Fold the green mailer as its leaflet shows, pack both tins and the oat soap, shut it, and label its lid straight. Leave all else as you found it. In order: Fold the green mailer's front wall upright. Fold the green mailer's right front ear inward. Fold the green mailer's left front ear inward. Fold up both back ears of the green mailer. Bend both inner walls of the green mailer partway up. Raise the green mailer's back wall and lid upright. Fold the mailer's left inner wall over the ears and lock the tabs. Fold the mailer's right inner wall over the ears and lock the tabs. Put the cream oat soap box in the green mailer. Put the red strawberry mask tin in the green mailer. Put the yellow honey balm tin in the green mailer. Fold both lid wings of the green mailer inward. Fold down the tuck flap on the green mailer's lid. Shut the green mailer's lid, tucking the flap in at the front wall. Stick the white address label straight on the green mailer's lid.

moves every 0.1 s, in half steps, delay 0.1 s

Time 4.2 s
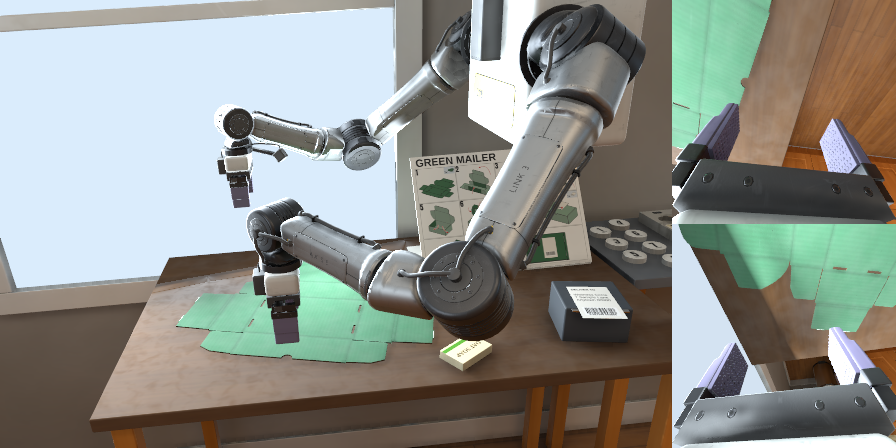C523 R440604545500600500509500400094e509583579 L473626443500600500509500400094e536585391

hold
R500496500 L500496500
R500488500e500488500 L500490500e500488500
R500478500e500476500 L500478500e500476500
R500468500e500466500 L498468499e500466500
R500460500e500462500 L498460499e500462500
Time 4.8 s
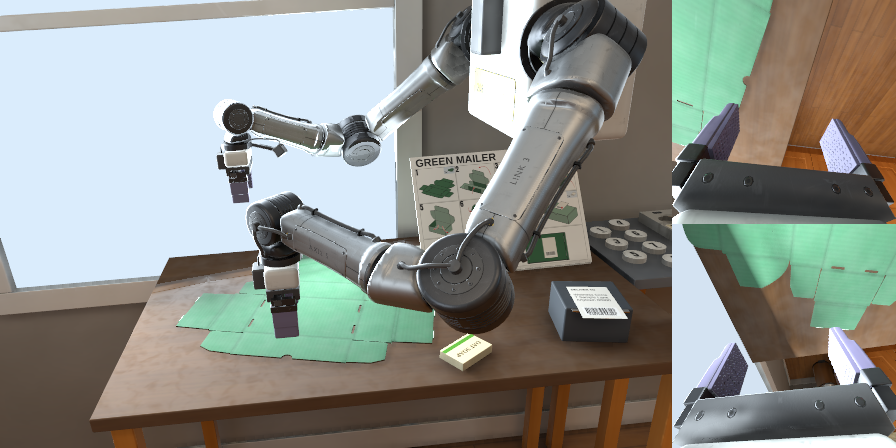C523 R440601545500600500509500400094e509581579 L473624443500600500509500400094e536582391

R500450500e497456500 L500450500e498458499
R500452500e497456500 L500450500e498458499
R500456500e498458499 L500454500e498458499
R500462500e501460498 L502462501e500460500
R500460500e500460500 L500462500e500460500
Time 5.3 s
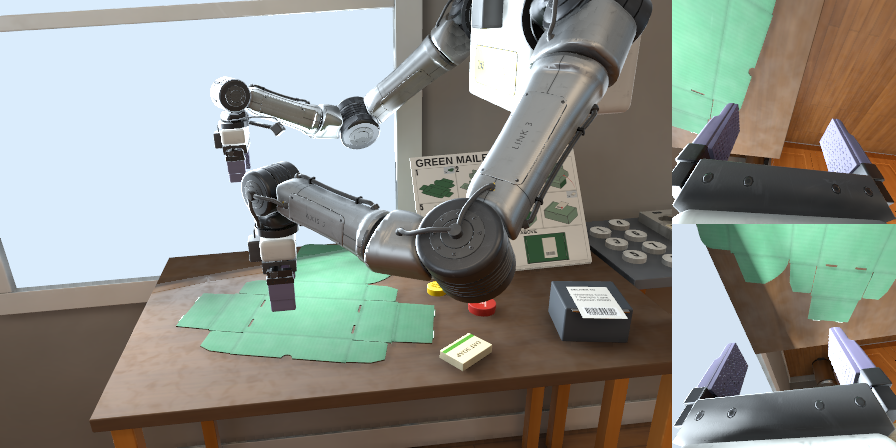C523 R440588545500600500509500400094e509569579 L473610443500600500509500400094e536571391

R500460500e500460500 L500460500e500460500
R500460500e500460500 L500460500e500460500
R500460500e500460500 L500460500e500460500
R500462500e500460500 L500462500e500460500
R500460500e500460500 L500460500e500460500
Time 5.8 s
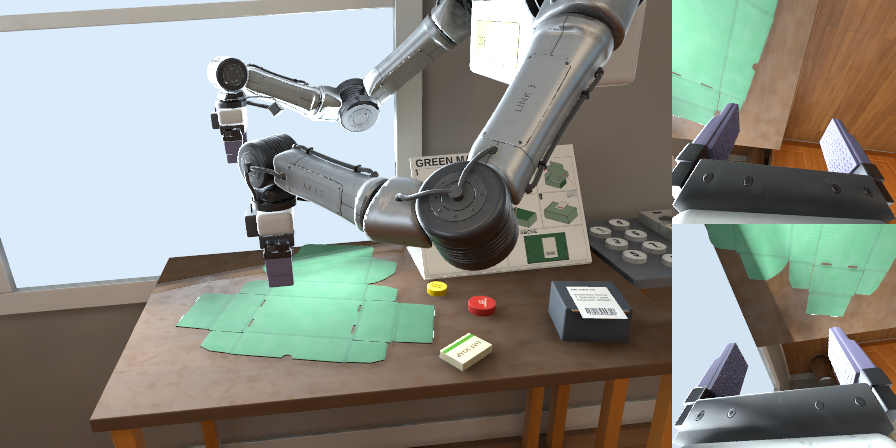C523 R440578545500600500509500400094e509558579 L473600443500600500509500400094e536560391

R500462500e500460500 L500462500e502462501
R500462500e500460500 L500460500e502460501
R500458500e500458500 L500458500e500458500
R500458500e500458500 L500458500e500458500
R500458500e500458500 L500458500e500458500
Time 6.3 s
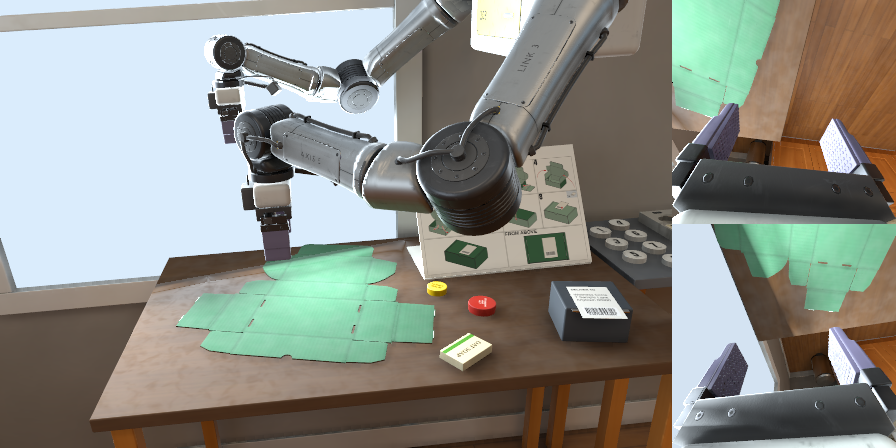C523 R440566545500600500509500400094e509547579 L473588443500600500509500400094e536549391

R500458500e500458500 L502458501e500458500
R500458500e500458500 L500460500e500458500
R500462500e501460498 L500464500e500460500
R500470500e503462500 L500470500e502462501
R500480500e503472500 L500480500e502472501
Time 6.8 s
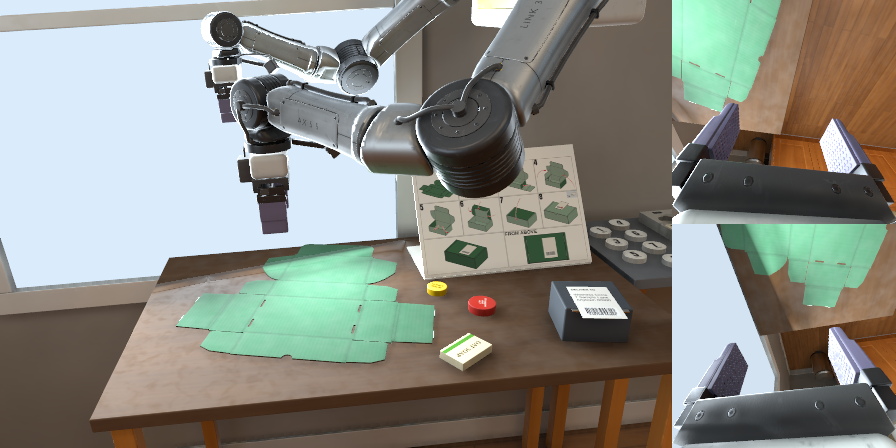C523 R440555545500600500509500400094e509536579 L473577443500600500509500400094e536537391

Re503486500 L500490500e502486501
hold
hold
hold
hold
R519508492e510508513 L505506504500516500500
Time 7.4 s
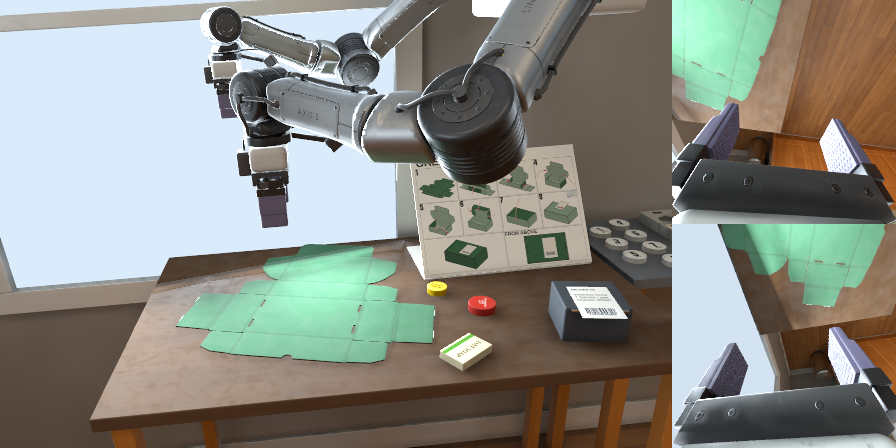C523 R440553545500600500509500400094e510532579 L473575443500600500509500400094e537534392

R540520486500502500500e521514525 L508514509500532500500
R550528486500504500500e526514531 L511518512500536500500
R548526485e526510531 L510516510500536500500
R547524484500502500500e523508529 L508516512500538500500
R547526484498502499500e520506529 L510516510500538500500
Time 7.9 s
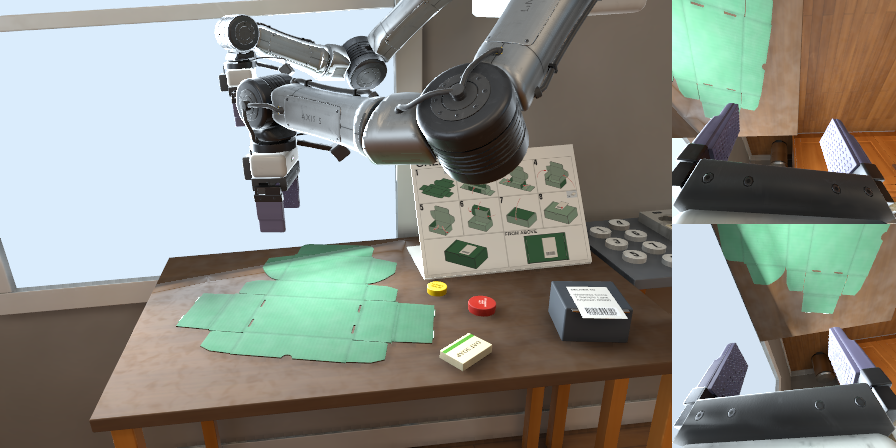C523 R449558542499600500507500400094e515535585 L475579445500600500483500401094e536533391

R547528490e520506532 L508518512500536500500
R501496506500500500500 L500500510500494500500
R501498506
hold
hold
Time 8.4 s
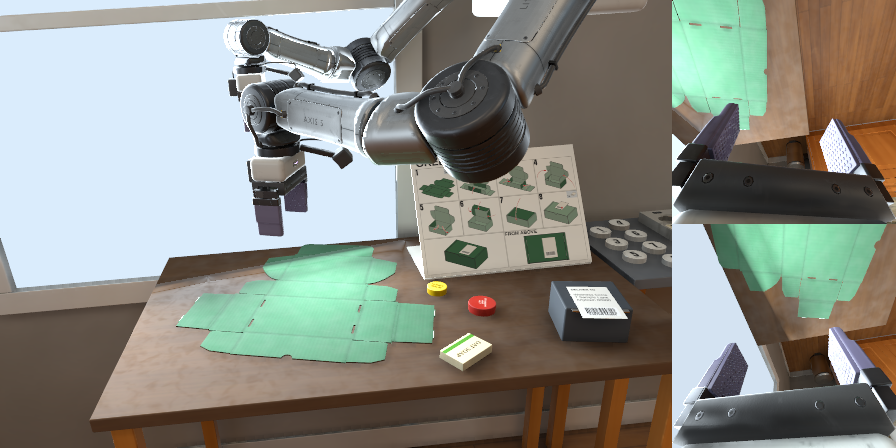C523 R453560538499600499507499400094e516535587 L476580445500600499471499404094e536533391

hold
R501500506
Re505508491
hold
Re507512485
hold
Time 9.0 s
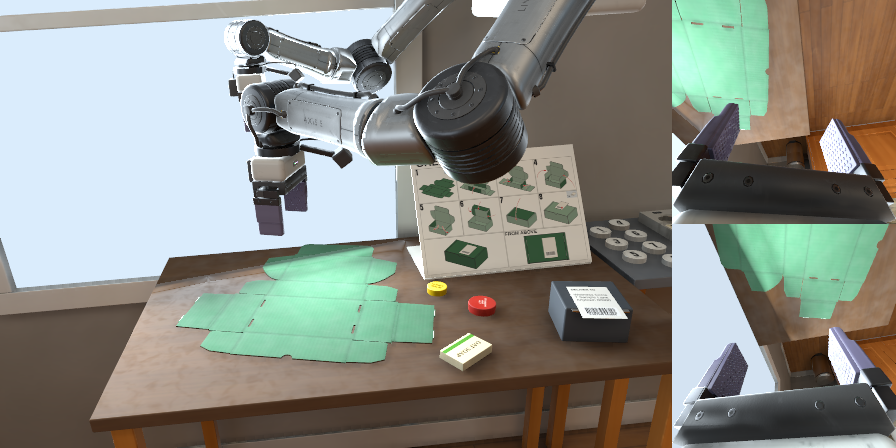C523 R453560540499600500506500400094e517537586 L476581447500600499472499404094e536533391

hold
hold
hold
R507510475e494496501 L504508501500516500500
R516522449e490490500 L509514505500532500500
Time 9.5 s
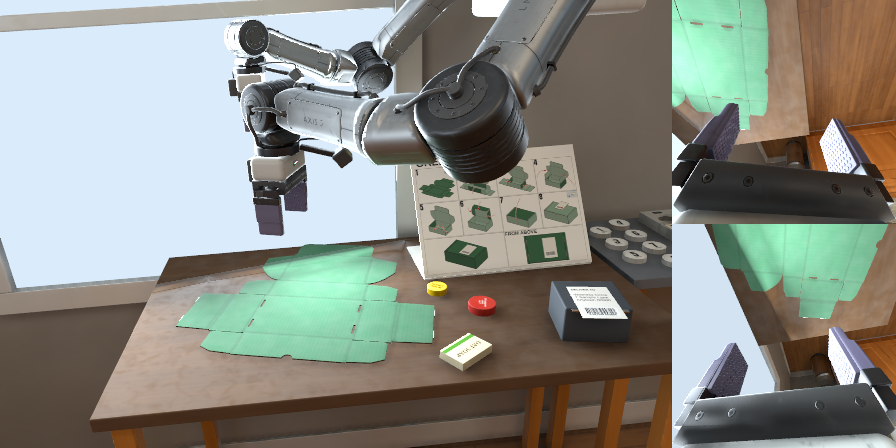C523 R453560539499600500506500400094e517538584 L476580446500600499472499404094e536533391

R519526438e487488497 L512518507500538500500
R520524441e485488493 L511518509502538501500
R520524441e490500481 L511518509501538498500
R520524441e497510469 L512518507500538500500
R524526445 L512518507500538500500
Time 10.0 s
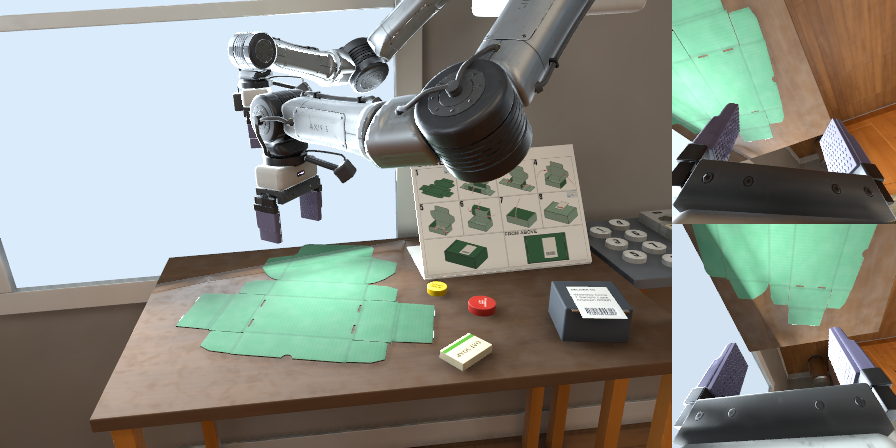C523 R458566524499600500506500400094e514536582 L479585448500600500442500419094e536532390

R529528452 L512518507500538500500
R530528457 L512518507500538500500
R533524460 L512518507500538500500
R538526463500502500500 L511518506500538500500
R541526469 L512518507500538500500
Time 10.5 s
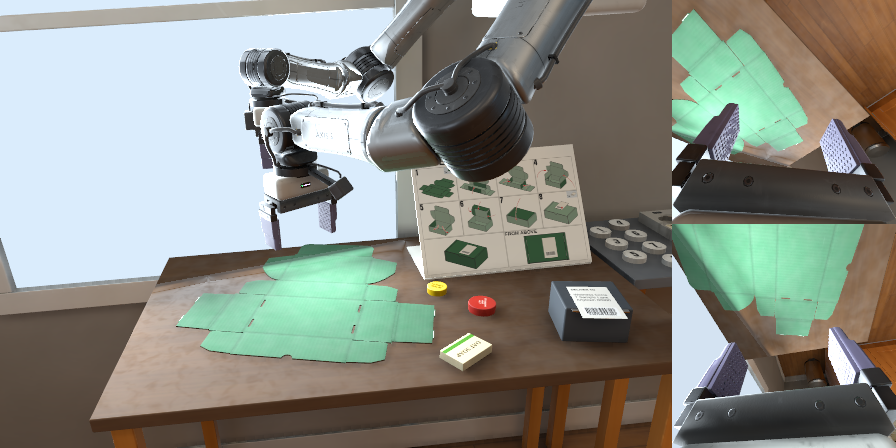C523 R465574511499600500506500400094e517541574 L482590450500600500416500445094e536532390

R545528477 L512518507500538500500
R550528484 L512518507500538500500
R554528487500502500500 L509518508500538500500
R556528491 L511518506500536500500
R559528494500502500500 L512518507500536500500
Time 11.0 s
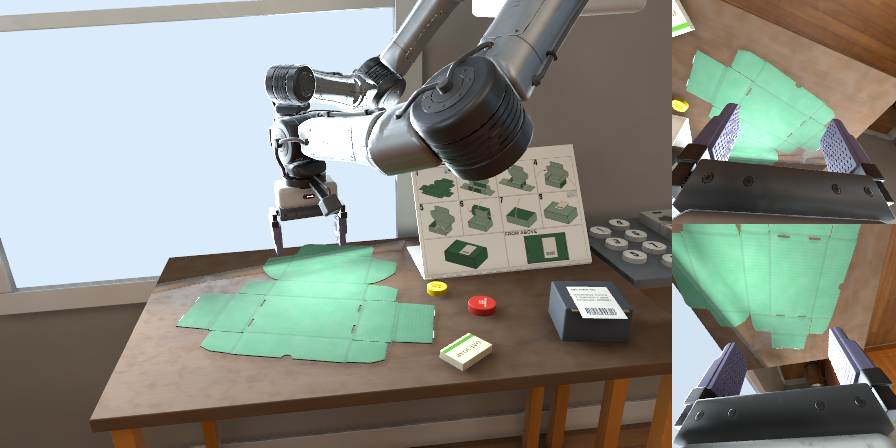C523 R478581505499600500505500400094e524547572 L485595452500600500402500479094e535532390

R561528495498502499500 L512518507500538500500
R559530497498502499500 L511518509500538500500
R560530500500502500500 L511518509500538500500
R561528498 L512518507500538500500
R562528497500502500500 L512518507500538500500
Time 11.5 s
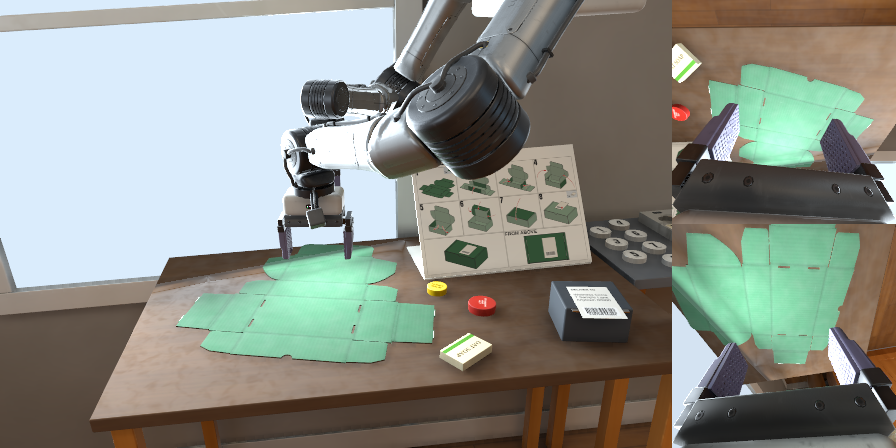C523 R494589504499600500503500400094e535553575 L488600454500600500401500514094e535532391

R562528497e535512511 L511518506500538500500
R561528498501502498500e534510512 L512518507500538500500
R561528498501502498500 L511518509500538500500
R559528497500502500500 L512518507500536500500
R561528498500502500500 L511518506500536500500
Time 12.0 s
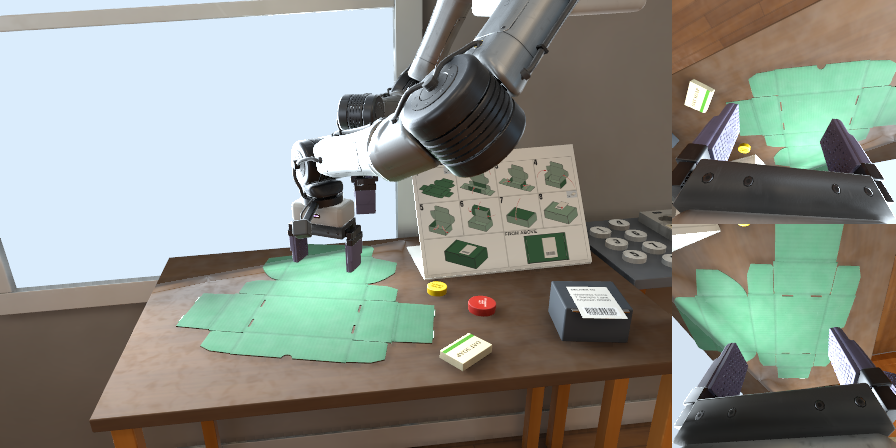C523 R511597503500600500501500400094e545556578 L491605456500600500413500549094e534531392

R561528498 L511518506500538500500
R561530498500502500500 L512518507500538500500
R559528497 L512518507500538500500
R562528497500502500500 L512518507501538498500
R562528497 L509518508501538498500
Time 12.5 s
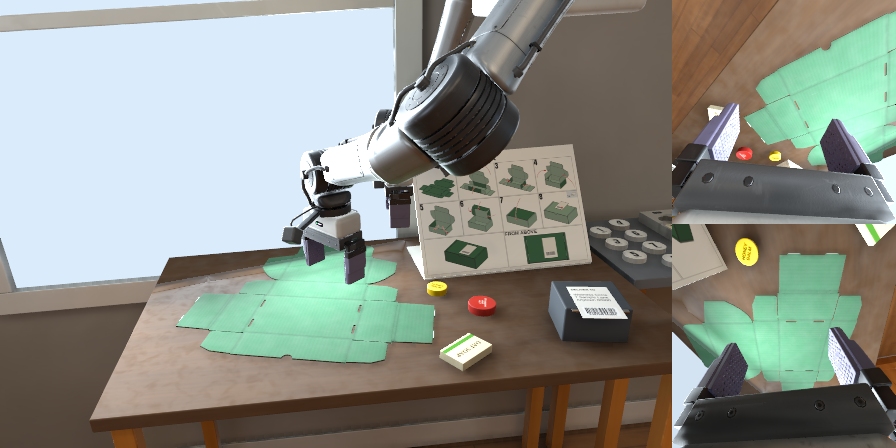C523 R528604503499600500499500400094e556559579 L494610458500600500436500576094e532531393

R562528497498502499500 L511518509500538500500
R561528498498504499500 L511518509500538500500
R561528498 L511518506500538500500
R559528497500502500500 L512518504500536500500
R559528497 L512518507502538501500
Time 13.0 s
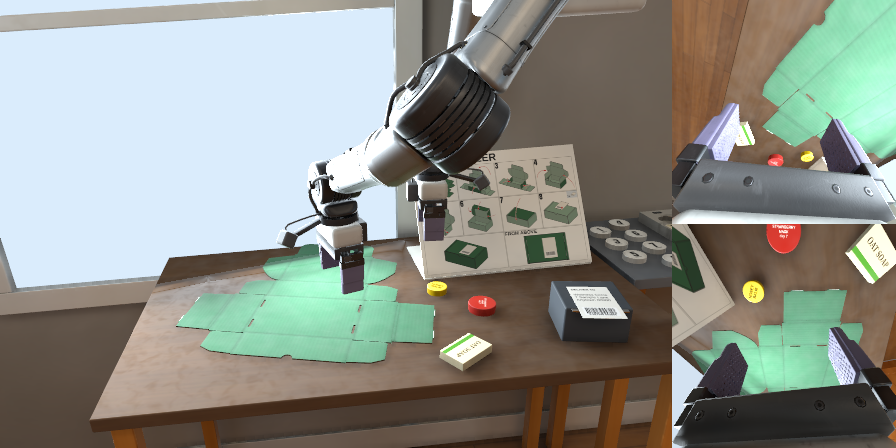C523 R545612502500600500497500400094e568561581 L497615460500600500467500594094e530531396

R561528498500502500500 L511518509500538500500
R562528497 L512516507500538500500
R557526497500502500500 L511516506500534500500
R535516498 L507510504500522500500
hold
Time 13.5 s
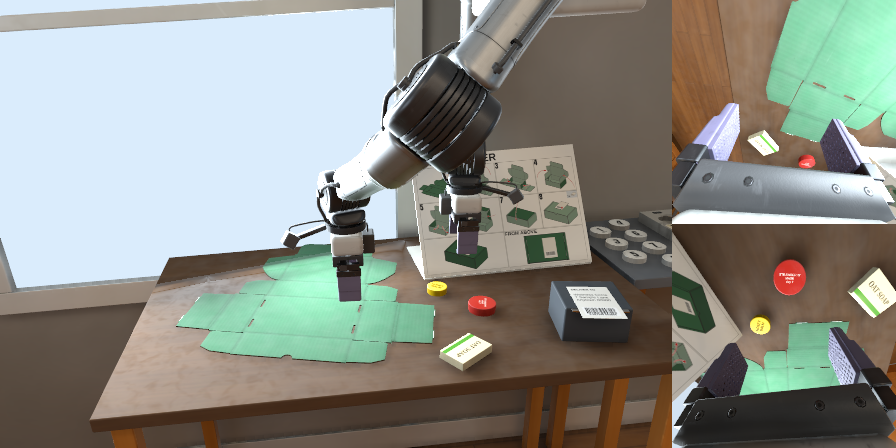C523 R561620501500600500495500400094e579562580 L500620462500600500502500600094e529531398

R497500500
L498500499
R501500496
R499502466 L502502501
R498504436 L502504501
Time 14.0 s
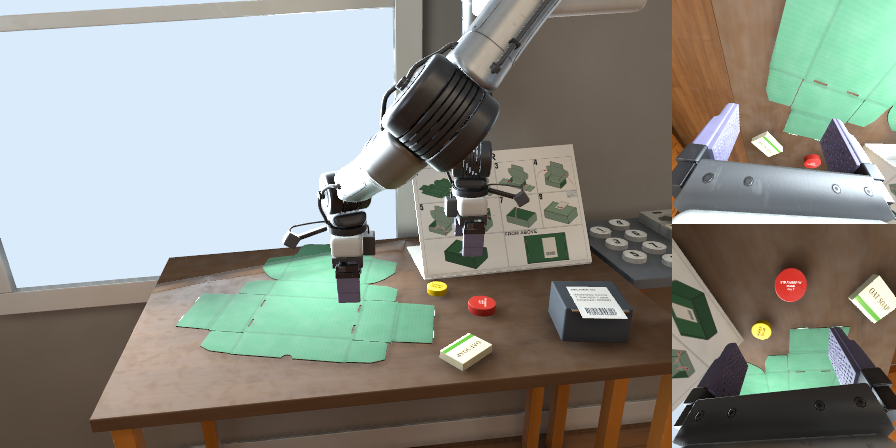C523 R563620501500600500495500400094e580562580 L501620462500600500505500600094e529531398

R497504418 L501504498
R497504425e490510427 L502504501
R498502455e490506456
hold
R502500501500502500500
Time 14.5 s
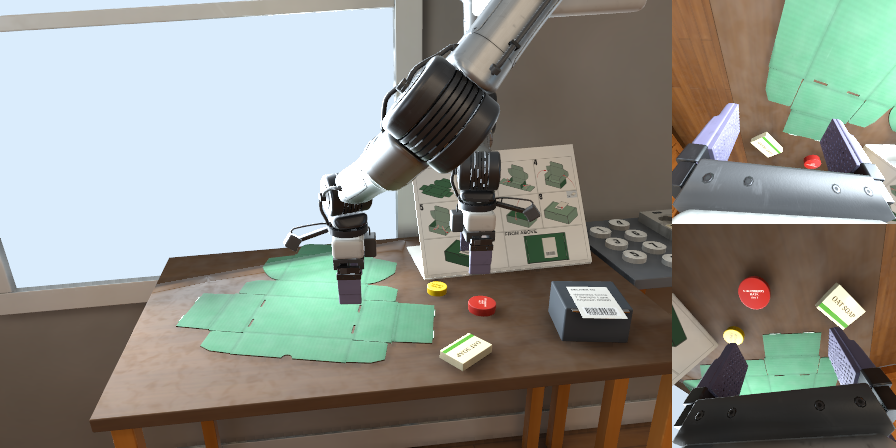C523 R562622484500600500495500400094e579565564 L501621462500600500505500600094e529532399

hold
hold
B501500500
B507500497
B519500493
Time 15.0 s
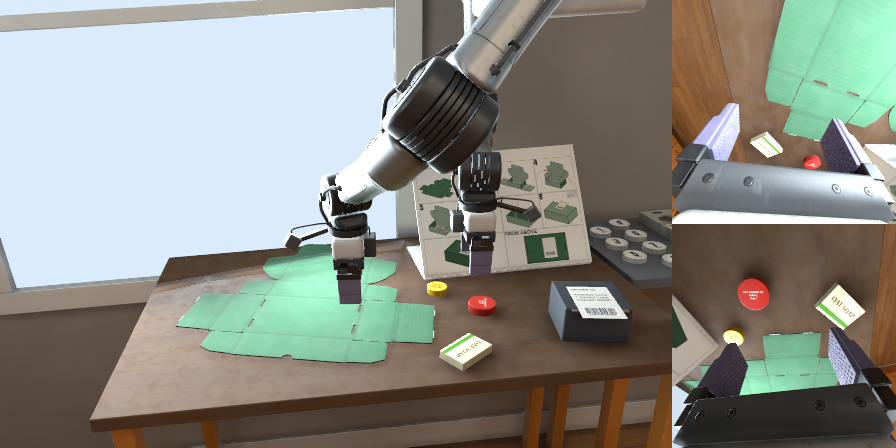C523 R562622484500600500494500400094e579565563 L501621463500600500505500600094e529532399

B533500488
B545500484
B554501481
B559503479
B561503478
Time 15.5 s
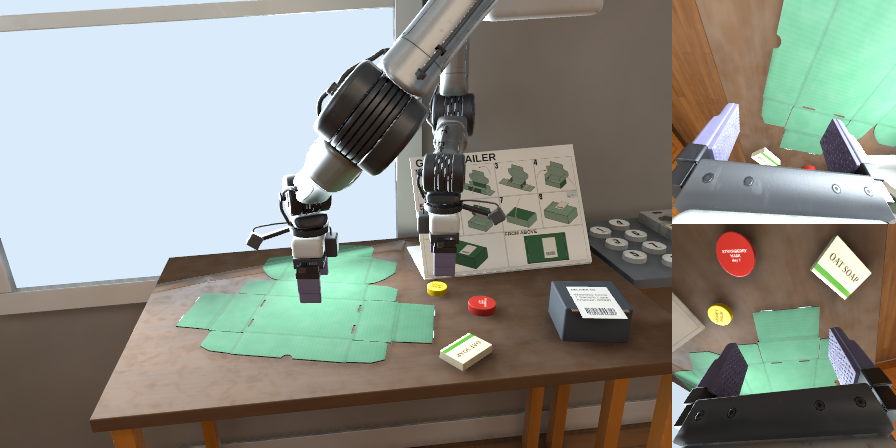C523 R543622484500600500489500401094e563565563 L481621466500600500510500600094e505532400

B560503478
B555505480
R501500498 B548505482
B537504486
B524503491
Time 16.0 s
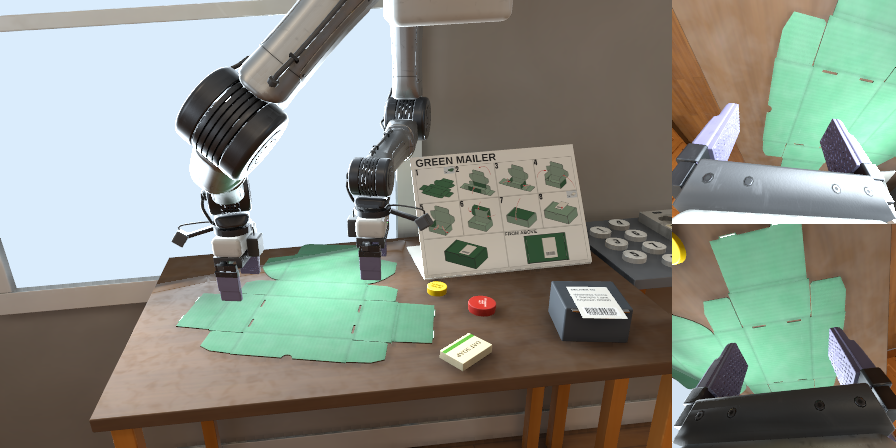C523 R510621483499600500482499402094e537565560 L447621470500600500518500598094e467532403

L506502499 B511502496
hold
hold
hold
hold
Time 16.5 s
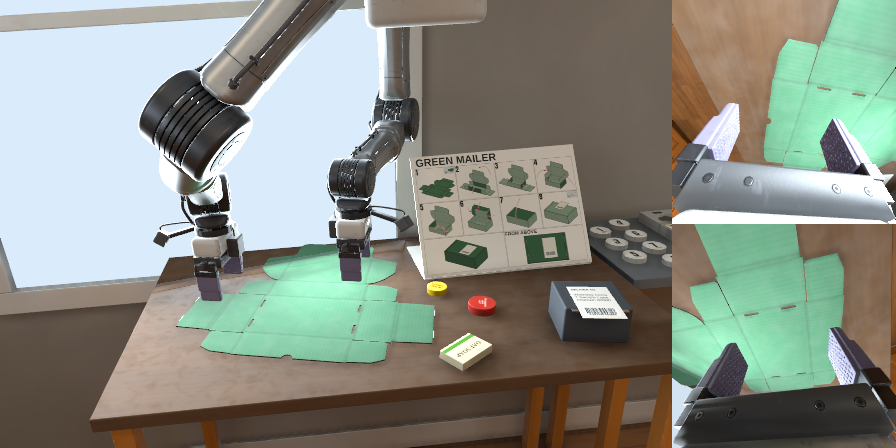C523 R504622483500600500480500402094e532565560 L440621471501600500519500598094e459532404

hold
hold
R487528525 L521530496503500500476
R472558550 L543562491
R468572564 L556576491503500500500
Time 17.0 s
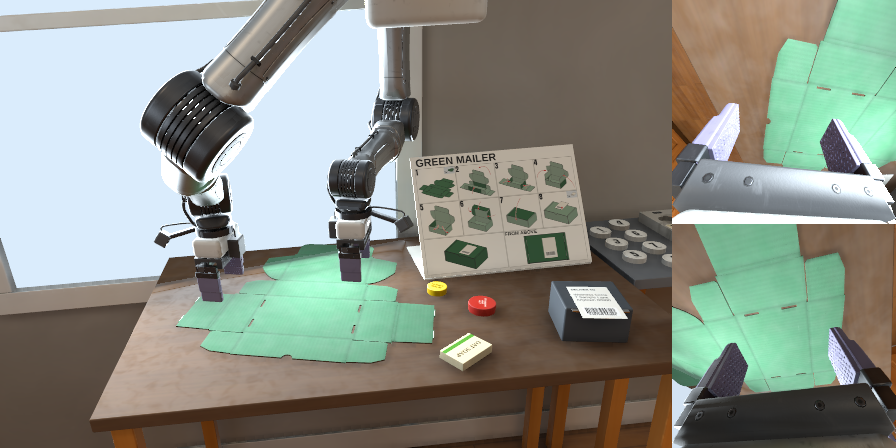C523 R503624485500600500480500402094e531565561 L441624470500600501519499598094e460533404

R468568562500498500500 L552572490503500500500
R466568560 L550572486504500498500
R466568560e474496525 L550572489506500499500
R468568562 L552572490
R469564557 L546566491503498500500
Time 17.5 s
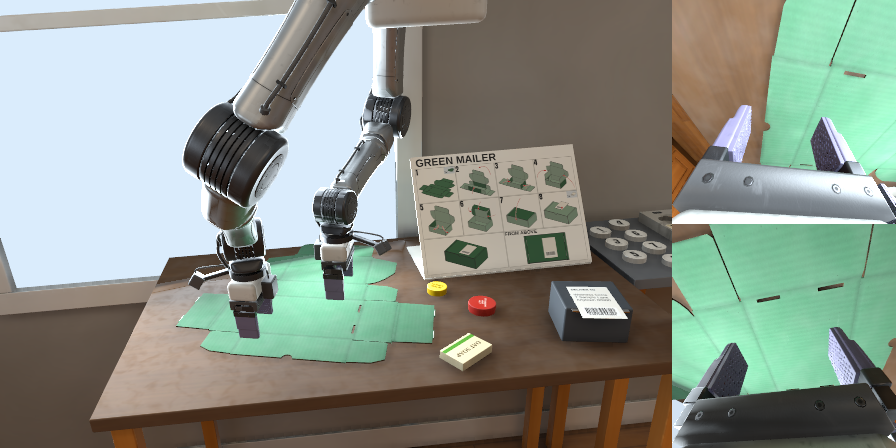C523 R494643502500600500481500402094e526563569 L456644468501600505519495598070e470543407

R480548538 L531540494
R490532518500498500500 L510512498502500501500
R496520505
R499516502
R501516498
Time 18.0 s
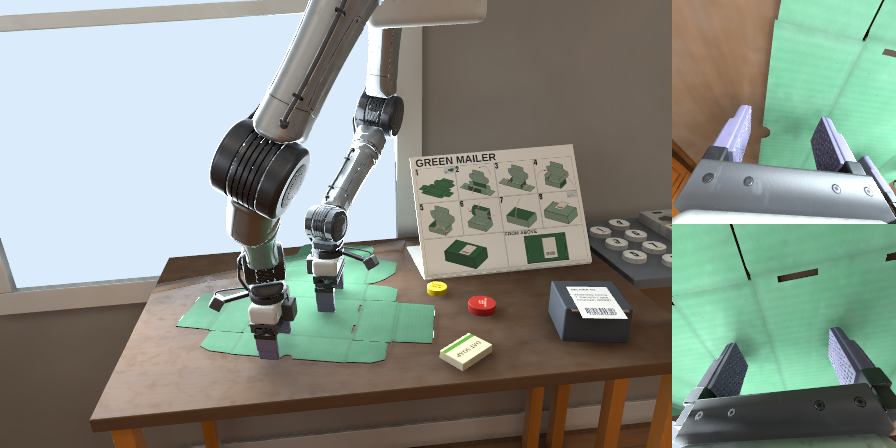C523 R489655511500600500482500402094e523563570 L462653467501600506519494598070e475548409

R501514498
R501512498
hold
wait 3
L499498494
hold
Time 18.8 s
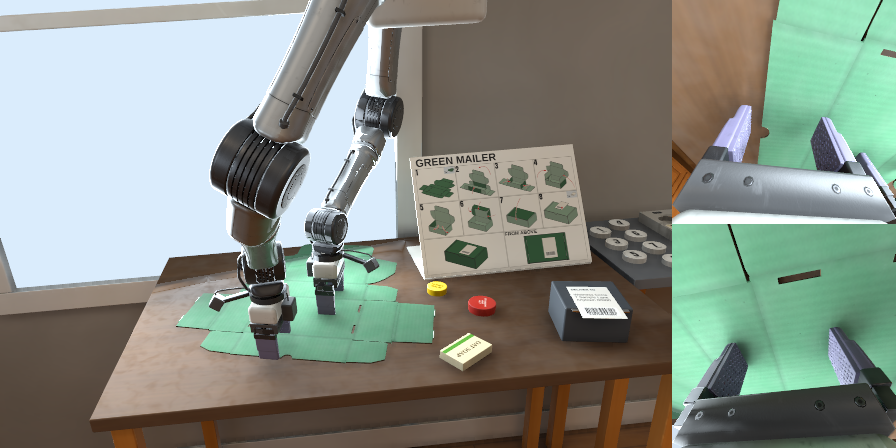C523 R489656511500600500482500402094e523563569 L462653467501600506519494598070e475548409

L500500497
hold
hold
R500516497 L502506501
R500518497 L502512504
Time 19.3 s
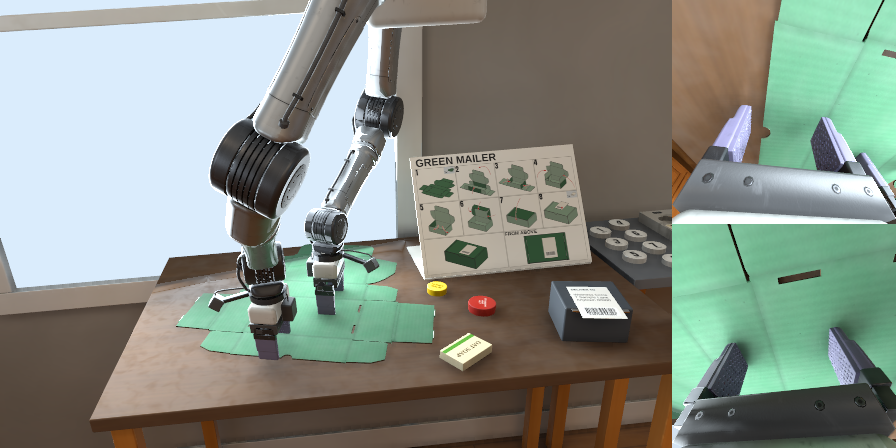C523 R489656511500600500482500402094e523563569 L462653467501600506519494598070e475547409

R500520497 L502516504
R501522498 L500514503
R501524498 L501508506
L502502507
L504502511
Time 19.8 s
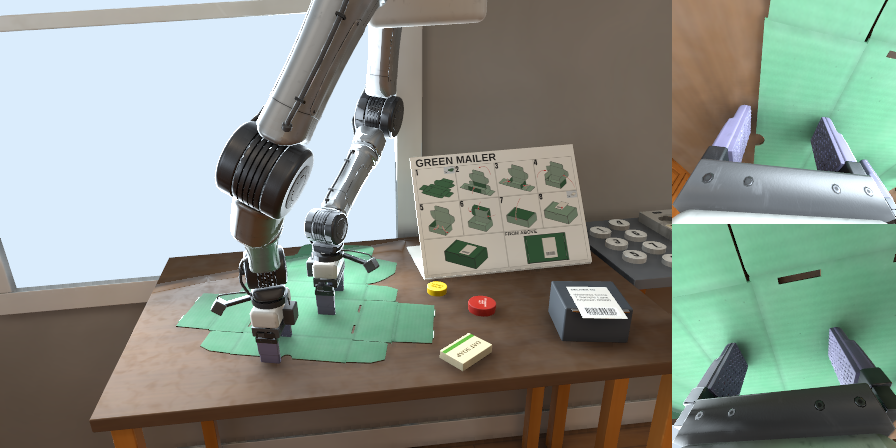C523 R489656511500600500482500402094e523563569 L463656468501600506519494598071e476549413

L504502514
L505502517
L506500518
L504500514
hold
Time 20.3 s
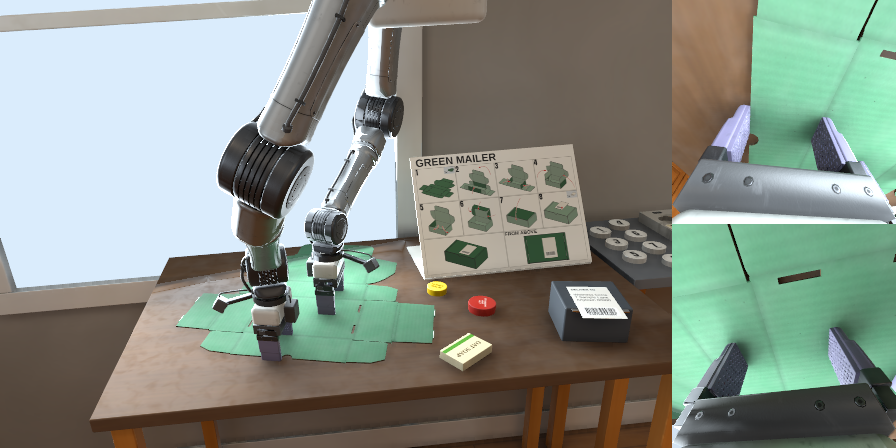C523 R489656511500600500482500402094e523563569 L463656470501600504519496598072e476550415

hold
L504494511
L504488514
L504482514506500499500
L504478514507500498500
L505474517510500498500
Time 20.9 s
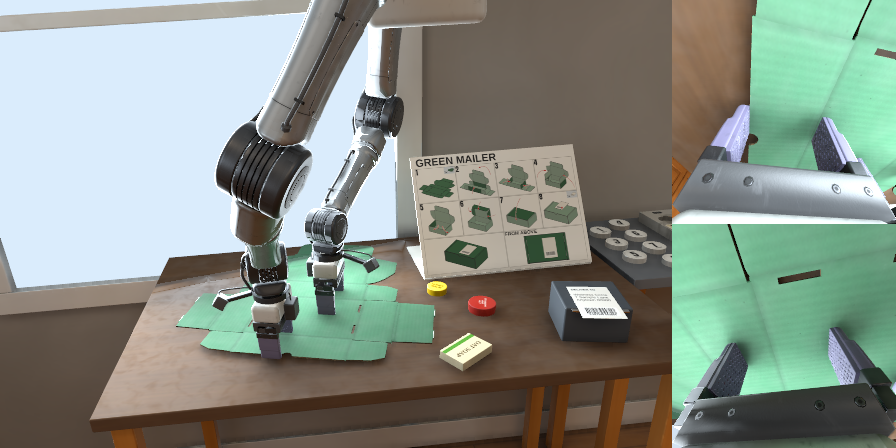C523 R489656511500600500482500402094e523563569 L463655470501600505519495598073e475549413

L505470519513500497500
L505468522515500497500
L507468523515500497500
L506478521
L505490517
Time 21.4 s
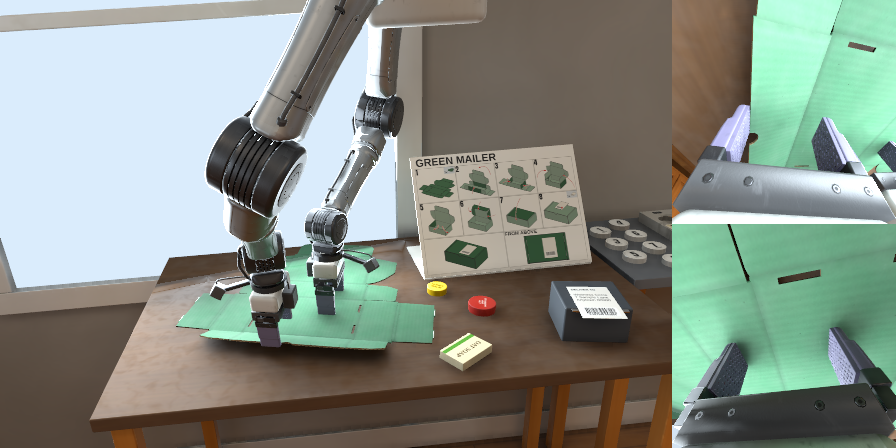C523 R489656511500600500482500402094e523563569 L463648472502599512518487597073e474546407

hold
L504498514
L504500511
L502510504507500498500
L501522496510500498500
L499522489513500497500
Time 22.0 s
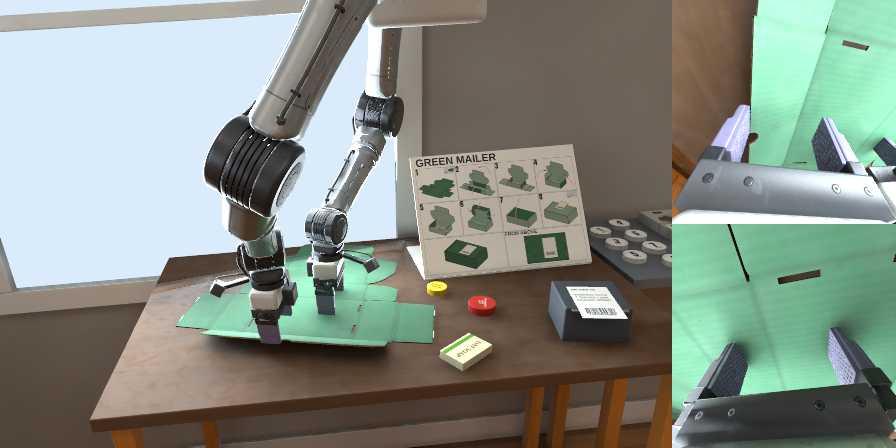C523 R489656511500600500482500402094e523563569 L463647472503599514518486597072e474546407

L498516483515500497500
L498514483518500497500
L499514486518500497500
L500506500515500497500
L502494510513500497500
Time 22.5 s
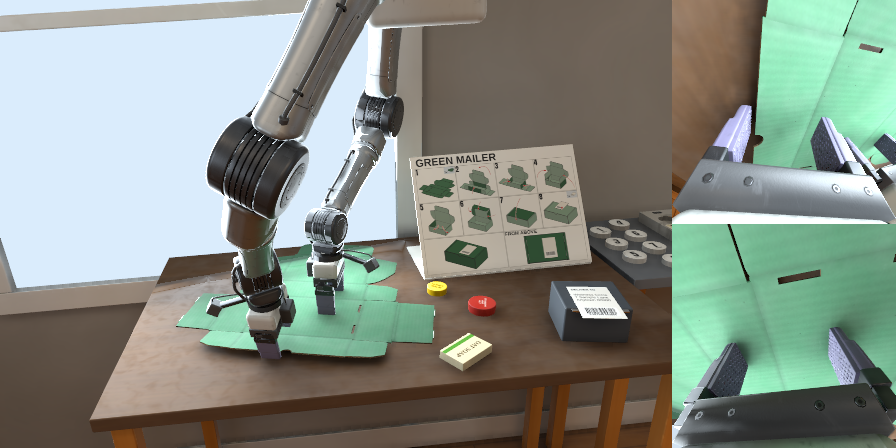C523 R489656511500600500482500402094e523563569 L463652469505596527518472594070e475546405

L503478515513500497500
L506466515513500497500
L505458525511500499500
L508454535508500499500
L504458549
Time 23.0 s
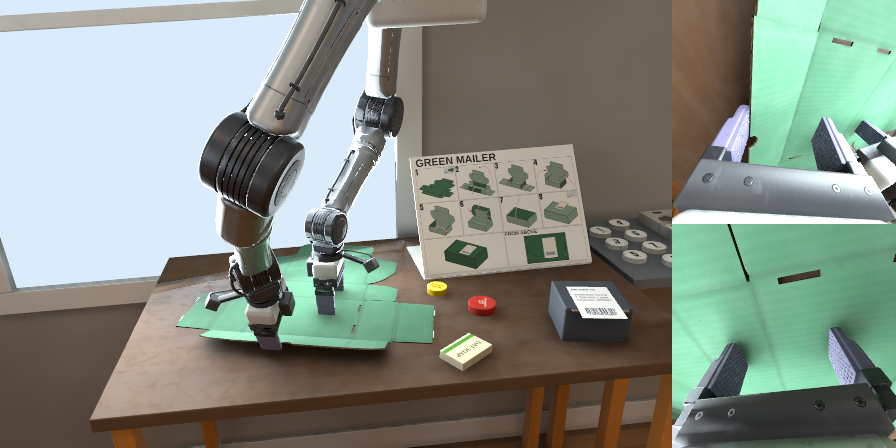C523 R489656511500600500482500402094e523563569 L463646472507593537517462591072e474544401

L496466562503500500500
L484476570497500500500
L476486568492500501500
L473498568487500503500
L473508568486500504500
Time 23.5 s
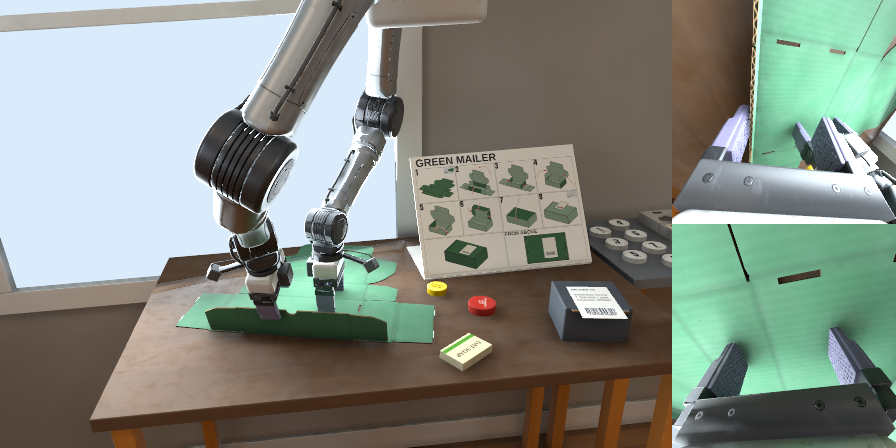C523 R489656511500600500482500402094e523563569 L462639486508593535517465592071e471544408

L478520565485500506500
R501524498500500500500 L486528555484500507500
L493530541485500506500
L499530527487500503500
L498532522490500502500
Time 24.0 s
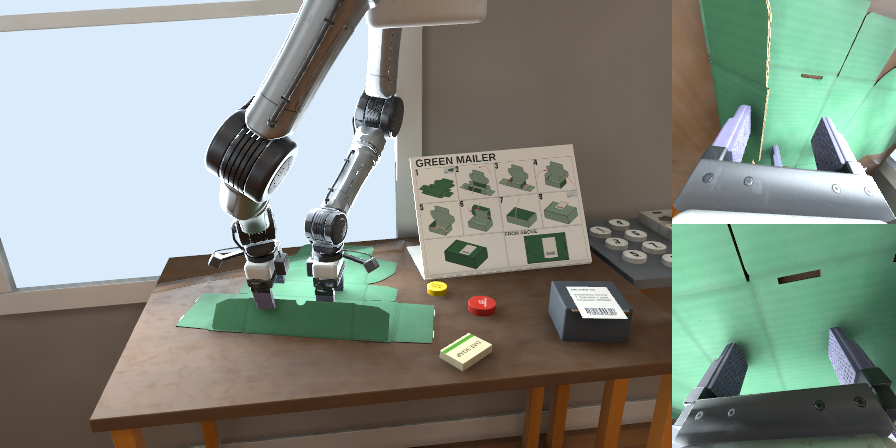C523 R489656511500600500481500402094e523563569 L457645501504598520518479596071e469548429

L499536523492502504500
L499530520
hold
L499518514510502500500
hold
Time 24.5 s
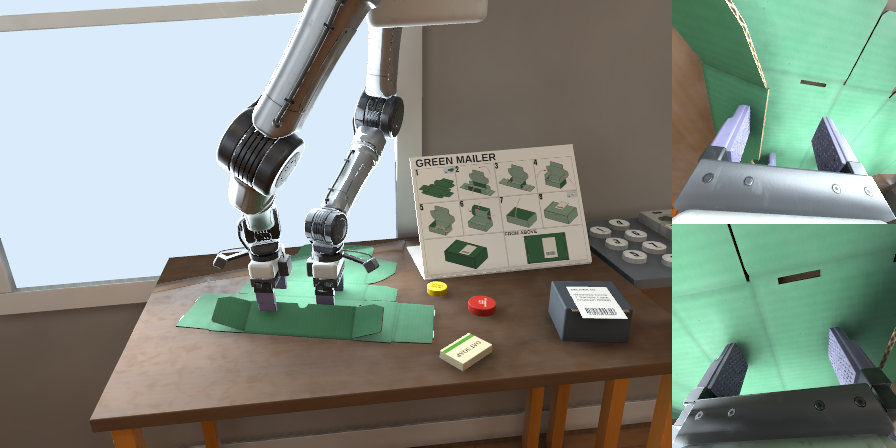C523 R489656511500600500481500402094e523563569 L458648503503600509518490598072e471549438

hold
hold
L498510509
L496504505
L498484490
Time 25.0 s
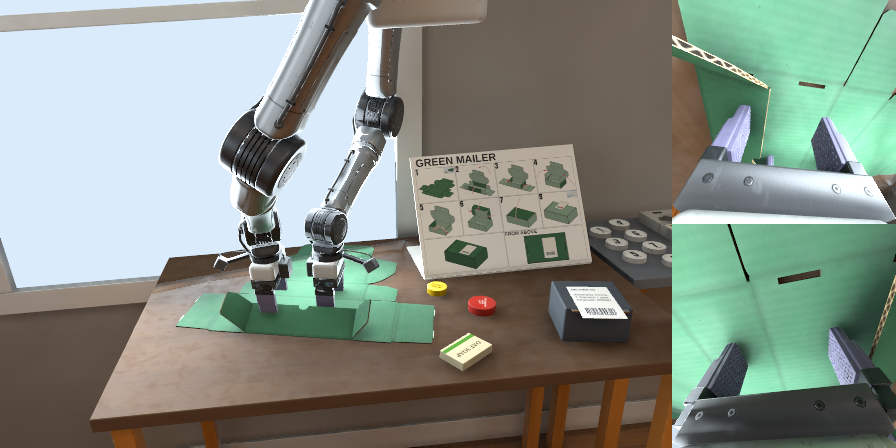C523 R489656511500600500481500402094e523563569 L458649504503599511518489598072e471550439

L497466472504502501460
L498470452503502500460
L498482442
L499496435500500500500
L497504431
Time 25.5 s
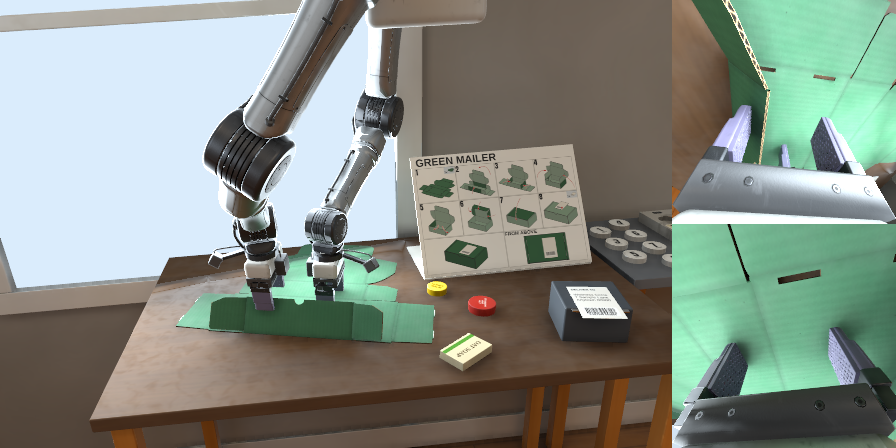C523 R489656511500600500481500402094e523563569 L457643496503599513519486597070e468547426

L496508429497500500500
L495508434
L497504459
L500502484
hold
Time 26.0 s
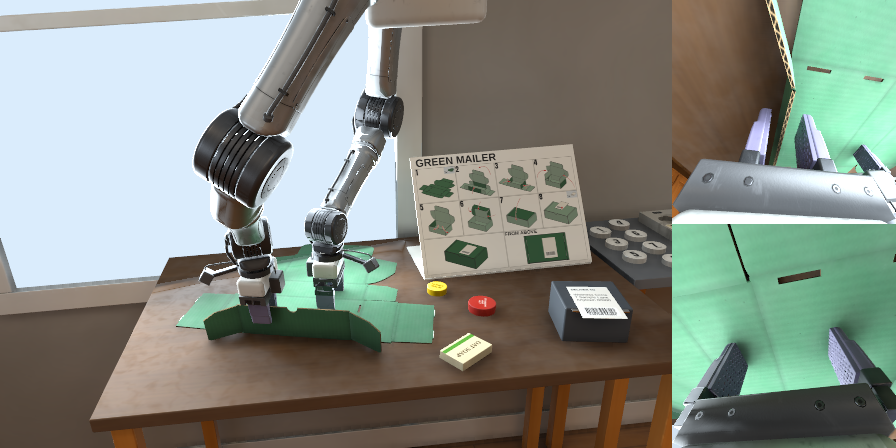C523 R489656511500600500481500402094e523563569 L456645480503599512519488597031e469545414

L500500497499500502469
hold
L500500497500500500500
hold
hold
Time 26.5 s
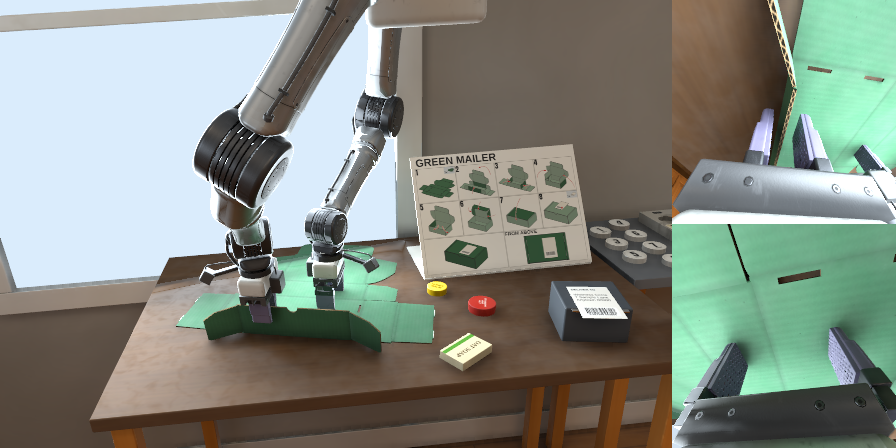C523 R489656511500600500481500402094e523563569 L457645480502599512519488597026e469545414

hold
hold
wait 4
B500500502
R502524501500502500500 L499500502500502500500 B500500504
R503524503 L499500504 B500500506
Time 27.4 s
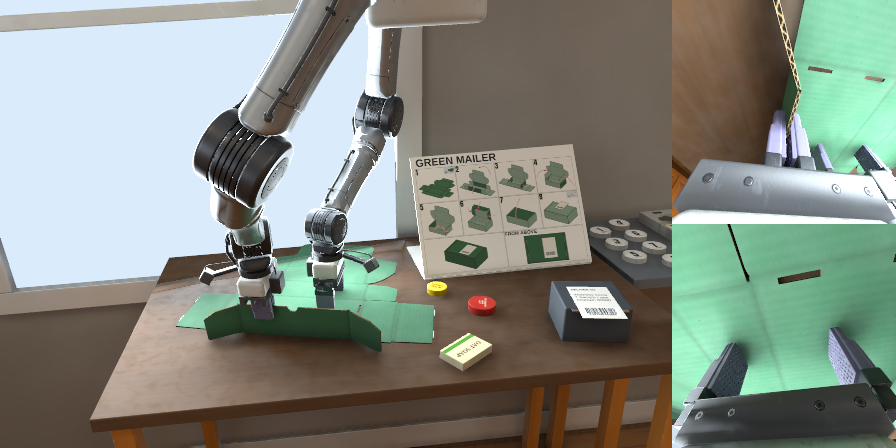C523 R489656511500600500481500402094e522563569 L456645480502599512519488597003e469545414

R503524503500504500500 L499500507500502500500 B500500508
R503524505500504500500 L498500509500504500500 B500500510
R505524507500506500500 L498500512500504500500 B500500512
R505524507500506500500 L498500512500506500500 B500500514
R505524509500506500500 L499500514500506500500 B500500515
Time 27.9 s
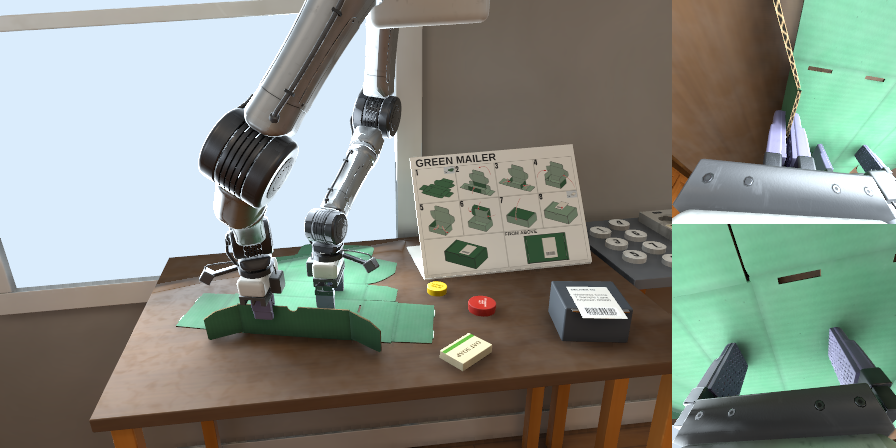C523 R489656511500600500481500402094e521563569 L456645480502599512519488597003e471545414

R505524509500508500500 L497500516500506500500 B500500517
R507524511500508500500 L498500519501508498500 B500500518
R507524511500508500500 L498500519501508498500 B500500519
R508524512500508500500 L498500522500508500500 B501500520
R508524512500510500500 L498500522500508500500 B501500522
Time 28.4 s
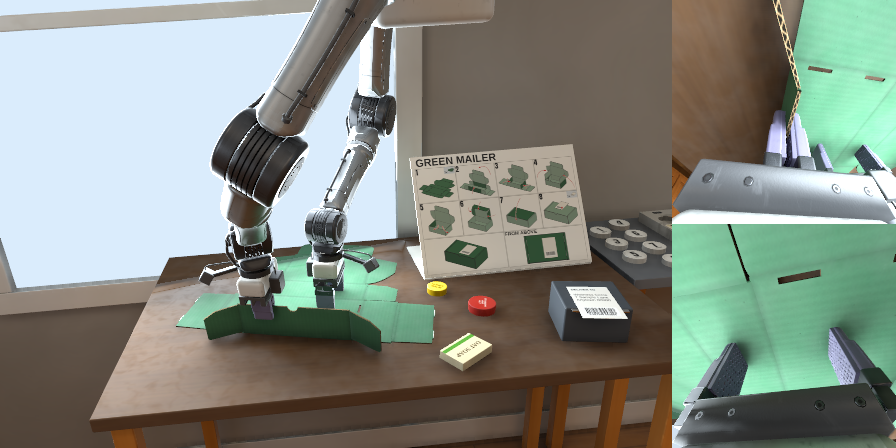C523 R489656511500600500481500402094e518563571 L456645480502599512519488597003e475546415

R507524513500510500500 L497500523502508501500 B500500523
R507524513500510500500 L497500523502510501500 B500500523
R509524515500510500500e502500501 L498500524500510500500 B500500523
R509524515500510500500 L498500524500510500500 B500500524
R509524515500510500500 L498500524502510501500 B501500524
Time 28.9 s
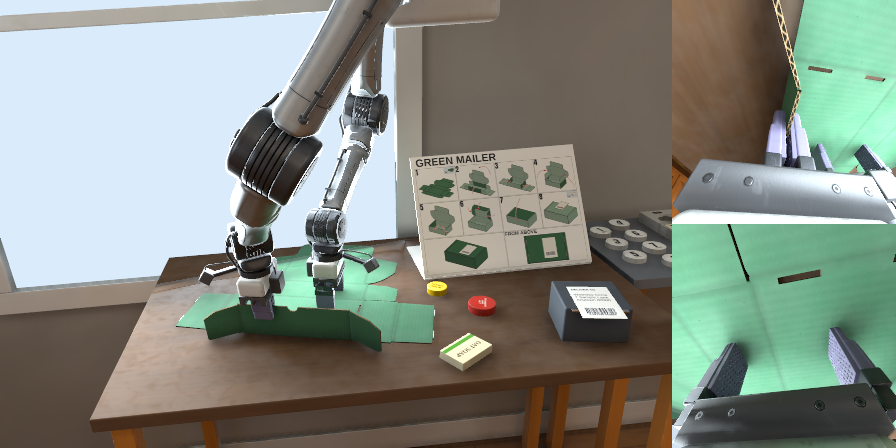C523 R489656511500600500481500402094e514562572 L456645480503599512519488597003e479546417

R510524513500510500500 L498500524502510501500 B501500524
R509524515500510500500 L498500524500508500500 B500500524
R507524513500510500500 L497500523500508500500 B500500523
R507524513500510500500 L497500523502508501500 B500500522
R508524512500510500500 L498500522502508501500 B500500522
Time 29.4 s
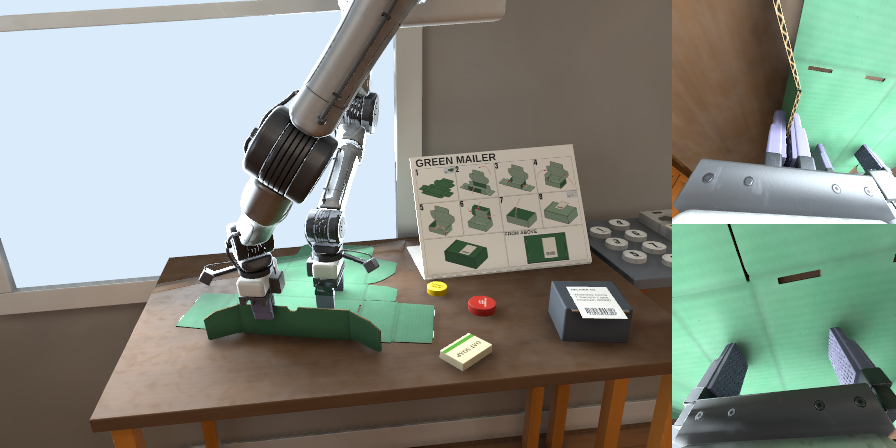C523 R489656511500600500481500402094e509562573 L457645480503599512519488597003e484546419

R508524512500510500500 L498500522500508500500 B500500521
R507524511500508500500 L498500519500508500500 B500500520
R507524511500508500500 L498500519502506501500 B500500519
R505524509500508500500 L497500516502506501500 B500500517
R506524508500506500500 L499500514499506502500 B500500515
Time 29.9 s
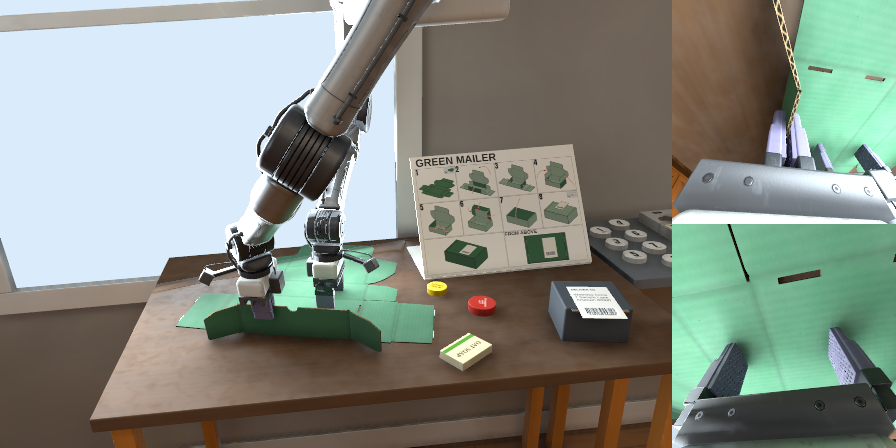C523 R489656511500600500481500402094e505561574 L456645480503599512519488597003e488546421

R505524507500506500500 L499500514499504502500 B500500514
R505524507500506500500 L498500512502504501500 B500500513
R503524505 L498500509502504501500 B500500511
R505524504500504500500 L499500507 B500500508
R503524503 L499500504502502501500 B500500506
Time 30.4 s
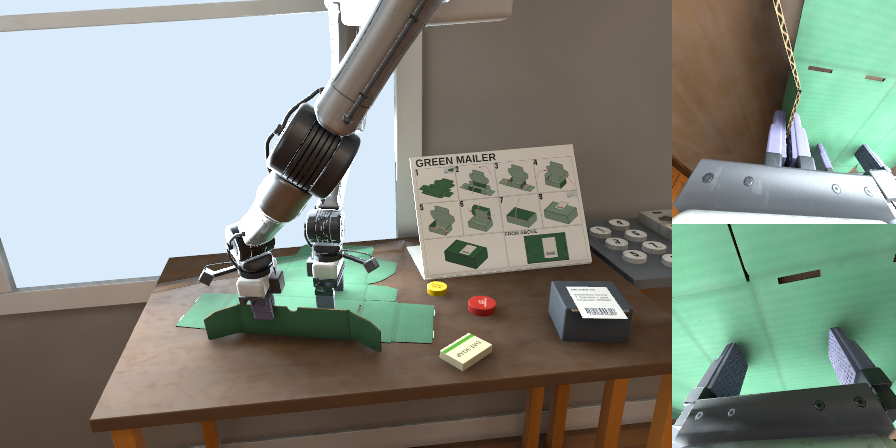C523 R489656511500600500482500402094e503560574 L457645480503599512519488597003e491546423

R503524500500502500500 B500500505
R503524500 L500500500
L501500498499500502500
hold
hold
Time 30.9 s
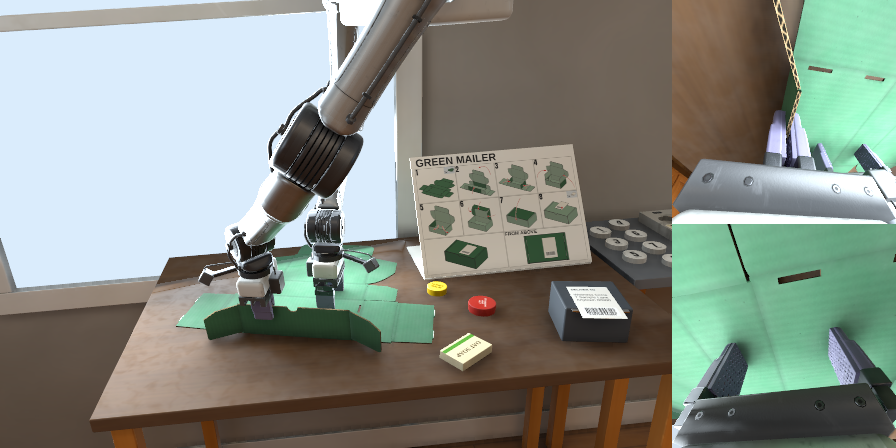C523 R489656511500600500482500402094e502560574 L456645480503599512519488597003e492546423

R503500497 L503500497500500500500
R501500496e477498502
Re453496501
Re442492502
Re440490498
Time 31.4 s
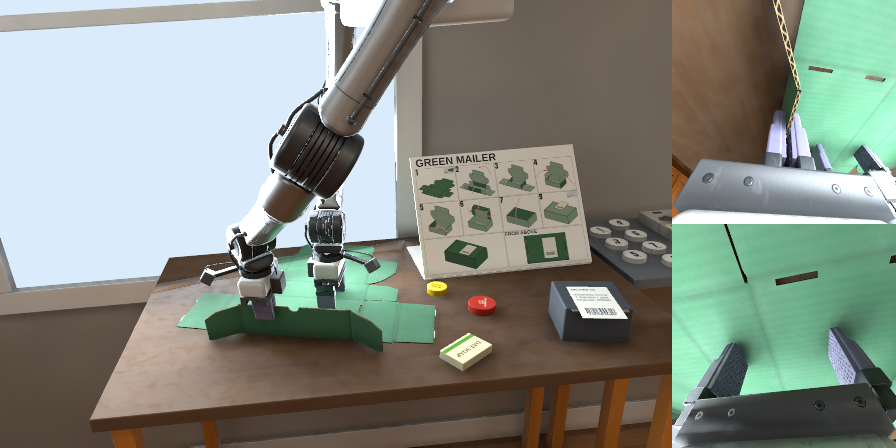C523 R489656510500600500482500402094e497560575 L457645480503599512519488597003e492546423

Re443490494
Re444490493
Re445492489
Re446490484
Re448488481
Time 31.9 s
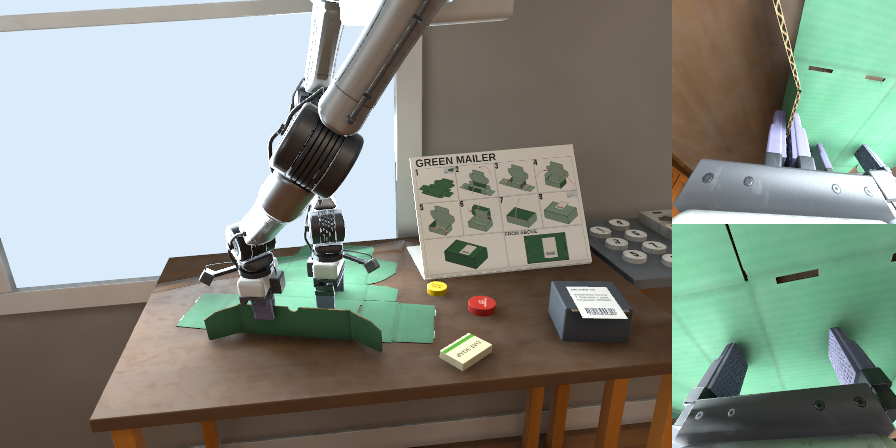C523 R489656510500600500481500402094e482558573 L457645479503599512519488597003e492546423

Re448488478
Re461492481
hold
R502502501
hold
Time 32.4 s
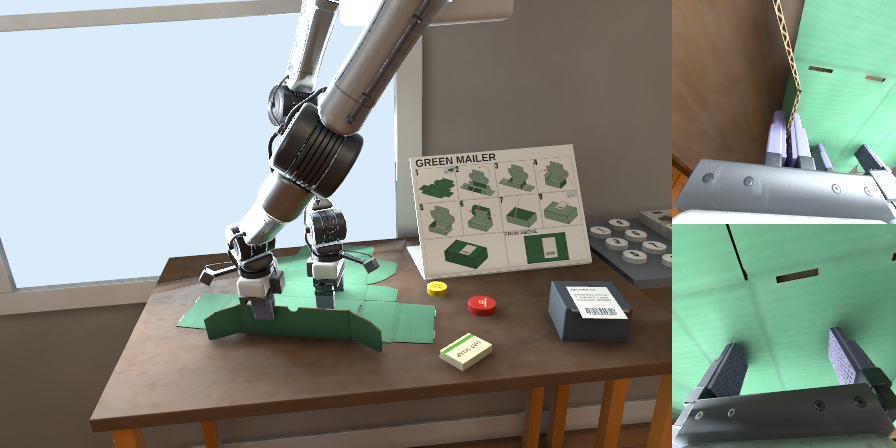C523 R489656510500600500481500402094e471555569 L457645479503599512519488597003e492546423

hold
R502472501
R503448497500498500466 L498500496500498500500
R511462478500488500500e484496495 L495500481500488500500
R524492455500476500500e492508460 L493500464500476500500
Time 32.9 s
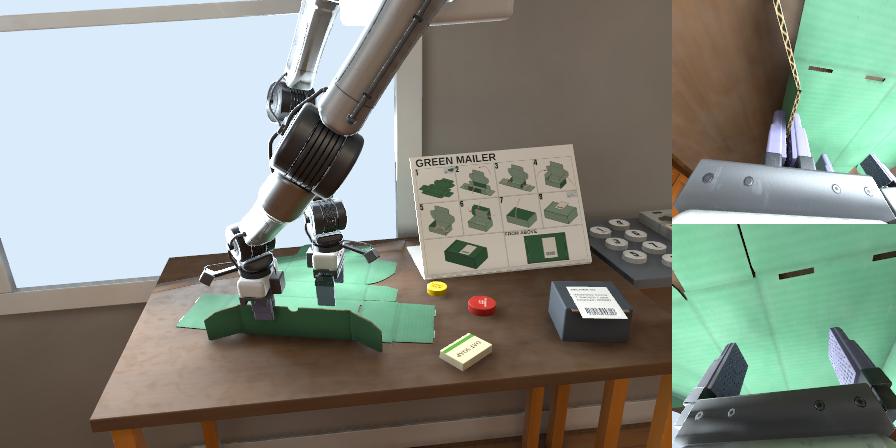C523 R489650510500600500482500402094e470554572 L457645479503599512519488598003e492546423

R536502447500470500500 L498502455500470500500
R542502462500470500500 L505502463500470500500
R545502477500470500500 L509500474500472500500
R550502484500470500500 L510500475498470499500
R553500492500472500500 L511500473498470499500
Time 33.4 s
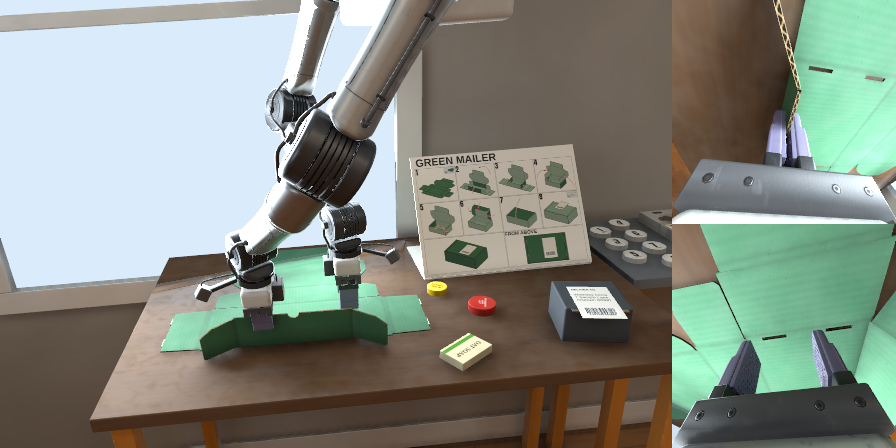C523 R500649500500600500511500401060e471557561 L457645469499599512490488599003e496547414

R554500500500472500500e510506482 L515502476500472500500
R553500507500470500500 L516502480500472500500
R553500515500470500500 L515500481500470500500
R557500526500472500500 L515500484500470500500
R551500529500474500500 L517500485500472500500
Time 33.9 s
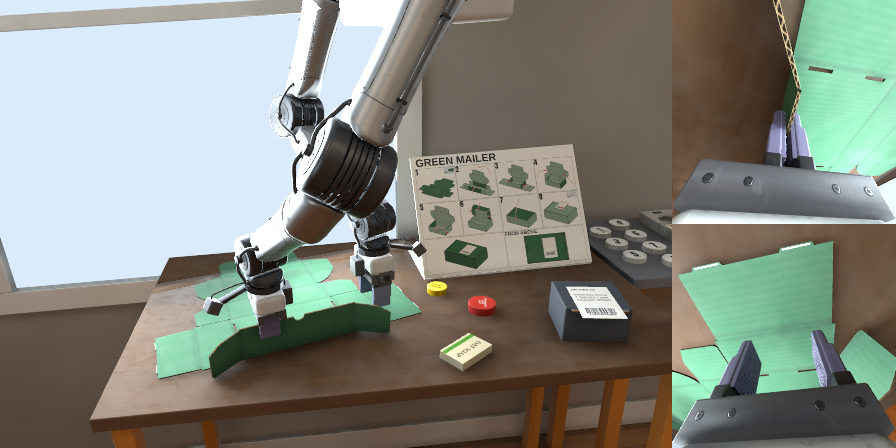C523 R515649502500600500537500407060e474559558 L461645463496599511463488592003e502548407

R530500520501482498500 L512500492500484500500
L503500497
R497500500500500500500
hold
hold
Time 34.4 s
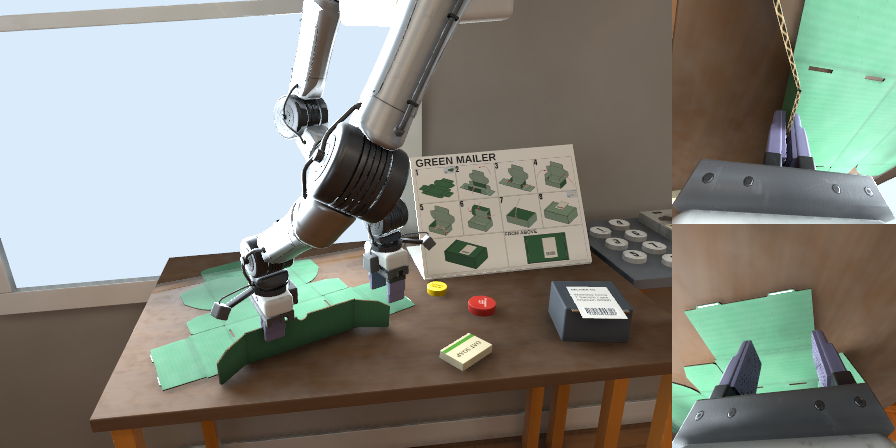C523 R520649505500600500547500412060e477559559 L463645462495599511454488588003e505549405

hold
hold
L499502502
hold
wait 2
Re493504496 L502500501
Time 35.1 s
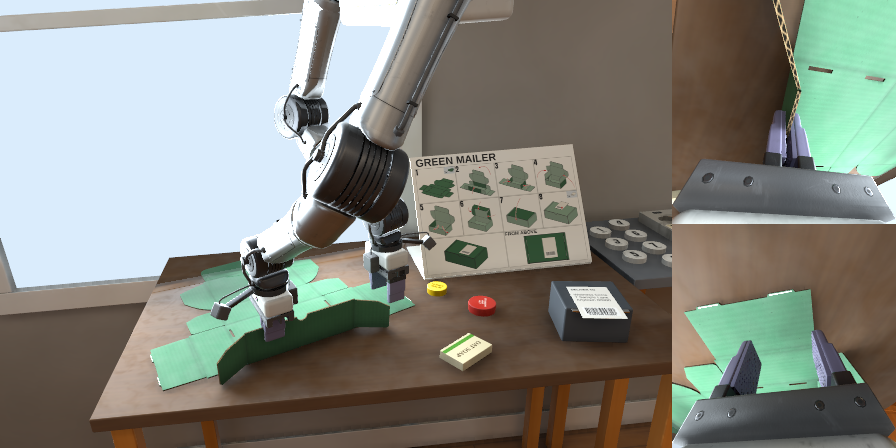C523 R520649505500600500547500412060e477559559 L463645462495599511454488588003e505549405

R500498500e489510501 Le498510490
Re489518507 Le497516485
Re490524510 Le497520482
R500500500e488528511 Le496524479
Re487530510 Le496526479
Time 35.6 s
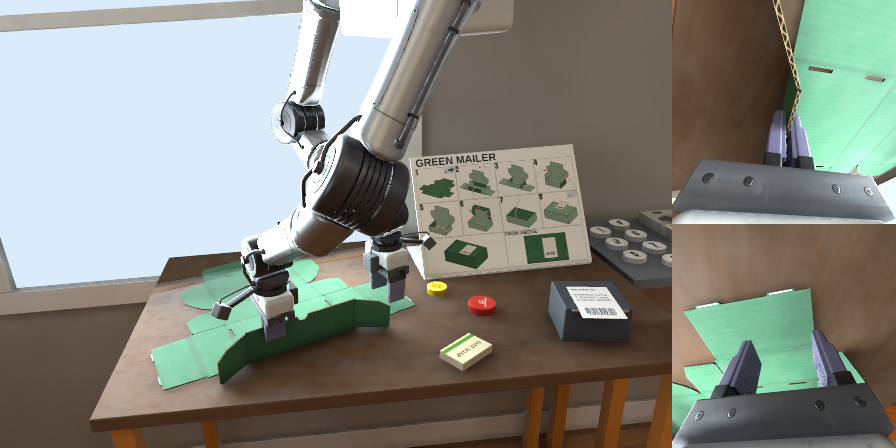C523 R520649505500600500547500412060e474563560 L463645462495599511454488588003e505552402

Re488528508 Le498524483
R500502500e492522506 Le497520487
Re496516505 L497502500e498514493
Le497508497
hold
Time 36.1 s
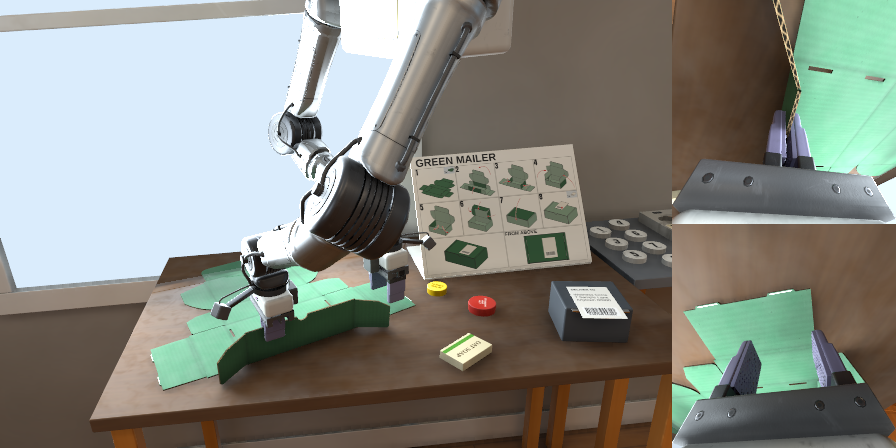C523 R520649505500600500547500412060e472570562 L463645462495599511454488588003e504558398

hold
R519500464
R538500428e533520437
R548500410e540522422
R544500415e542518423
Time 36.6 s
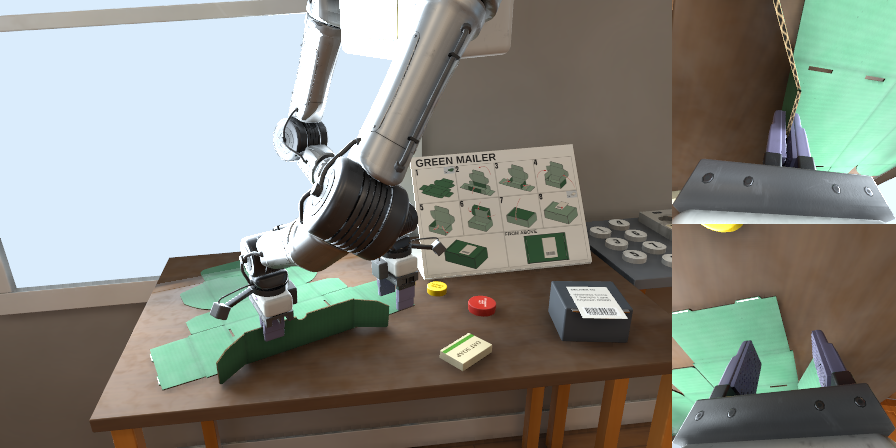C523 R525649495500600500547500412060e475572555 L463645462494599511454488588003e504558398

R543500416e543514424
R537498417e541508428
R501498429e516500443
R469500446e492494462
R467502471e487494481
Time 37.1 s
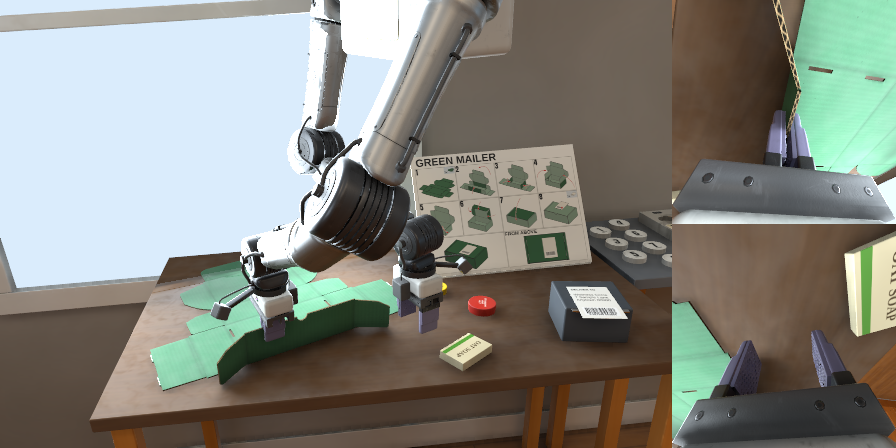C523 R532649474500600500547500412060e485575536 L463645462494599511454488588003e504558397

R488500490
hold
hold
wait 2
R491500521
R480500540
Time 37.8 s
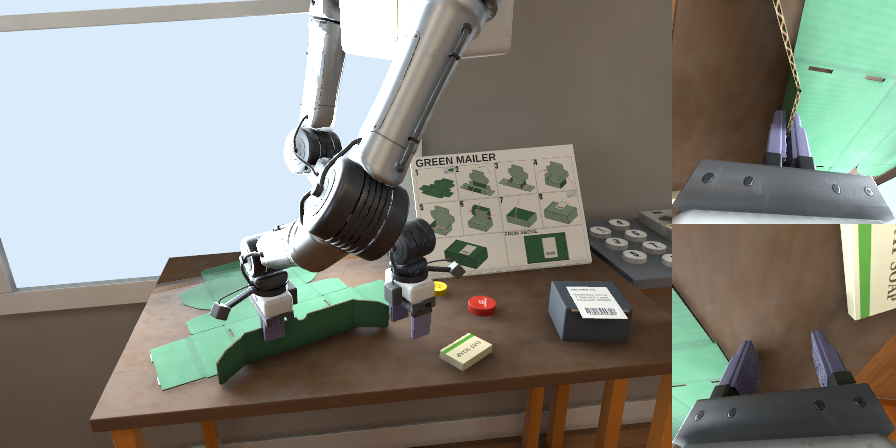C523 R528649471500600500547500412060e484575533 L463645462494599511454488588003e504558397

R474500551
R474500548e470492543
R470502543e468490539
R464502541e468490539
R461500535e468490536
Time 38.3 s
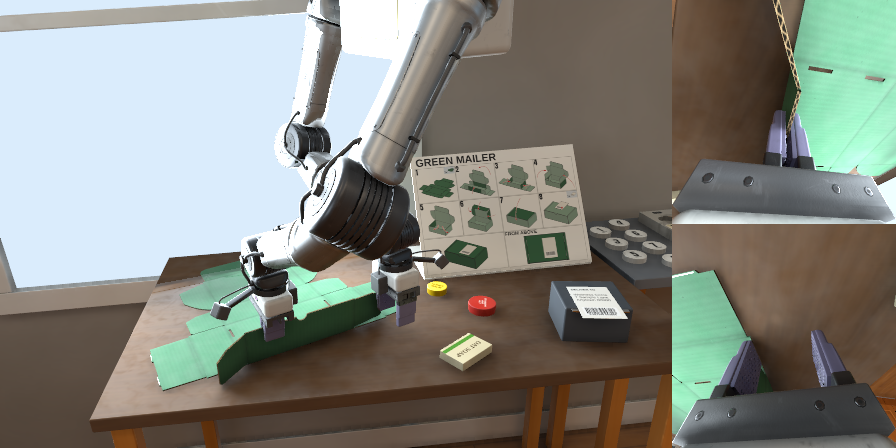C523 R523649482500600500547500412060e477573544 L463645462494599511454488588003e504558398

R456500529e468488530
R451502519e468486523
R449502512e468484518
R447500505e469484513
R450500498e472486506
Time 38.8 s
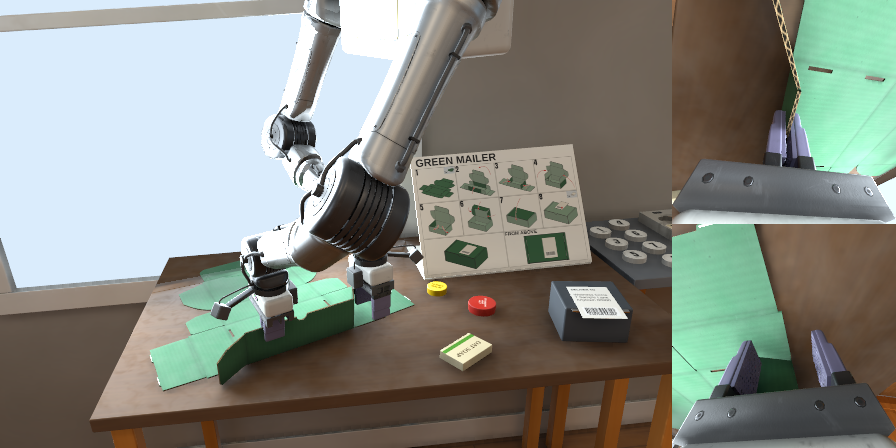C523 R509649490500600500547500412060e468570552 L463645462494599511454488588003e504558398

R454500483e477490494
R462500471500500500480e481494482
R465500464e485494475
R472500464500500500460e489494473
R475500467503500503500
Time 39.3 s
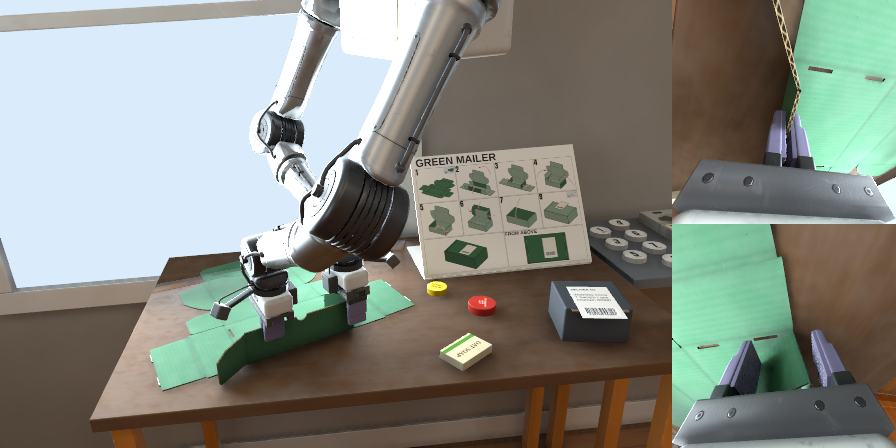C523 R499650486500600500547500412060e462567549 L463645462494599511454488588003e504558397

R480498471509500505500
R490498481507500504500
hold
hold
R502500501500500500475
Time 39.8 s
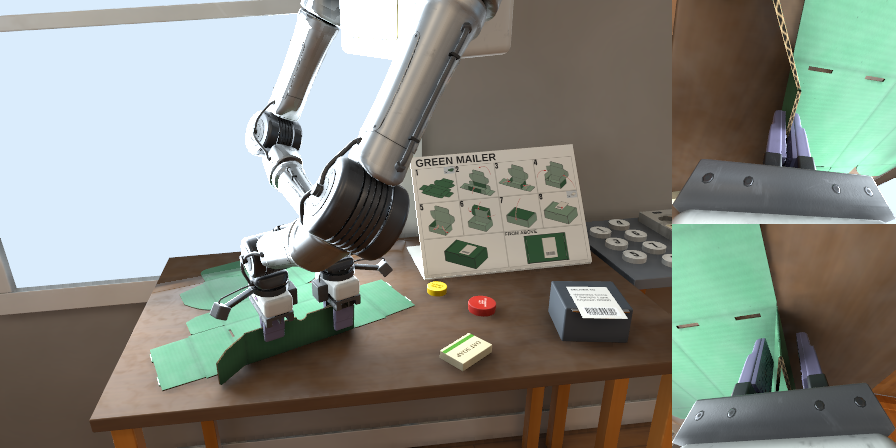C523 R493649479498600504546505412025e462567542 L463645462494599511454488588003e504558397

hold
R503500500
hold
L503502500503500500500
hold
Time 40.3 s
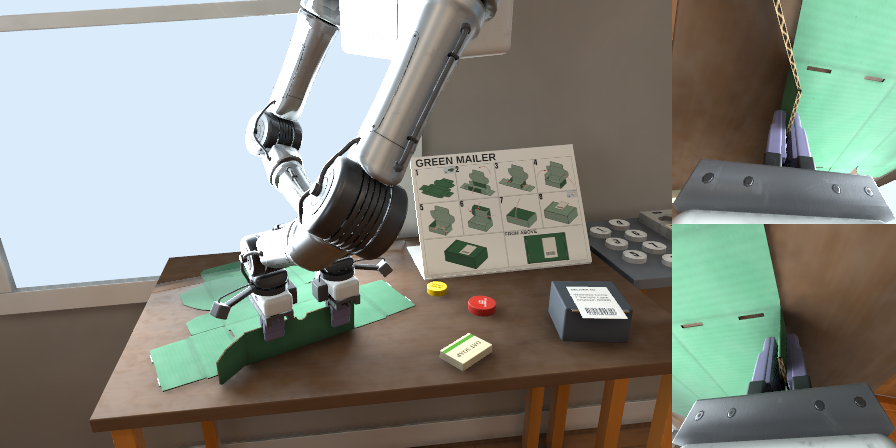C523 R493649479497600506546507411010e462567542 L463645462495599510454489588003e504558398

hold
hold
hold
hold
R501500498496498499515
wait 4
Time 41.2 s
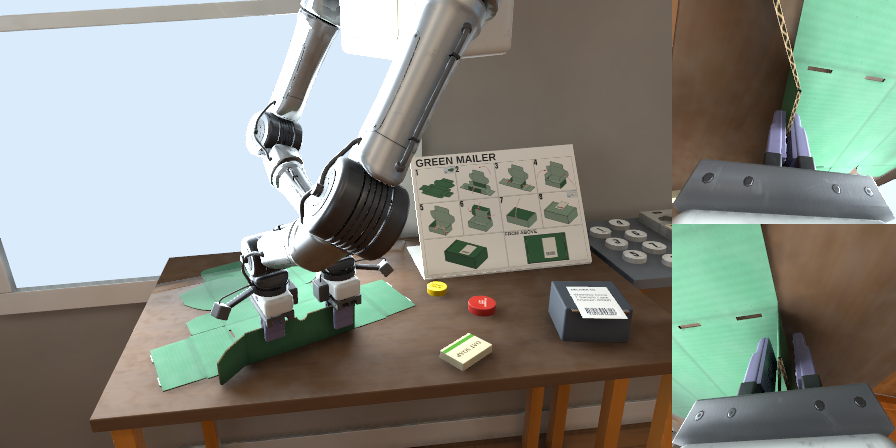C523 R494649479497600505546505412025e462567542 L463645462495599510454488588003e504558398

hold
R500496500
R500474500
R499448502
R499436502e474486510
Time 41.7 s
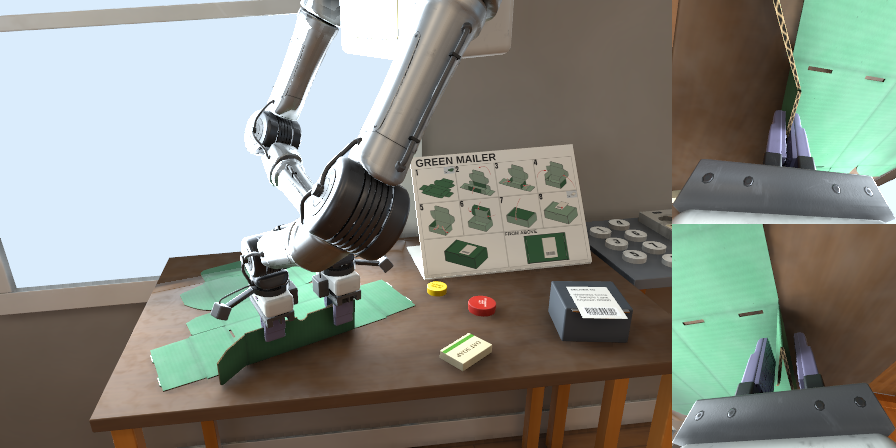C523 R494645479497600504546505412025e461567543 L463645462495599510454488588003e504558397

R497442497503500500500e476486501
R484474482507500504500e488492477
R473510473513500506500
R478540482
R488552498503500503500
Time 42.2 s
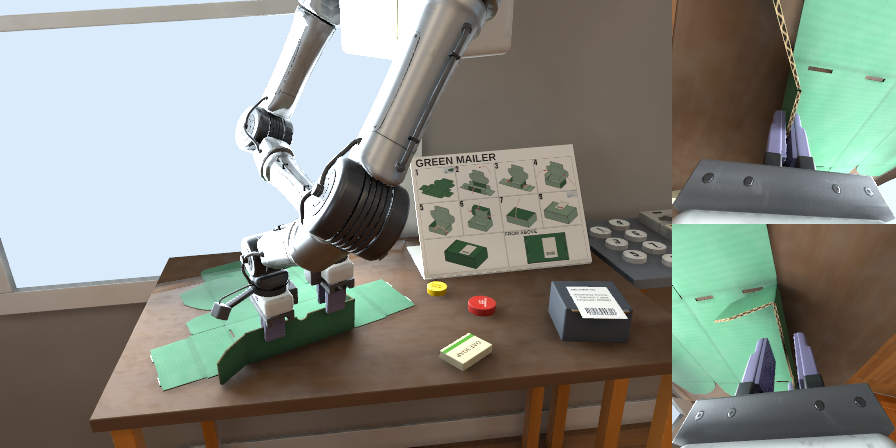C523 R490639475495599510546511412025e457564540 L463645462494599511454488588003e504558397

R496536507
R502512501
hold
R500500500500500500475
hold
hold
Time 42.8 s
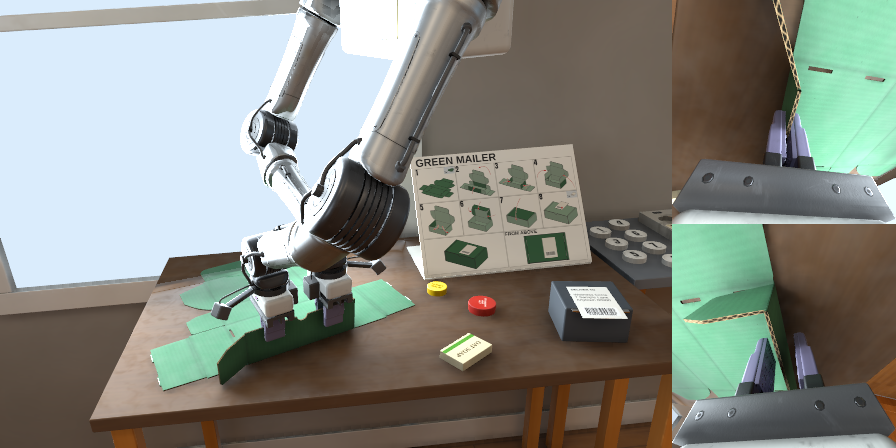C523 R489645475494599511546512412025e460566538 L463645462494599511454488588003e504558397

hold
hold
hold
hold
hold
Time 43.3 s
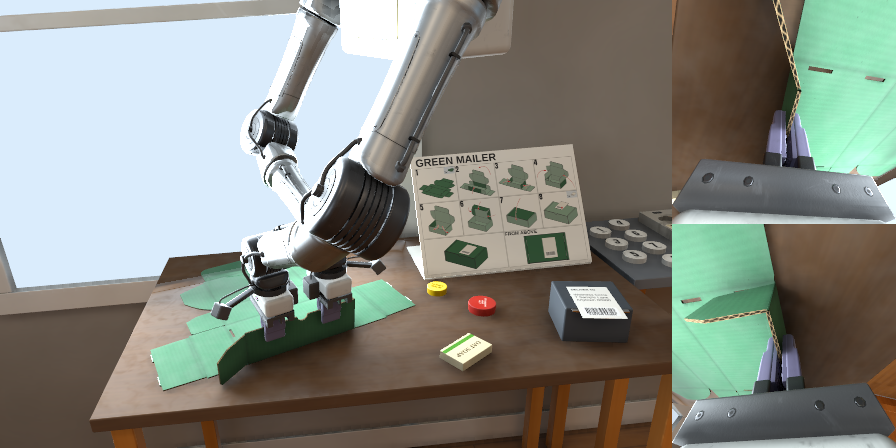C523 R489645475494599511546512412003e460566538 L463645462494599511454488588003e504558397

hold
hold
L499500502501500498517
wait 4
L500500500
hold
hold
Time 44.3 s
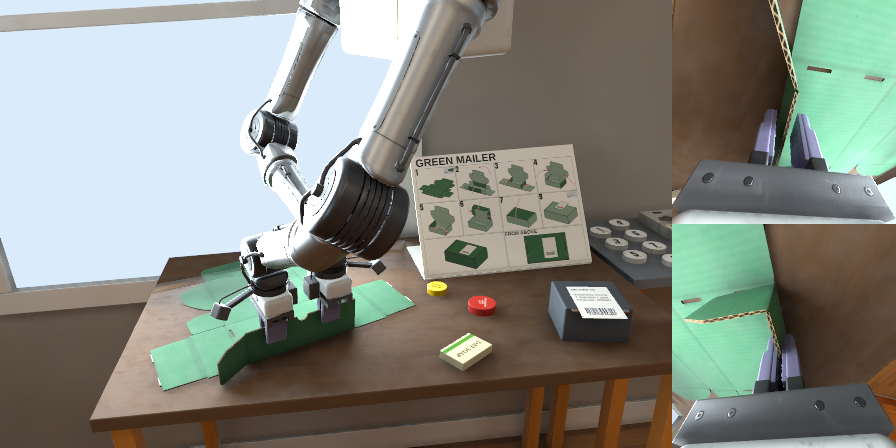C523 R489645475494599511546512412003e460566538 L463645462495599511454488588020e504558398

L503476497500498500540
L506432492
R500500503500492500500 L510426482496492499500
R501500511500480500500 L512460476491480495500
R500500518500470500500e481490505 L516492477489472491500
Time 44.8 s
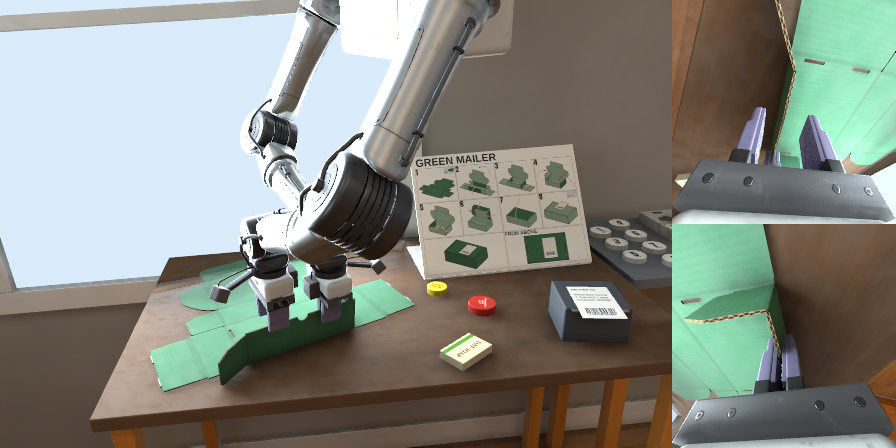C523 R489645476494599511547512412003e459565538 L464636461495599511453488587042e504555391

R501502521500466500500e479488504 L518500478489470491500
R498500519500466500500e481488505 L519500474492470494500
R498500519500466500500e482488506 L521500474494468495500
R498500522500468500500e482488506 L527500476495466496500
R496500520500468500500e481488505 L529500480498466499500
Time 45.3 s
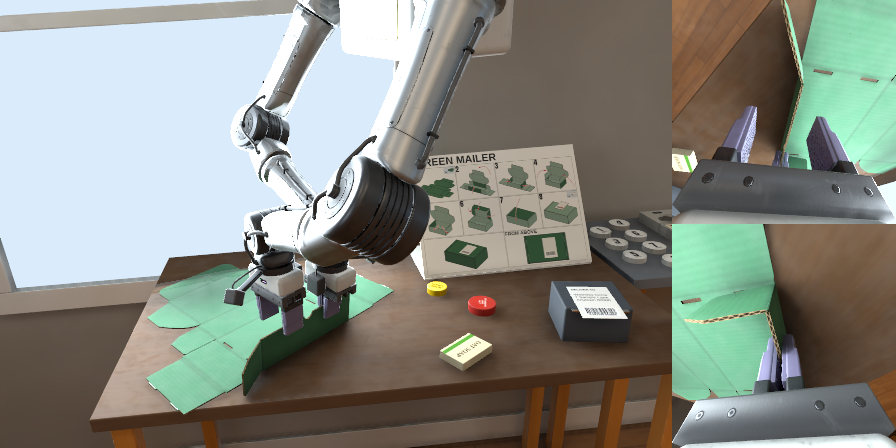C523 R489645481491599508572512432003e454563539 L469633453500600501429499570060e509556389

R494500521500468500500 L531500481498468499500
R492500519500466500500 L534500484498468499500
R491502521500466500500 L534500487500466500500
R491500521500468500500 L537500489499466502500
R488500521500468500500 L540500492499466502500
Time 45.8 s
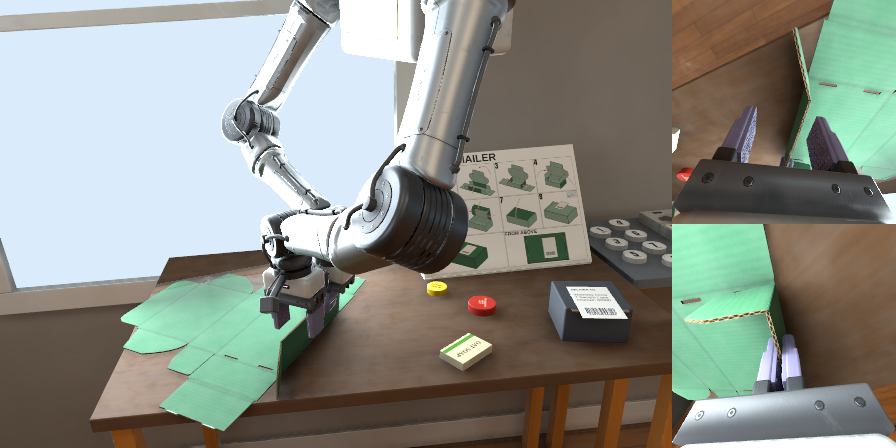C523 R487645486489599505590512458003e449559541 L478633449501600500410501544060e519558385

R486500520500466500500e476480501 L541500497500466500500
R485500519500466500500e474480500 L540500499500466500500
R482500519500468500500e481484508 L542500503500468500500
R481502520500468500500e489490522 L543502507500468500500
R479500519500468500500e493494531 L544502513500466500500
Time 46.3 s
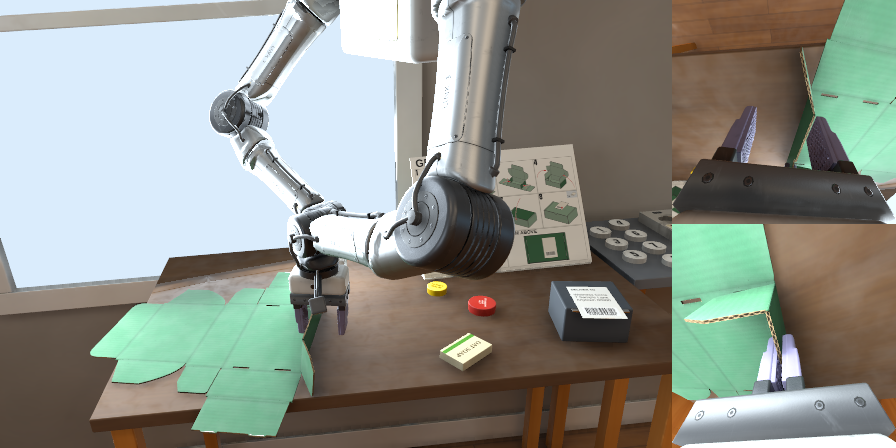C523 R483645492488599501599512488003e443554542 L489632448500600500401500513060e531560383

R479500516500468500500e495496532 L543500517500466500500
R477500515500468500500e490492525 L543500520500466500500
R476500514499466502500e488486518 L541500523500468500500
R476500514499466502500e489488522 L541500526500468500500
R473500514500468500500e488486521 L539500532500466500500
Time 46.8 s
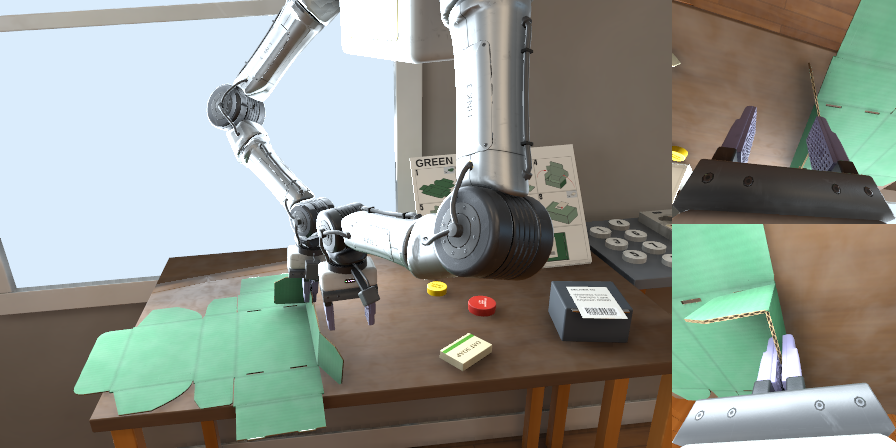C523 R477645496488599498597512519003e441552549 L501633452500600500402500481060e542564386

R471502513500468500500e486486517 L539500537500466500500
R471500510500468500500e489486520 L535500539500466500500
R471500510500468500500e492488522 L534500543500466500500
R471502507500468500500e494490521 L533500548500468500500
R469500506500468500500e490488515 L529500550500468500500
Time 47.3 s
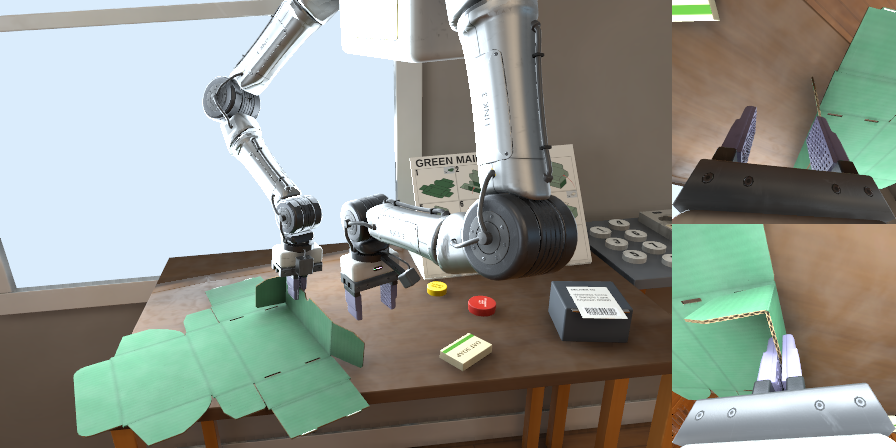C523 R470645499489599494587512548003e438548555 L511633463500600500413500451060e553568395

R468500505500468500500e487484510 L525500551500466500500
R466500503500468500500e488484508 L523500557500466500500
R467500502500468500500e488484506 L519500562500466500500
R467500499500466500500e486484501 L516500562500466500500
R473500499500474500500e490488502 L512500549500474500500
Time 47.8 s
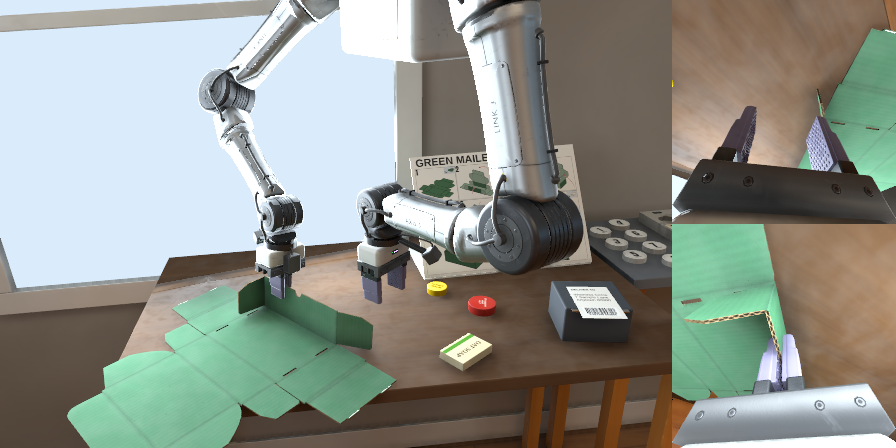C523 R462645501491599492570512571003e435544557 L517633476500600500430500428060e560573409

hold
R498500499498498499500
L500500497
hold
L502506501
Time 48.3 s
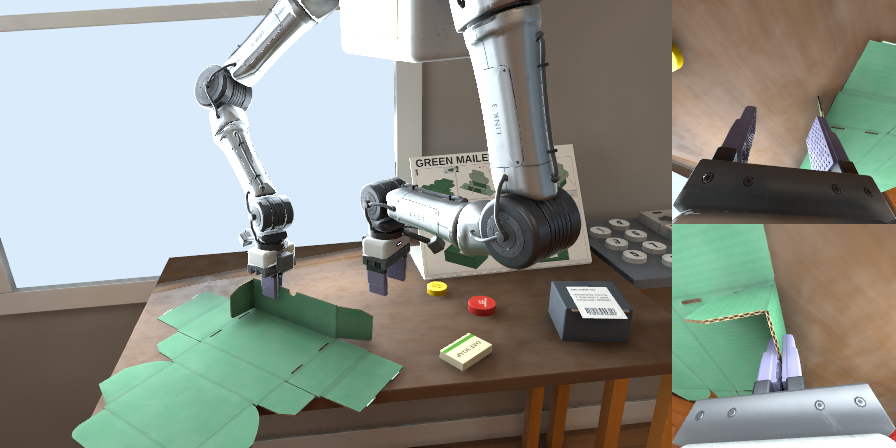C523 R458645501493599490559512580003e433543558 L519633484500600500442500419060e563574416

L506534499
L510560500
L508574499
L503572500
L500542500
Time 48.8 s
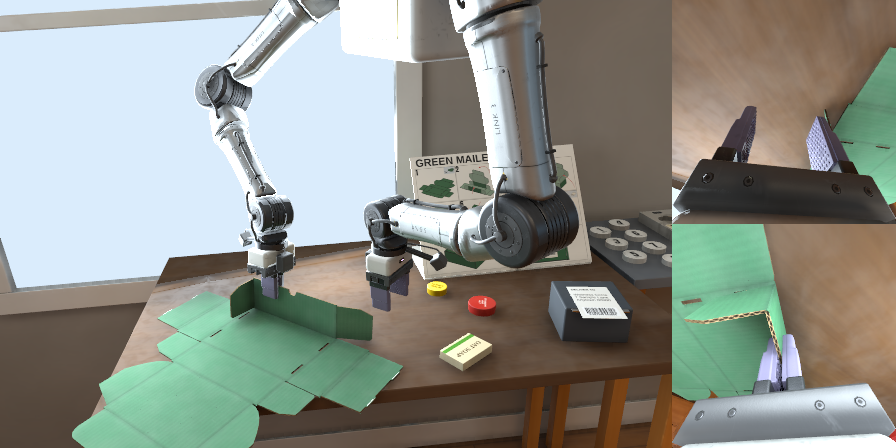C523 R458645501493599490559512580003e433543558 L520642484500600500441500419060e563575418

L500512500
hold
hold
L488500480
L475500461
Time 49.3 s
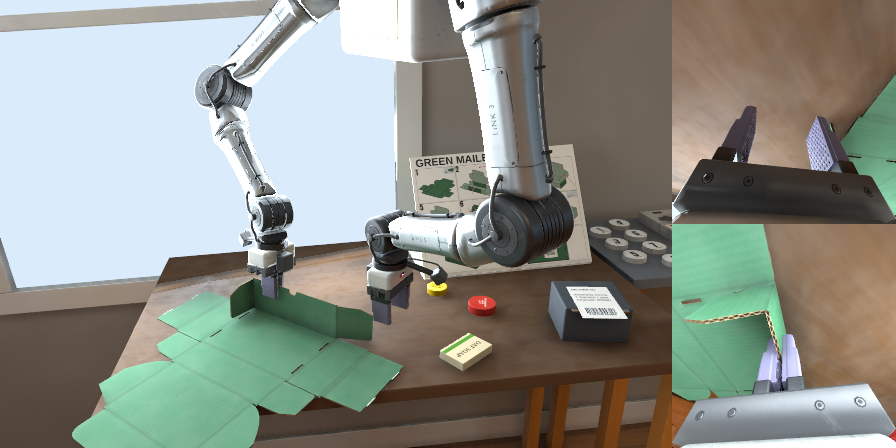C523 R458645501493599490559512580003e433543558 L521649484500600500441500419060e562575419

L468500451
L470500455
L468500461
L459500464
L454500471e467498481
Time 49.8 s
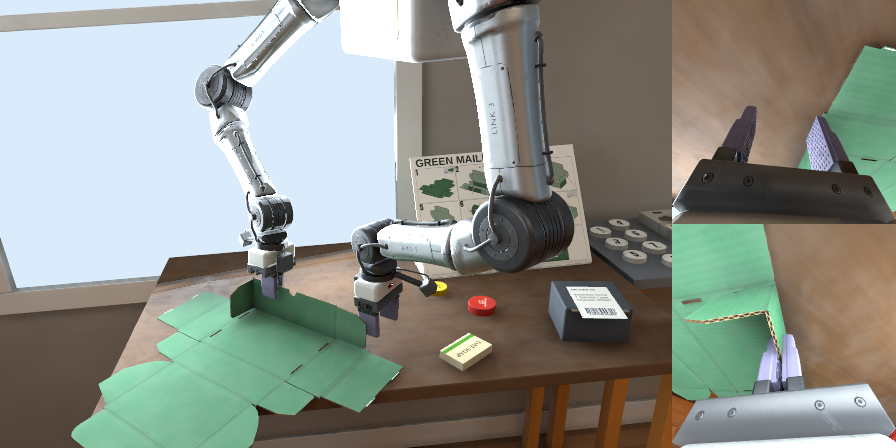C523 R458645500493599490559512580003e433543558 L513649473500600500441500419060e559574412

L452500476
L450500485
L448500494
L446500503
L450500511
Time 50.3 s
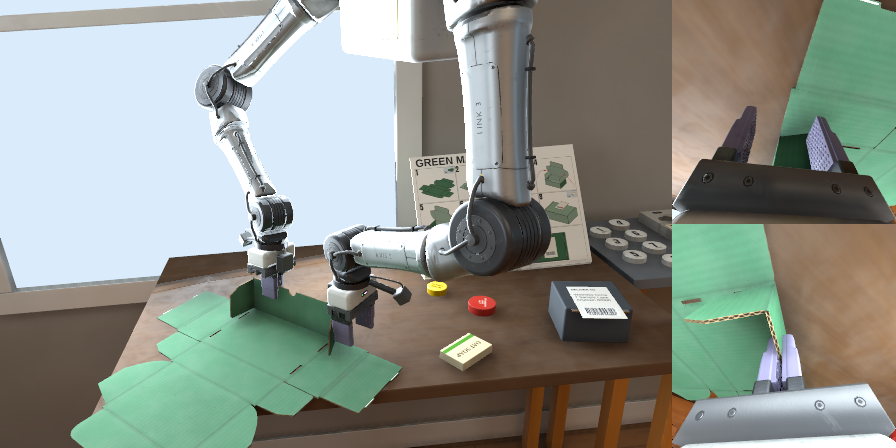C523 R458645500493599490559512580003e433543558 L501649467500600500441500419060e550574409

L457500524
L464500535500502500480
L470500540
L476500539499500502460
L482500537495500503500
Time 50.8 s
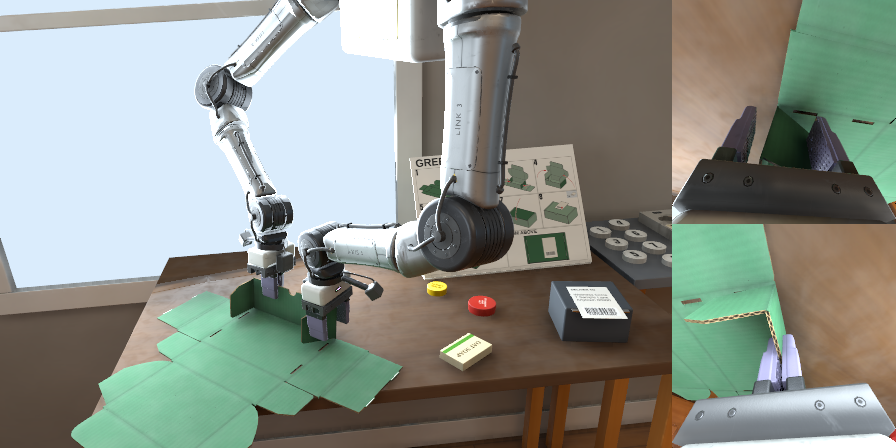C523 R458645501493599490559512580003e433543558 L489650474500600500441500419060e540576417

L485498534492500506500
L491498521
hold
L501500498
L503500500500500500475
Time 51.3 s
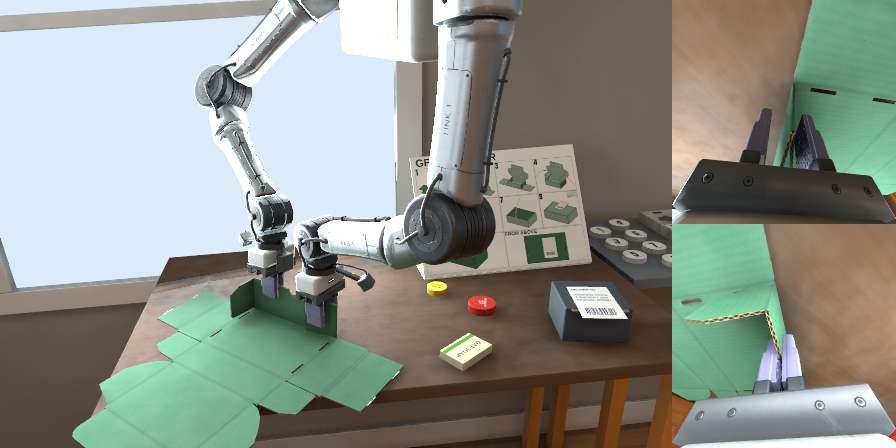C523 R458645501493599490558512580002e433543558 L485649481497600496441495419030e537576424

L502500501
hold
hold
hold
hold
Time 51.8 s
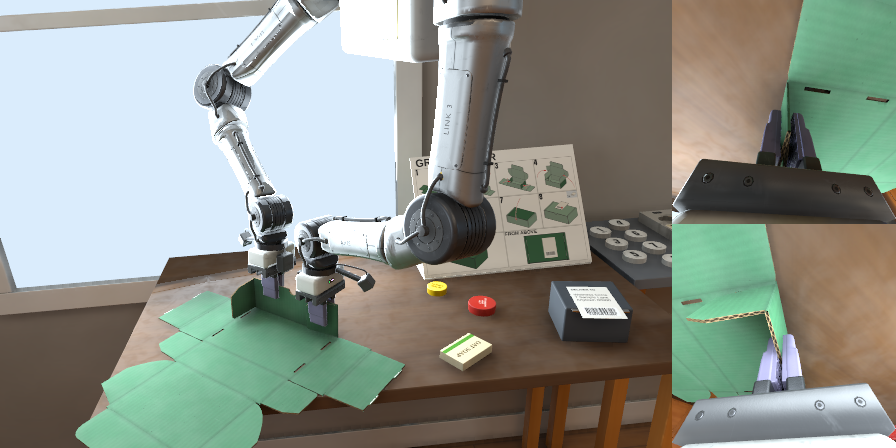C523 R458645501494599491558511581003e433543557 L485649480496600495442493419011e537576424

hold
hold
hold
hold
L503500503503502497515
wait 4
L500500500
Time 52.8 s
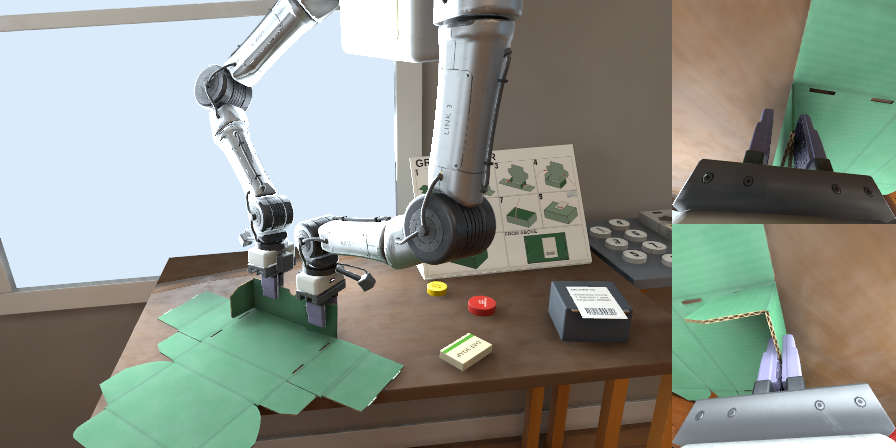C523 R458645501493599490558512580002e433543558 L485649480497600496441495419026e537576424

L500496500
L500472500
L500444500
L500432500
L500438500
L500462500
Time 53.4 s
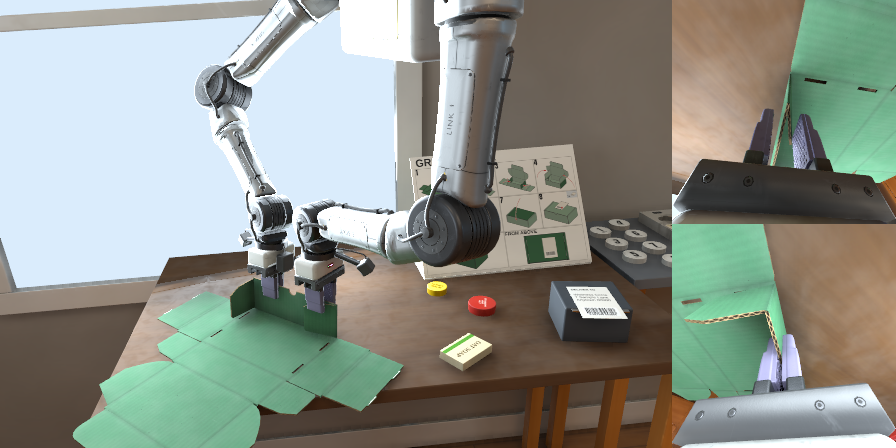C523 R458645501493599490558512580002e433543558 L485639480497600496441495419026e538576422

hold
hold
L500500500
hold
hold
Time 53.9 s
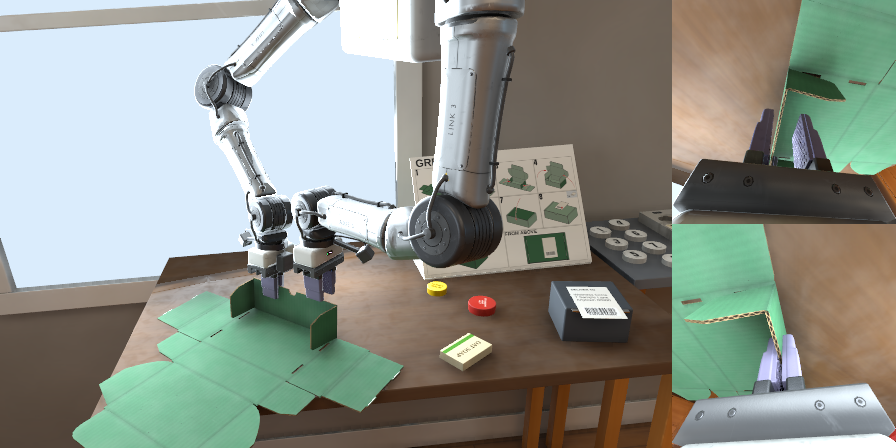C523 R458645500493599490558512580002e433543558 L485634480498600496441495419026e539576421

R504500495507500495500 L497490472500498500540e500496472
R506500492513500490500e498502477 L496480445500494500540
R507500485516502487500e502506481 L494484438500486500540
R508500491516502487517e502504478 L497492456502480501540
R506500499509500492500 L497500469502476501540
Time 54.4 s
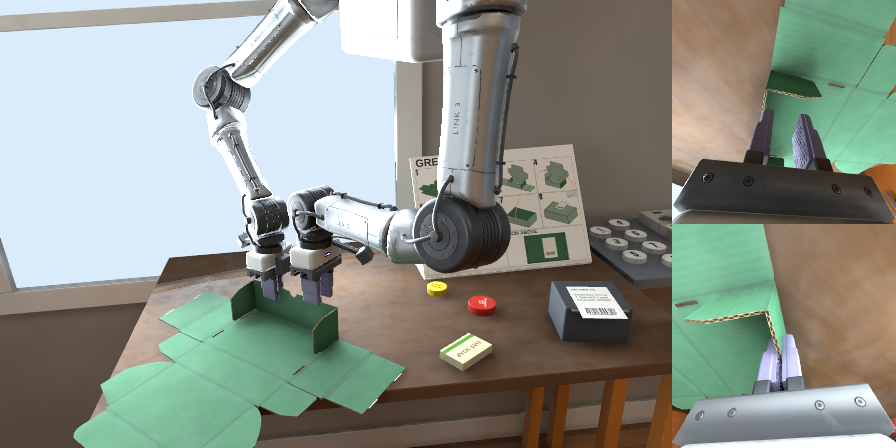C523 R458645499497600496559504580002e433543554 L485632473498600495444495417026e540575414

R501494498503500497540 L494502469502472501538
R497458503497500500540 L494504472503470500500
R492424504495502503540 L496504473503470500500
R480434499497514503540 L492504475502470501500
R472466490500526500540 L493504474502470501500
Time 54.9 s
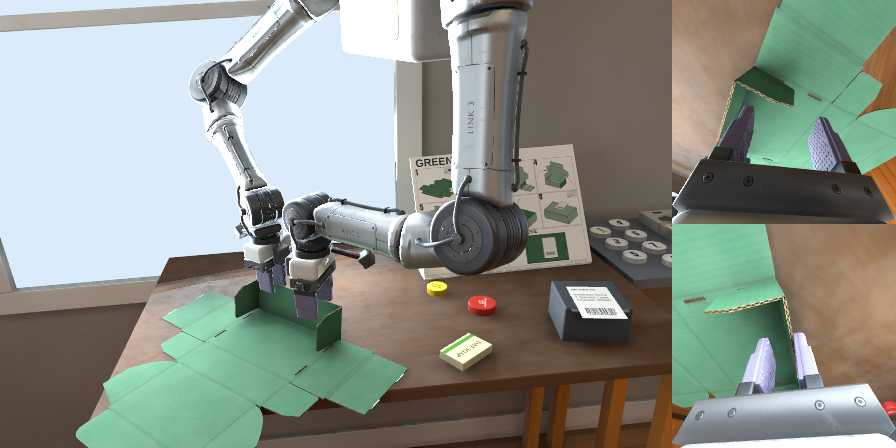C523 R459636499501600500560499580029e430539556 L483632463498600497469497405068e545574411

R464490484498534499532 L496504471503472500500
R460500483498538499500 L494502472503472500500
R459502484501538498500 L493504474502470501500
R459502484501538498500 L493504474502470501500
R460502483500538497500 L494504472502470501500
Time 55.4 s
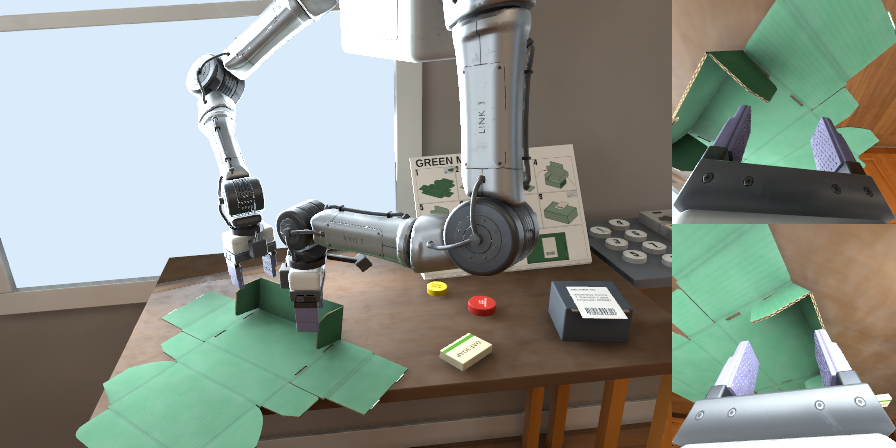C523 R450632496501600500580499560065e429538558 L482633457498600499494499400070e549574411

R460502483500538497500e499502492 L493504474503470500500
R460502483500538500500e499502489 L495504475503472500500
R458502482500538500500 L493504474502472501500
R460502483501538498500 L494504472502470501500
R460502483501538498500 L494504472503470500500
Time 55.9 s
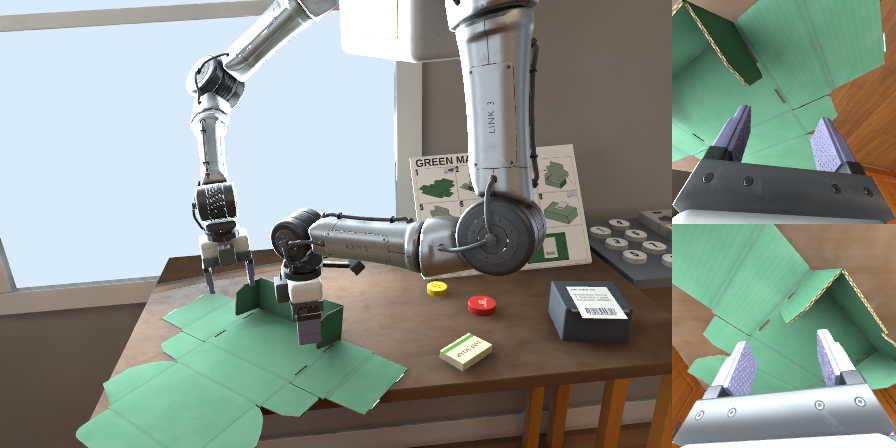C523 R438633490503600499597497525070e430539557 L480634448498600501524501403070e553574411

R458502482498538499500 L494504472503470500500
R457502483498538499500 L493504474502470501500
R459502484501536498500 L495504475500472500500
R460502483501536498500 L493504474500472500500
R458502482500538500500 L492502472503470500500e504500498
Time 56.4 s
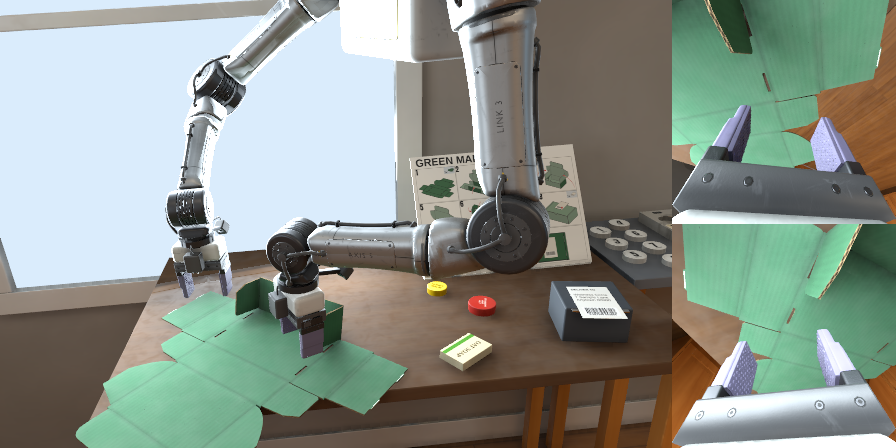C523 R427633486504600498599496489070e431540553 L478635441497600502551503414070e555574413

R458502482500538500500 L493502474503470500500
R460502483500538497500 L494504472502470501500
R460502483500538497500e499500476 L495508475502472501500
R461508484500536500500 L495514478502474501500
R464520484500530500500 L495522478502478501500
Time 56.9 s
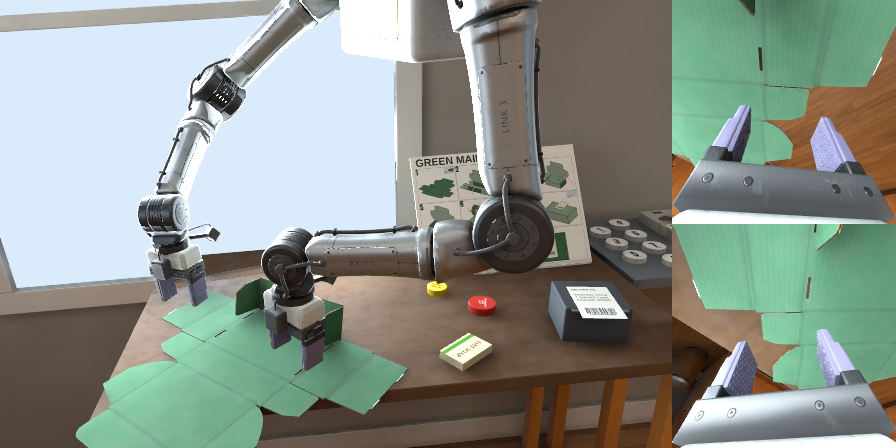C523 R416634481506600497589494454070e431542547 L477636434496600503573505431070e556575414

R481552492500520500500 L499542486502484501500
R493576496 L501556493501492498500
R500556500500502500500 L501540498
hold
L497500500499500502500
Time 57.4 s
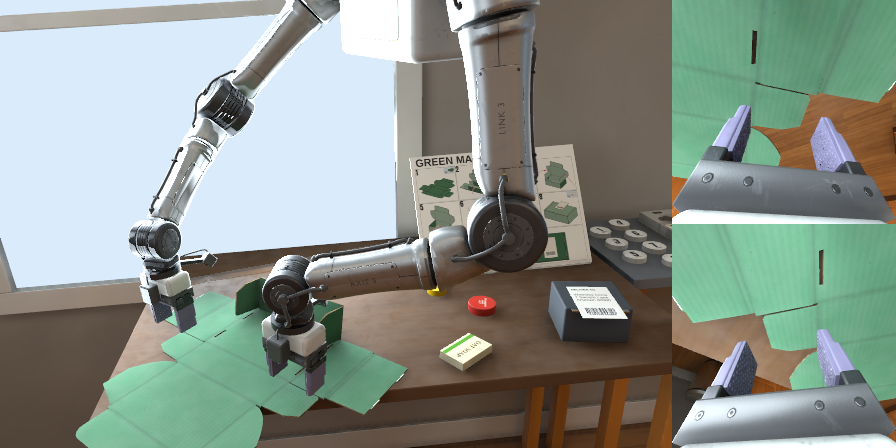C523 R411646479505600496580493441070e438549536 L476646431496600504581505441070e555576417

R500500500
hold
R501504498 L501502498
R505518497 L503516497
R511532493 L504534495
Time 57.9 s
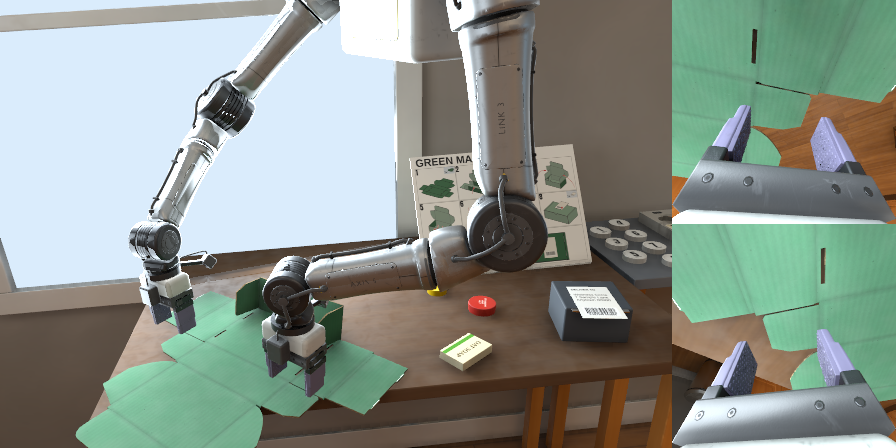C523 R410647478505600496580494441070e438549536 L476646430495600503581506441070e555576417

R513538493 L505540494
R511536493500502500500 L505536497
R507528495 L501526498
R505518497 L497516500
R505508497 L493508505
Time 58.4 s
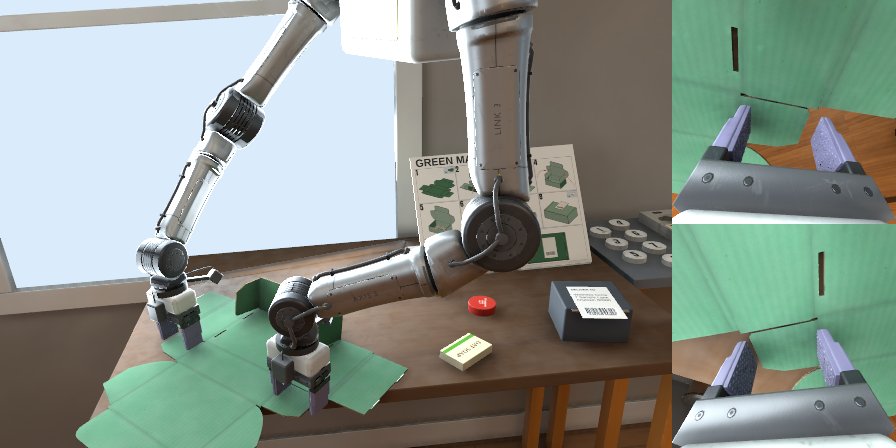C523 R413656477505600496580493440070e444553528 L477656429496600503581506441070e553576418

R509504492 L488502508
R514504489 L488500508
R519504487 L490500510
R519502487 L495500506
hold
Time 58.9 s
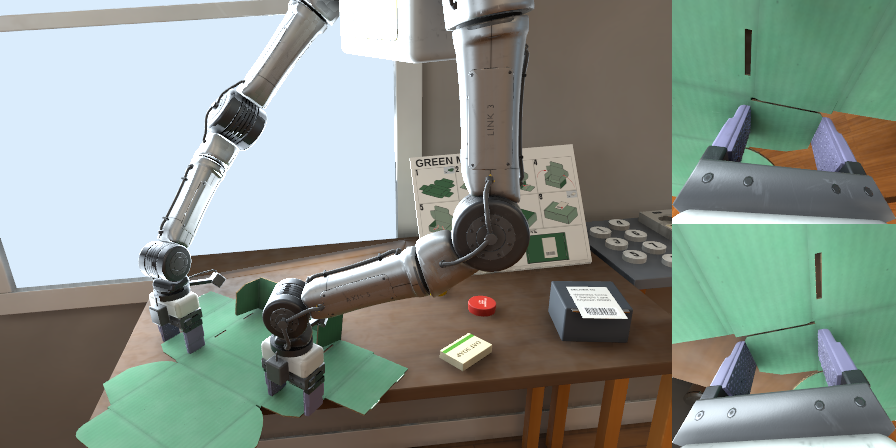C523 R414656476504600497580496440073e445554526 L474657431496600503581505441071e550576419

hold
R514496489 L496494505502500501500
R514490489 L496488505
R513484490497500495500 L492482506503500503500
R510480490495500493500 L488478508503500505500
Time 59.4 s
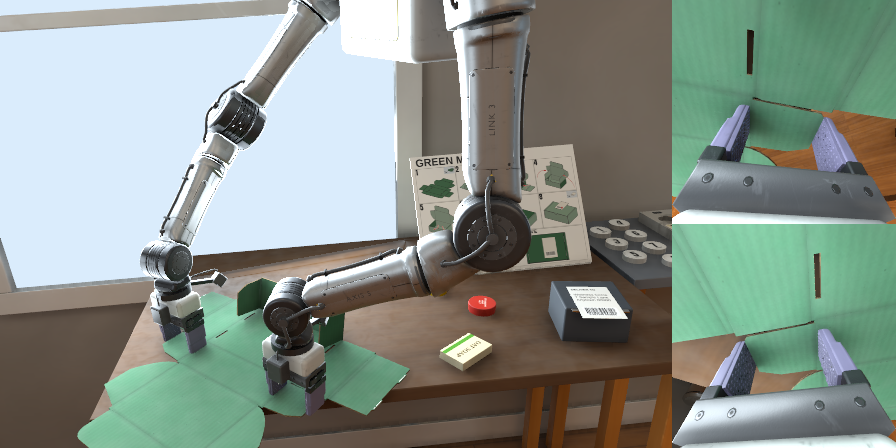C523 R415656476504600497580495440073e444553528 L475656431497600503580504441073e551576419

R512478489494500492500e485488519 L488476508506500508500
R514476489494500492500 L487474510508500509500
R517472485490500490500 L486470511508500512500
R519472487490500487500 L484470513508500512500
R516482487 L487480510507500511500
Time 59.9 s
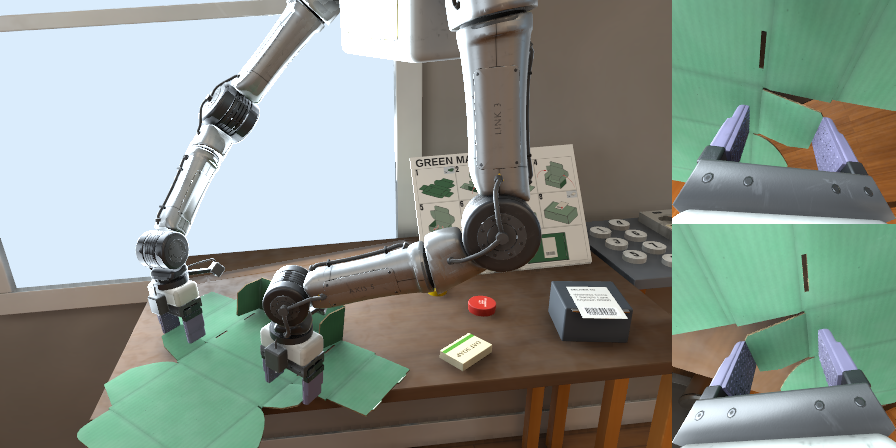C523 R415649475508599493579489440073e440551534 L474649431492599506580510441073e554576418

R513494490 L491494508
hold
hold
hold
R492516506497500495500 L509516495503500503500
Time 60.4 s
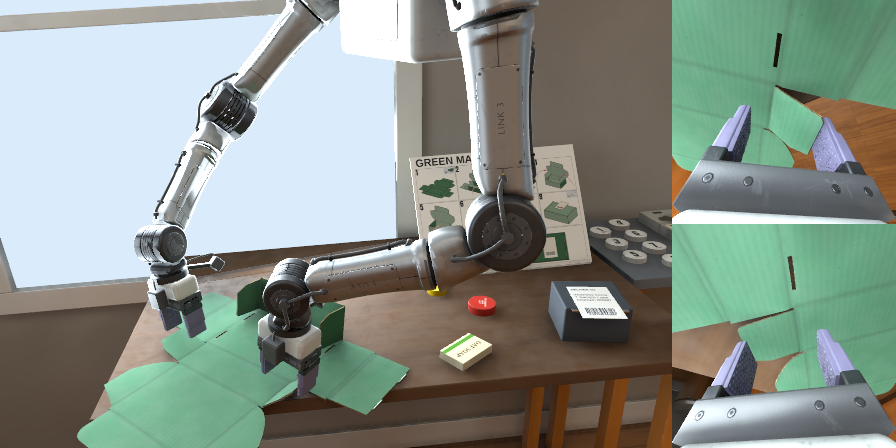C523 R417647473512599491579485441070e439550535 L472647433488599509579515441071e555576418

R480530515494500492500 L517530488506500508500
R481532513489500486500 L521532484511500514500
R487524510487500481500 L516524487513500519500
R499510502489500486500 L503508497510500516500e518494484
R511496493490498490500 L491494508508500512500
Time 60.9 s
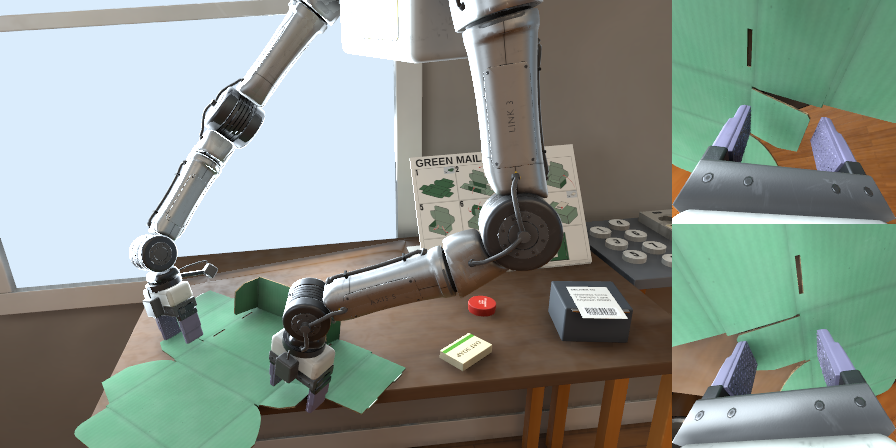C523 R414653476522596484577472442070e444553528 L476653430479596516577527443070e560575416

R515482491492498491500 L484480510510500510500
R516470490492500491500 L487468510508500509500
R517460488494500492500 L484460513506500508500
R520456485495500493490 L478458518505500507490
R525462479 L471464520502500501500
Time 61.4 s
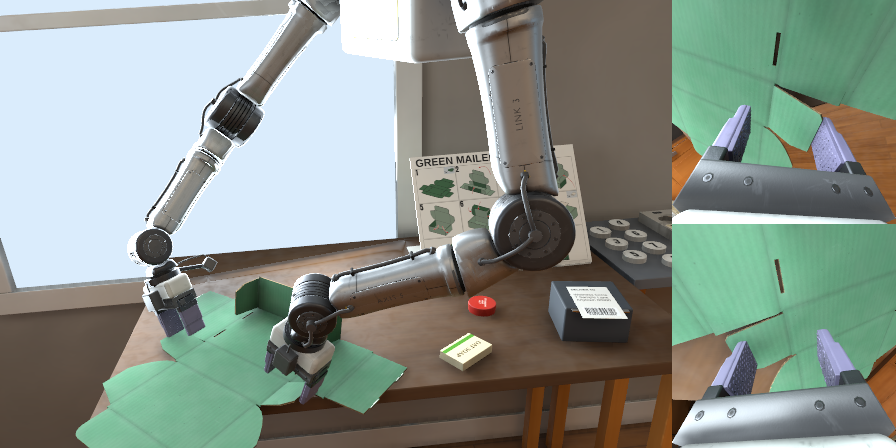C523 R417647474530592477574462445070e442553534 L473647433469592523574538445071e562574413

R532470477502500501470e485488519 L468470523497500497470
R533484475503500503500 L466484526497500497500
R532496477503500503500 L467498525
R534508474 L468508523498500499500
R533518475 L470516522
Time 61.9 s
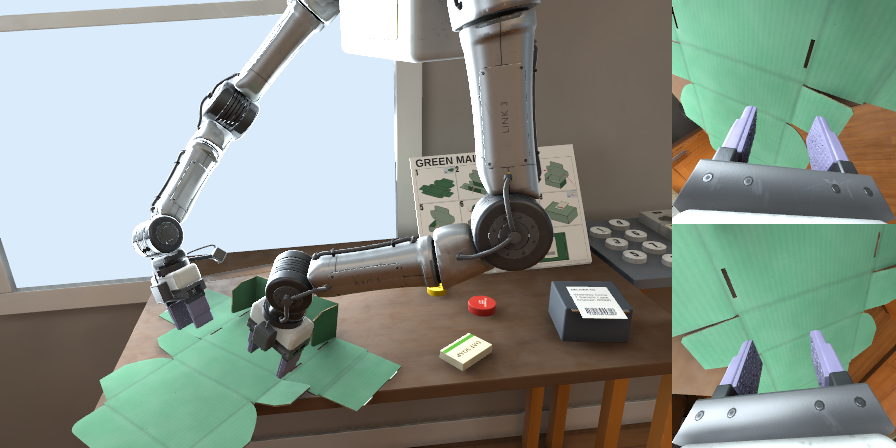C523 R425641467530593477574462444052e440551538 L464641439470593523574538445055e556575418

R529522477 L471522523
R526526480 L474526520
R523530485 L479530516
R519532487 L484532513
R512532489 L490534510
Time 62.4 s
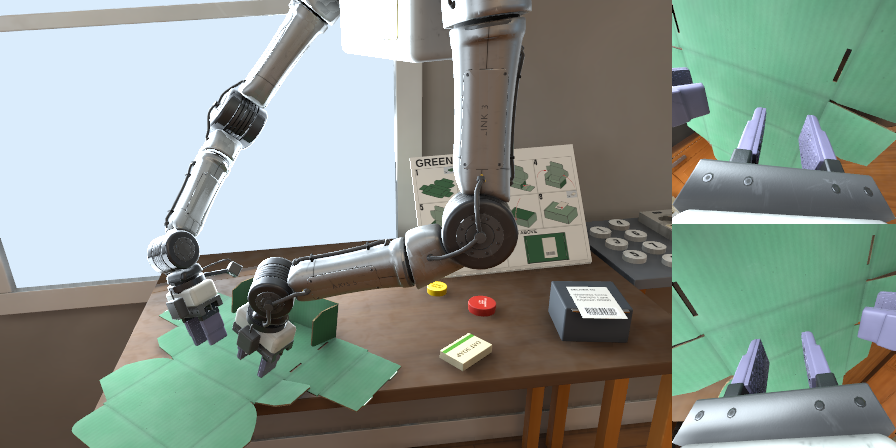C523 R433647462530593478574462445040e445555532 L456647444470593522574537445041e546577423

R509530492 L491530505
R505520497 L495518503
L499506502
hold
hold
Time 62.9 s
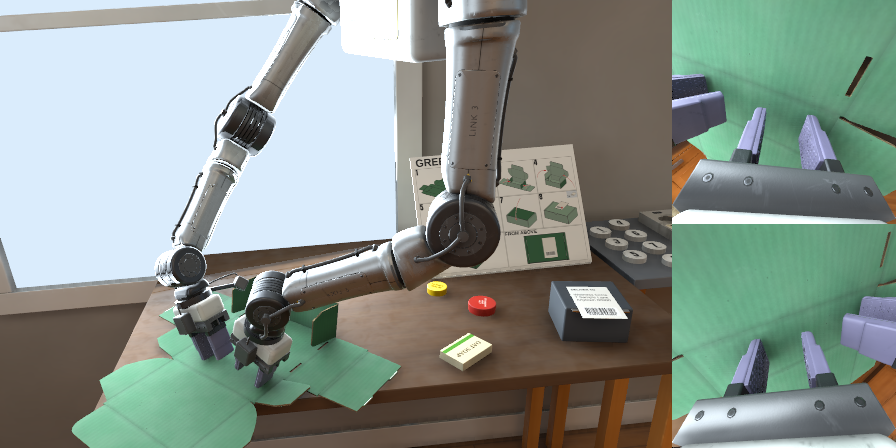C523 R435653460530593477574462445040e450557526 L455653446470593522575537445041e542577425

hold
R499496502 L501496498
R493480505502500501500 L507478495500500497500
R484462510503500505500 L513462490497500495500
R476456517 L520458485
R475462521502500501510e465478536 L526462480498500496510
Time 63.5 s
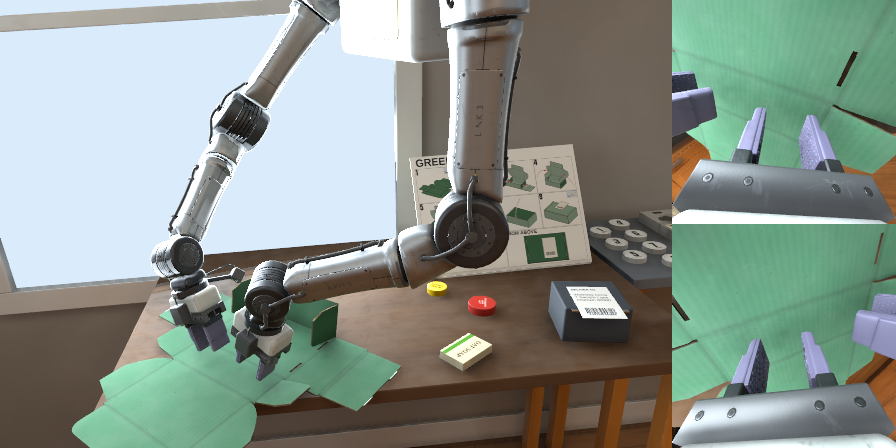C523 R433647462528594479575465444040e446555530 L456648445472594521575535444041e545577424

R476464519503500503500 L529464480497500495500
R475460518505500507500 L524462481495500493500
R476456517506500508500 L520456485494500492500
R483456515508500509500 L516456487492500491500
R492472506505500507500 L509472492495500493500e502498488
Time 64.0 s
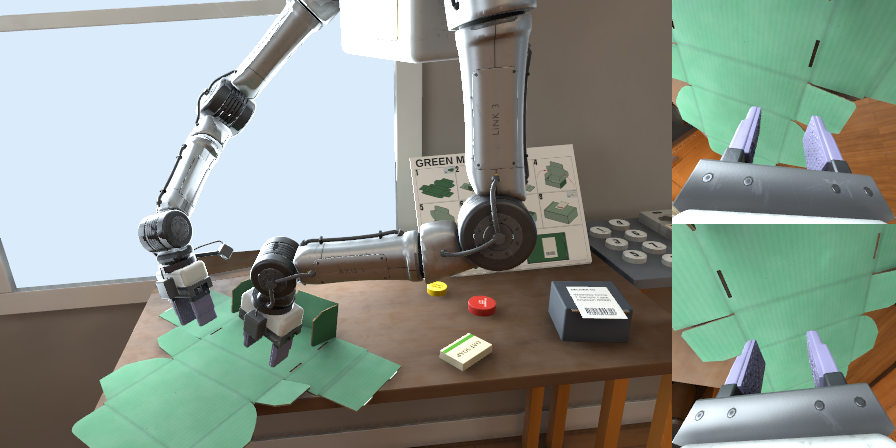C523 R426636467523596483577472443050e438549540 L463636440477596516577528443051e552576420

Le498498490
R501500498
hold
R495502503500500500520 L504504498500500500520
R471514520 L524520481
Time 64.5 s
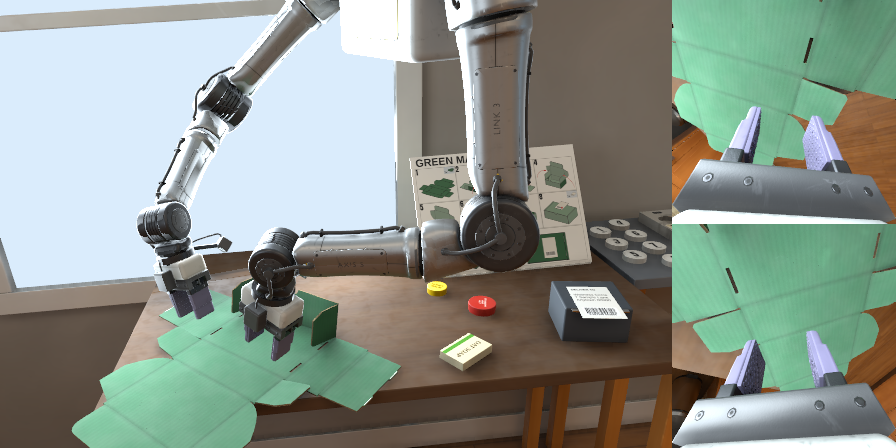C523 R426634467521597484577474442050e436547542 L464634439479597515578526442051e553576418

R446528541502500501500 L543540466500500497500
R434534549 L543546466
R435536548500500503500 L530544478498500499500
R455536533 L514540489
R480538518 L508538494
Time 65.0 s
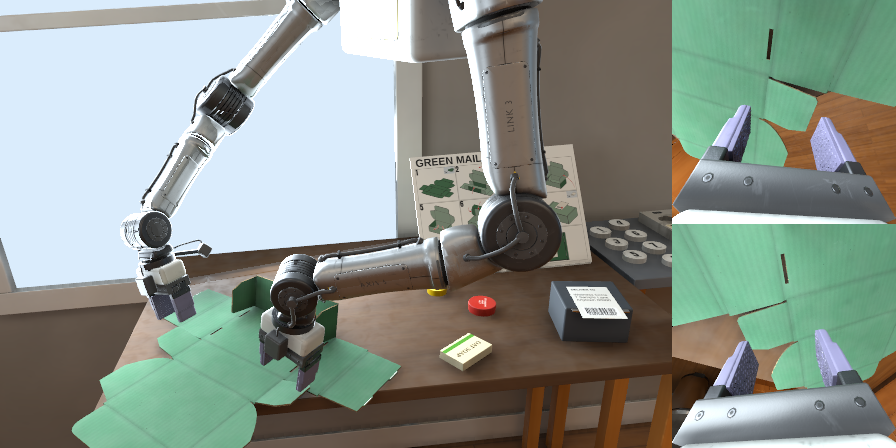C523 R411642478520597485578475442070e437548541 L472644432481597514578524442071e559575415

R496538505 L503534497502500501500
R501538498 L500532500503500505500
R500536497498500496500 L495524503505500507500
R501530498495500491500 L493514505506500508500
R507516495492500491500 L491502505506500508500
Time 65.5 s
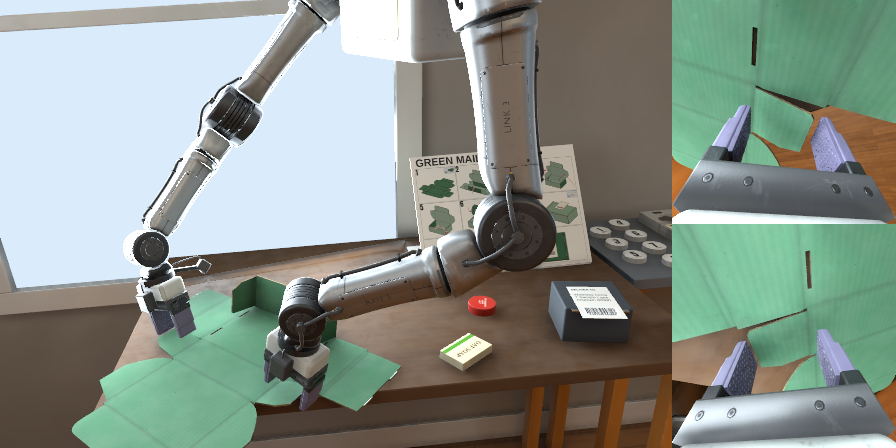C523 R410652479522596484577472442070e442552530 L473653432477596517577528443071e557575416

R512500492494500492500 L491492508505500507500
R512486492495500493500 L490480510506500508500
R513476490494500492500 L488474508505500509500
R516468487492500491500 L486470511505500509500
R520462485495500491500e480490543 L483466515505500507500
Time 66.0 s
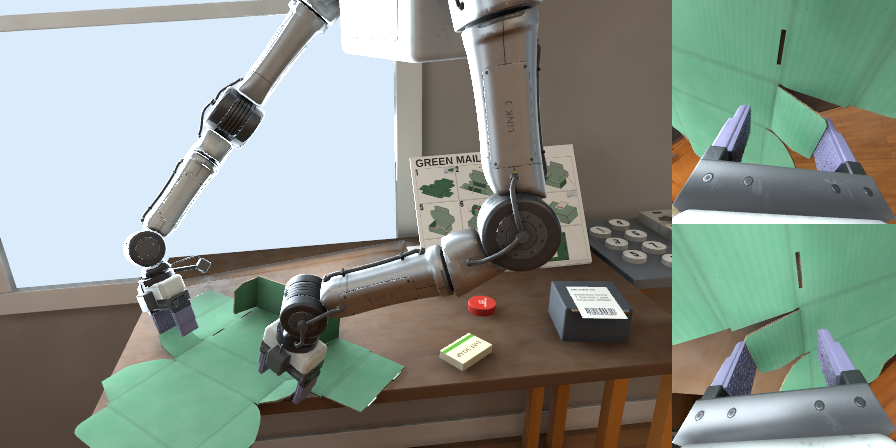C523 R413650477529593478575464444071e443553529 L470649434470593522574537444071e559575416

R524462483497500495500e480488540 L479466516
R524464481497500497500e484490536 L476468517502500501500
R516478487 L484482513502500501500
R507492495 L496494505
hold
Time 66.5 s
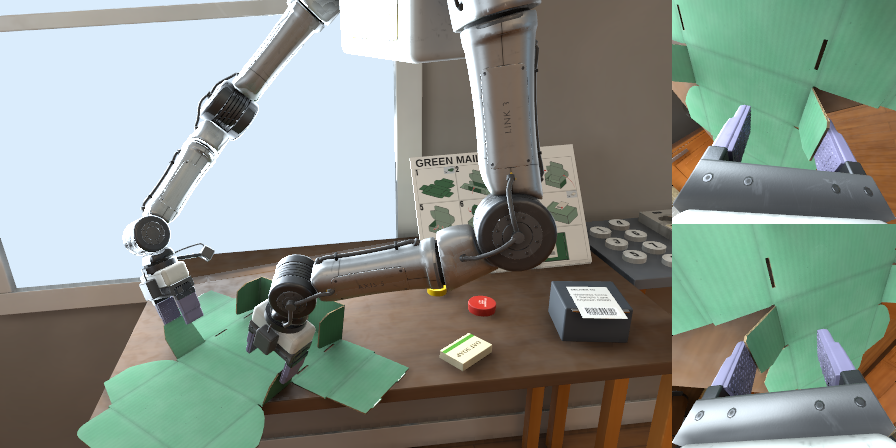C523 R417642473532592475573460445070e439551539 L465642438468592524574540445071e558575417

hold
hold
R512494492502500501480 L488496508497500497479
R525492482505500504470 L476492517497500495470
R528498479 L468496523498500496500
R529506477502500501500 L468506523
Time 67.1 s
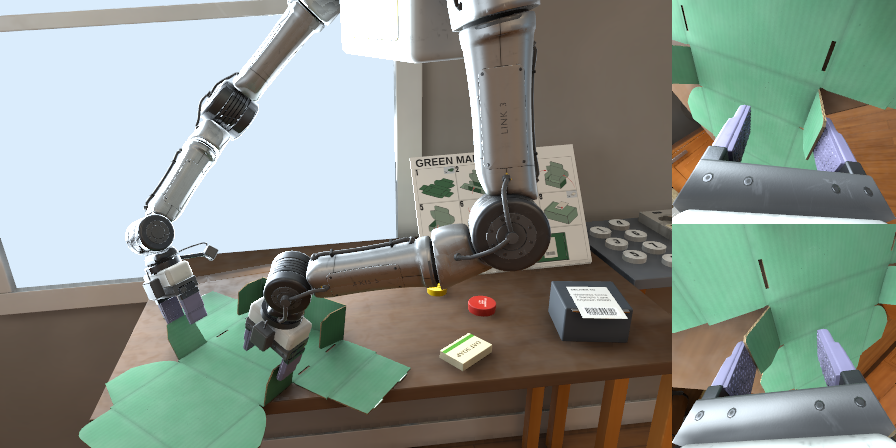C523 R420641471531592477574461445070e439550540 L463641439470592523574538445071e555576418

R532514477 L471514523
R530518478 L472518521
R526522480 L475522518
R522526482 L478524518
R519530487 L483528515
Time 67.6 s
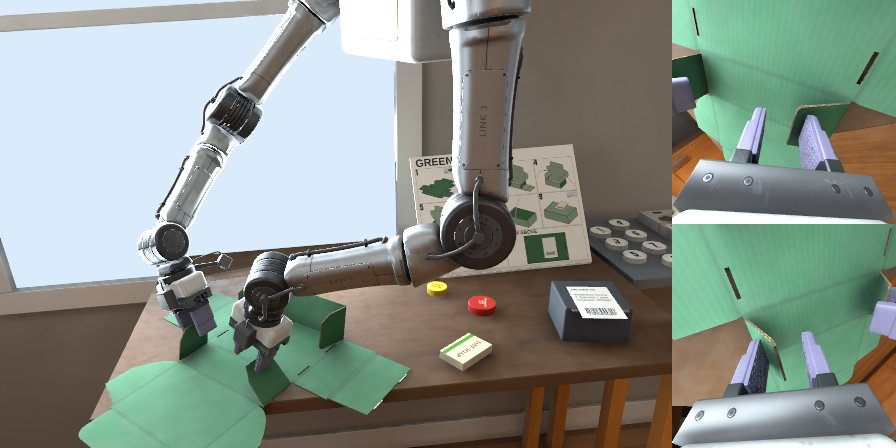C523 R428644465530593477574462444040e442553535 L455645445470593523575537445041e546577423

R516532490 L486530511
R512532492 L489532507
R508528494 L492528506
R504518498 L496516502
L497512503500500500500
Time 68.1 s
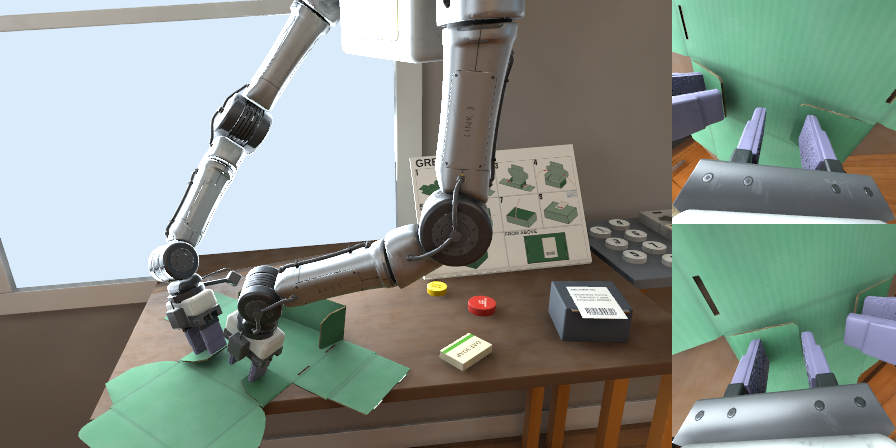C523 R432652463530593477574462445040e448556527 L452652448470593522575537445041e540577427

hold
L497510503
hold
R500500500 L499506502
R493482505500500503500 L504488498500500500500
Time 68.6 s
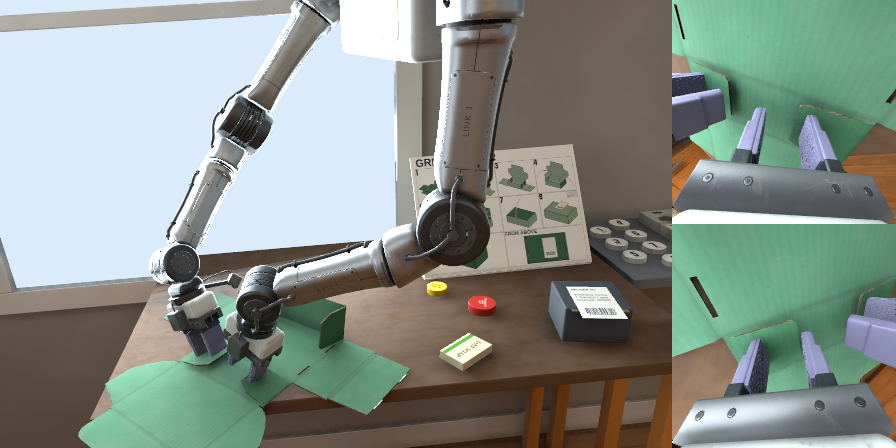C523 R432653463530593478574463444040e448556527 L451652448472593521575536444041e539577427

R487464510502500504500 L511470493498500499500e520498482
R478456518502500504500 L519460487498500499500e530498476
R475460518502500501510e467474537 L526460477498500499509e536498478
R474462520503500503500 L528462479498500496500
R475460518505500507500 L525460482495500493500
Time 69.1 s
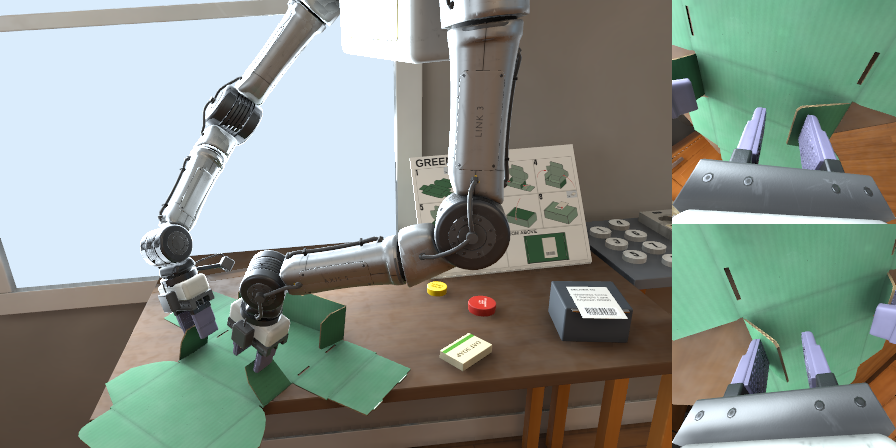C523 R428645466527594479575466444040e442553535 L455644445473594520576534444041e545577423

R479456516506500508500 L521456484494500492500
R483456515508500509500 L517458488492500491500
R491472508505500507500 L509474492495500493500
L503492497
hold
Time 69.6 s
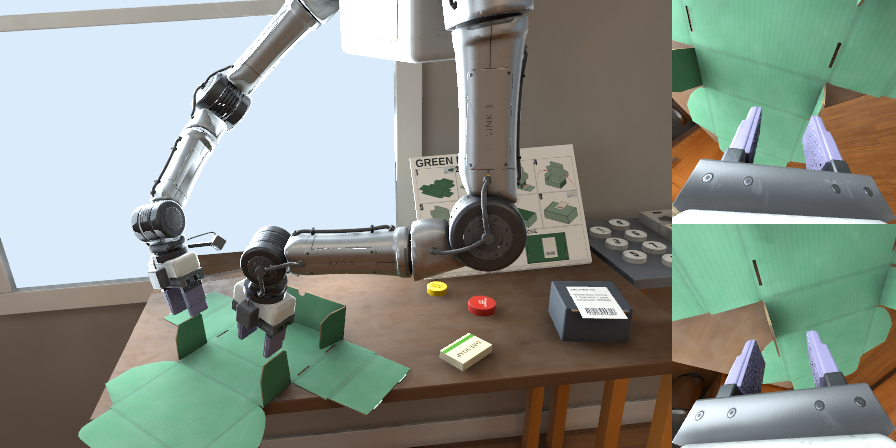C523 R422634470521597484577474442050e435546543 L460634441479597515578526442050e549576420

L500500500
hold
hold
hold
Re515516504
Re531532507
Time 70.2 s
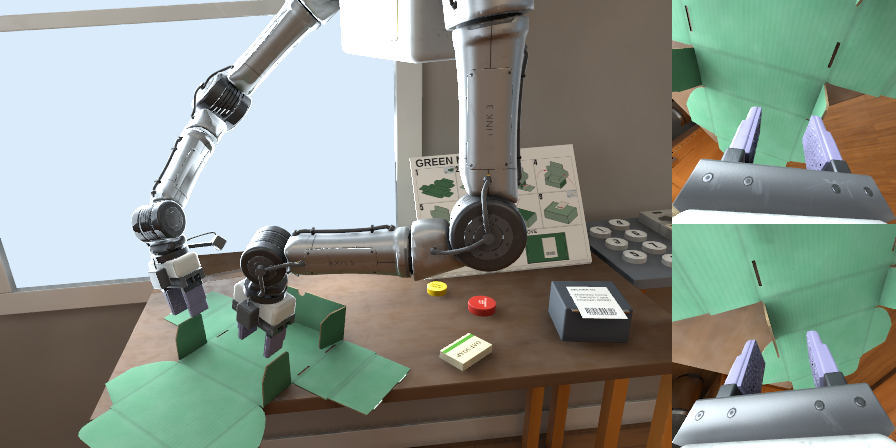C523 R423634470521597484577474442050e435546543 L460634441479597515578526442050e549576420

Re538538508
Re539538503
R498500499e541536500
Re542534496
Re542534493
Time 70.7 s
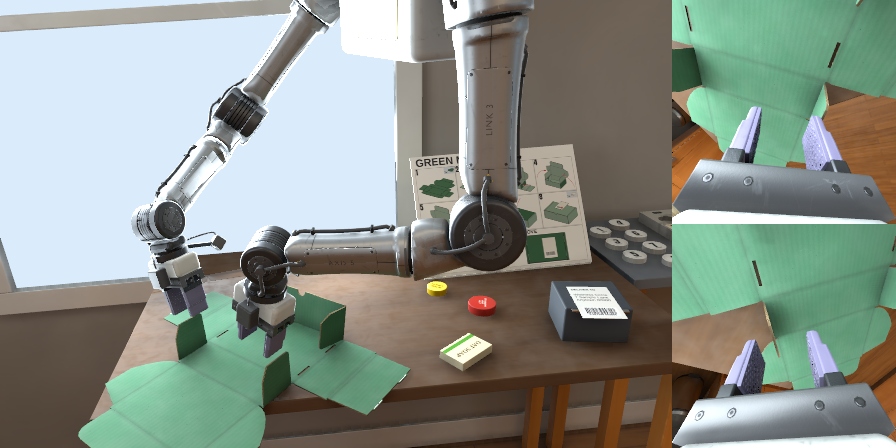C523 R422634470521596484577474442050e445556544 L460634441479597515578526442050e549576420

Re543532491
Re544530487
Re545528483
Re545526480
Re545524477
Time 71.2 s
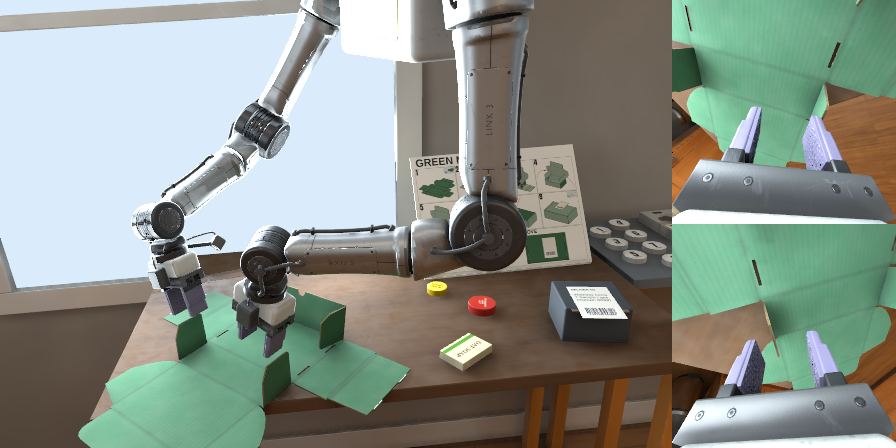C523 R422634470521596484577474442050e456564541 L460634441479597515578526442050e549576420

Re543520473
Re544518469
Re542516467
hold
R500500500
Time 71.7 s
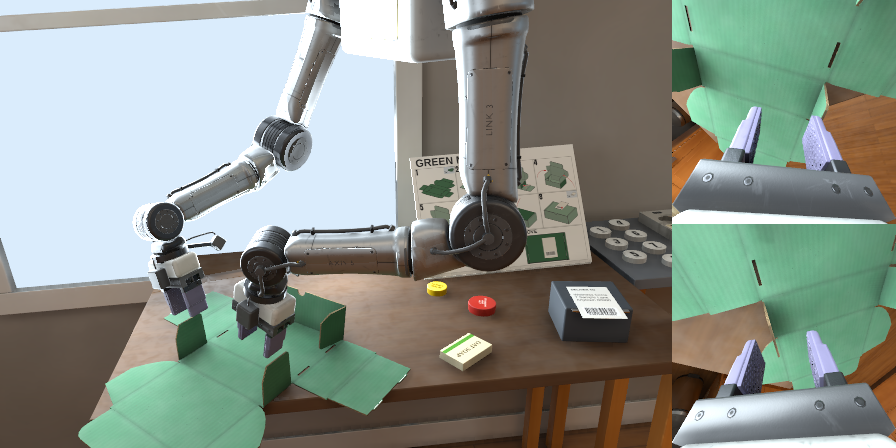C523 R423634469521596484577473442050e468569534 L460634441479597515578526442050e549576420

hold
hold
hold
R507500542503500505520 L545498511498500496520
R514498584506500508500e537520572 L588498522494500492500
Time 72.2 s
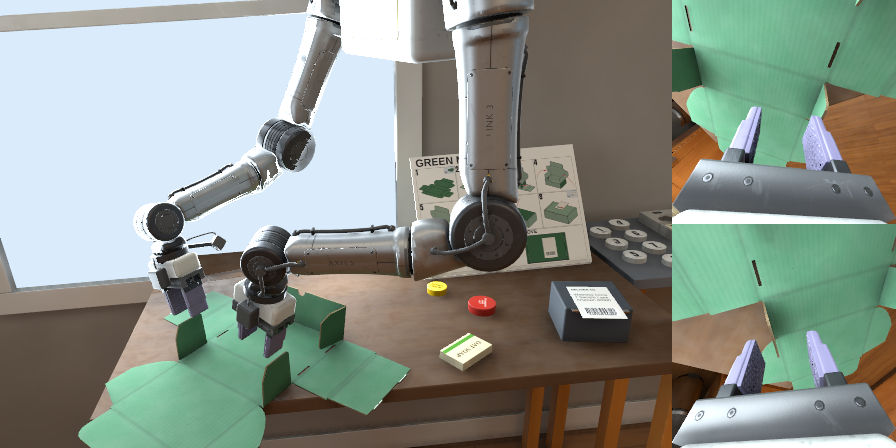C523 R423634470520597484577474442050e469570533 L461634441480597515578525442050e549577420

R525500605506500508500 L613502533493500489500
R518500598506500508500 L608500526495500491500
R502504589508500509500 L601500515494500492500
R490516582508500509500 L599510508494500492500e573478495
R469532570506500508500 L591528486494500492500e561478482
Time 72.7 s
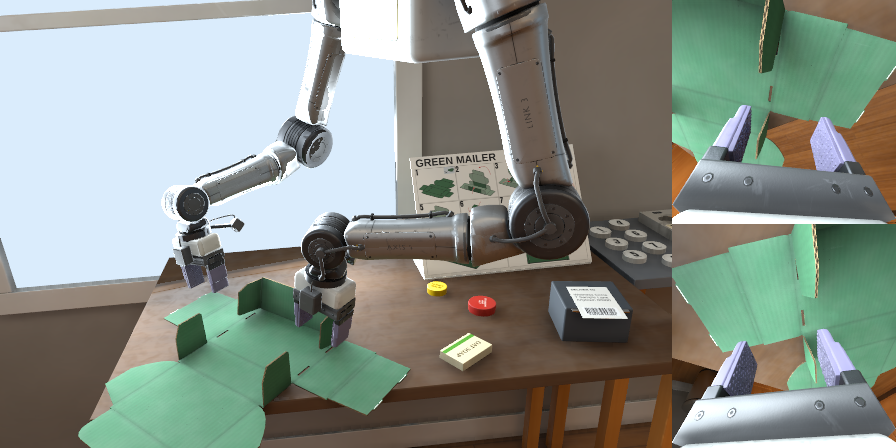C523 R425634496512599491579485441070e478573554 L490634447488599509579515441070e571574422

R448544558505500507500 L582544463494500492500e550478476
R433548551505500507500 L574552450495500491500e543478473
R436548546506500508500 L569552450495500491500e533480472
R460530530 L542532467
L514510489
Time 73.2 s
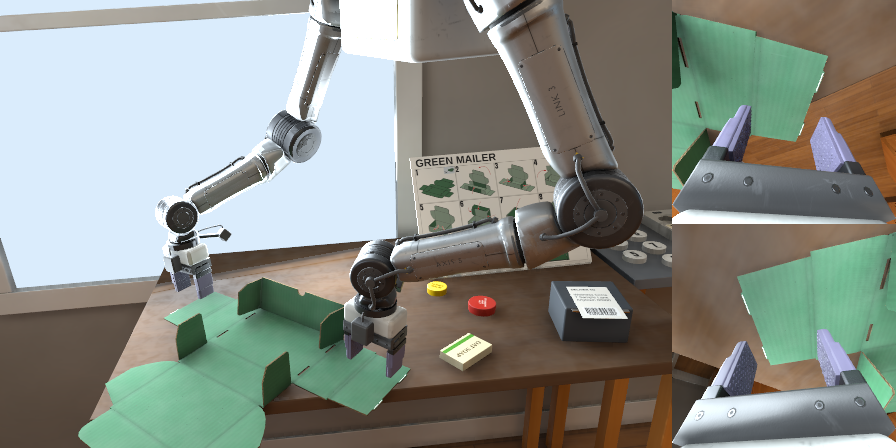C523 R412645510506600496580493440070e471571557 L509645439495600504580506441070e584568416

hold
hold
R501518498 L499518502
R503536500 L497536503
R504540498 L496540505
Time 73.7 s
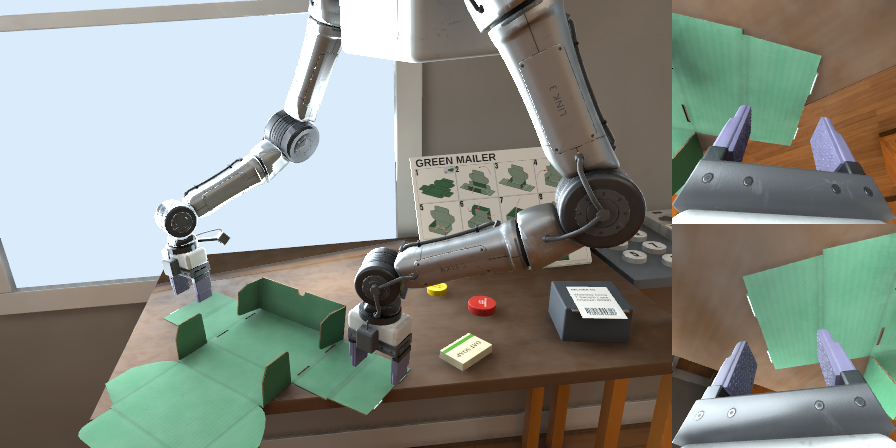C523 R411649511505600496580494440070e470570556 L511649437496600504580506441070e585567416

R504536498 L495536503
R501526498 L496526502
R501516498 L499516502
R507508495 L495508503
R512504492 L489502507
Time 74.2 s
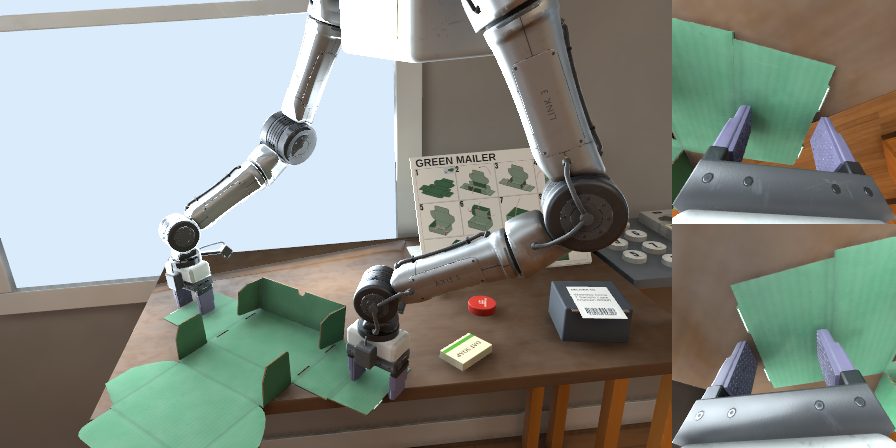C523 R411656511505600496580494440070e469570552 L510656438496600504580506441070e581570418

R517504488 L484502510
R517504488 L487502510
R512504492
L492500506
hold
hold
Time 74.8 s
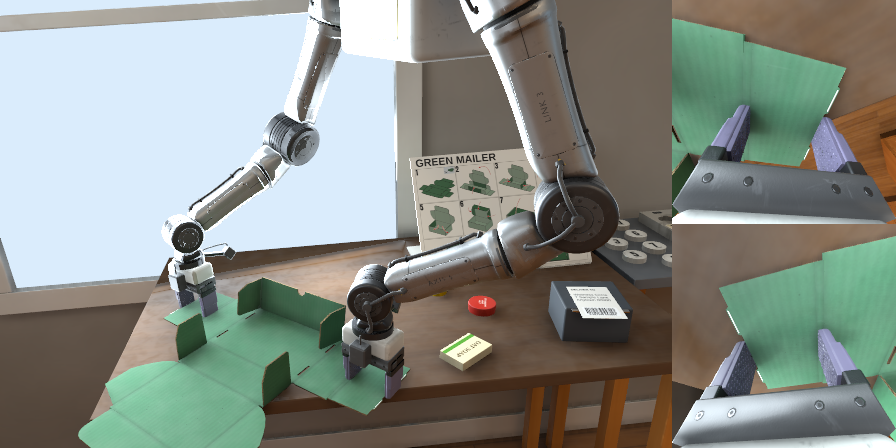C523 R413656510504600497580495440072e470571552 L508656439497600503580504440072e579571420

R509498495 L493494505502498504500
R509492495 L493490505
R511486493 L492484506
R511484493497500495500 L491480505503500505500
R512482492495500493500 L489478507505500507500
R513482490494498492500 L488476508505500507500
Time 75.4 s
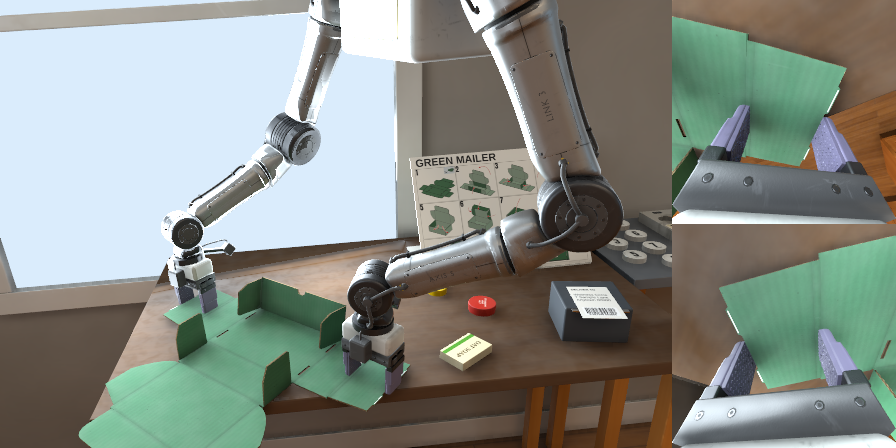C523 R413654510504600497580495440073e471571553 L508654439497600503580504441072e580570419

R514478489494498492500 L487474510505498509500
R516476487494500492500 L484472510507498511500
R519476487492500491500 L481472513507500511500
R519478487493500489500 L481472513508500509500
R517486488 L483482512506500508500
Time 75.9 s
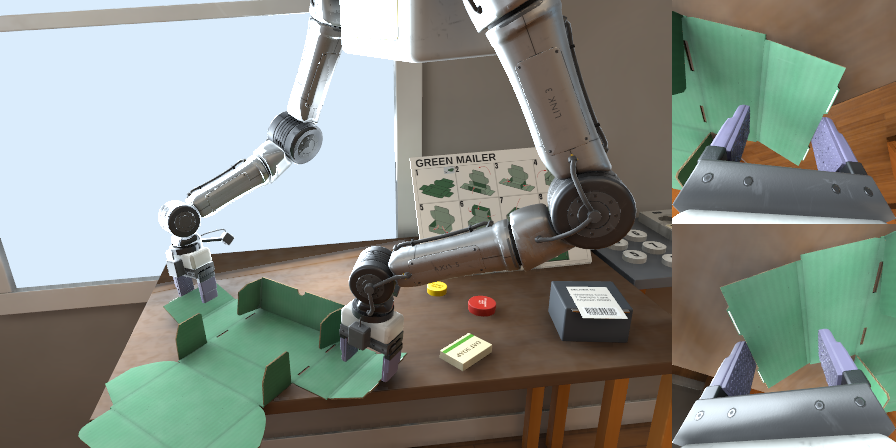C523 R415648508508599493580489440073e472571556 L507648440492599506580510441072e583569418

L488494508
hold
hold
R503520500497500495500 L500516500503500505500
R496534505495500493500 L507530495505500507500e502496488
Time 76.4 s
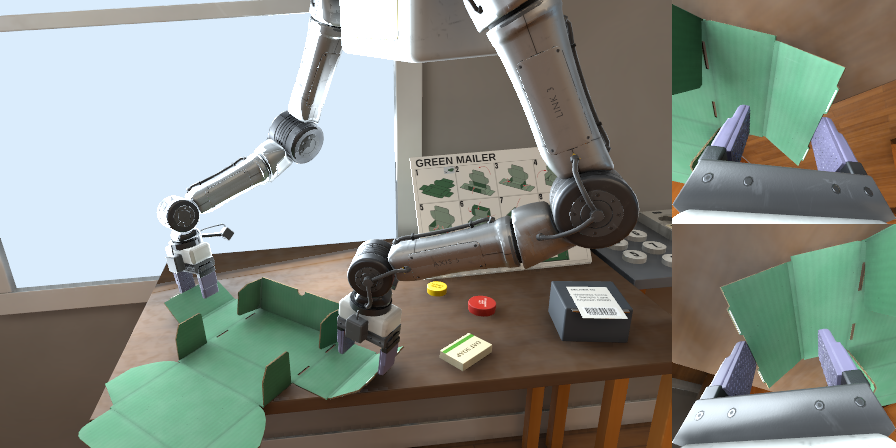C523 R416644508511599492579487441072e473571557 L506645441490599508580513441072e584568418

R492534506492500491500 L509532492507500511500
R491528508490500487500 L510526490510500513500
R491524508487500484500 L512522492512500517500
R492520506488500483500 L509518492512498517500
R503508500490500487500 L500508500511498514500
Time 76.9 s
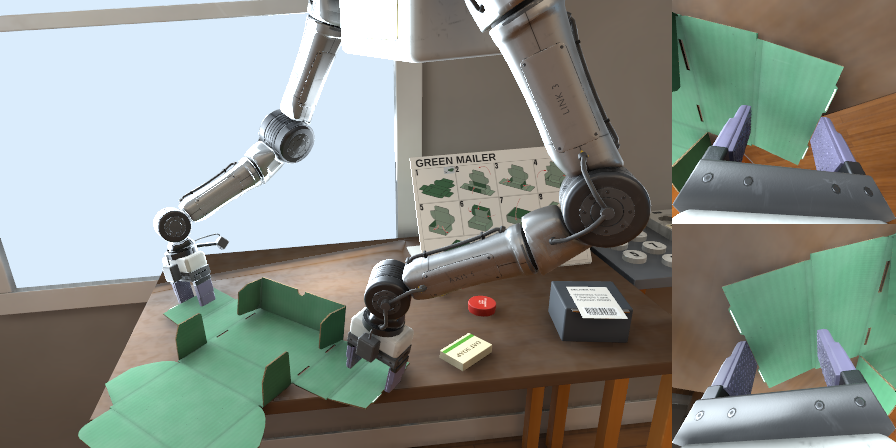C523 R413652510519597485578476442070e467569553 L509652439481597514578523442070e586566414

R509494492492500491500 L489496507508500512500
R512482492492500491500 L490482510506500508500
R512470492493500489500 L488468511508500509500
R516464490493500489500 L486460511507500511500
R519462487495500491500 L483458512505500509500
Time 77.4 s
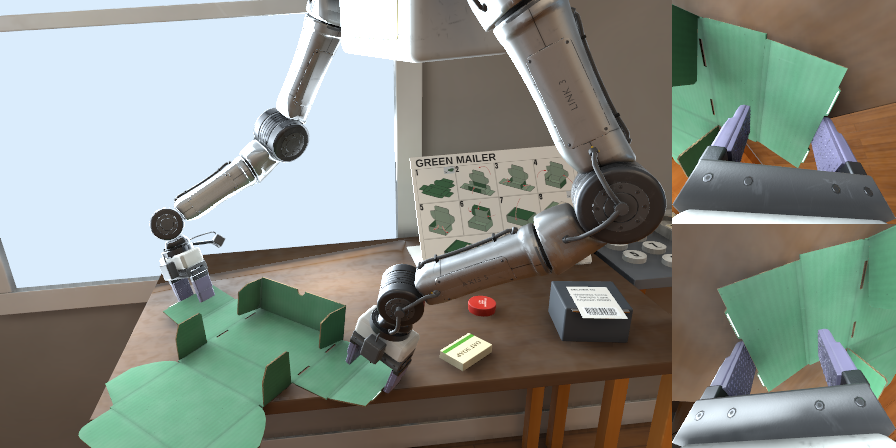C523 R413649509528593478575464444072e465568552 L508649440472594521576535445072e589564411

R520456488495500493500 L481454513505500507500
R519450487495500493500 L480450515505500507500
R524446483 L475446518
R530444478 L470442522
R538444472 L460440530
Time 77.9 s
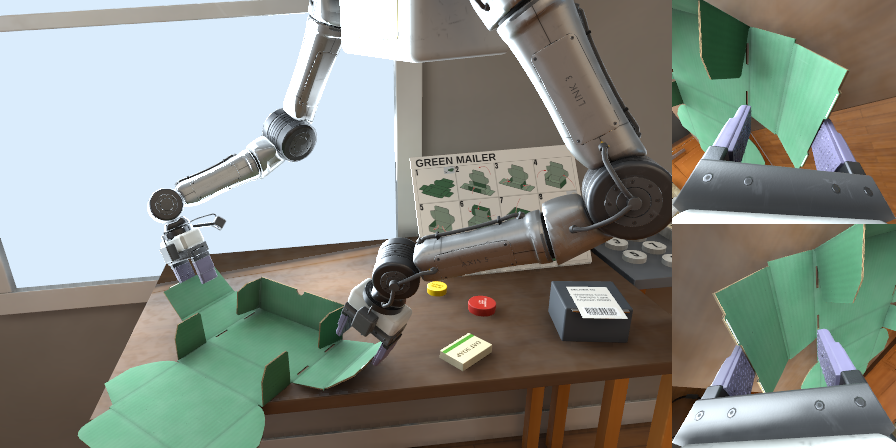C523 R418636506534591475573458446071e470570557 L503637443467591525573542446070e591563411

R545444467 L453444536e474520520
R552448462500500500500 L446448541
R557456459502500501500 L442456540498500499500
R558468457503500503500 L442468543498500496500
R555478457503500503500 L445478543498500496500
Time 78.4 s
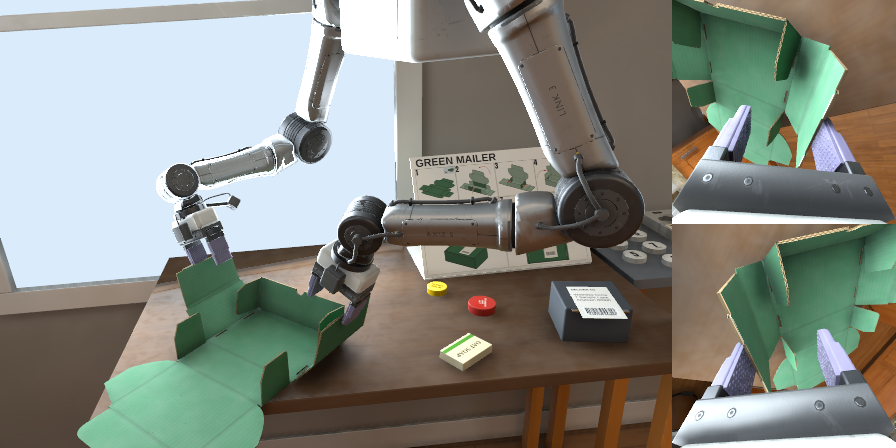C523 R429623498533591475573458446071e479573560 L492623451467591525573541446070e583568417

R554486459502500504500 L447484539498500496500
R547490464502498504500 L453490536498500496500
R529494477 L470496522497500497500
R505498494502500501500 L493500505
R480506515503500505500 L522504482495500493500
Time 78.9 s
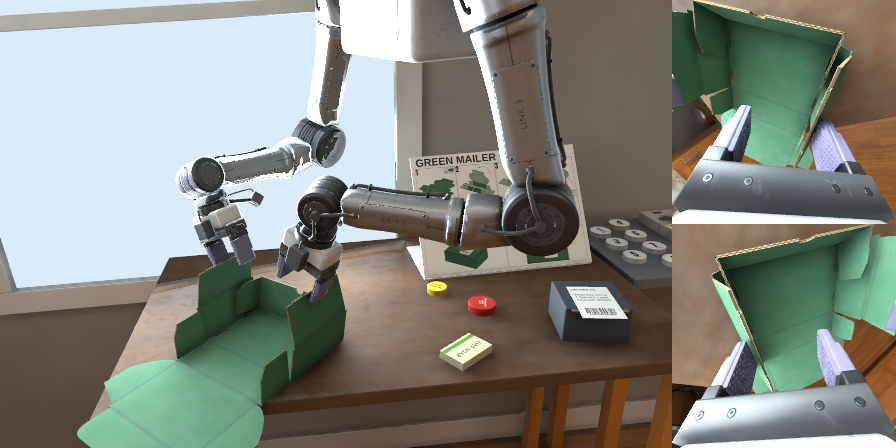C523 R443618487530593478575463445070e486575557 L478618462470593522575537445070e569575427

R459510531507500511500 L544508469492500488500
R451504538511500514500 L546504465489500486500
R458496533513500516500 L544496469487500484500
R468480523513500519500 L532480477487498481500e500498487
R480468515513500519500 L520470485487498481500e487504494
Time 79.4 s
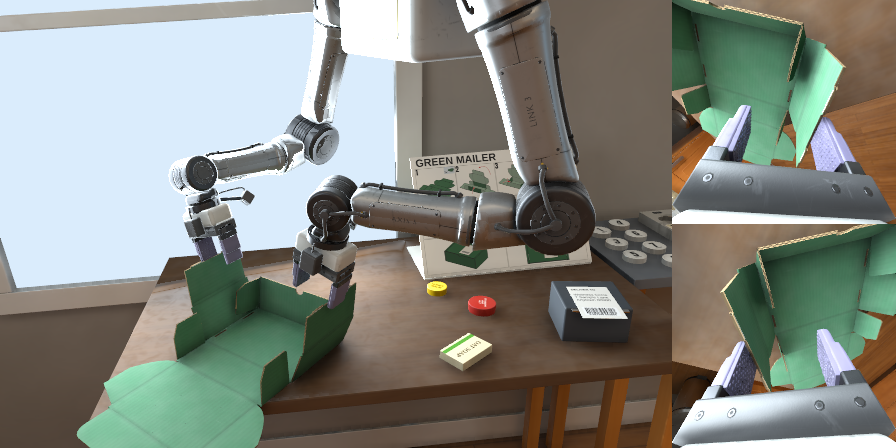C523 R434619494520597485578475442070e481573561 L487619455480597514578524442070e574573424

R489476507508500512500 L508478491492500488500
L503492497
hold
hold
R523516478505500504524 L480514484509502489470
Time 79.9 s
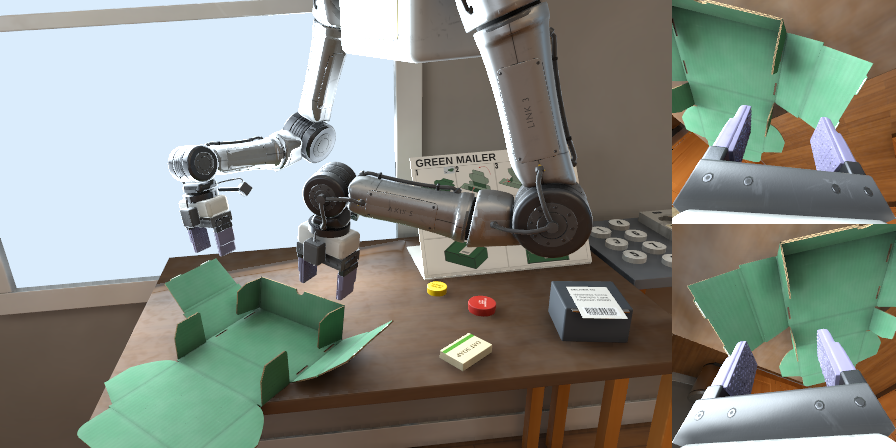C523 R432615496511599491580486441070e480573562 L490614453489599508580514442070e572573423

R549532455508500509500 L463528467521502478500
R561540441507500511500 L453530454526502475500
R560540446508500509500 L454530458526502475500
R555544455506500508500 L455530461526502475500
R546550460506500505500 L454528458526502475500
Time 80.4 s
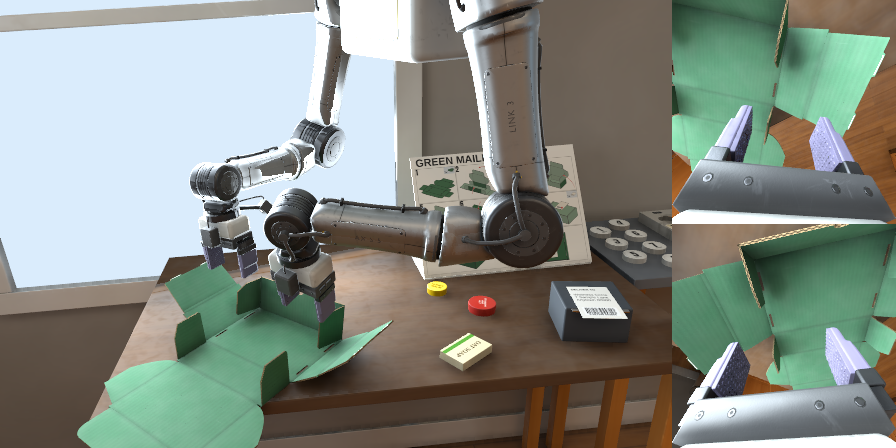C523 R443622485505600497580494441092e486575555 L481621444507596525581509442063e559576419

R537562468509500502500 L454528458525502476500
R527570476508500499500 L454528458525502476500
R521578484508500496500 L454528458523502475500
R514582489507500495500 L453528459523502475500
R512574489505500497500 L454526458525502476500
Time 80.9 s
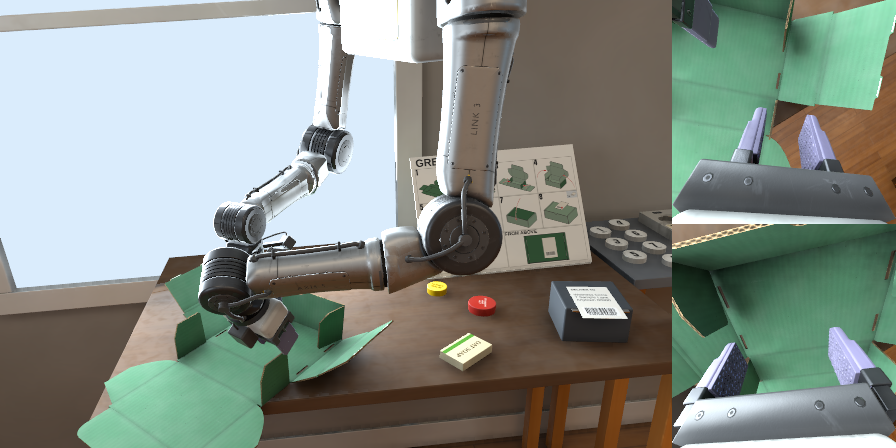C523 R453640478503600505580500440094e490577545 L469629433529583547581504442040e536575414

R509562492505500497500 L459528462523502478500
R505542497503500497500 L473530476518502481500
R500522500 L488534496513502484500
R500516503 L510538516
R502516501 L523540529503500497500
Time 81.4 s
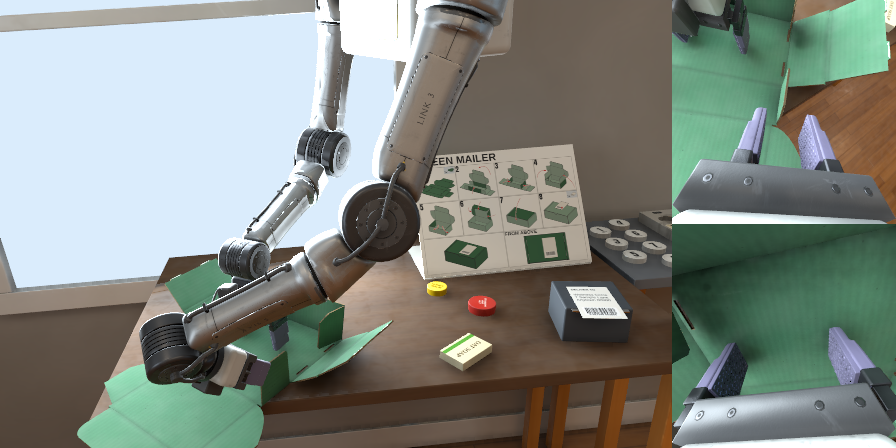C523 R455655476506599508580500440094e489576537 L460637426545565561581500441040e509566412

R503514500 L532544537
R503518500 L528538536
R503520500 L519524521
hold
hold
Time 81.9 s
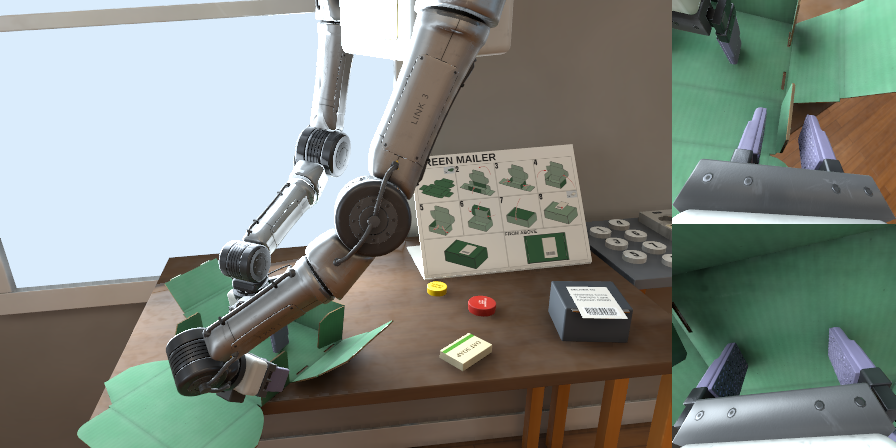C523 R454656476506600508580500440094e489576536 L466646434546564562581500441040e509568417

hold
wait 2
L501498496
L499498494
L499498494
hold
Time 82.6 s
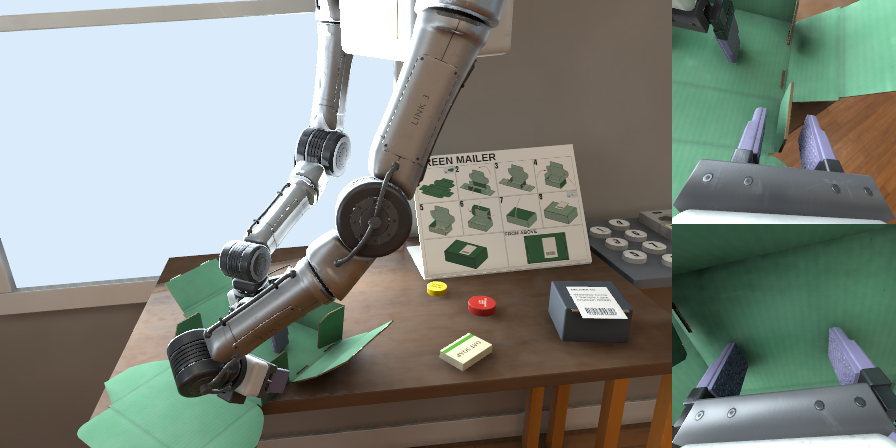C523 R454656476505600507580500440094e489576537 L466646434545564562581500441040e510568417

hold
L503498497500500500496
hold
hold
L500500497500500500496
L500500497500500500496
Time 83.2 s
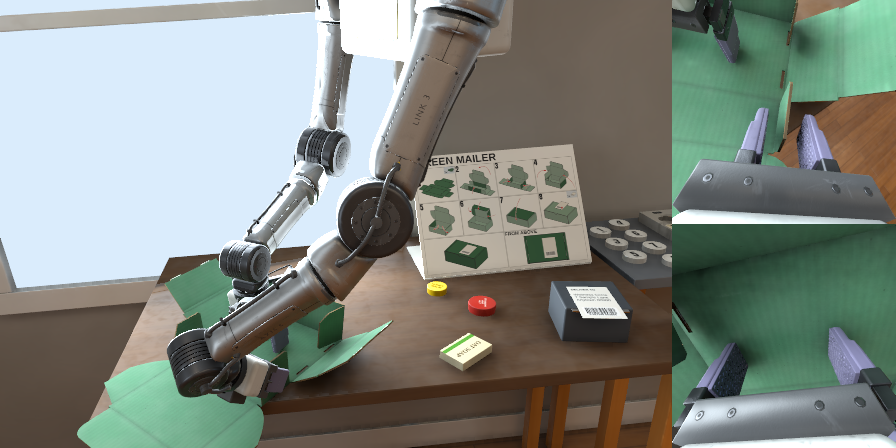C523 R454656476505600507580500440094e489576537 L466646434545564562581500441036e510568416

L500498497500500500496
L500498497498500499496
L500500497498500499496
L500500497500500500496
L503500497500500500496
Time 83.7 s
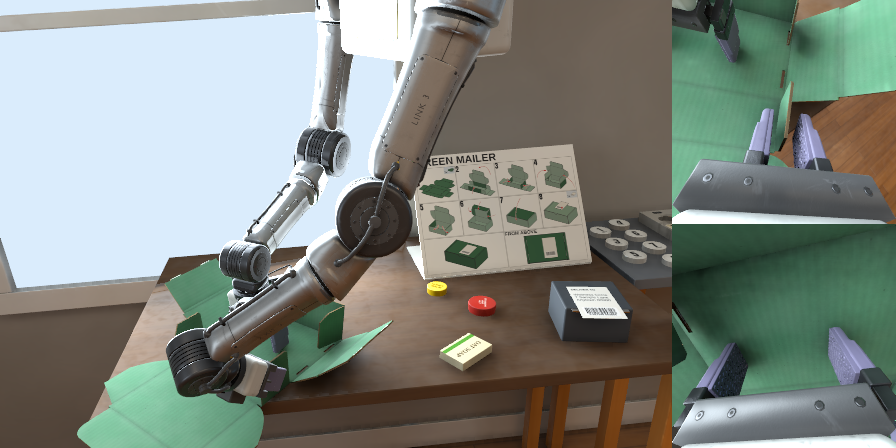C523 R454656476505600507580500440094e489576537 L466646433546564562581499441026e510568416

L503500497500500500496
L501500498500500500496
L500500497500500500496
L500498497500500500496
L500498497500500500496
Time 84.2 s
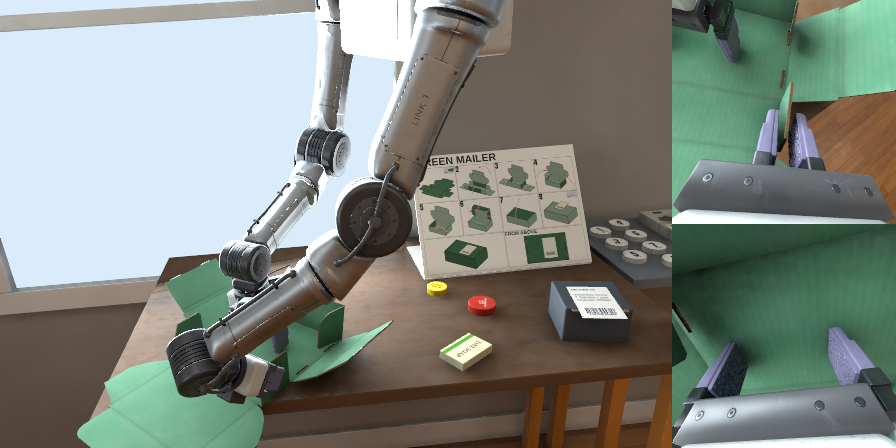C523 R454656476505600507580500440094e489576537 L466646434546564562581500441016e510568416

L503500497500500500497
L500500497500500500497
L500500497
L500500497500500500497
hold
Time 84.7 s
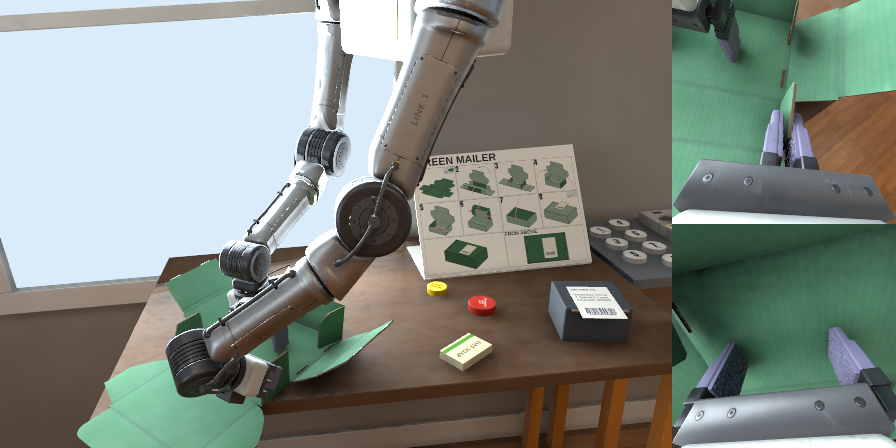C523 R454656476505600507580500440094e489576537 L466646433546564562581500441007e509568416

L505500497497500500500
L508496499487500507500
L513490506475500515500
L515488510470500522500
L518488512470498522500
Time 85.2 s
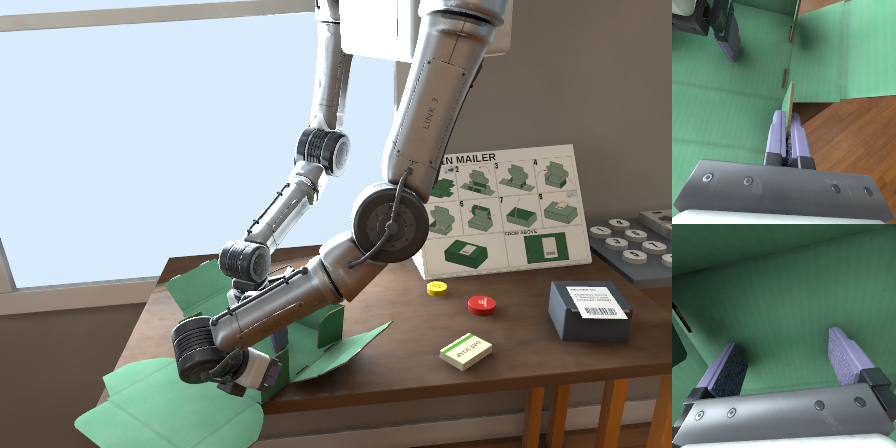C523 R454656476505600507580500440094e489576537 L466645435541572556580500440003e518571417

L519490515470498522500
L519490515468500520500
L519492518471500520500
L519494518471498520500
L520496519471498520500
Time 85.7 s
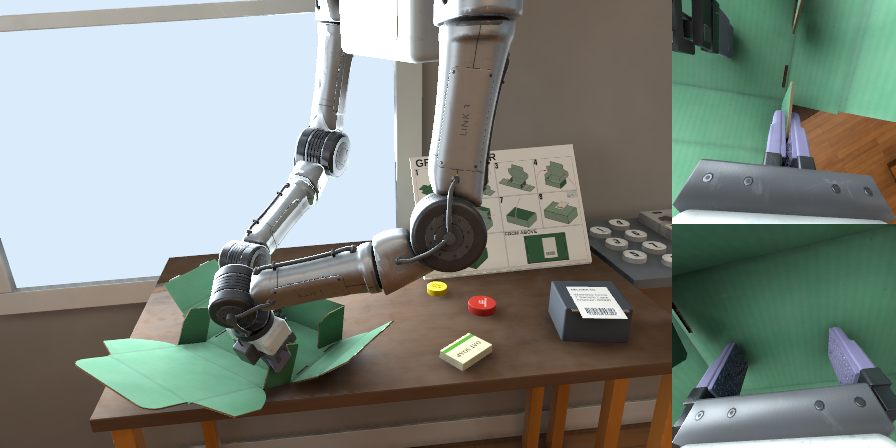C523 R454656476505600507580500441094e489576537 L469642439523592531580500440003e537576419

L520498519471500520500
L520500519471500520500
L522502521471500520500
L524506522471500520500
L524510525472498518500
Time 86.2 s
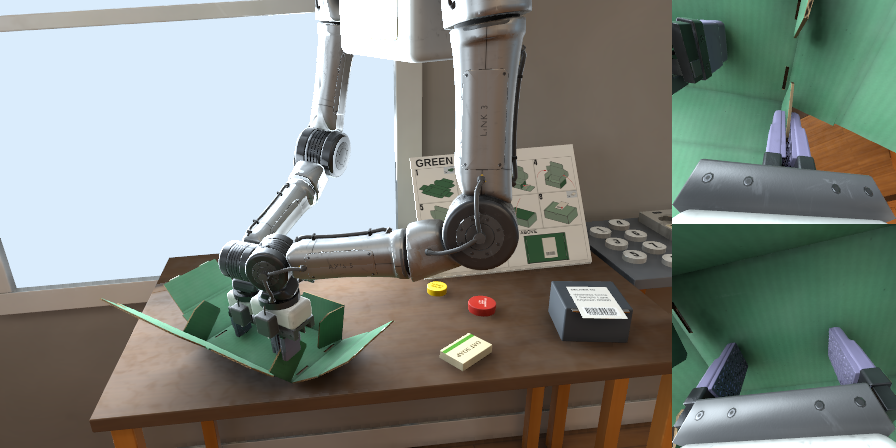C523 R454656476505600507581500441094e489576537 L472641443504600506580500440003e549577422

L527516530477498515500
L530522532483500512500
L528526528493500505500e514500514
L524530525504500495500
L519530515510500490500
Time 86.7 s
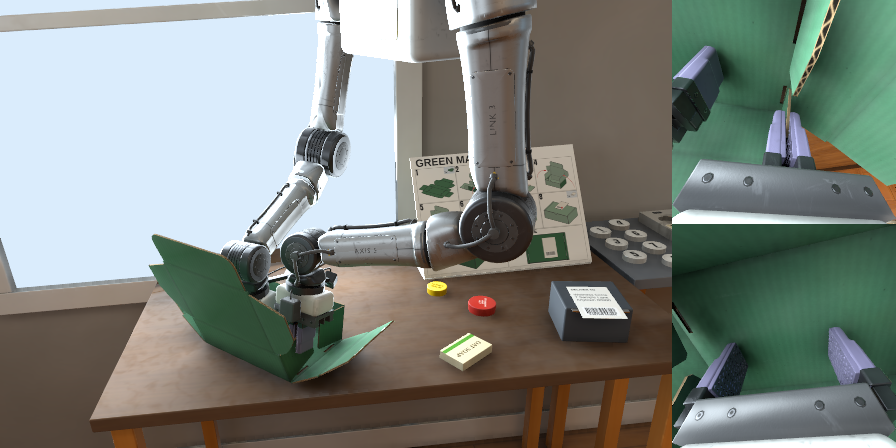C523 R454656476505600507581500441094e489576536 L478645450487598483580500441003e556577428

L516530513514498489500
L514530509516498487500
L511528506514500489500
L509520502509500492500
hold
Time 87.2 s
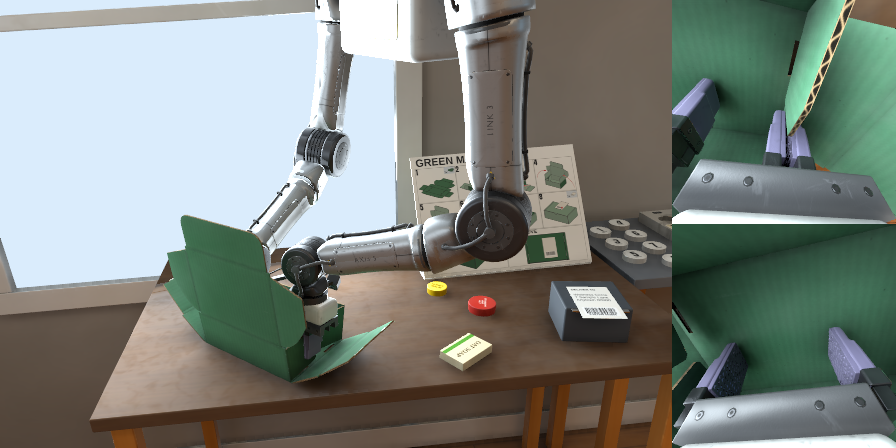C523 R454656476505600507581500441094e489576536 L480650454495600494581500441003e555577429

hold
hold
R501480508500502500460 L504508495
R497440513496500502460
R493412515495500503460
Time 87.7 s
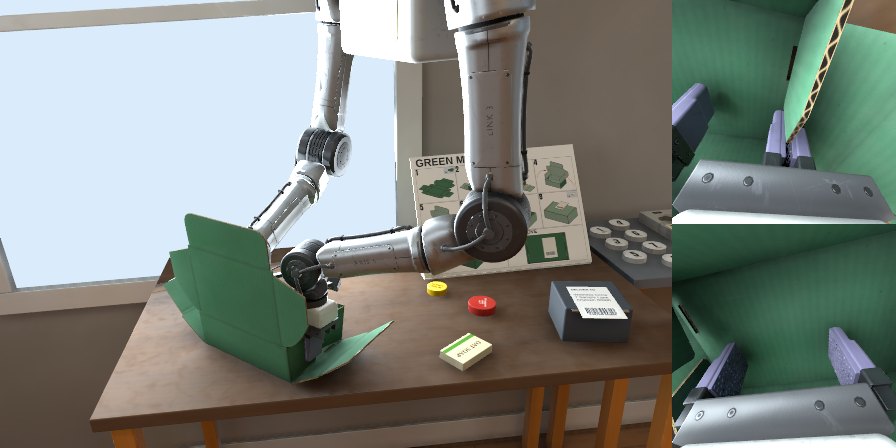C523 R454652477505600506580500440094e490576538 L481651454496600495580500441003e554577429

R491408514493500505500
R490410515493500505500
R485420521495500503460
R471446538496500502460
R457474556499500502462
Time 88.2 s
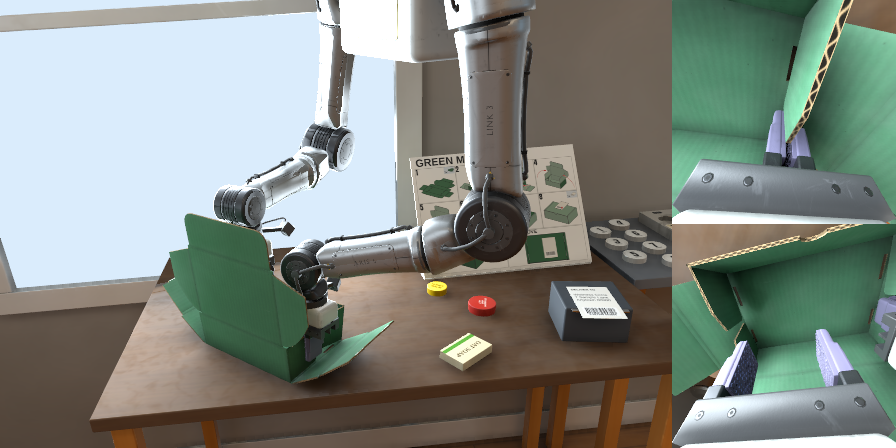C523 R451631481501600501580500440068e491576551 L481651454496600495581500441003e554577429

R447494571
R447504568
R466504542
R489502514
R500500500
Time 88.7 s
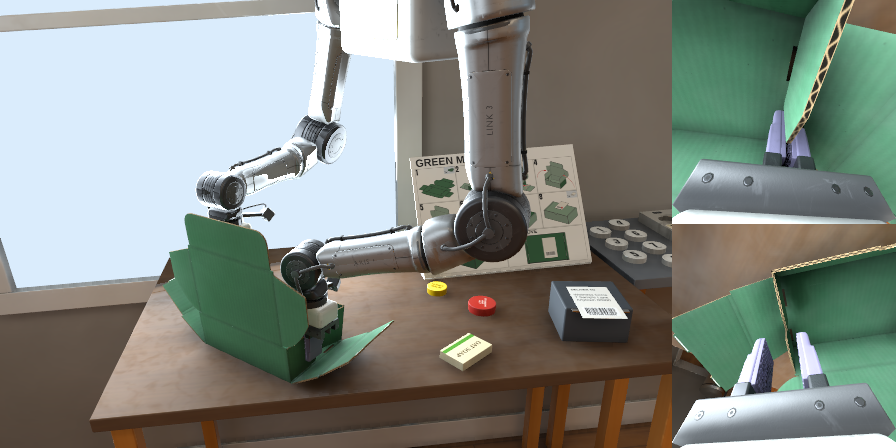C523 R439628496500600500580500440030e487574562 L481651454497600495581500441003e554577429

hold
R500508500
R505546504
R506582508500500500492
R505586507
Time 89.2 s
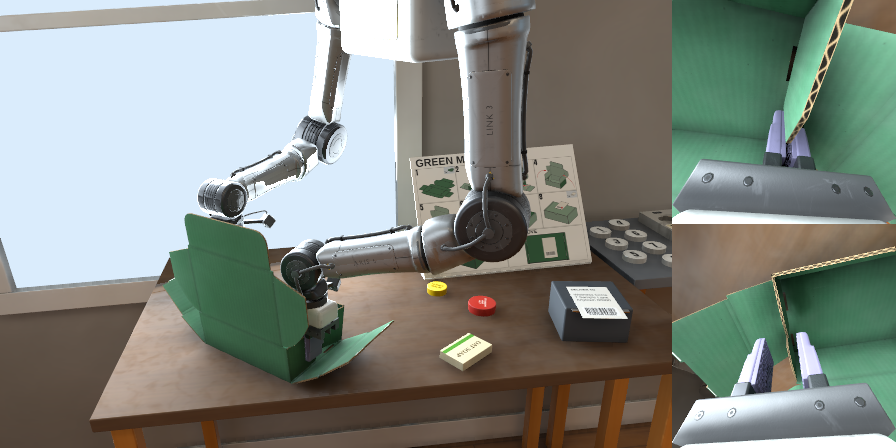C523 R440635497500600500580500440030e487574562 L481651454497600495581500441003e554577429

R502570501
R501558498
R500552497
R496534492
R490516487
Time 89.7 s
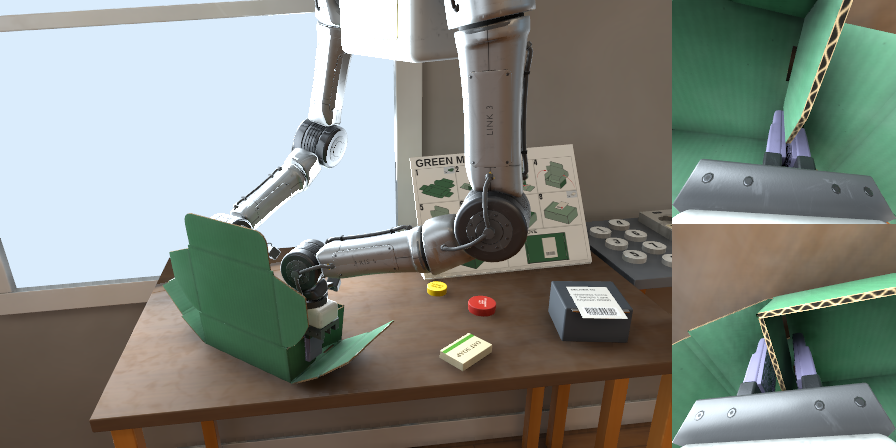C523 R440652497500600500580500440022e487575556 L481651454496600495581500441003e554577429

R489510486
R490510484
R490510484
R489508486
R493506489
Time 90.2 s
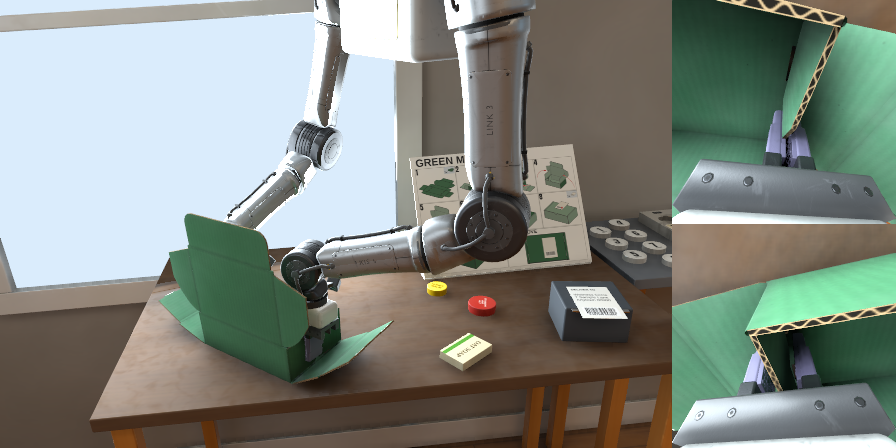C523 R437654493500600500580500440022e484575551 L481651454497600495581500441003e554577429

R498504496499500502478 L503506500501500498500
R501504498
R503504500
hold
hold
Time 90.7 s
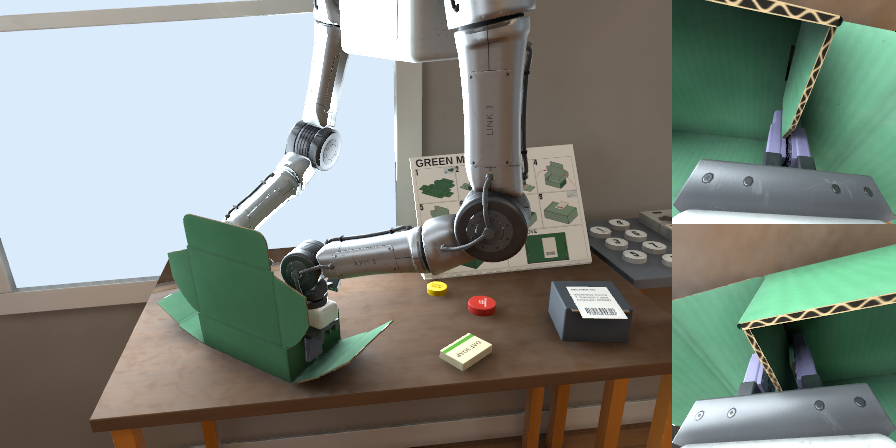C523 R436655492500600500580500440020e483575550 L481651454497600495581500441003e554577429

hold
hold
R502504501500500500500
hold
hold
R500506503 L503506500507498495522
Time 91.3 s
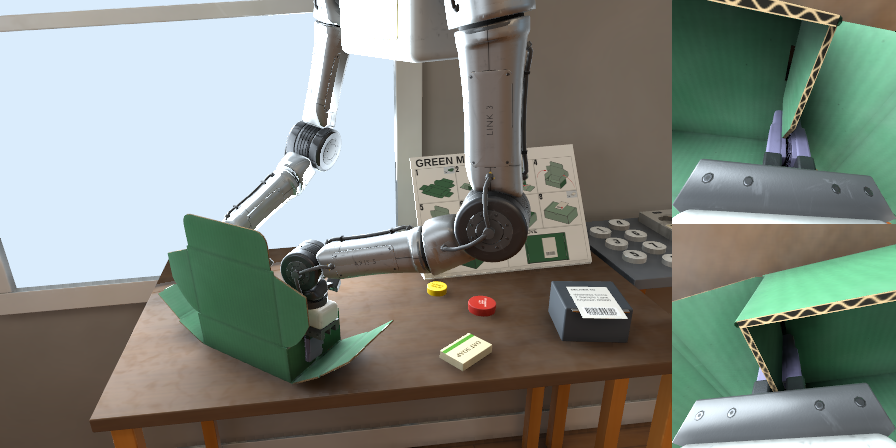C523 R436655492500600500581500441003e483575550 L481651454497600495581500441003e554577429

R500508503 L504500501509498492500
L504470501508498494500
R500510503 L503434500
R500510503 L500412500
L503414500e514498486
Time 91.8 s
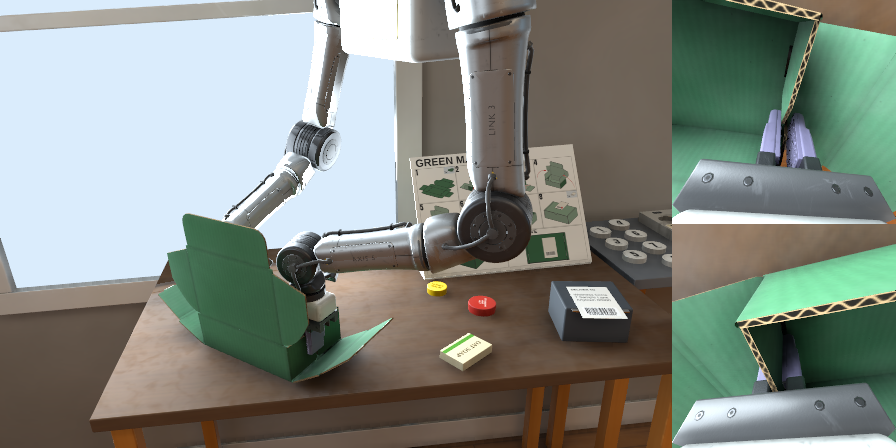C523 R436655491500600500581500441003e483575550 L481644454500600500581500442016e556577428

L511422493502500501500
L527438483502500504500
L555460470505500507500
L579480456508500509500
L590488450508500512500
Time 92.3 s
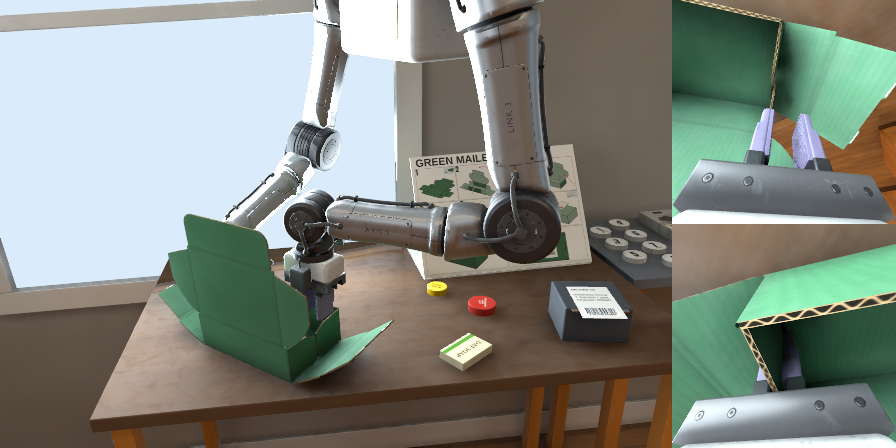C523 R436655491500600500581500441003e483575550 L485627452498600501581503442025e566575422

L589490451508500512500
L586492451508500512500e596440436
L583498452508500512500
L568516460507500511500
L551540472508500509500
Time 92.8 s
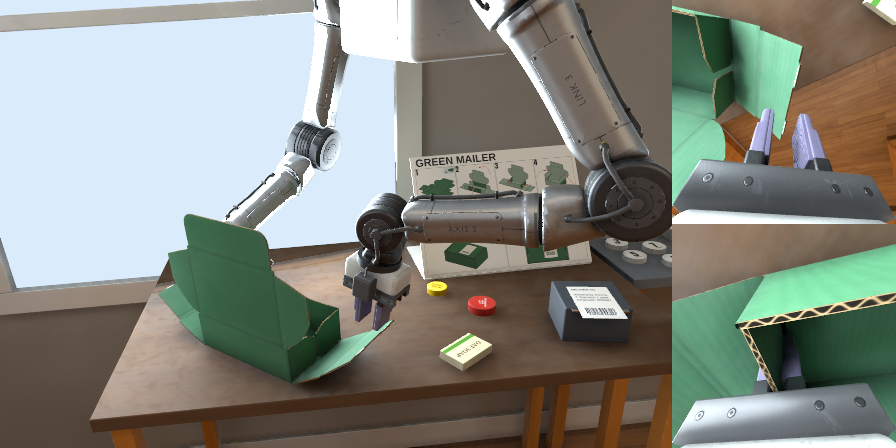C523 R436655491500600500581500441003e483575550 L511624437486599510580517443025e593560406

L531570481508500509500
L517590488505500509500
L511600493505500509500
L508594494506500508500
L504556495
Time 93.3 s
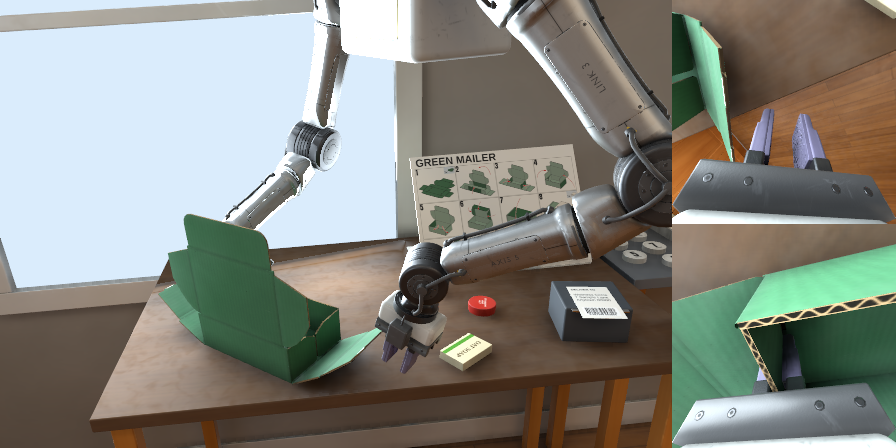C523 R436655491500600500581500441003e483575550 L520643432477596516578528444025e597557404

L503518500
R500510503
hold
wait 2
L499500502
hold
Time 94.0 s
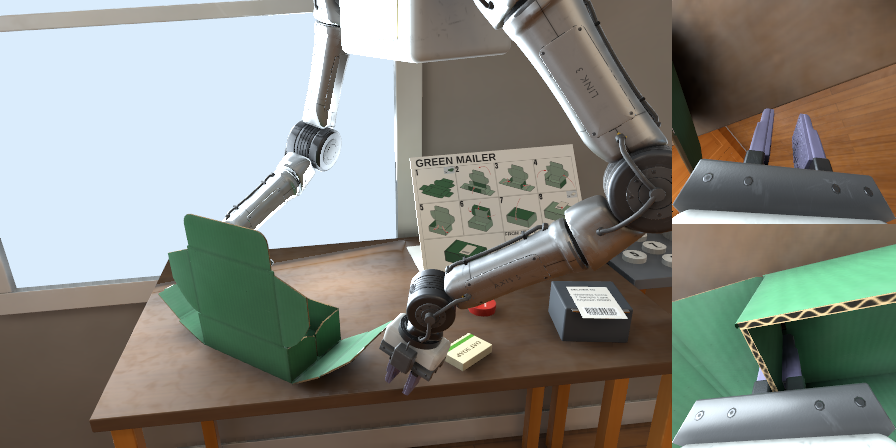C523 R436655491500600500581500441003e483575550 L520651432476595518578530445025e595558405

L499502502
hold
hold
hold
L480494515510500513525
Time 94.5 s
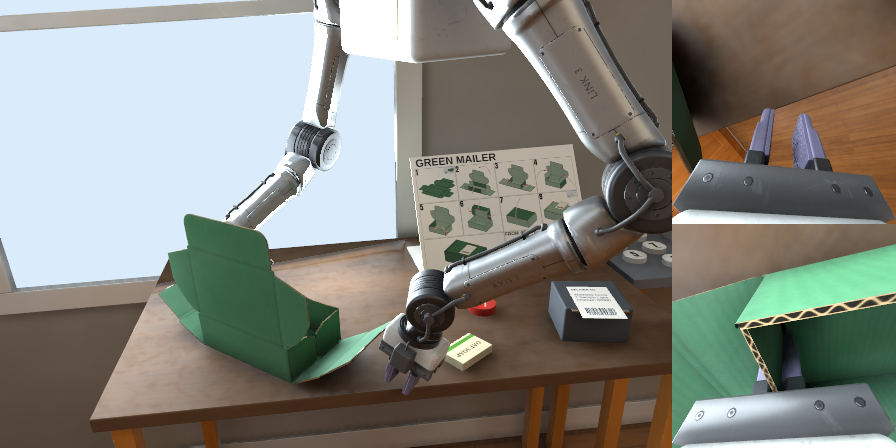C523 R436655491500600500581500441003e483575550 L520651432476595518578530445025e595559406

L460490530518500525500
L454488535520498529500
L457486534518498528534
L455484533515500523500
L453482532513500516500
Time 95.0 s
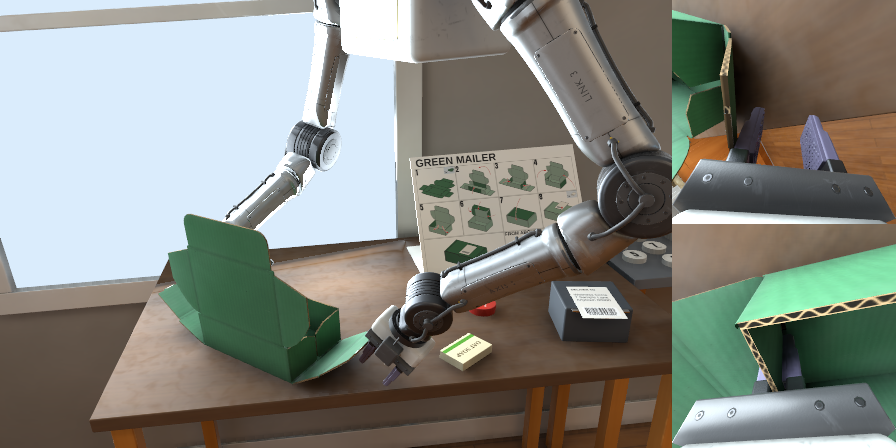C523 R436655491500600500581500441003e483575550 L511648439457585530570552451044e593560405

L451480535508500509500
L451478535503500505500e478518518
L446482541
L446486541
L450488536
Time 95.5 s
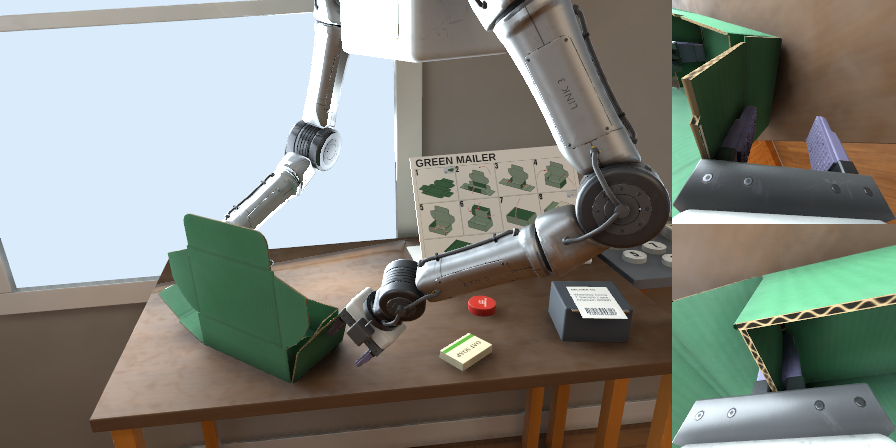C523 R436655491500600500581500441003e483575550 L497641449449578536564562455060e587563406

L456492531
L462492528497500497500
L462498531
L463500529496500499500
L470498524495500496500
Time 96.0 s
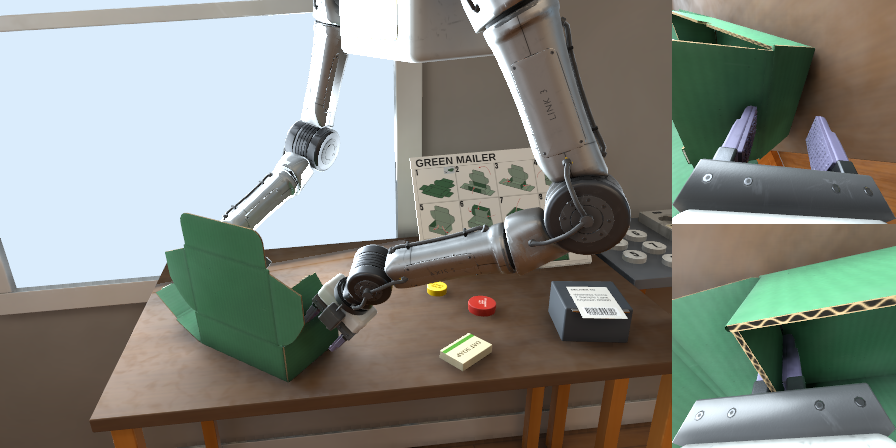C523 R435655492501600500581499442003e483575550 L486639456451579536565561455059e581569415

L470498524
L471502523497500495500
L479510516489500486500
L491516508482500475500
L496518505480500471500
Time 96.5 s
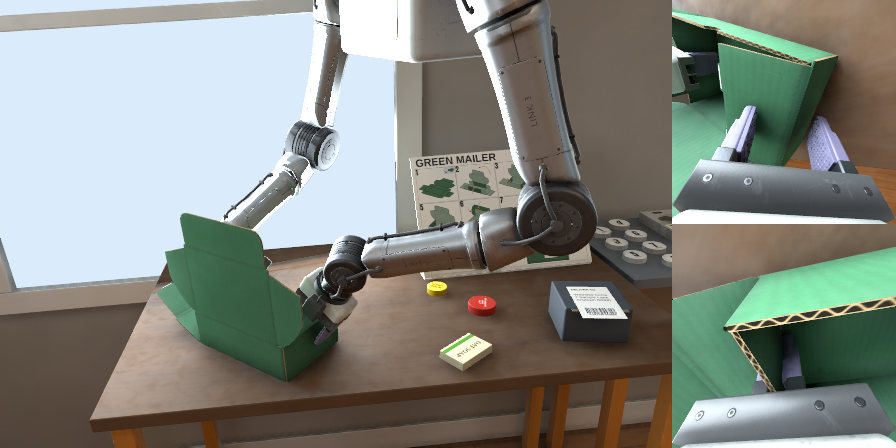C523 R435655492500600500581500441003e483575549 L480640461457585530570553451060e574573423

L499520502478500470500
L502520501477500468500
L502520501478500470485
L504522498482500475500
L508524496485500480500
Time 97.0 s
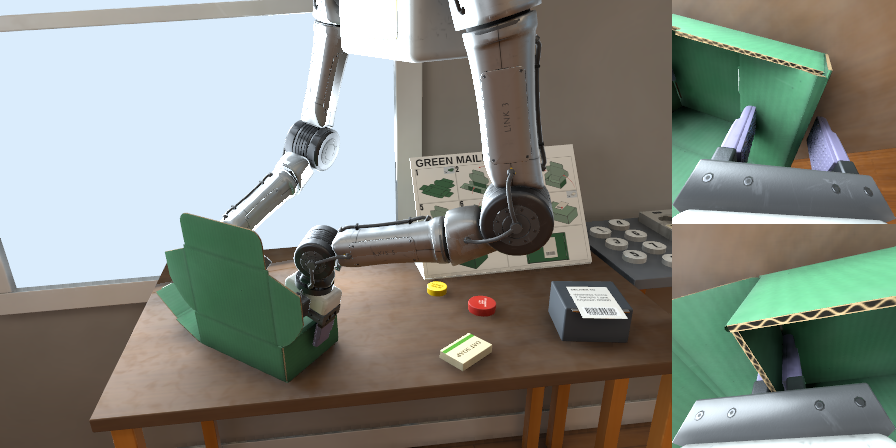C523 R435655492500600500581500441003e483575549 L478643462479597515579526444060e564576432

L511526493490500484500
L509524495491500485500
L509524495490500487500
L509522495492500488500
L508514496
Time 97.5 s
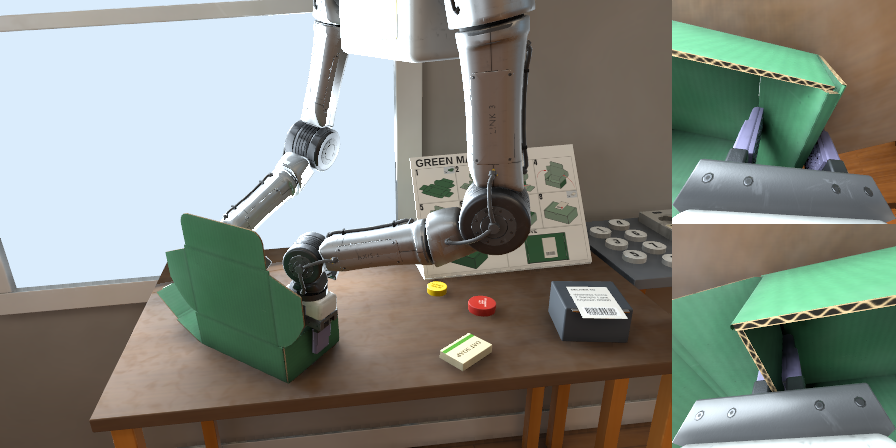C523 R435655492500600500581500441003e483575549 L480650461494600504581508442045e557577435

L505506497498500496500
hold
hold
L507502495500500497460
L510504490497500495460
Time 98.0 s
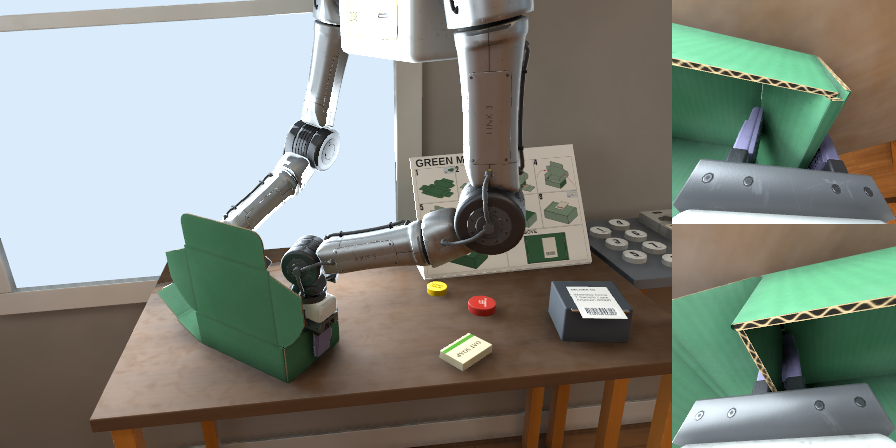C523 R435655492500600500581500441003e483575549 L480651461496600503581505442046e555577436

L513504487495500493460
L512504489497500495500
L509502492497498497460
hold
hold
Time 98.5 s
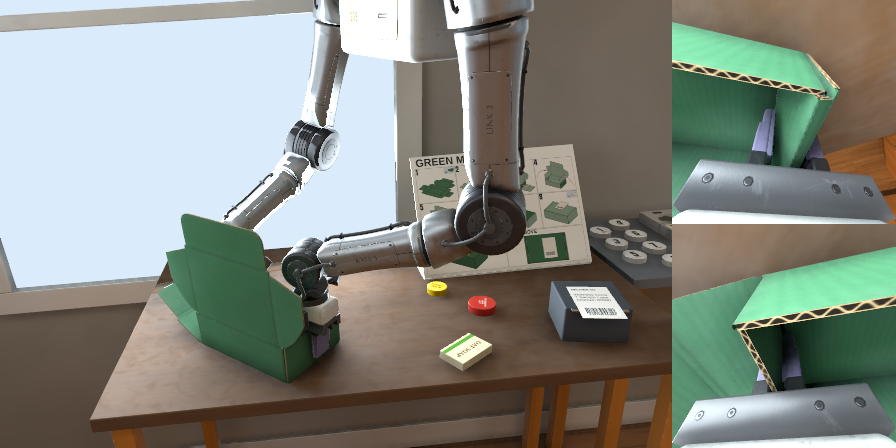C523 R436655492500600500581500441003e483575549 L482652459500600500582500443017e555577436

hold
L497500500500500500500
hold
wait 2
L501500498495498491510e484502500
L504500495490498484508
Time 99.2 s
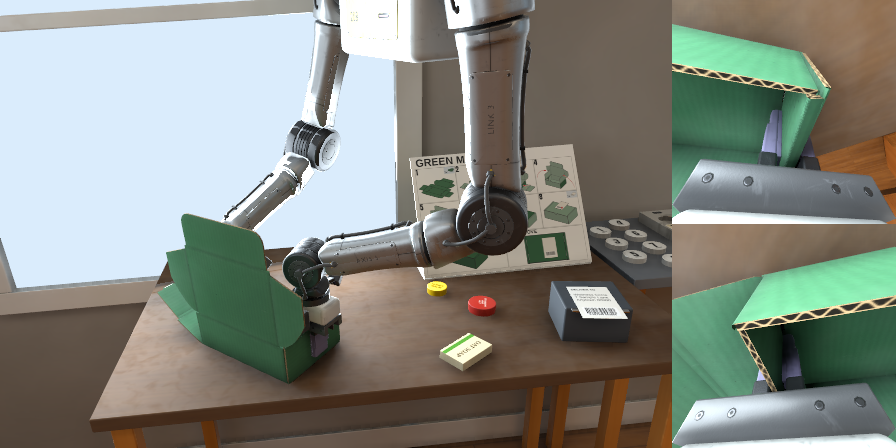C523 R436655492500600500581500441003e483575549 L483652458500600500581500442009e556577435

L507502495485498480500
L508506494485498477500
L505508497490498484500
L505514497
L504520498
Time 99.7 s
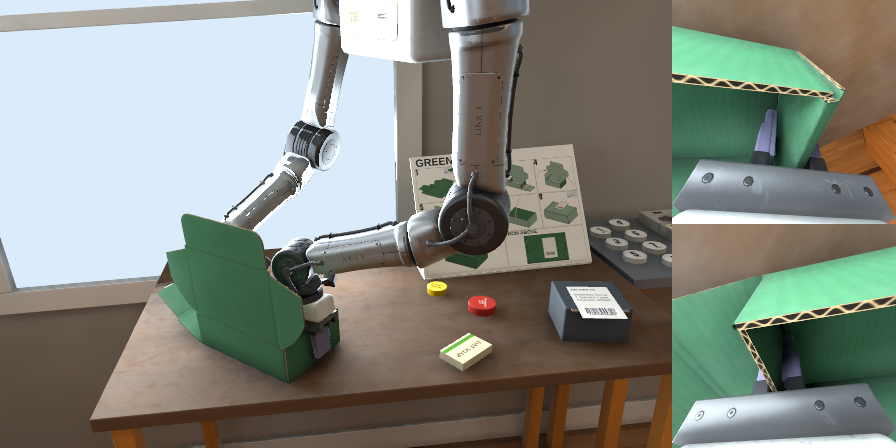C523 R436655492500600500581500441003e483575549 L483652458513599490580483443019e550578437

L504524498
L504530498
L504532498
L504532498
L504528498500500497515
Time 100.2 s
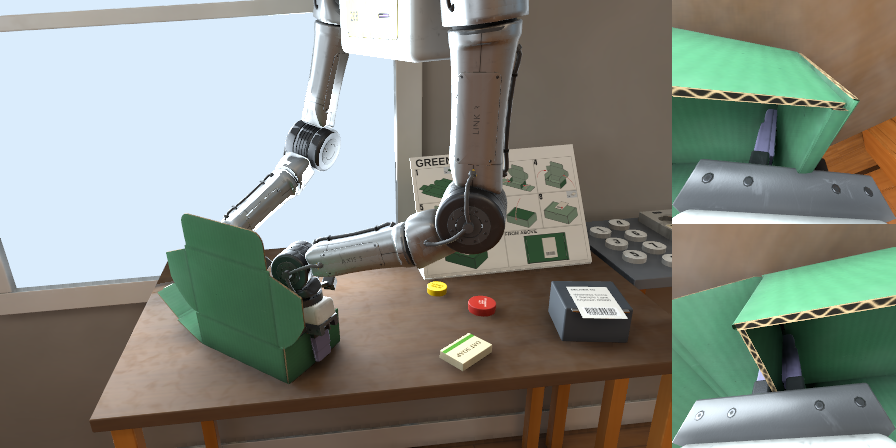C523 R436655492500600500581500441003e483575549 L483654458514599490580483443019e549577438

L506522499
L506516499
L506514499
L504514498
hold
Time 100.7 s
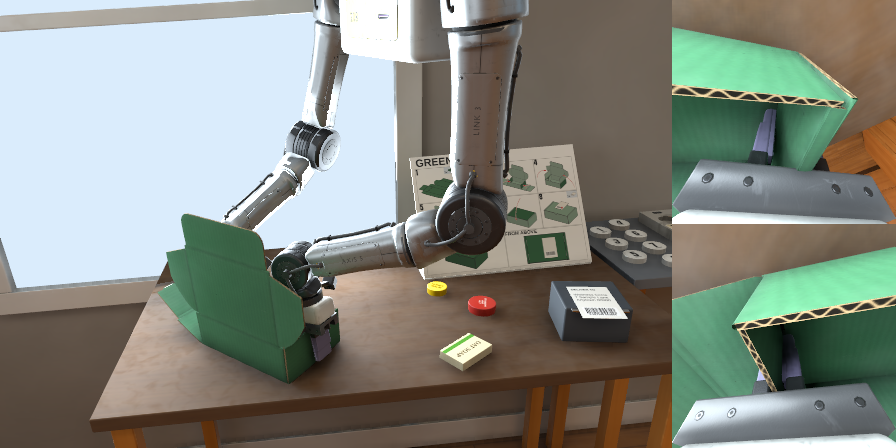C523 R436655492500600500581500441003e483575550 L483654458514599490580483443025e549578438

hold
hold
hold
R504500501500500500522 L503510500505500504491
R504486501500498500500 L502506501508500509500
R504452501 L502504501508500512500
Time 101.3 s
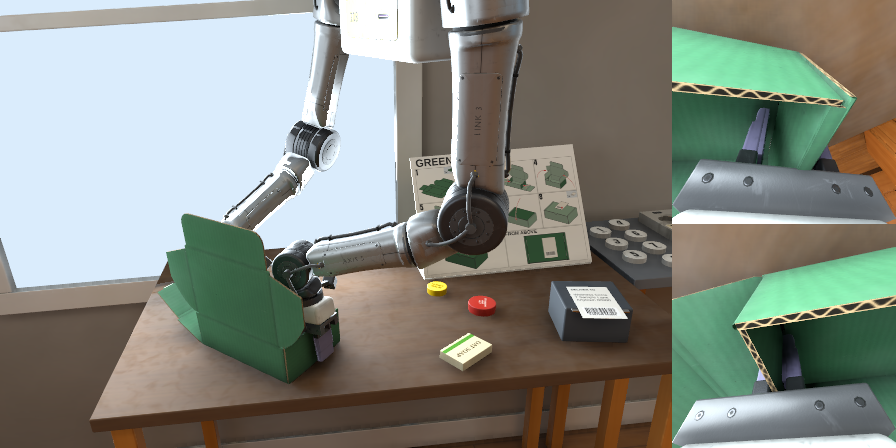C523 R436654492500600500581500441003e483575550 L483653458511599492581486443034e550578438

R504422501 L499502502508498512500
R501408498 L497500503510498513500
R496412502 L496496502508500512475
R491422508497498495500 L499496502506500508500
R478434518497500495500
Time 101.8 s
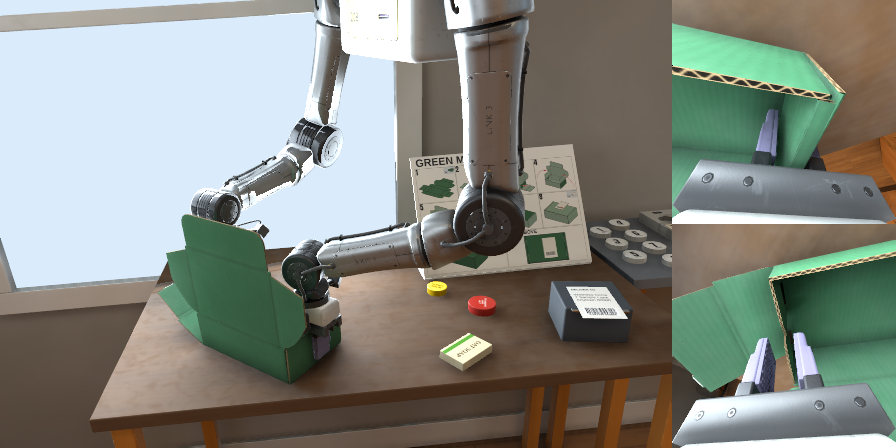C523 R436634492499600500581501442025e484575556 L483652458501600499582499442012e555577436

R450456536494500492500
R429480553493500489500
R417490561492500488500
R415492560492500488500
R417492561492500488500
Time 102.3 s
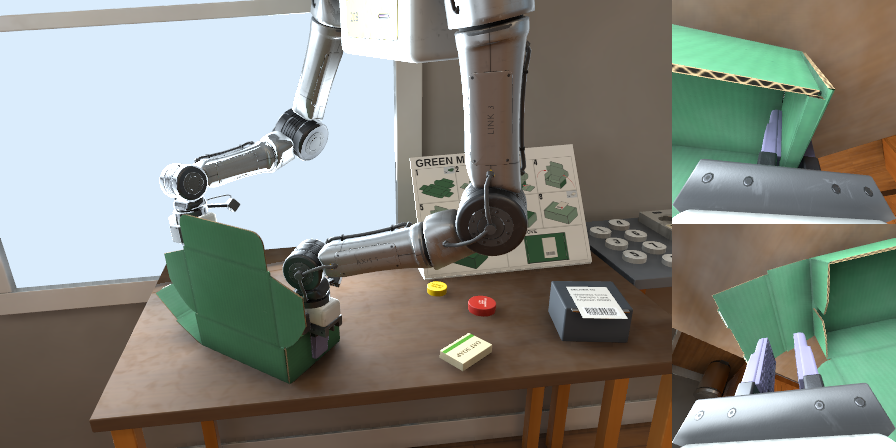C523 R422625502507600495581491442025e475571563 L483652458500600500582500443009e556577435

R420496556492500488500
R434516549492500488500 L500504500
R450540536492500491500 L500508500
R470568522494500492500 L501510498
R483588512494500492500 L501512498
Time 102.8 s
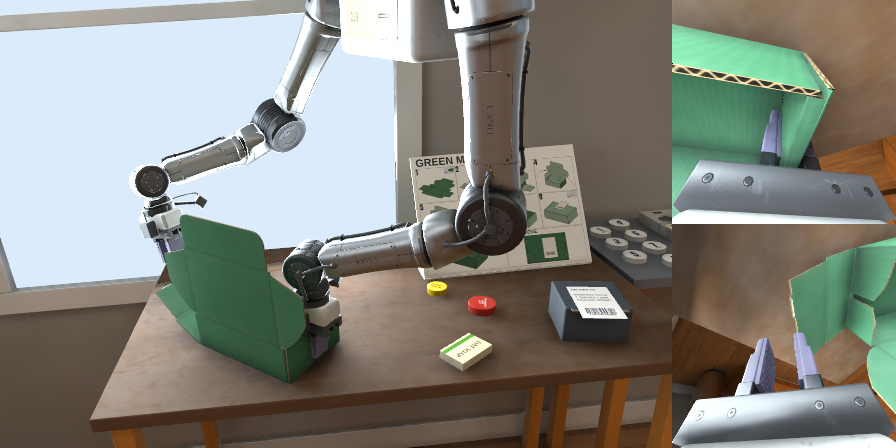C523 R403628516518597487579478443025e462565564 L483652458500600500582500443009e555577435

R491590508494500492500
R493582505495500493500
R495566503498500496500
R499536502
hold
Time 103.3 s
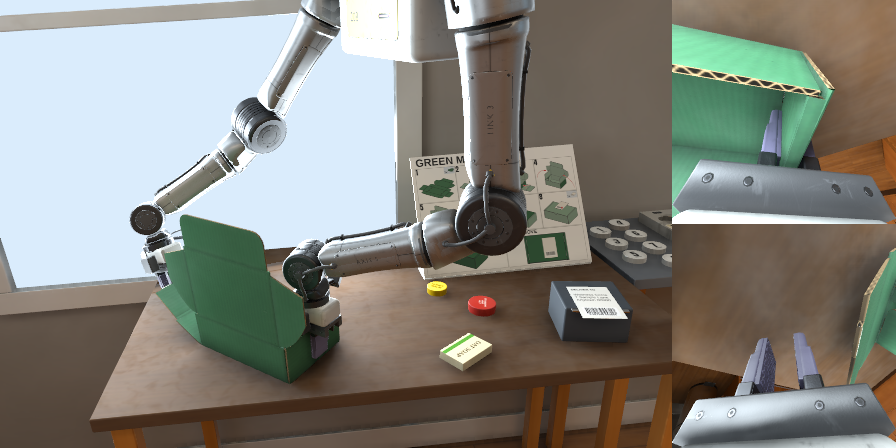C523 R399651518525595482577469445025e453562549 L483652458500600500582500443009e555577436

hold
R502500501500500500500
R507498495497500495525
R522492479488500483500
R536488465482498475500
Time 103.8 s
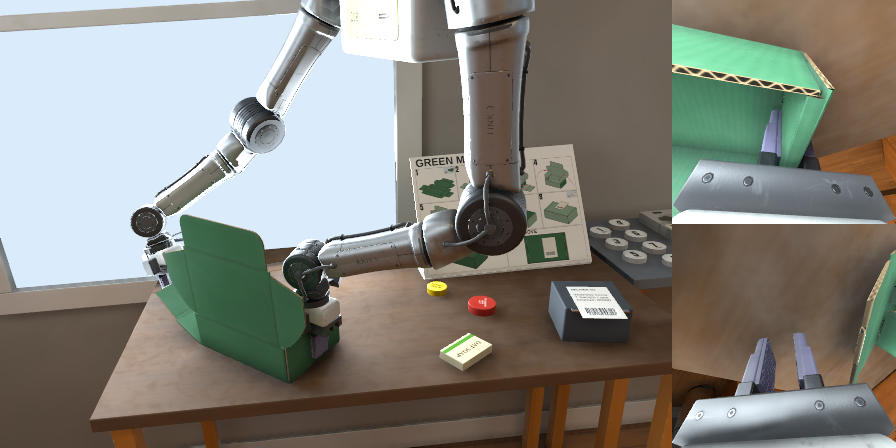C523 R401651517528594480576465446025e452561548 L483652458500600500582500443009e555577435

R544488461479498472500
R544486461480498474521
R543482463486500479500
R546482463491500485500
R550480464495500491500
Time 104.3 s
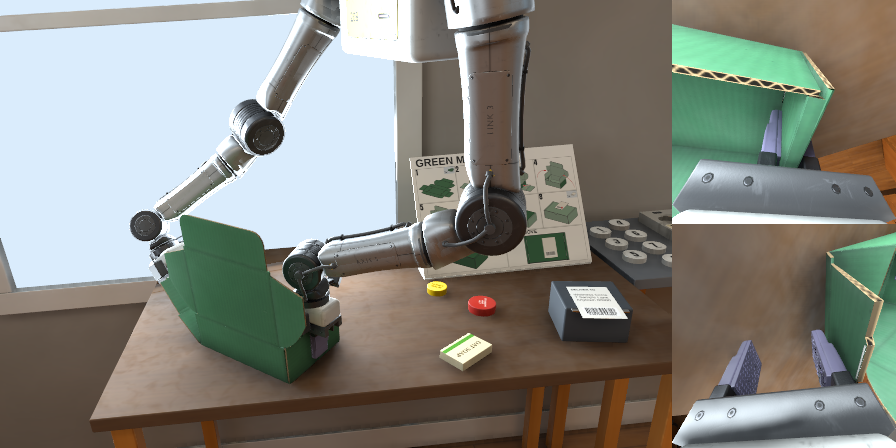C523 R413647507548581466566441454059e452562544 L483652458500600500582500443009e555577435

R553480463
R558484460498500499500
R558490460
R554492462500500503500
R548492467
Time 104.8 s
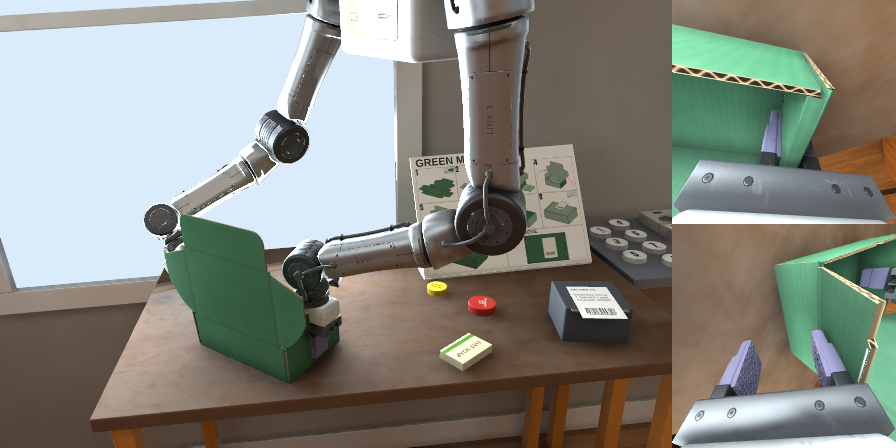C523 R424641499552578465564437455059e465569549 L483652458500600500582500443009e555577435

R542498470502500504500
R540502470
R535500477500500503500 L500512500
R536500475500500503500
R537504476502500504500
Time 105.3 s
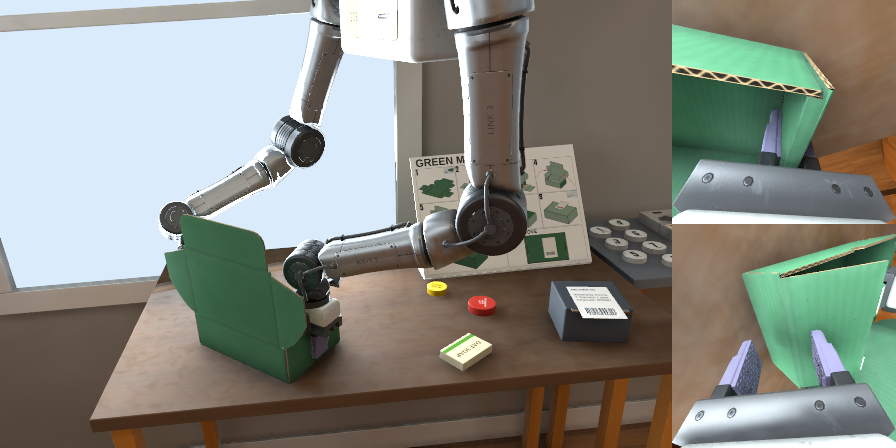C523 R434638492550580465565440454059e474572550 L483653458500600500582499443009e556577435

R529506480505498509500
R519512487512498517500
R509516492518500525500
R505518497520500529500
R504518498522500530500
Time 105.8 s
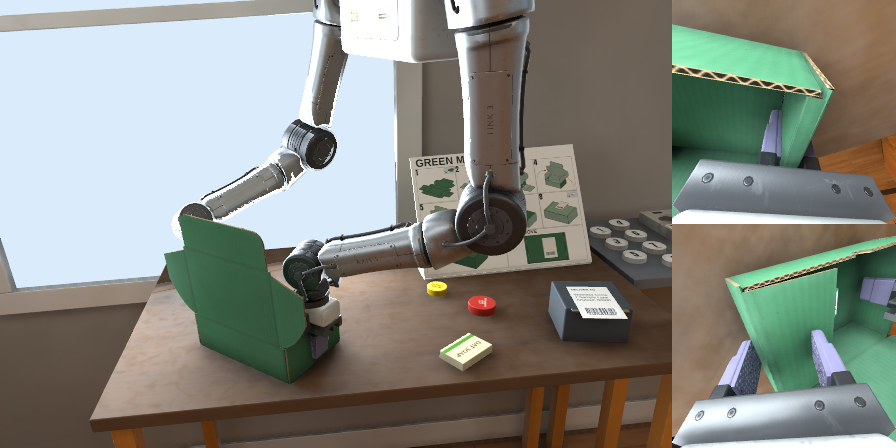C523 R439640488540588473572452450060e481574550 L483653458500600500582500443009e555577436

R503518500522500530500
R503518500517500527485
R499520502514500521500
R496522502512500517500
R495522503510500513500
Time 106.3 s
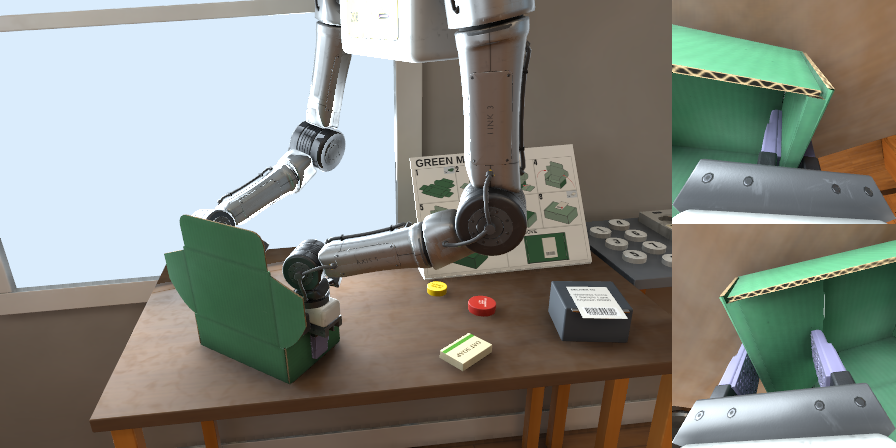C523 R440646488515598490581482444055e485575551 L483653458500600500582500443009e555577436

R499524502507500511500
R502526501507500511500
R500524503506498508500
hold
R500506503500500500500
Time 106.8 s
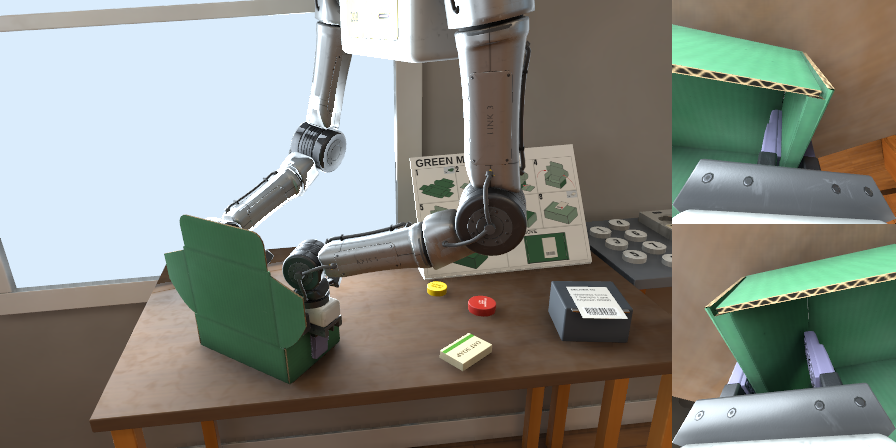C523 R439651488504600497582495443045e486576549 L483653458500600500582500443009e555577436

hold
hold
R495502503503500503490
R489504507503500505490
R487504507503500505460
R485502506503500505460
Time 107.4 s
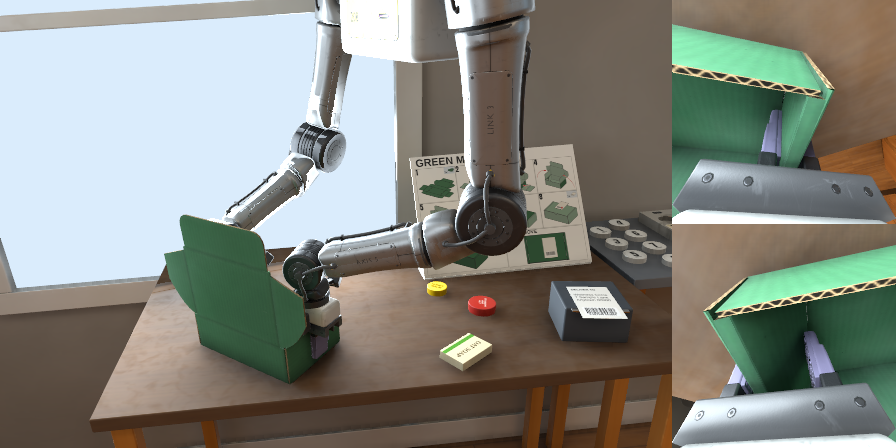C523 R438651489503600498582496443042e486576549 L483653458500600500582500443009e555577436

R489500504502500504467
hold
hold
hold
hold
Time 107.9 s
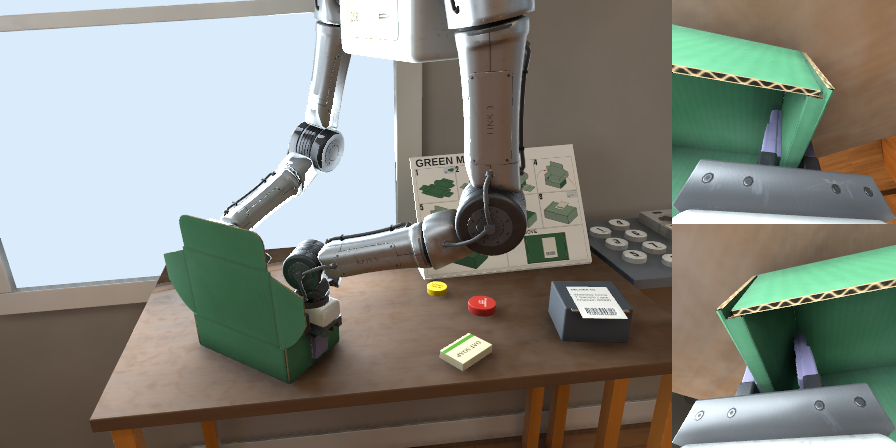C523 R436652490502600499582498443024e485575549 L483653458500600500582500443009e555577436

L500510500500500500516
L500502500
L500472500500498500500
L500436500e519498490
L499414502e521496486
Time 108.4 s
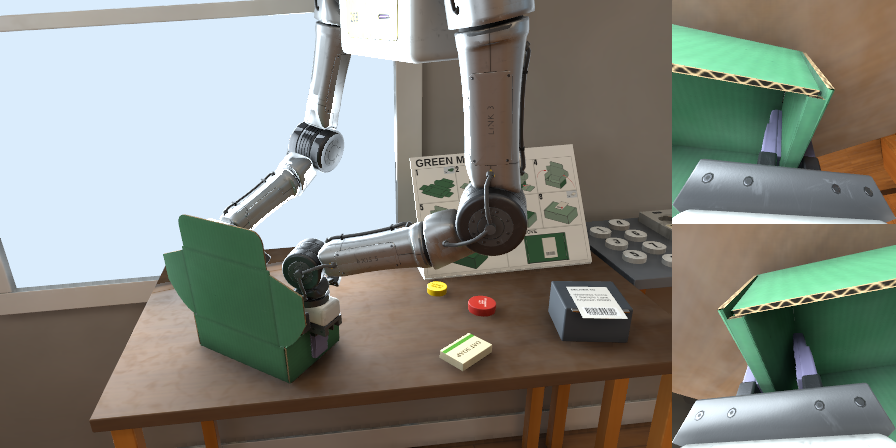C523 R436651489502600498582497443023e485576549 L483651458501600499583499444010e556577436

L500414500502500501540
L496422502500500500540
L485432506500500500536
L454458519
L426486530
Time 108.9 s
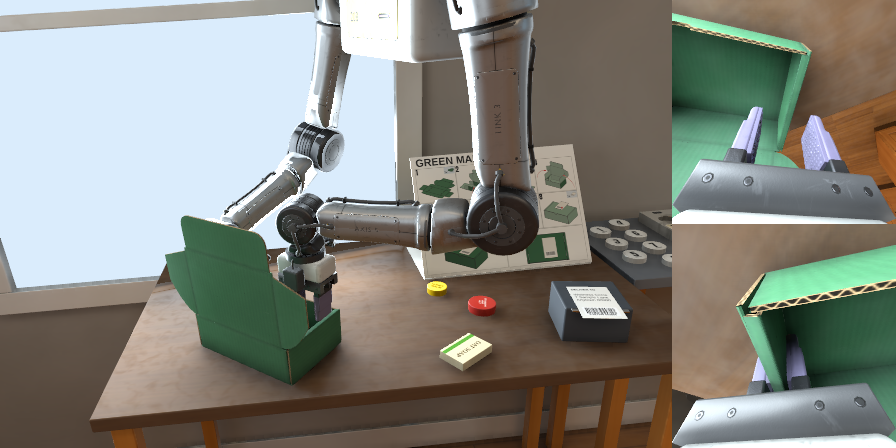C523 R436651490500600499582499443009e485575549 L481629459500600500583500444052e559577435

L418506534501500498500
L432524530503500497500
L459556518505500497500
L482584509508500496500
L496598502509500495500e466498498
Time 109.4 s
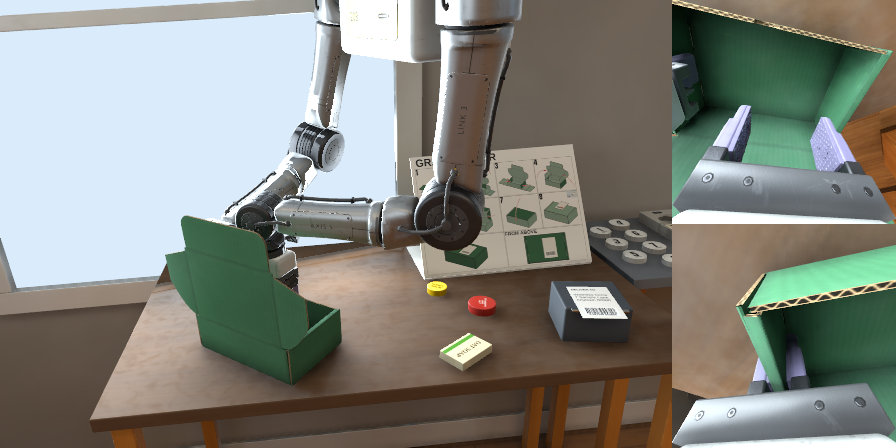C523 R436651490500600499582500443009e485575549 L464633466502600502583499444070e540577442

L497594500509500495500
L498568499505500497500
L502540501504500498500
L502524501
L501518498
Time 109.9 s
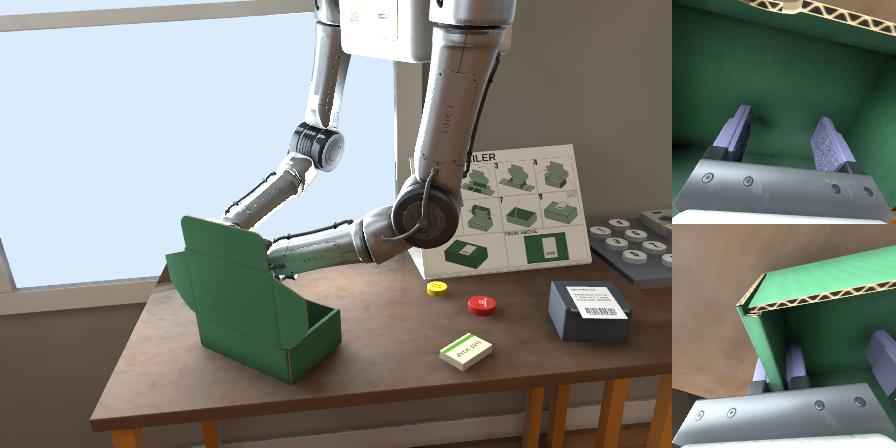C523 R436651490500600499582500443009e485575549 L463653467506599508583499444070e532576442

L500516500
L501516498
L501518498
hold
hold
R500500500
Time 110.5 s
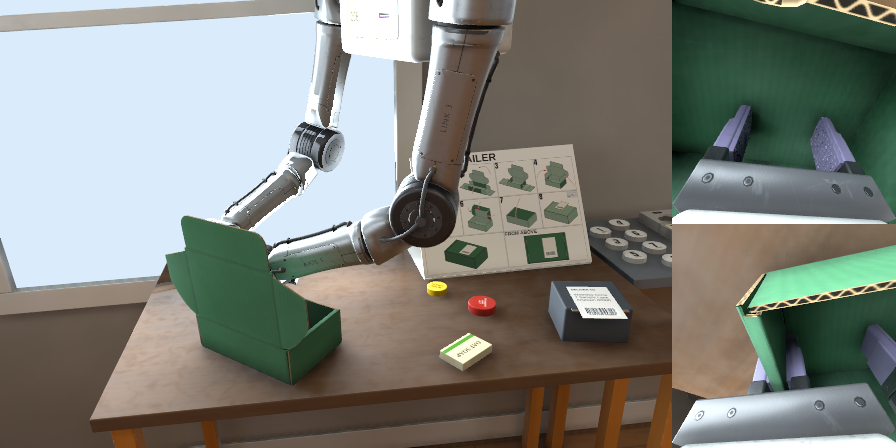C523 R436651490500600499582500443009e485575549 L463656467506599508583500444069e531576443

R500498500
R500494500
R499492502
R499490502
R499488502
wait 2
R497488500
hold
R497490500502500501510
R496494502505500507508
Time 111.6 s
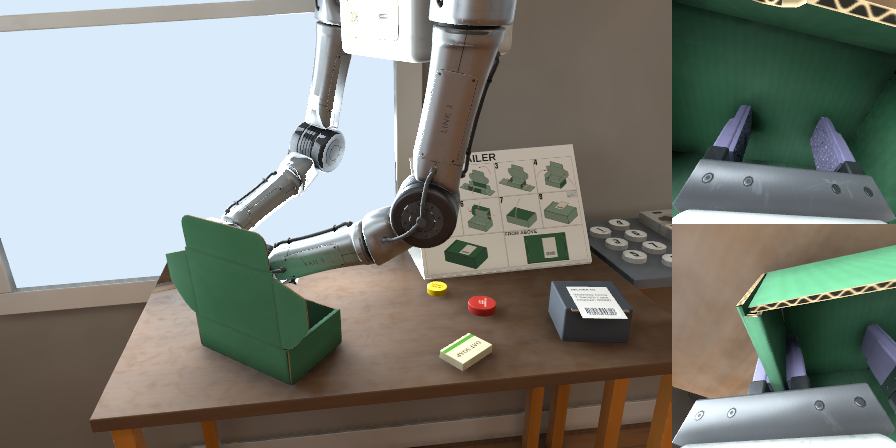C523 R436651490499600500582500443009e485575549 L463656467505599509583500444069e532576443

R495498503510500513500
R495504503515500517500
R495510503513500519500
R496512502508500512500
R497516503
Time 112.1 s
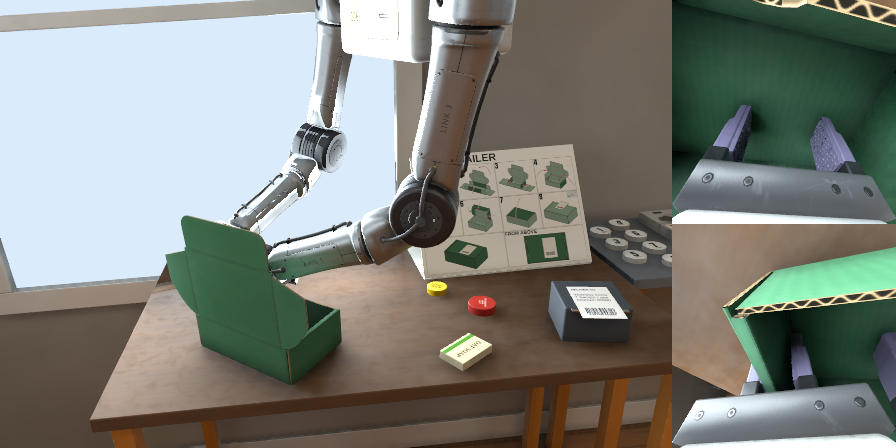C523 R435652490486599509581516444018e486576548 L463656467506599508583500444069e531576443

R497520503
R497524503
R497528503
R499532502
L501518498501500498500
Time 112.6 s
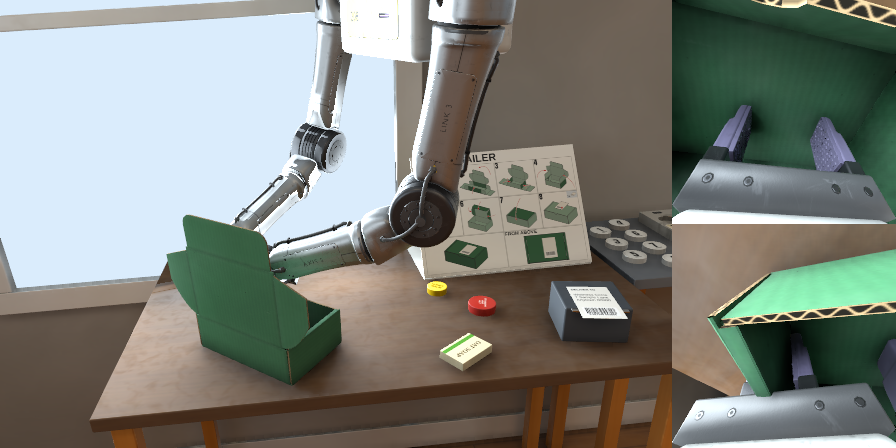C523 R435654490486599510581517444018e486576546 L463656467506600508583500444069e531576443

R499530502500500500516
R499522504
R499516504502500501500
R499516504
hold
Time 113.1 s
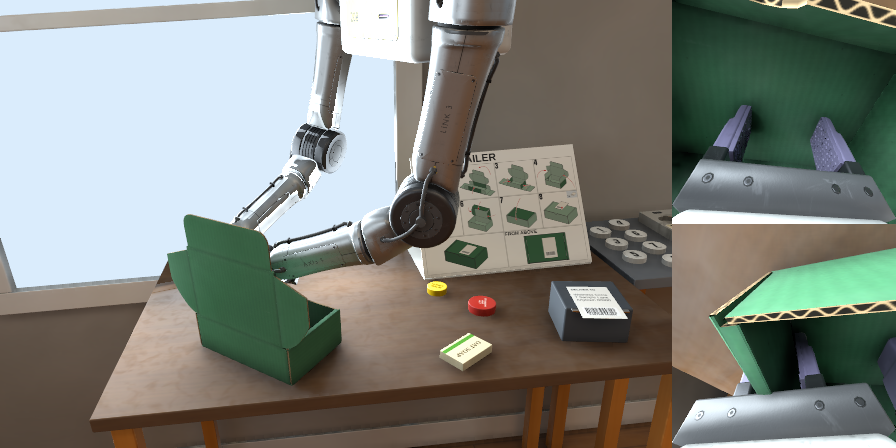C523 R435653490486599509581517444027e486576547 L463656467506600508583500444069e532576443

hold
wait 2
R503512500494500492491 L508474496497500500491
R504508498487500484500 L515430494495500503500
R504504498487500481500 L517402495493500505500
R503498500487500481500 L518400494493500505500e544502487
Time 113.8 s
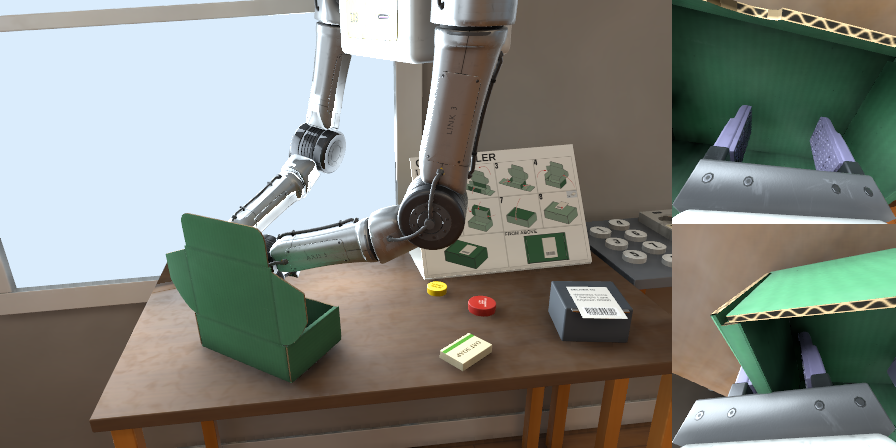C523 R435653490491599505582510443034e486576547 L464649466504600506583500444064e537577442

R502470501492500488500 L521404494495500503500
R500440500497500495500 L530412491495500503534
R502426501 L554434485
R502426501 L577458475497500500500
R502426501 L592474469
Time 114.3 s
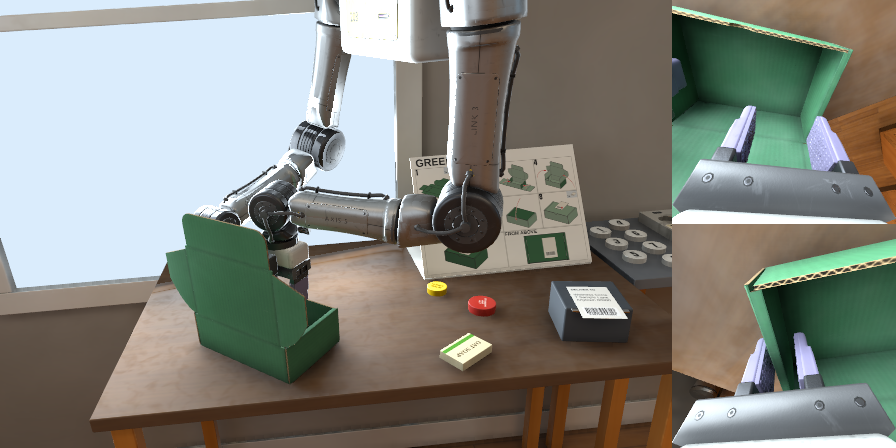C523 R436642490500600500582500443025e486575552 L472625464500600501583501444063e550578439

R499426504500500500540 L589482470
R498428522501500498540 L556490481
R498434534501500498540 L521498494
R496460530500500500540
R498488512500500500540
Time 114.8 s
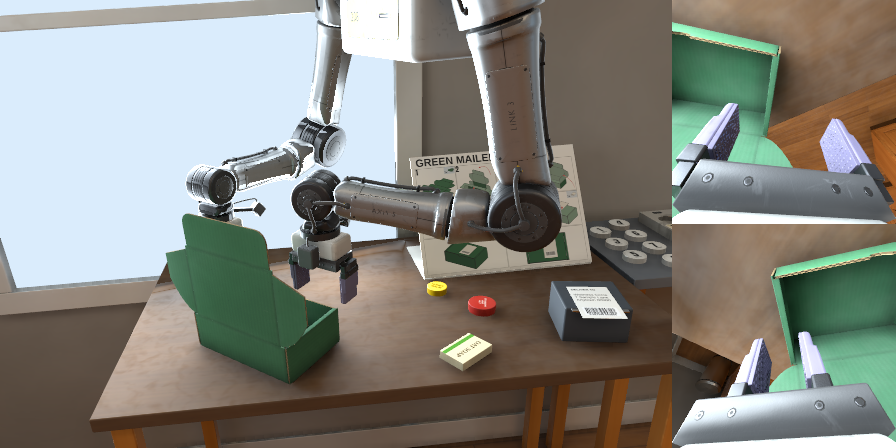C523 R436624493500600500582500443035e486575559 L489620458500600500583500444094e567576434

R503500500500500500540
R501500498500500500537
hold
hold
R500502500 L500500500
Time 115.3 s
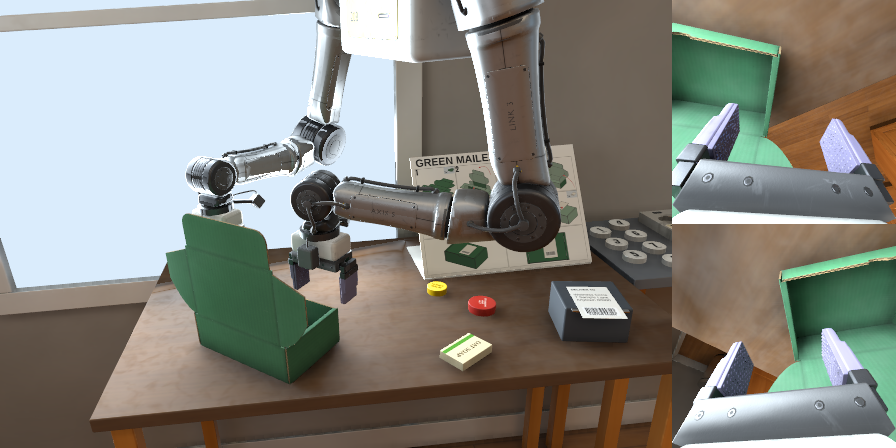C523 R435620496500600500582500443084e486574560 L489620459500600500583500444094e567576434

hold
hold
R485496506495492496460 L544508500500506500500e536492481
R469492513491484492460 L585516500500510500500e575480468
R465492515489480488460 L605518501500512500500e589470467
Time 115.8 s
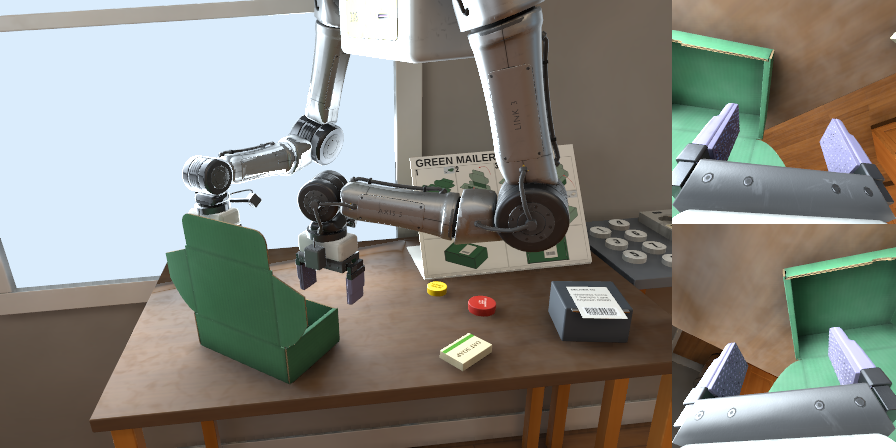C523 R434620496501600498583498445094e485574561 L492621459500600500582500442094e569575432

R465492515489480488500 L602518501500512500500e585464469
R462490515489480491460 L602518501500512500500e582460469
R465490515489482491461 L602518501500510500500e576458469
R465492515489482491500 L602516501500510500500e571456467
R463490514488480490500 L601516500500512500500
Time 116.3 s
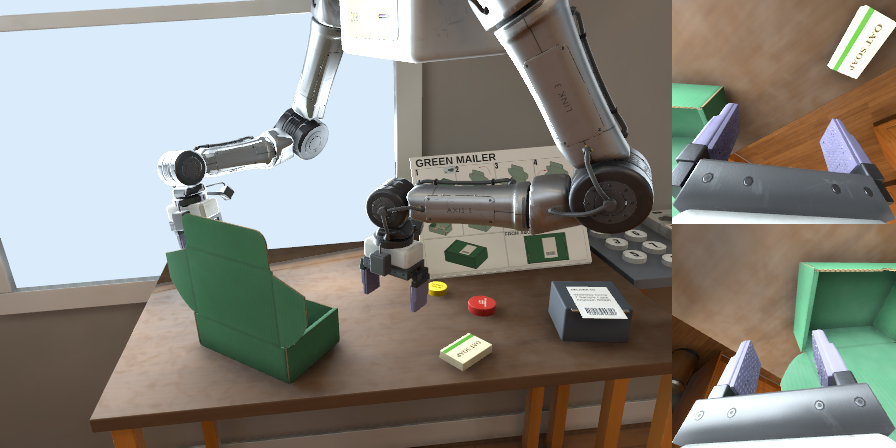C523 R424618500512599489591485462061e475571564 L520626459500600500575500434094e592565424

R463490517488480490500 L601518500500512500500
R463490517490482490500 L600518501500512500500
R465492515490482490500 L601518502501512498500
R467492515489482491500 L595516500500510500500
R480494512494488495500 L560508500500506500500e522472482
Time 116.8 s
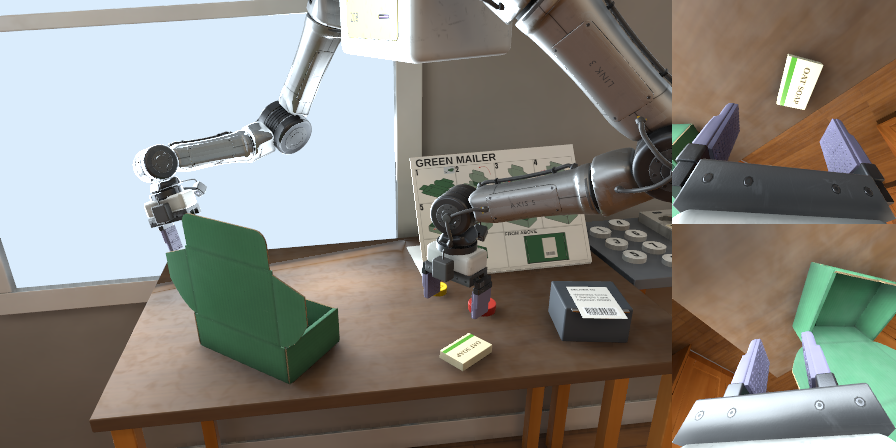C523 R414615504524595482594473481040e465567565 L548630459500600500567500426094e609552416

L520502501
hold
hold
hold
hold
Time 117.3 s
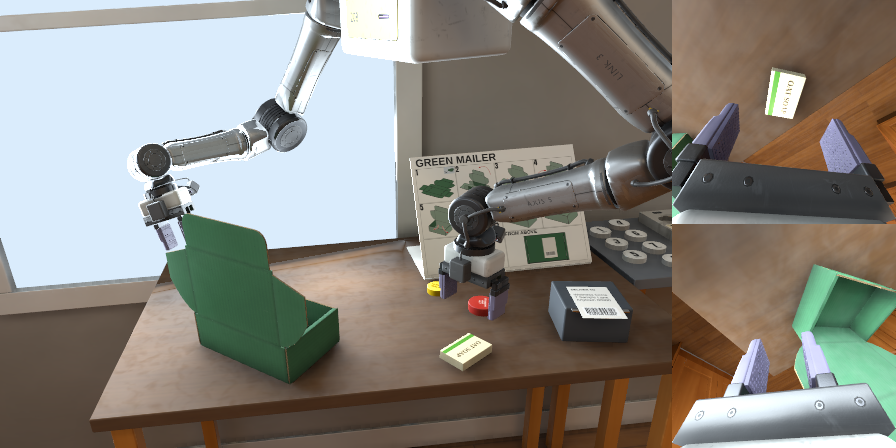C523 R412614506527594481595470487040e463565565 L556631459500600500565500424094e612548413

L494544492500500500495
L489582488
R498500499 L491582492
L497566497
L501560498
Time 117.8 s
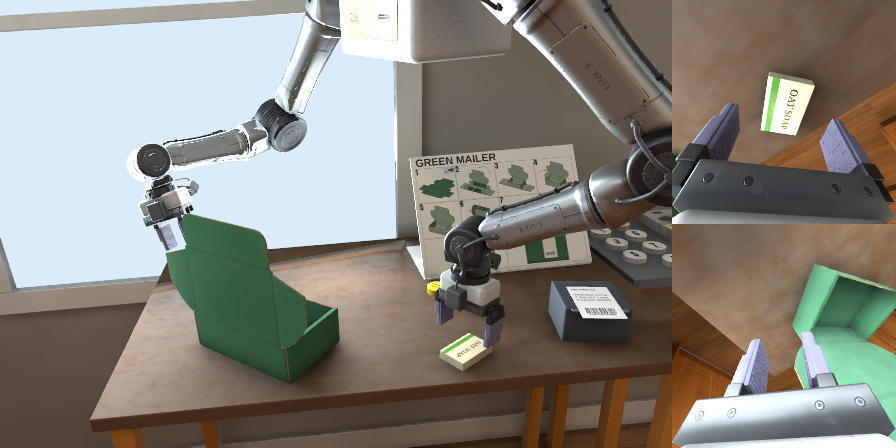C523 R412614506527594481595470487040e463565565 L554644458500600500565500424094e607553416

L501554498e474522510
L500534500
L500512500500502500495
L502500501500502500494
L502498501500500500495
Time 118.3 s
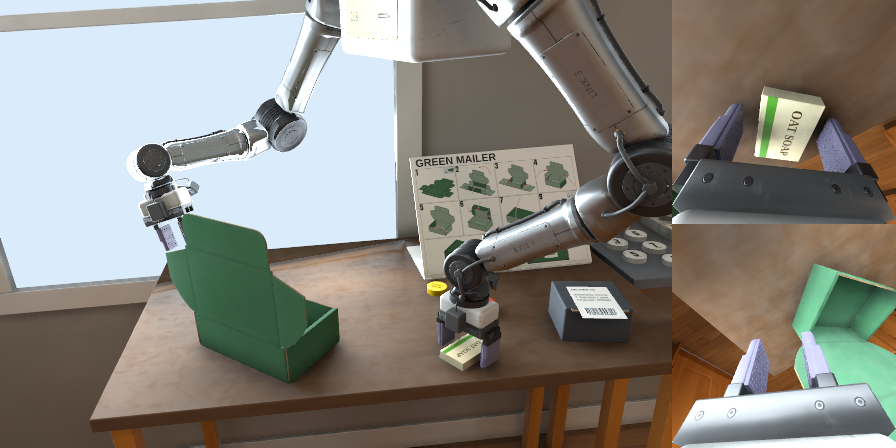C523 R412614505527594481595470487040e463565565 L554656458500600500564500424083e603557418

L500498500500500500495
L500500500500500500495
L500500500500500500495
L500500500500500500495
L500500500500500500495
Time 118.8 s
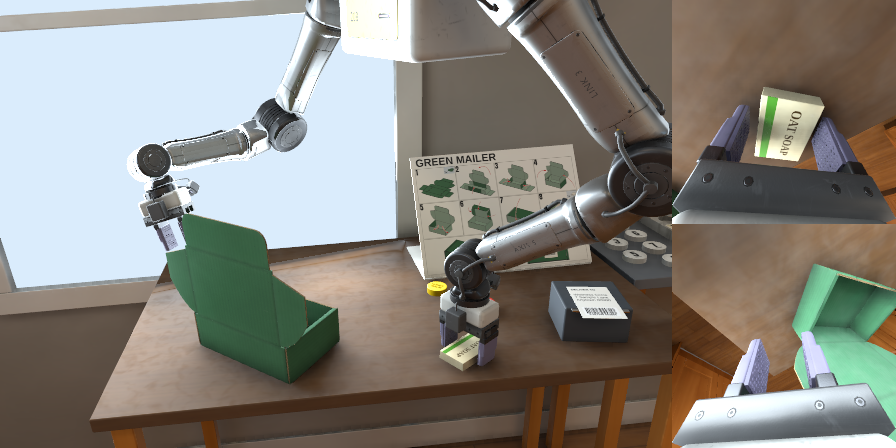C523 R412614505527594481595470487040e463565565 L554655458500600500565500424071e603557418

L500500500500500500495
L500500500500500500495
L500500500500500500495
L500500500500500500495
L500500500500500500495
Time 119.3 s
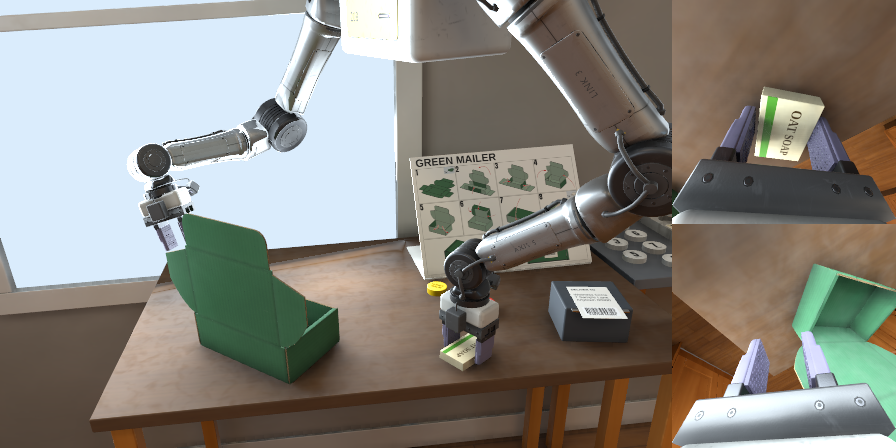C523 R412614505527594481595470487040e463565565 L554655458500600500565500424058e603557418

L500500500500500500495
L500500500500500500495
hold
hold
L500500500500500500495
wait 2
L500456500
L500412500
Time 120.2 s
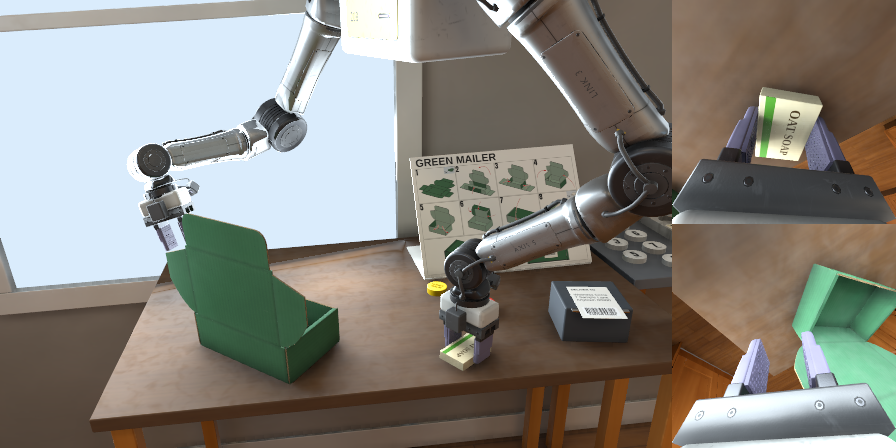C523 R412614505527594481595470487040e463565565 L554655458500600500565500424054e603557418

L500396497
L493402499e525470476
L475416503500498500500
L458436504498496499500
L434458505498494499500
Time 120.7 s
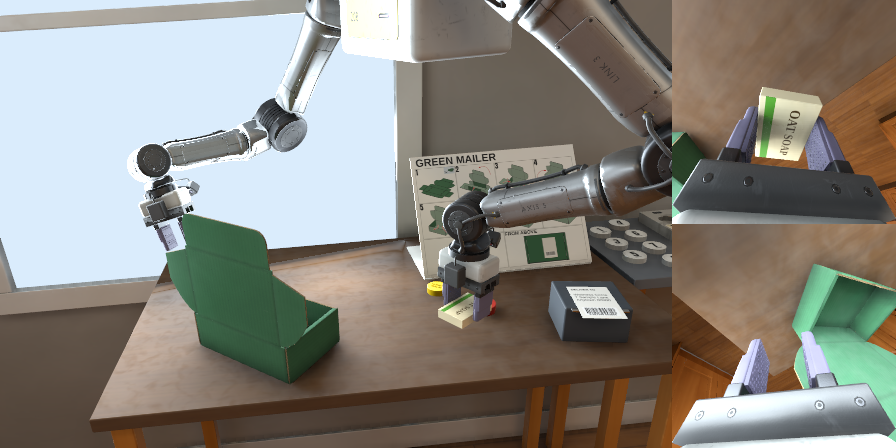C523 R412614505527594481595470487040e463565565 L553633458500600500565500424054e610549413

L416478509500492500500
L403490508500490500500
L397496509500490500500e433558535
L394498509500490500500e424556533
L394496509499490502500
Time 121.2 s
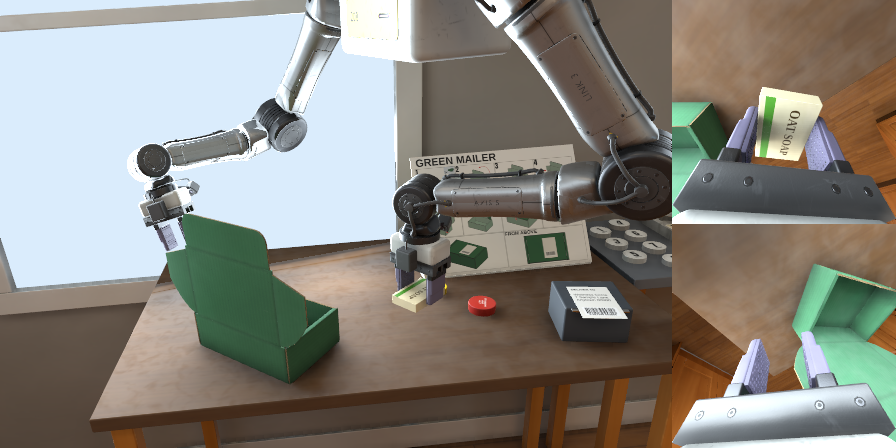C523 R412615505527594481595470487040e463565565 L529625460501600500571499429054e598561421

L394496509500490503500
L397496509500492500500
L398496508500492500500
L397496509500490500500e408532531
L397496509500490500500
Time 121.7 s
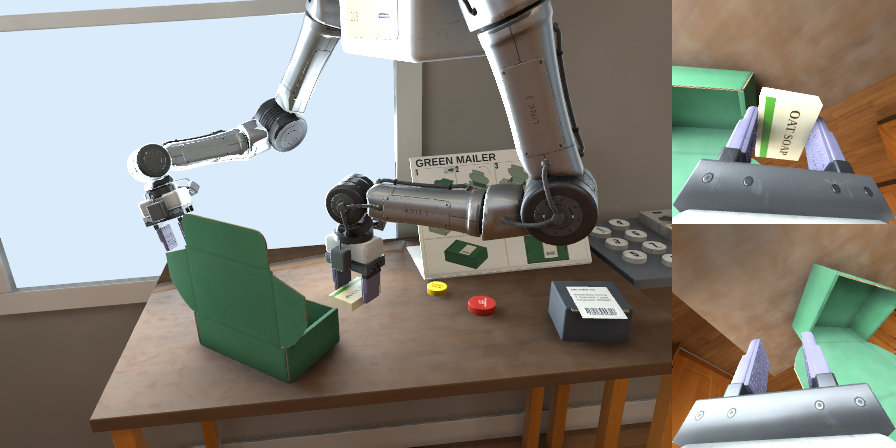C523 R412614505527594481595470487040e463565565 L501624462501600500576499436054e576573432

L396498508500490500500
L400502509500492500500
L410510506500492503500
L433536500500494503500
L459564493500496500500
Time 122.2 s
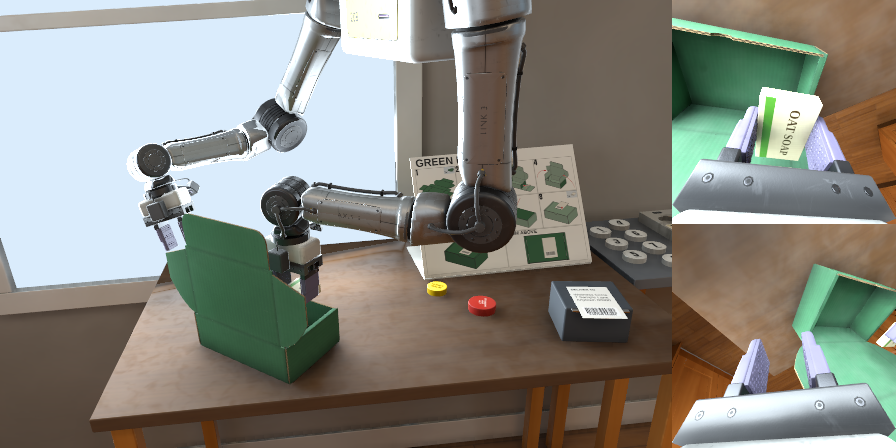C523 R412614505527594481595470487040e463565565 L476624464501600500581499442054e551578439

L482584490
L494590492e479500494
L498586496e479498494
L503578497
L502556501
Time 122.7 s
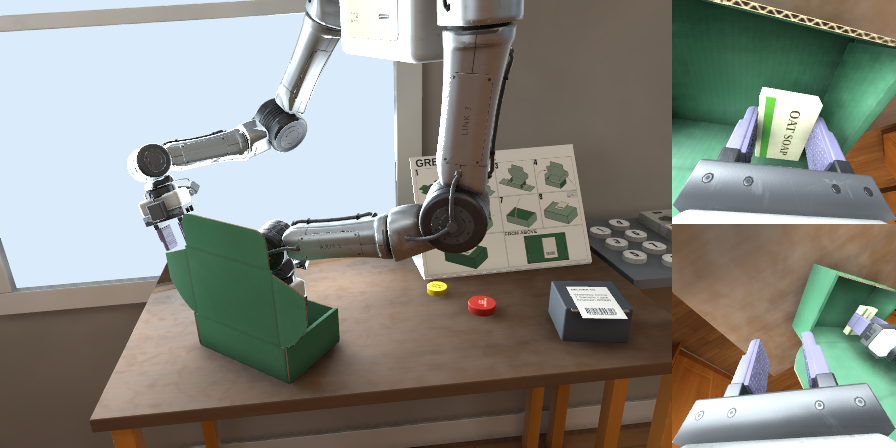C523 R412614505527594481595470487040e463565565 L467646462501600500583499444054e542578440

L503536500500500500512
L500516500
hold
hold
hold
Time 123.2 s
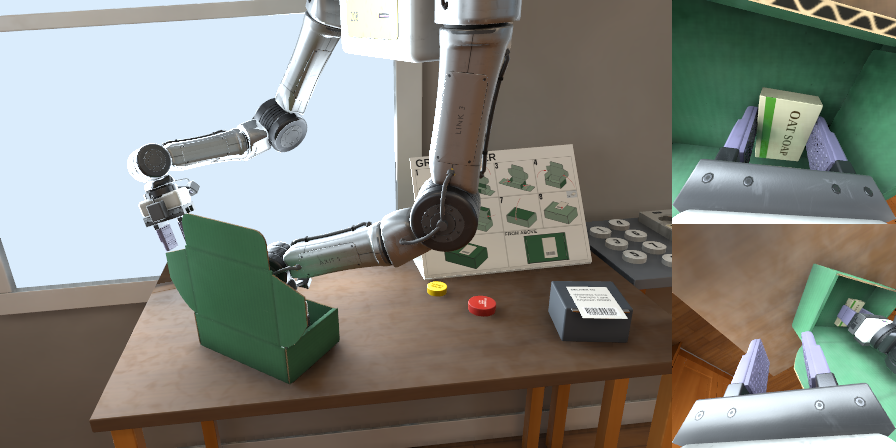C523 R412615505527594481595470487040e463565565 L468655463501600500583499444061e539577441

L501500498
hold
L500500500
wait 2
L502454501
L502410504
L503394505
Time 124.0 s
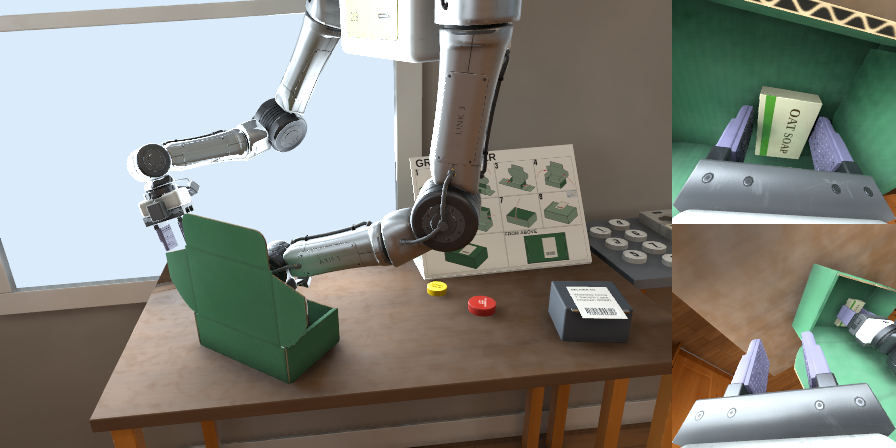C523 R412614505527594481595470487040e463565565 L468654463501600500583499444066e541577440

L508396506500500500528e525502495
L518408510
R500500500 L535428513
L564462523
L587490530
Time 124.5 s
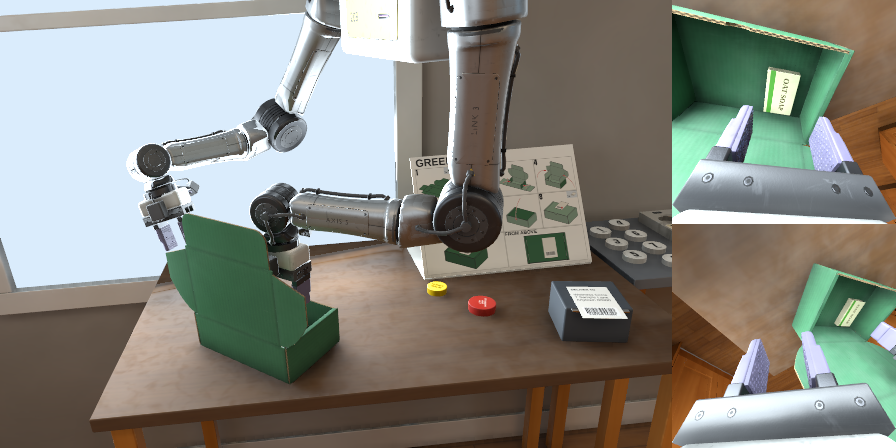C523 R412614505527594481595470487040e463565565 L471626465500600500583500444066e549578440

L600504532
L603508535e588484500
L603508535e585480497
L602508534e584476499
L602510534
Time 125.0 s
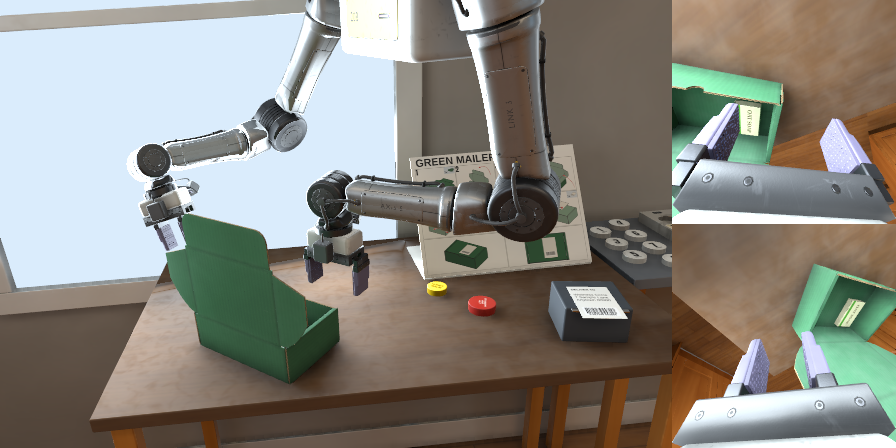C523 R412614506527594481595470487040e463565565 L494625473500600500583500444094e572574441

L603510535
L602508534
L602508534e571464496
L602508534e565464493
L602508534e562460497
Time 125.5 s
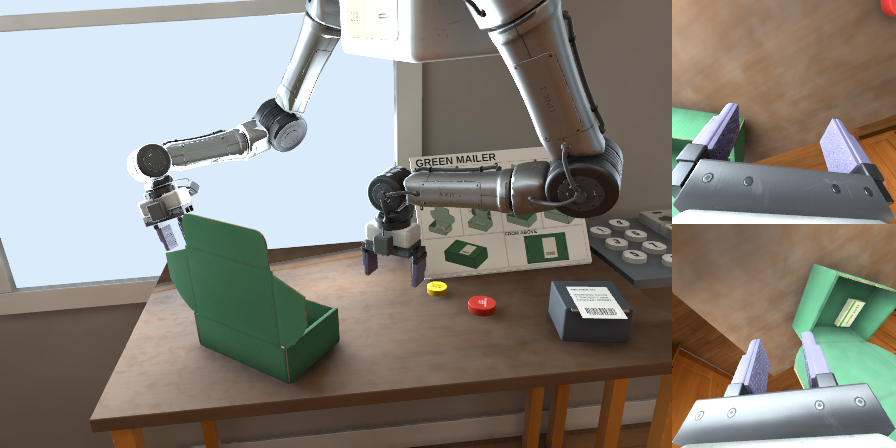C523 R412614506527594481595470487040e463565565 L525628484500600500583500444094e593565442

L602508534e558460498
L603508535e555460499
L602508534e548460501
L602508534e544460503
L602510534e540460504
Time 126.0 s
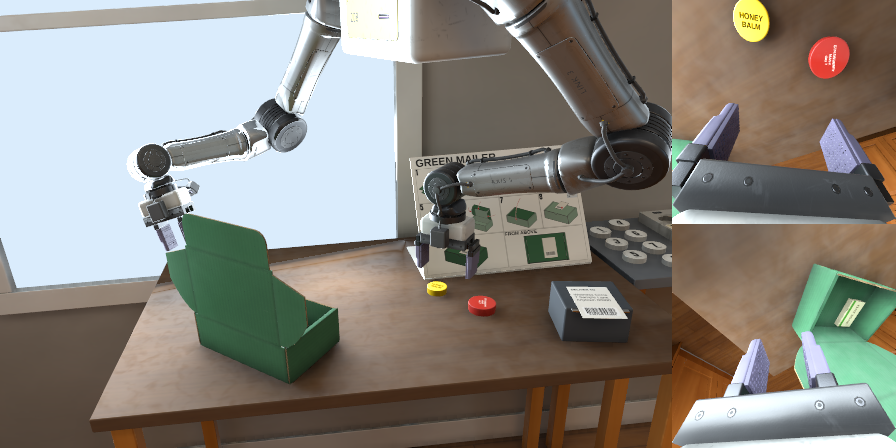C523 R412614505527594481595470487040e463565565 L553630493500600500583500444094e609554441

L593508532e535466505
L559504520
hold
L498500499
hold
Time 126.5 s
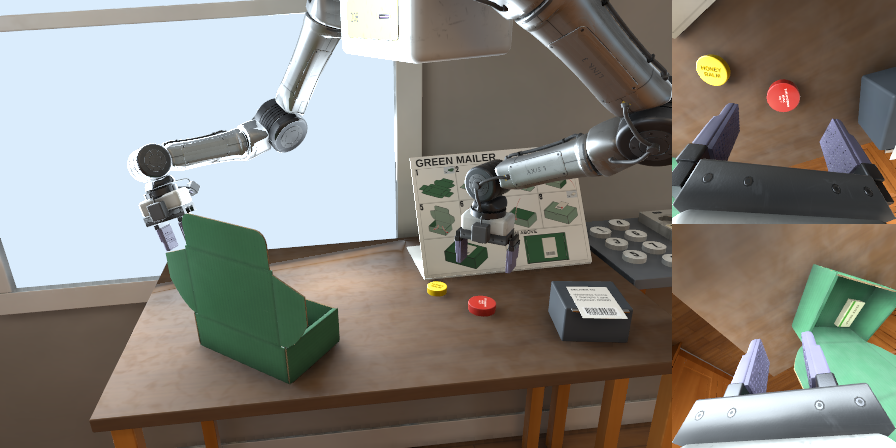C523 R412615506527594481594470487040e463565565 L572631499500600500583500444094e616547442

L498506499500500500495
L495534491
L493562484
L493564487
L498554493
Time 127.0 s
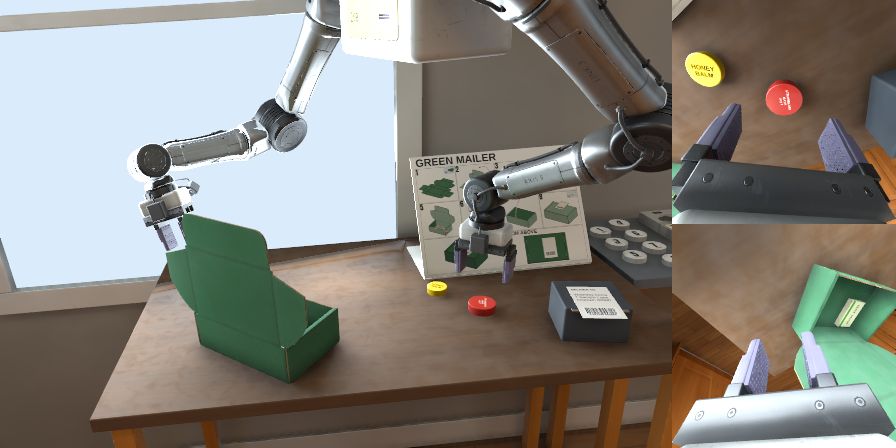C523 R412615505527594481595470487040e463565565 L571639497500600500583500444089e613550442

L500548497e475522503
L498546499e475522503
L500544500e477520507
L502540501500500500497
L500524500
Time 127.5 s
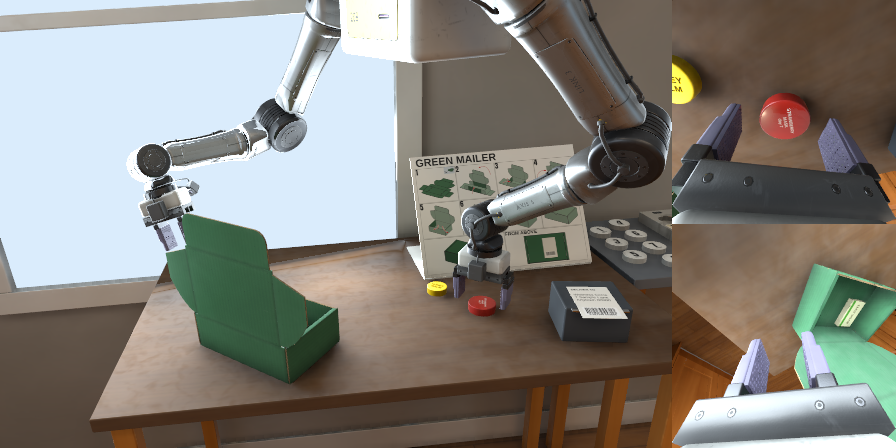C523 R412615505527594481595470487040e463565565 L570652496500600500583500444089e607556443

hold
hold
L502500501500500500495
hold
L500500500500500500495
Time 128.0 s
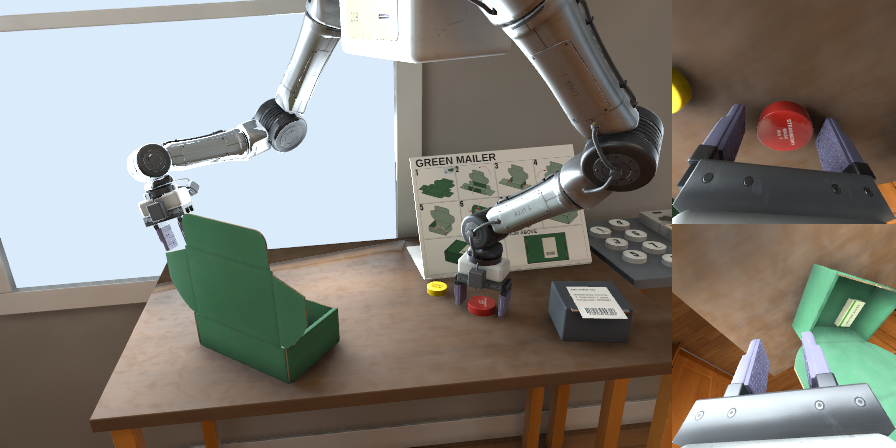C523 R412614505527594481595470487040e463565565 L570655496500600500583500444082e605557444

hold
L500500500500500500495
L500500500
L500500500500500500495
hold
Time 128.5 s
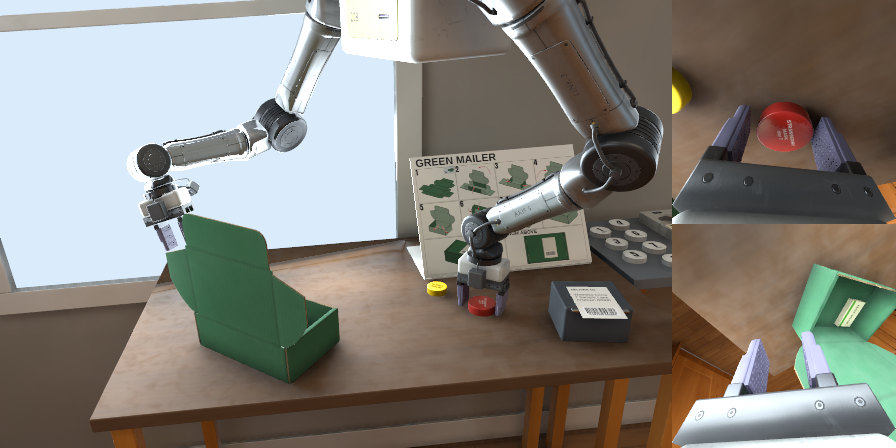C523 R412614505527594481595470487040e463565565 L570656497500600500583500444071e605557444

L500500500500500500495
hold
L500500500500500500495
hold
L500500500500500500495
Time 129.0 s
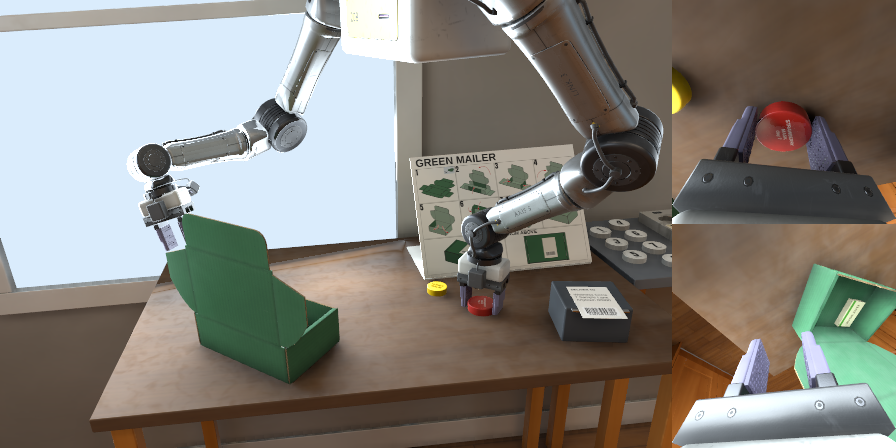C523 R412614505527594481595470487040e463565565 L570656497500600500583500444058e605557444

hold
L500500500500500500495
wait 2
Le493506489
Le483514476
Le475520467
Le472522464
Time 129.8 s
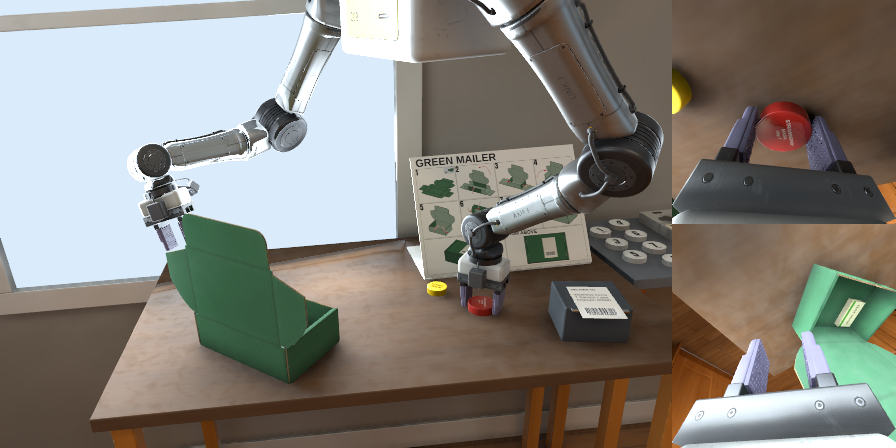C523 R412614506527594481595470487040e463565565 L570656497500600500583500444057e603558442

L500498500e469522465
L500468500e491506467
L500424500e522484469
L500398500e537472473
L496396499e535472479
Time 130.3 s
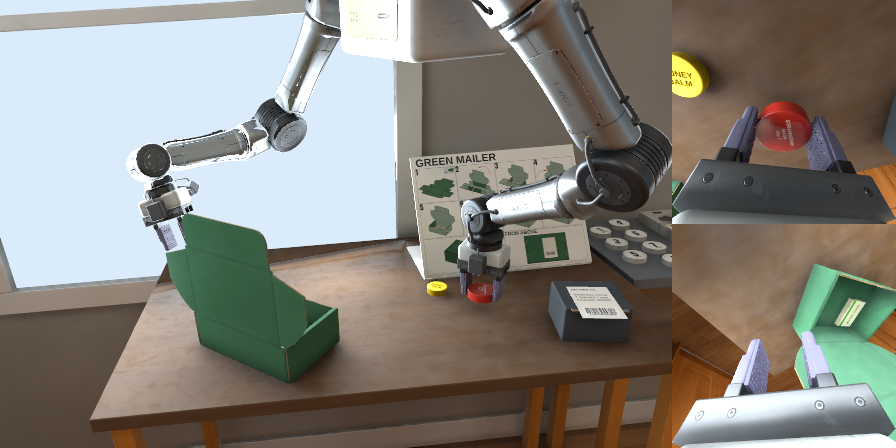C523 R412614505527594481595470487040e463565565 L570645497500600500583500444057e601561433

L478412498
L460432496
L436456489
L415478487e468526505
L400490486e451536509
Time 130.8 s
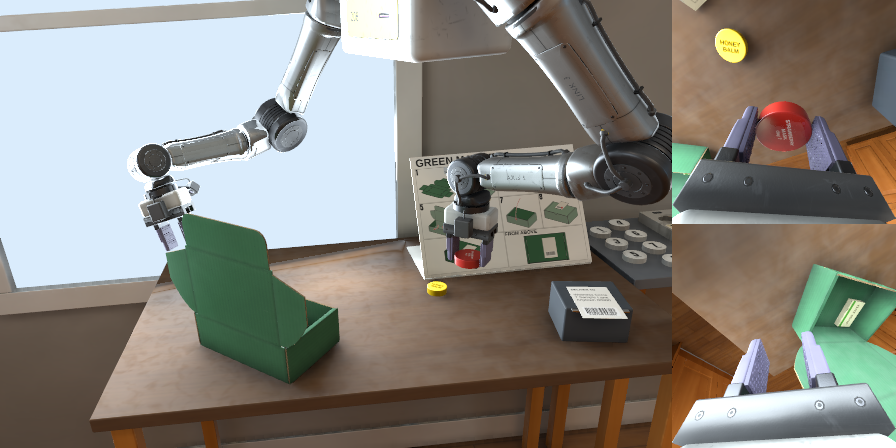C523 R412615505527594481595470487040e463565565 L562626495500600500583500444057e605557430

L393496485e444538511
L395498484e440538513
L392498484e436538515
L393498485e433534515
L393498485e431532516
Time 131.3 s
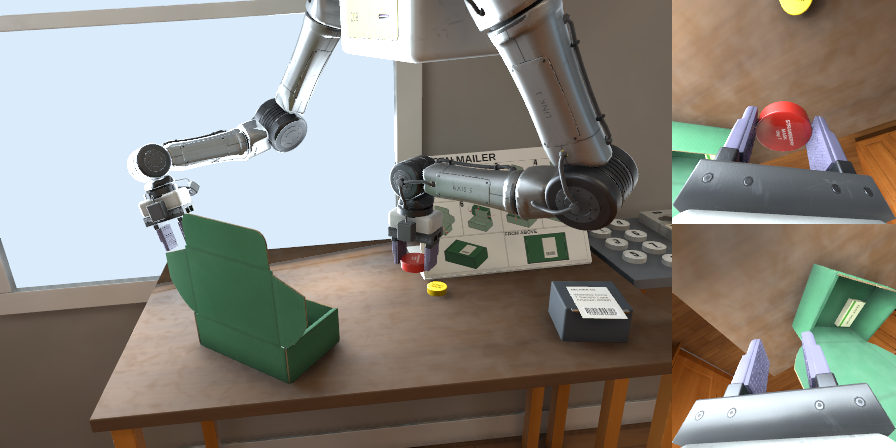C523 R412615505527594481595470487040e463565565 L531625491500600500583500444057e590567433

L395498484500498500500e426530515
L395498484
L395498484
L392498484
L392498484e414516510
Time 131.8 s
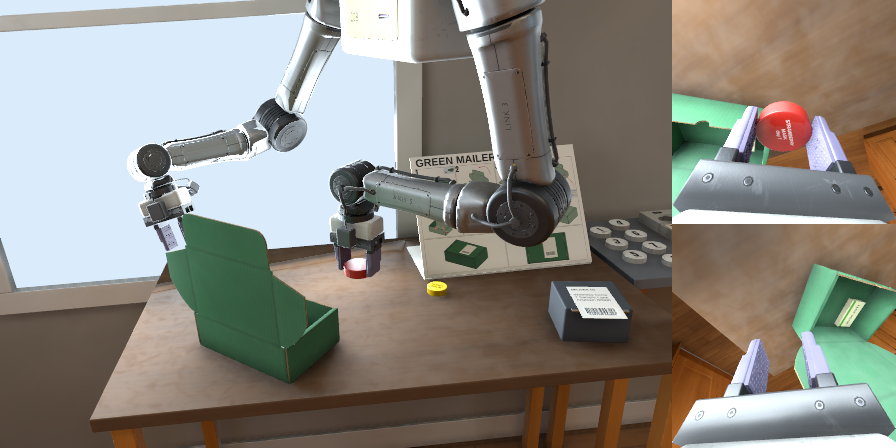C523 R412614506527594481595470487040e463565565 L502624486501600500583499445057e570575437

L395496484e411512508
L395496484e413506509
L395498484e412502510
L395498484e410498509
L395496484e410494509
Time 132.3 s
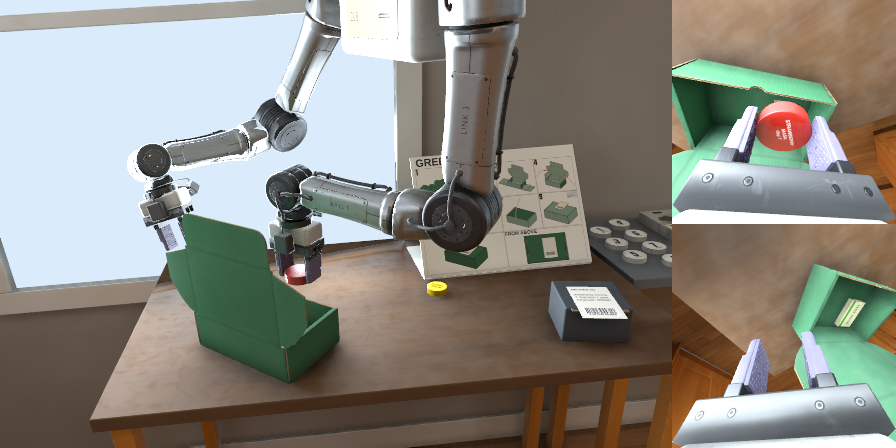C523 R412615506527594481595470487040e463565565 L473624482501600500583499445057e546578440

L396498485e410488509
L399502485e406482498
L417524484e423482494
L444552483e446486500
L472578487e468490505
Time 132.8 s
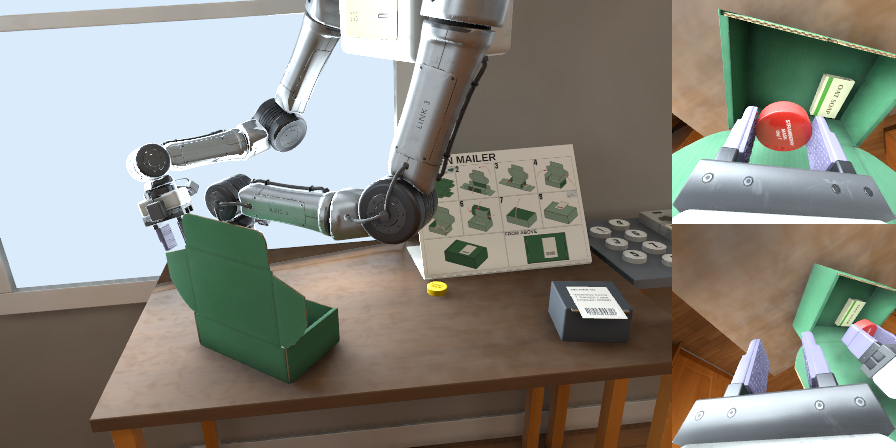C523 R412614505527594481595470487040e463565565 L447627477501600500583499445057e521574441

L489592491e477492509
L498594493e479492514
L503588497e471488513
L503568500e468486505
L502544501500498500512e471488497
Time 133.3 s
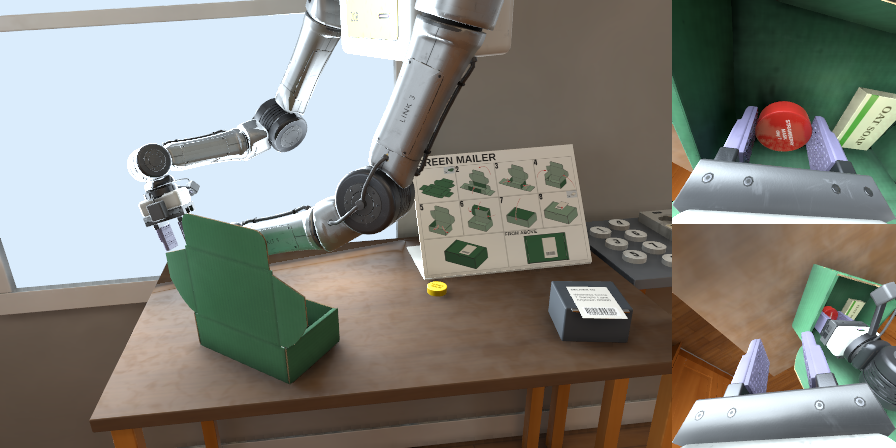C523 R412614506527594481595470487040e463565565 L445649475501600500583499445057e512571444

L500522500e483494496
L500508500e494498498
Le501500498
L503504500
hold
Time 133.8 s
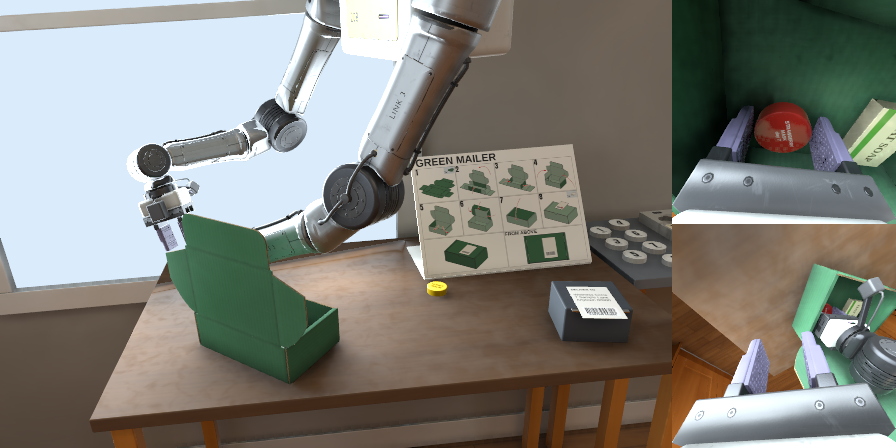C523 R412615505527594481595470487040e463565565 L445655475501600500584499445066e508569443

hold
hold
L502456501
L502412504
L505396504
L505400507500500500525
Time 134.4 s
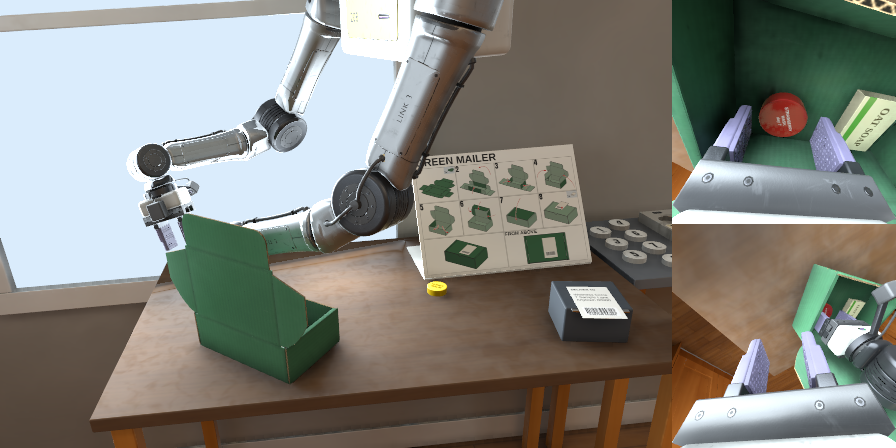C523 R412614506527594481595470487040e463565565 L445646476500600500584500445069e512571440

L512410510500502500500e518506481
L528424513
L555456521498506499500
L578486530498508499500
L592502536501510498500
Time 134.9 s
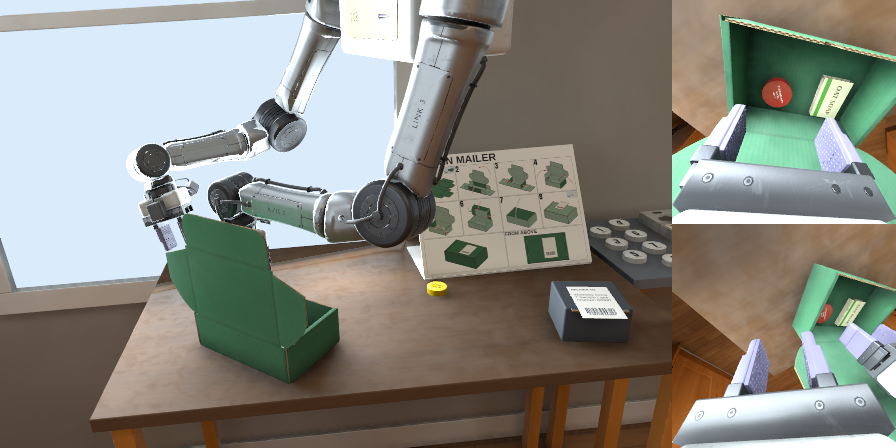C523 R412614505527594481595470487040e463565565 L451624479500600500582500443085e520574436

L596506537501510498500e565512496
L596508537500510500500e562510497
L596508537500510500500e562508499
L598508538500510500500
L596508537500512500500
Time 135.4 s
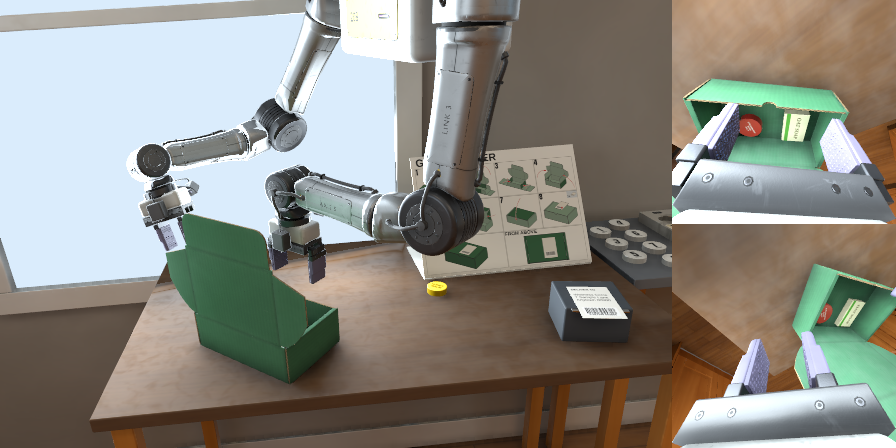C523 R412615505527594481595470487040e463565565 L477626489500600500577500436094e538577435

L596508537500512500500
L593508537501510498500e554498503
L593508537501510498500e550498502
L595506536500510500500e553496505
L598506538500510500500e553494507
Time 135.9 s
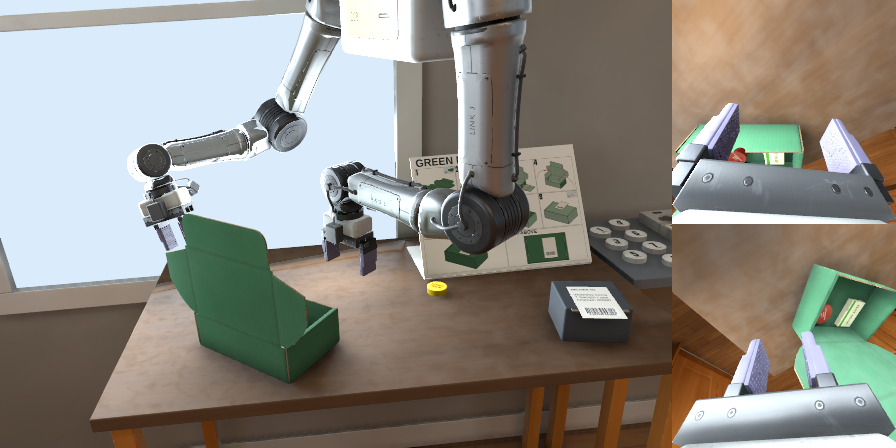C523 R412614506527594481595470487040e463565565 L501628499500600500571500429094e554577436

L598508538498510499500e549492509
L595510536498510499500e548490511
L595508536500510500500e548490511
L596506537501510498500e545490511
L596506537501510498500e543488514
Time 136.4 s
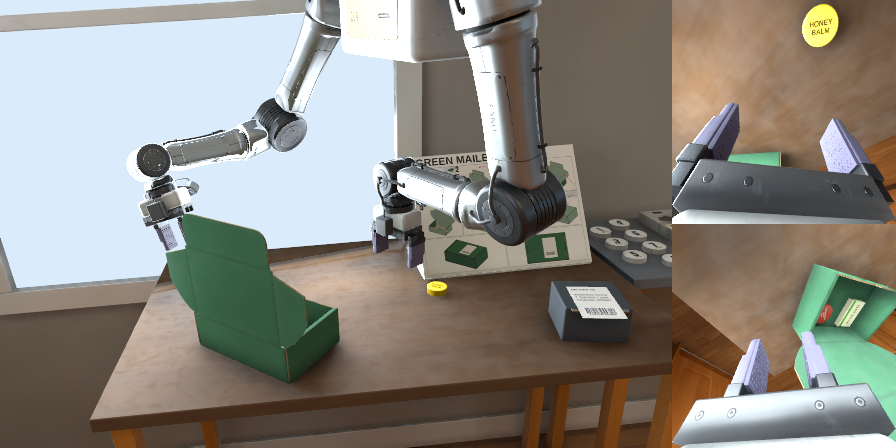C523 R412614506527594481595470487040e463565565 L529630510500600499562500422094e568575439

L595508536500510500500e541486516
L589508534500510500500e537486518
L555504521e522492511
L518500510
hold
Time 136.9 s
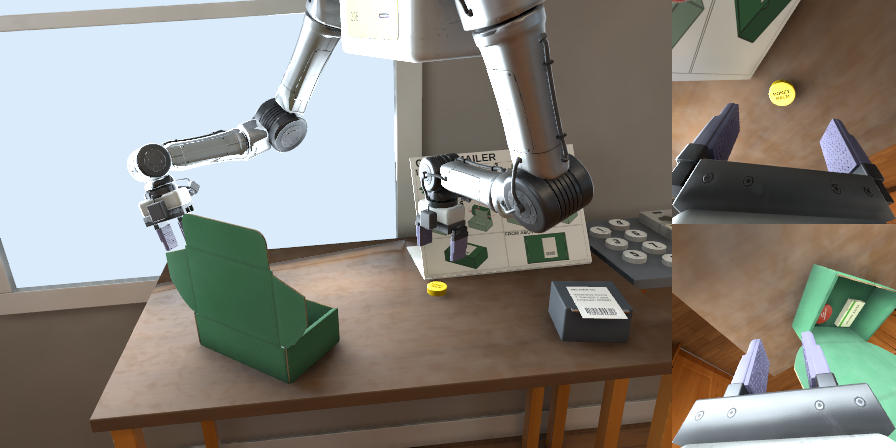C523 R412615506527594481595470487040e463565565 L552632518501600500556499417094e578572443

L498500499
L498508499500500500495
L490542497
L484576495
L488580496
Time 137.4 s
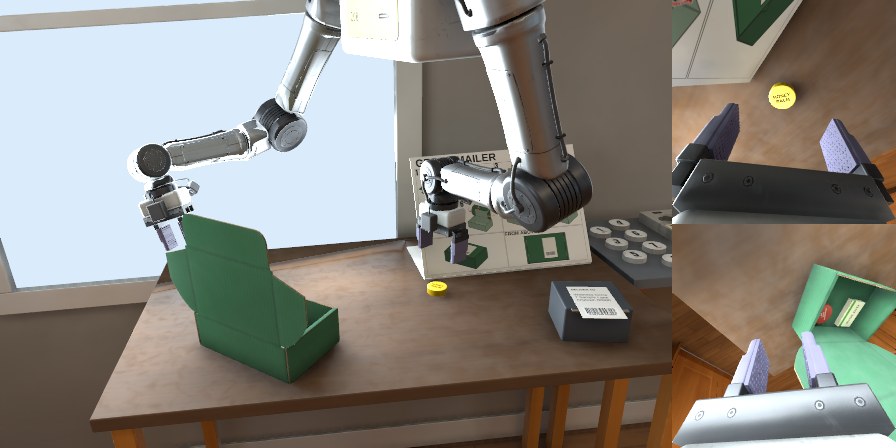C523 R412615505527594481595470487040e463565565 L552635519500600500556499417094e577572443

L496568499e476506511
L500560500502500501495e474506513
L500554500
L501532498501500498495
L500510500
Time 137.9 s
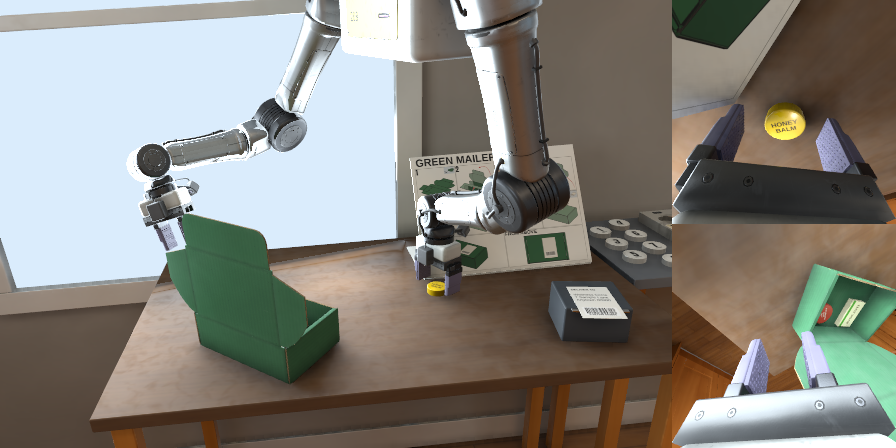C523 R412614506527594481595470487040e463565565 L550653518500600500556500417084e571574447

L498500499500500500495
hold
L500500500500500500495
hold
L500500500500500500495
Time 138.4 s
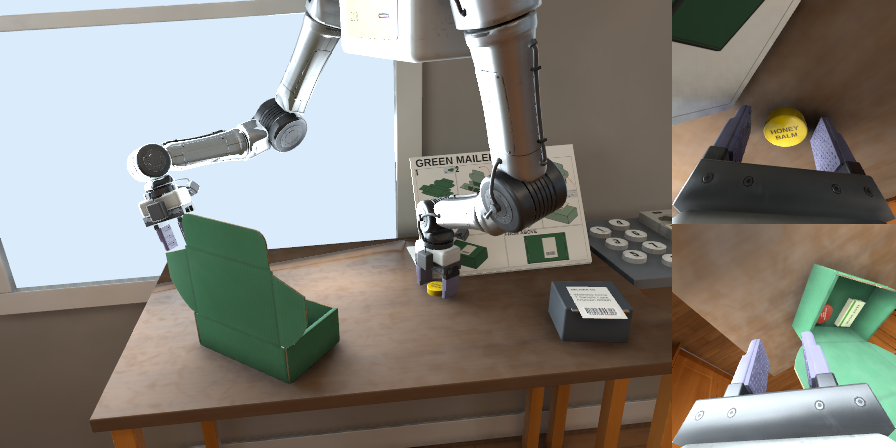C523 R412614505527594481595470487040e463565565 L550656518501600500556500417069e570574447

hold
L500500500500500500495
hold
L500500500500500500495
hold
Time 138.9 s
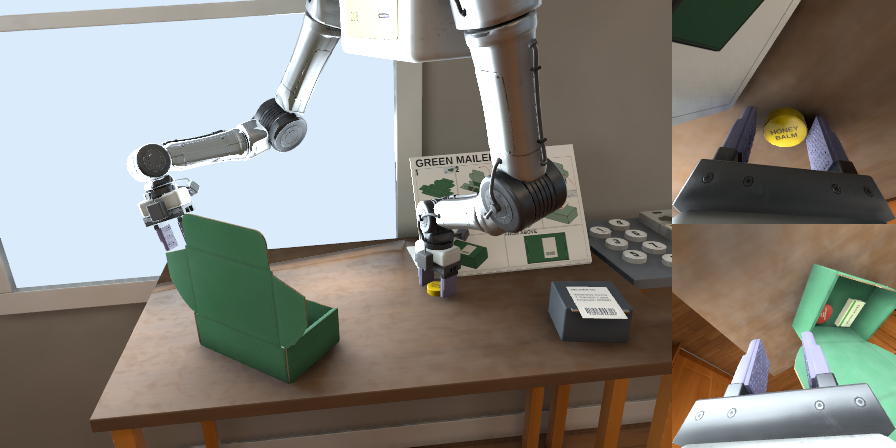C523 R412614505527594481595470487040e463565565 L550656518501600500556500417059e570574447

L500500500500500500495
hold
L500500500500500500495
hold
L500500500500500500495
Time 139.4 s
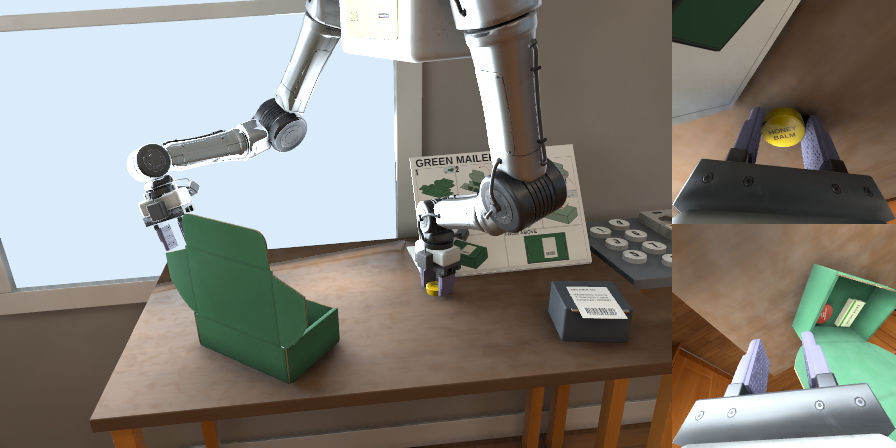C523 R412614505527594481595470487040e463565565 L550656518501600500556500417046e570574447

hold
L500500500500500500495
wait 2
L500456500
L500412500
L500396500e526496475
L494402498e518498481
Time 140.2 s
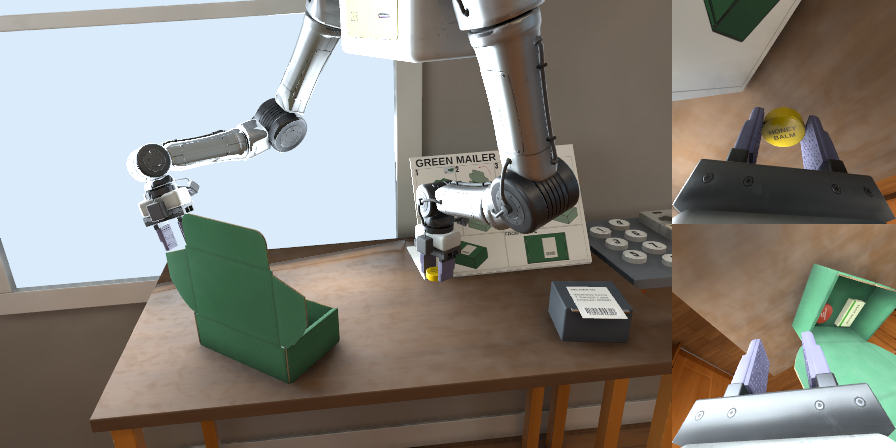C523 R412615505527594481595470487040e463565565 L550643518501600500556500417045e574573445

L478418492499498502500e509498486
L461436484498496499500
L438458478498492499500
L420478471500490500500
L408490467499488502500e458512489
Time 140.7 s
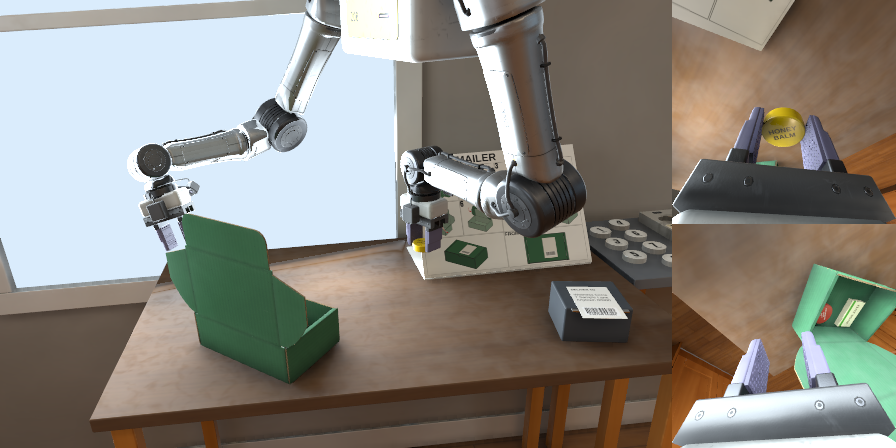C523 R412615506527594481595470487040e463565565 L539626514501600500559500420045e575573441

L404496463499488502500e450514488
L401498463500488500500e451512491
L404498466500488500500e451510494
L403496464500488500500e448508494
L401498463500488500500e447508495
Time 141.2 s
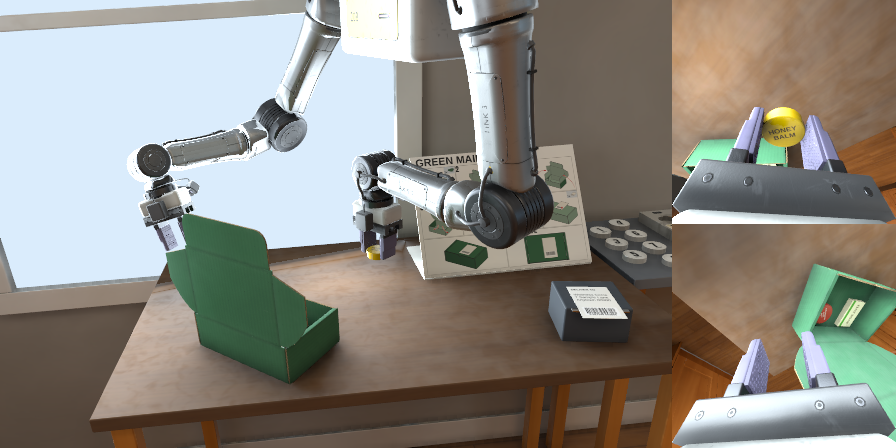C523 R412614505527594481595470487040e463565565 L516625505501600500567499426045e562576438

L402498462500488500500e446506497
L404498463499488502500e444504499
L403496464499486502500e442502499
L403496464500488500500e439500499
L403496464500488500500e439496499
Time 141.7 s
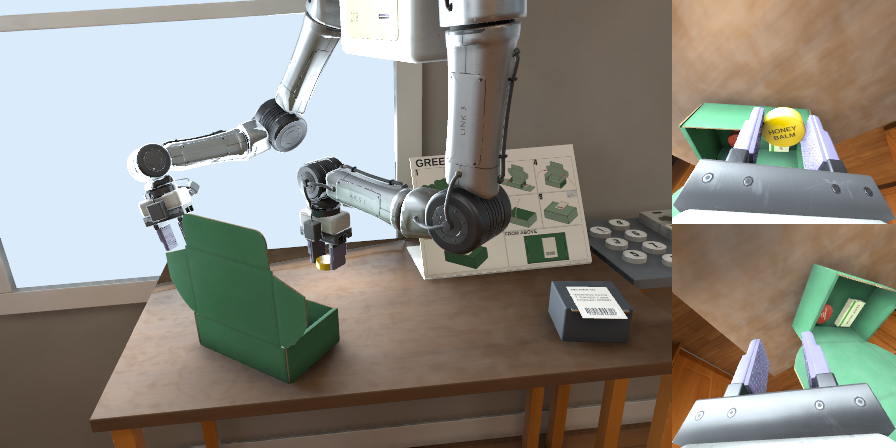C523 R412615505527594481595470487040e463565565 L487624494501600500577499436045e547578437

L404498463500488500500e439494499
L408502464502488501500e439492499
L417512466500490500500e443492500
L437538472499492502500e458492501
L461566478e470494502
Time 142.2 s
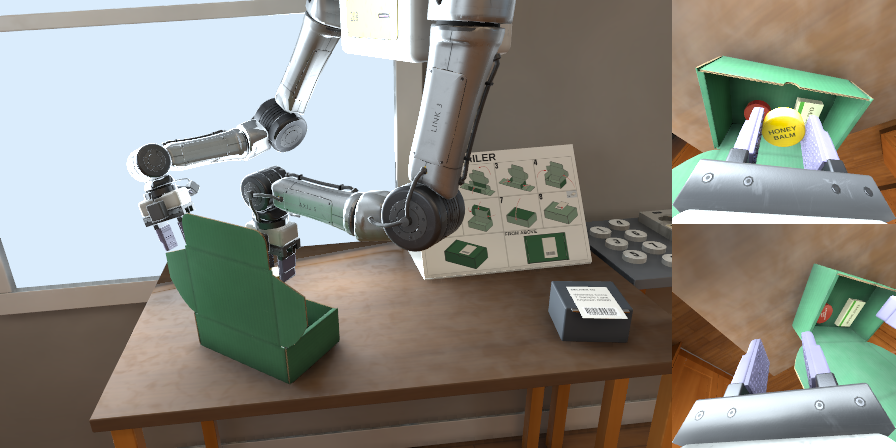C523 R412615505527594481595470487040e463565565 L462626484501600500583499444045e530576437

L483584486e481496505
L494590492
L500586497
L503576500
L502556501
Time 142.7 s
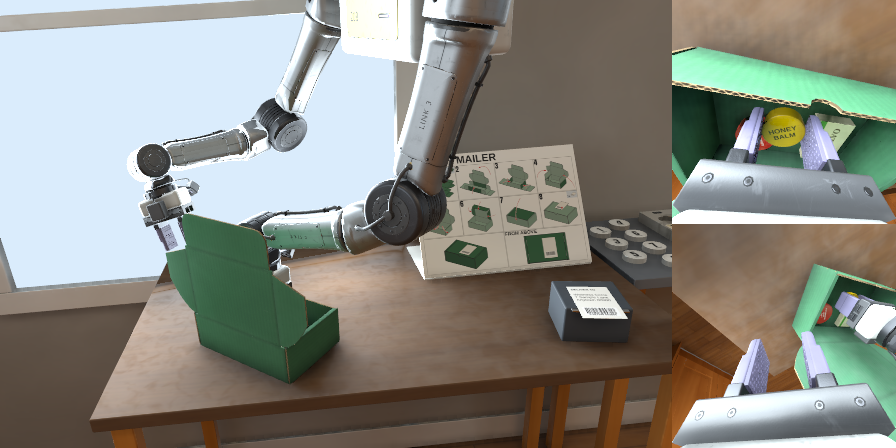C523 R412614505527594481595470487040e463565565 L458648481500600499583499445045e524575440

L500536500500498500512
L500518500
hold
hold
hold
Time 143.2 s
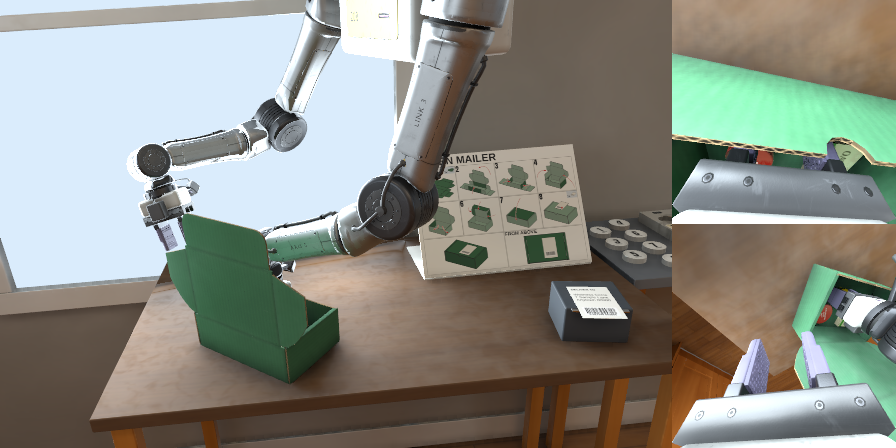C523 R412614505527594481595470487040e463565565 L458655482500600499584499445047e521574443

hold
hold
hold
R499498494493494499500 L502456501
R496496489488488498500 L502412504e526510472
R496496486486484499500 L503396505
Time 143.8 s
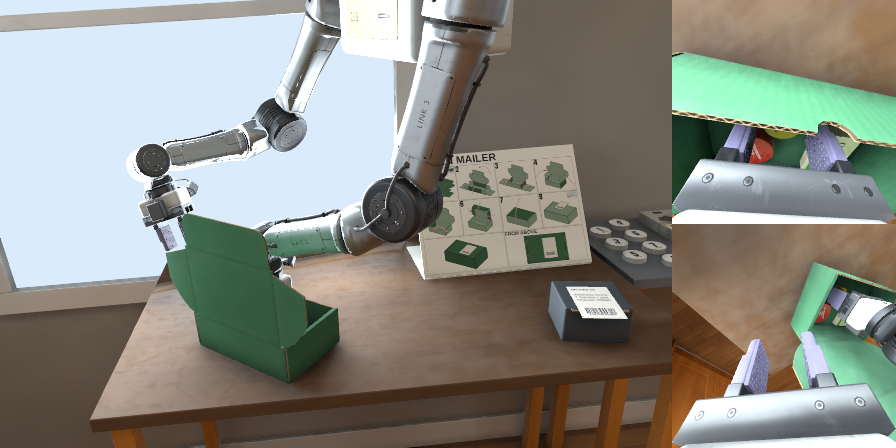C523 R412614505528594479595469491040e463565565 L459649482500600500584500445057e523574442

R496494486484484500500 L505398504501502498484
R497494487486486499500 L511406499502504501500
R497494487486486499500 L522416489502508504500
R497496485486484499500 L542438470502518507500e541506446
R497496487486484499500 L561460454504526511500e560504420
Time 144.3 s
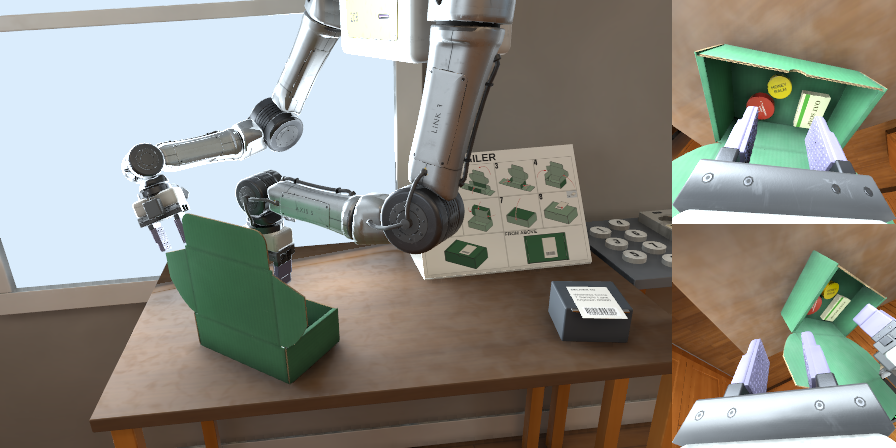C523 R411613501533590471594468509040e461565564 L462624481497600501581503441052e530576435

R497494485484484500500 L571472442505530517500e573498407
R497494487484486500500 L574476441506530518500
R496496489486486499500 L574476441507532516500
R497496487486484499500 L572476440506532515500
R496494486486484499500 L571478442505532517500
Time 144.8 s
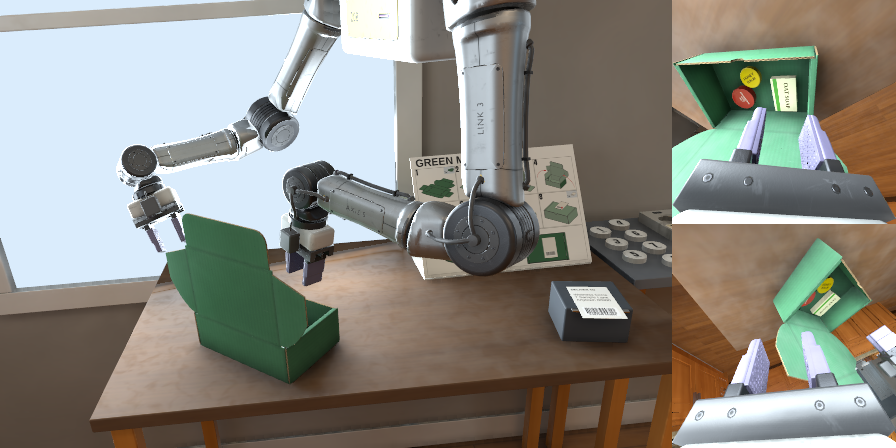C523 R410612498538585464592470525040e459564562 L479617467485599508563516424041e549575412

R497494487486486499500 L565480445503532518500
R497494487486486499500 L544484453502530520500e544454415
R497494487487484500500 L520488462498528522500e524458432
R494494488487484500500 L500490469497526523500
R496494489486486499500 L494492472495526525500
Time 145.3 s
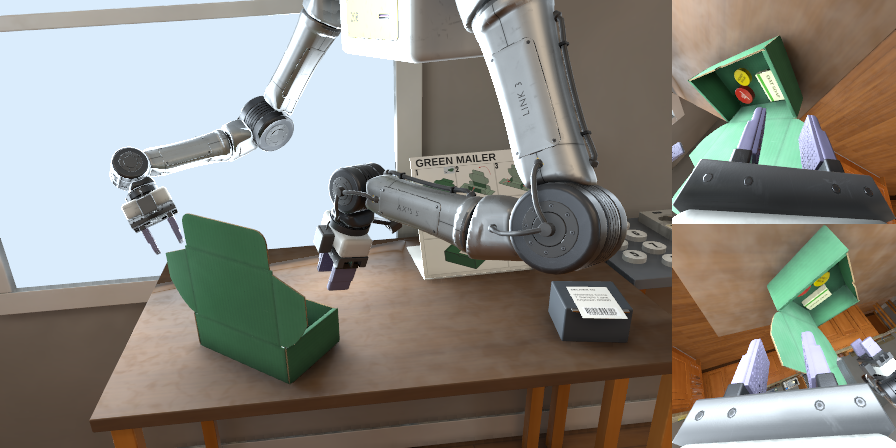C523 R409610494545579459586474544040e456563559 L493611453469594516532526409041e564563388

R499496489486486499500 L493494474495526525500
R499494489486484499500 L493494474495526525500
R496494489486484499500 L492494472494526526500
R496494486484486500500 L492494472494524526500
R497494487484486500500 L493494474495524525500
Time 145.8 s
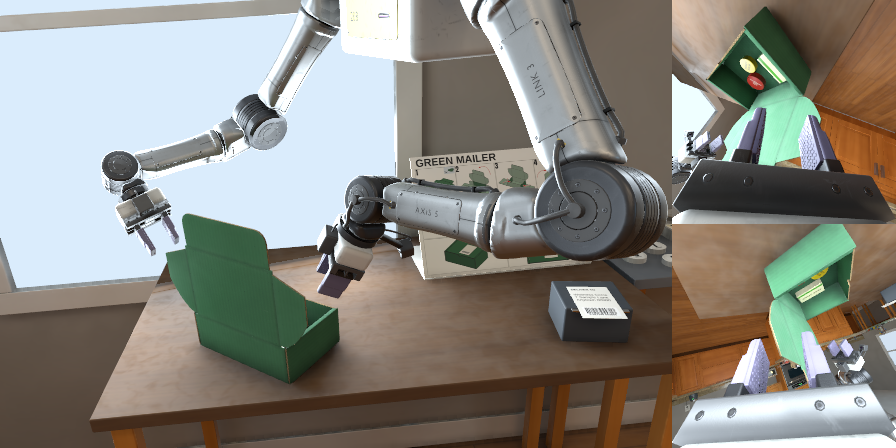C523 R408608491552573455579479558040e452561555 L491609446454586521505526403041e567555377

R498494490486484499500 L495492475495526525500
R496494489486484499500 L493492474494526526500
R497494487486486499500 L493492474494526526500
R497494487486486499500 L493492474495526525500
R498496490486484499500 L493492474495524525500
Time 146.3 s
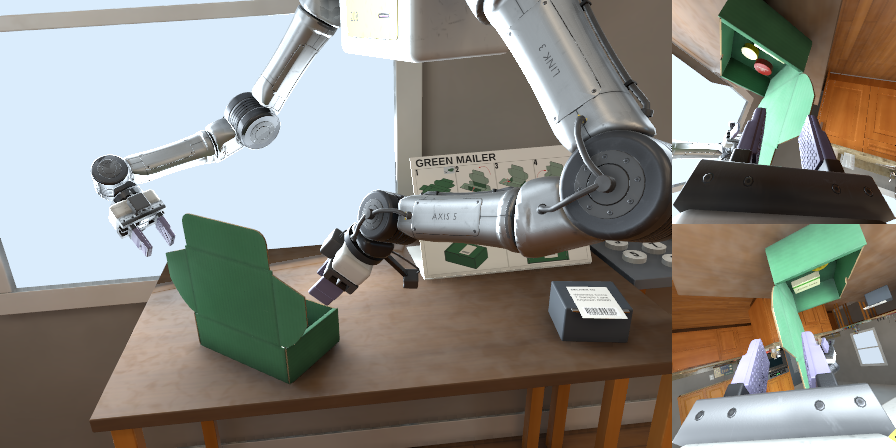C523 R408607488560565453569488572040e449559550 L489607438439573531473517405041e569546369

R496494489486484499500 L495492475495524525500
R498494490487486500500 L493494477495526525500
R497494487487486500500 L493494474494526526500
R496494489486486499500 L495492475494522523500
R498496493 L499496486497514513500
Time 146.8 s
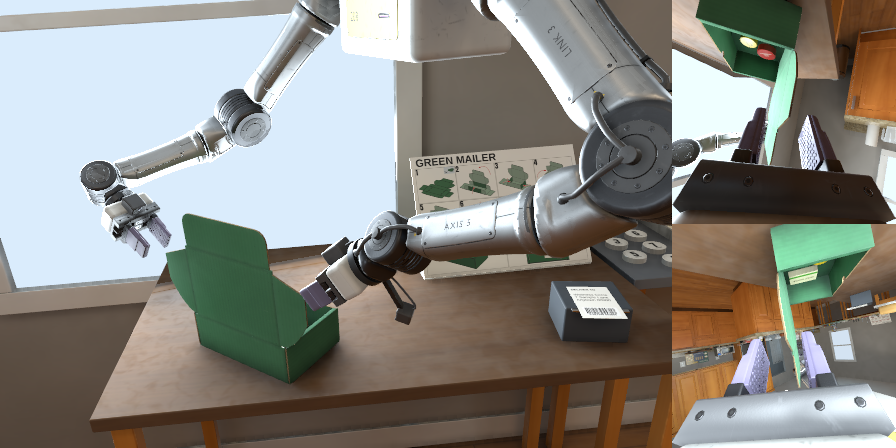C523 R407605484567558454558498582040e445556544 L487605431432560543449503414041e571539363

R501500498497496500500
hold
R500500500 L502500501500500500500
L500498500
R499500504500502500500 L496500502 B500500503
R499500514500504500500 L491500505500502500500 B500500507
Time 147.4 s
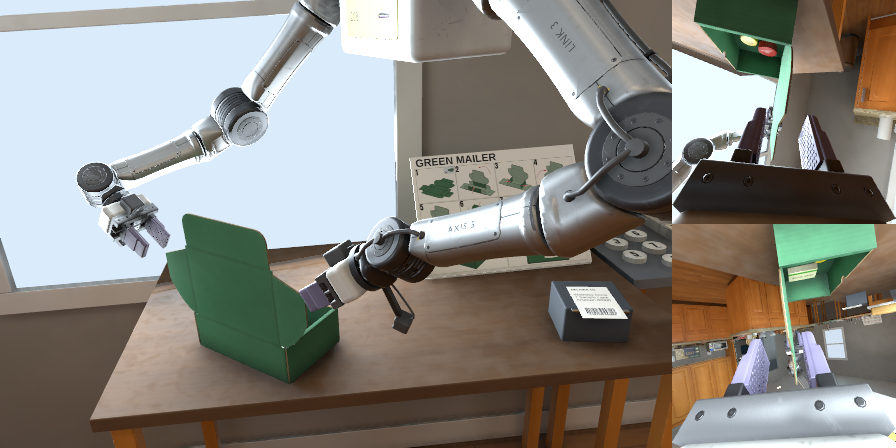C523 R407605484568557454555500583040e444555542 L487605430432558545445500417041e572537362

R498500524500506500500 L488500508500506500500 B500500512
R497500529500506500500 L487500510500508500500 B499500515
R498500532500508500500 L486500511500506500500 B499500518
R498500534500508500500 L483500515500506500500 B500500519
R498500534500506500500 L484500513500508500500 B500500519
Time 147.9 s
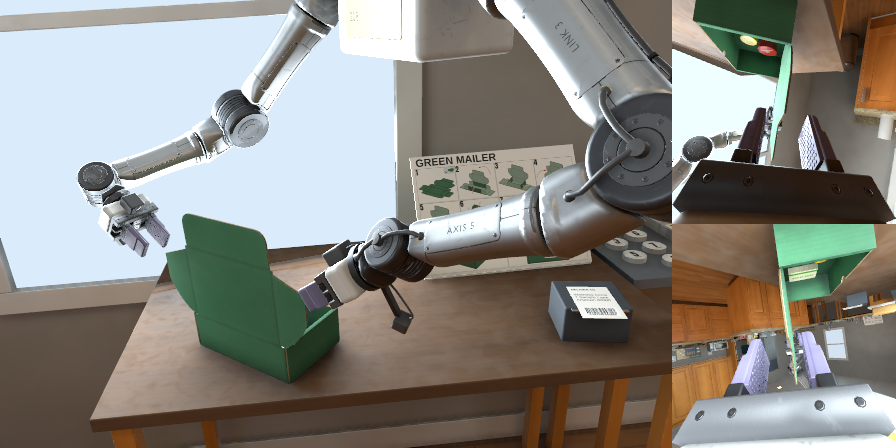C523 R407605484568557454556501583040e444557544 L487605430432558545445500417041e572538363

R496498527500506500500 L484500510500508500500 B500500516
R499502523501506498500 L488500508 B499500513
R500502516 L492500506500502500500 B499500509
R498500509 L496500505500502500500
hold
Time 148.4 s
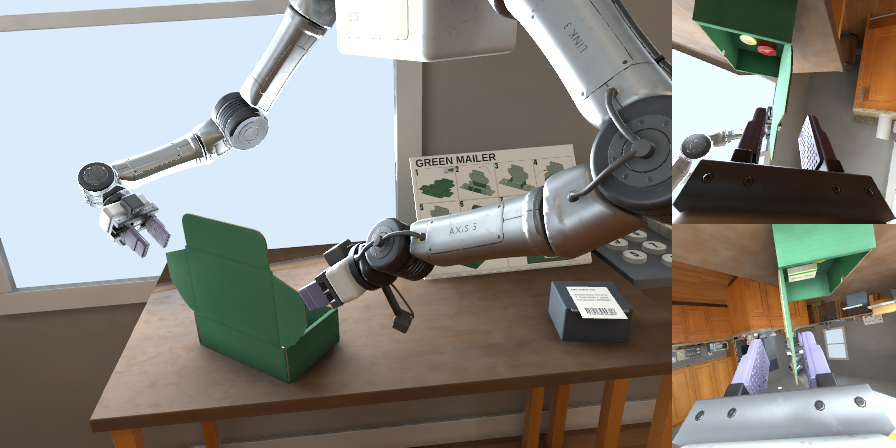C523 R407605484568557454556500583040e443558546 L487605430432558545445500416041e574538364

hold
hold
hold
hold
hold
R517514488 L484514510
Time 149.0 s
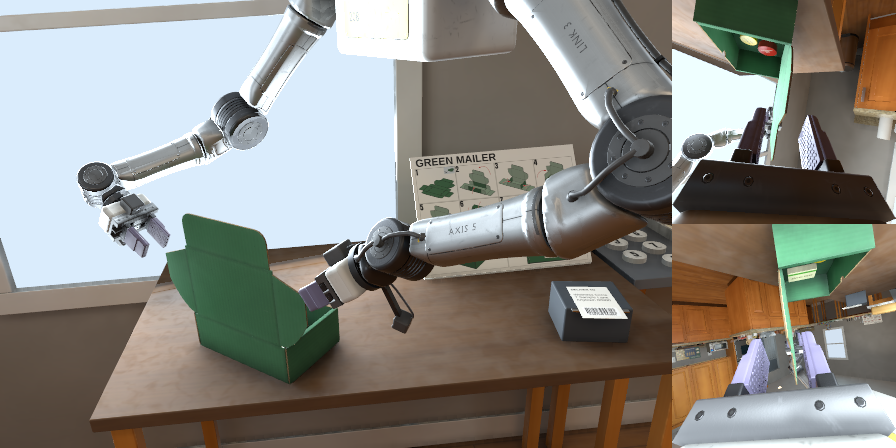C523 R407605484568557455555500583040e443558546 L487605430432558545445500416041e573538363

R535528477 L467528522
R541534474 L460534527500502500500
R537532473 L461534525
R538532472500502500500 L460532524
R537530473 L464530522500502500500
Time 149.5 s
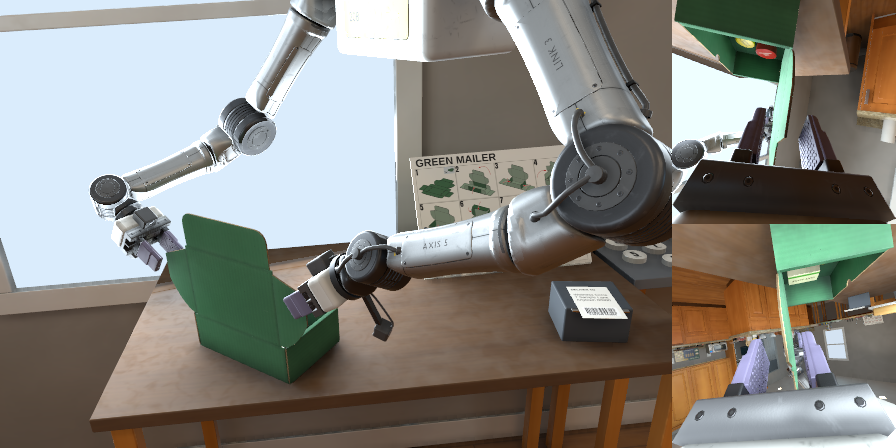C523 R414612479569557455555500583040e448561544 L479611435432557546444500417041e565546368

R524518486 L479518514
hold
L500500500
R500500500500500500460 L500500500500500500460
hold
hold
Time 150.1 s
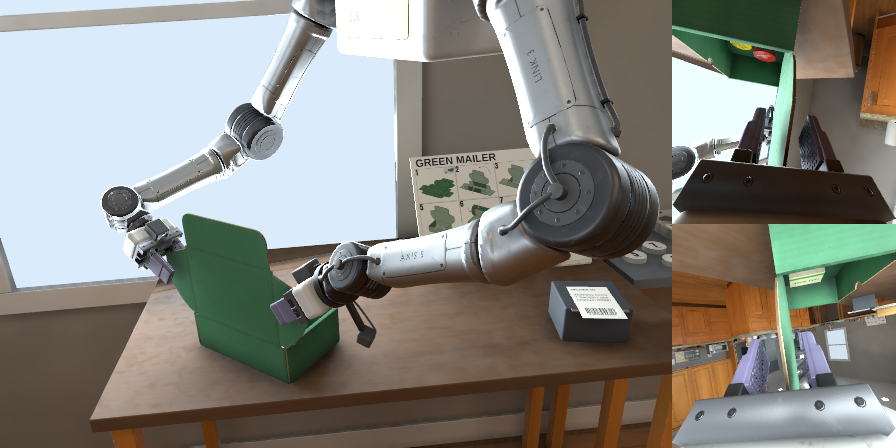C523 R420616476568557454556500583040e451563542 L474616439433557546444500417041e560550371

hold
hold
hold
hold
hold
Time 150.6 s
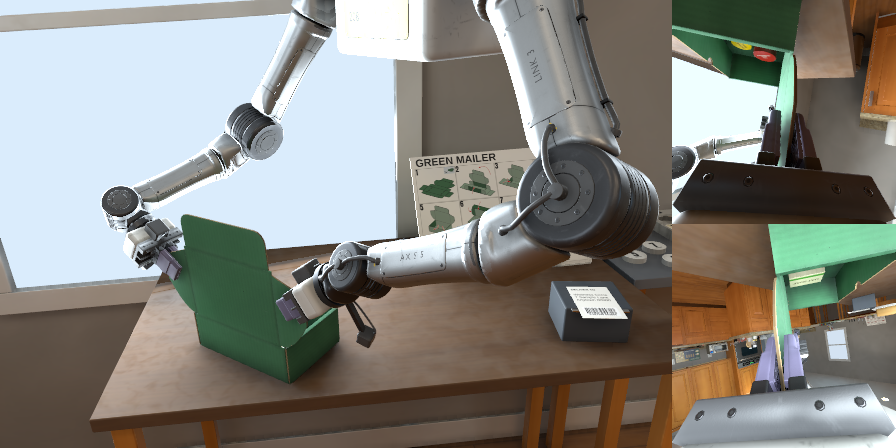C523 R420616476568557454556500583003e451564542 L474616439433557546443500417007e560550371

R500500500500502500500 L500500500500496500500
R502500501500514500500 L500500503500484500500
R505500504500528500500 L502500507500472500500
R509502508500534500500 L504502511500466500500
R508502506502536501500 L502500510500464500500
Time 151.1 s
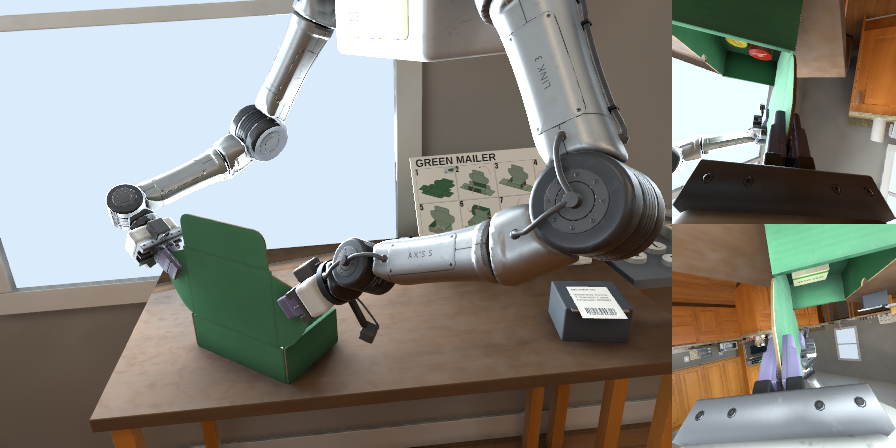C523 R420615476563557447564500577002e454565546 L474616439428557539453500412003e566554376

R507500504502536501500 L501500508500464500500
R507502504502536501500 L501500508500464500500
R509502502500536500500 L501500508500464500500e538532577
R509502502500536500500 L498500509500464500500
R507500501502536501500 L496500507500466500500
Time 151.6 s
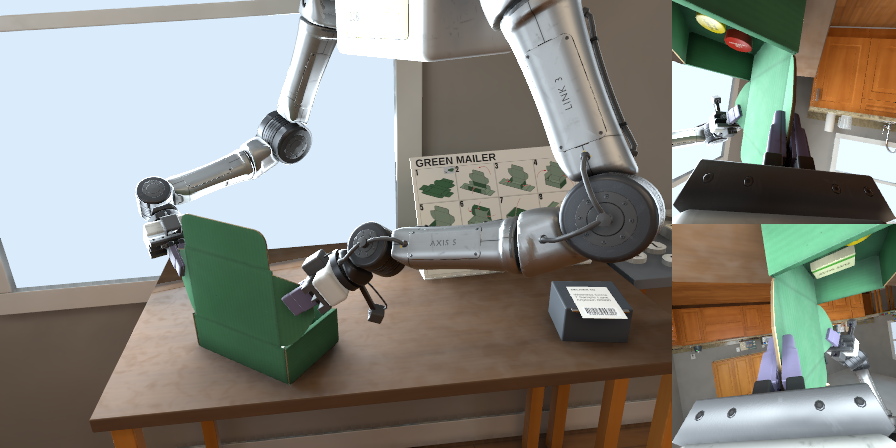C523 R422616477542557430586500551002e468571555 L475616441419557513484500401003e580564396

R509500502502534501500 L498500509500466500500
R509502502500534500500 L497500510500464500500
R509502502500536500500 L497500510500464500500
R508502499500536500500 L495500509500464500500
R508502499500534500500 L496500507500466500500
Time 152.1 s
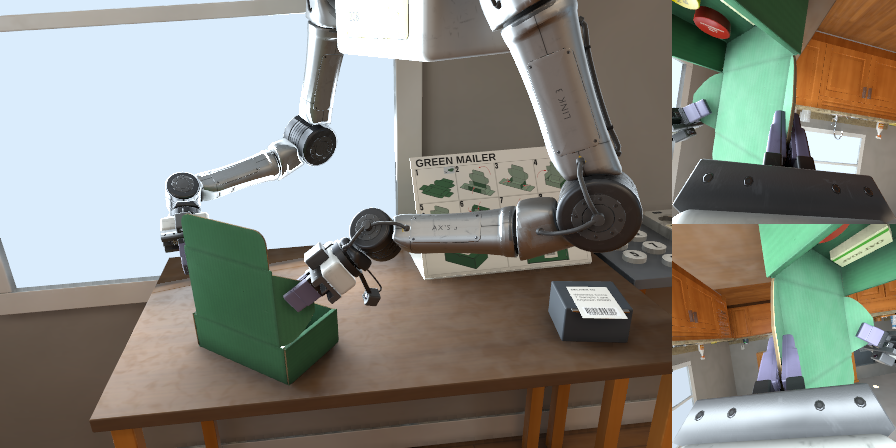C523 R423615478517557420598500521002e482574560 L475616443419557486517500401003e586570419

R508500499502534501500 L496500507500466500500e496510581
R508500499500534500500 L496500507500466500500e490508579
R508502499500534500500 L496500507500464500500e485504578
R507502501500532500500 L495500509500468500500e483502571
R504500501500520500500 L498500506500480500500
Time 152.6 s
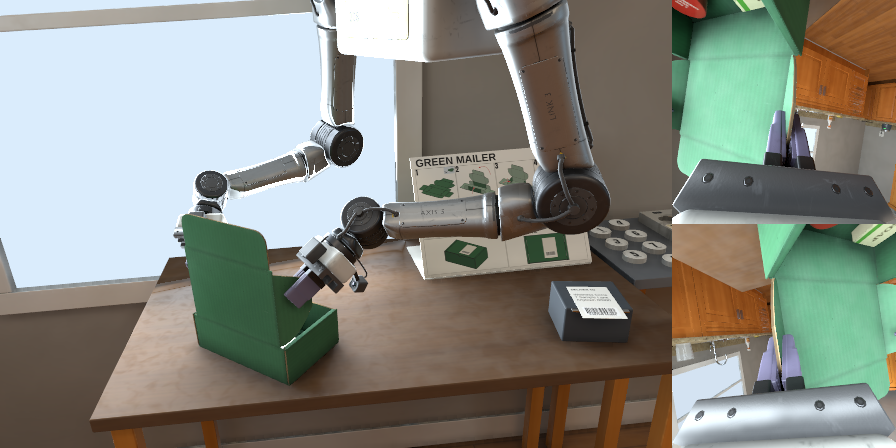C523 R425616478490557418599500488002e498576559 L475616445428557460548500412003e585572442

hold
hold
hold
R500500500500502500527 L498500499500500500528
hold
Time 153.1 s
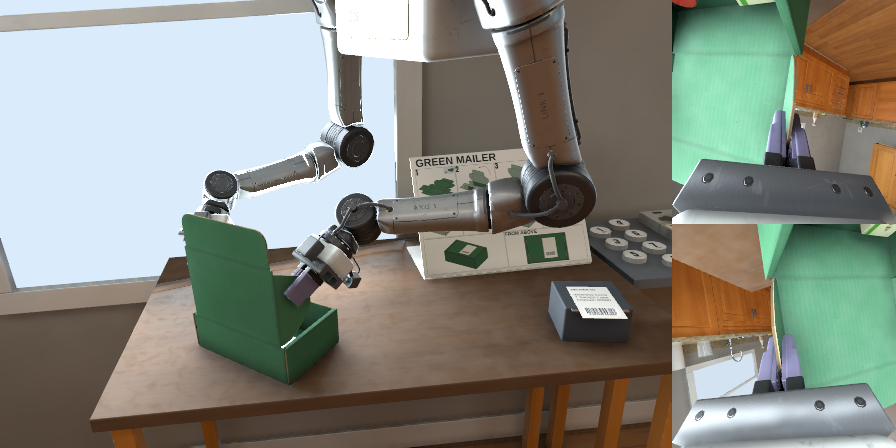C523 R426616478483557420598500480002e502576558 L474616445432557455555500417003e584572447

L500500500
hold
hold
L499500502
hold
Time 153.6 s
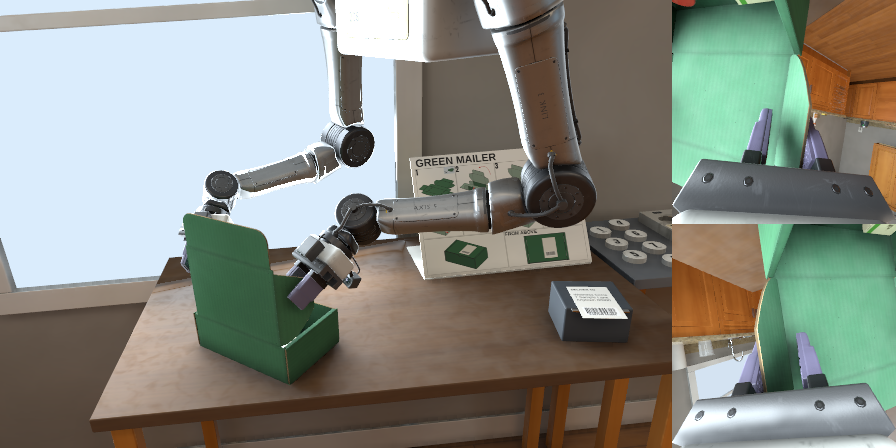C523 R426616478483557420598500479030e503576558 L474616445432557455555500417031e584572447

hold
R498494509500492500516 L507494501500506500515
R494484523500478500500 L524482502500520500500
R489474535500468500500 L537476505500532500500
R488472540500464500500 L542474503500536500500
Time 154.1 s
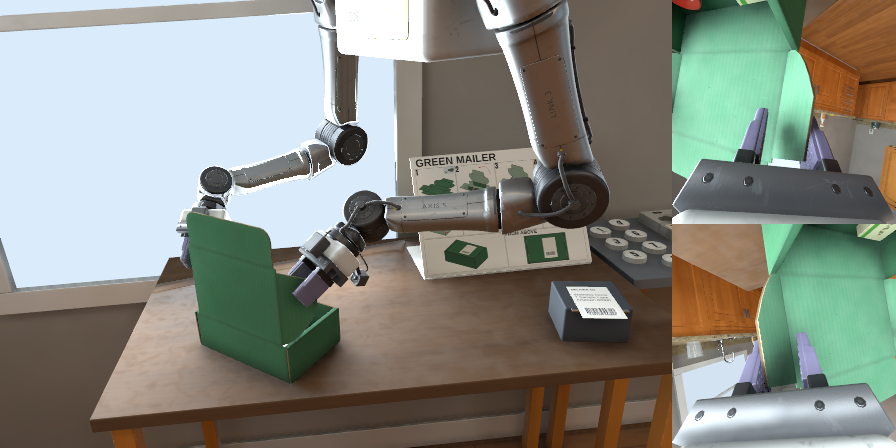C523 R425613482491557418599500490029e499576561 L478613446428557462547500412041e587571444

R486480533500464500500e442486530 L535480498500536500500
R484488523498466499500 L526488493502536501500
R481498510498466499500 L515498484500534503500
R477508502498464499500 L508508481500534503500
R477512497497464497500 L504512480500534503500
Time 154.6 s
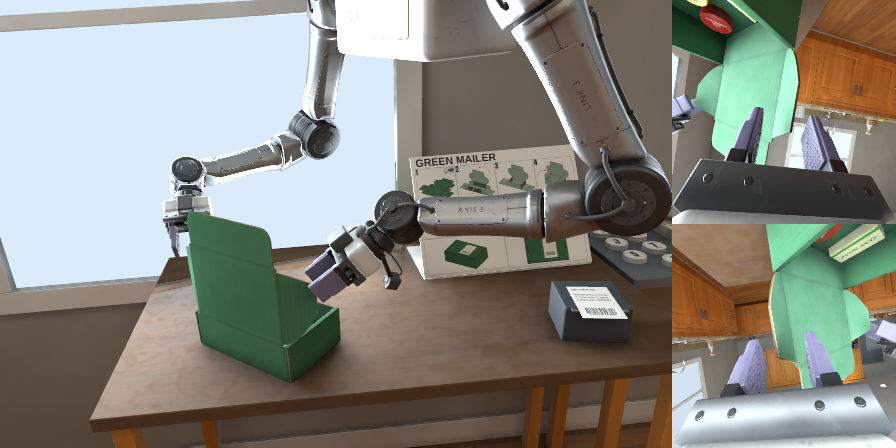C523 R421610488519557420597500523046e483572568 L485610444418556488515500401046e596566421

R478512495497466497500 L503514477502536504500
R480514496497466497500 L505514478502536504500
R477514497497466497500 L506514477500534503500
R476512498498466499500 L505514478500534503500
R476514498498466499500 L505514478502534504500
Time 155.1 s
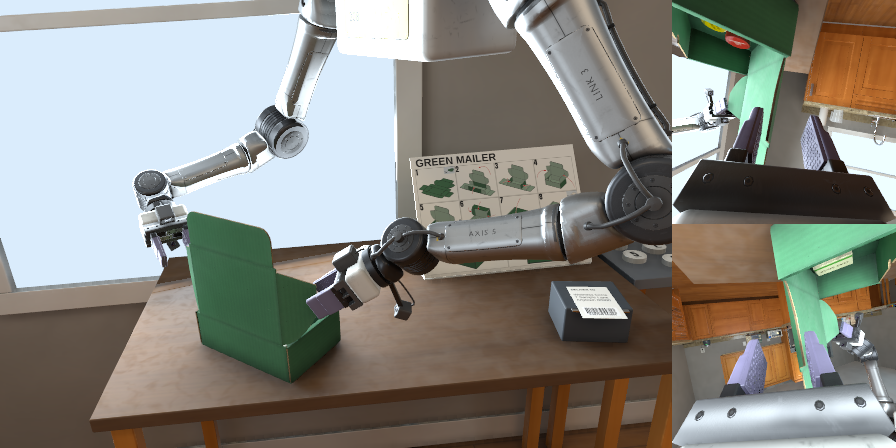C523 R415614487545553428585499553046e464568560 L487614438417554515482501402046e593559398

R478514498497466497500 L508512478502536504500
R477512497497466497500 L508512478500536503500
R476512498497464500500 L507514475500534503500
R474514500497464500500 L506514477500534503500
R482510500498474499500 L507510482500528503500
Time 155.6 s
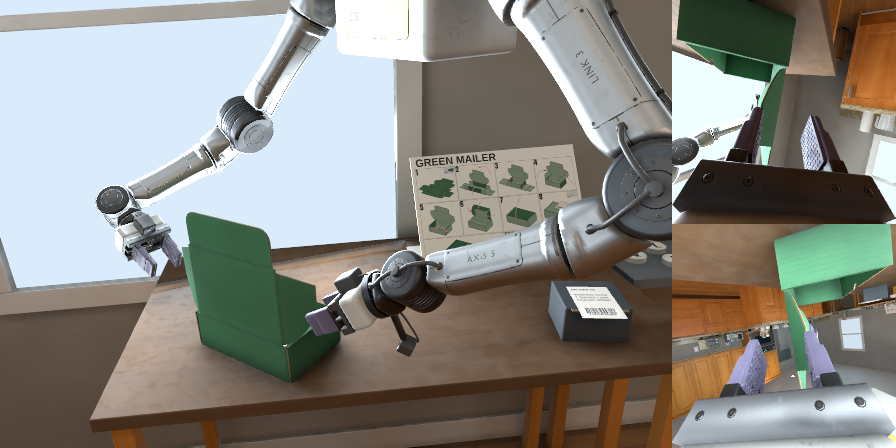C523 R409617486565551444565500576046e446560545 L488617433424551539454501411046e584551379

L503504490
hold
hold
hold
hold
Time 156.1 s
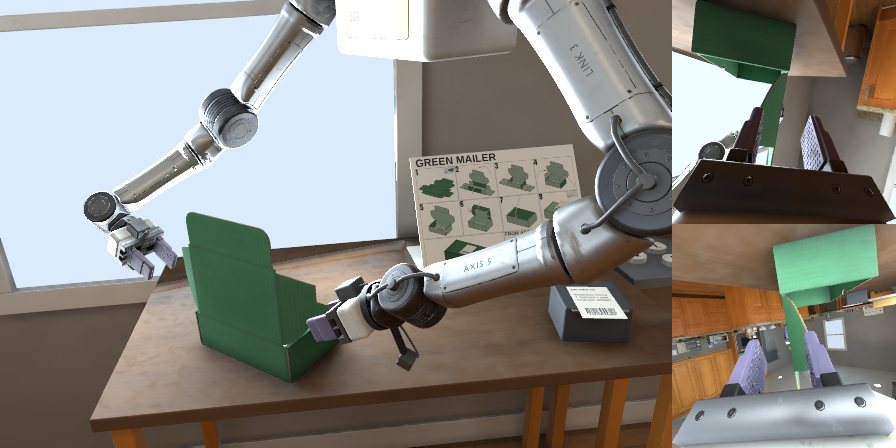C523 R407618487572550451556500583046e439554537 L489618430428550549444500417046e579548374

R511502483 L481500505
R522502466 L461500507
R530500463 L456500513
R534498474 L463500524
R542500490 L475500537
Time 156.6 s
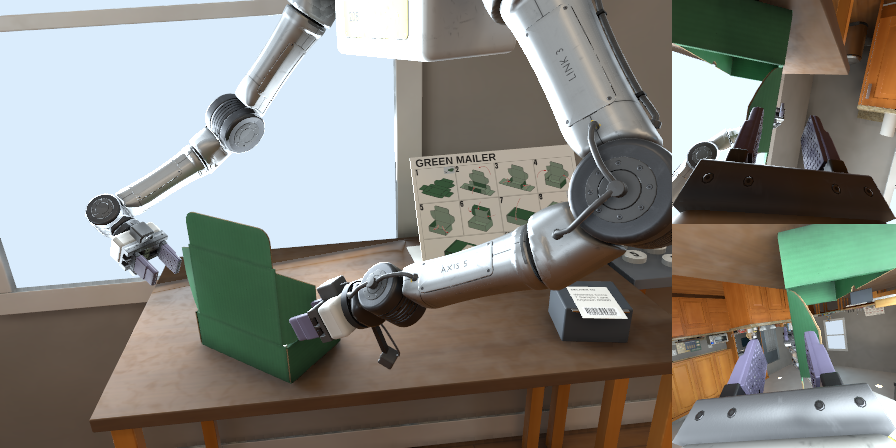C523 R412618480572550451556500583046e442557537 L482618432428550549444500417046e573549373

R545500498 L482500542
R547500497 L480500543
R549500491500500500492 L474500541500500500492
R547500484 L468500536
R543502479500500500474 L466500532500500500474
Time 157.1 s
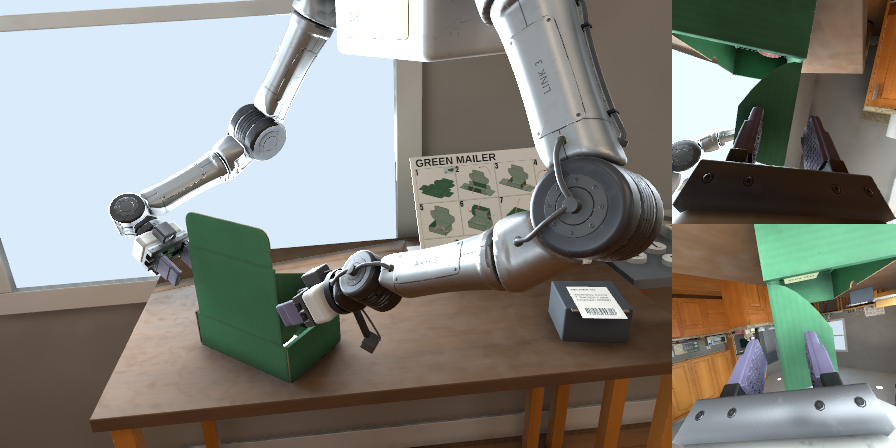C523 R424618478571550451556500583046e452564544 L475618443429550549444500417046e565554376

R540502473 L462500528
R532500467498500499464 L459500518500500500460e452508505
R521500465 L462500502500500500462
R505500468 L469498490
R499500479 L484498492
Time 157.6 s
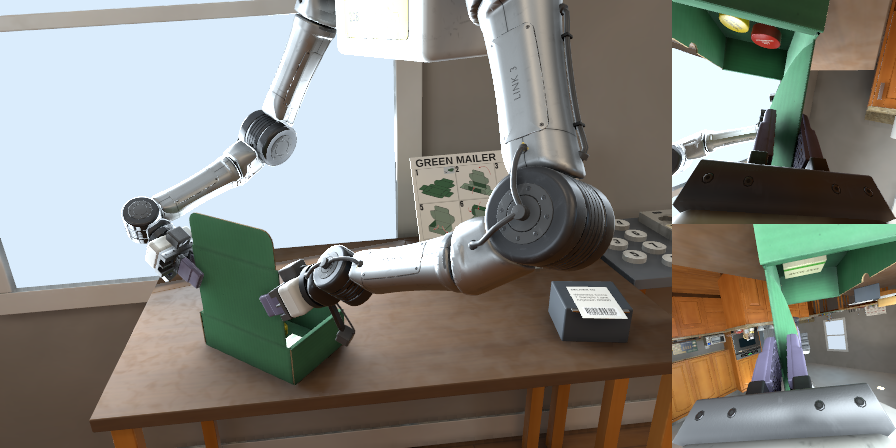C523 R431618471572550451556500583007e458568543 L465618448429550549443500418016e554557378

hold
L497500500
hold
hold
hold
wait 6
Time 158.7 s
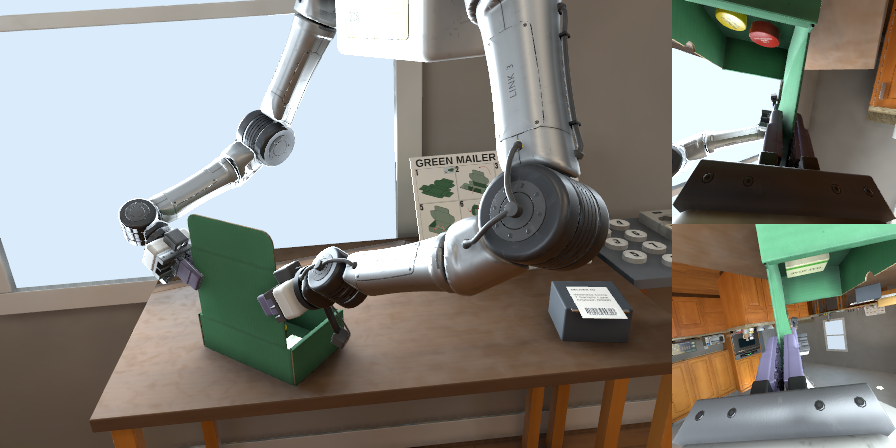C523 R431618470572550452556500583005e457567541 L465618447429550550443500418008e552556377

hold
L497500503500496500522
L499500504
hold
L502498501500498500500
L517488488
L537478473
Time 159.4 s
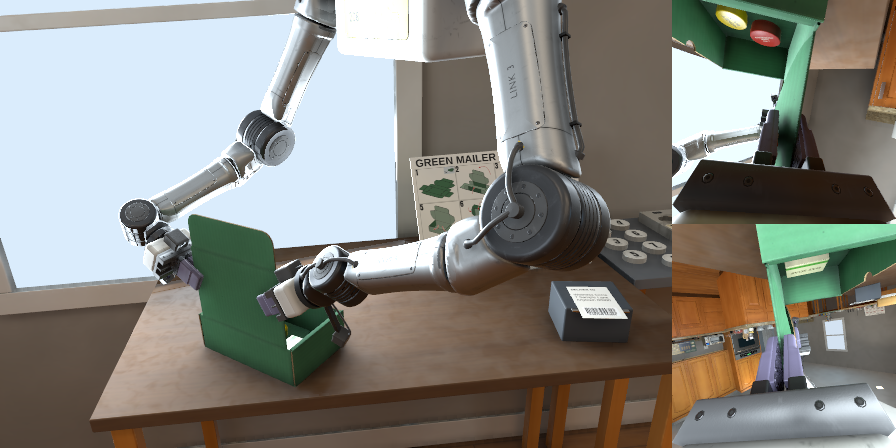C523 R431618469572550451556500583005e457567541 L465618447429550549443500418020e553556378

L548472467
L548470467
L545468470
L541468472500500497516
L529464477495500493500
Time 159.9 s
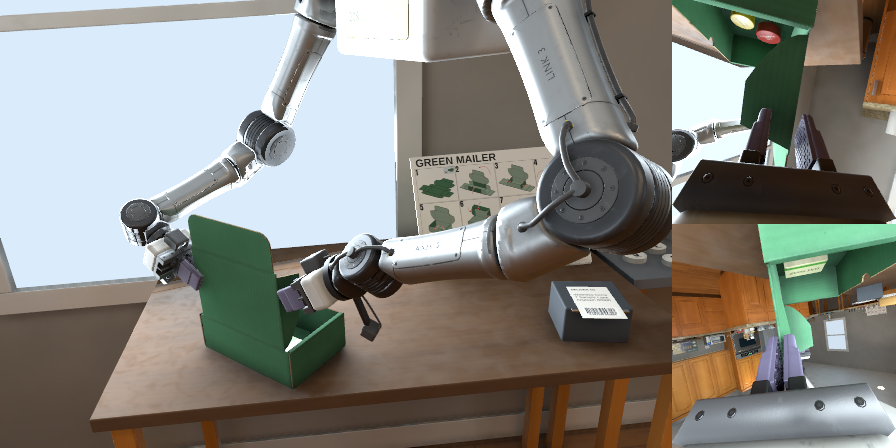C523 R431618469572550451556500583005e458567541 L476611439429550549444500417030e564549370

L515458481490500487500
L503454490485500480500
L494450495482500475500
L487448500482500472500e412442462
L484446500481500469500
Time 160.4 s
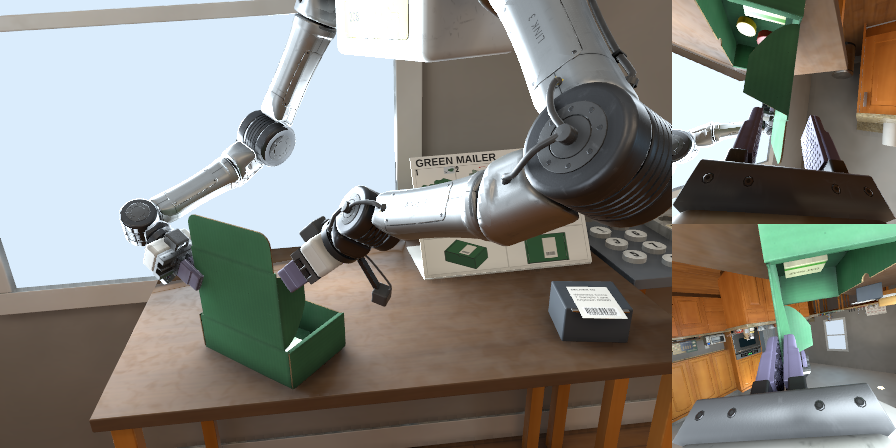C523 R431618469572550451556500583005e457567541 L480597435438567541444500417046e557535358

L484444500481500469500
L486444501478502470500
L486444501478502470500
L480448502478500470500
L465460508480500471500
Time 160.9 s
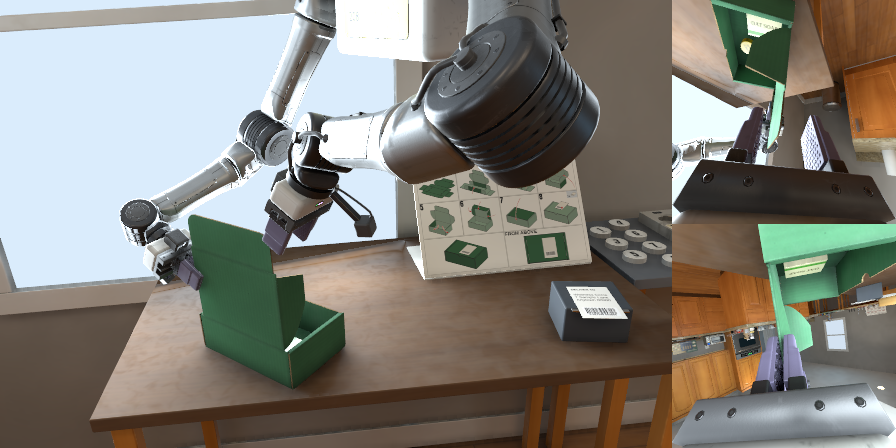C523 R431618469572550451556500583005e457567541 L476584435458586528444500417046e534522353

L448474517480500471500
L429490524480500471500
L416500530480500471500e372478566
L414504533480500471500
L419510532482500472500
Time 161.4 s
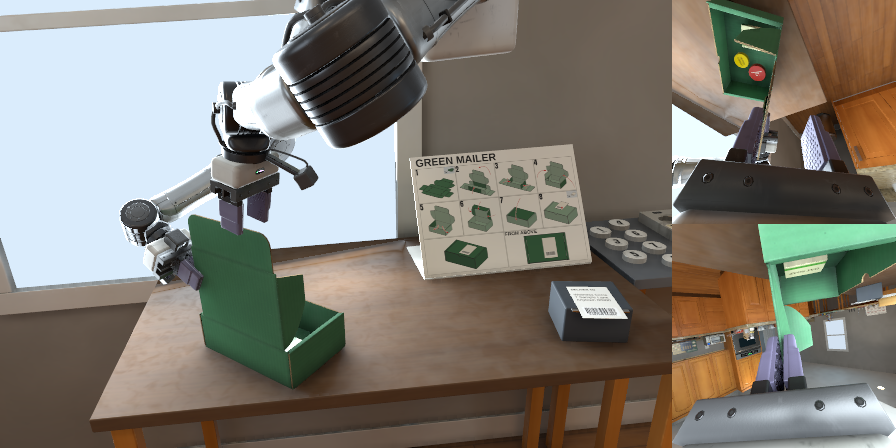C523 R431618469572550451556500583005e457567541 L459578440487599508444500417046e504515364

L444536524488500480500
L473560514493500489500
L493548505
hold
hold
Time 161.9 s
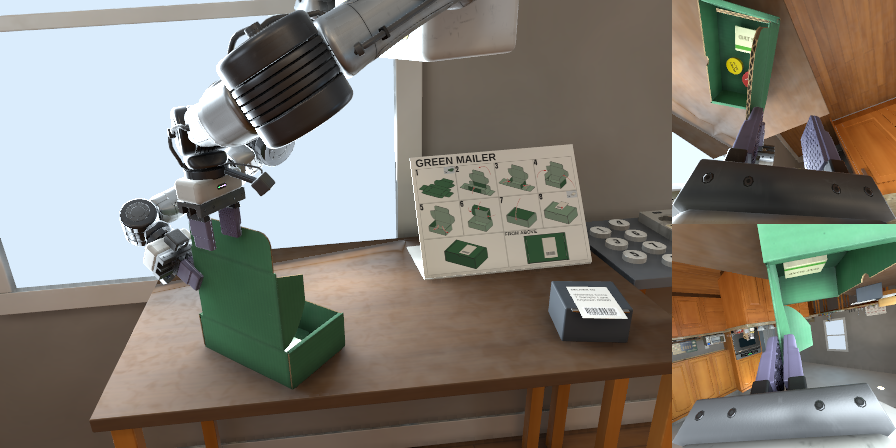C523 R431618469572550451556500583005e457567541 L448587445501600500444501417046e489517378

L501500498
L503502503
L511504514
L518506528
L523510535
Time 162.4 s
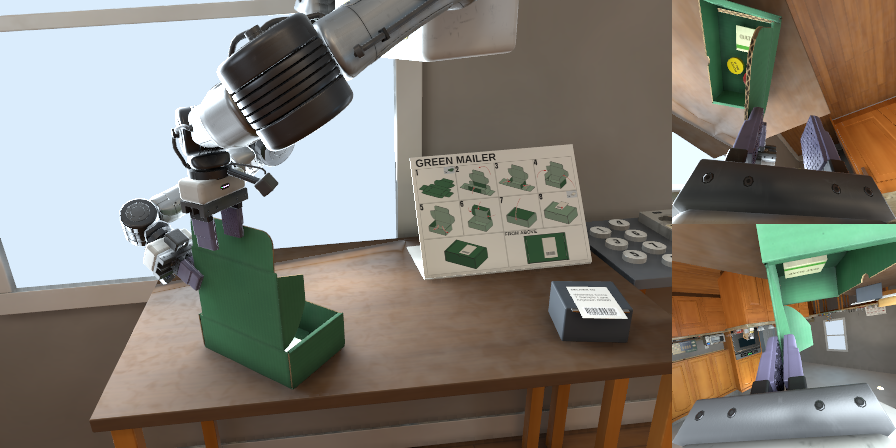C523 R431618469572550451556500583005e457567541 L449588446500600500444500417046e489518378

L522518533500500500506
L522524530
L518530528
L517532524
L513532519e497518516
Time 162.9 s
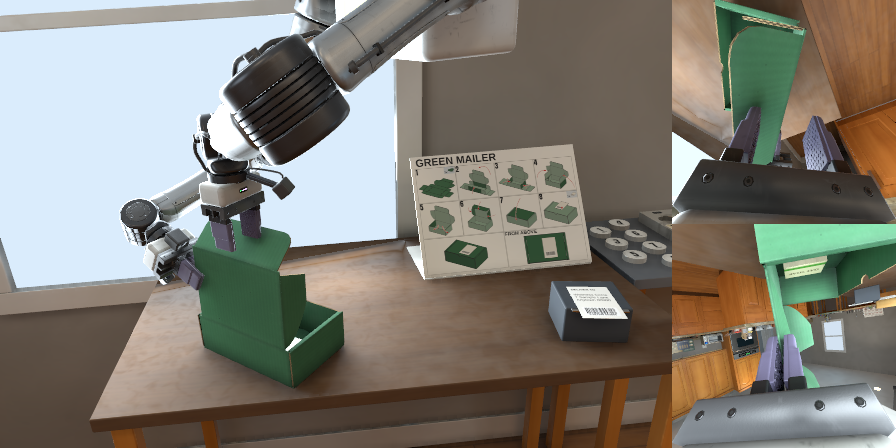C523 R431618470572550452555502583005e457567541 L455593455500600500443500418051e488523383

L510532516500500500503e497516516
L509530515e501518514
L510528513e503518513
L508528509
L508530509500500500500
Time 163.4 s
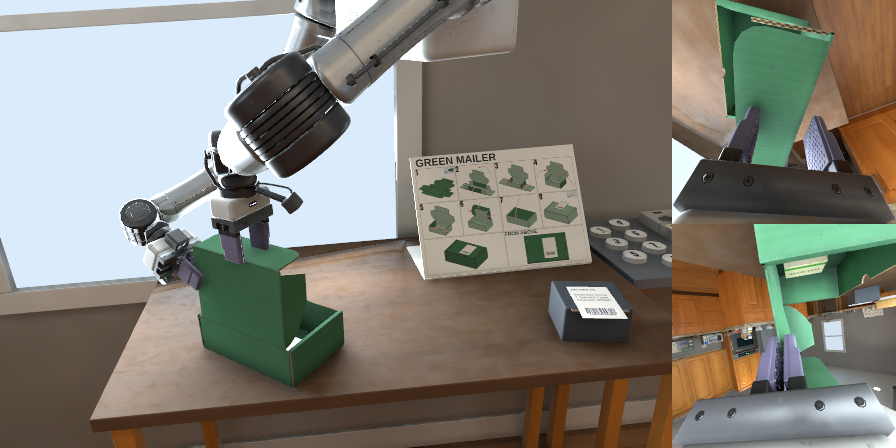C523 R431618470572550452555502584005e457567541 L457599458500600500443500418053e488527386

L506528508
L505518504
hold
hold
hold
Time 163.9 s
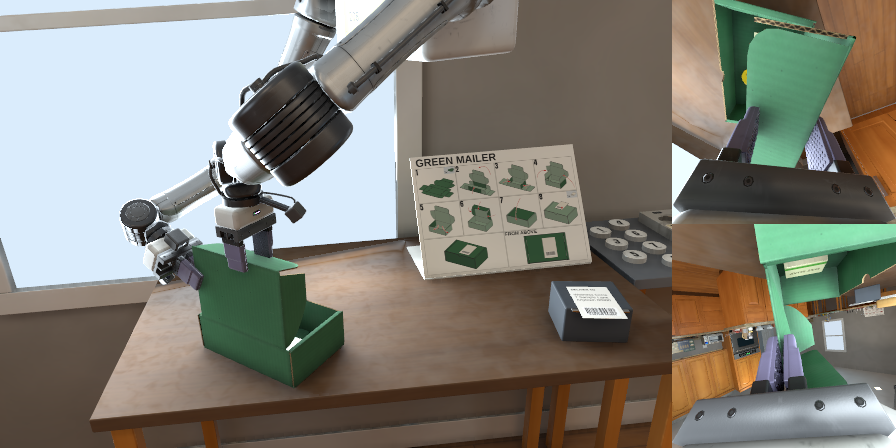C523 R431618469572550452555501583005e457567541 L458604459500600500443500418054e488530388

R500500497503502500525
hold
hold
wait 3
R500500500501502498500
hold
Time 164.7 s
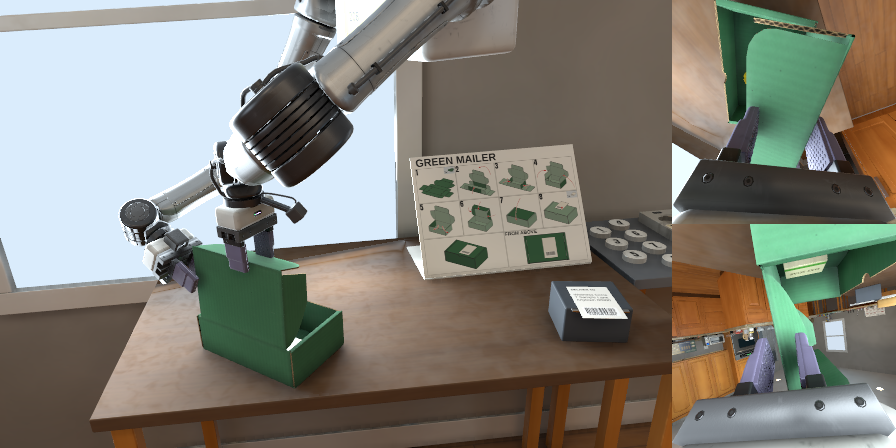C523 R431618469572550452556501583030e457567541 L458604459500600500443500418054e488530388

hold
hold
R491492505
R473476517
R457464527
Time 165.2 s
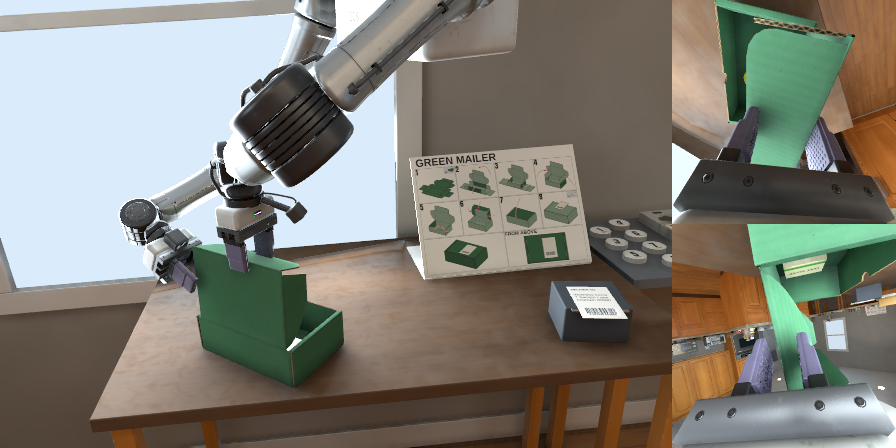C523 R431618470572550451556500583030e457567541 L458604459500600500443500418054e488530388

R453464529
R458472523502500504540
R464482512506500508540
R468496498510500513540
R471514484514500521540
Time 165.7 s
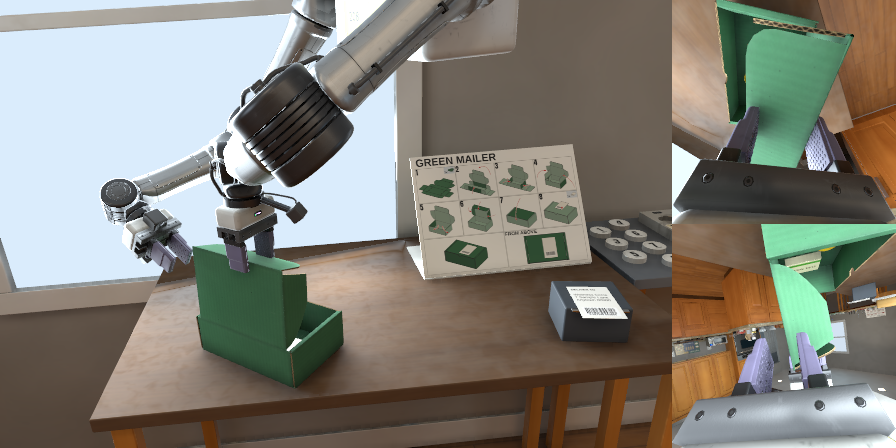C523 R419610476570553452556500583030e451563544 L458604459500600500443500418054e488530388

R476528473517500527540
R478536467520500526540
R479538462520500529540
R481538464522500530535
R491540464522500530500
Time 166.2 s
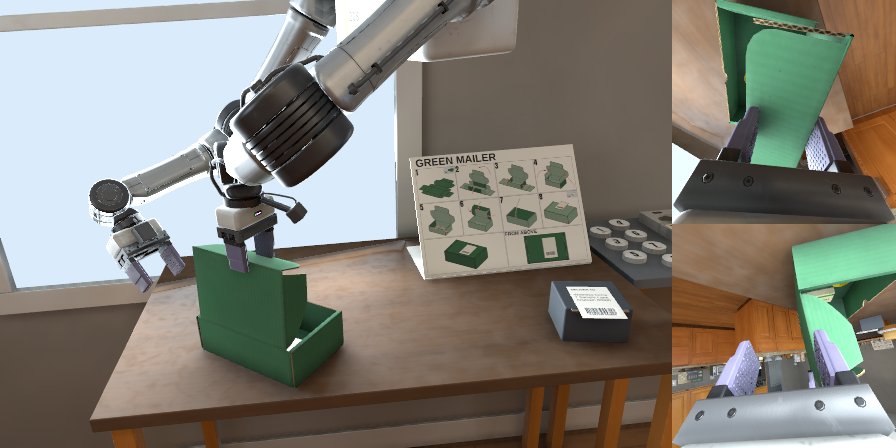C523 R413617468555575463556500583068e447561537 L458604459500600500443500418054e488530388

R509546458519500531500
R529554454519500531500 L500502500
R549562452520500529500
R556562453520500529500
R557560456518500525500
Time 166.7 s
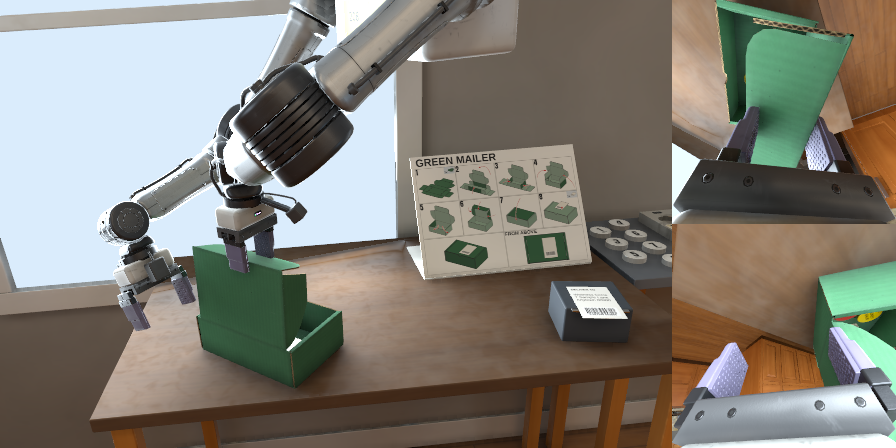C523 R416629458534591477556500583094e451562528 L458604459500600500443500418054e488530388

R544552469513500519500
R527542489507500511500
R515534504
R514532509
R517526504
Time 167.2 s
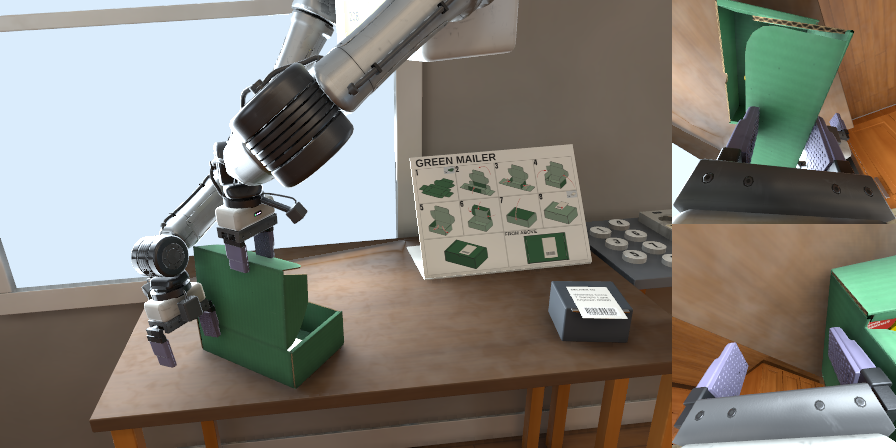C523 R426643451517598489556500583094e457564520 L458604459500600500443500418054e488530388

hold
R499500502 L500500500500500500500
hold
hold
hold
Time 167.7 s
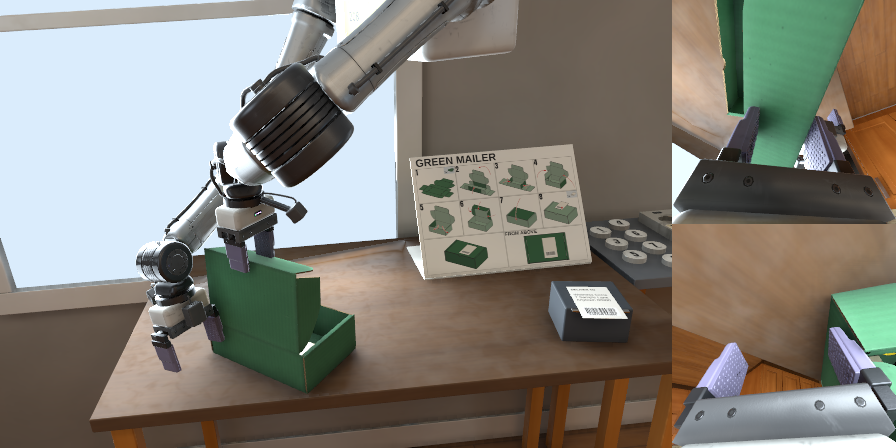C523 R428646451517598489556500583094e458564519 L458604459500600500443501418054e488530388

hold
R500498500495500496500
R501496498494500492500 L500502500
R503496500493500489500
R501496498493500489500
R500496500495500493500
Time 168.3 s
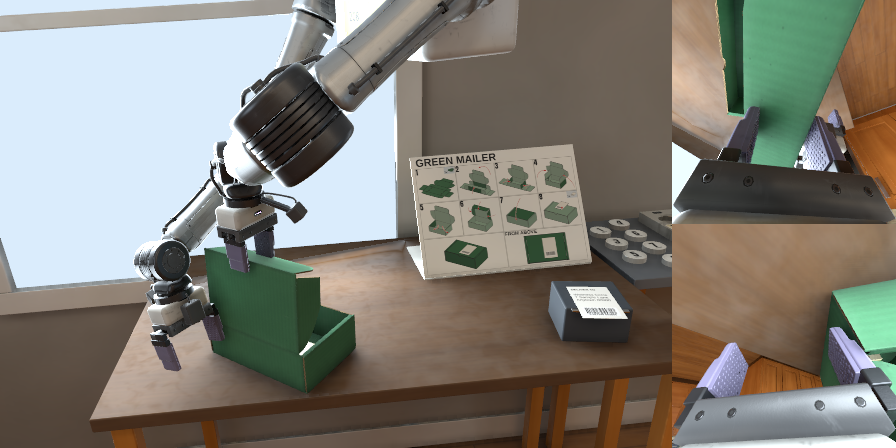C523 R428645451522596485556500583094e458564520 L458604459500600500443501418054e488530388

R500498500
hold
hold
L511516514499500502506
L522532530
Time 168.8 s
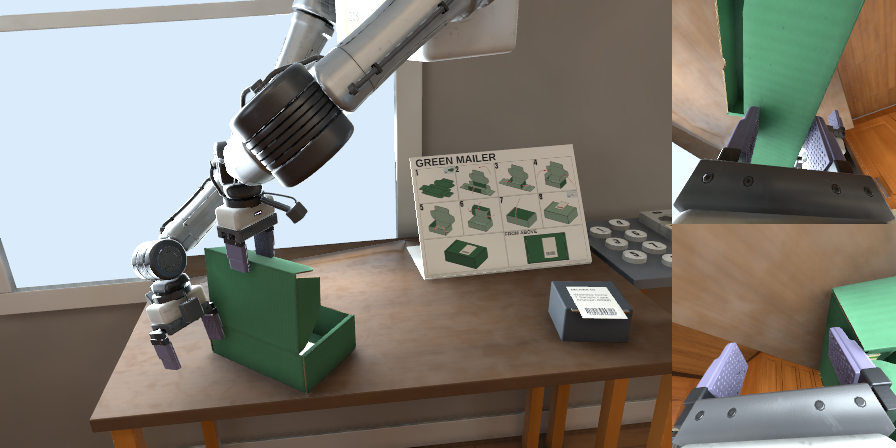C523 R428645451525595483556500583094e458564520 L458604459500600500443500418054e488530388

L527542537
L523544535500500500513
L522546530
L520546529499500502514
L516550521496500502500
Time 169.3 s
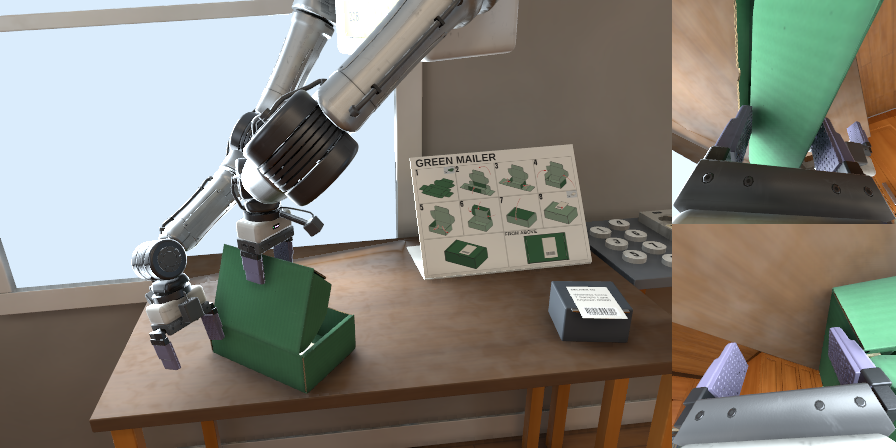C523 R428645451525595483556500583094e458564520 L464615468500600500443500418072e489538396

L513550516495500503500
L510552513492500506500e505524532
L511554514492500506500e502524535
L513550513489500507500
L509544508488500508500
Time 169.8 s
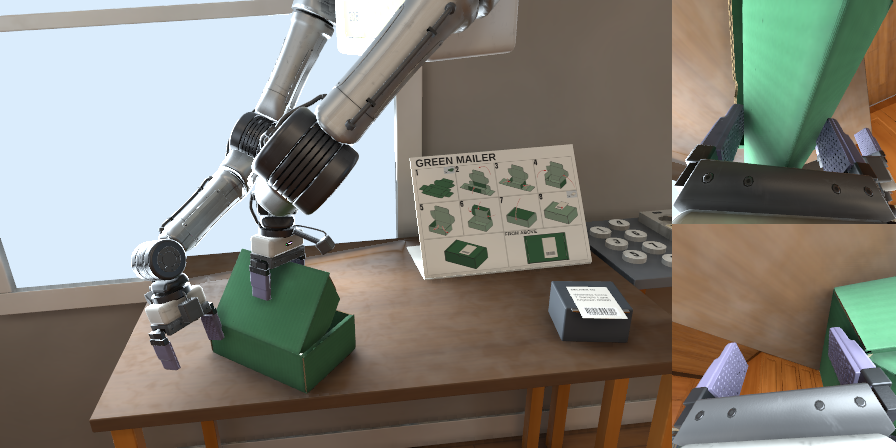C523 R428645451525595483556500583094e458564520 L466627472492599489444486418084e490545405

L508534509492500506500
L508528506496500502500
L505518504
L503510500503500497512
L506510505512500492500
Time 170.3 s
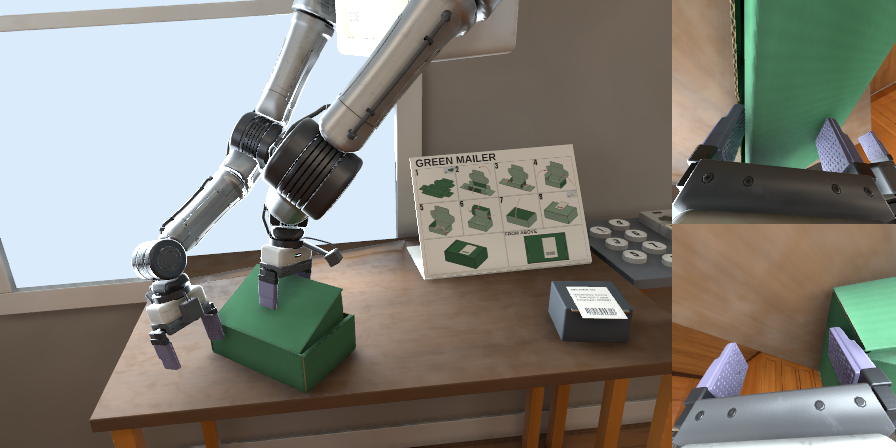C523 R428645451525595483556500583094e458564520 L468633474488598482444478420083e491549412

L510516510519498487500
L511520512521498486500
L508520509517500488500
L505520504513500490500
L503518503512500492500
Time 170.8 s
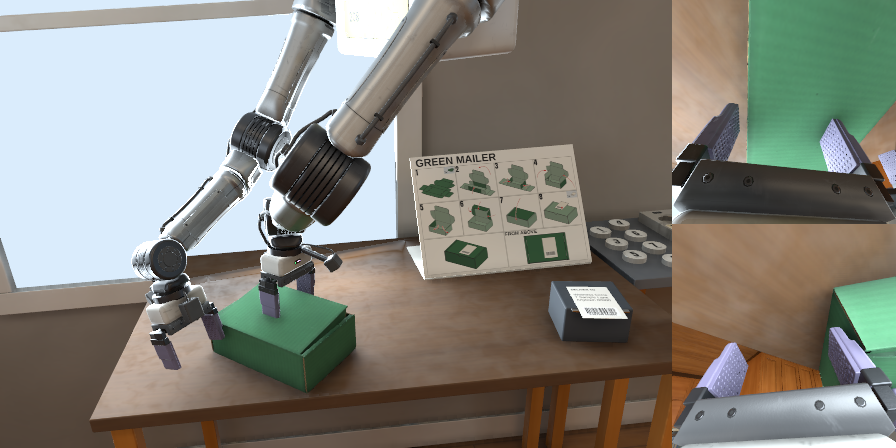C523 R428645451525595483556500583094e458564520 L470637476497600495443494418094e493551410

L502512501
L502506501
hold
hold
R487462503 L503486503
R475424505 L506464502e491482482
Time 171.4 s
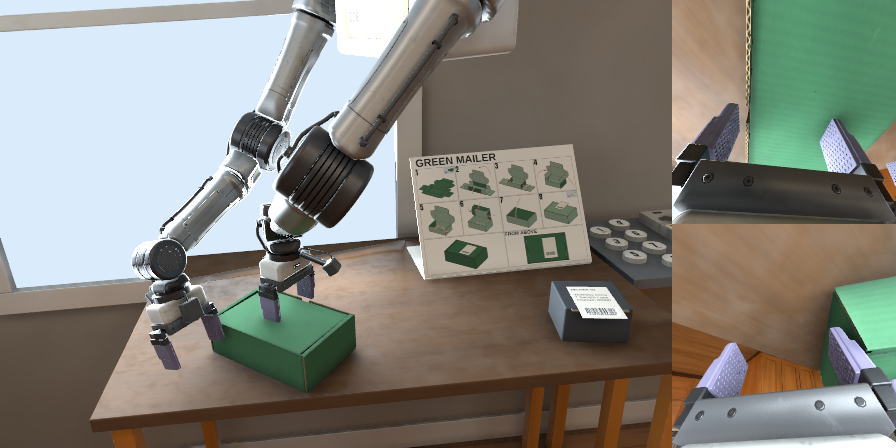C523 R428645451525595483556500583094e458564520 L470638476499600498443498418094e494552410

R475408521 L518450494e494478467
R486406533 L538446485e504480454
R494408542 L563446477e514484445
R492414538 L572446471e521486442
R494446523 L575446465e524486442
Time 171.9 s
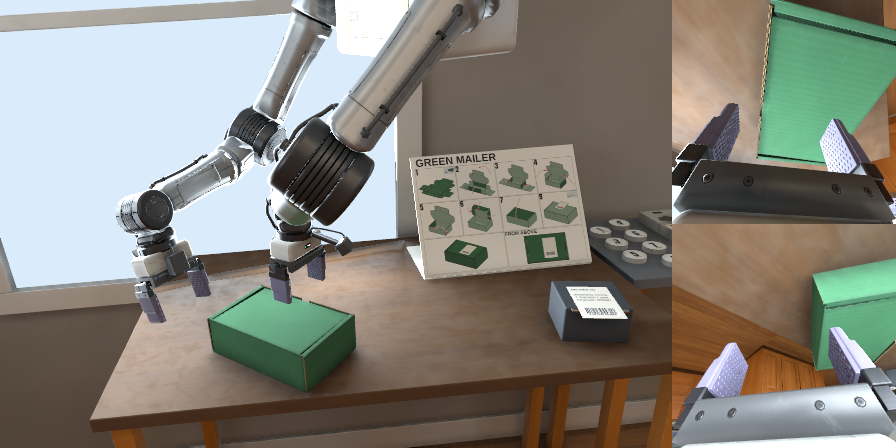C523 R424621457525595483556501583094e453565535 L478626474500600500443499418094e495547400

R499482507 L577446465
R503500500 L579446466
L572448468
R499500502500502500500 L544468481
L515490494
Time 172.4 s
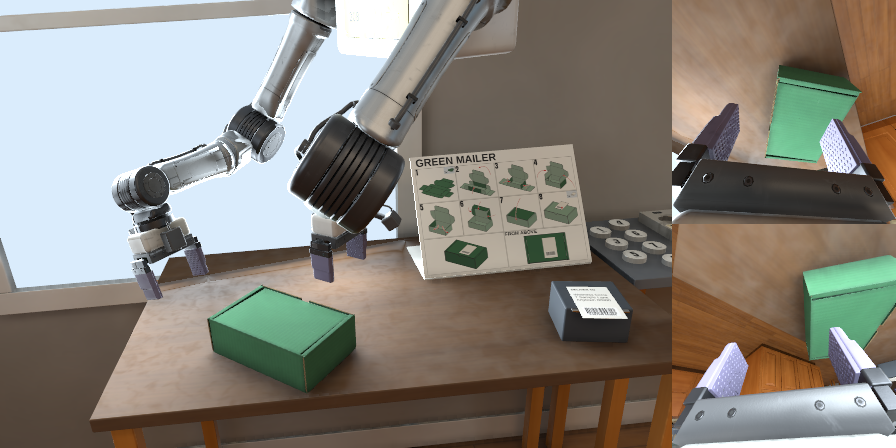C523 R423614460525595483556500583094e452564539 L498611465499600500443499418094e502544386

hold
hold
hold
hold
R499500504 L521504496503514505460
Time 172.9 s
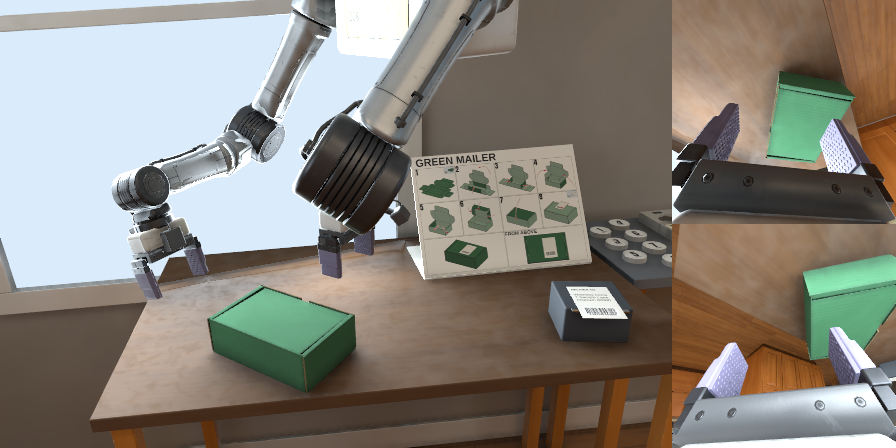C523 R423614460525595482557500582094e452564539 L500610464500600500443499418094e503544385

R498498509501502498500 L542506490504530511460
R500498510 L554508487506536512460
R497498510500502500500 L550508489507534513500e530504478
R496498512500504500500 L549508491507534513500e554516475
R498498512 L550508492506536512464e573522474
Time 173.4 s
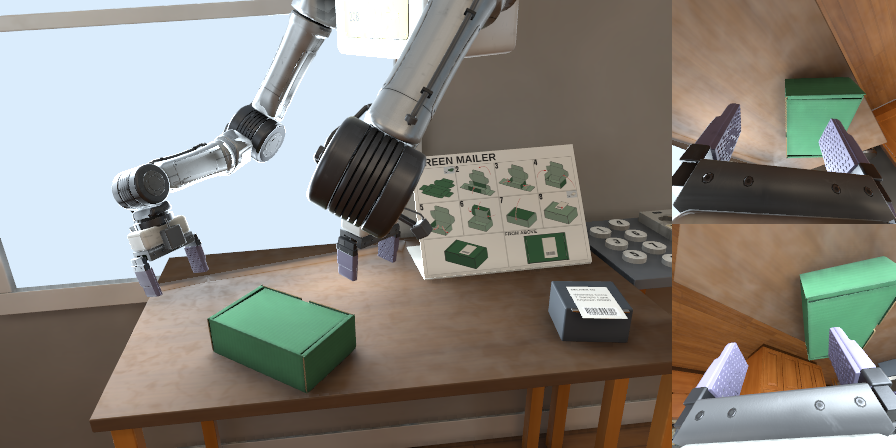C523 R422614462525595483558500581094e452564540 L510611462491599505426496433086e508544381

R498498512501502498500 L552508490504534514500e580520472
R497498510501502498500 L550506489506534515500e582514472
R497498510 L549508491506534515500e585510471
R497498510500504500500 L550508492506534512500e587506473
R497498513 L550506492506534512500e586500474
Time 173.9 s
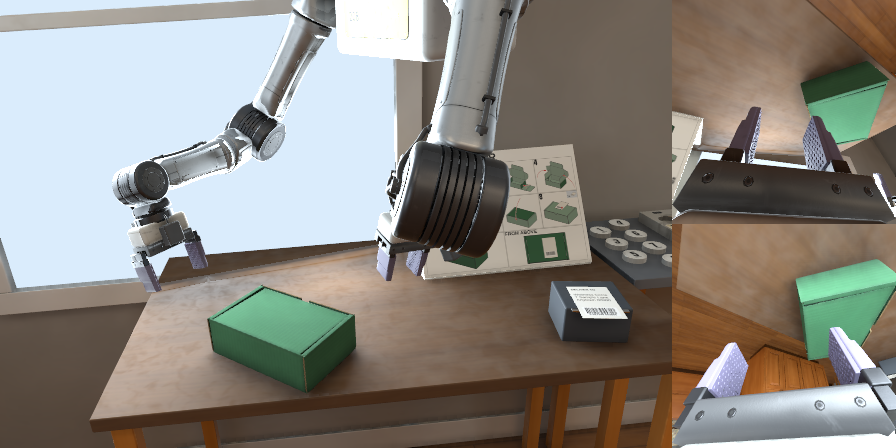C523 R422613465525595482560499580094e452564543 L522613460482597514410489458050e529548374

R497498513503502500500 L550506489506536515500e583492475
R497496510501502498500 L550508489506536515500e583488477
R496496507500504500500 L552508490506534512500e582484479
R497498510 L552508490506534512500e579480482
R497500513501502498500 L552506490506534515500e575476484
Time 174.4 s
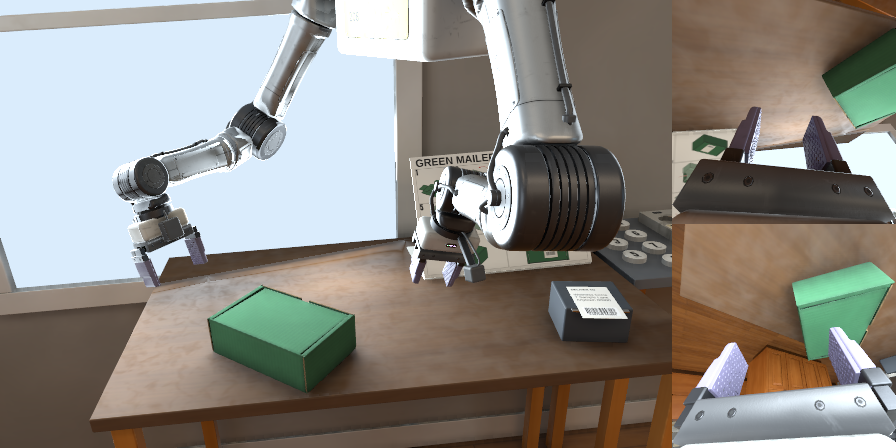C523 R421613468525595482562498578094e452564545 L536615457476594525403478489050e552546367

R496498512501502498500 L552506490506534515500e564476485
R497498510 L550508492506534512500e555474486
R497498510500504500500 L550508492506534512500e549474488
R497496510 L552506490507534513500e539474488
R498498512501502498500 L552506490507534513500e539474490
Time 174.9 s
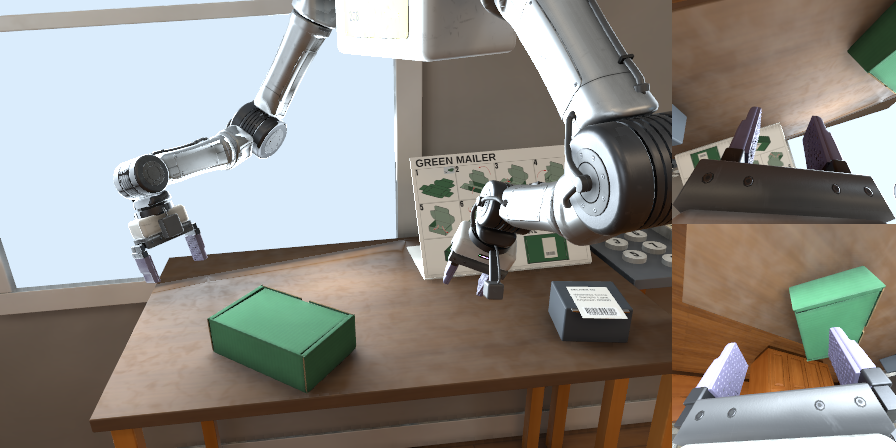C523 R420612471525595482564497576094e452564548 L552617455475588539409465522050e569540364

R497498510501502498500 L552506490504536514500e535476492
R497498510 L554506490504536514500
R498498512502504501500 L554508490507534513500
R497498513 L552508490507534513500e527482496
R497498513501502498500 L553506492506534512500e528482497
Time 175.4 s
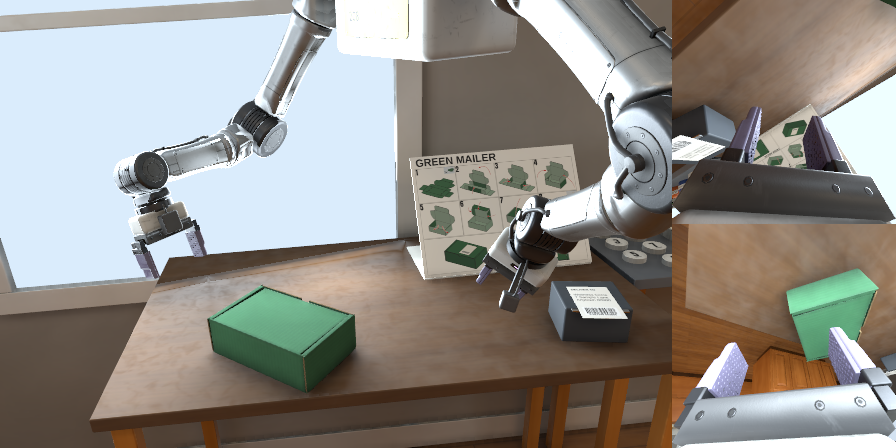C523 R419611474525595482566496575094e453564550 L566619452479583552426452547050e577533361

R497496510501502498500 L553506492504534514500
R497496510500504500500 L553508489504534514500
R497498510 L553508489506534512500
R497500510501502498500 L553506489506534512500
R497498510501502498500 L554506490506536512500
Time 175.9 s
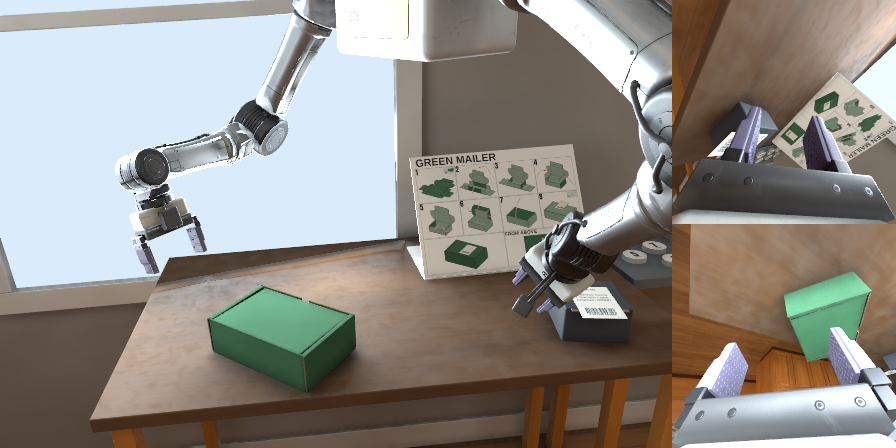C523 R418611477525595482568496573094e453564553 L581621450487578562452441565050e583530361

R497496510 L554506490507536513500
R496498512500502500500 L554508490506534515500
R497498510500504500500 L556508489504534514500
R498498512501504498500 L553508489506534512500
R497496510 L552508490506534512500e549486516
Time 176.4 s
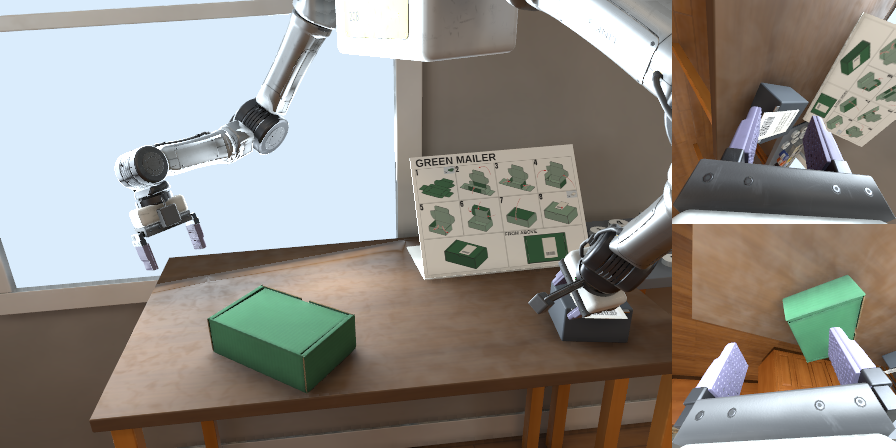C523 R417610480525595482570495571094e453563555 L596623447499574568483433572050e589527362

R497498510500502500500 L557506487506534512500e552484519
R500498510500504500500 L554506487506532512500e535488513
R499500507 L529504493504520508500e515496507
R497500503 L507502498
hold
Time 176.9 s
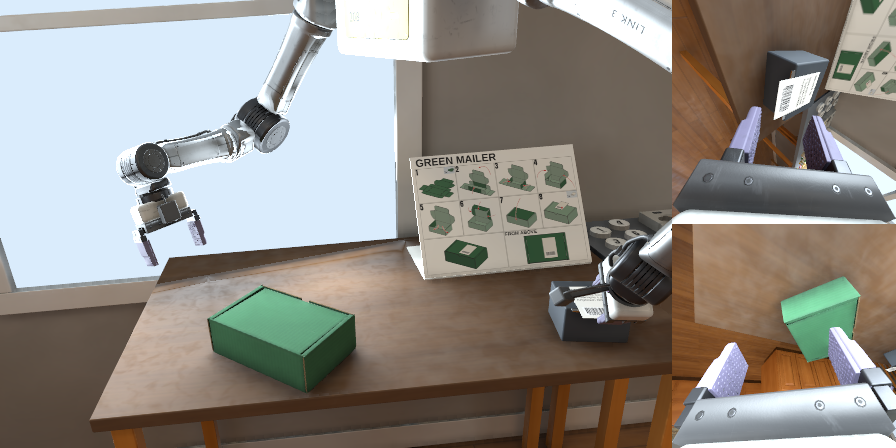C523 R417609483525595482572494569094e453563557 L609624444511571570511429570050e599524366

hold
L512518517499498502488
L522536536499496502500
L527540546500494500500
L524538540500494500500
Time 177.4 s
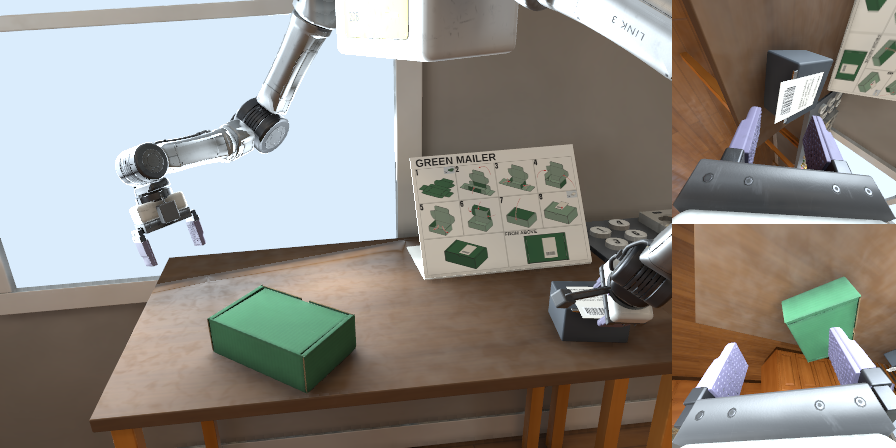C523 R417609483525595482572494569094e453563557 L611628448510571570511430570050e601528370

L518532532
L508526528
L502524520
L503520518500500500462
L503508513
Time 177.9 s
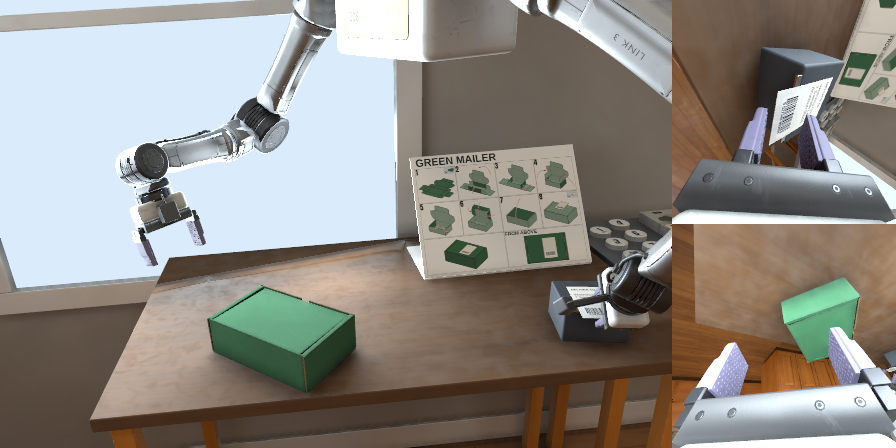C523 R417609483525595482572494569094e453563557 L615636456508571570509430570038e607535380

L501498506
L499492502
L501492506
L501494506
L501500506
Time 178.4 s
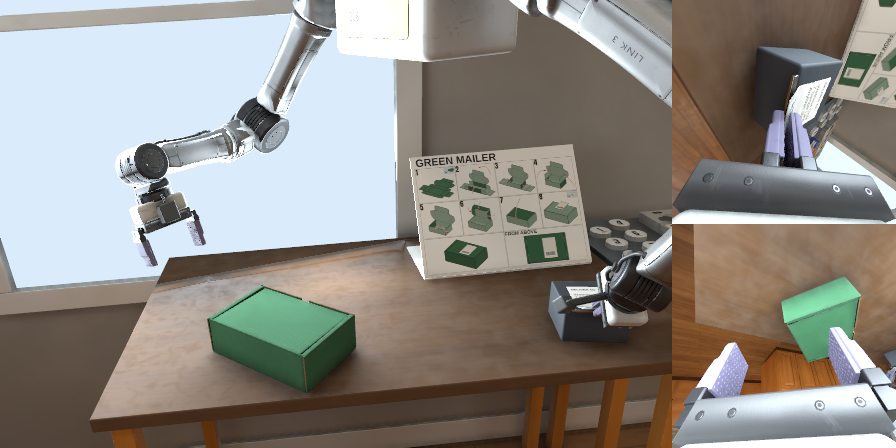C523 R417609482525595482572494569094e453563557 L615636458508570571508429570005e606536380

hold
L500508500497500500500
hold
hold
L499492492
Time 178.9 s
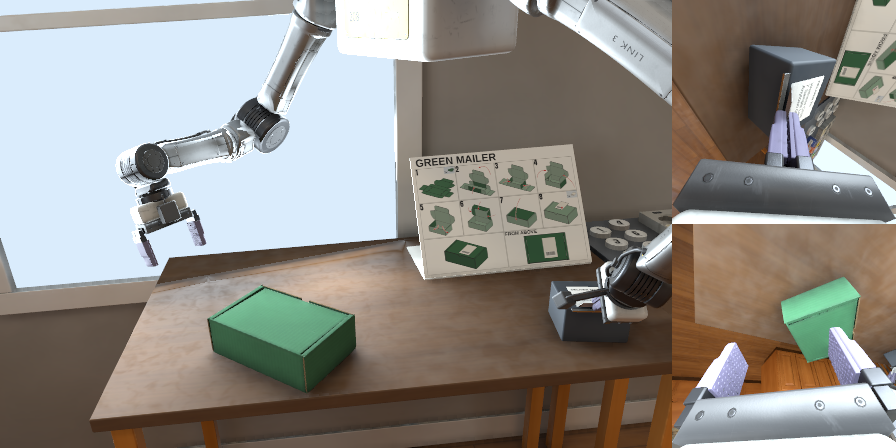C523 R417610483525595482572494569094e453563557 L615634459508570571508428569001e606535379

L498470483
L496438471
L497414469
L492408475500498500500
L485414480500494500500
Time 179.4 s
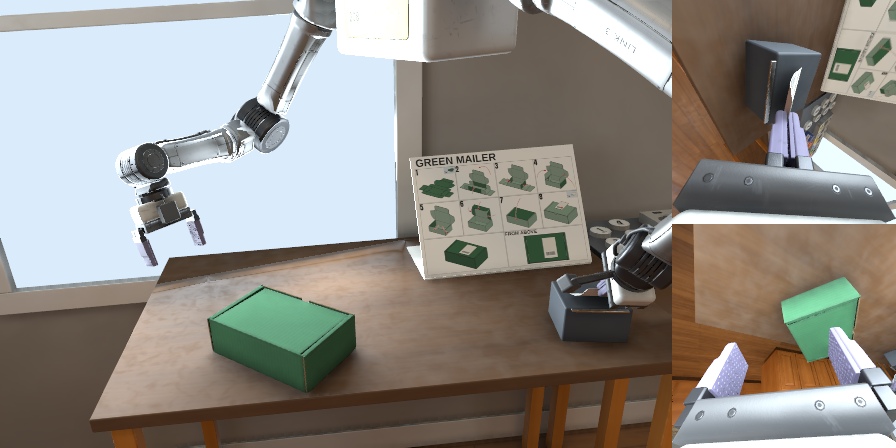C523 R417609483525595482572494569094e453563557 L614622454508571570509429570000e598529368

L468436489500484500500
L449460500500476500500
L434482508500470500500
L423496512500466500500
L420500512502462501500
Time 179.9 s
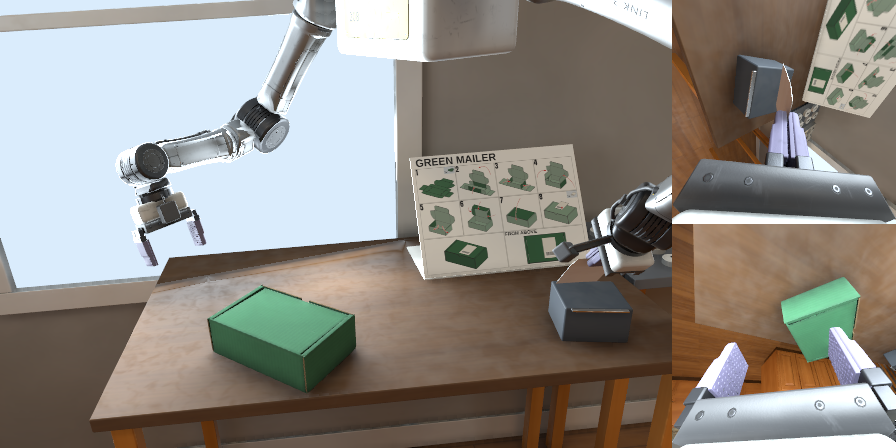C523 R417609483525595482572494569094e453563557 L606608452499571570499430571000e598517362

L419500511502462501500
L421500511500462500500
L420502510500462500500
L420502510500462500500
L421502508500464500500
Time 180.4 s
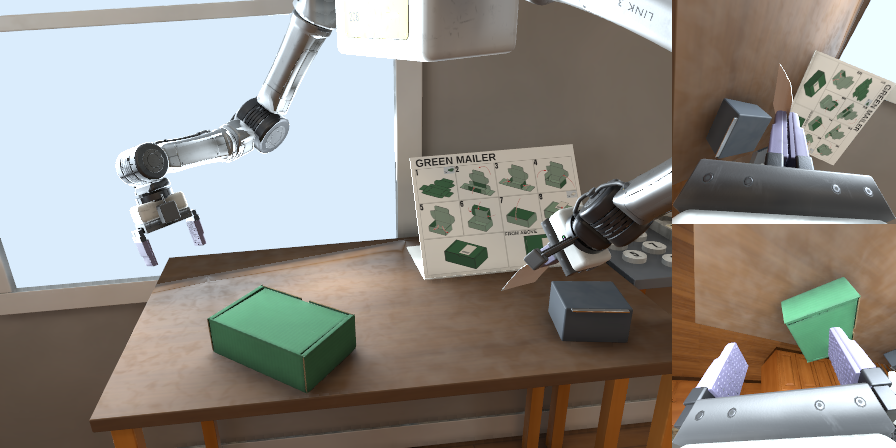C523 R417609483525595482572494569094e453563557 L582608455472571565472430565000e601520365

L421500508500464500500
L423500509500464500500
L423500509499462502500e492536516
L422502506499462502500
L422502506500464500500
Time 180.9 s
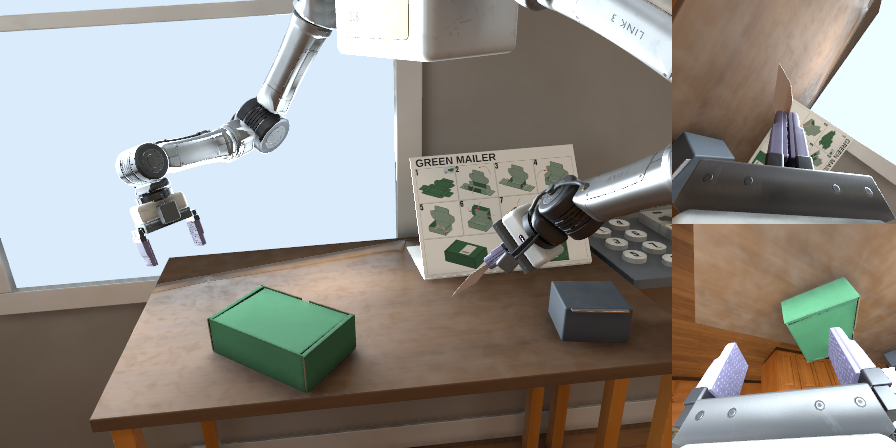C523 R417609483525595482572494569094e453563557 L561608457452571551451430552000e599528368

L424500508502464501500
L424500508500462500500
L425502506500462500500
L425502506500464500500
L425500506500464500500
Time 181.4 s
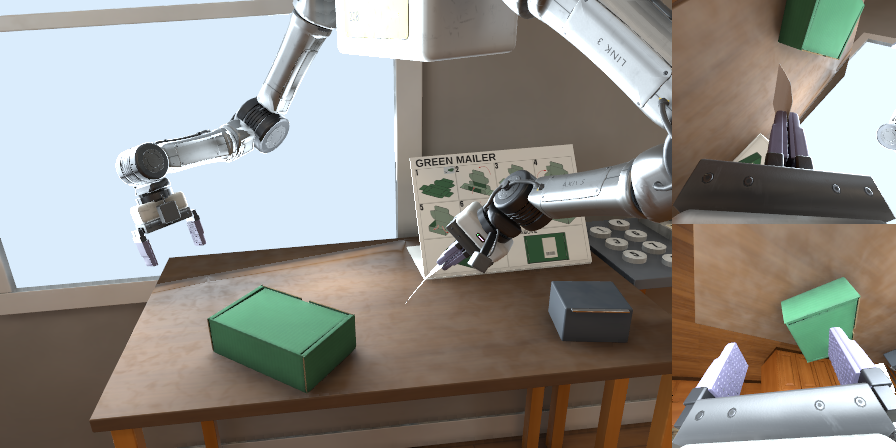C523 R417609483525595482572494569094e453563557 L540608459437571531437429531000e597540376

L425500506499462502500
L425500506499462502500e478554549
L427500507500464500500
L425500506500464500500
L428502506500462500500
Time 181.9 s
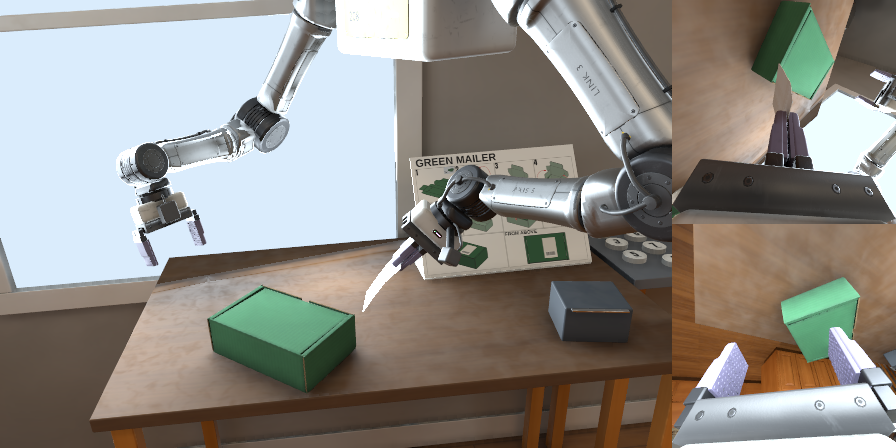C523 R417609483525595482572494569094e453563557 L519608460430571508430429508000e592554389

L428502506500462500500
L427500505500464500500
L425500506500464500500
L428500506500464500500
L430500507500462500500
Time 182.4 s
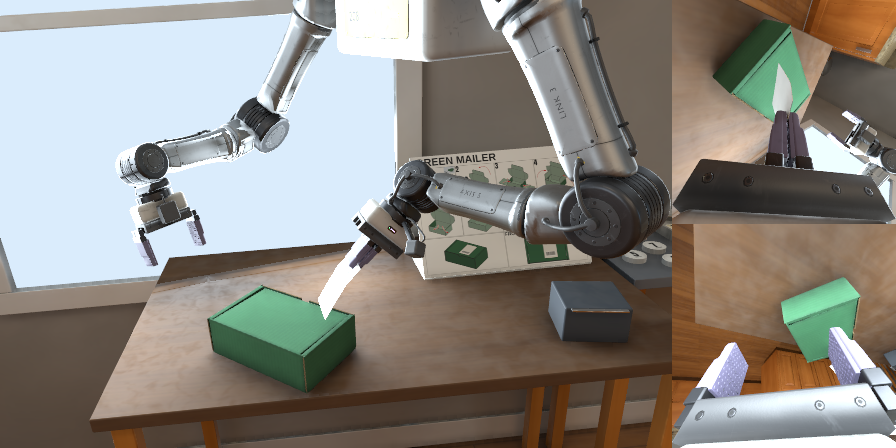C523 R417609483525595482572494569094e453563557 L499609461431571483431429483000e584567408

L430500507500462500500e445534577
L430500507500464500500
L428500506499464502500
L430500507500464500500
L431500508500462500500
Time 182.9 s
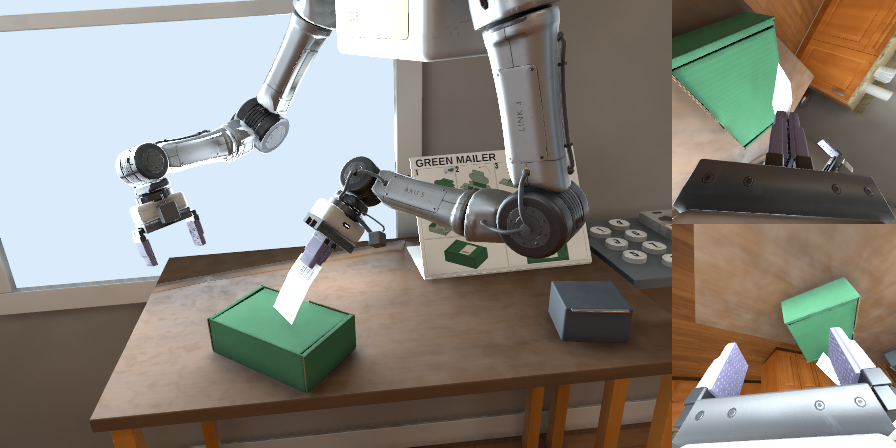C523 R417609483525595482572494569094e453563557 L480609463441570460442429461000e569576429

L430500507500462500500
L430500507500464500500
L437500508500466500500
L462500505500480500500
L487500503500494500500
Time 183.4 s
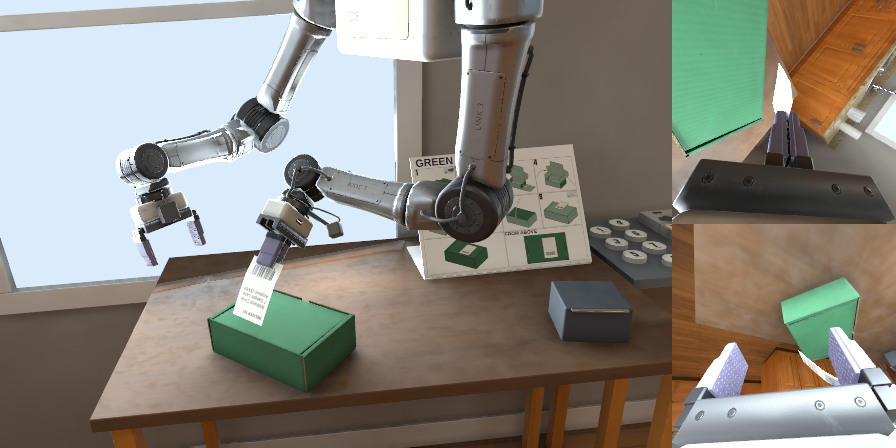C523 R417609483525595482572494569094e453563557 L461609465458571443459429443000e550577449

hold
hold
L509524515500500500500
L517546530
L521548535
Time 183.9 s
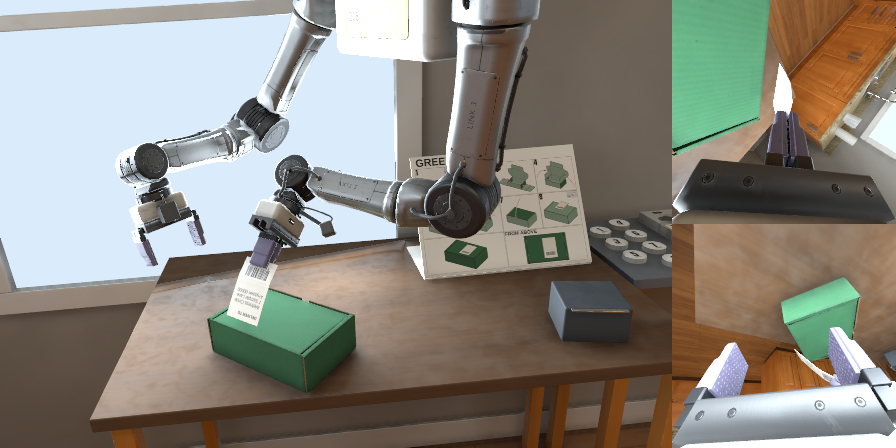C523 R417609483525595482572494569094e453563557 L459610466460570442460429442000e548576451

L517540530
L515538523
L515538520
L513538519
L510536516e493498505
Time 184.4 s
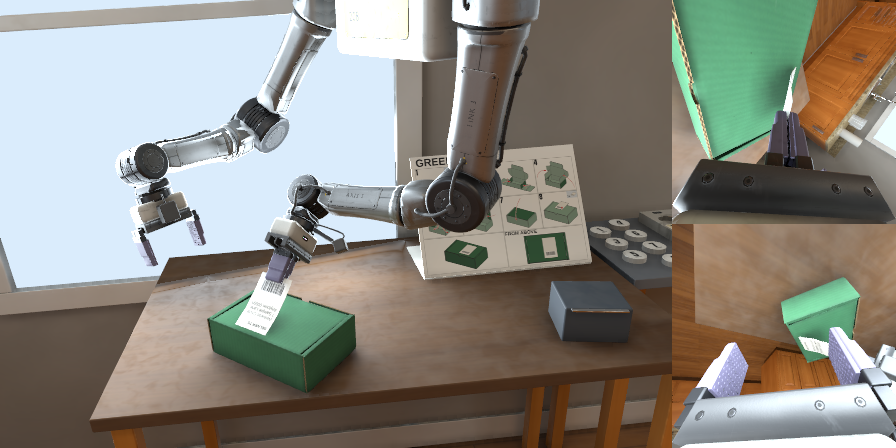C523 R417609483525595482572494569094e453563557 L465623474460570441460429442000e549576455

L508532512e490500502
L506528508
L506526508
L505524507
L502516504
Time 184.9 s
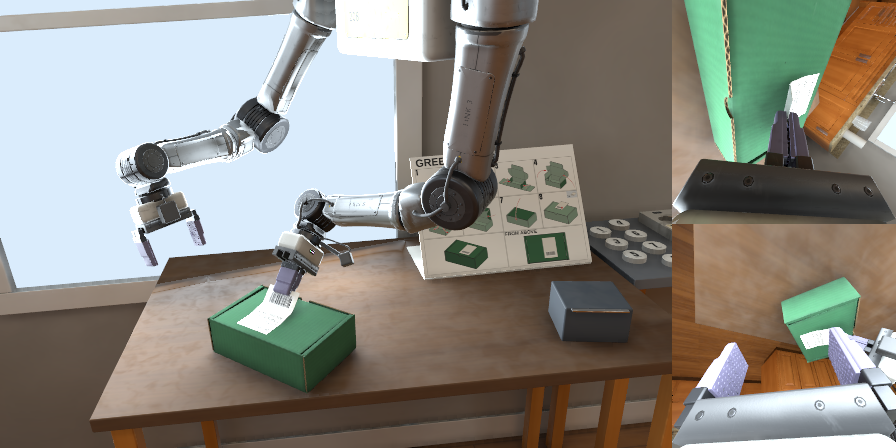C523 R417609483525595482572494569094e453563557 L467632477460570441460429442000e547575457

hold
hold
L502500501500500500513
hold
hold
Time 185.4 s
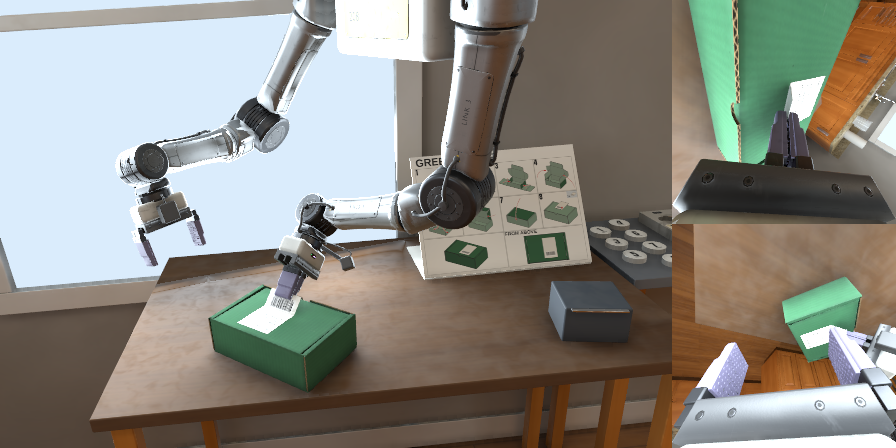C523 R417609483525595482572494569094e453563557 L467634478460570441460429442000e547575457

hold
hold
hold
L499500502504500498512
L498500499515500491500
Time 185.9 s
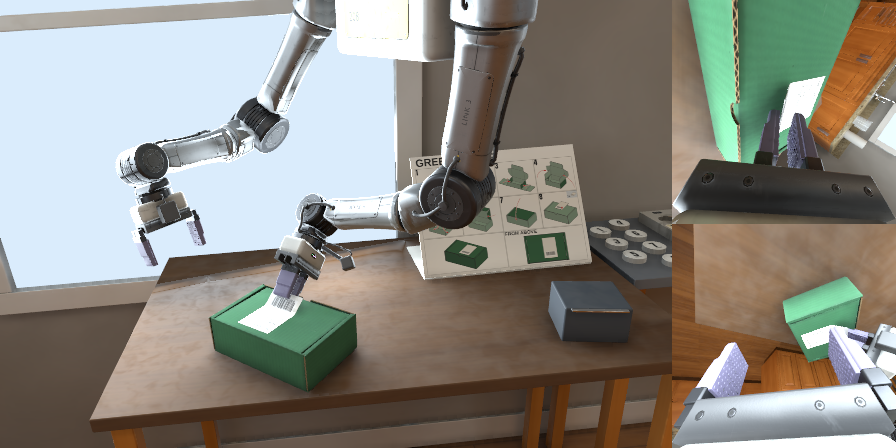C523 R417609483525595482572494569094e453563557 L467634478460570441460429442014e547575457

L495500496524500483515
L497500495529500480500
L497500495530500478500
L498502496530500478500
L497504497530500478509
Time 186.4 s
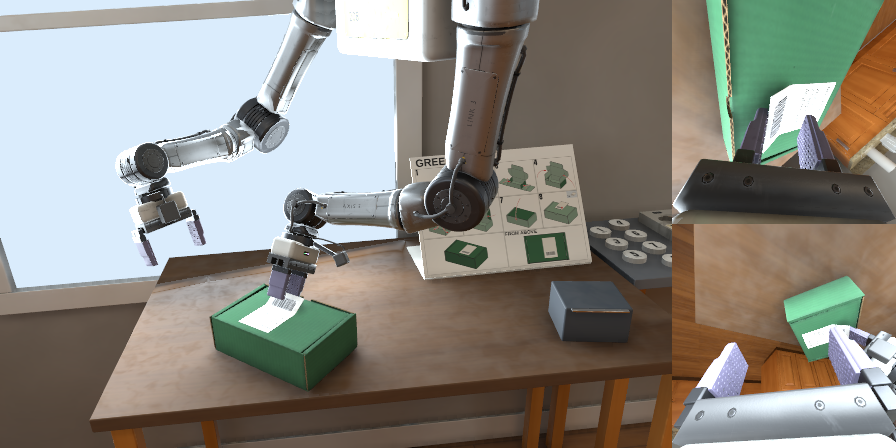C523 R417609483525595482572494569094e453563557 L467634477471586458451449429037e548576456

L497504497530500478500
L497504497530500478500
L500506497530500478500
L500508497532500480500
L497508497529500480500
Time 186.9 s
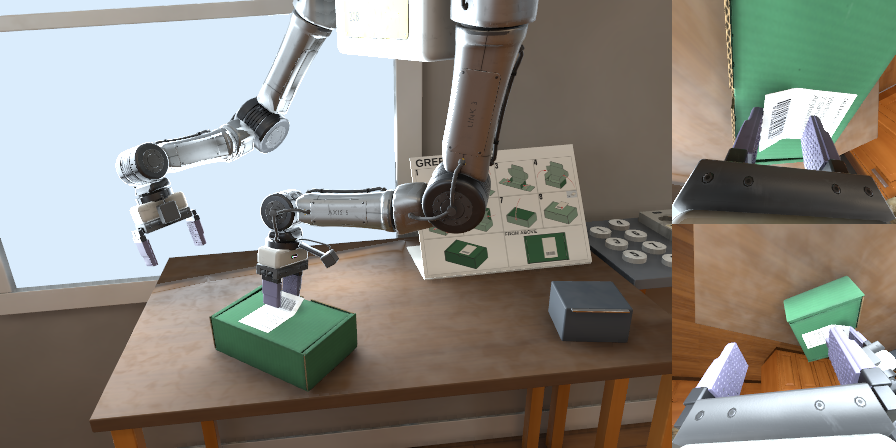C523 R417609483525595482572494569094e453563557 L466635476491599486444483419046e546576454

L498510499525500482500
L499514502516500490500
L502518501505500497527
L503512503
L505510504
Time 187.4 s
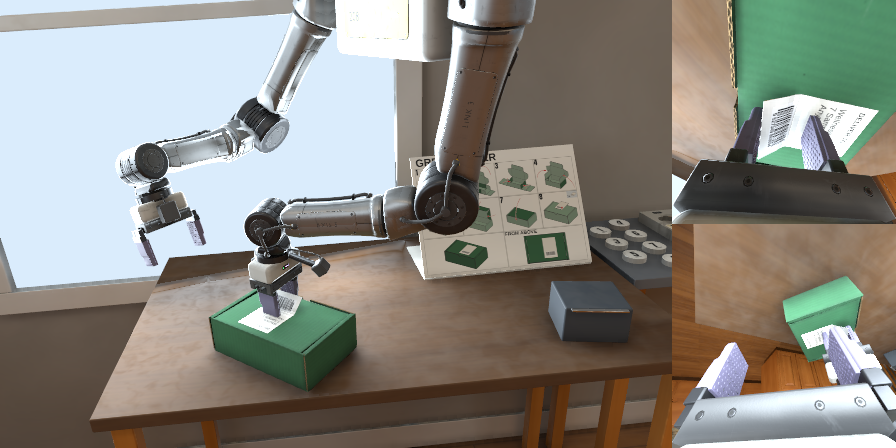C523 R417609483525595482572494569094e453563557 L466637476503600504444505418046e542575453

L508510509
L510510513
L510510510
L508510509
hold
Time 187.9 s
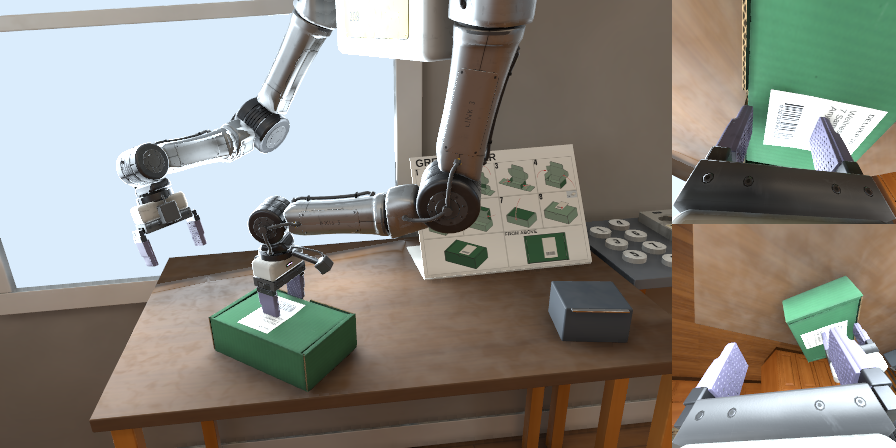C523 R417610483525595482572494569094e453563557 L467637478502600503444504417071e543575455

hold
hold
L503492503501500498500
L504476501
L500466497500500500500
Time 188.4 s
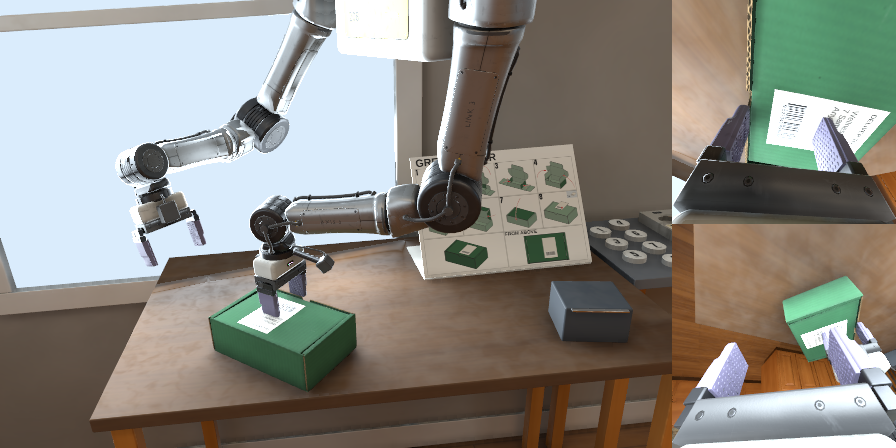C523 R417610483525595482572494569094e453563557 L468637479502600503444503417073e544575455

L494466492
L485478480
L477492468
L475502464
L478508470
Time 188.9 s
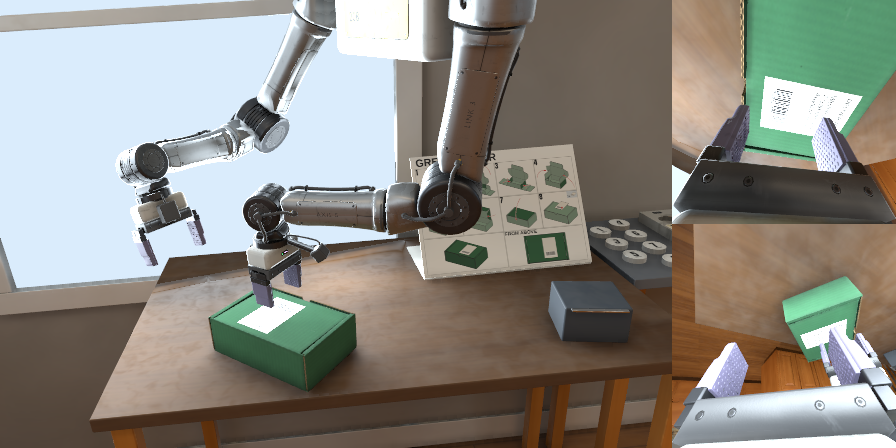C523 R417609483525595482572494569094e453563557 L465630475502600503444503417073e543576453

L487520481499500502500
L496530492
L500536497
L500536500
L500522500
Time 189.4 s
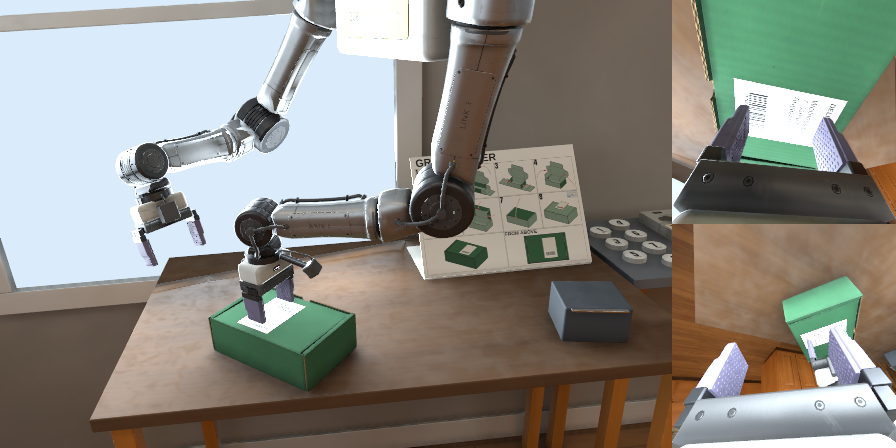C523 R417609483525595482572494569094e453563557 L462636470502600502444503417073e539576450

L502514501500500500500
L502514501496500502500
L502514501493500505500
L502512501492500506500
L502510501492502506500
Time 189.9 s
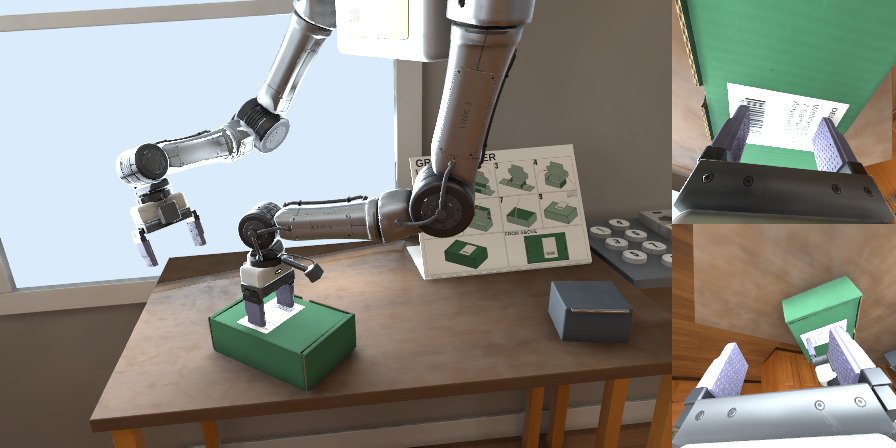C523 R417610483525595482572494569094e453563557 L462638470499600498444497417073e540576451

L502512501493502505500
L503512500495500503500
hold
hold
L503486500
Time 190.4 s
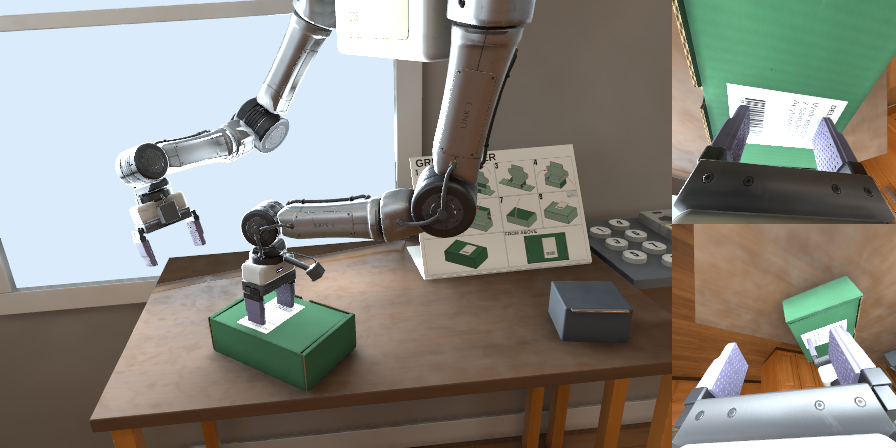C523 R417609483525595482572494569094e453563557 L462637470496600494444493418073e541576451

L503454500496500502521
L503426505495500503500
L505414509493500505500
L510406516489500507500
L512406517488500508500
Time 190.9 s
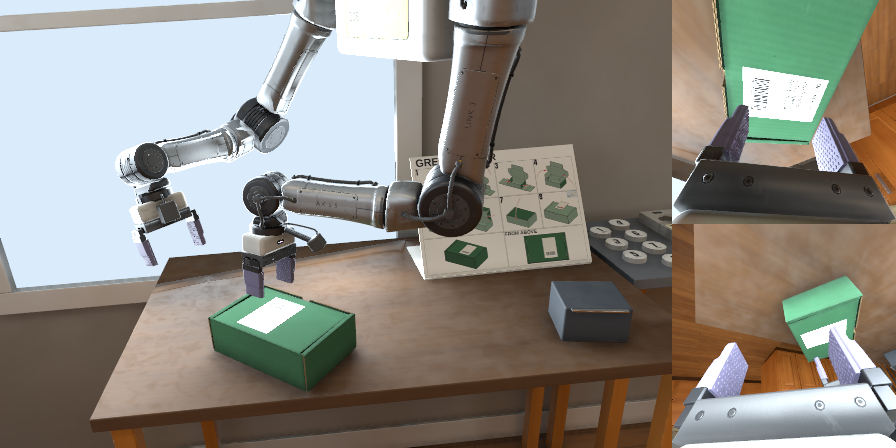C523 R417609483525595482572494569094e453563557 L463624471494599491444489418075e544576452

L508438512
L505478504
hold
hold
hold
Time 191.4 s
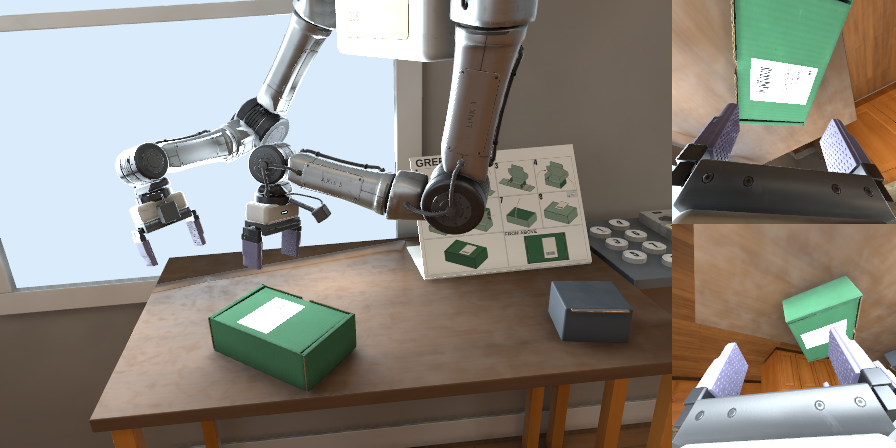C523 R417609483525595482572494569094e453563557 L464611473490598486444483419094e546576454

hold
hold
hold
hold
hold
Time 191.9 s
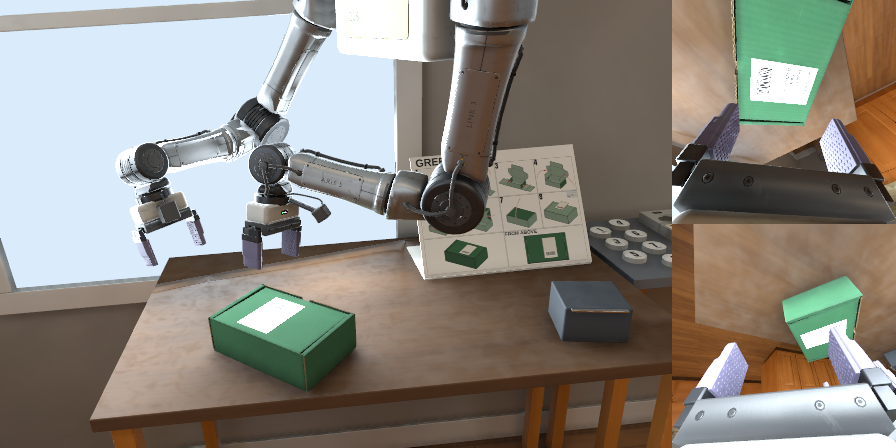C523 R417609483525595482572494569094e453563557 L464611473490598486444483419094e546576454

done
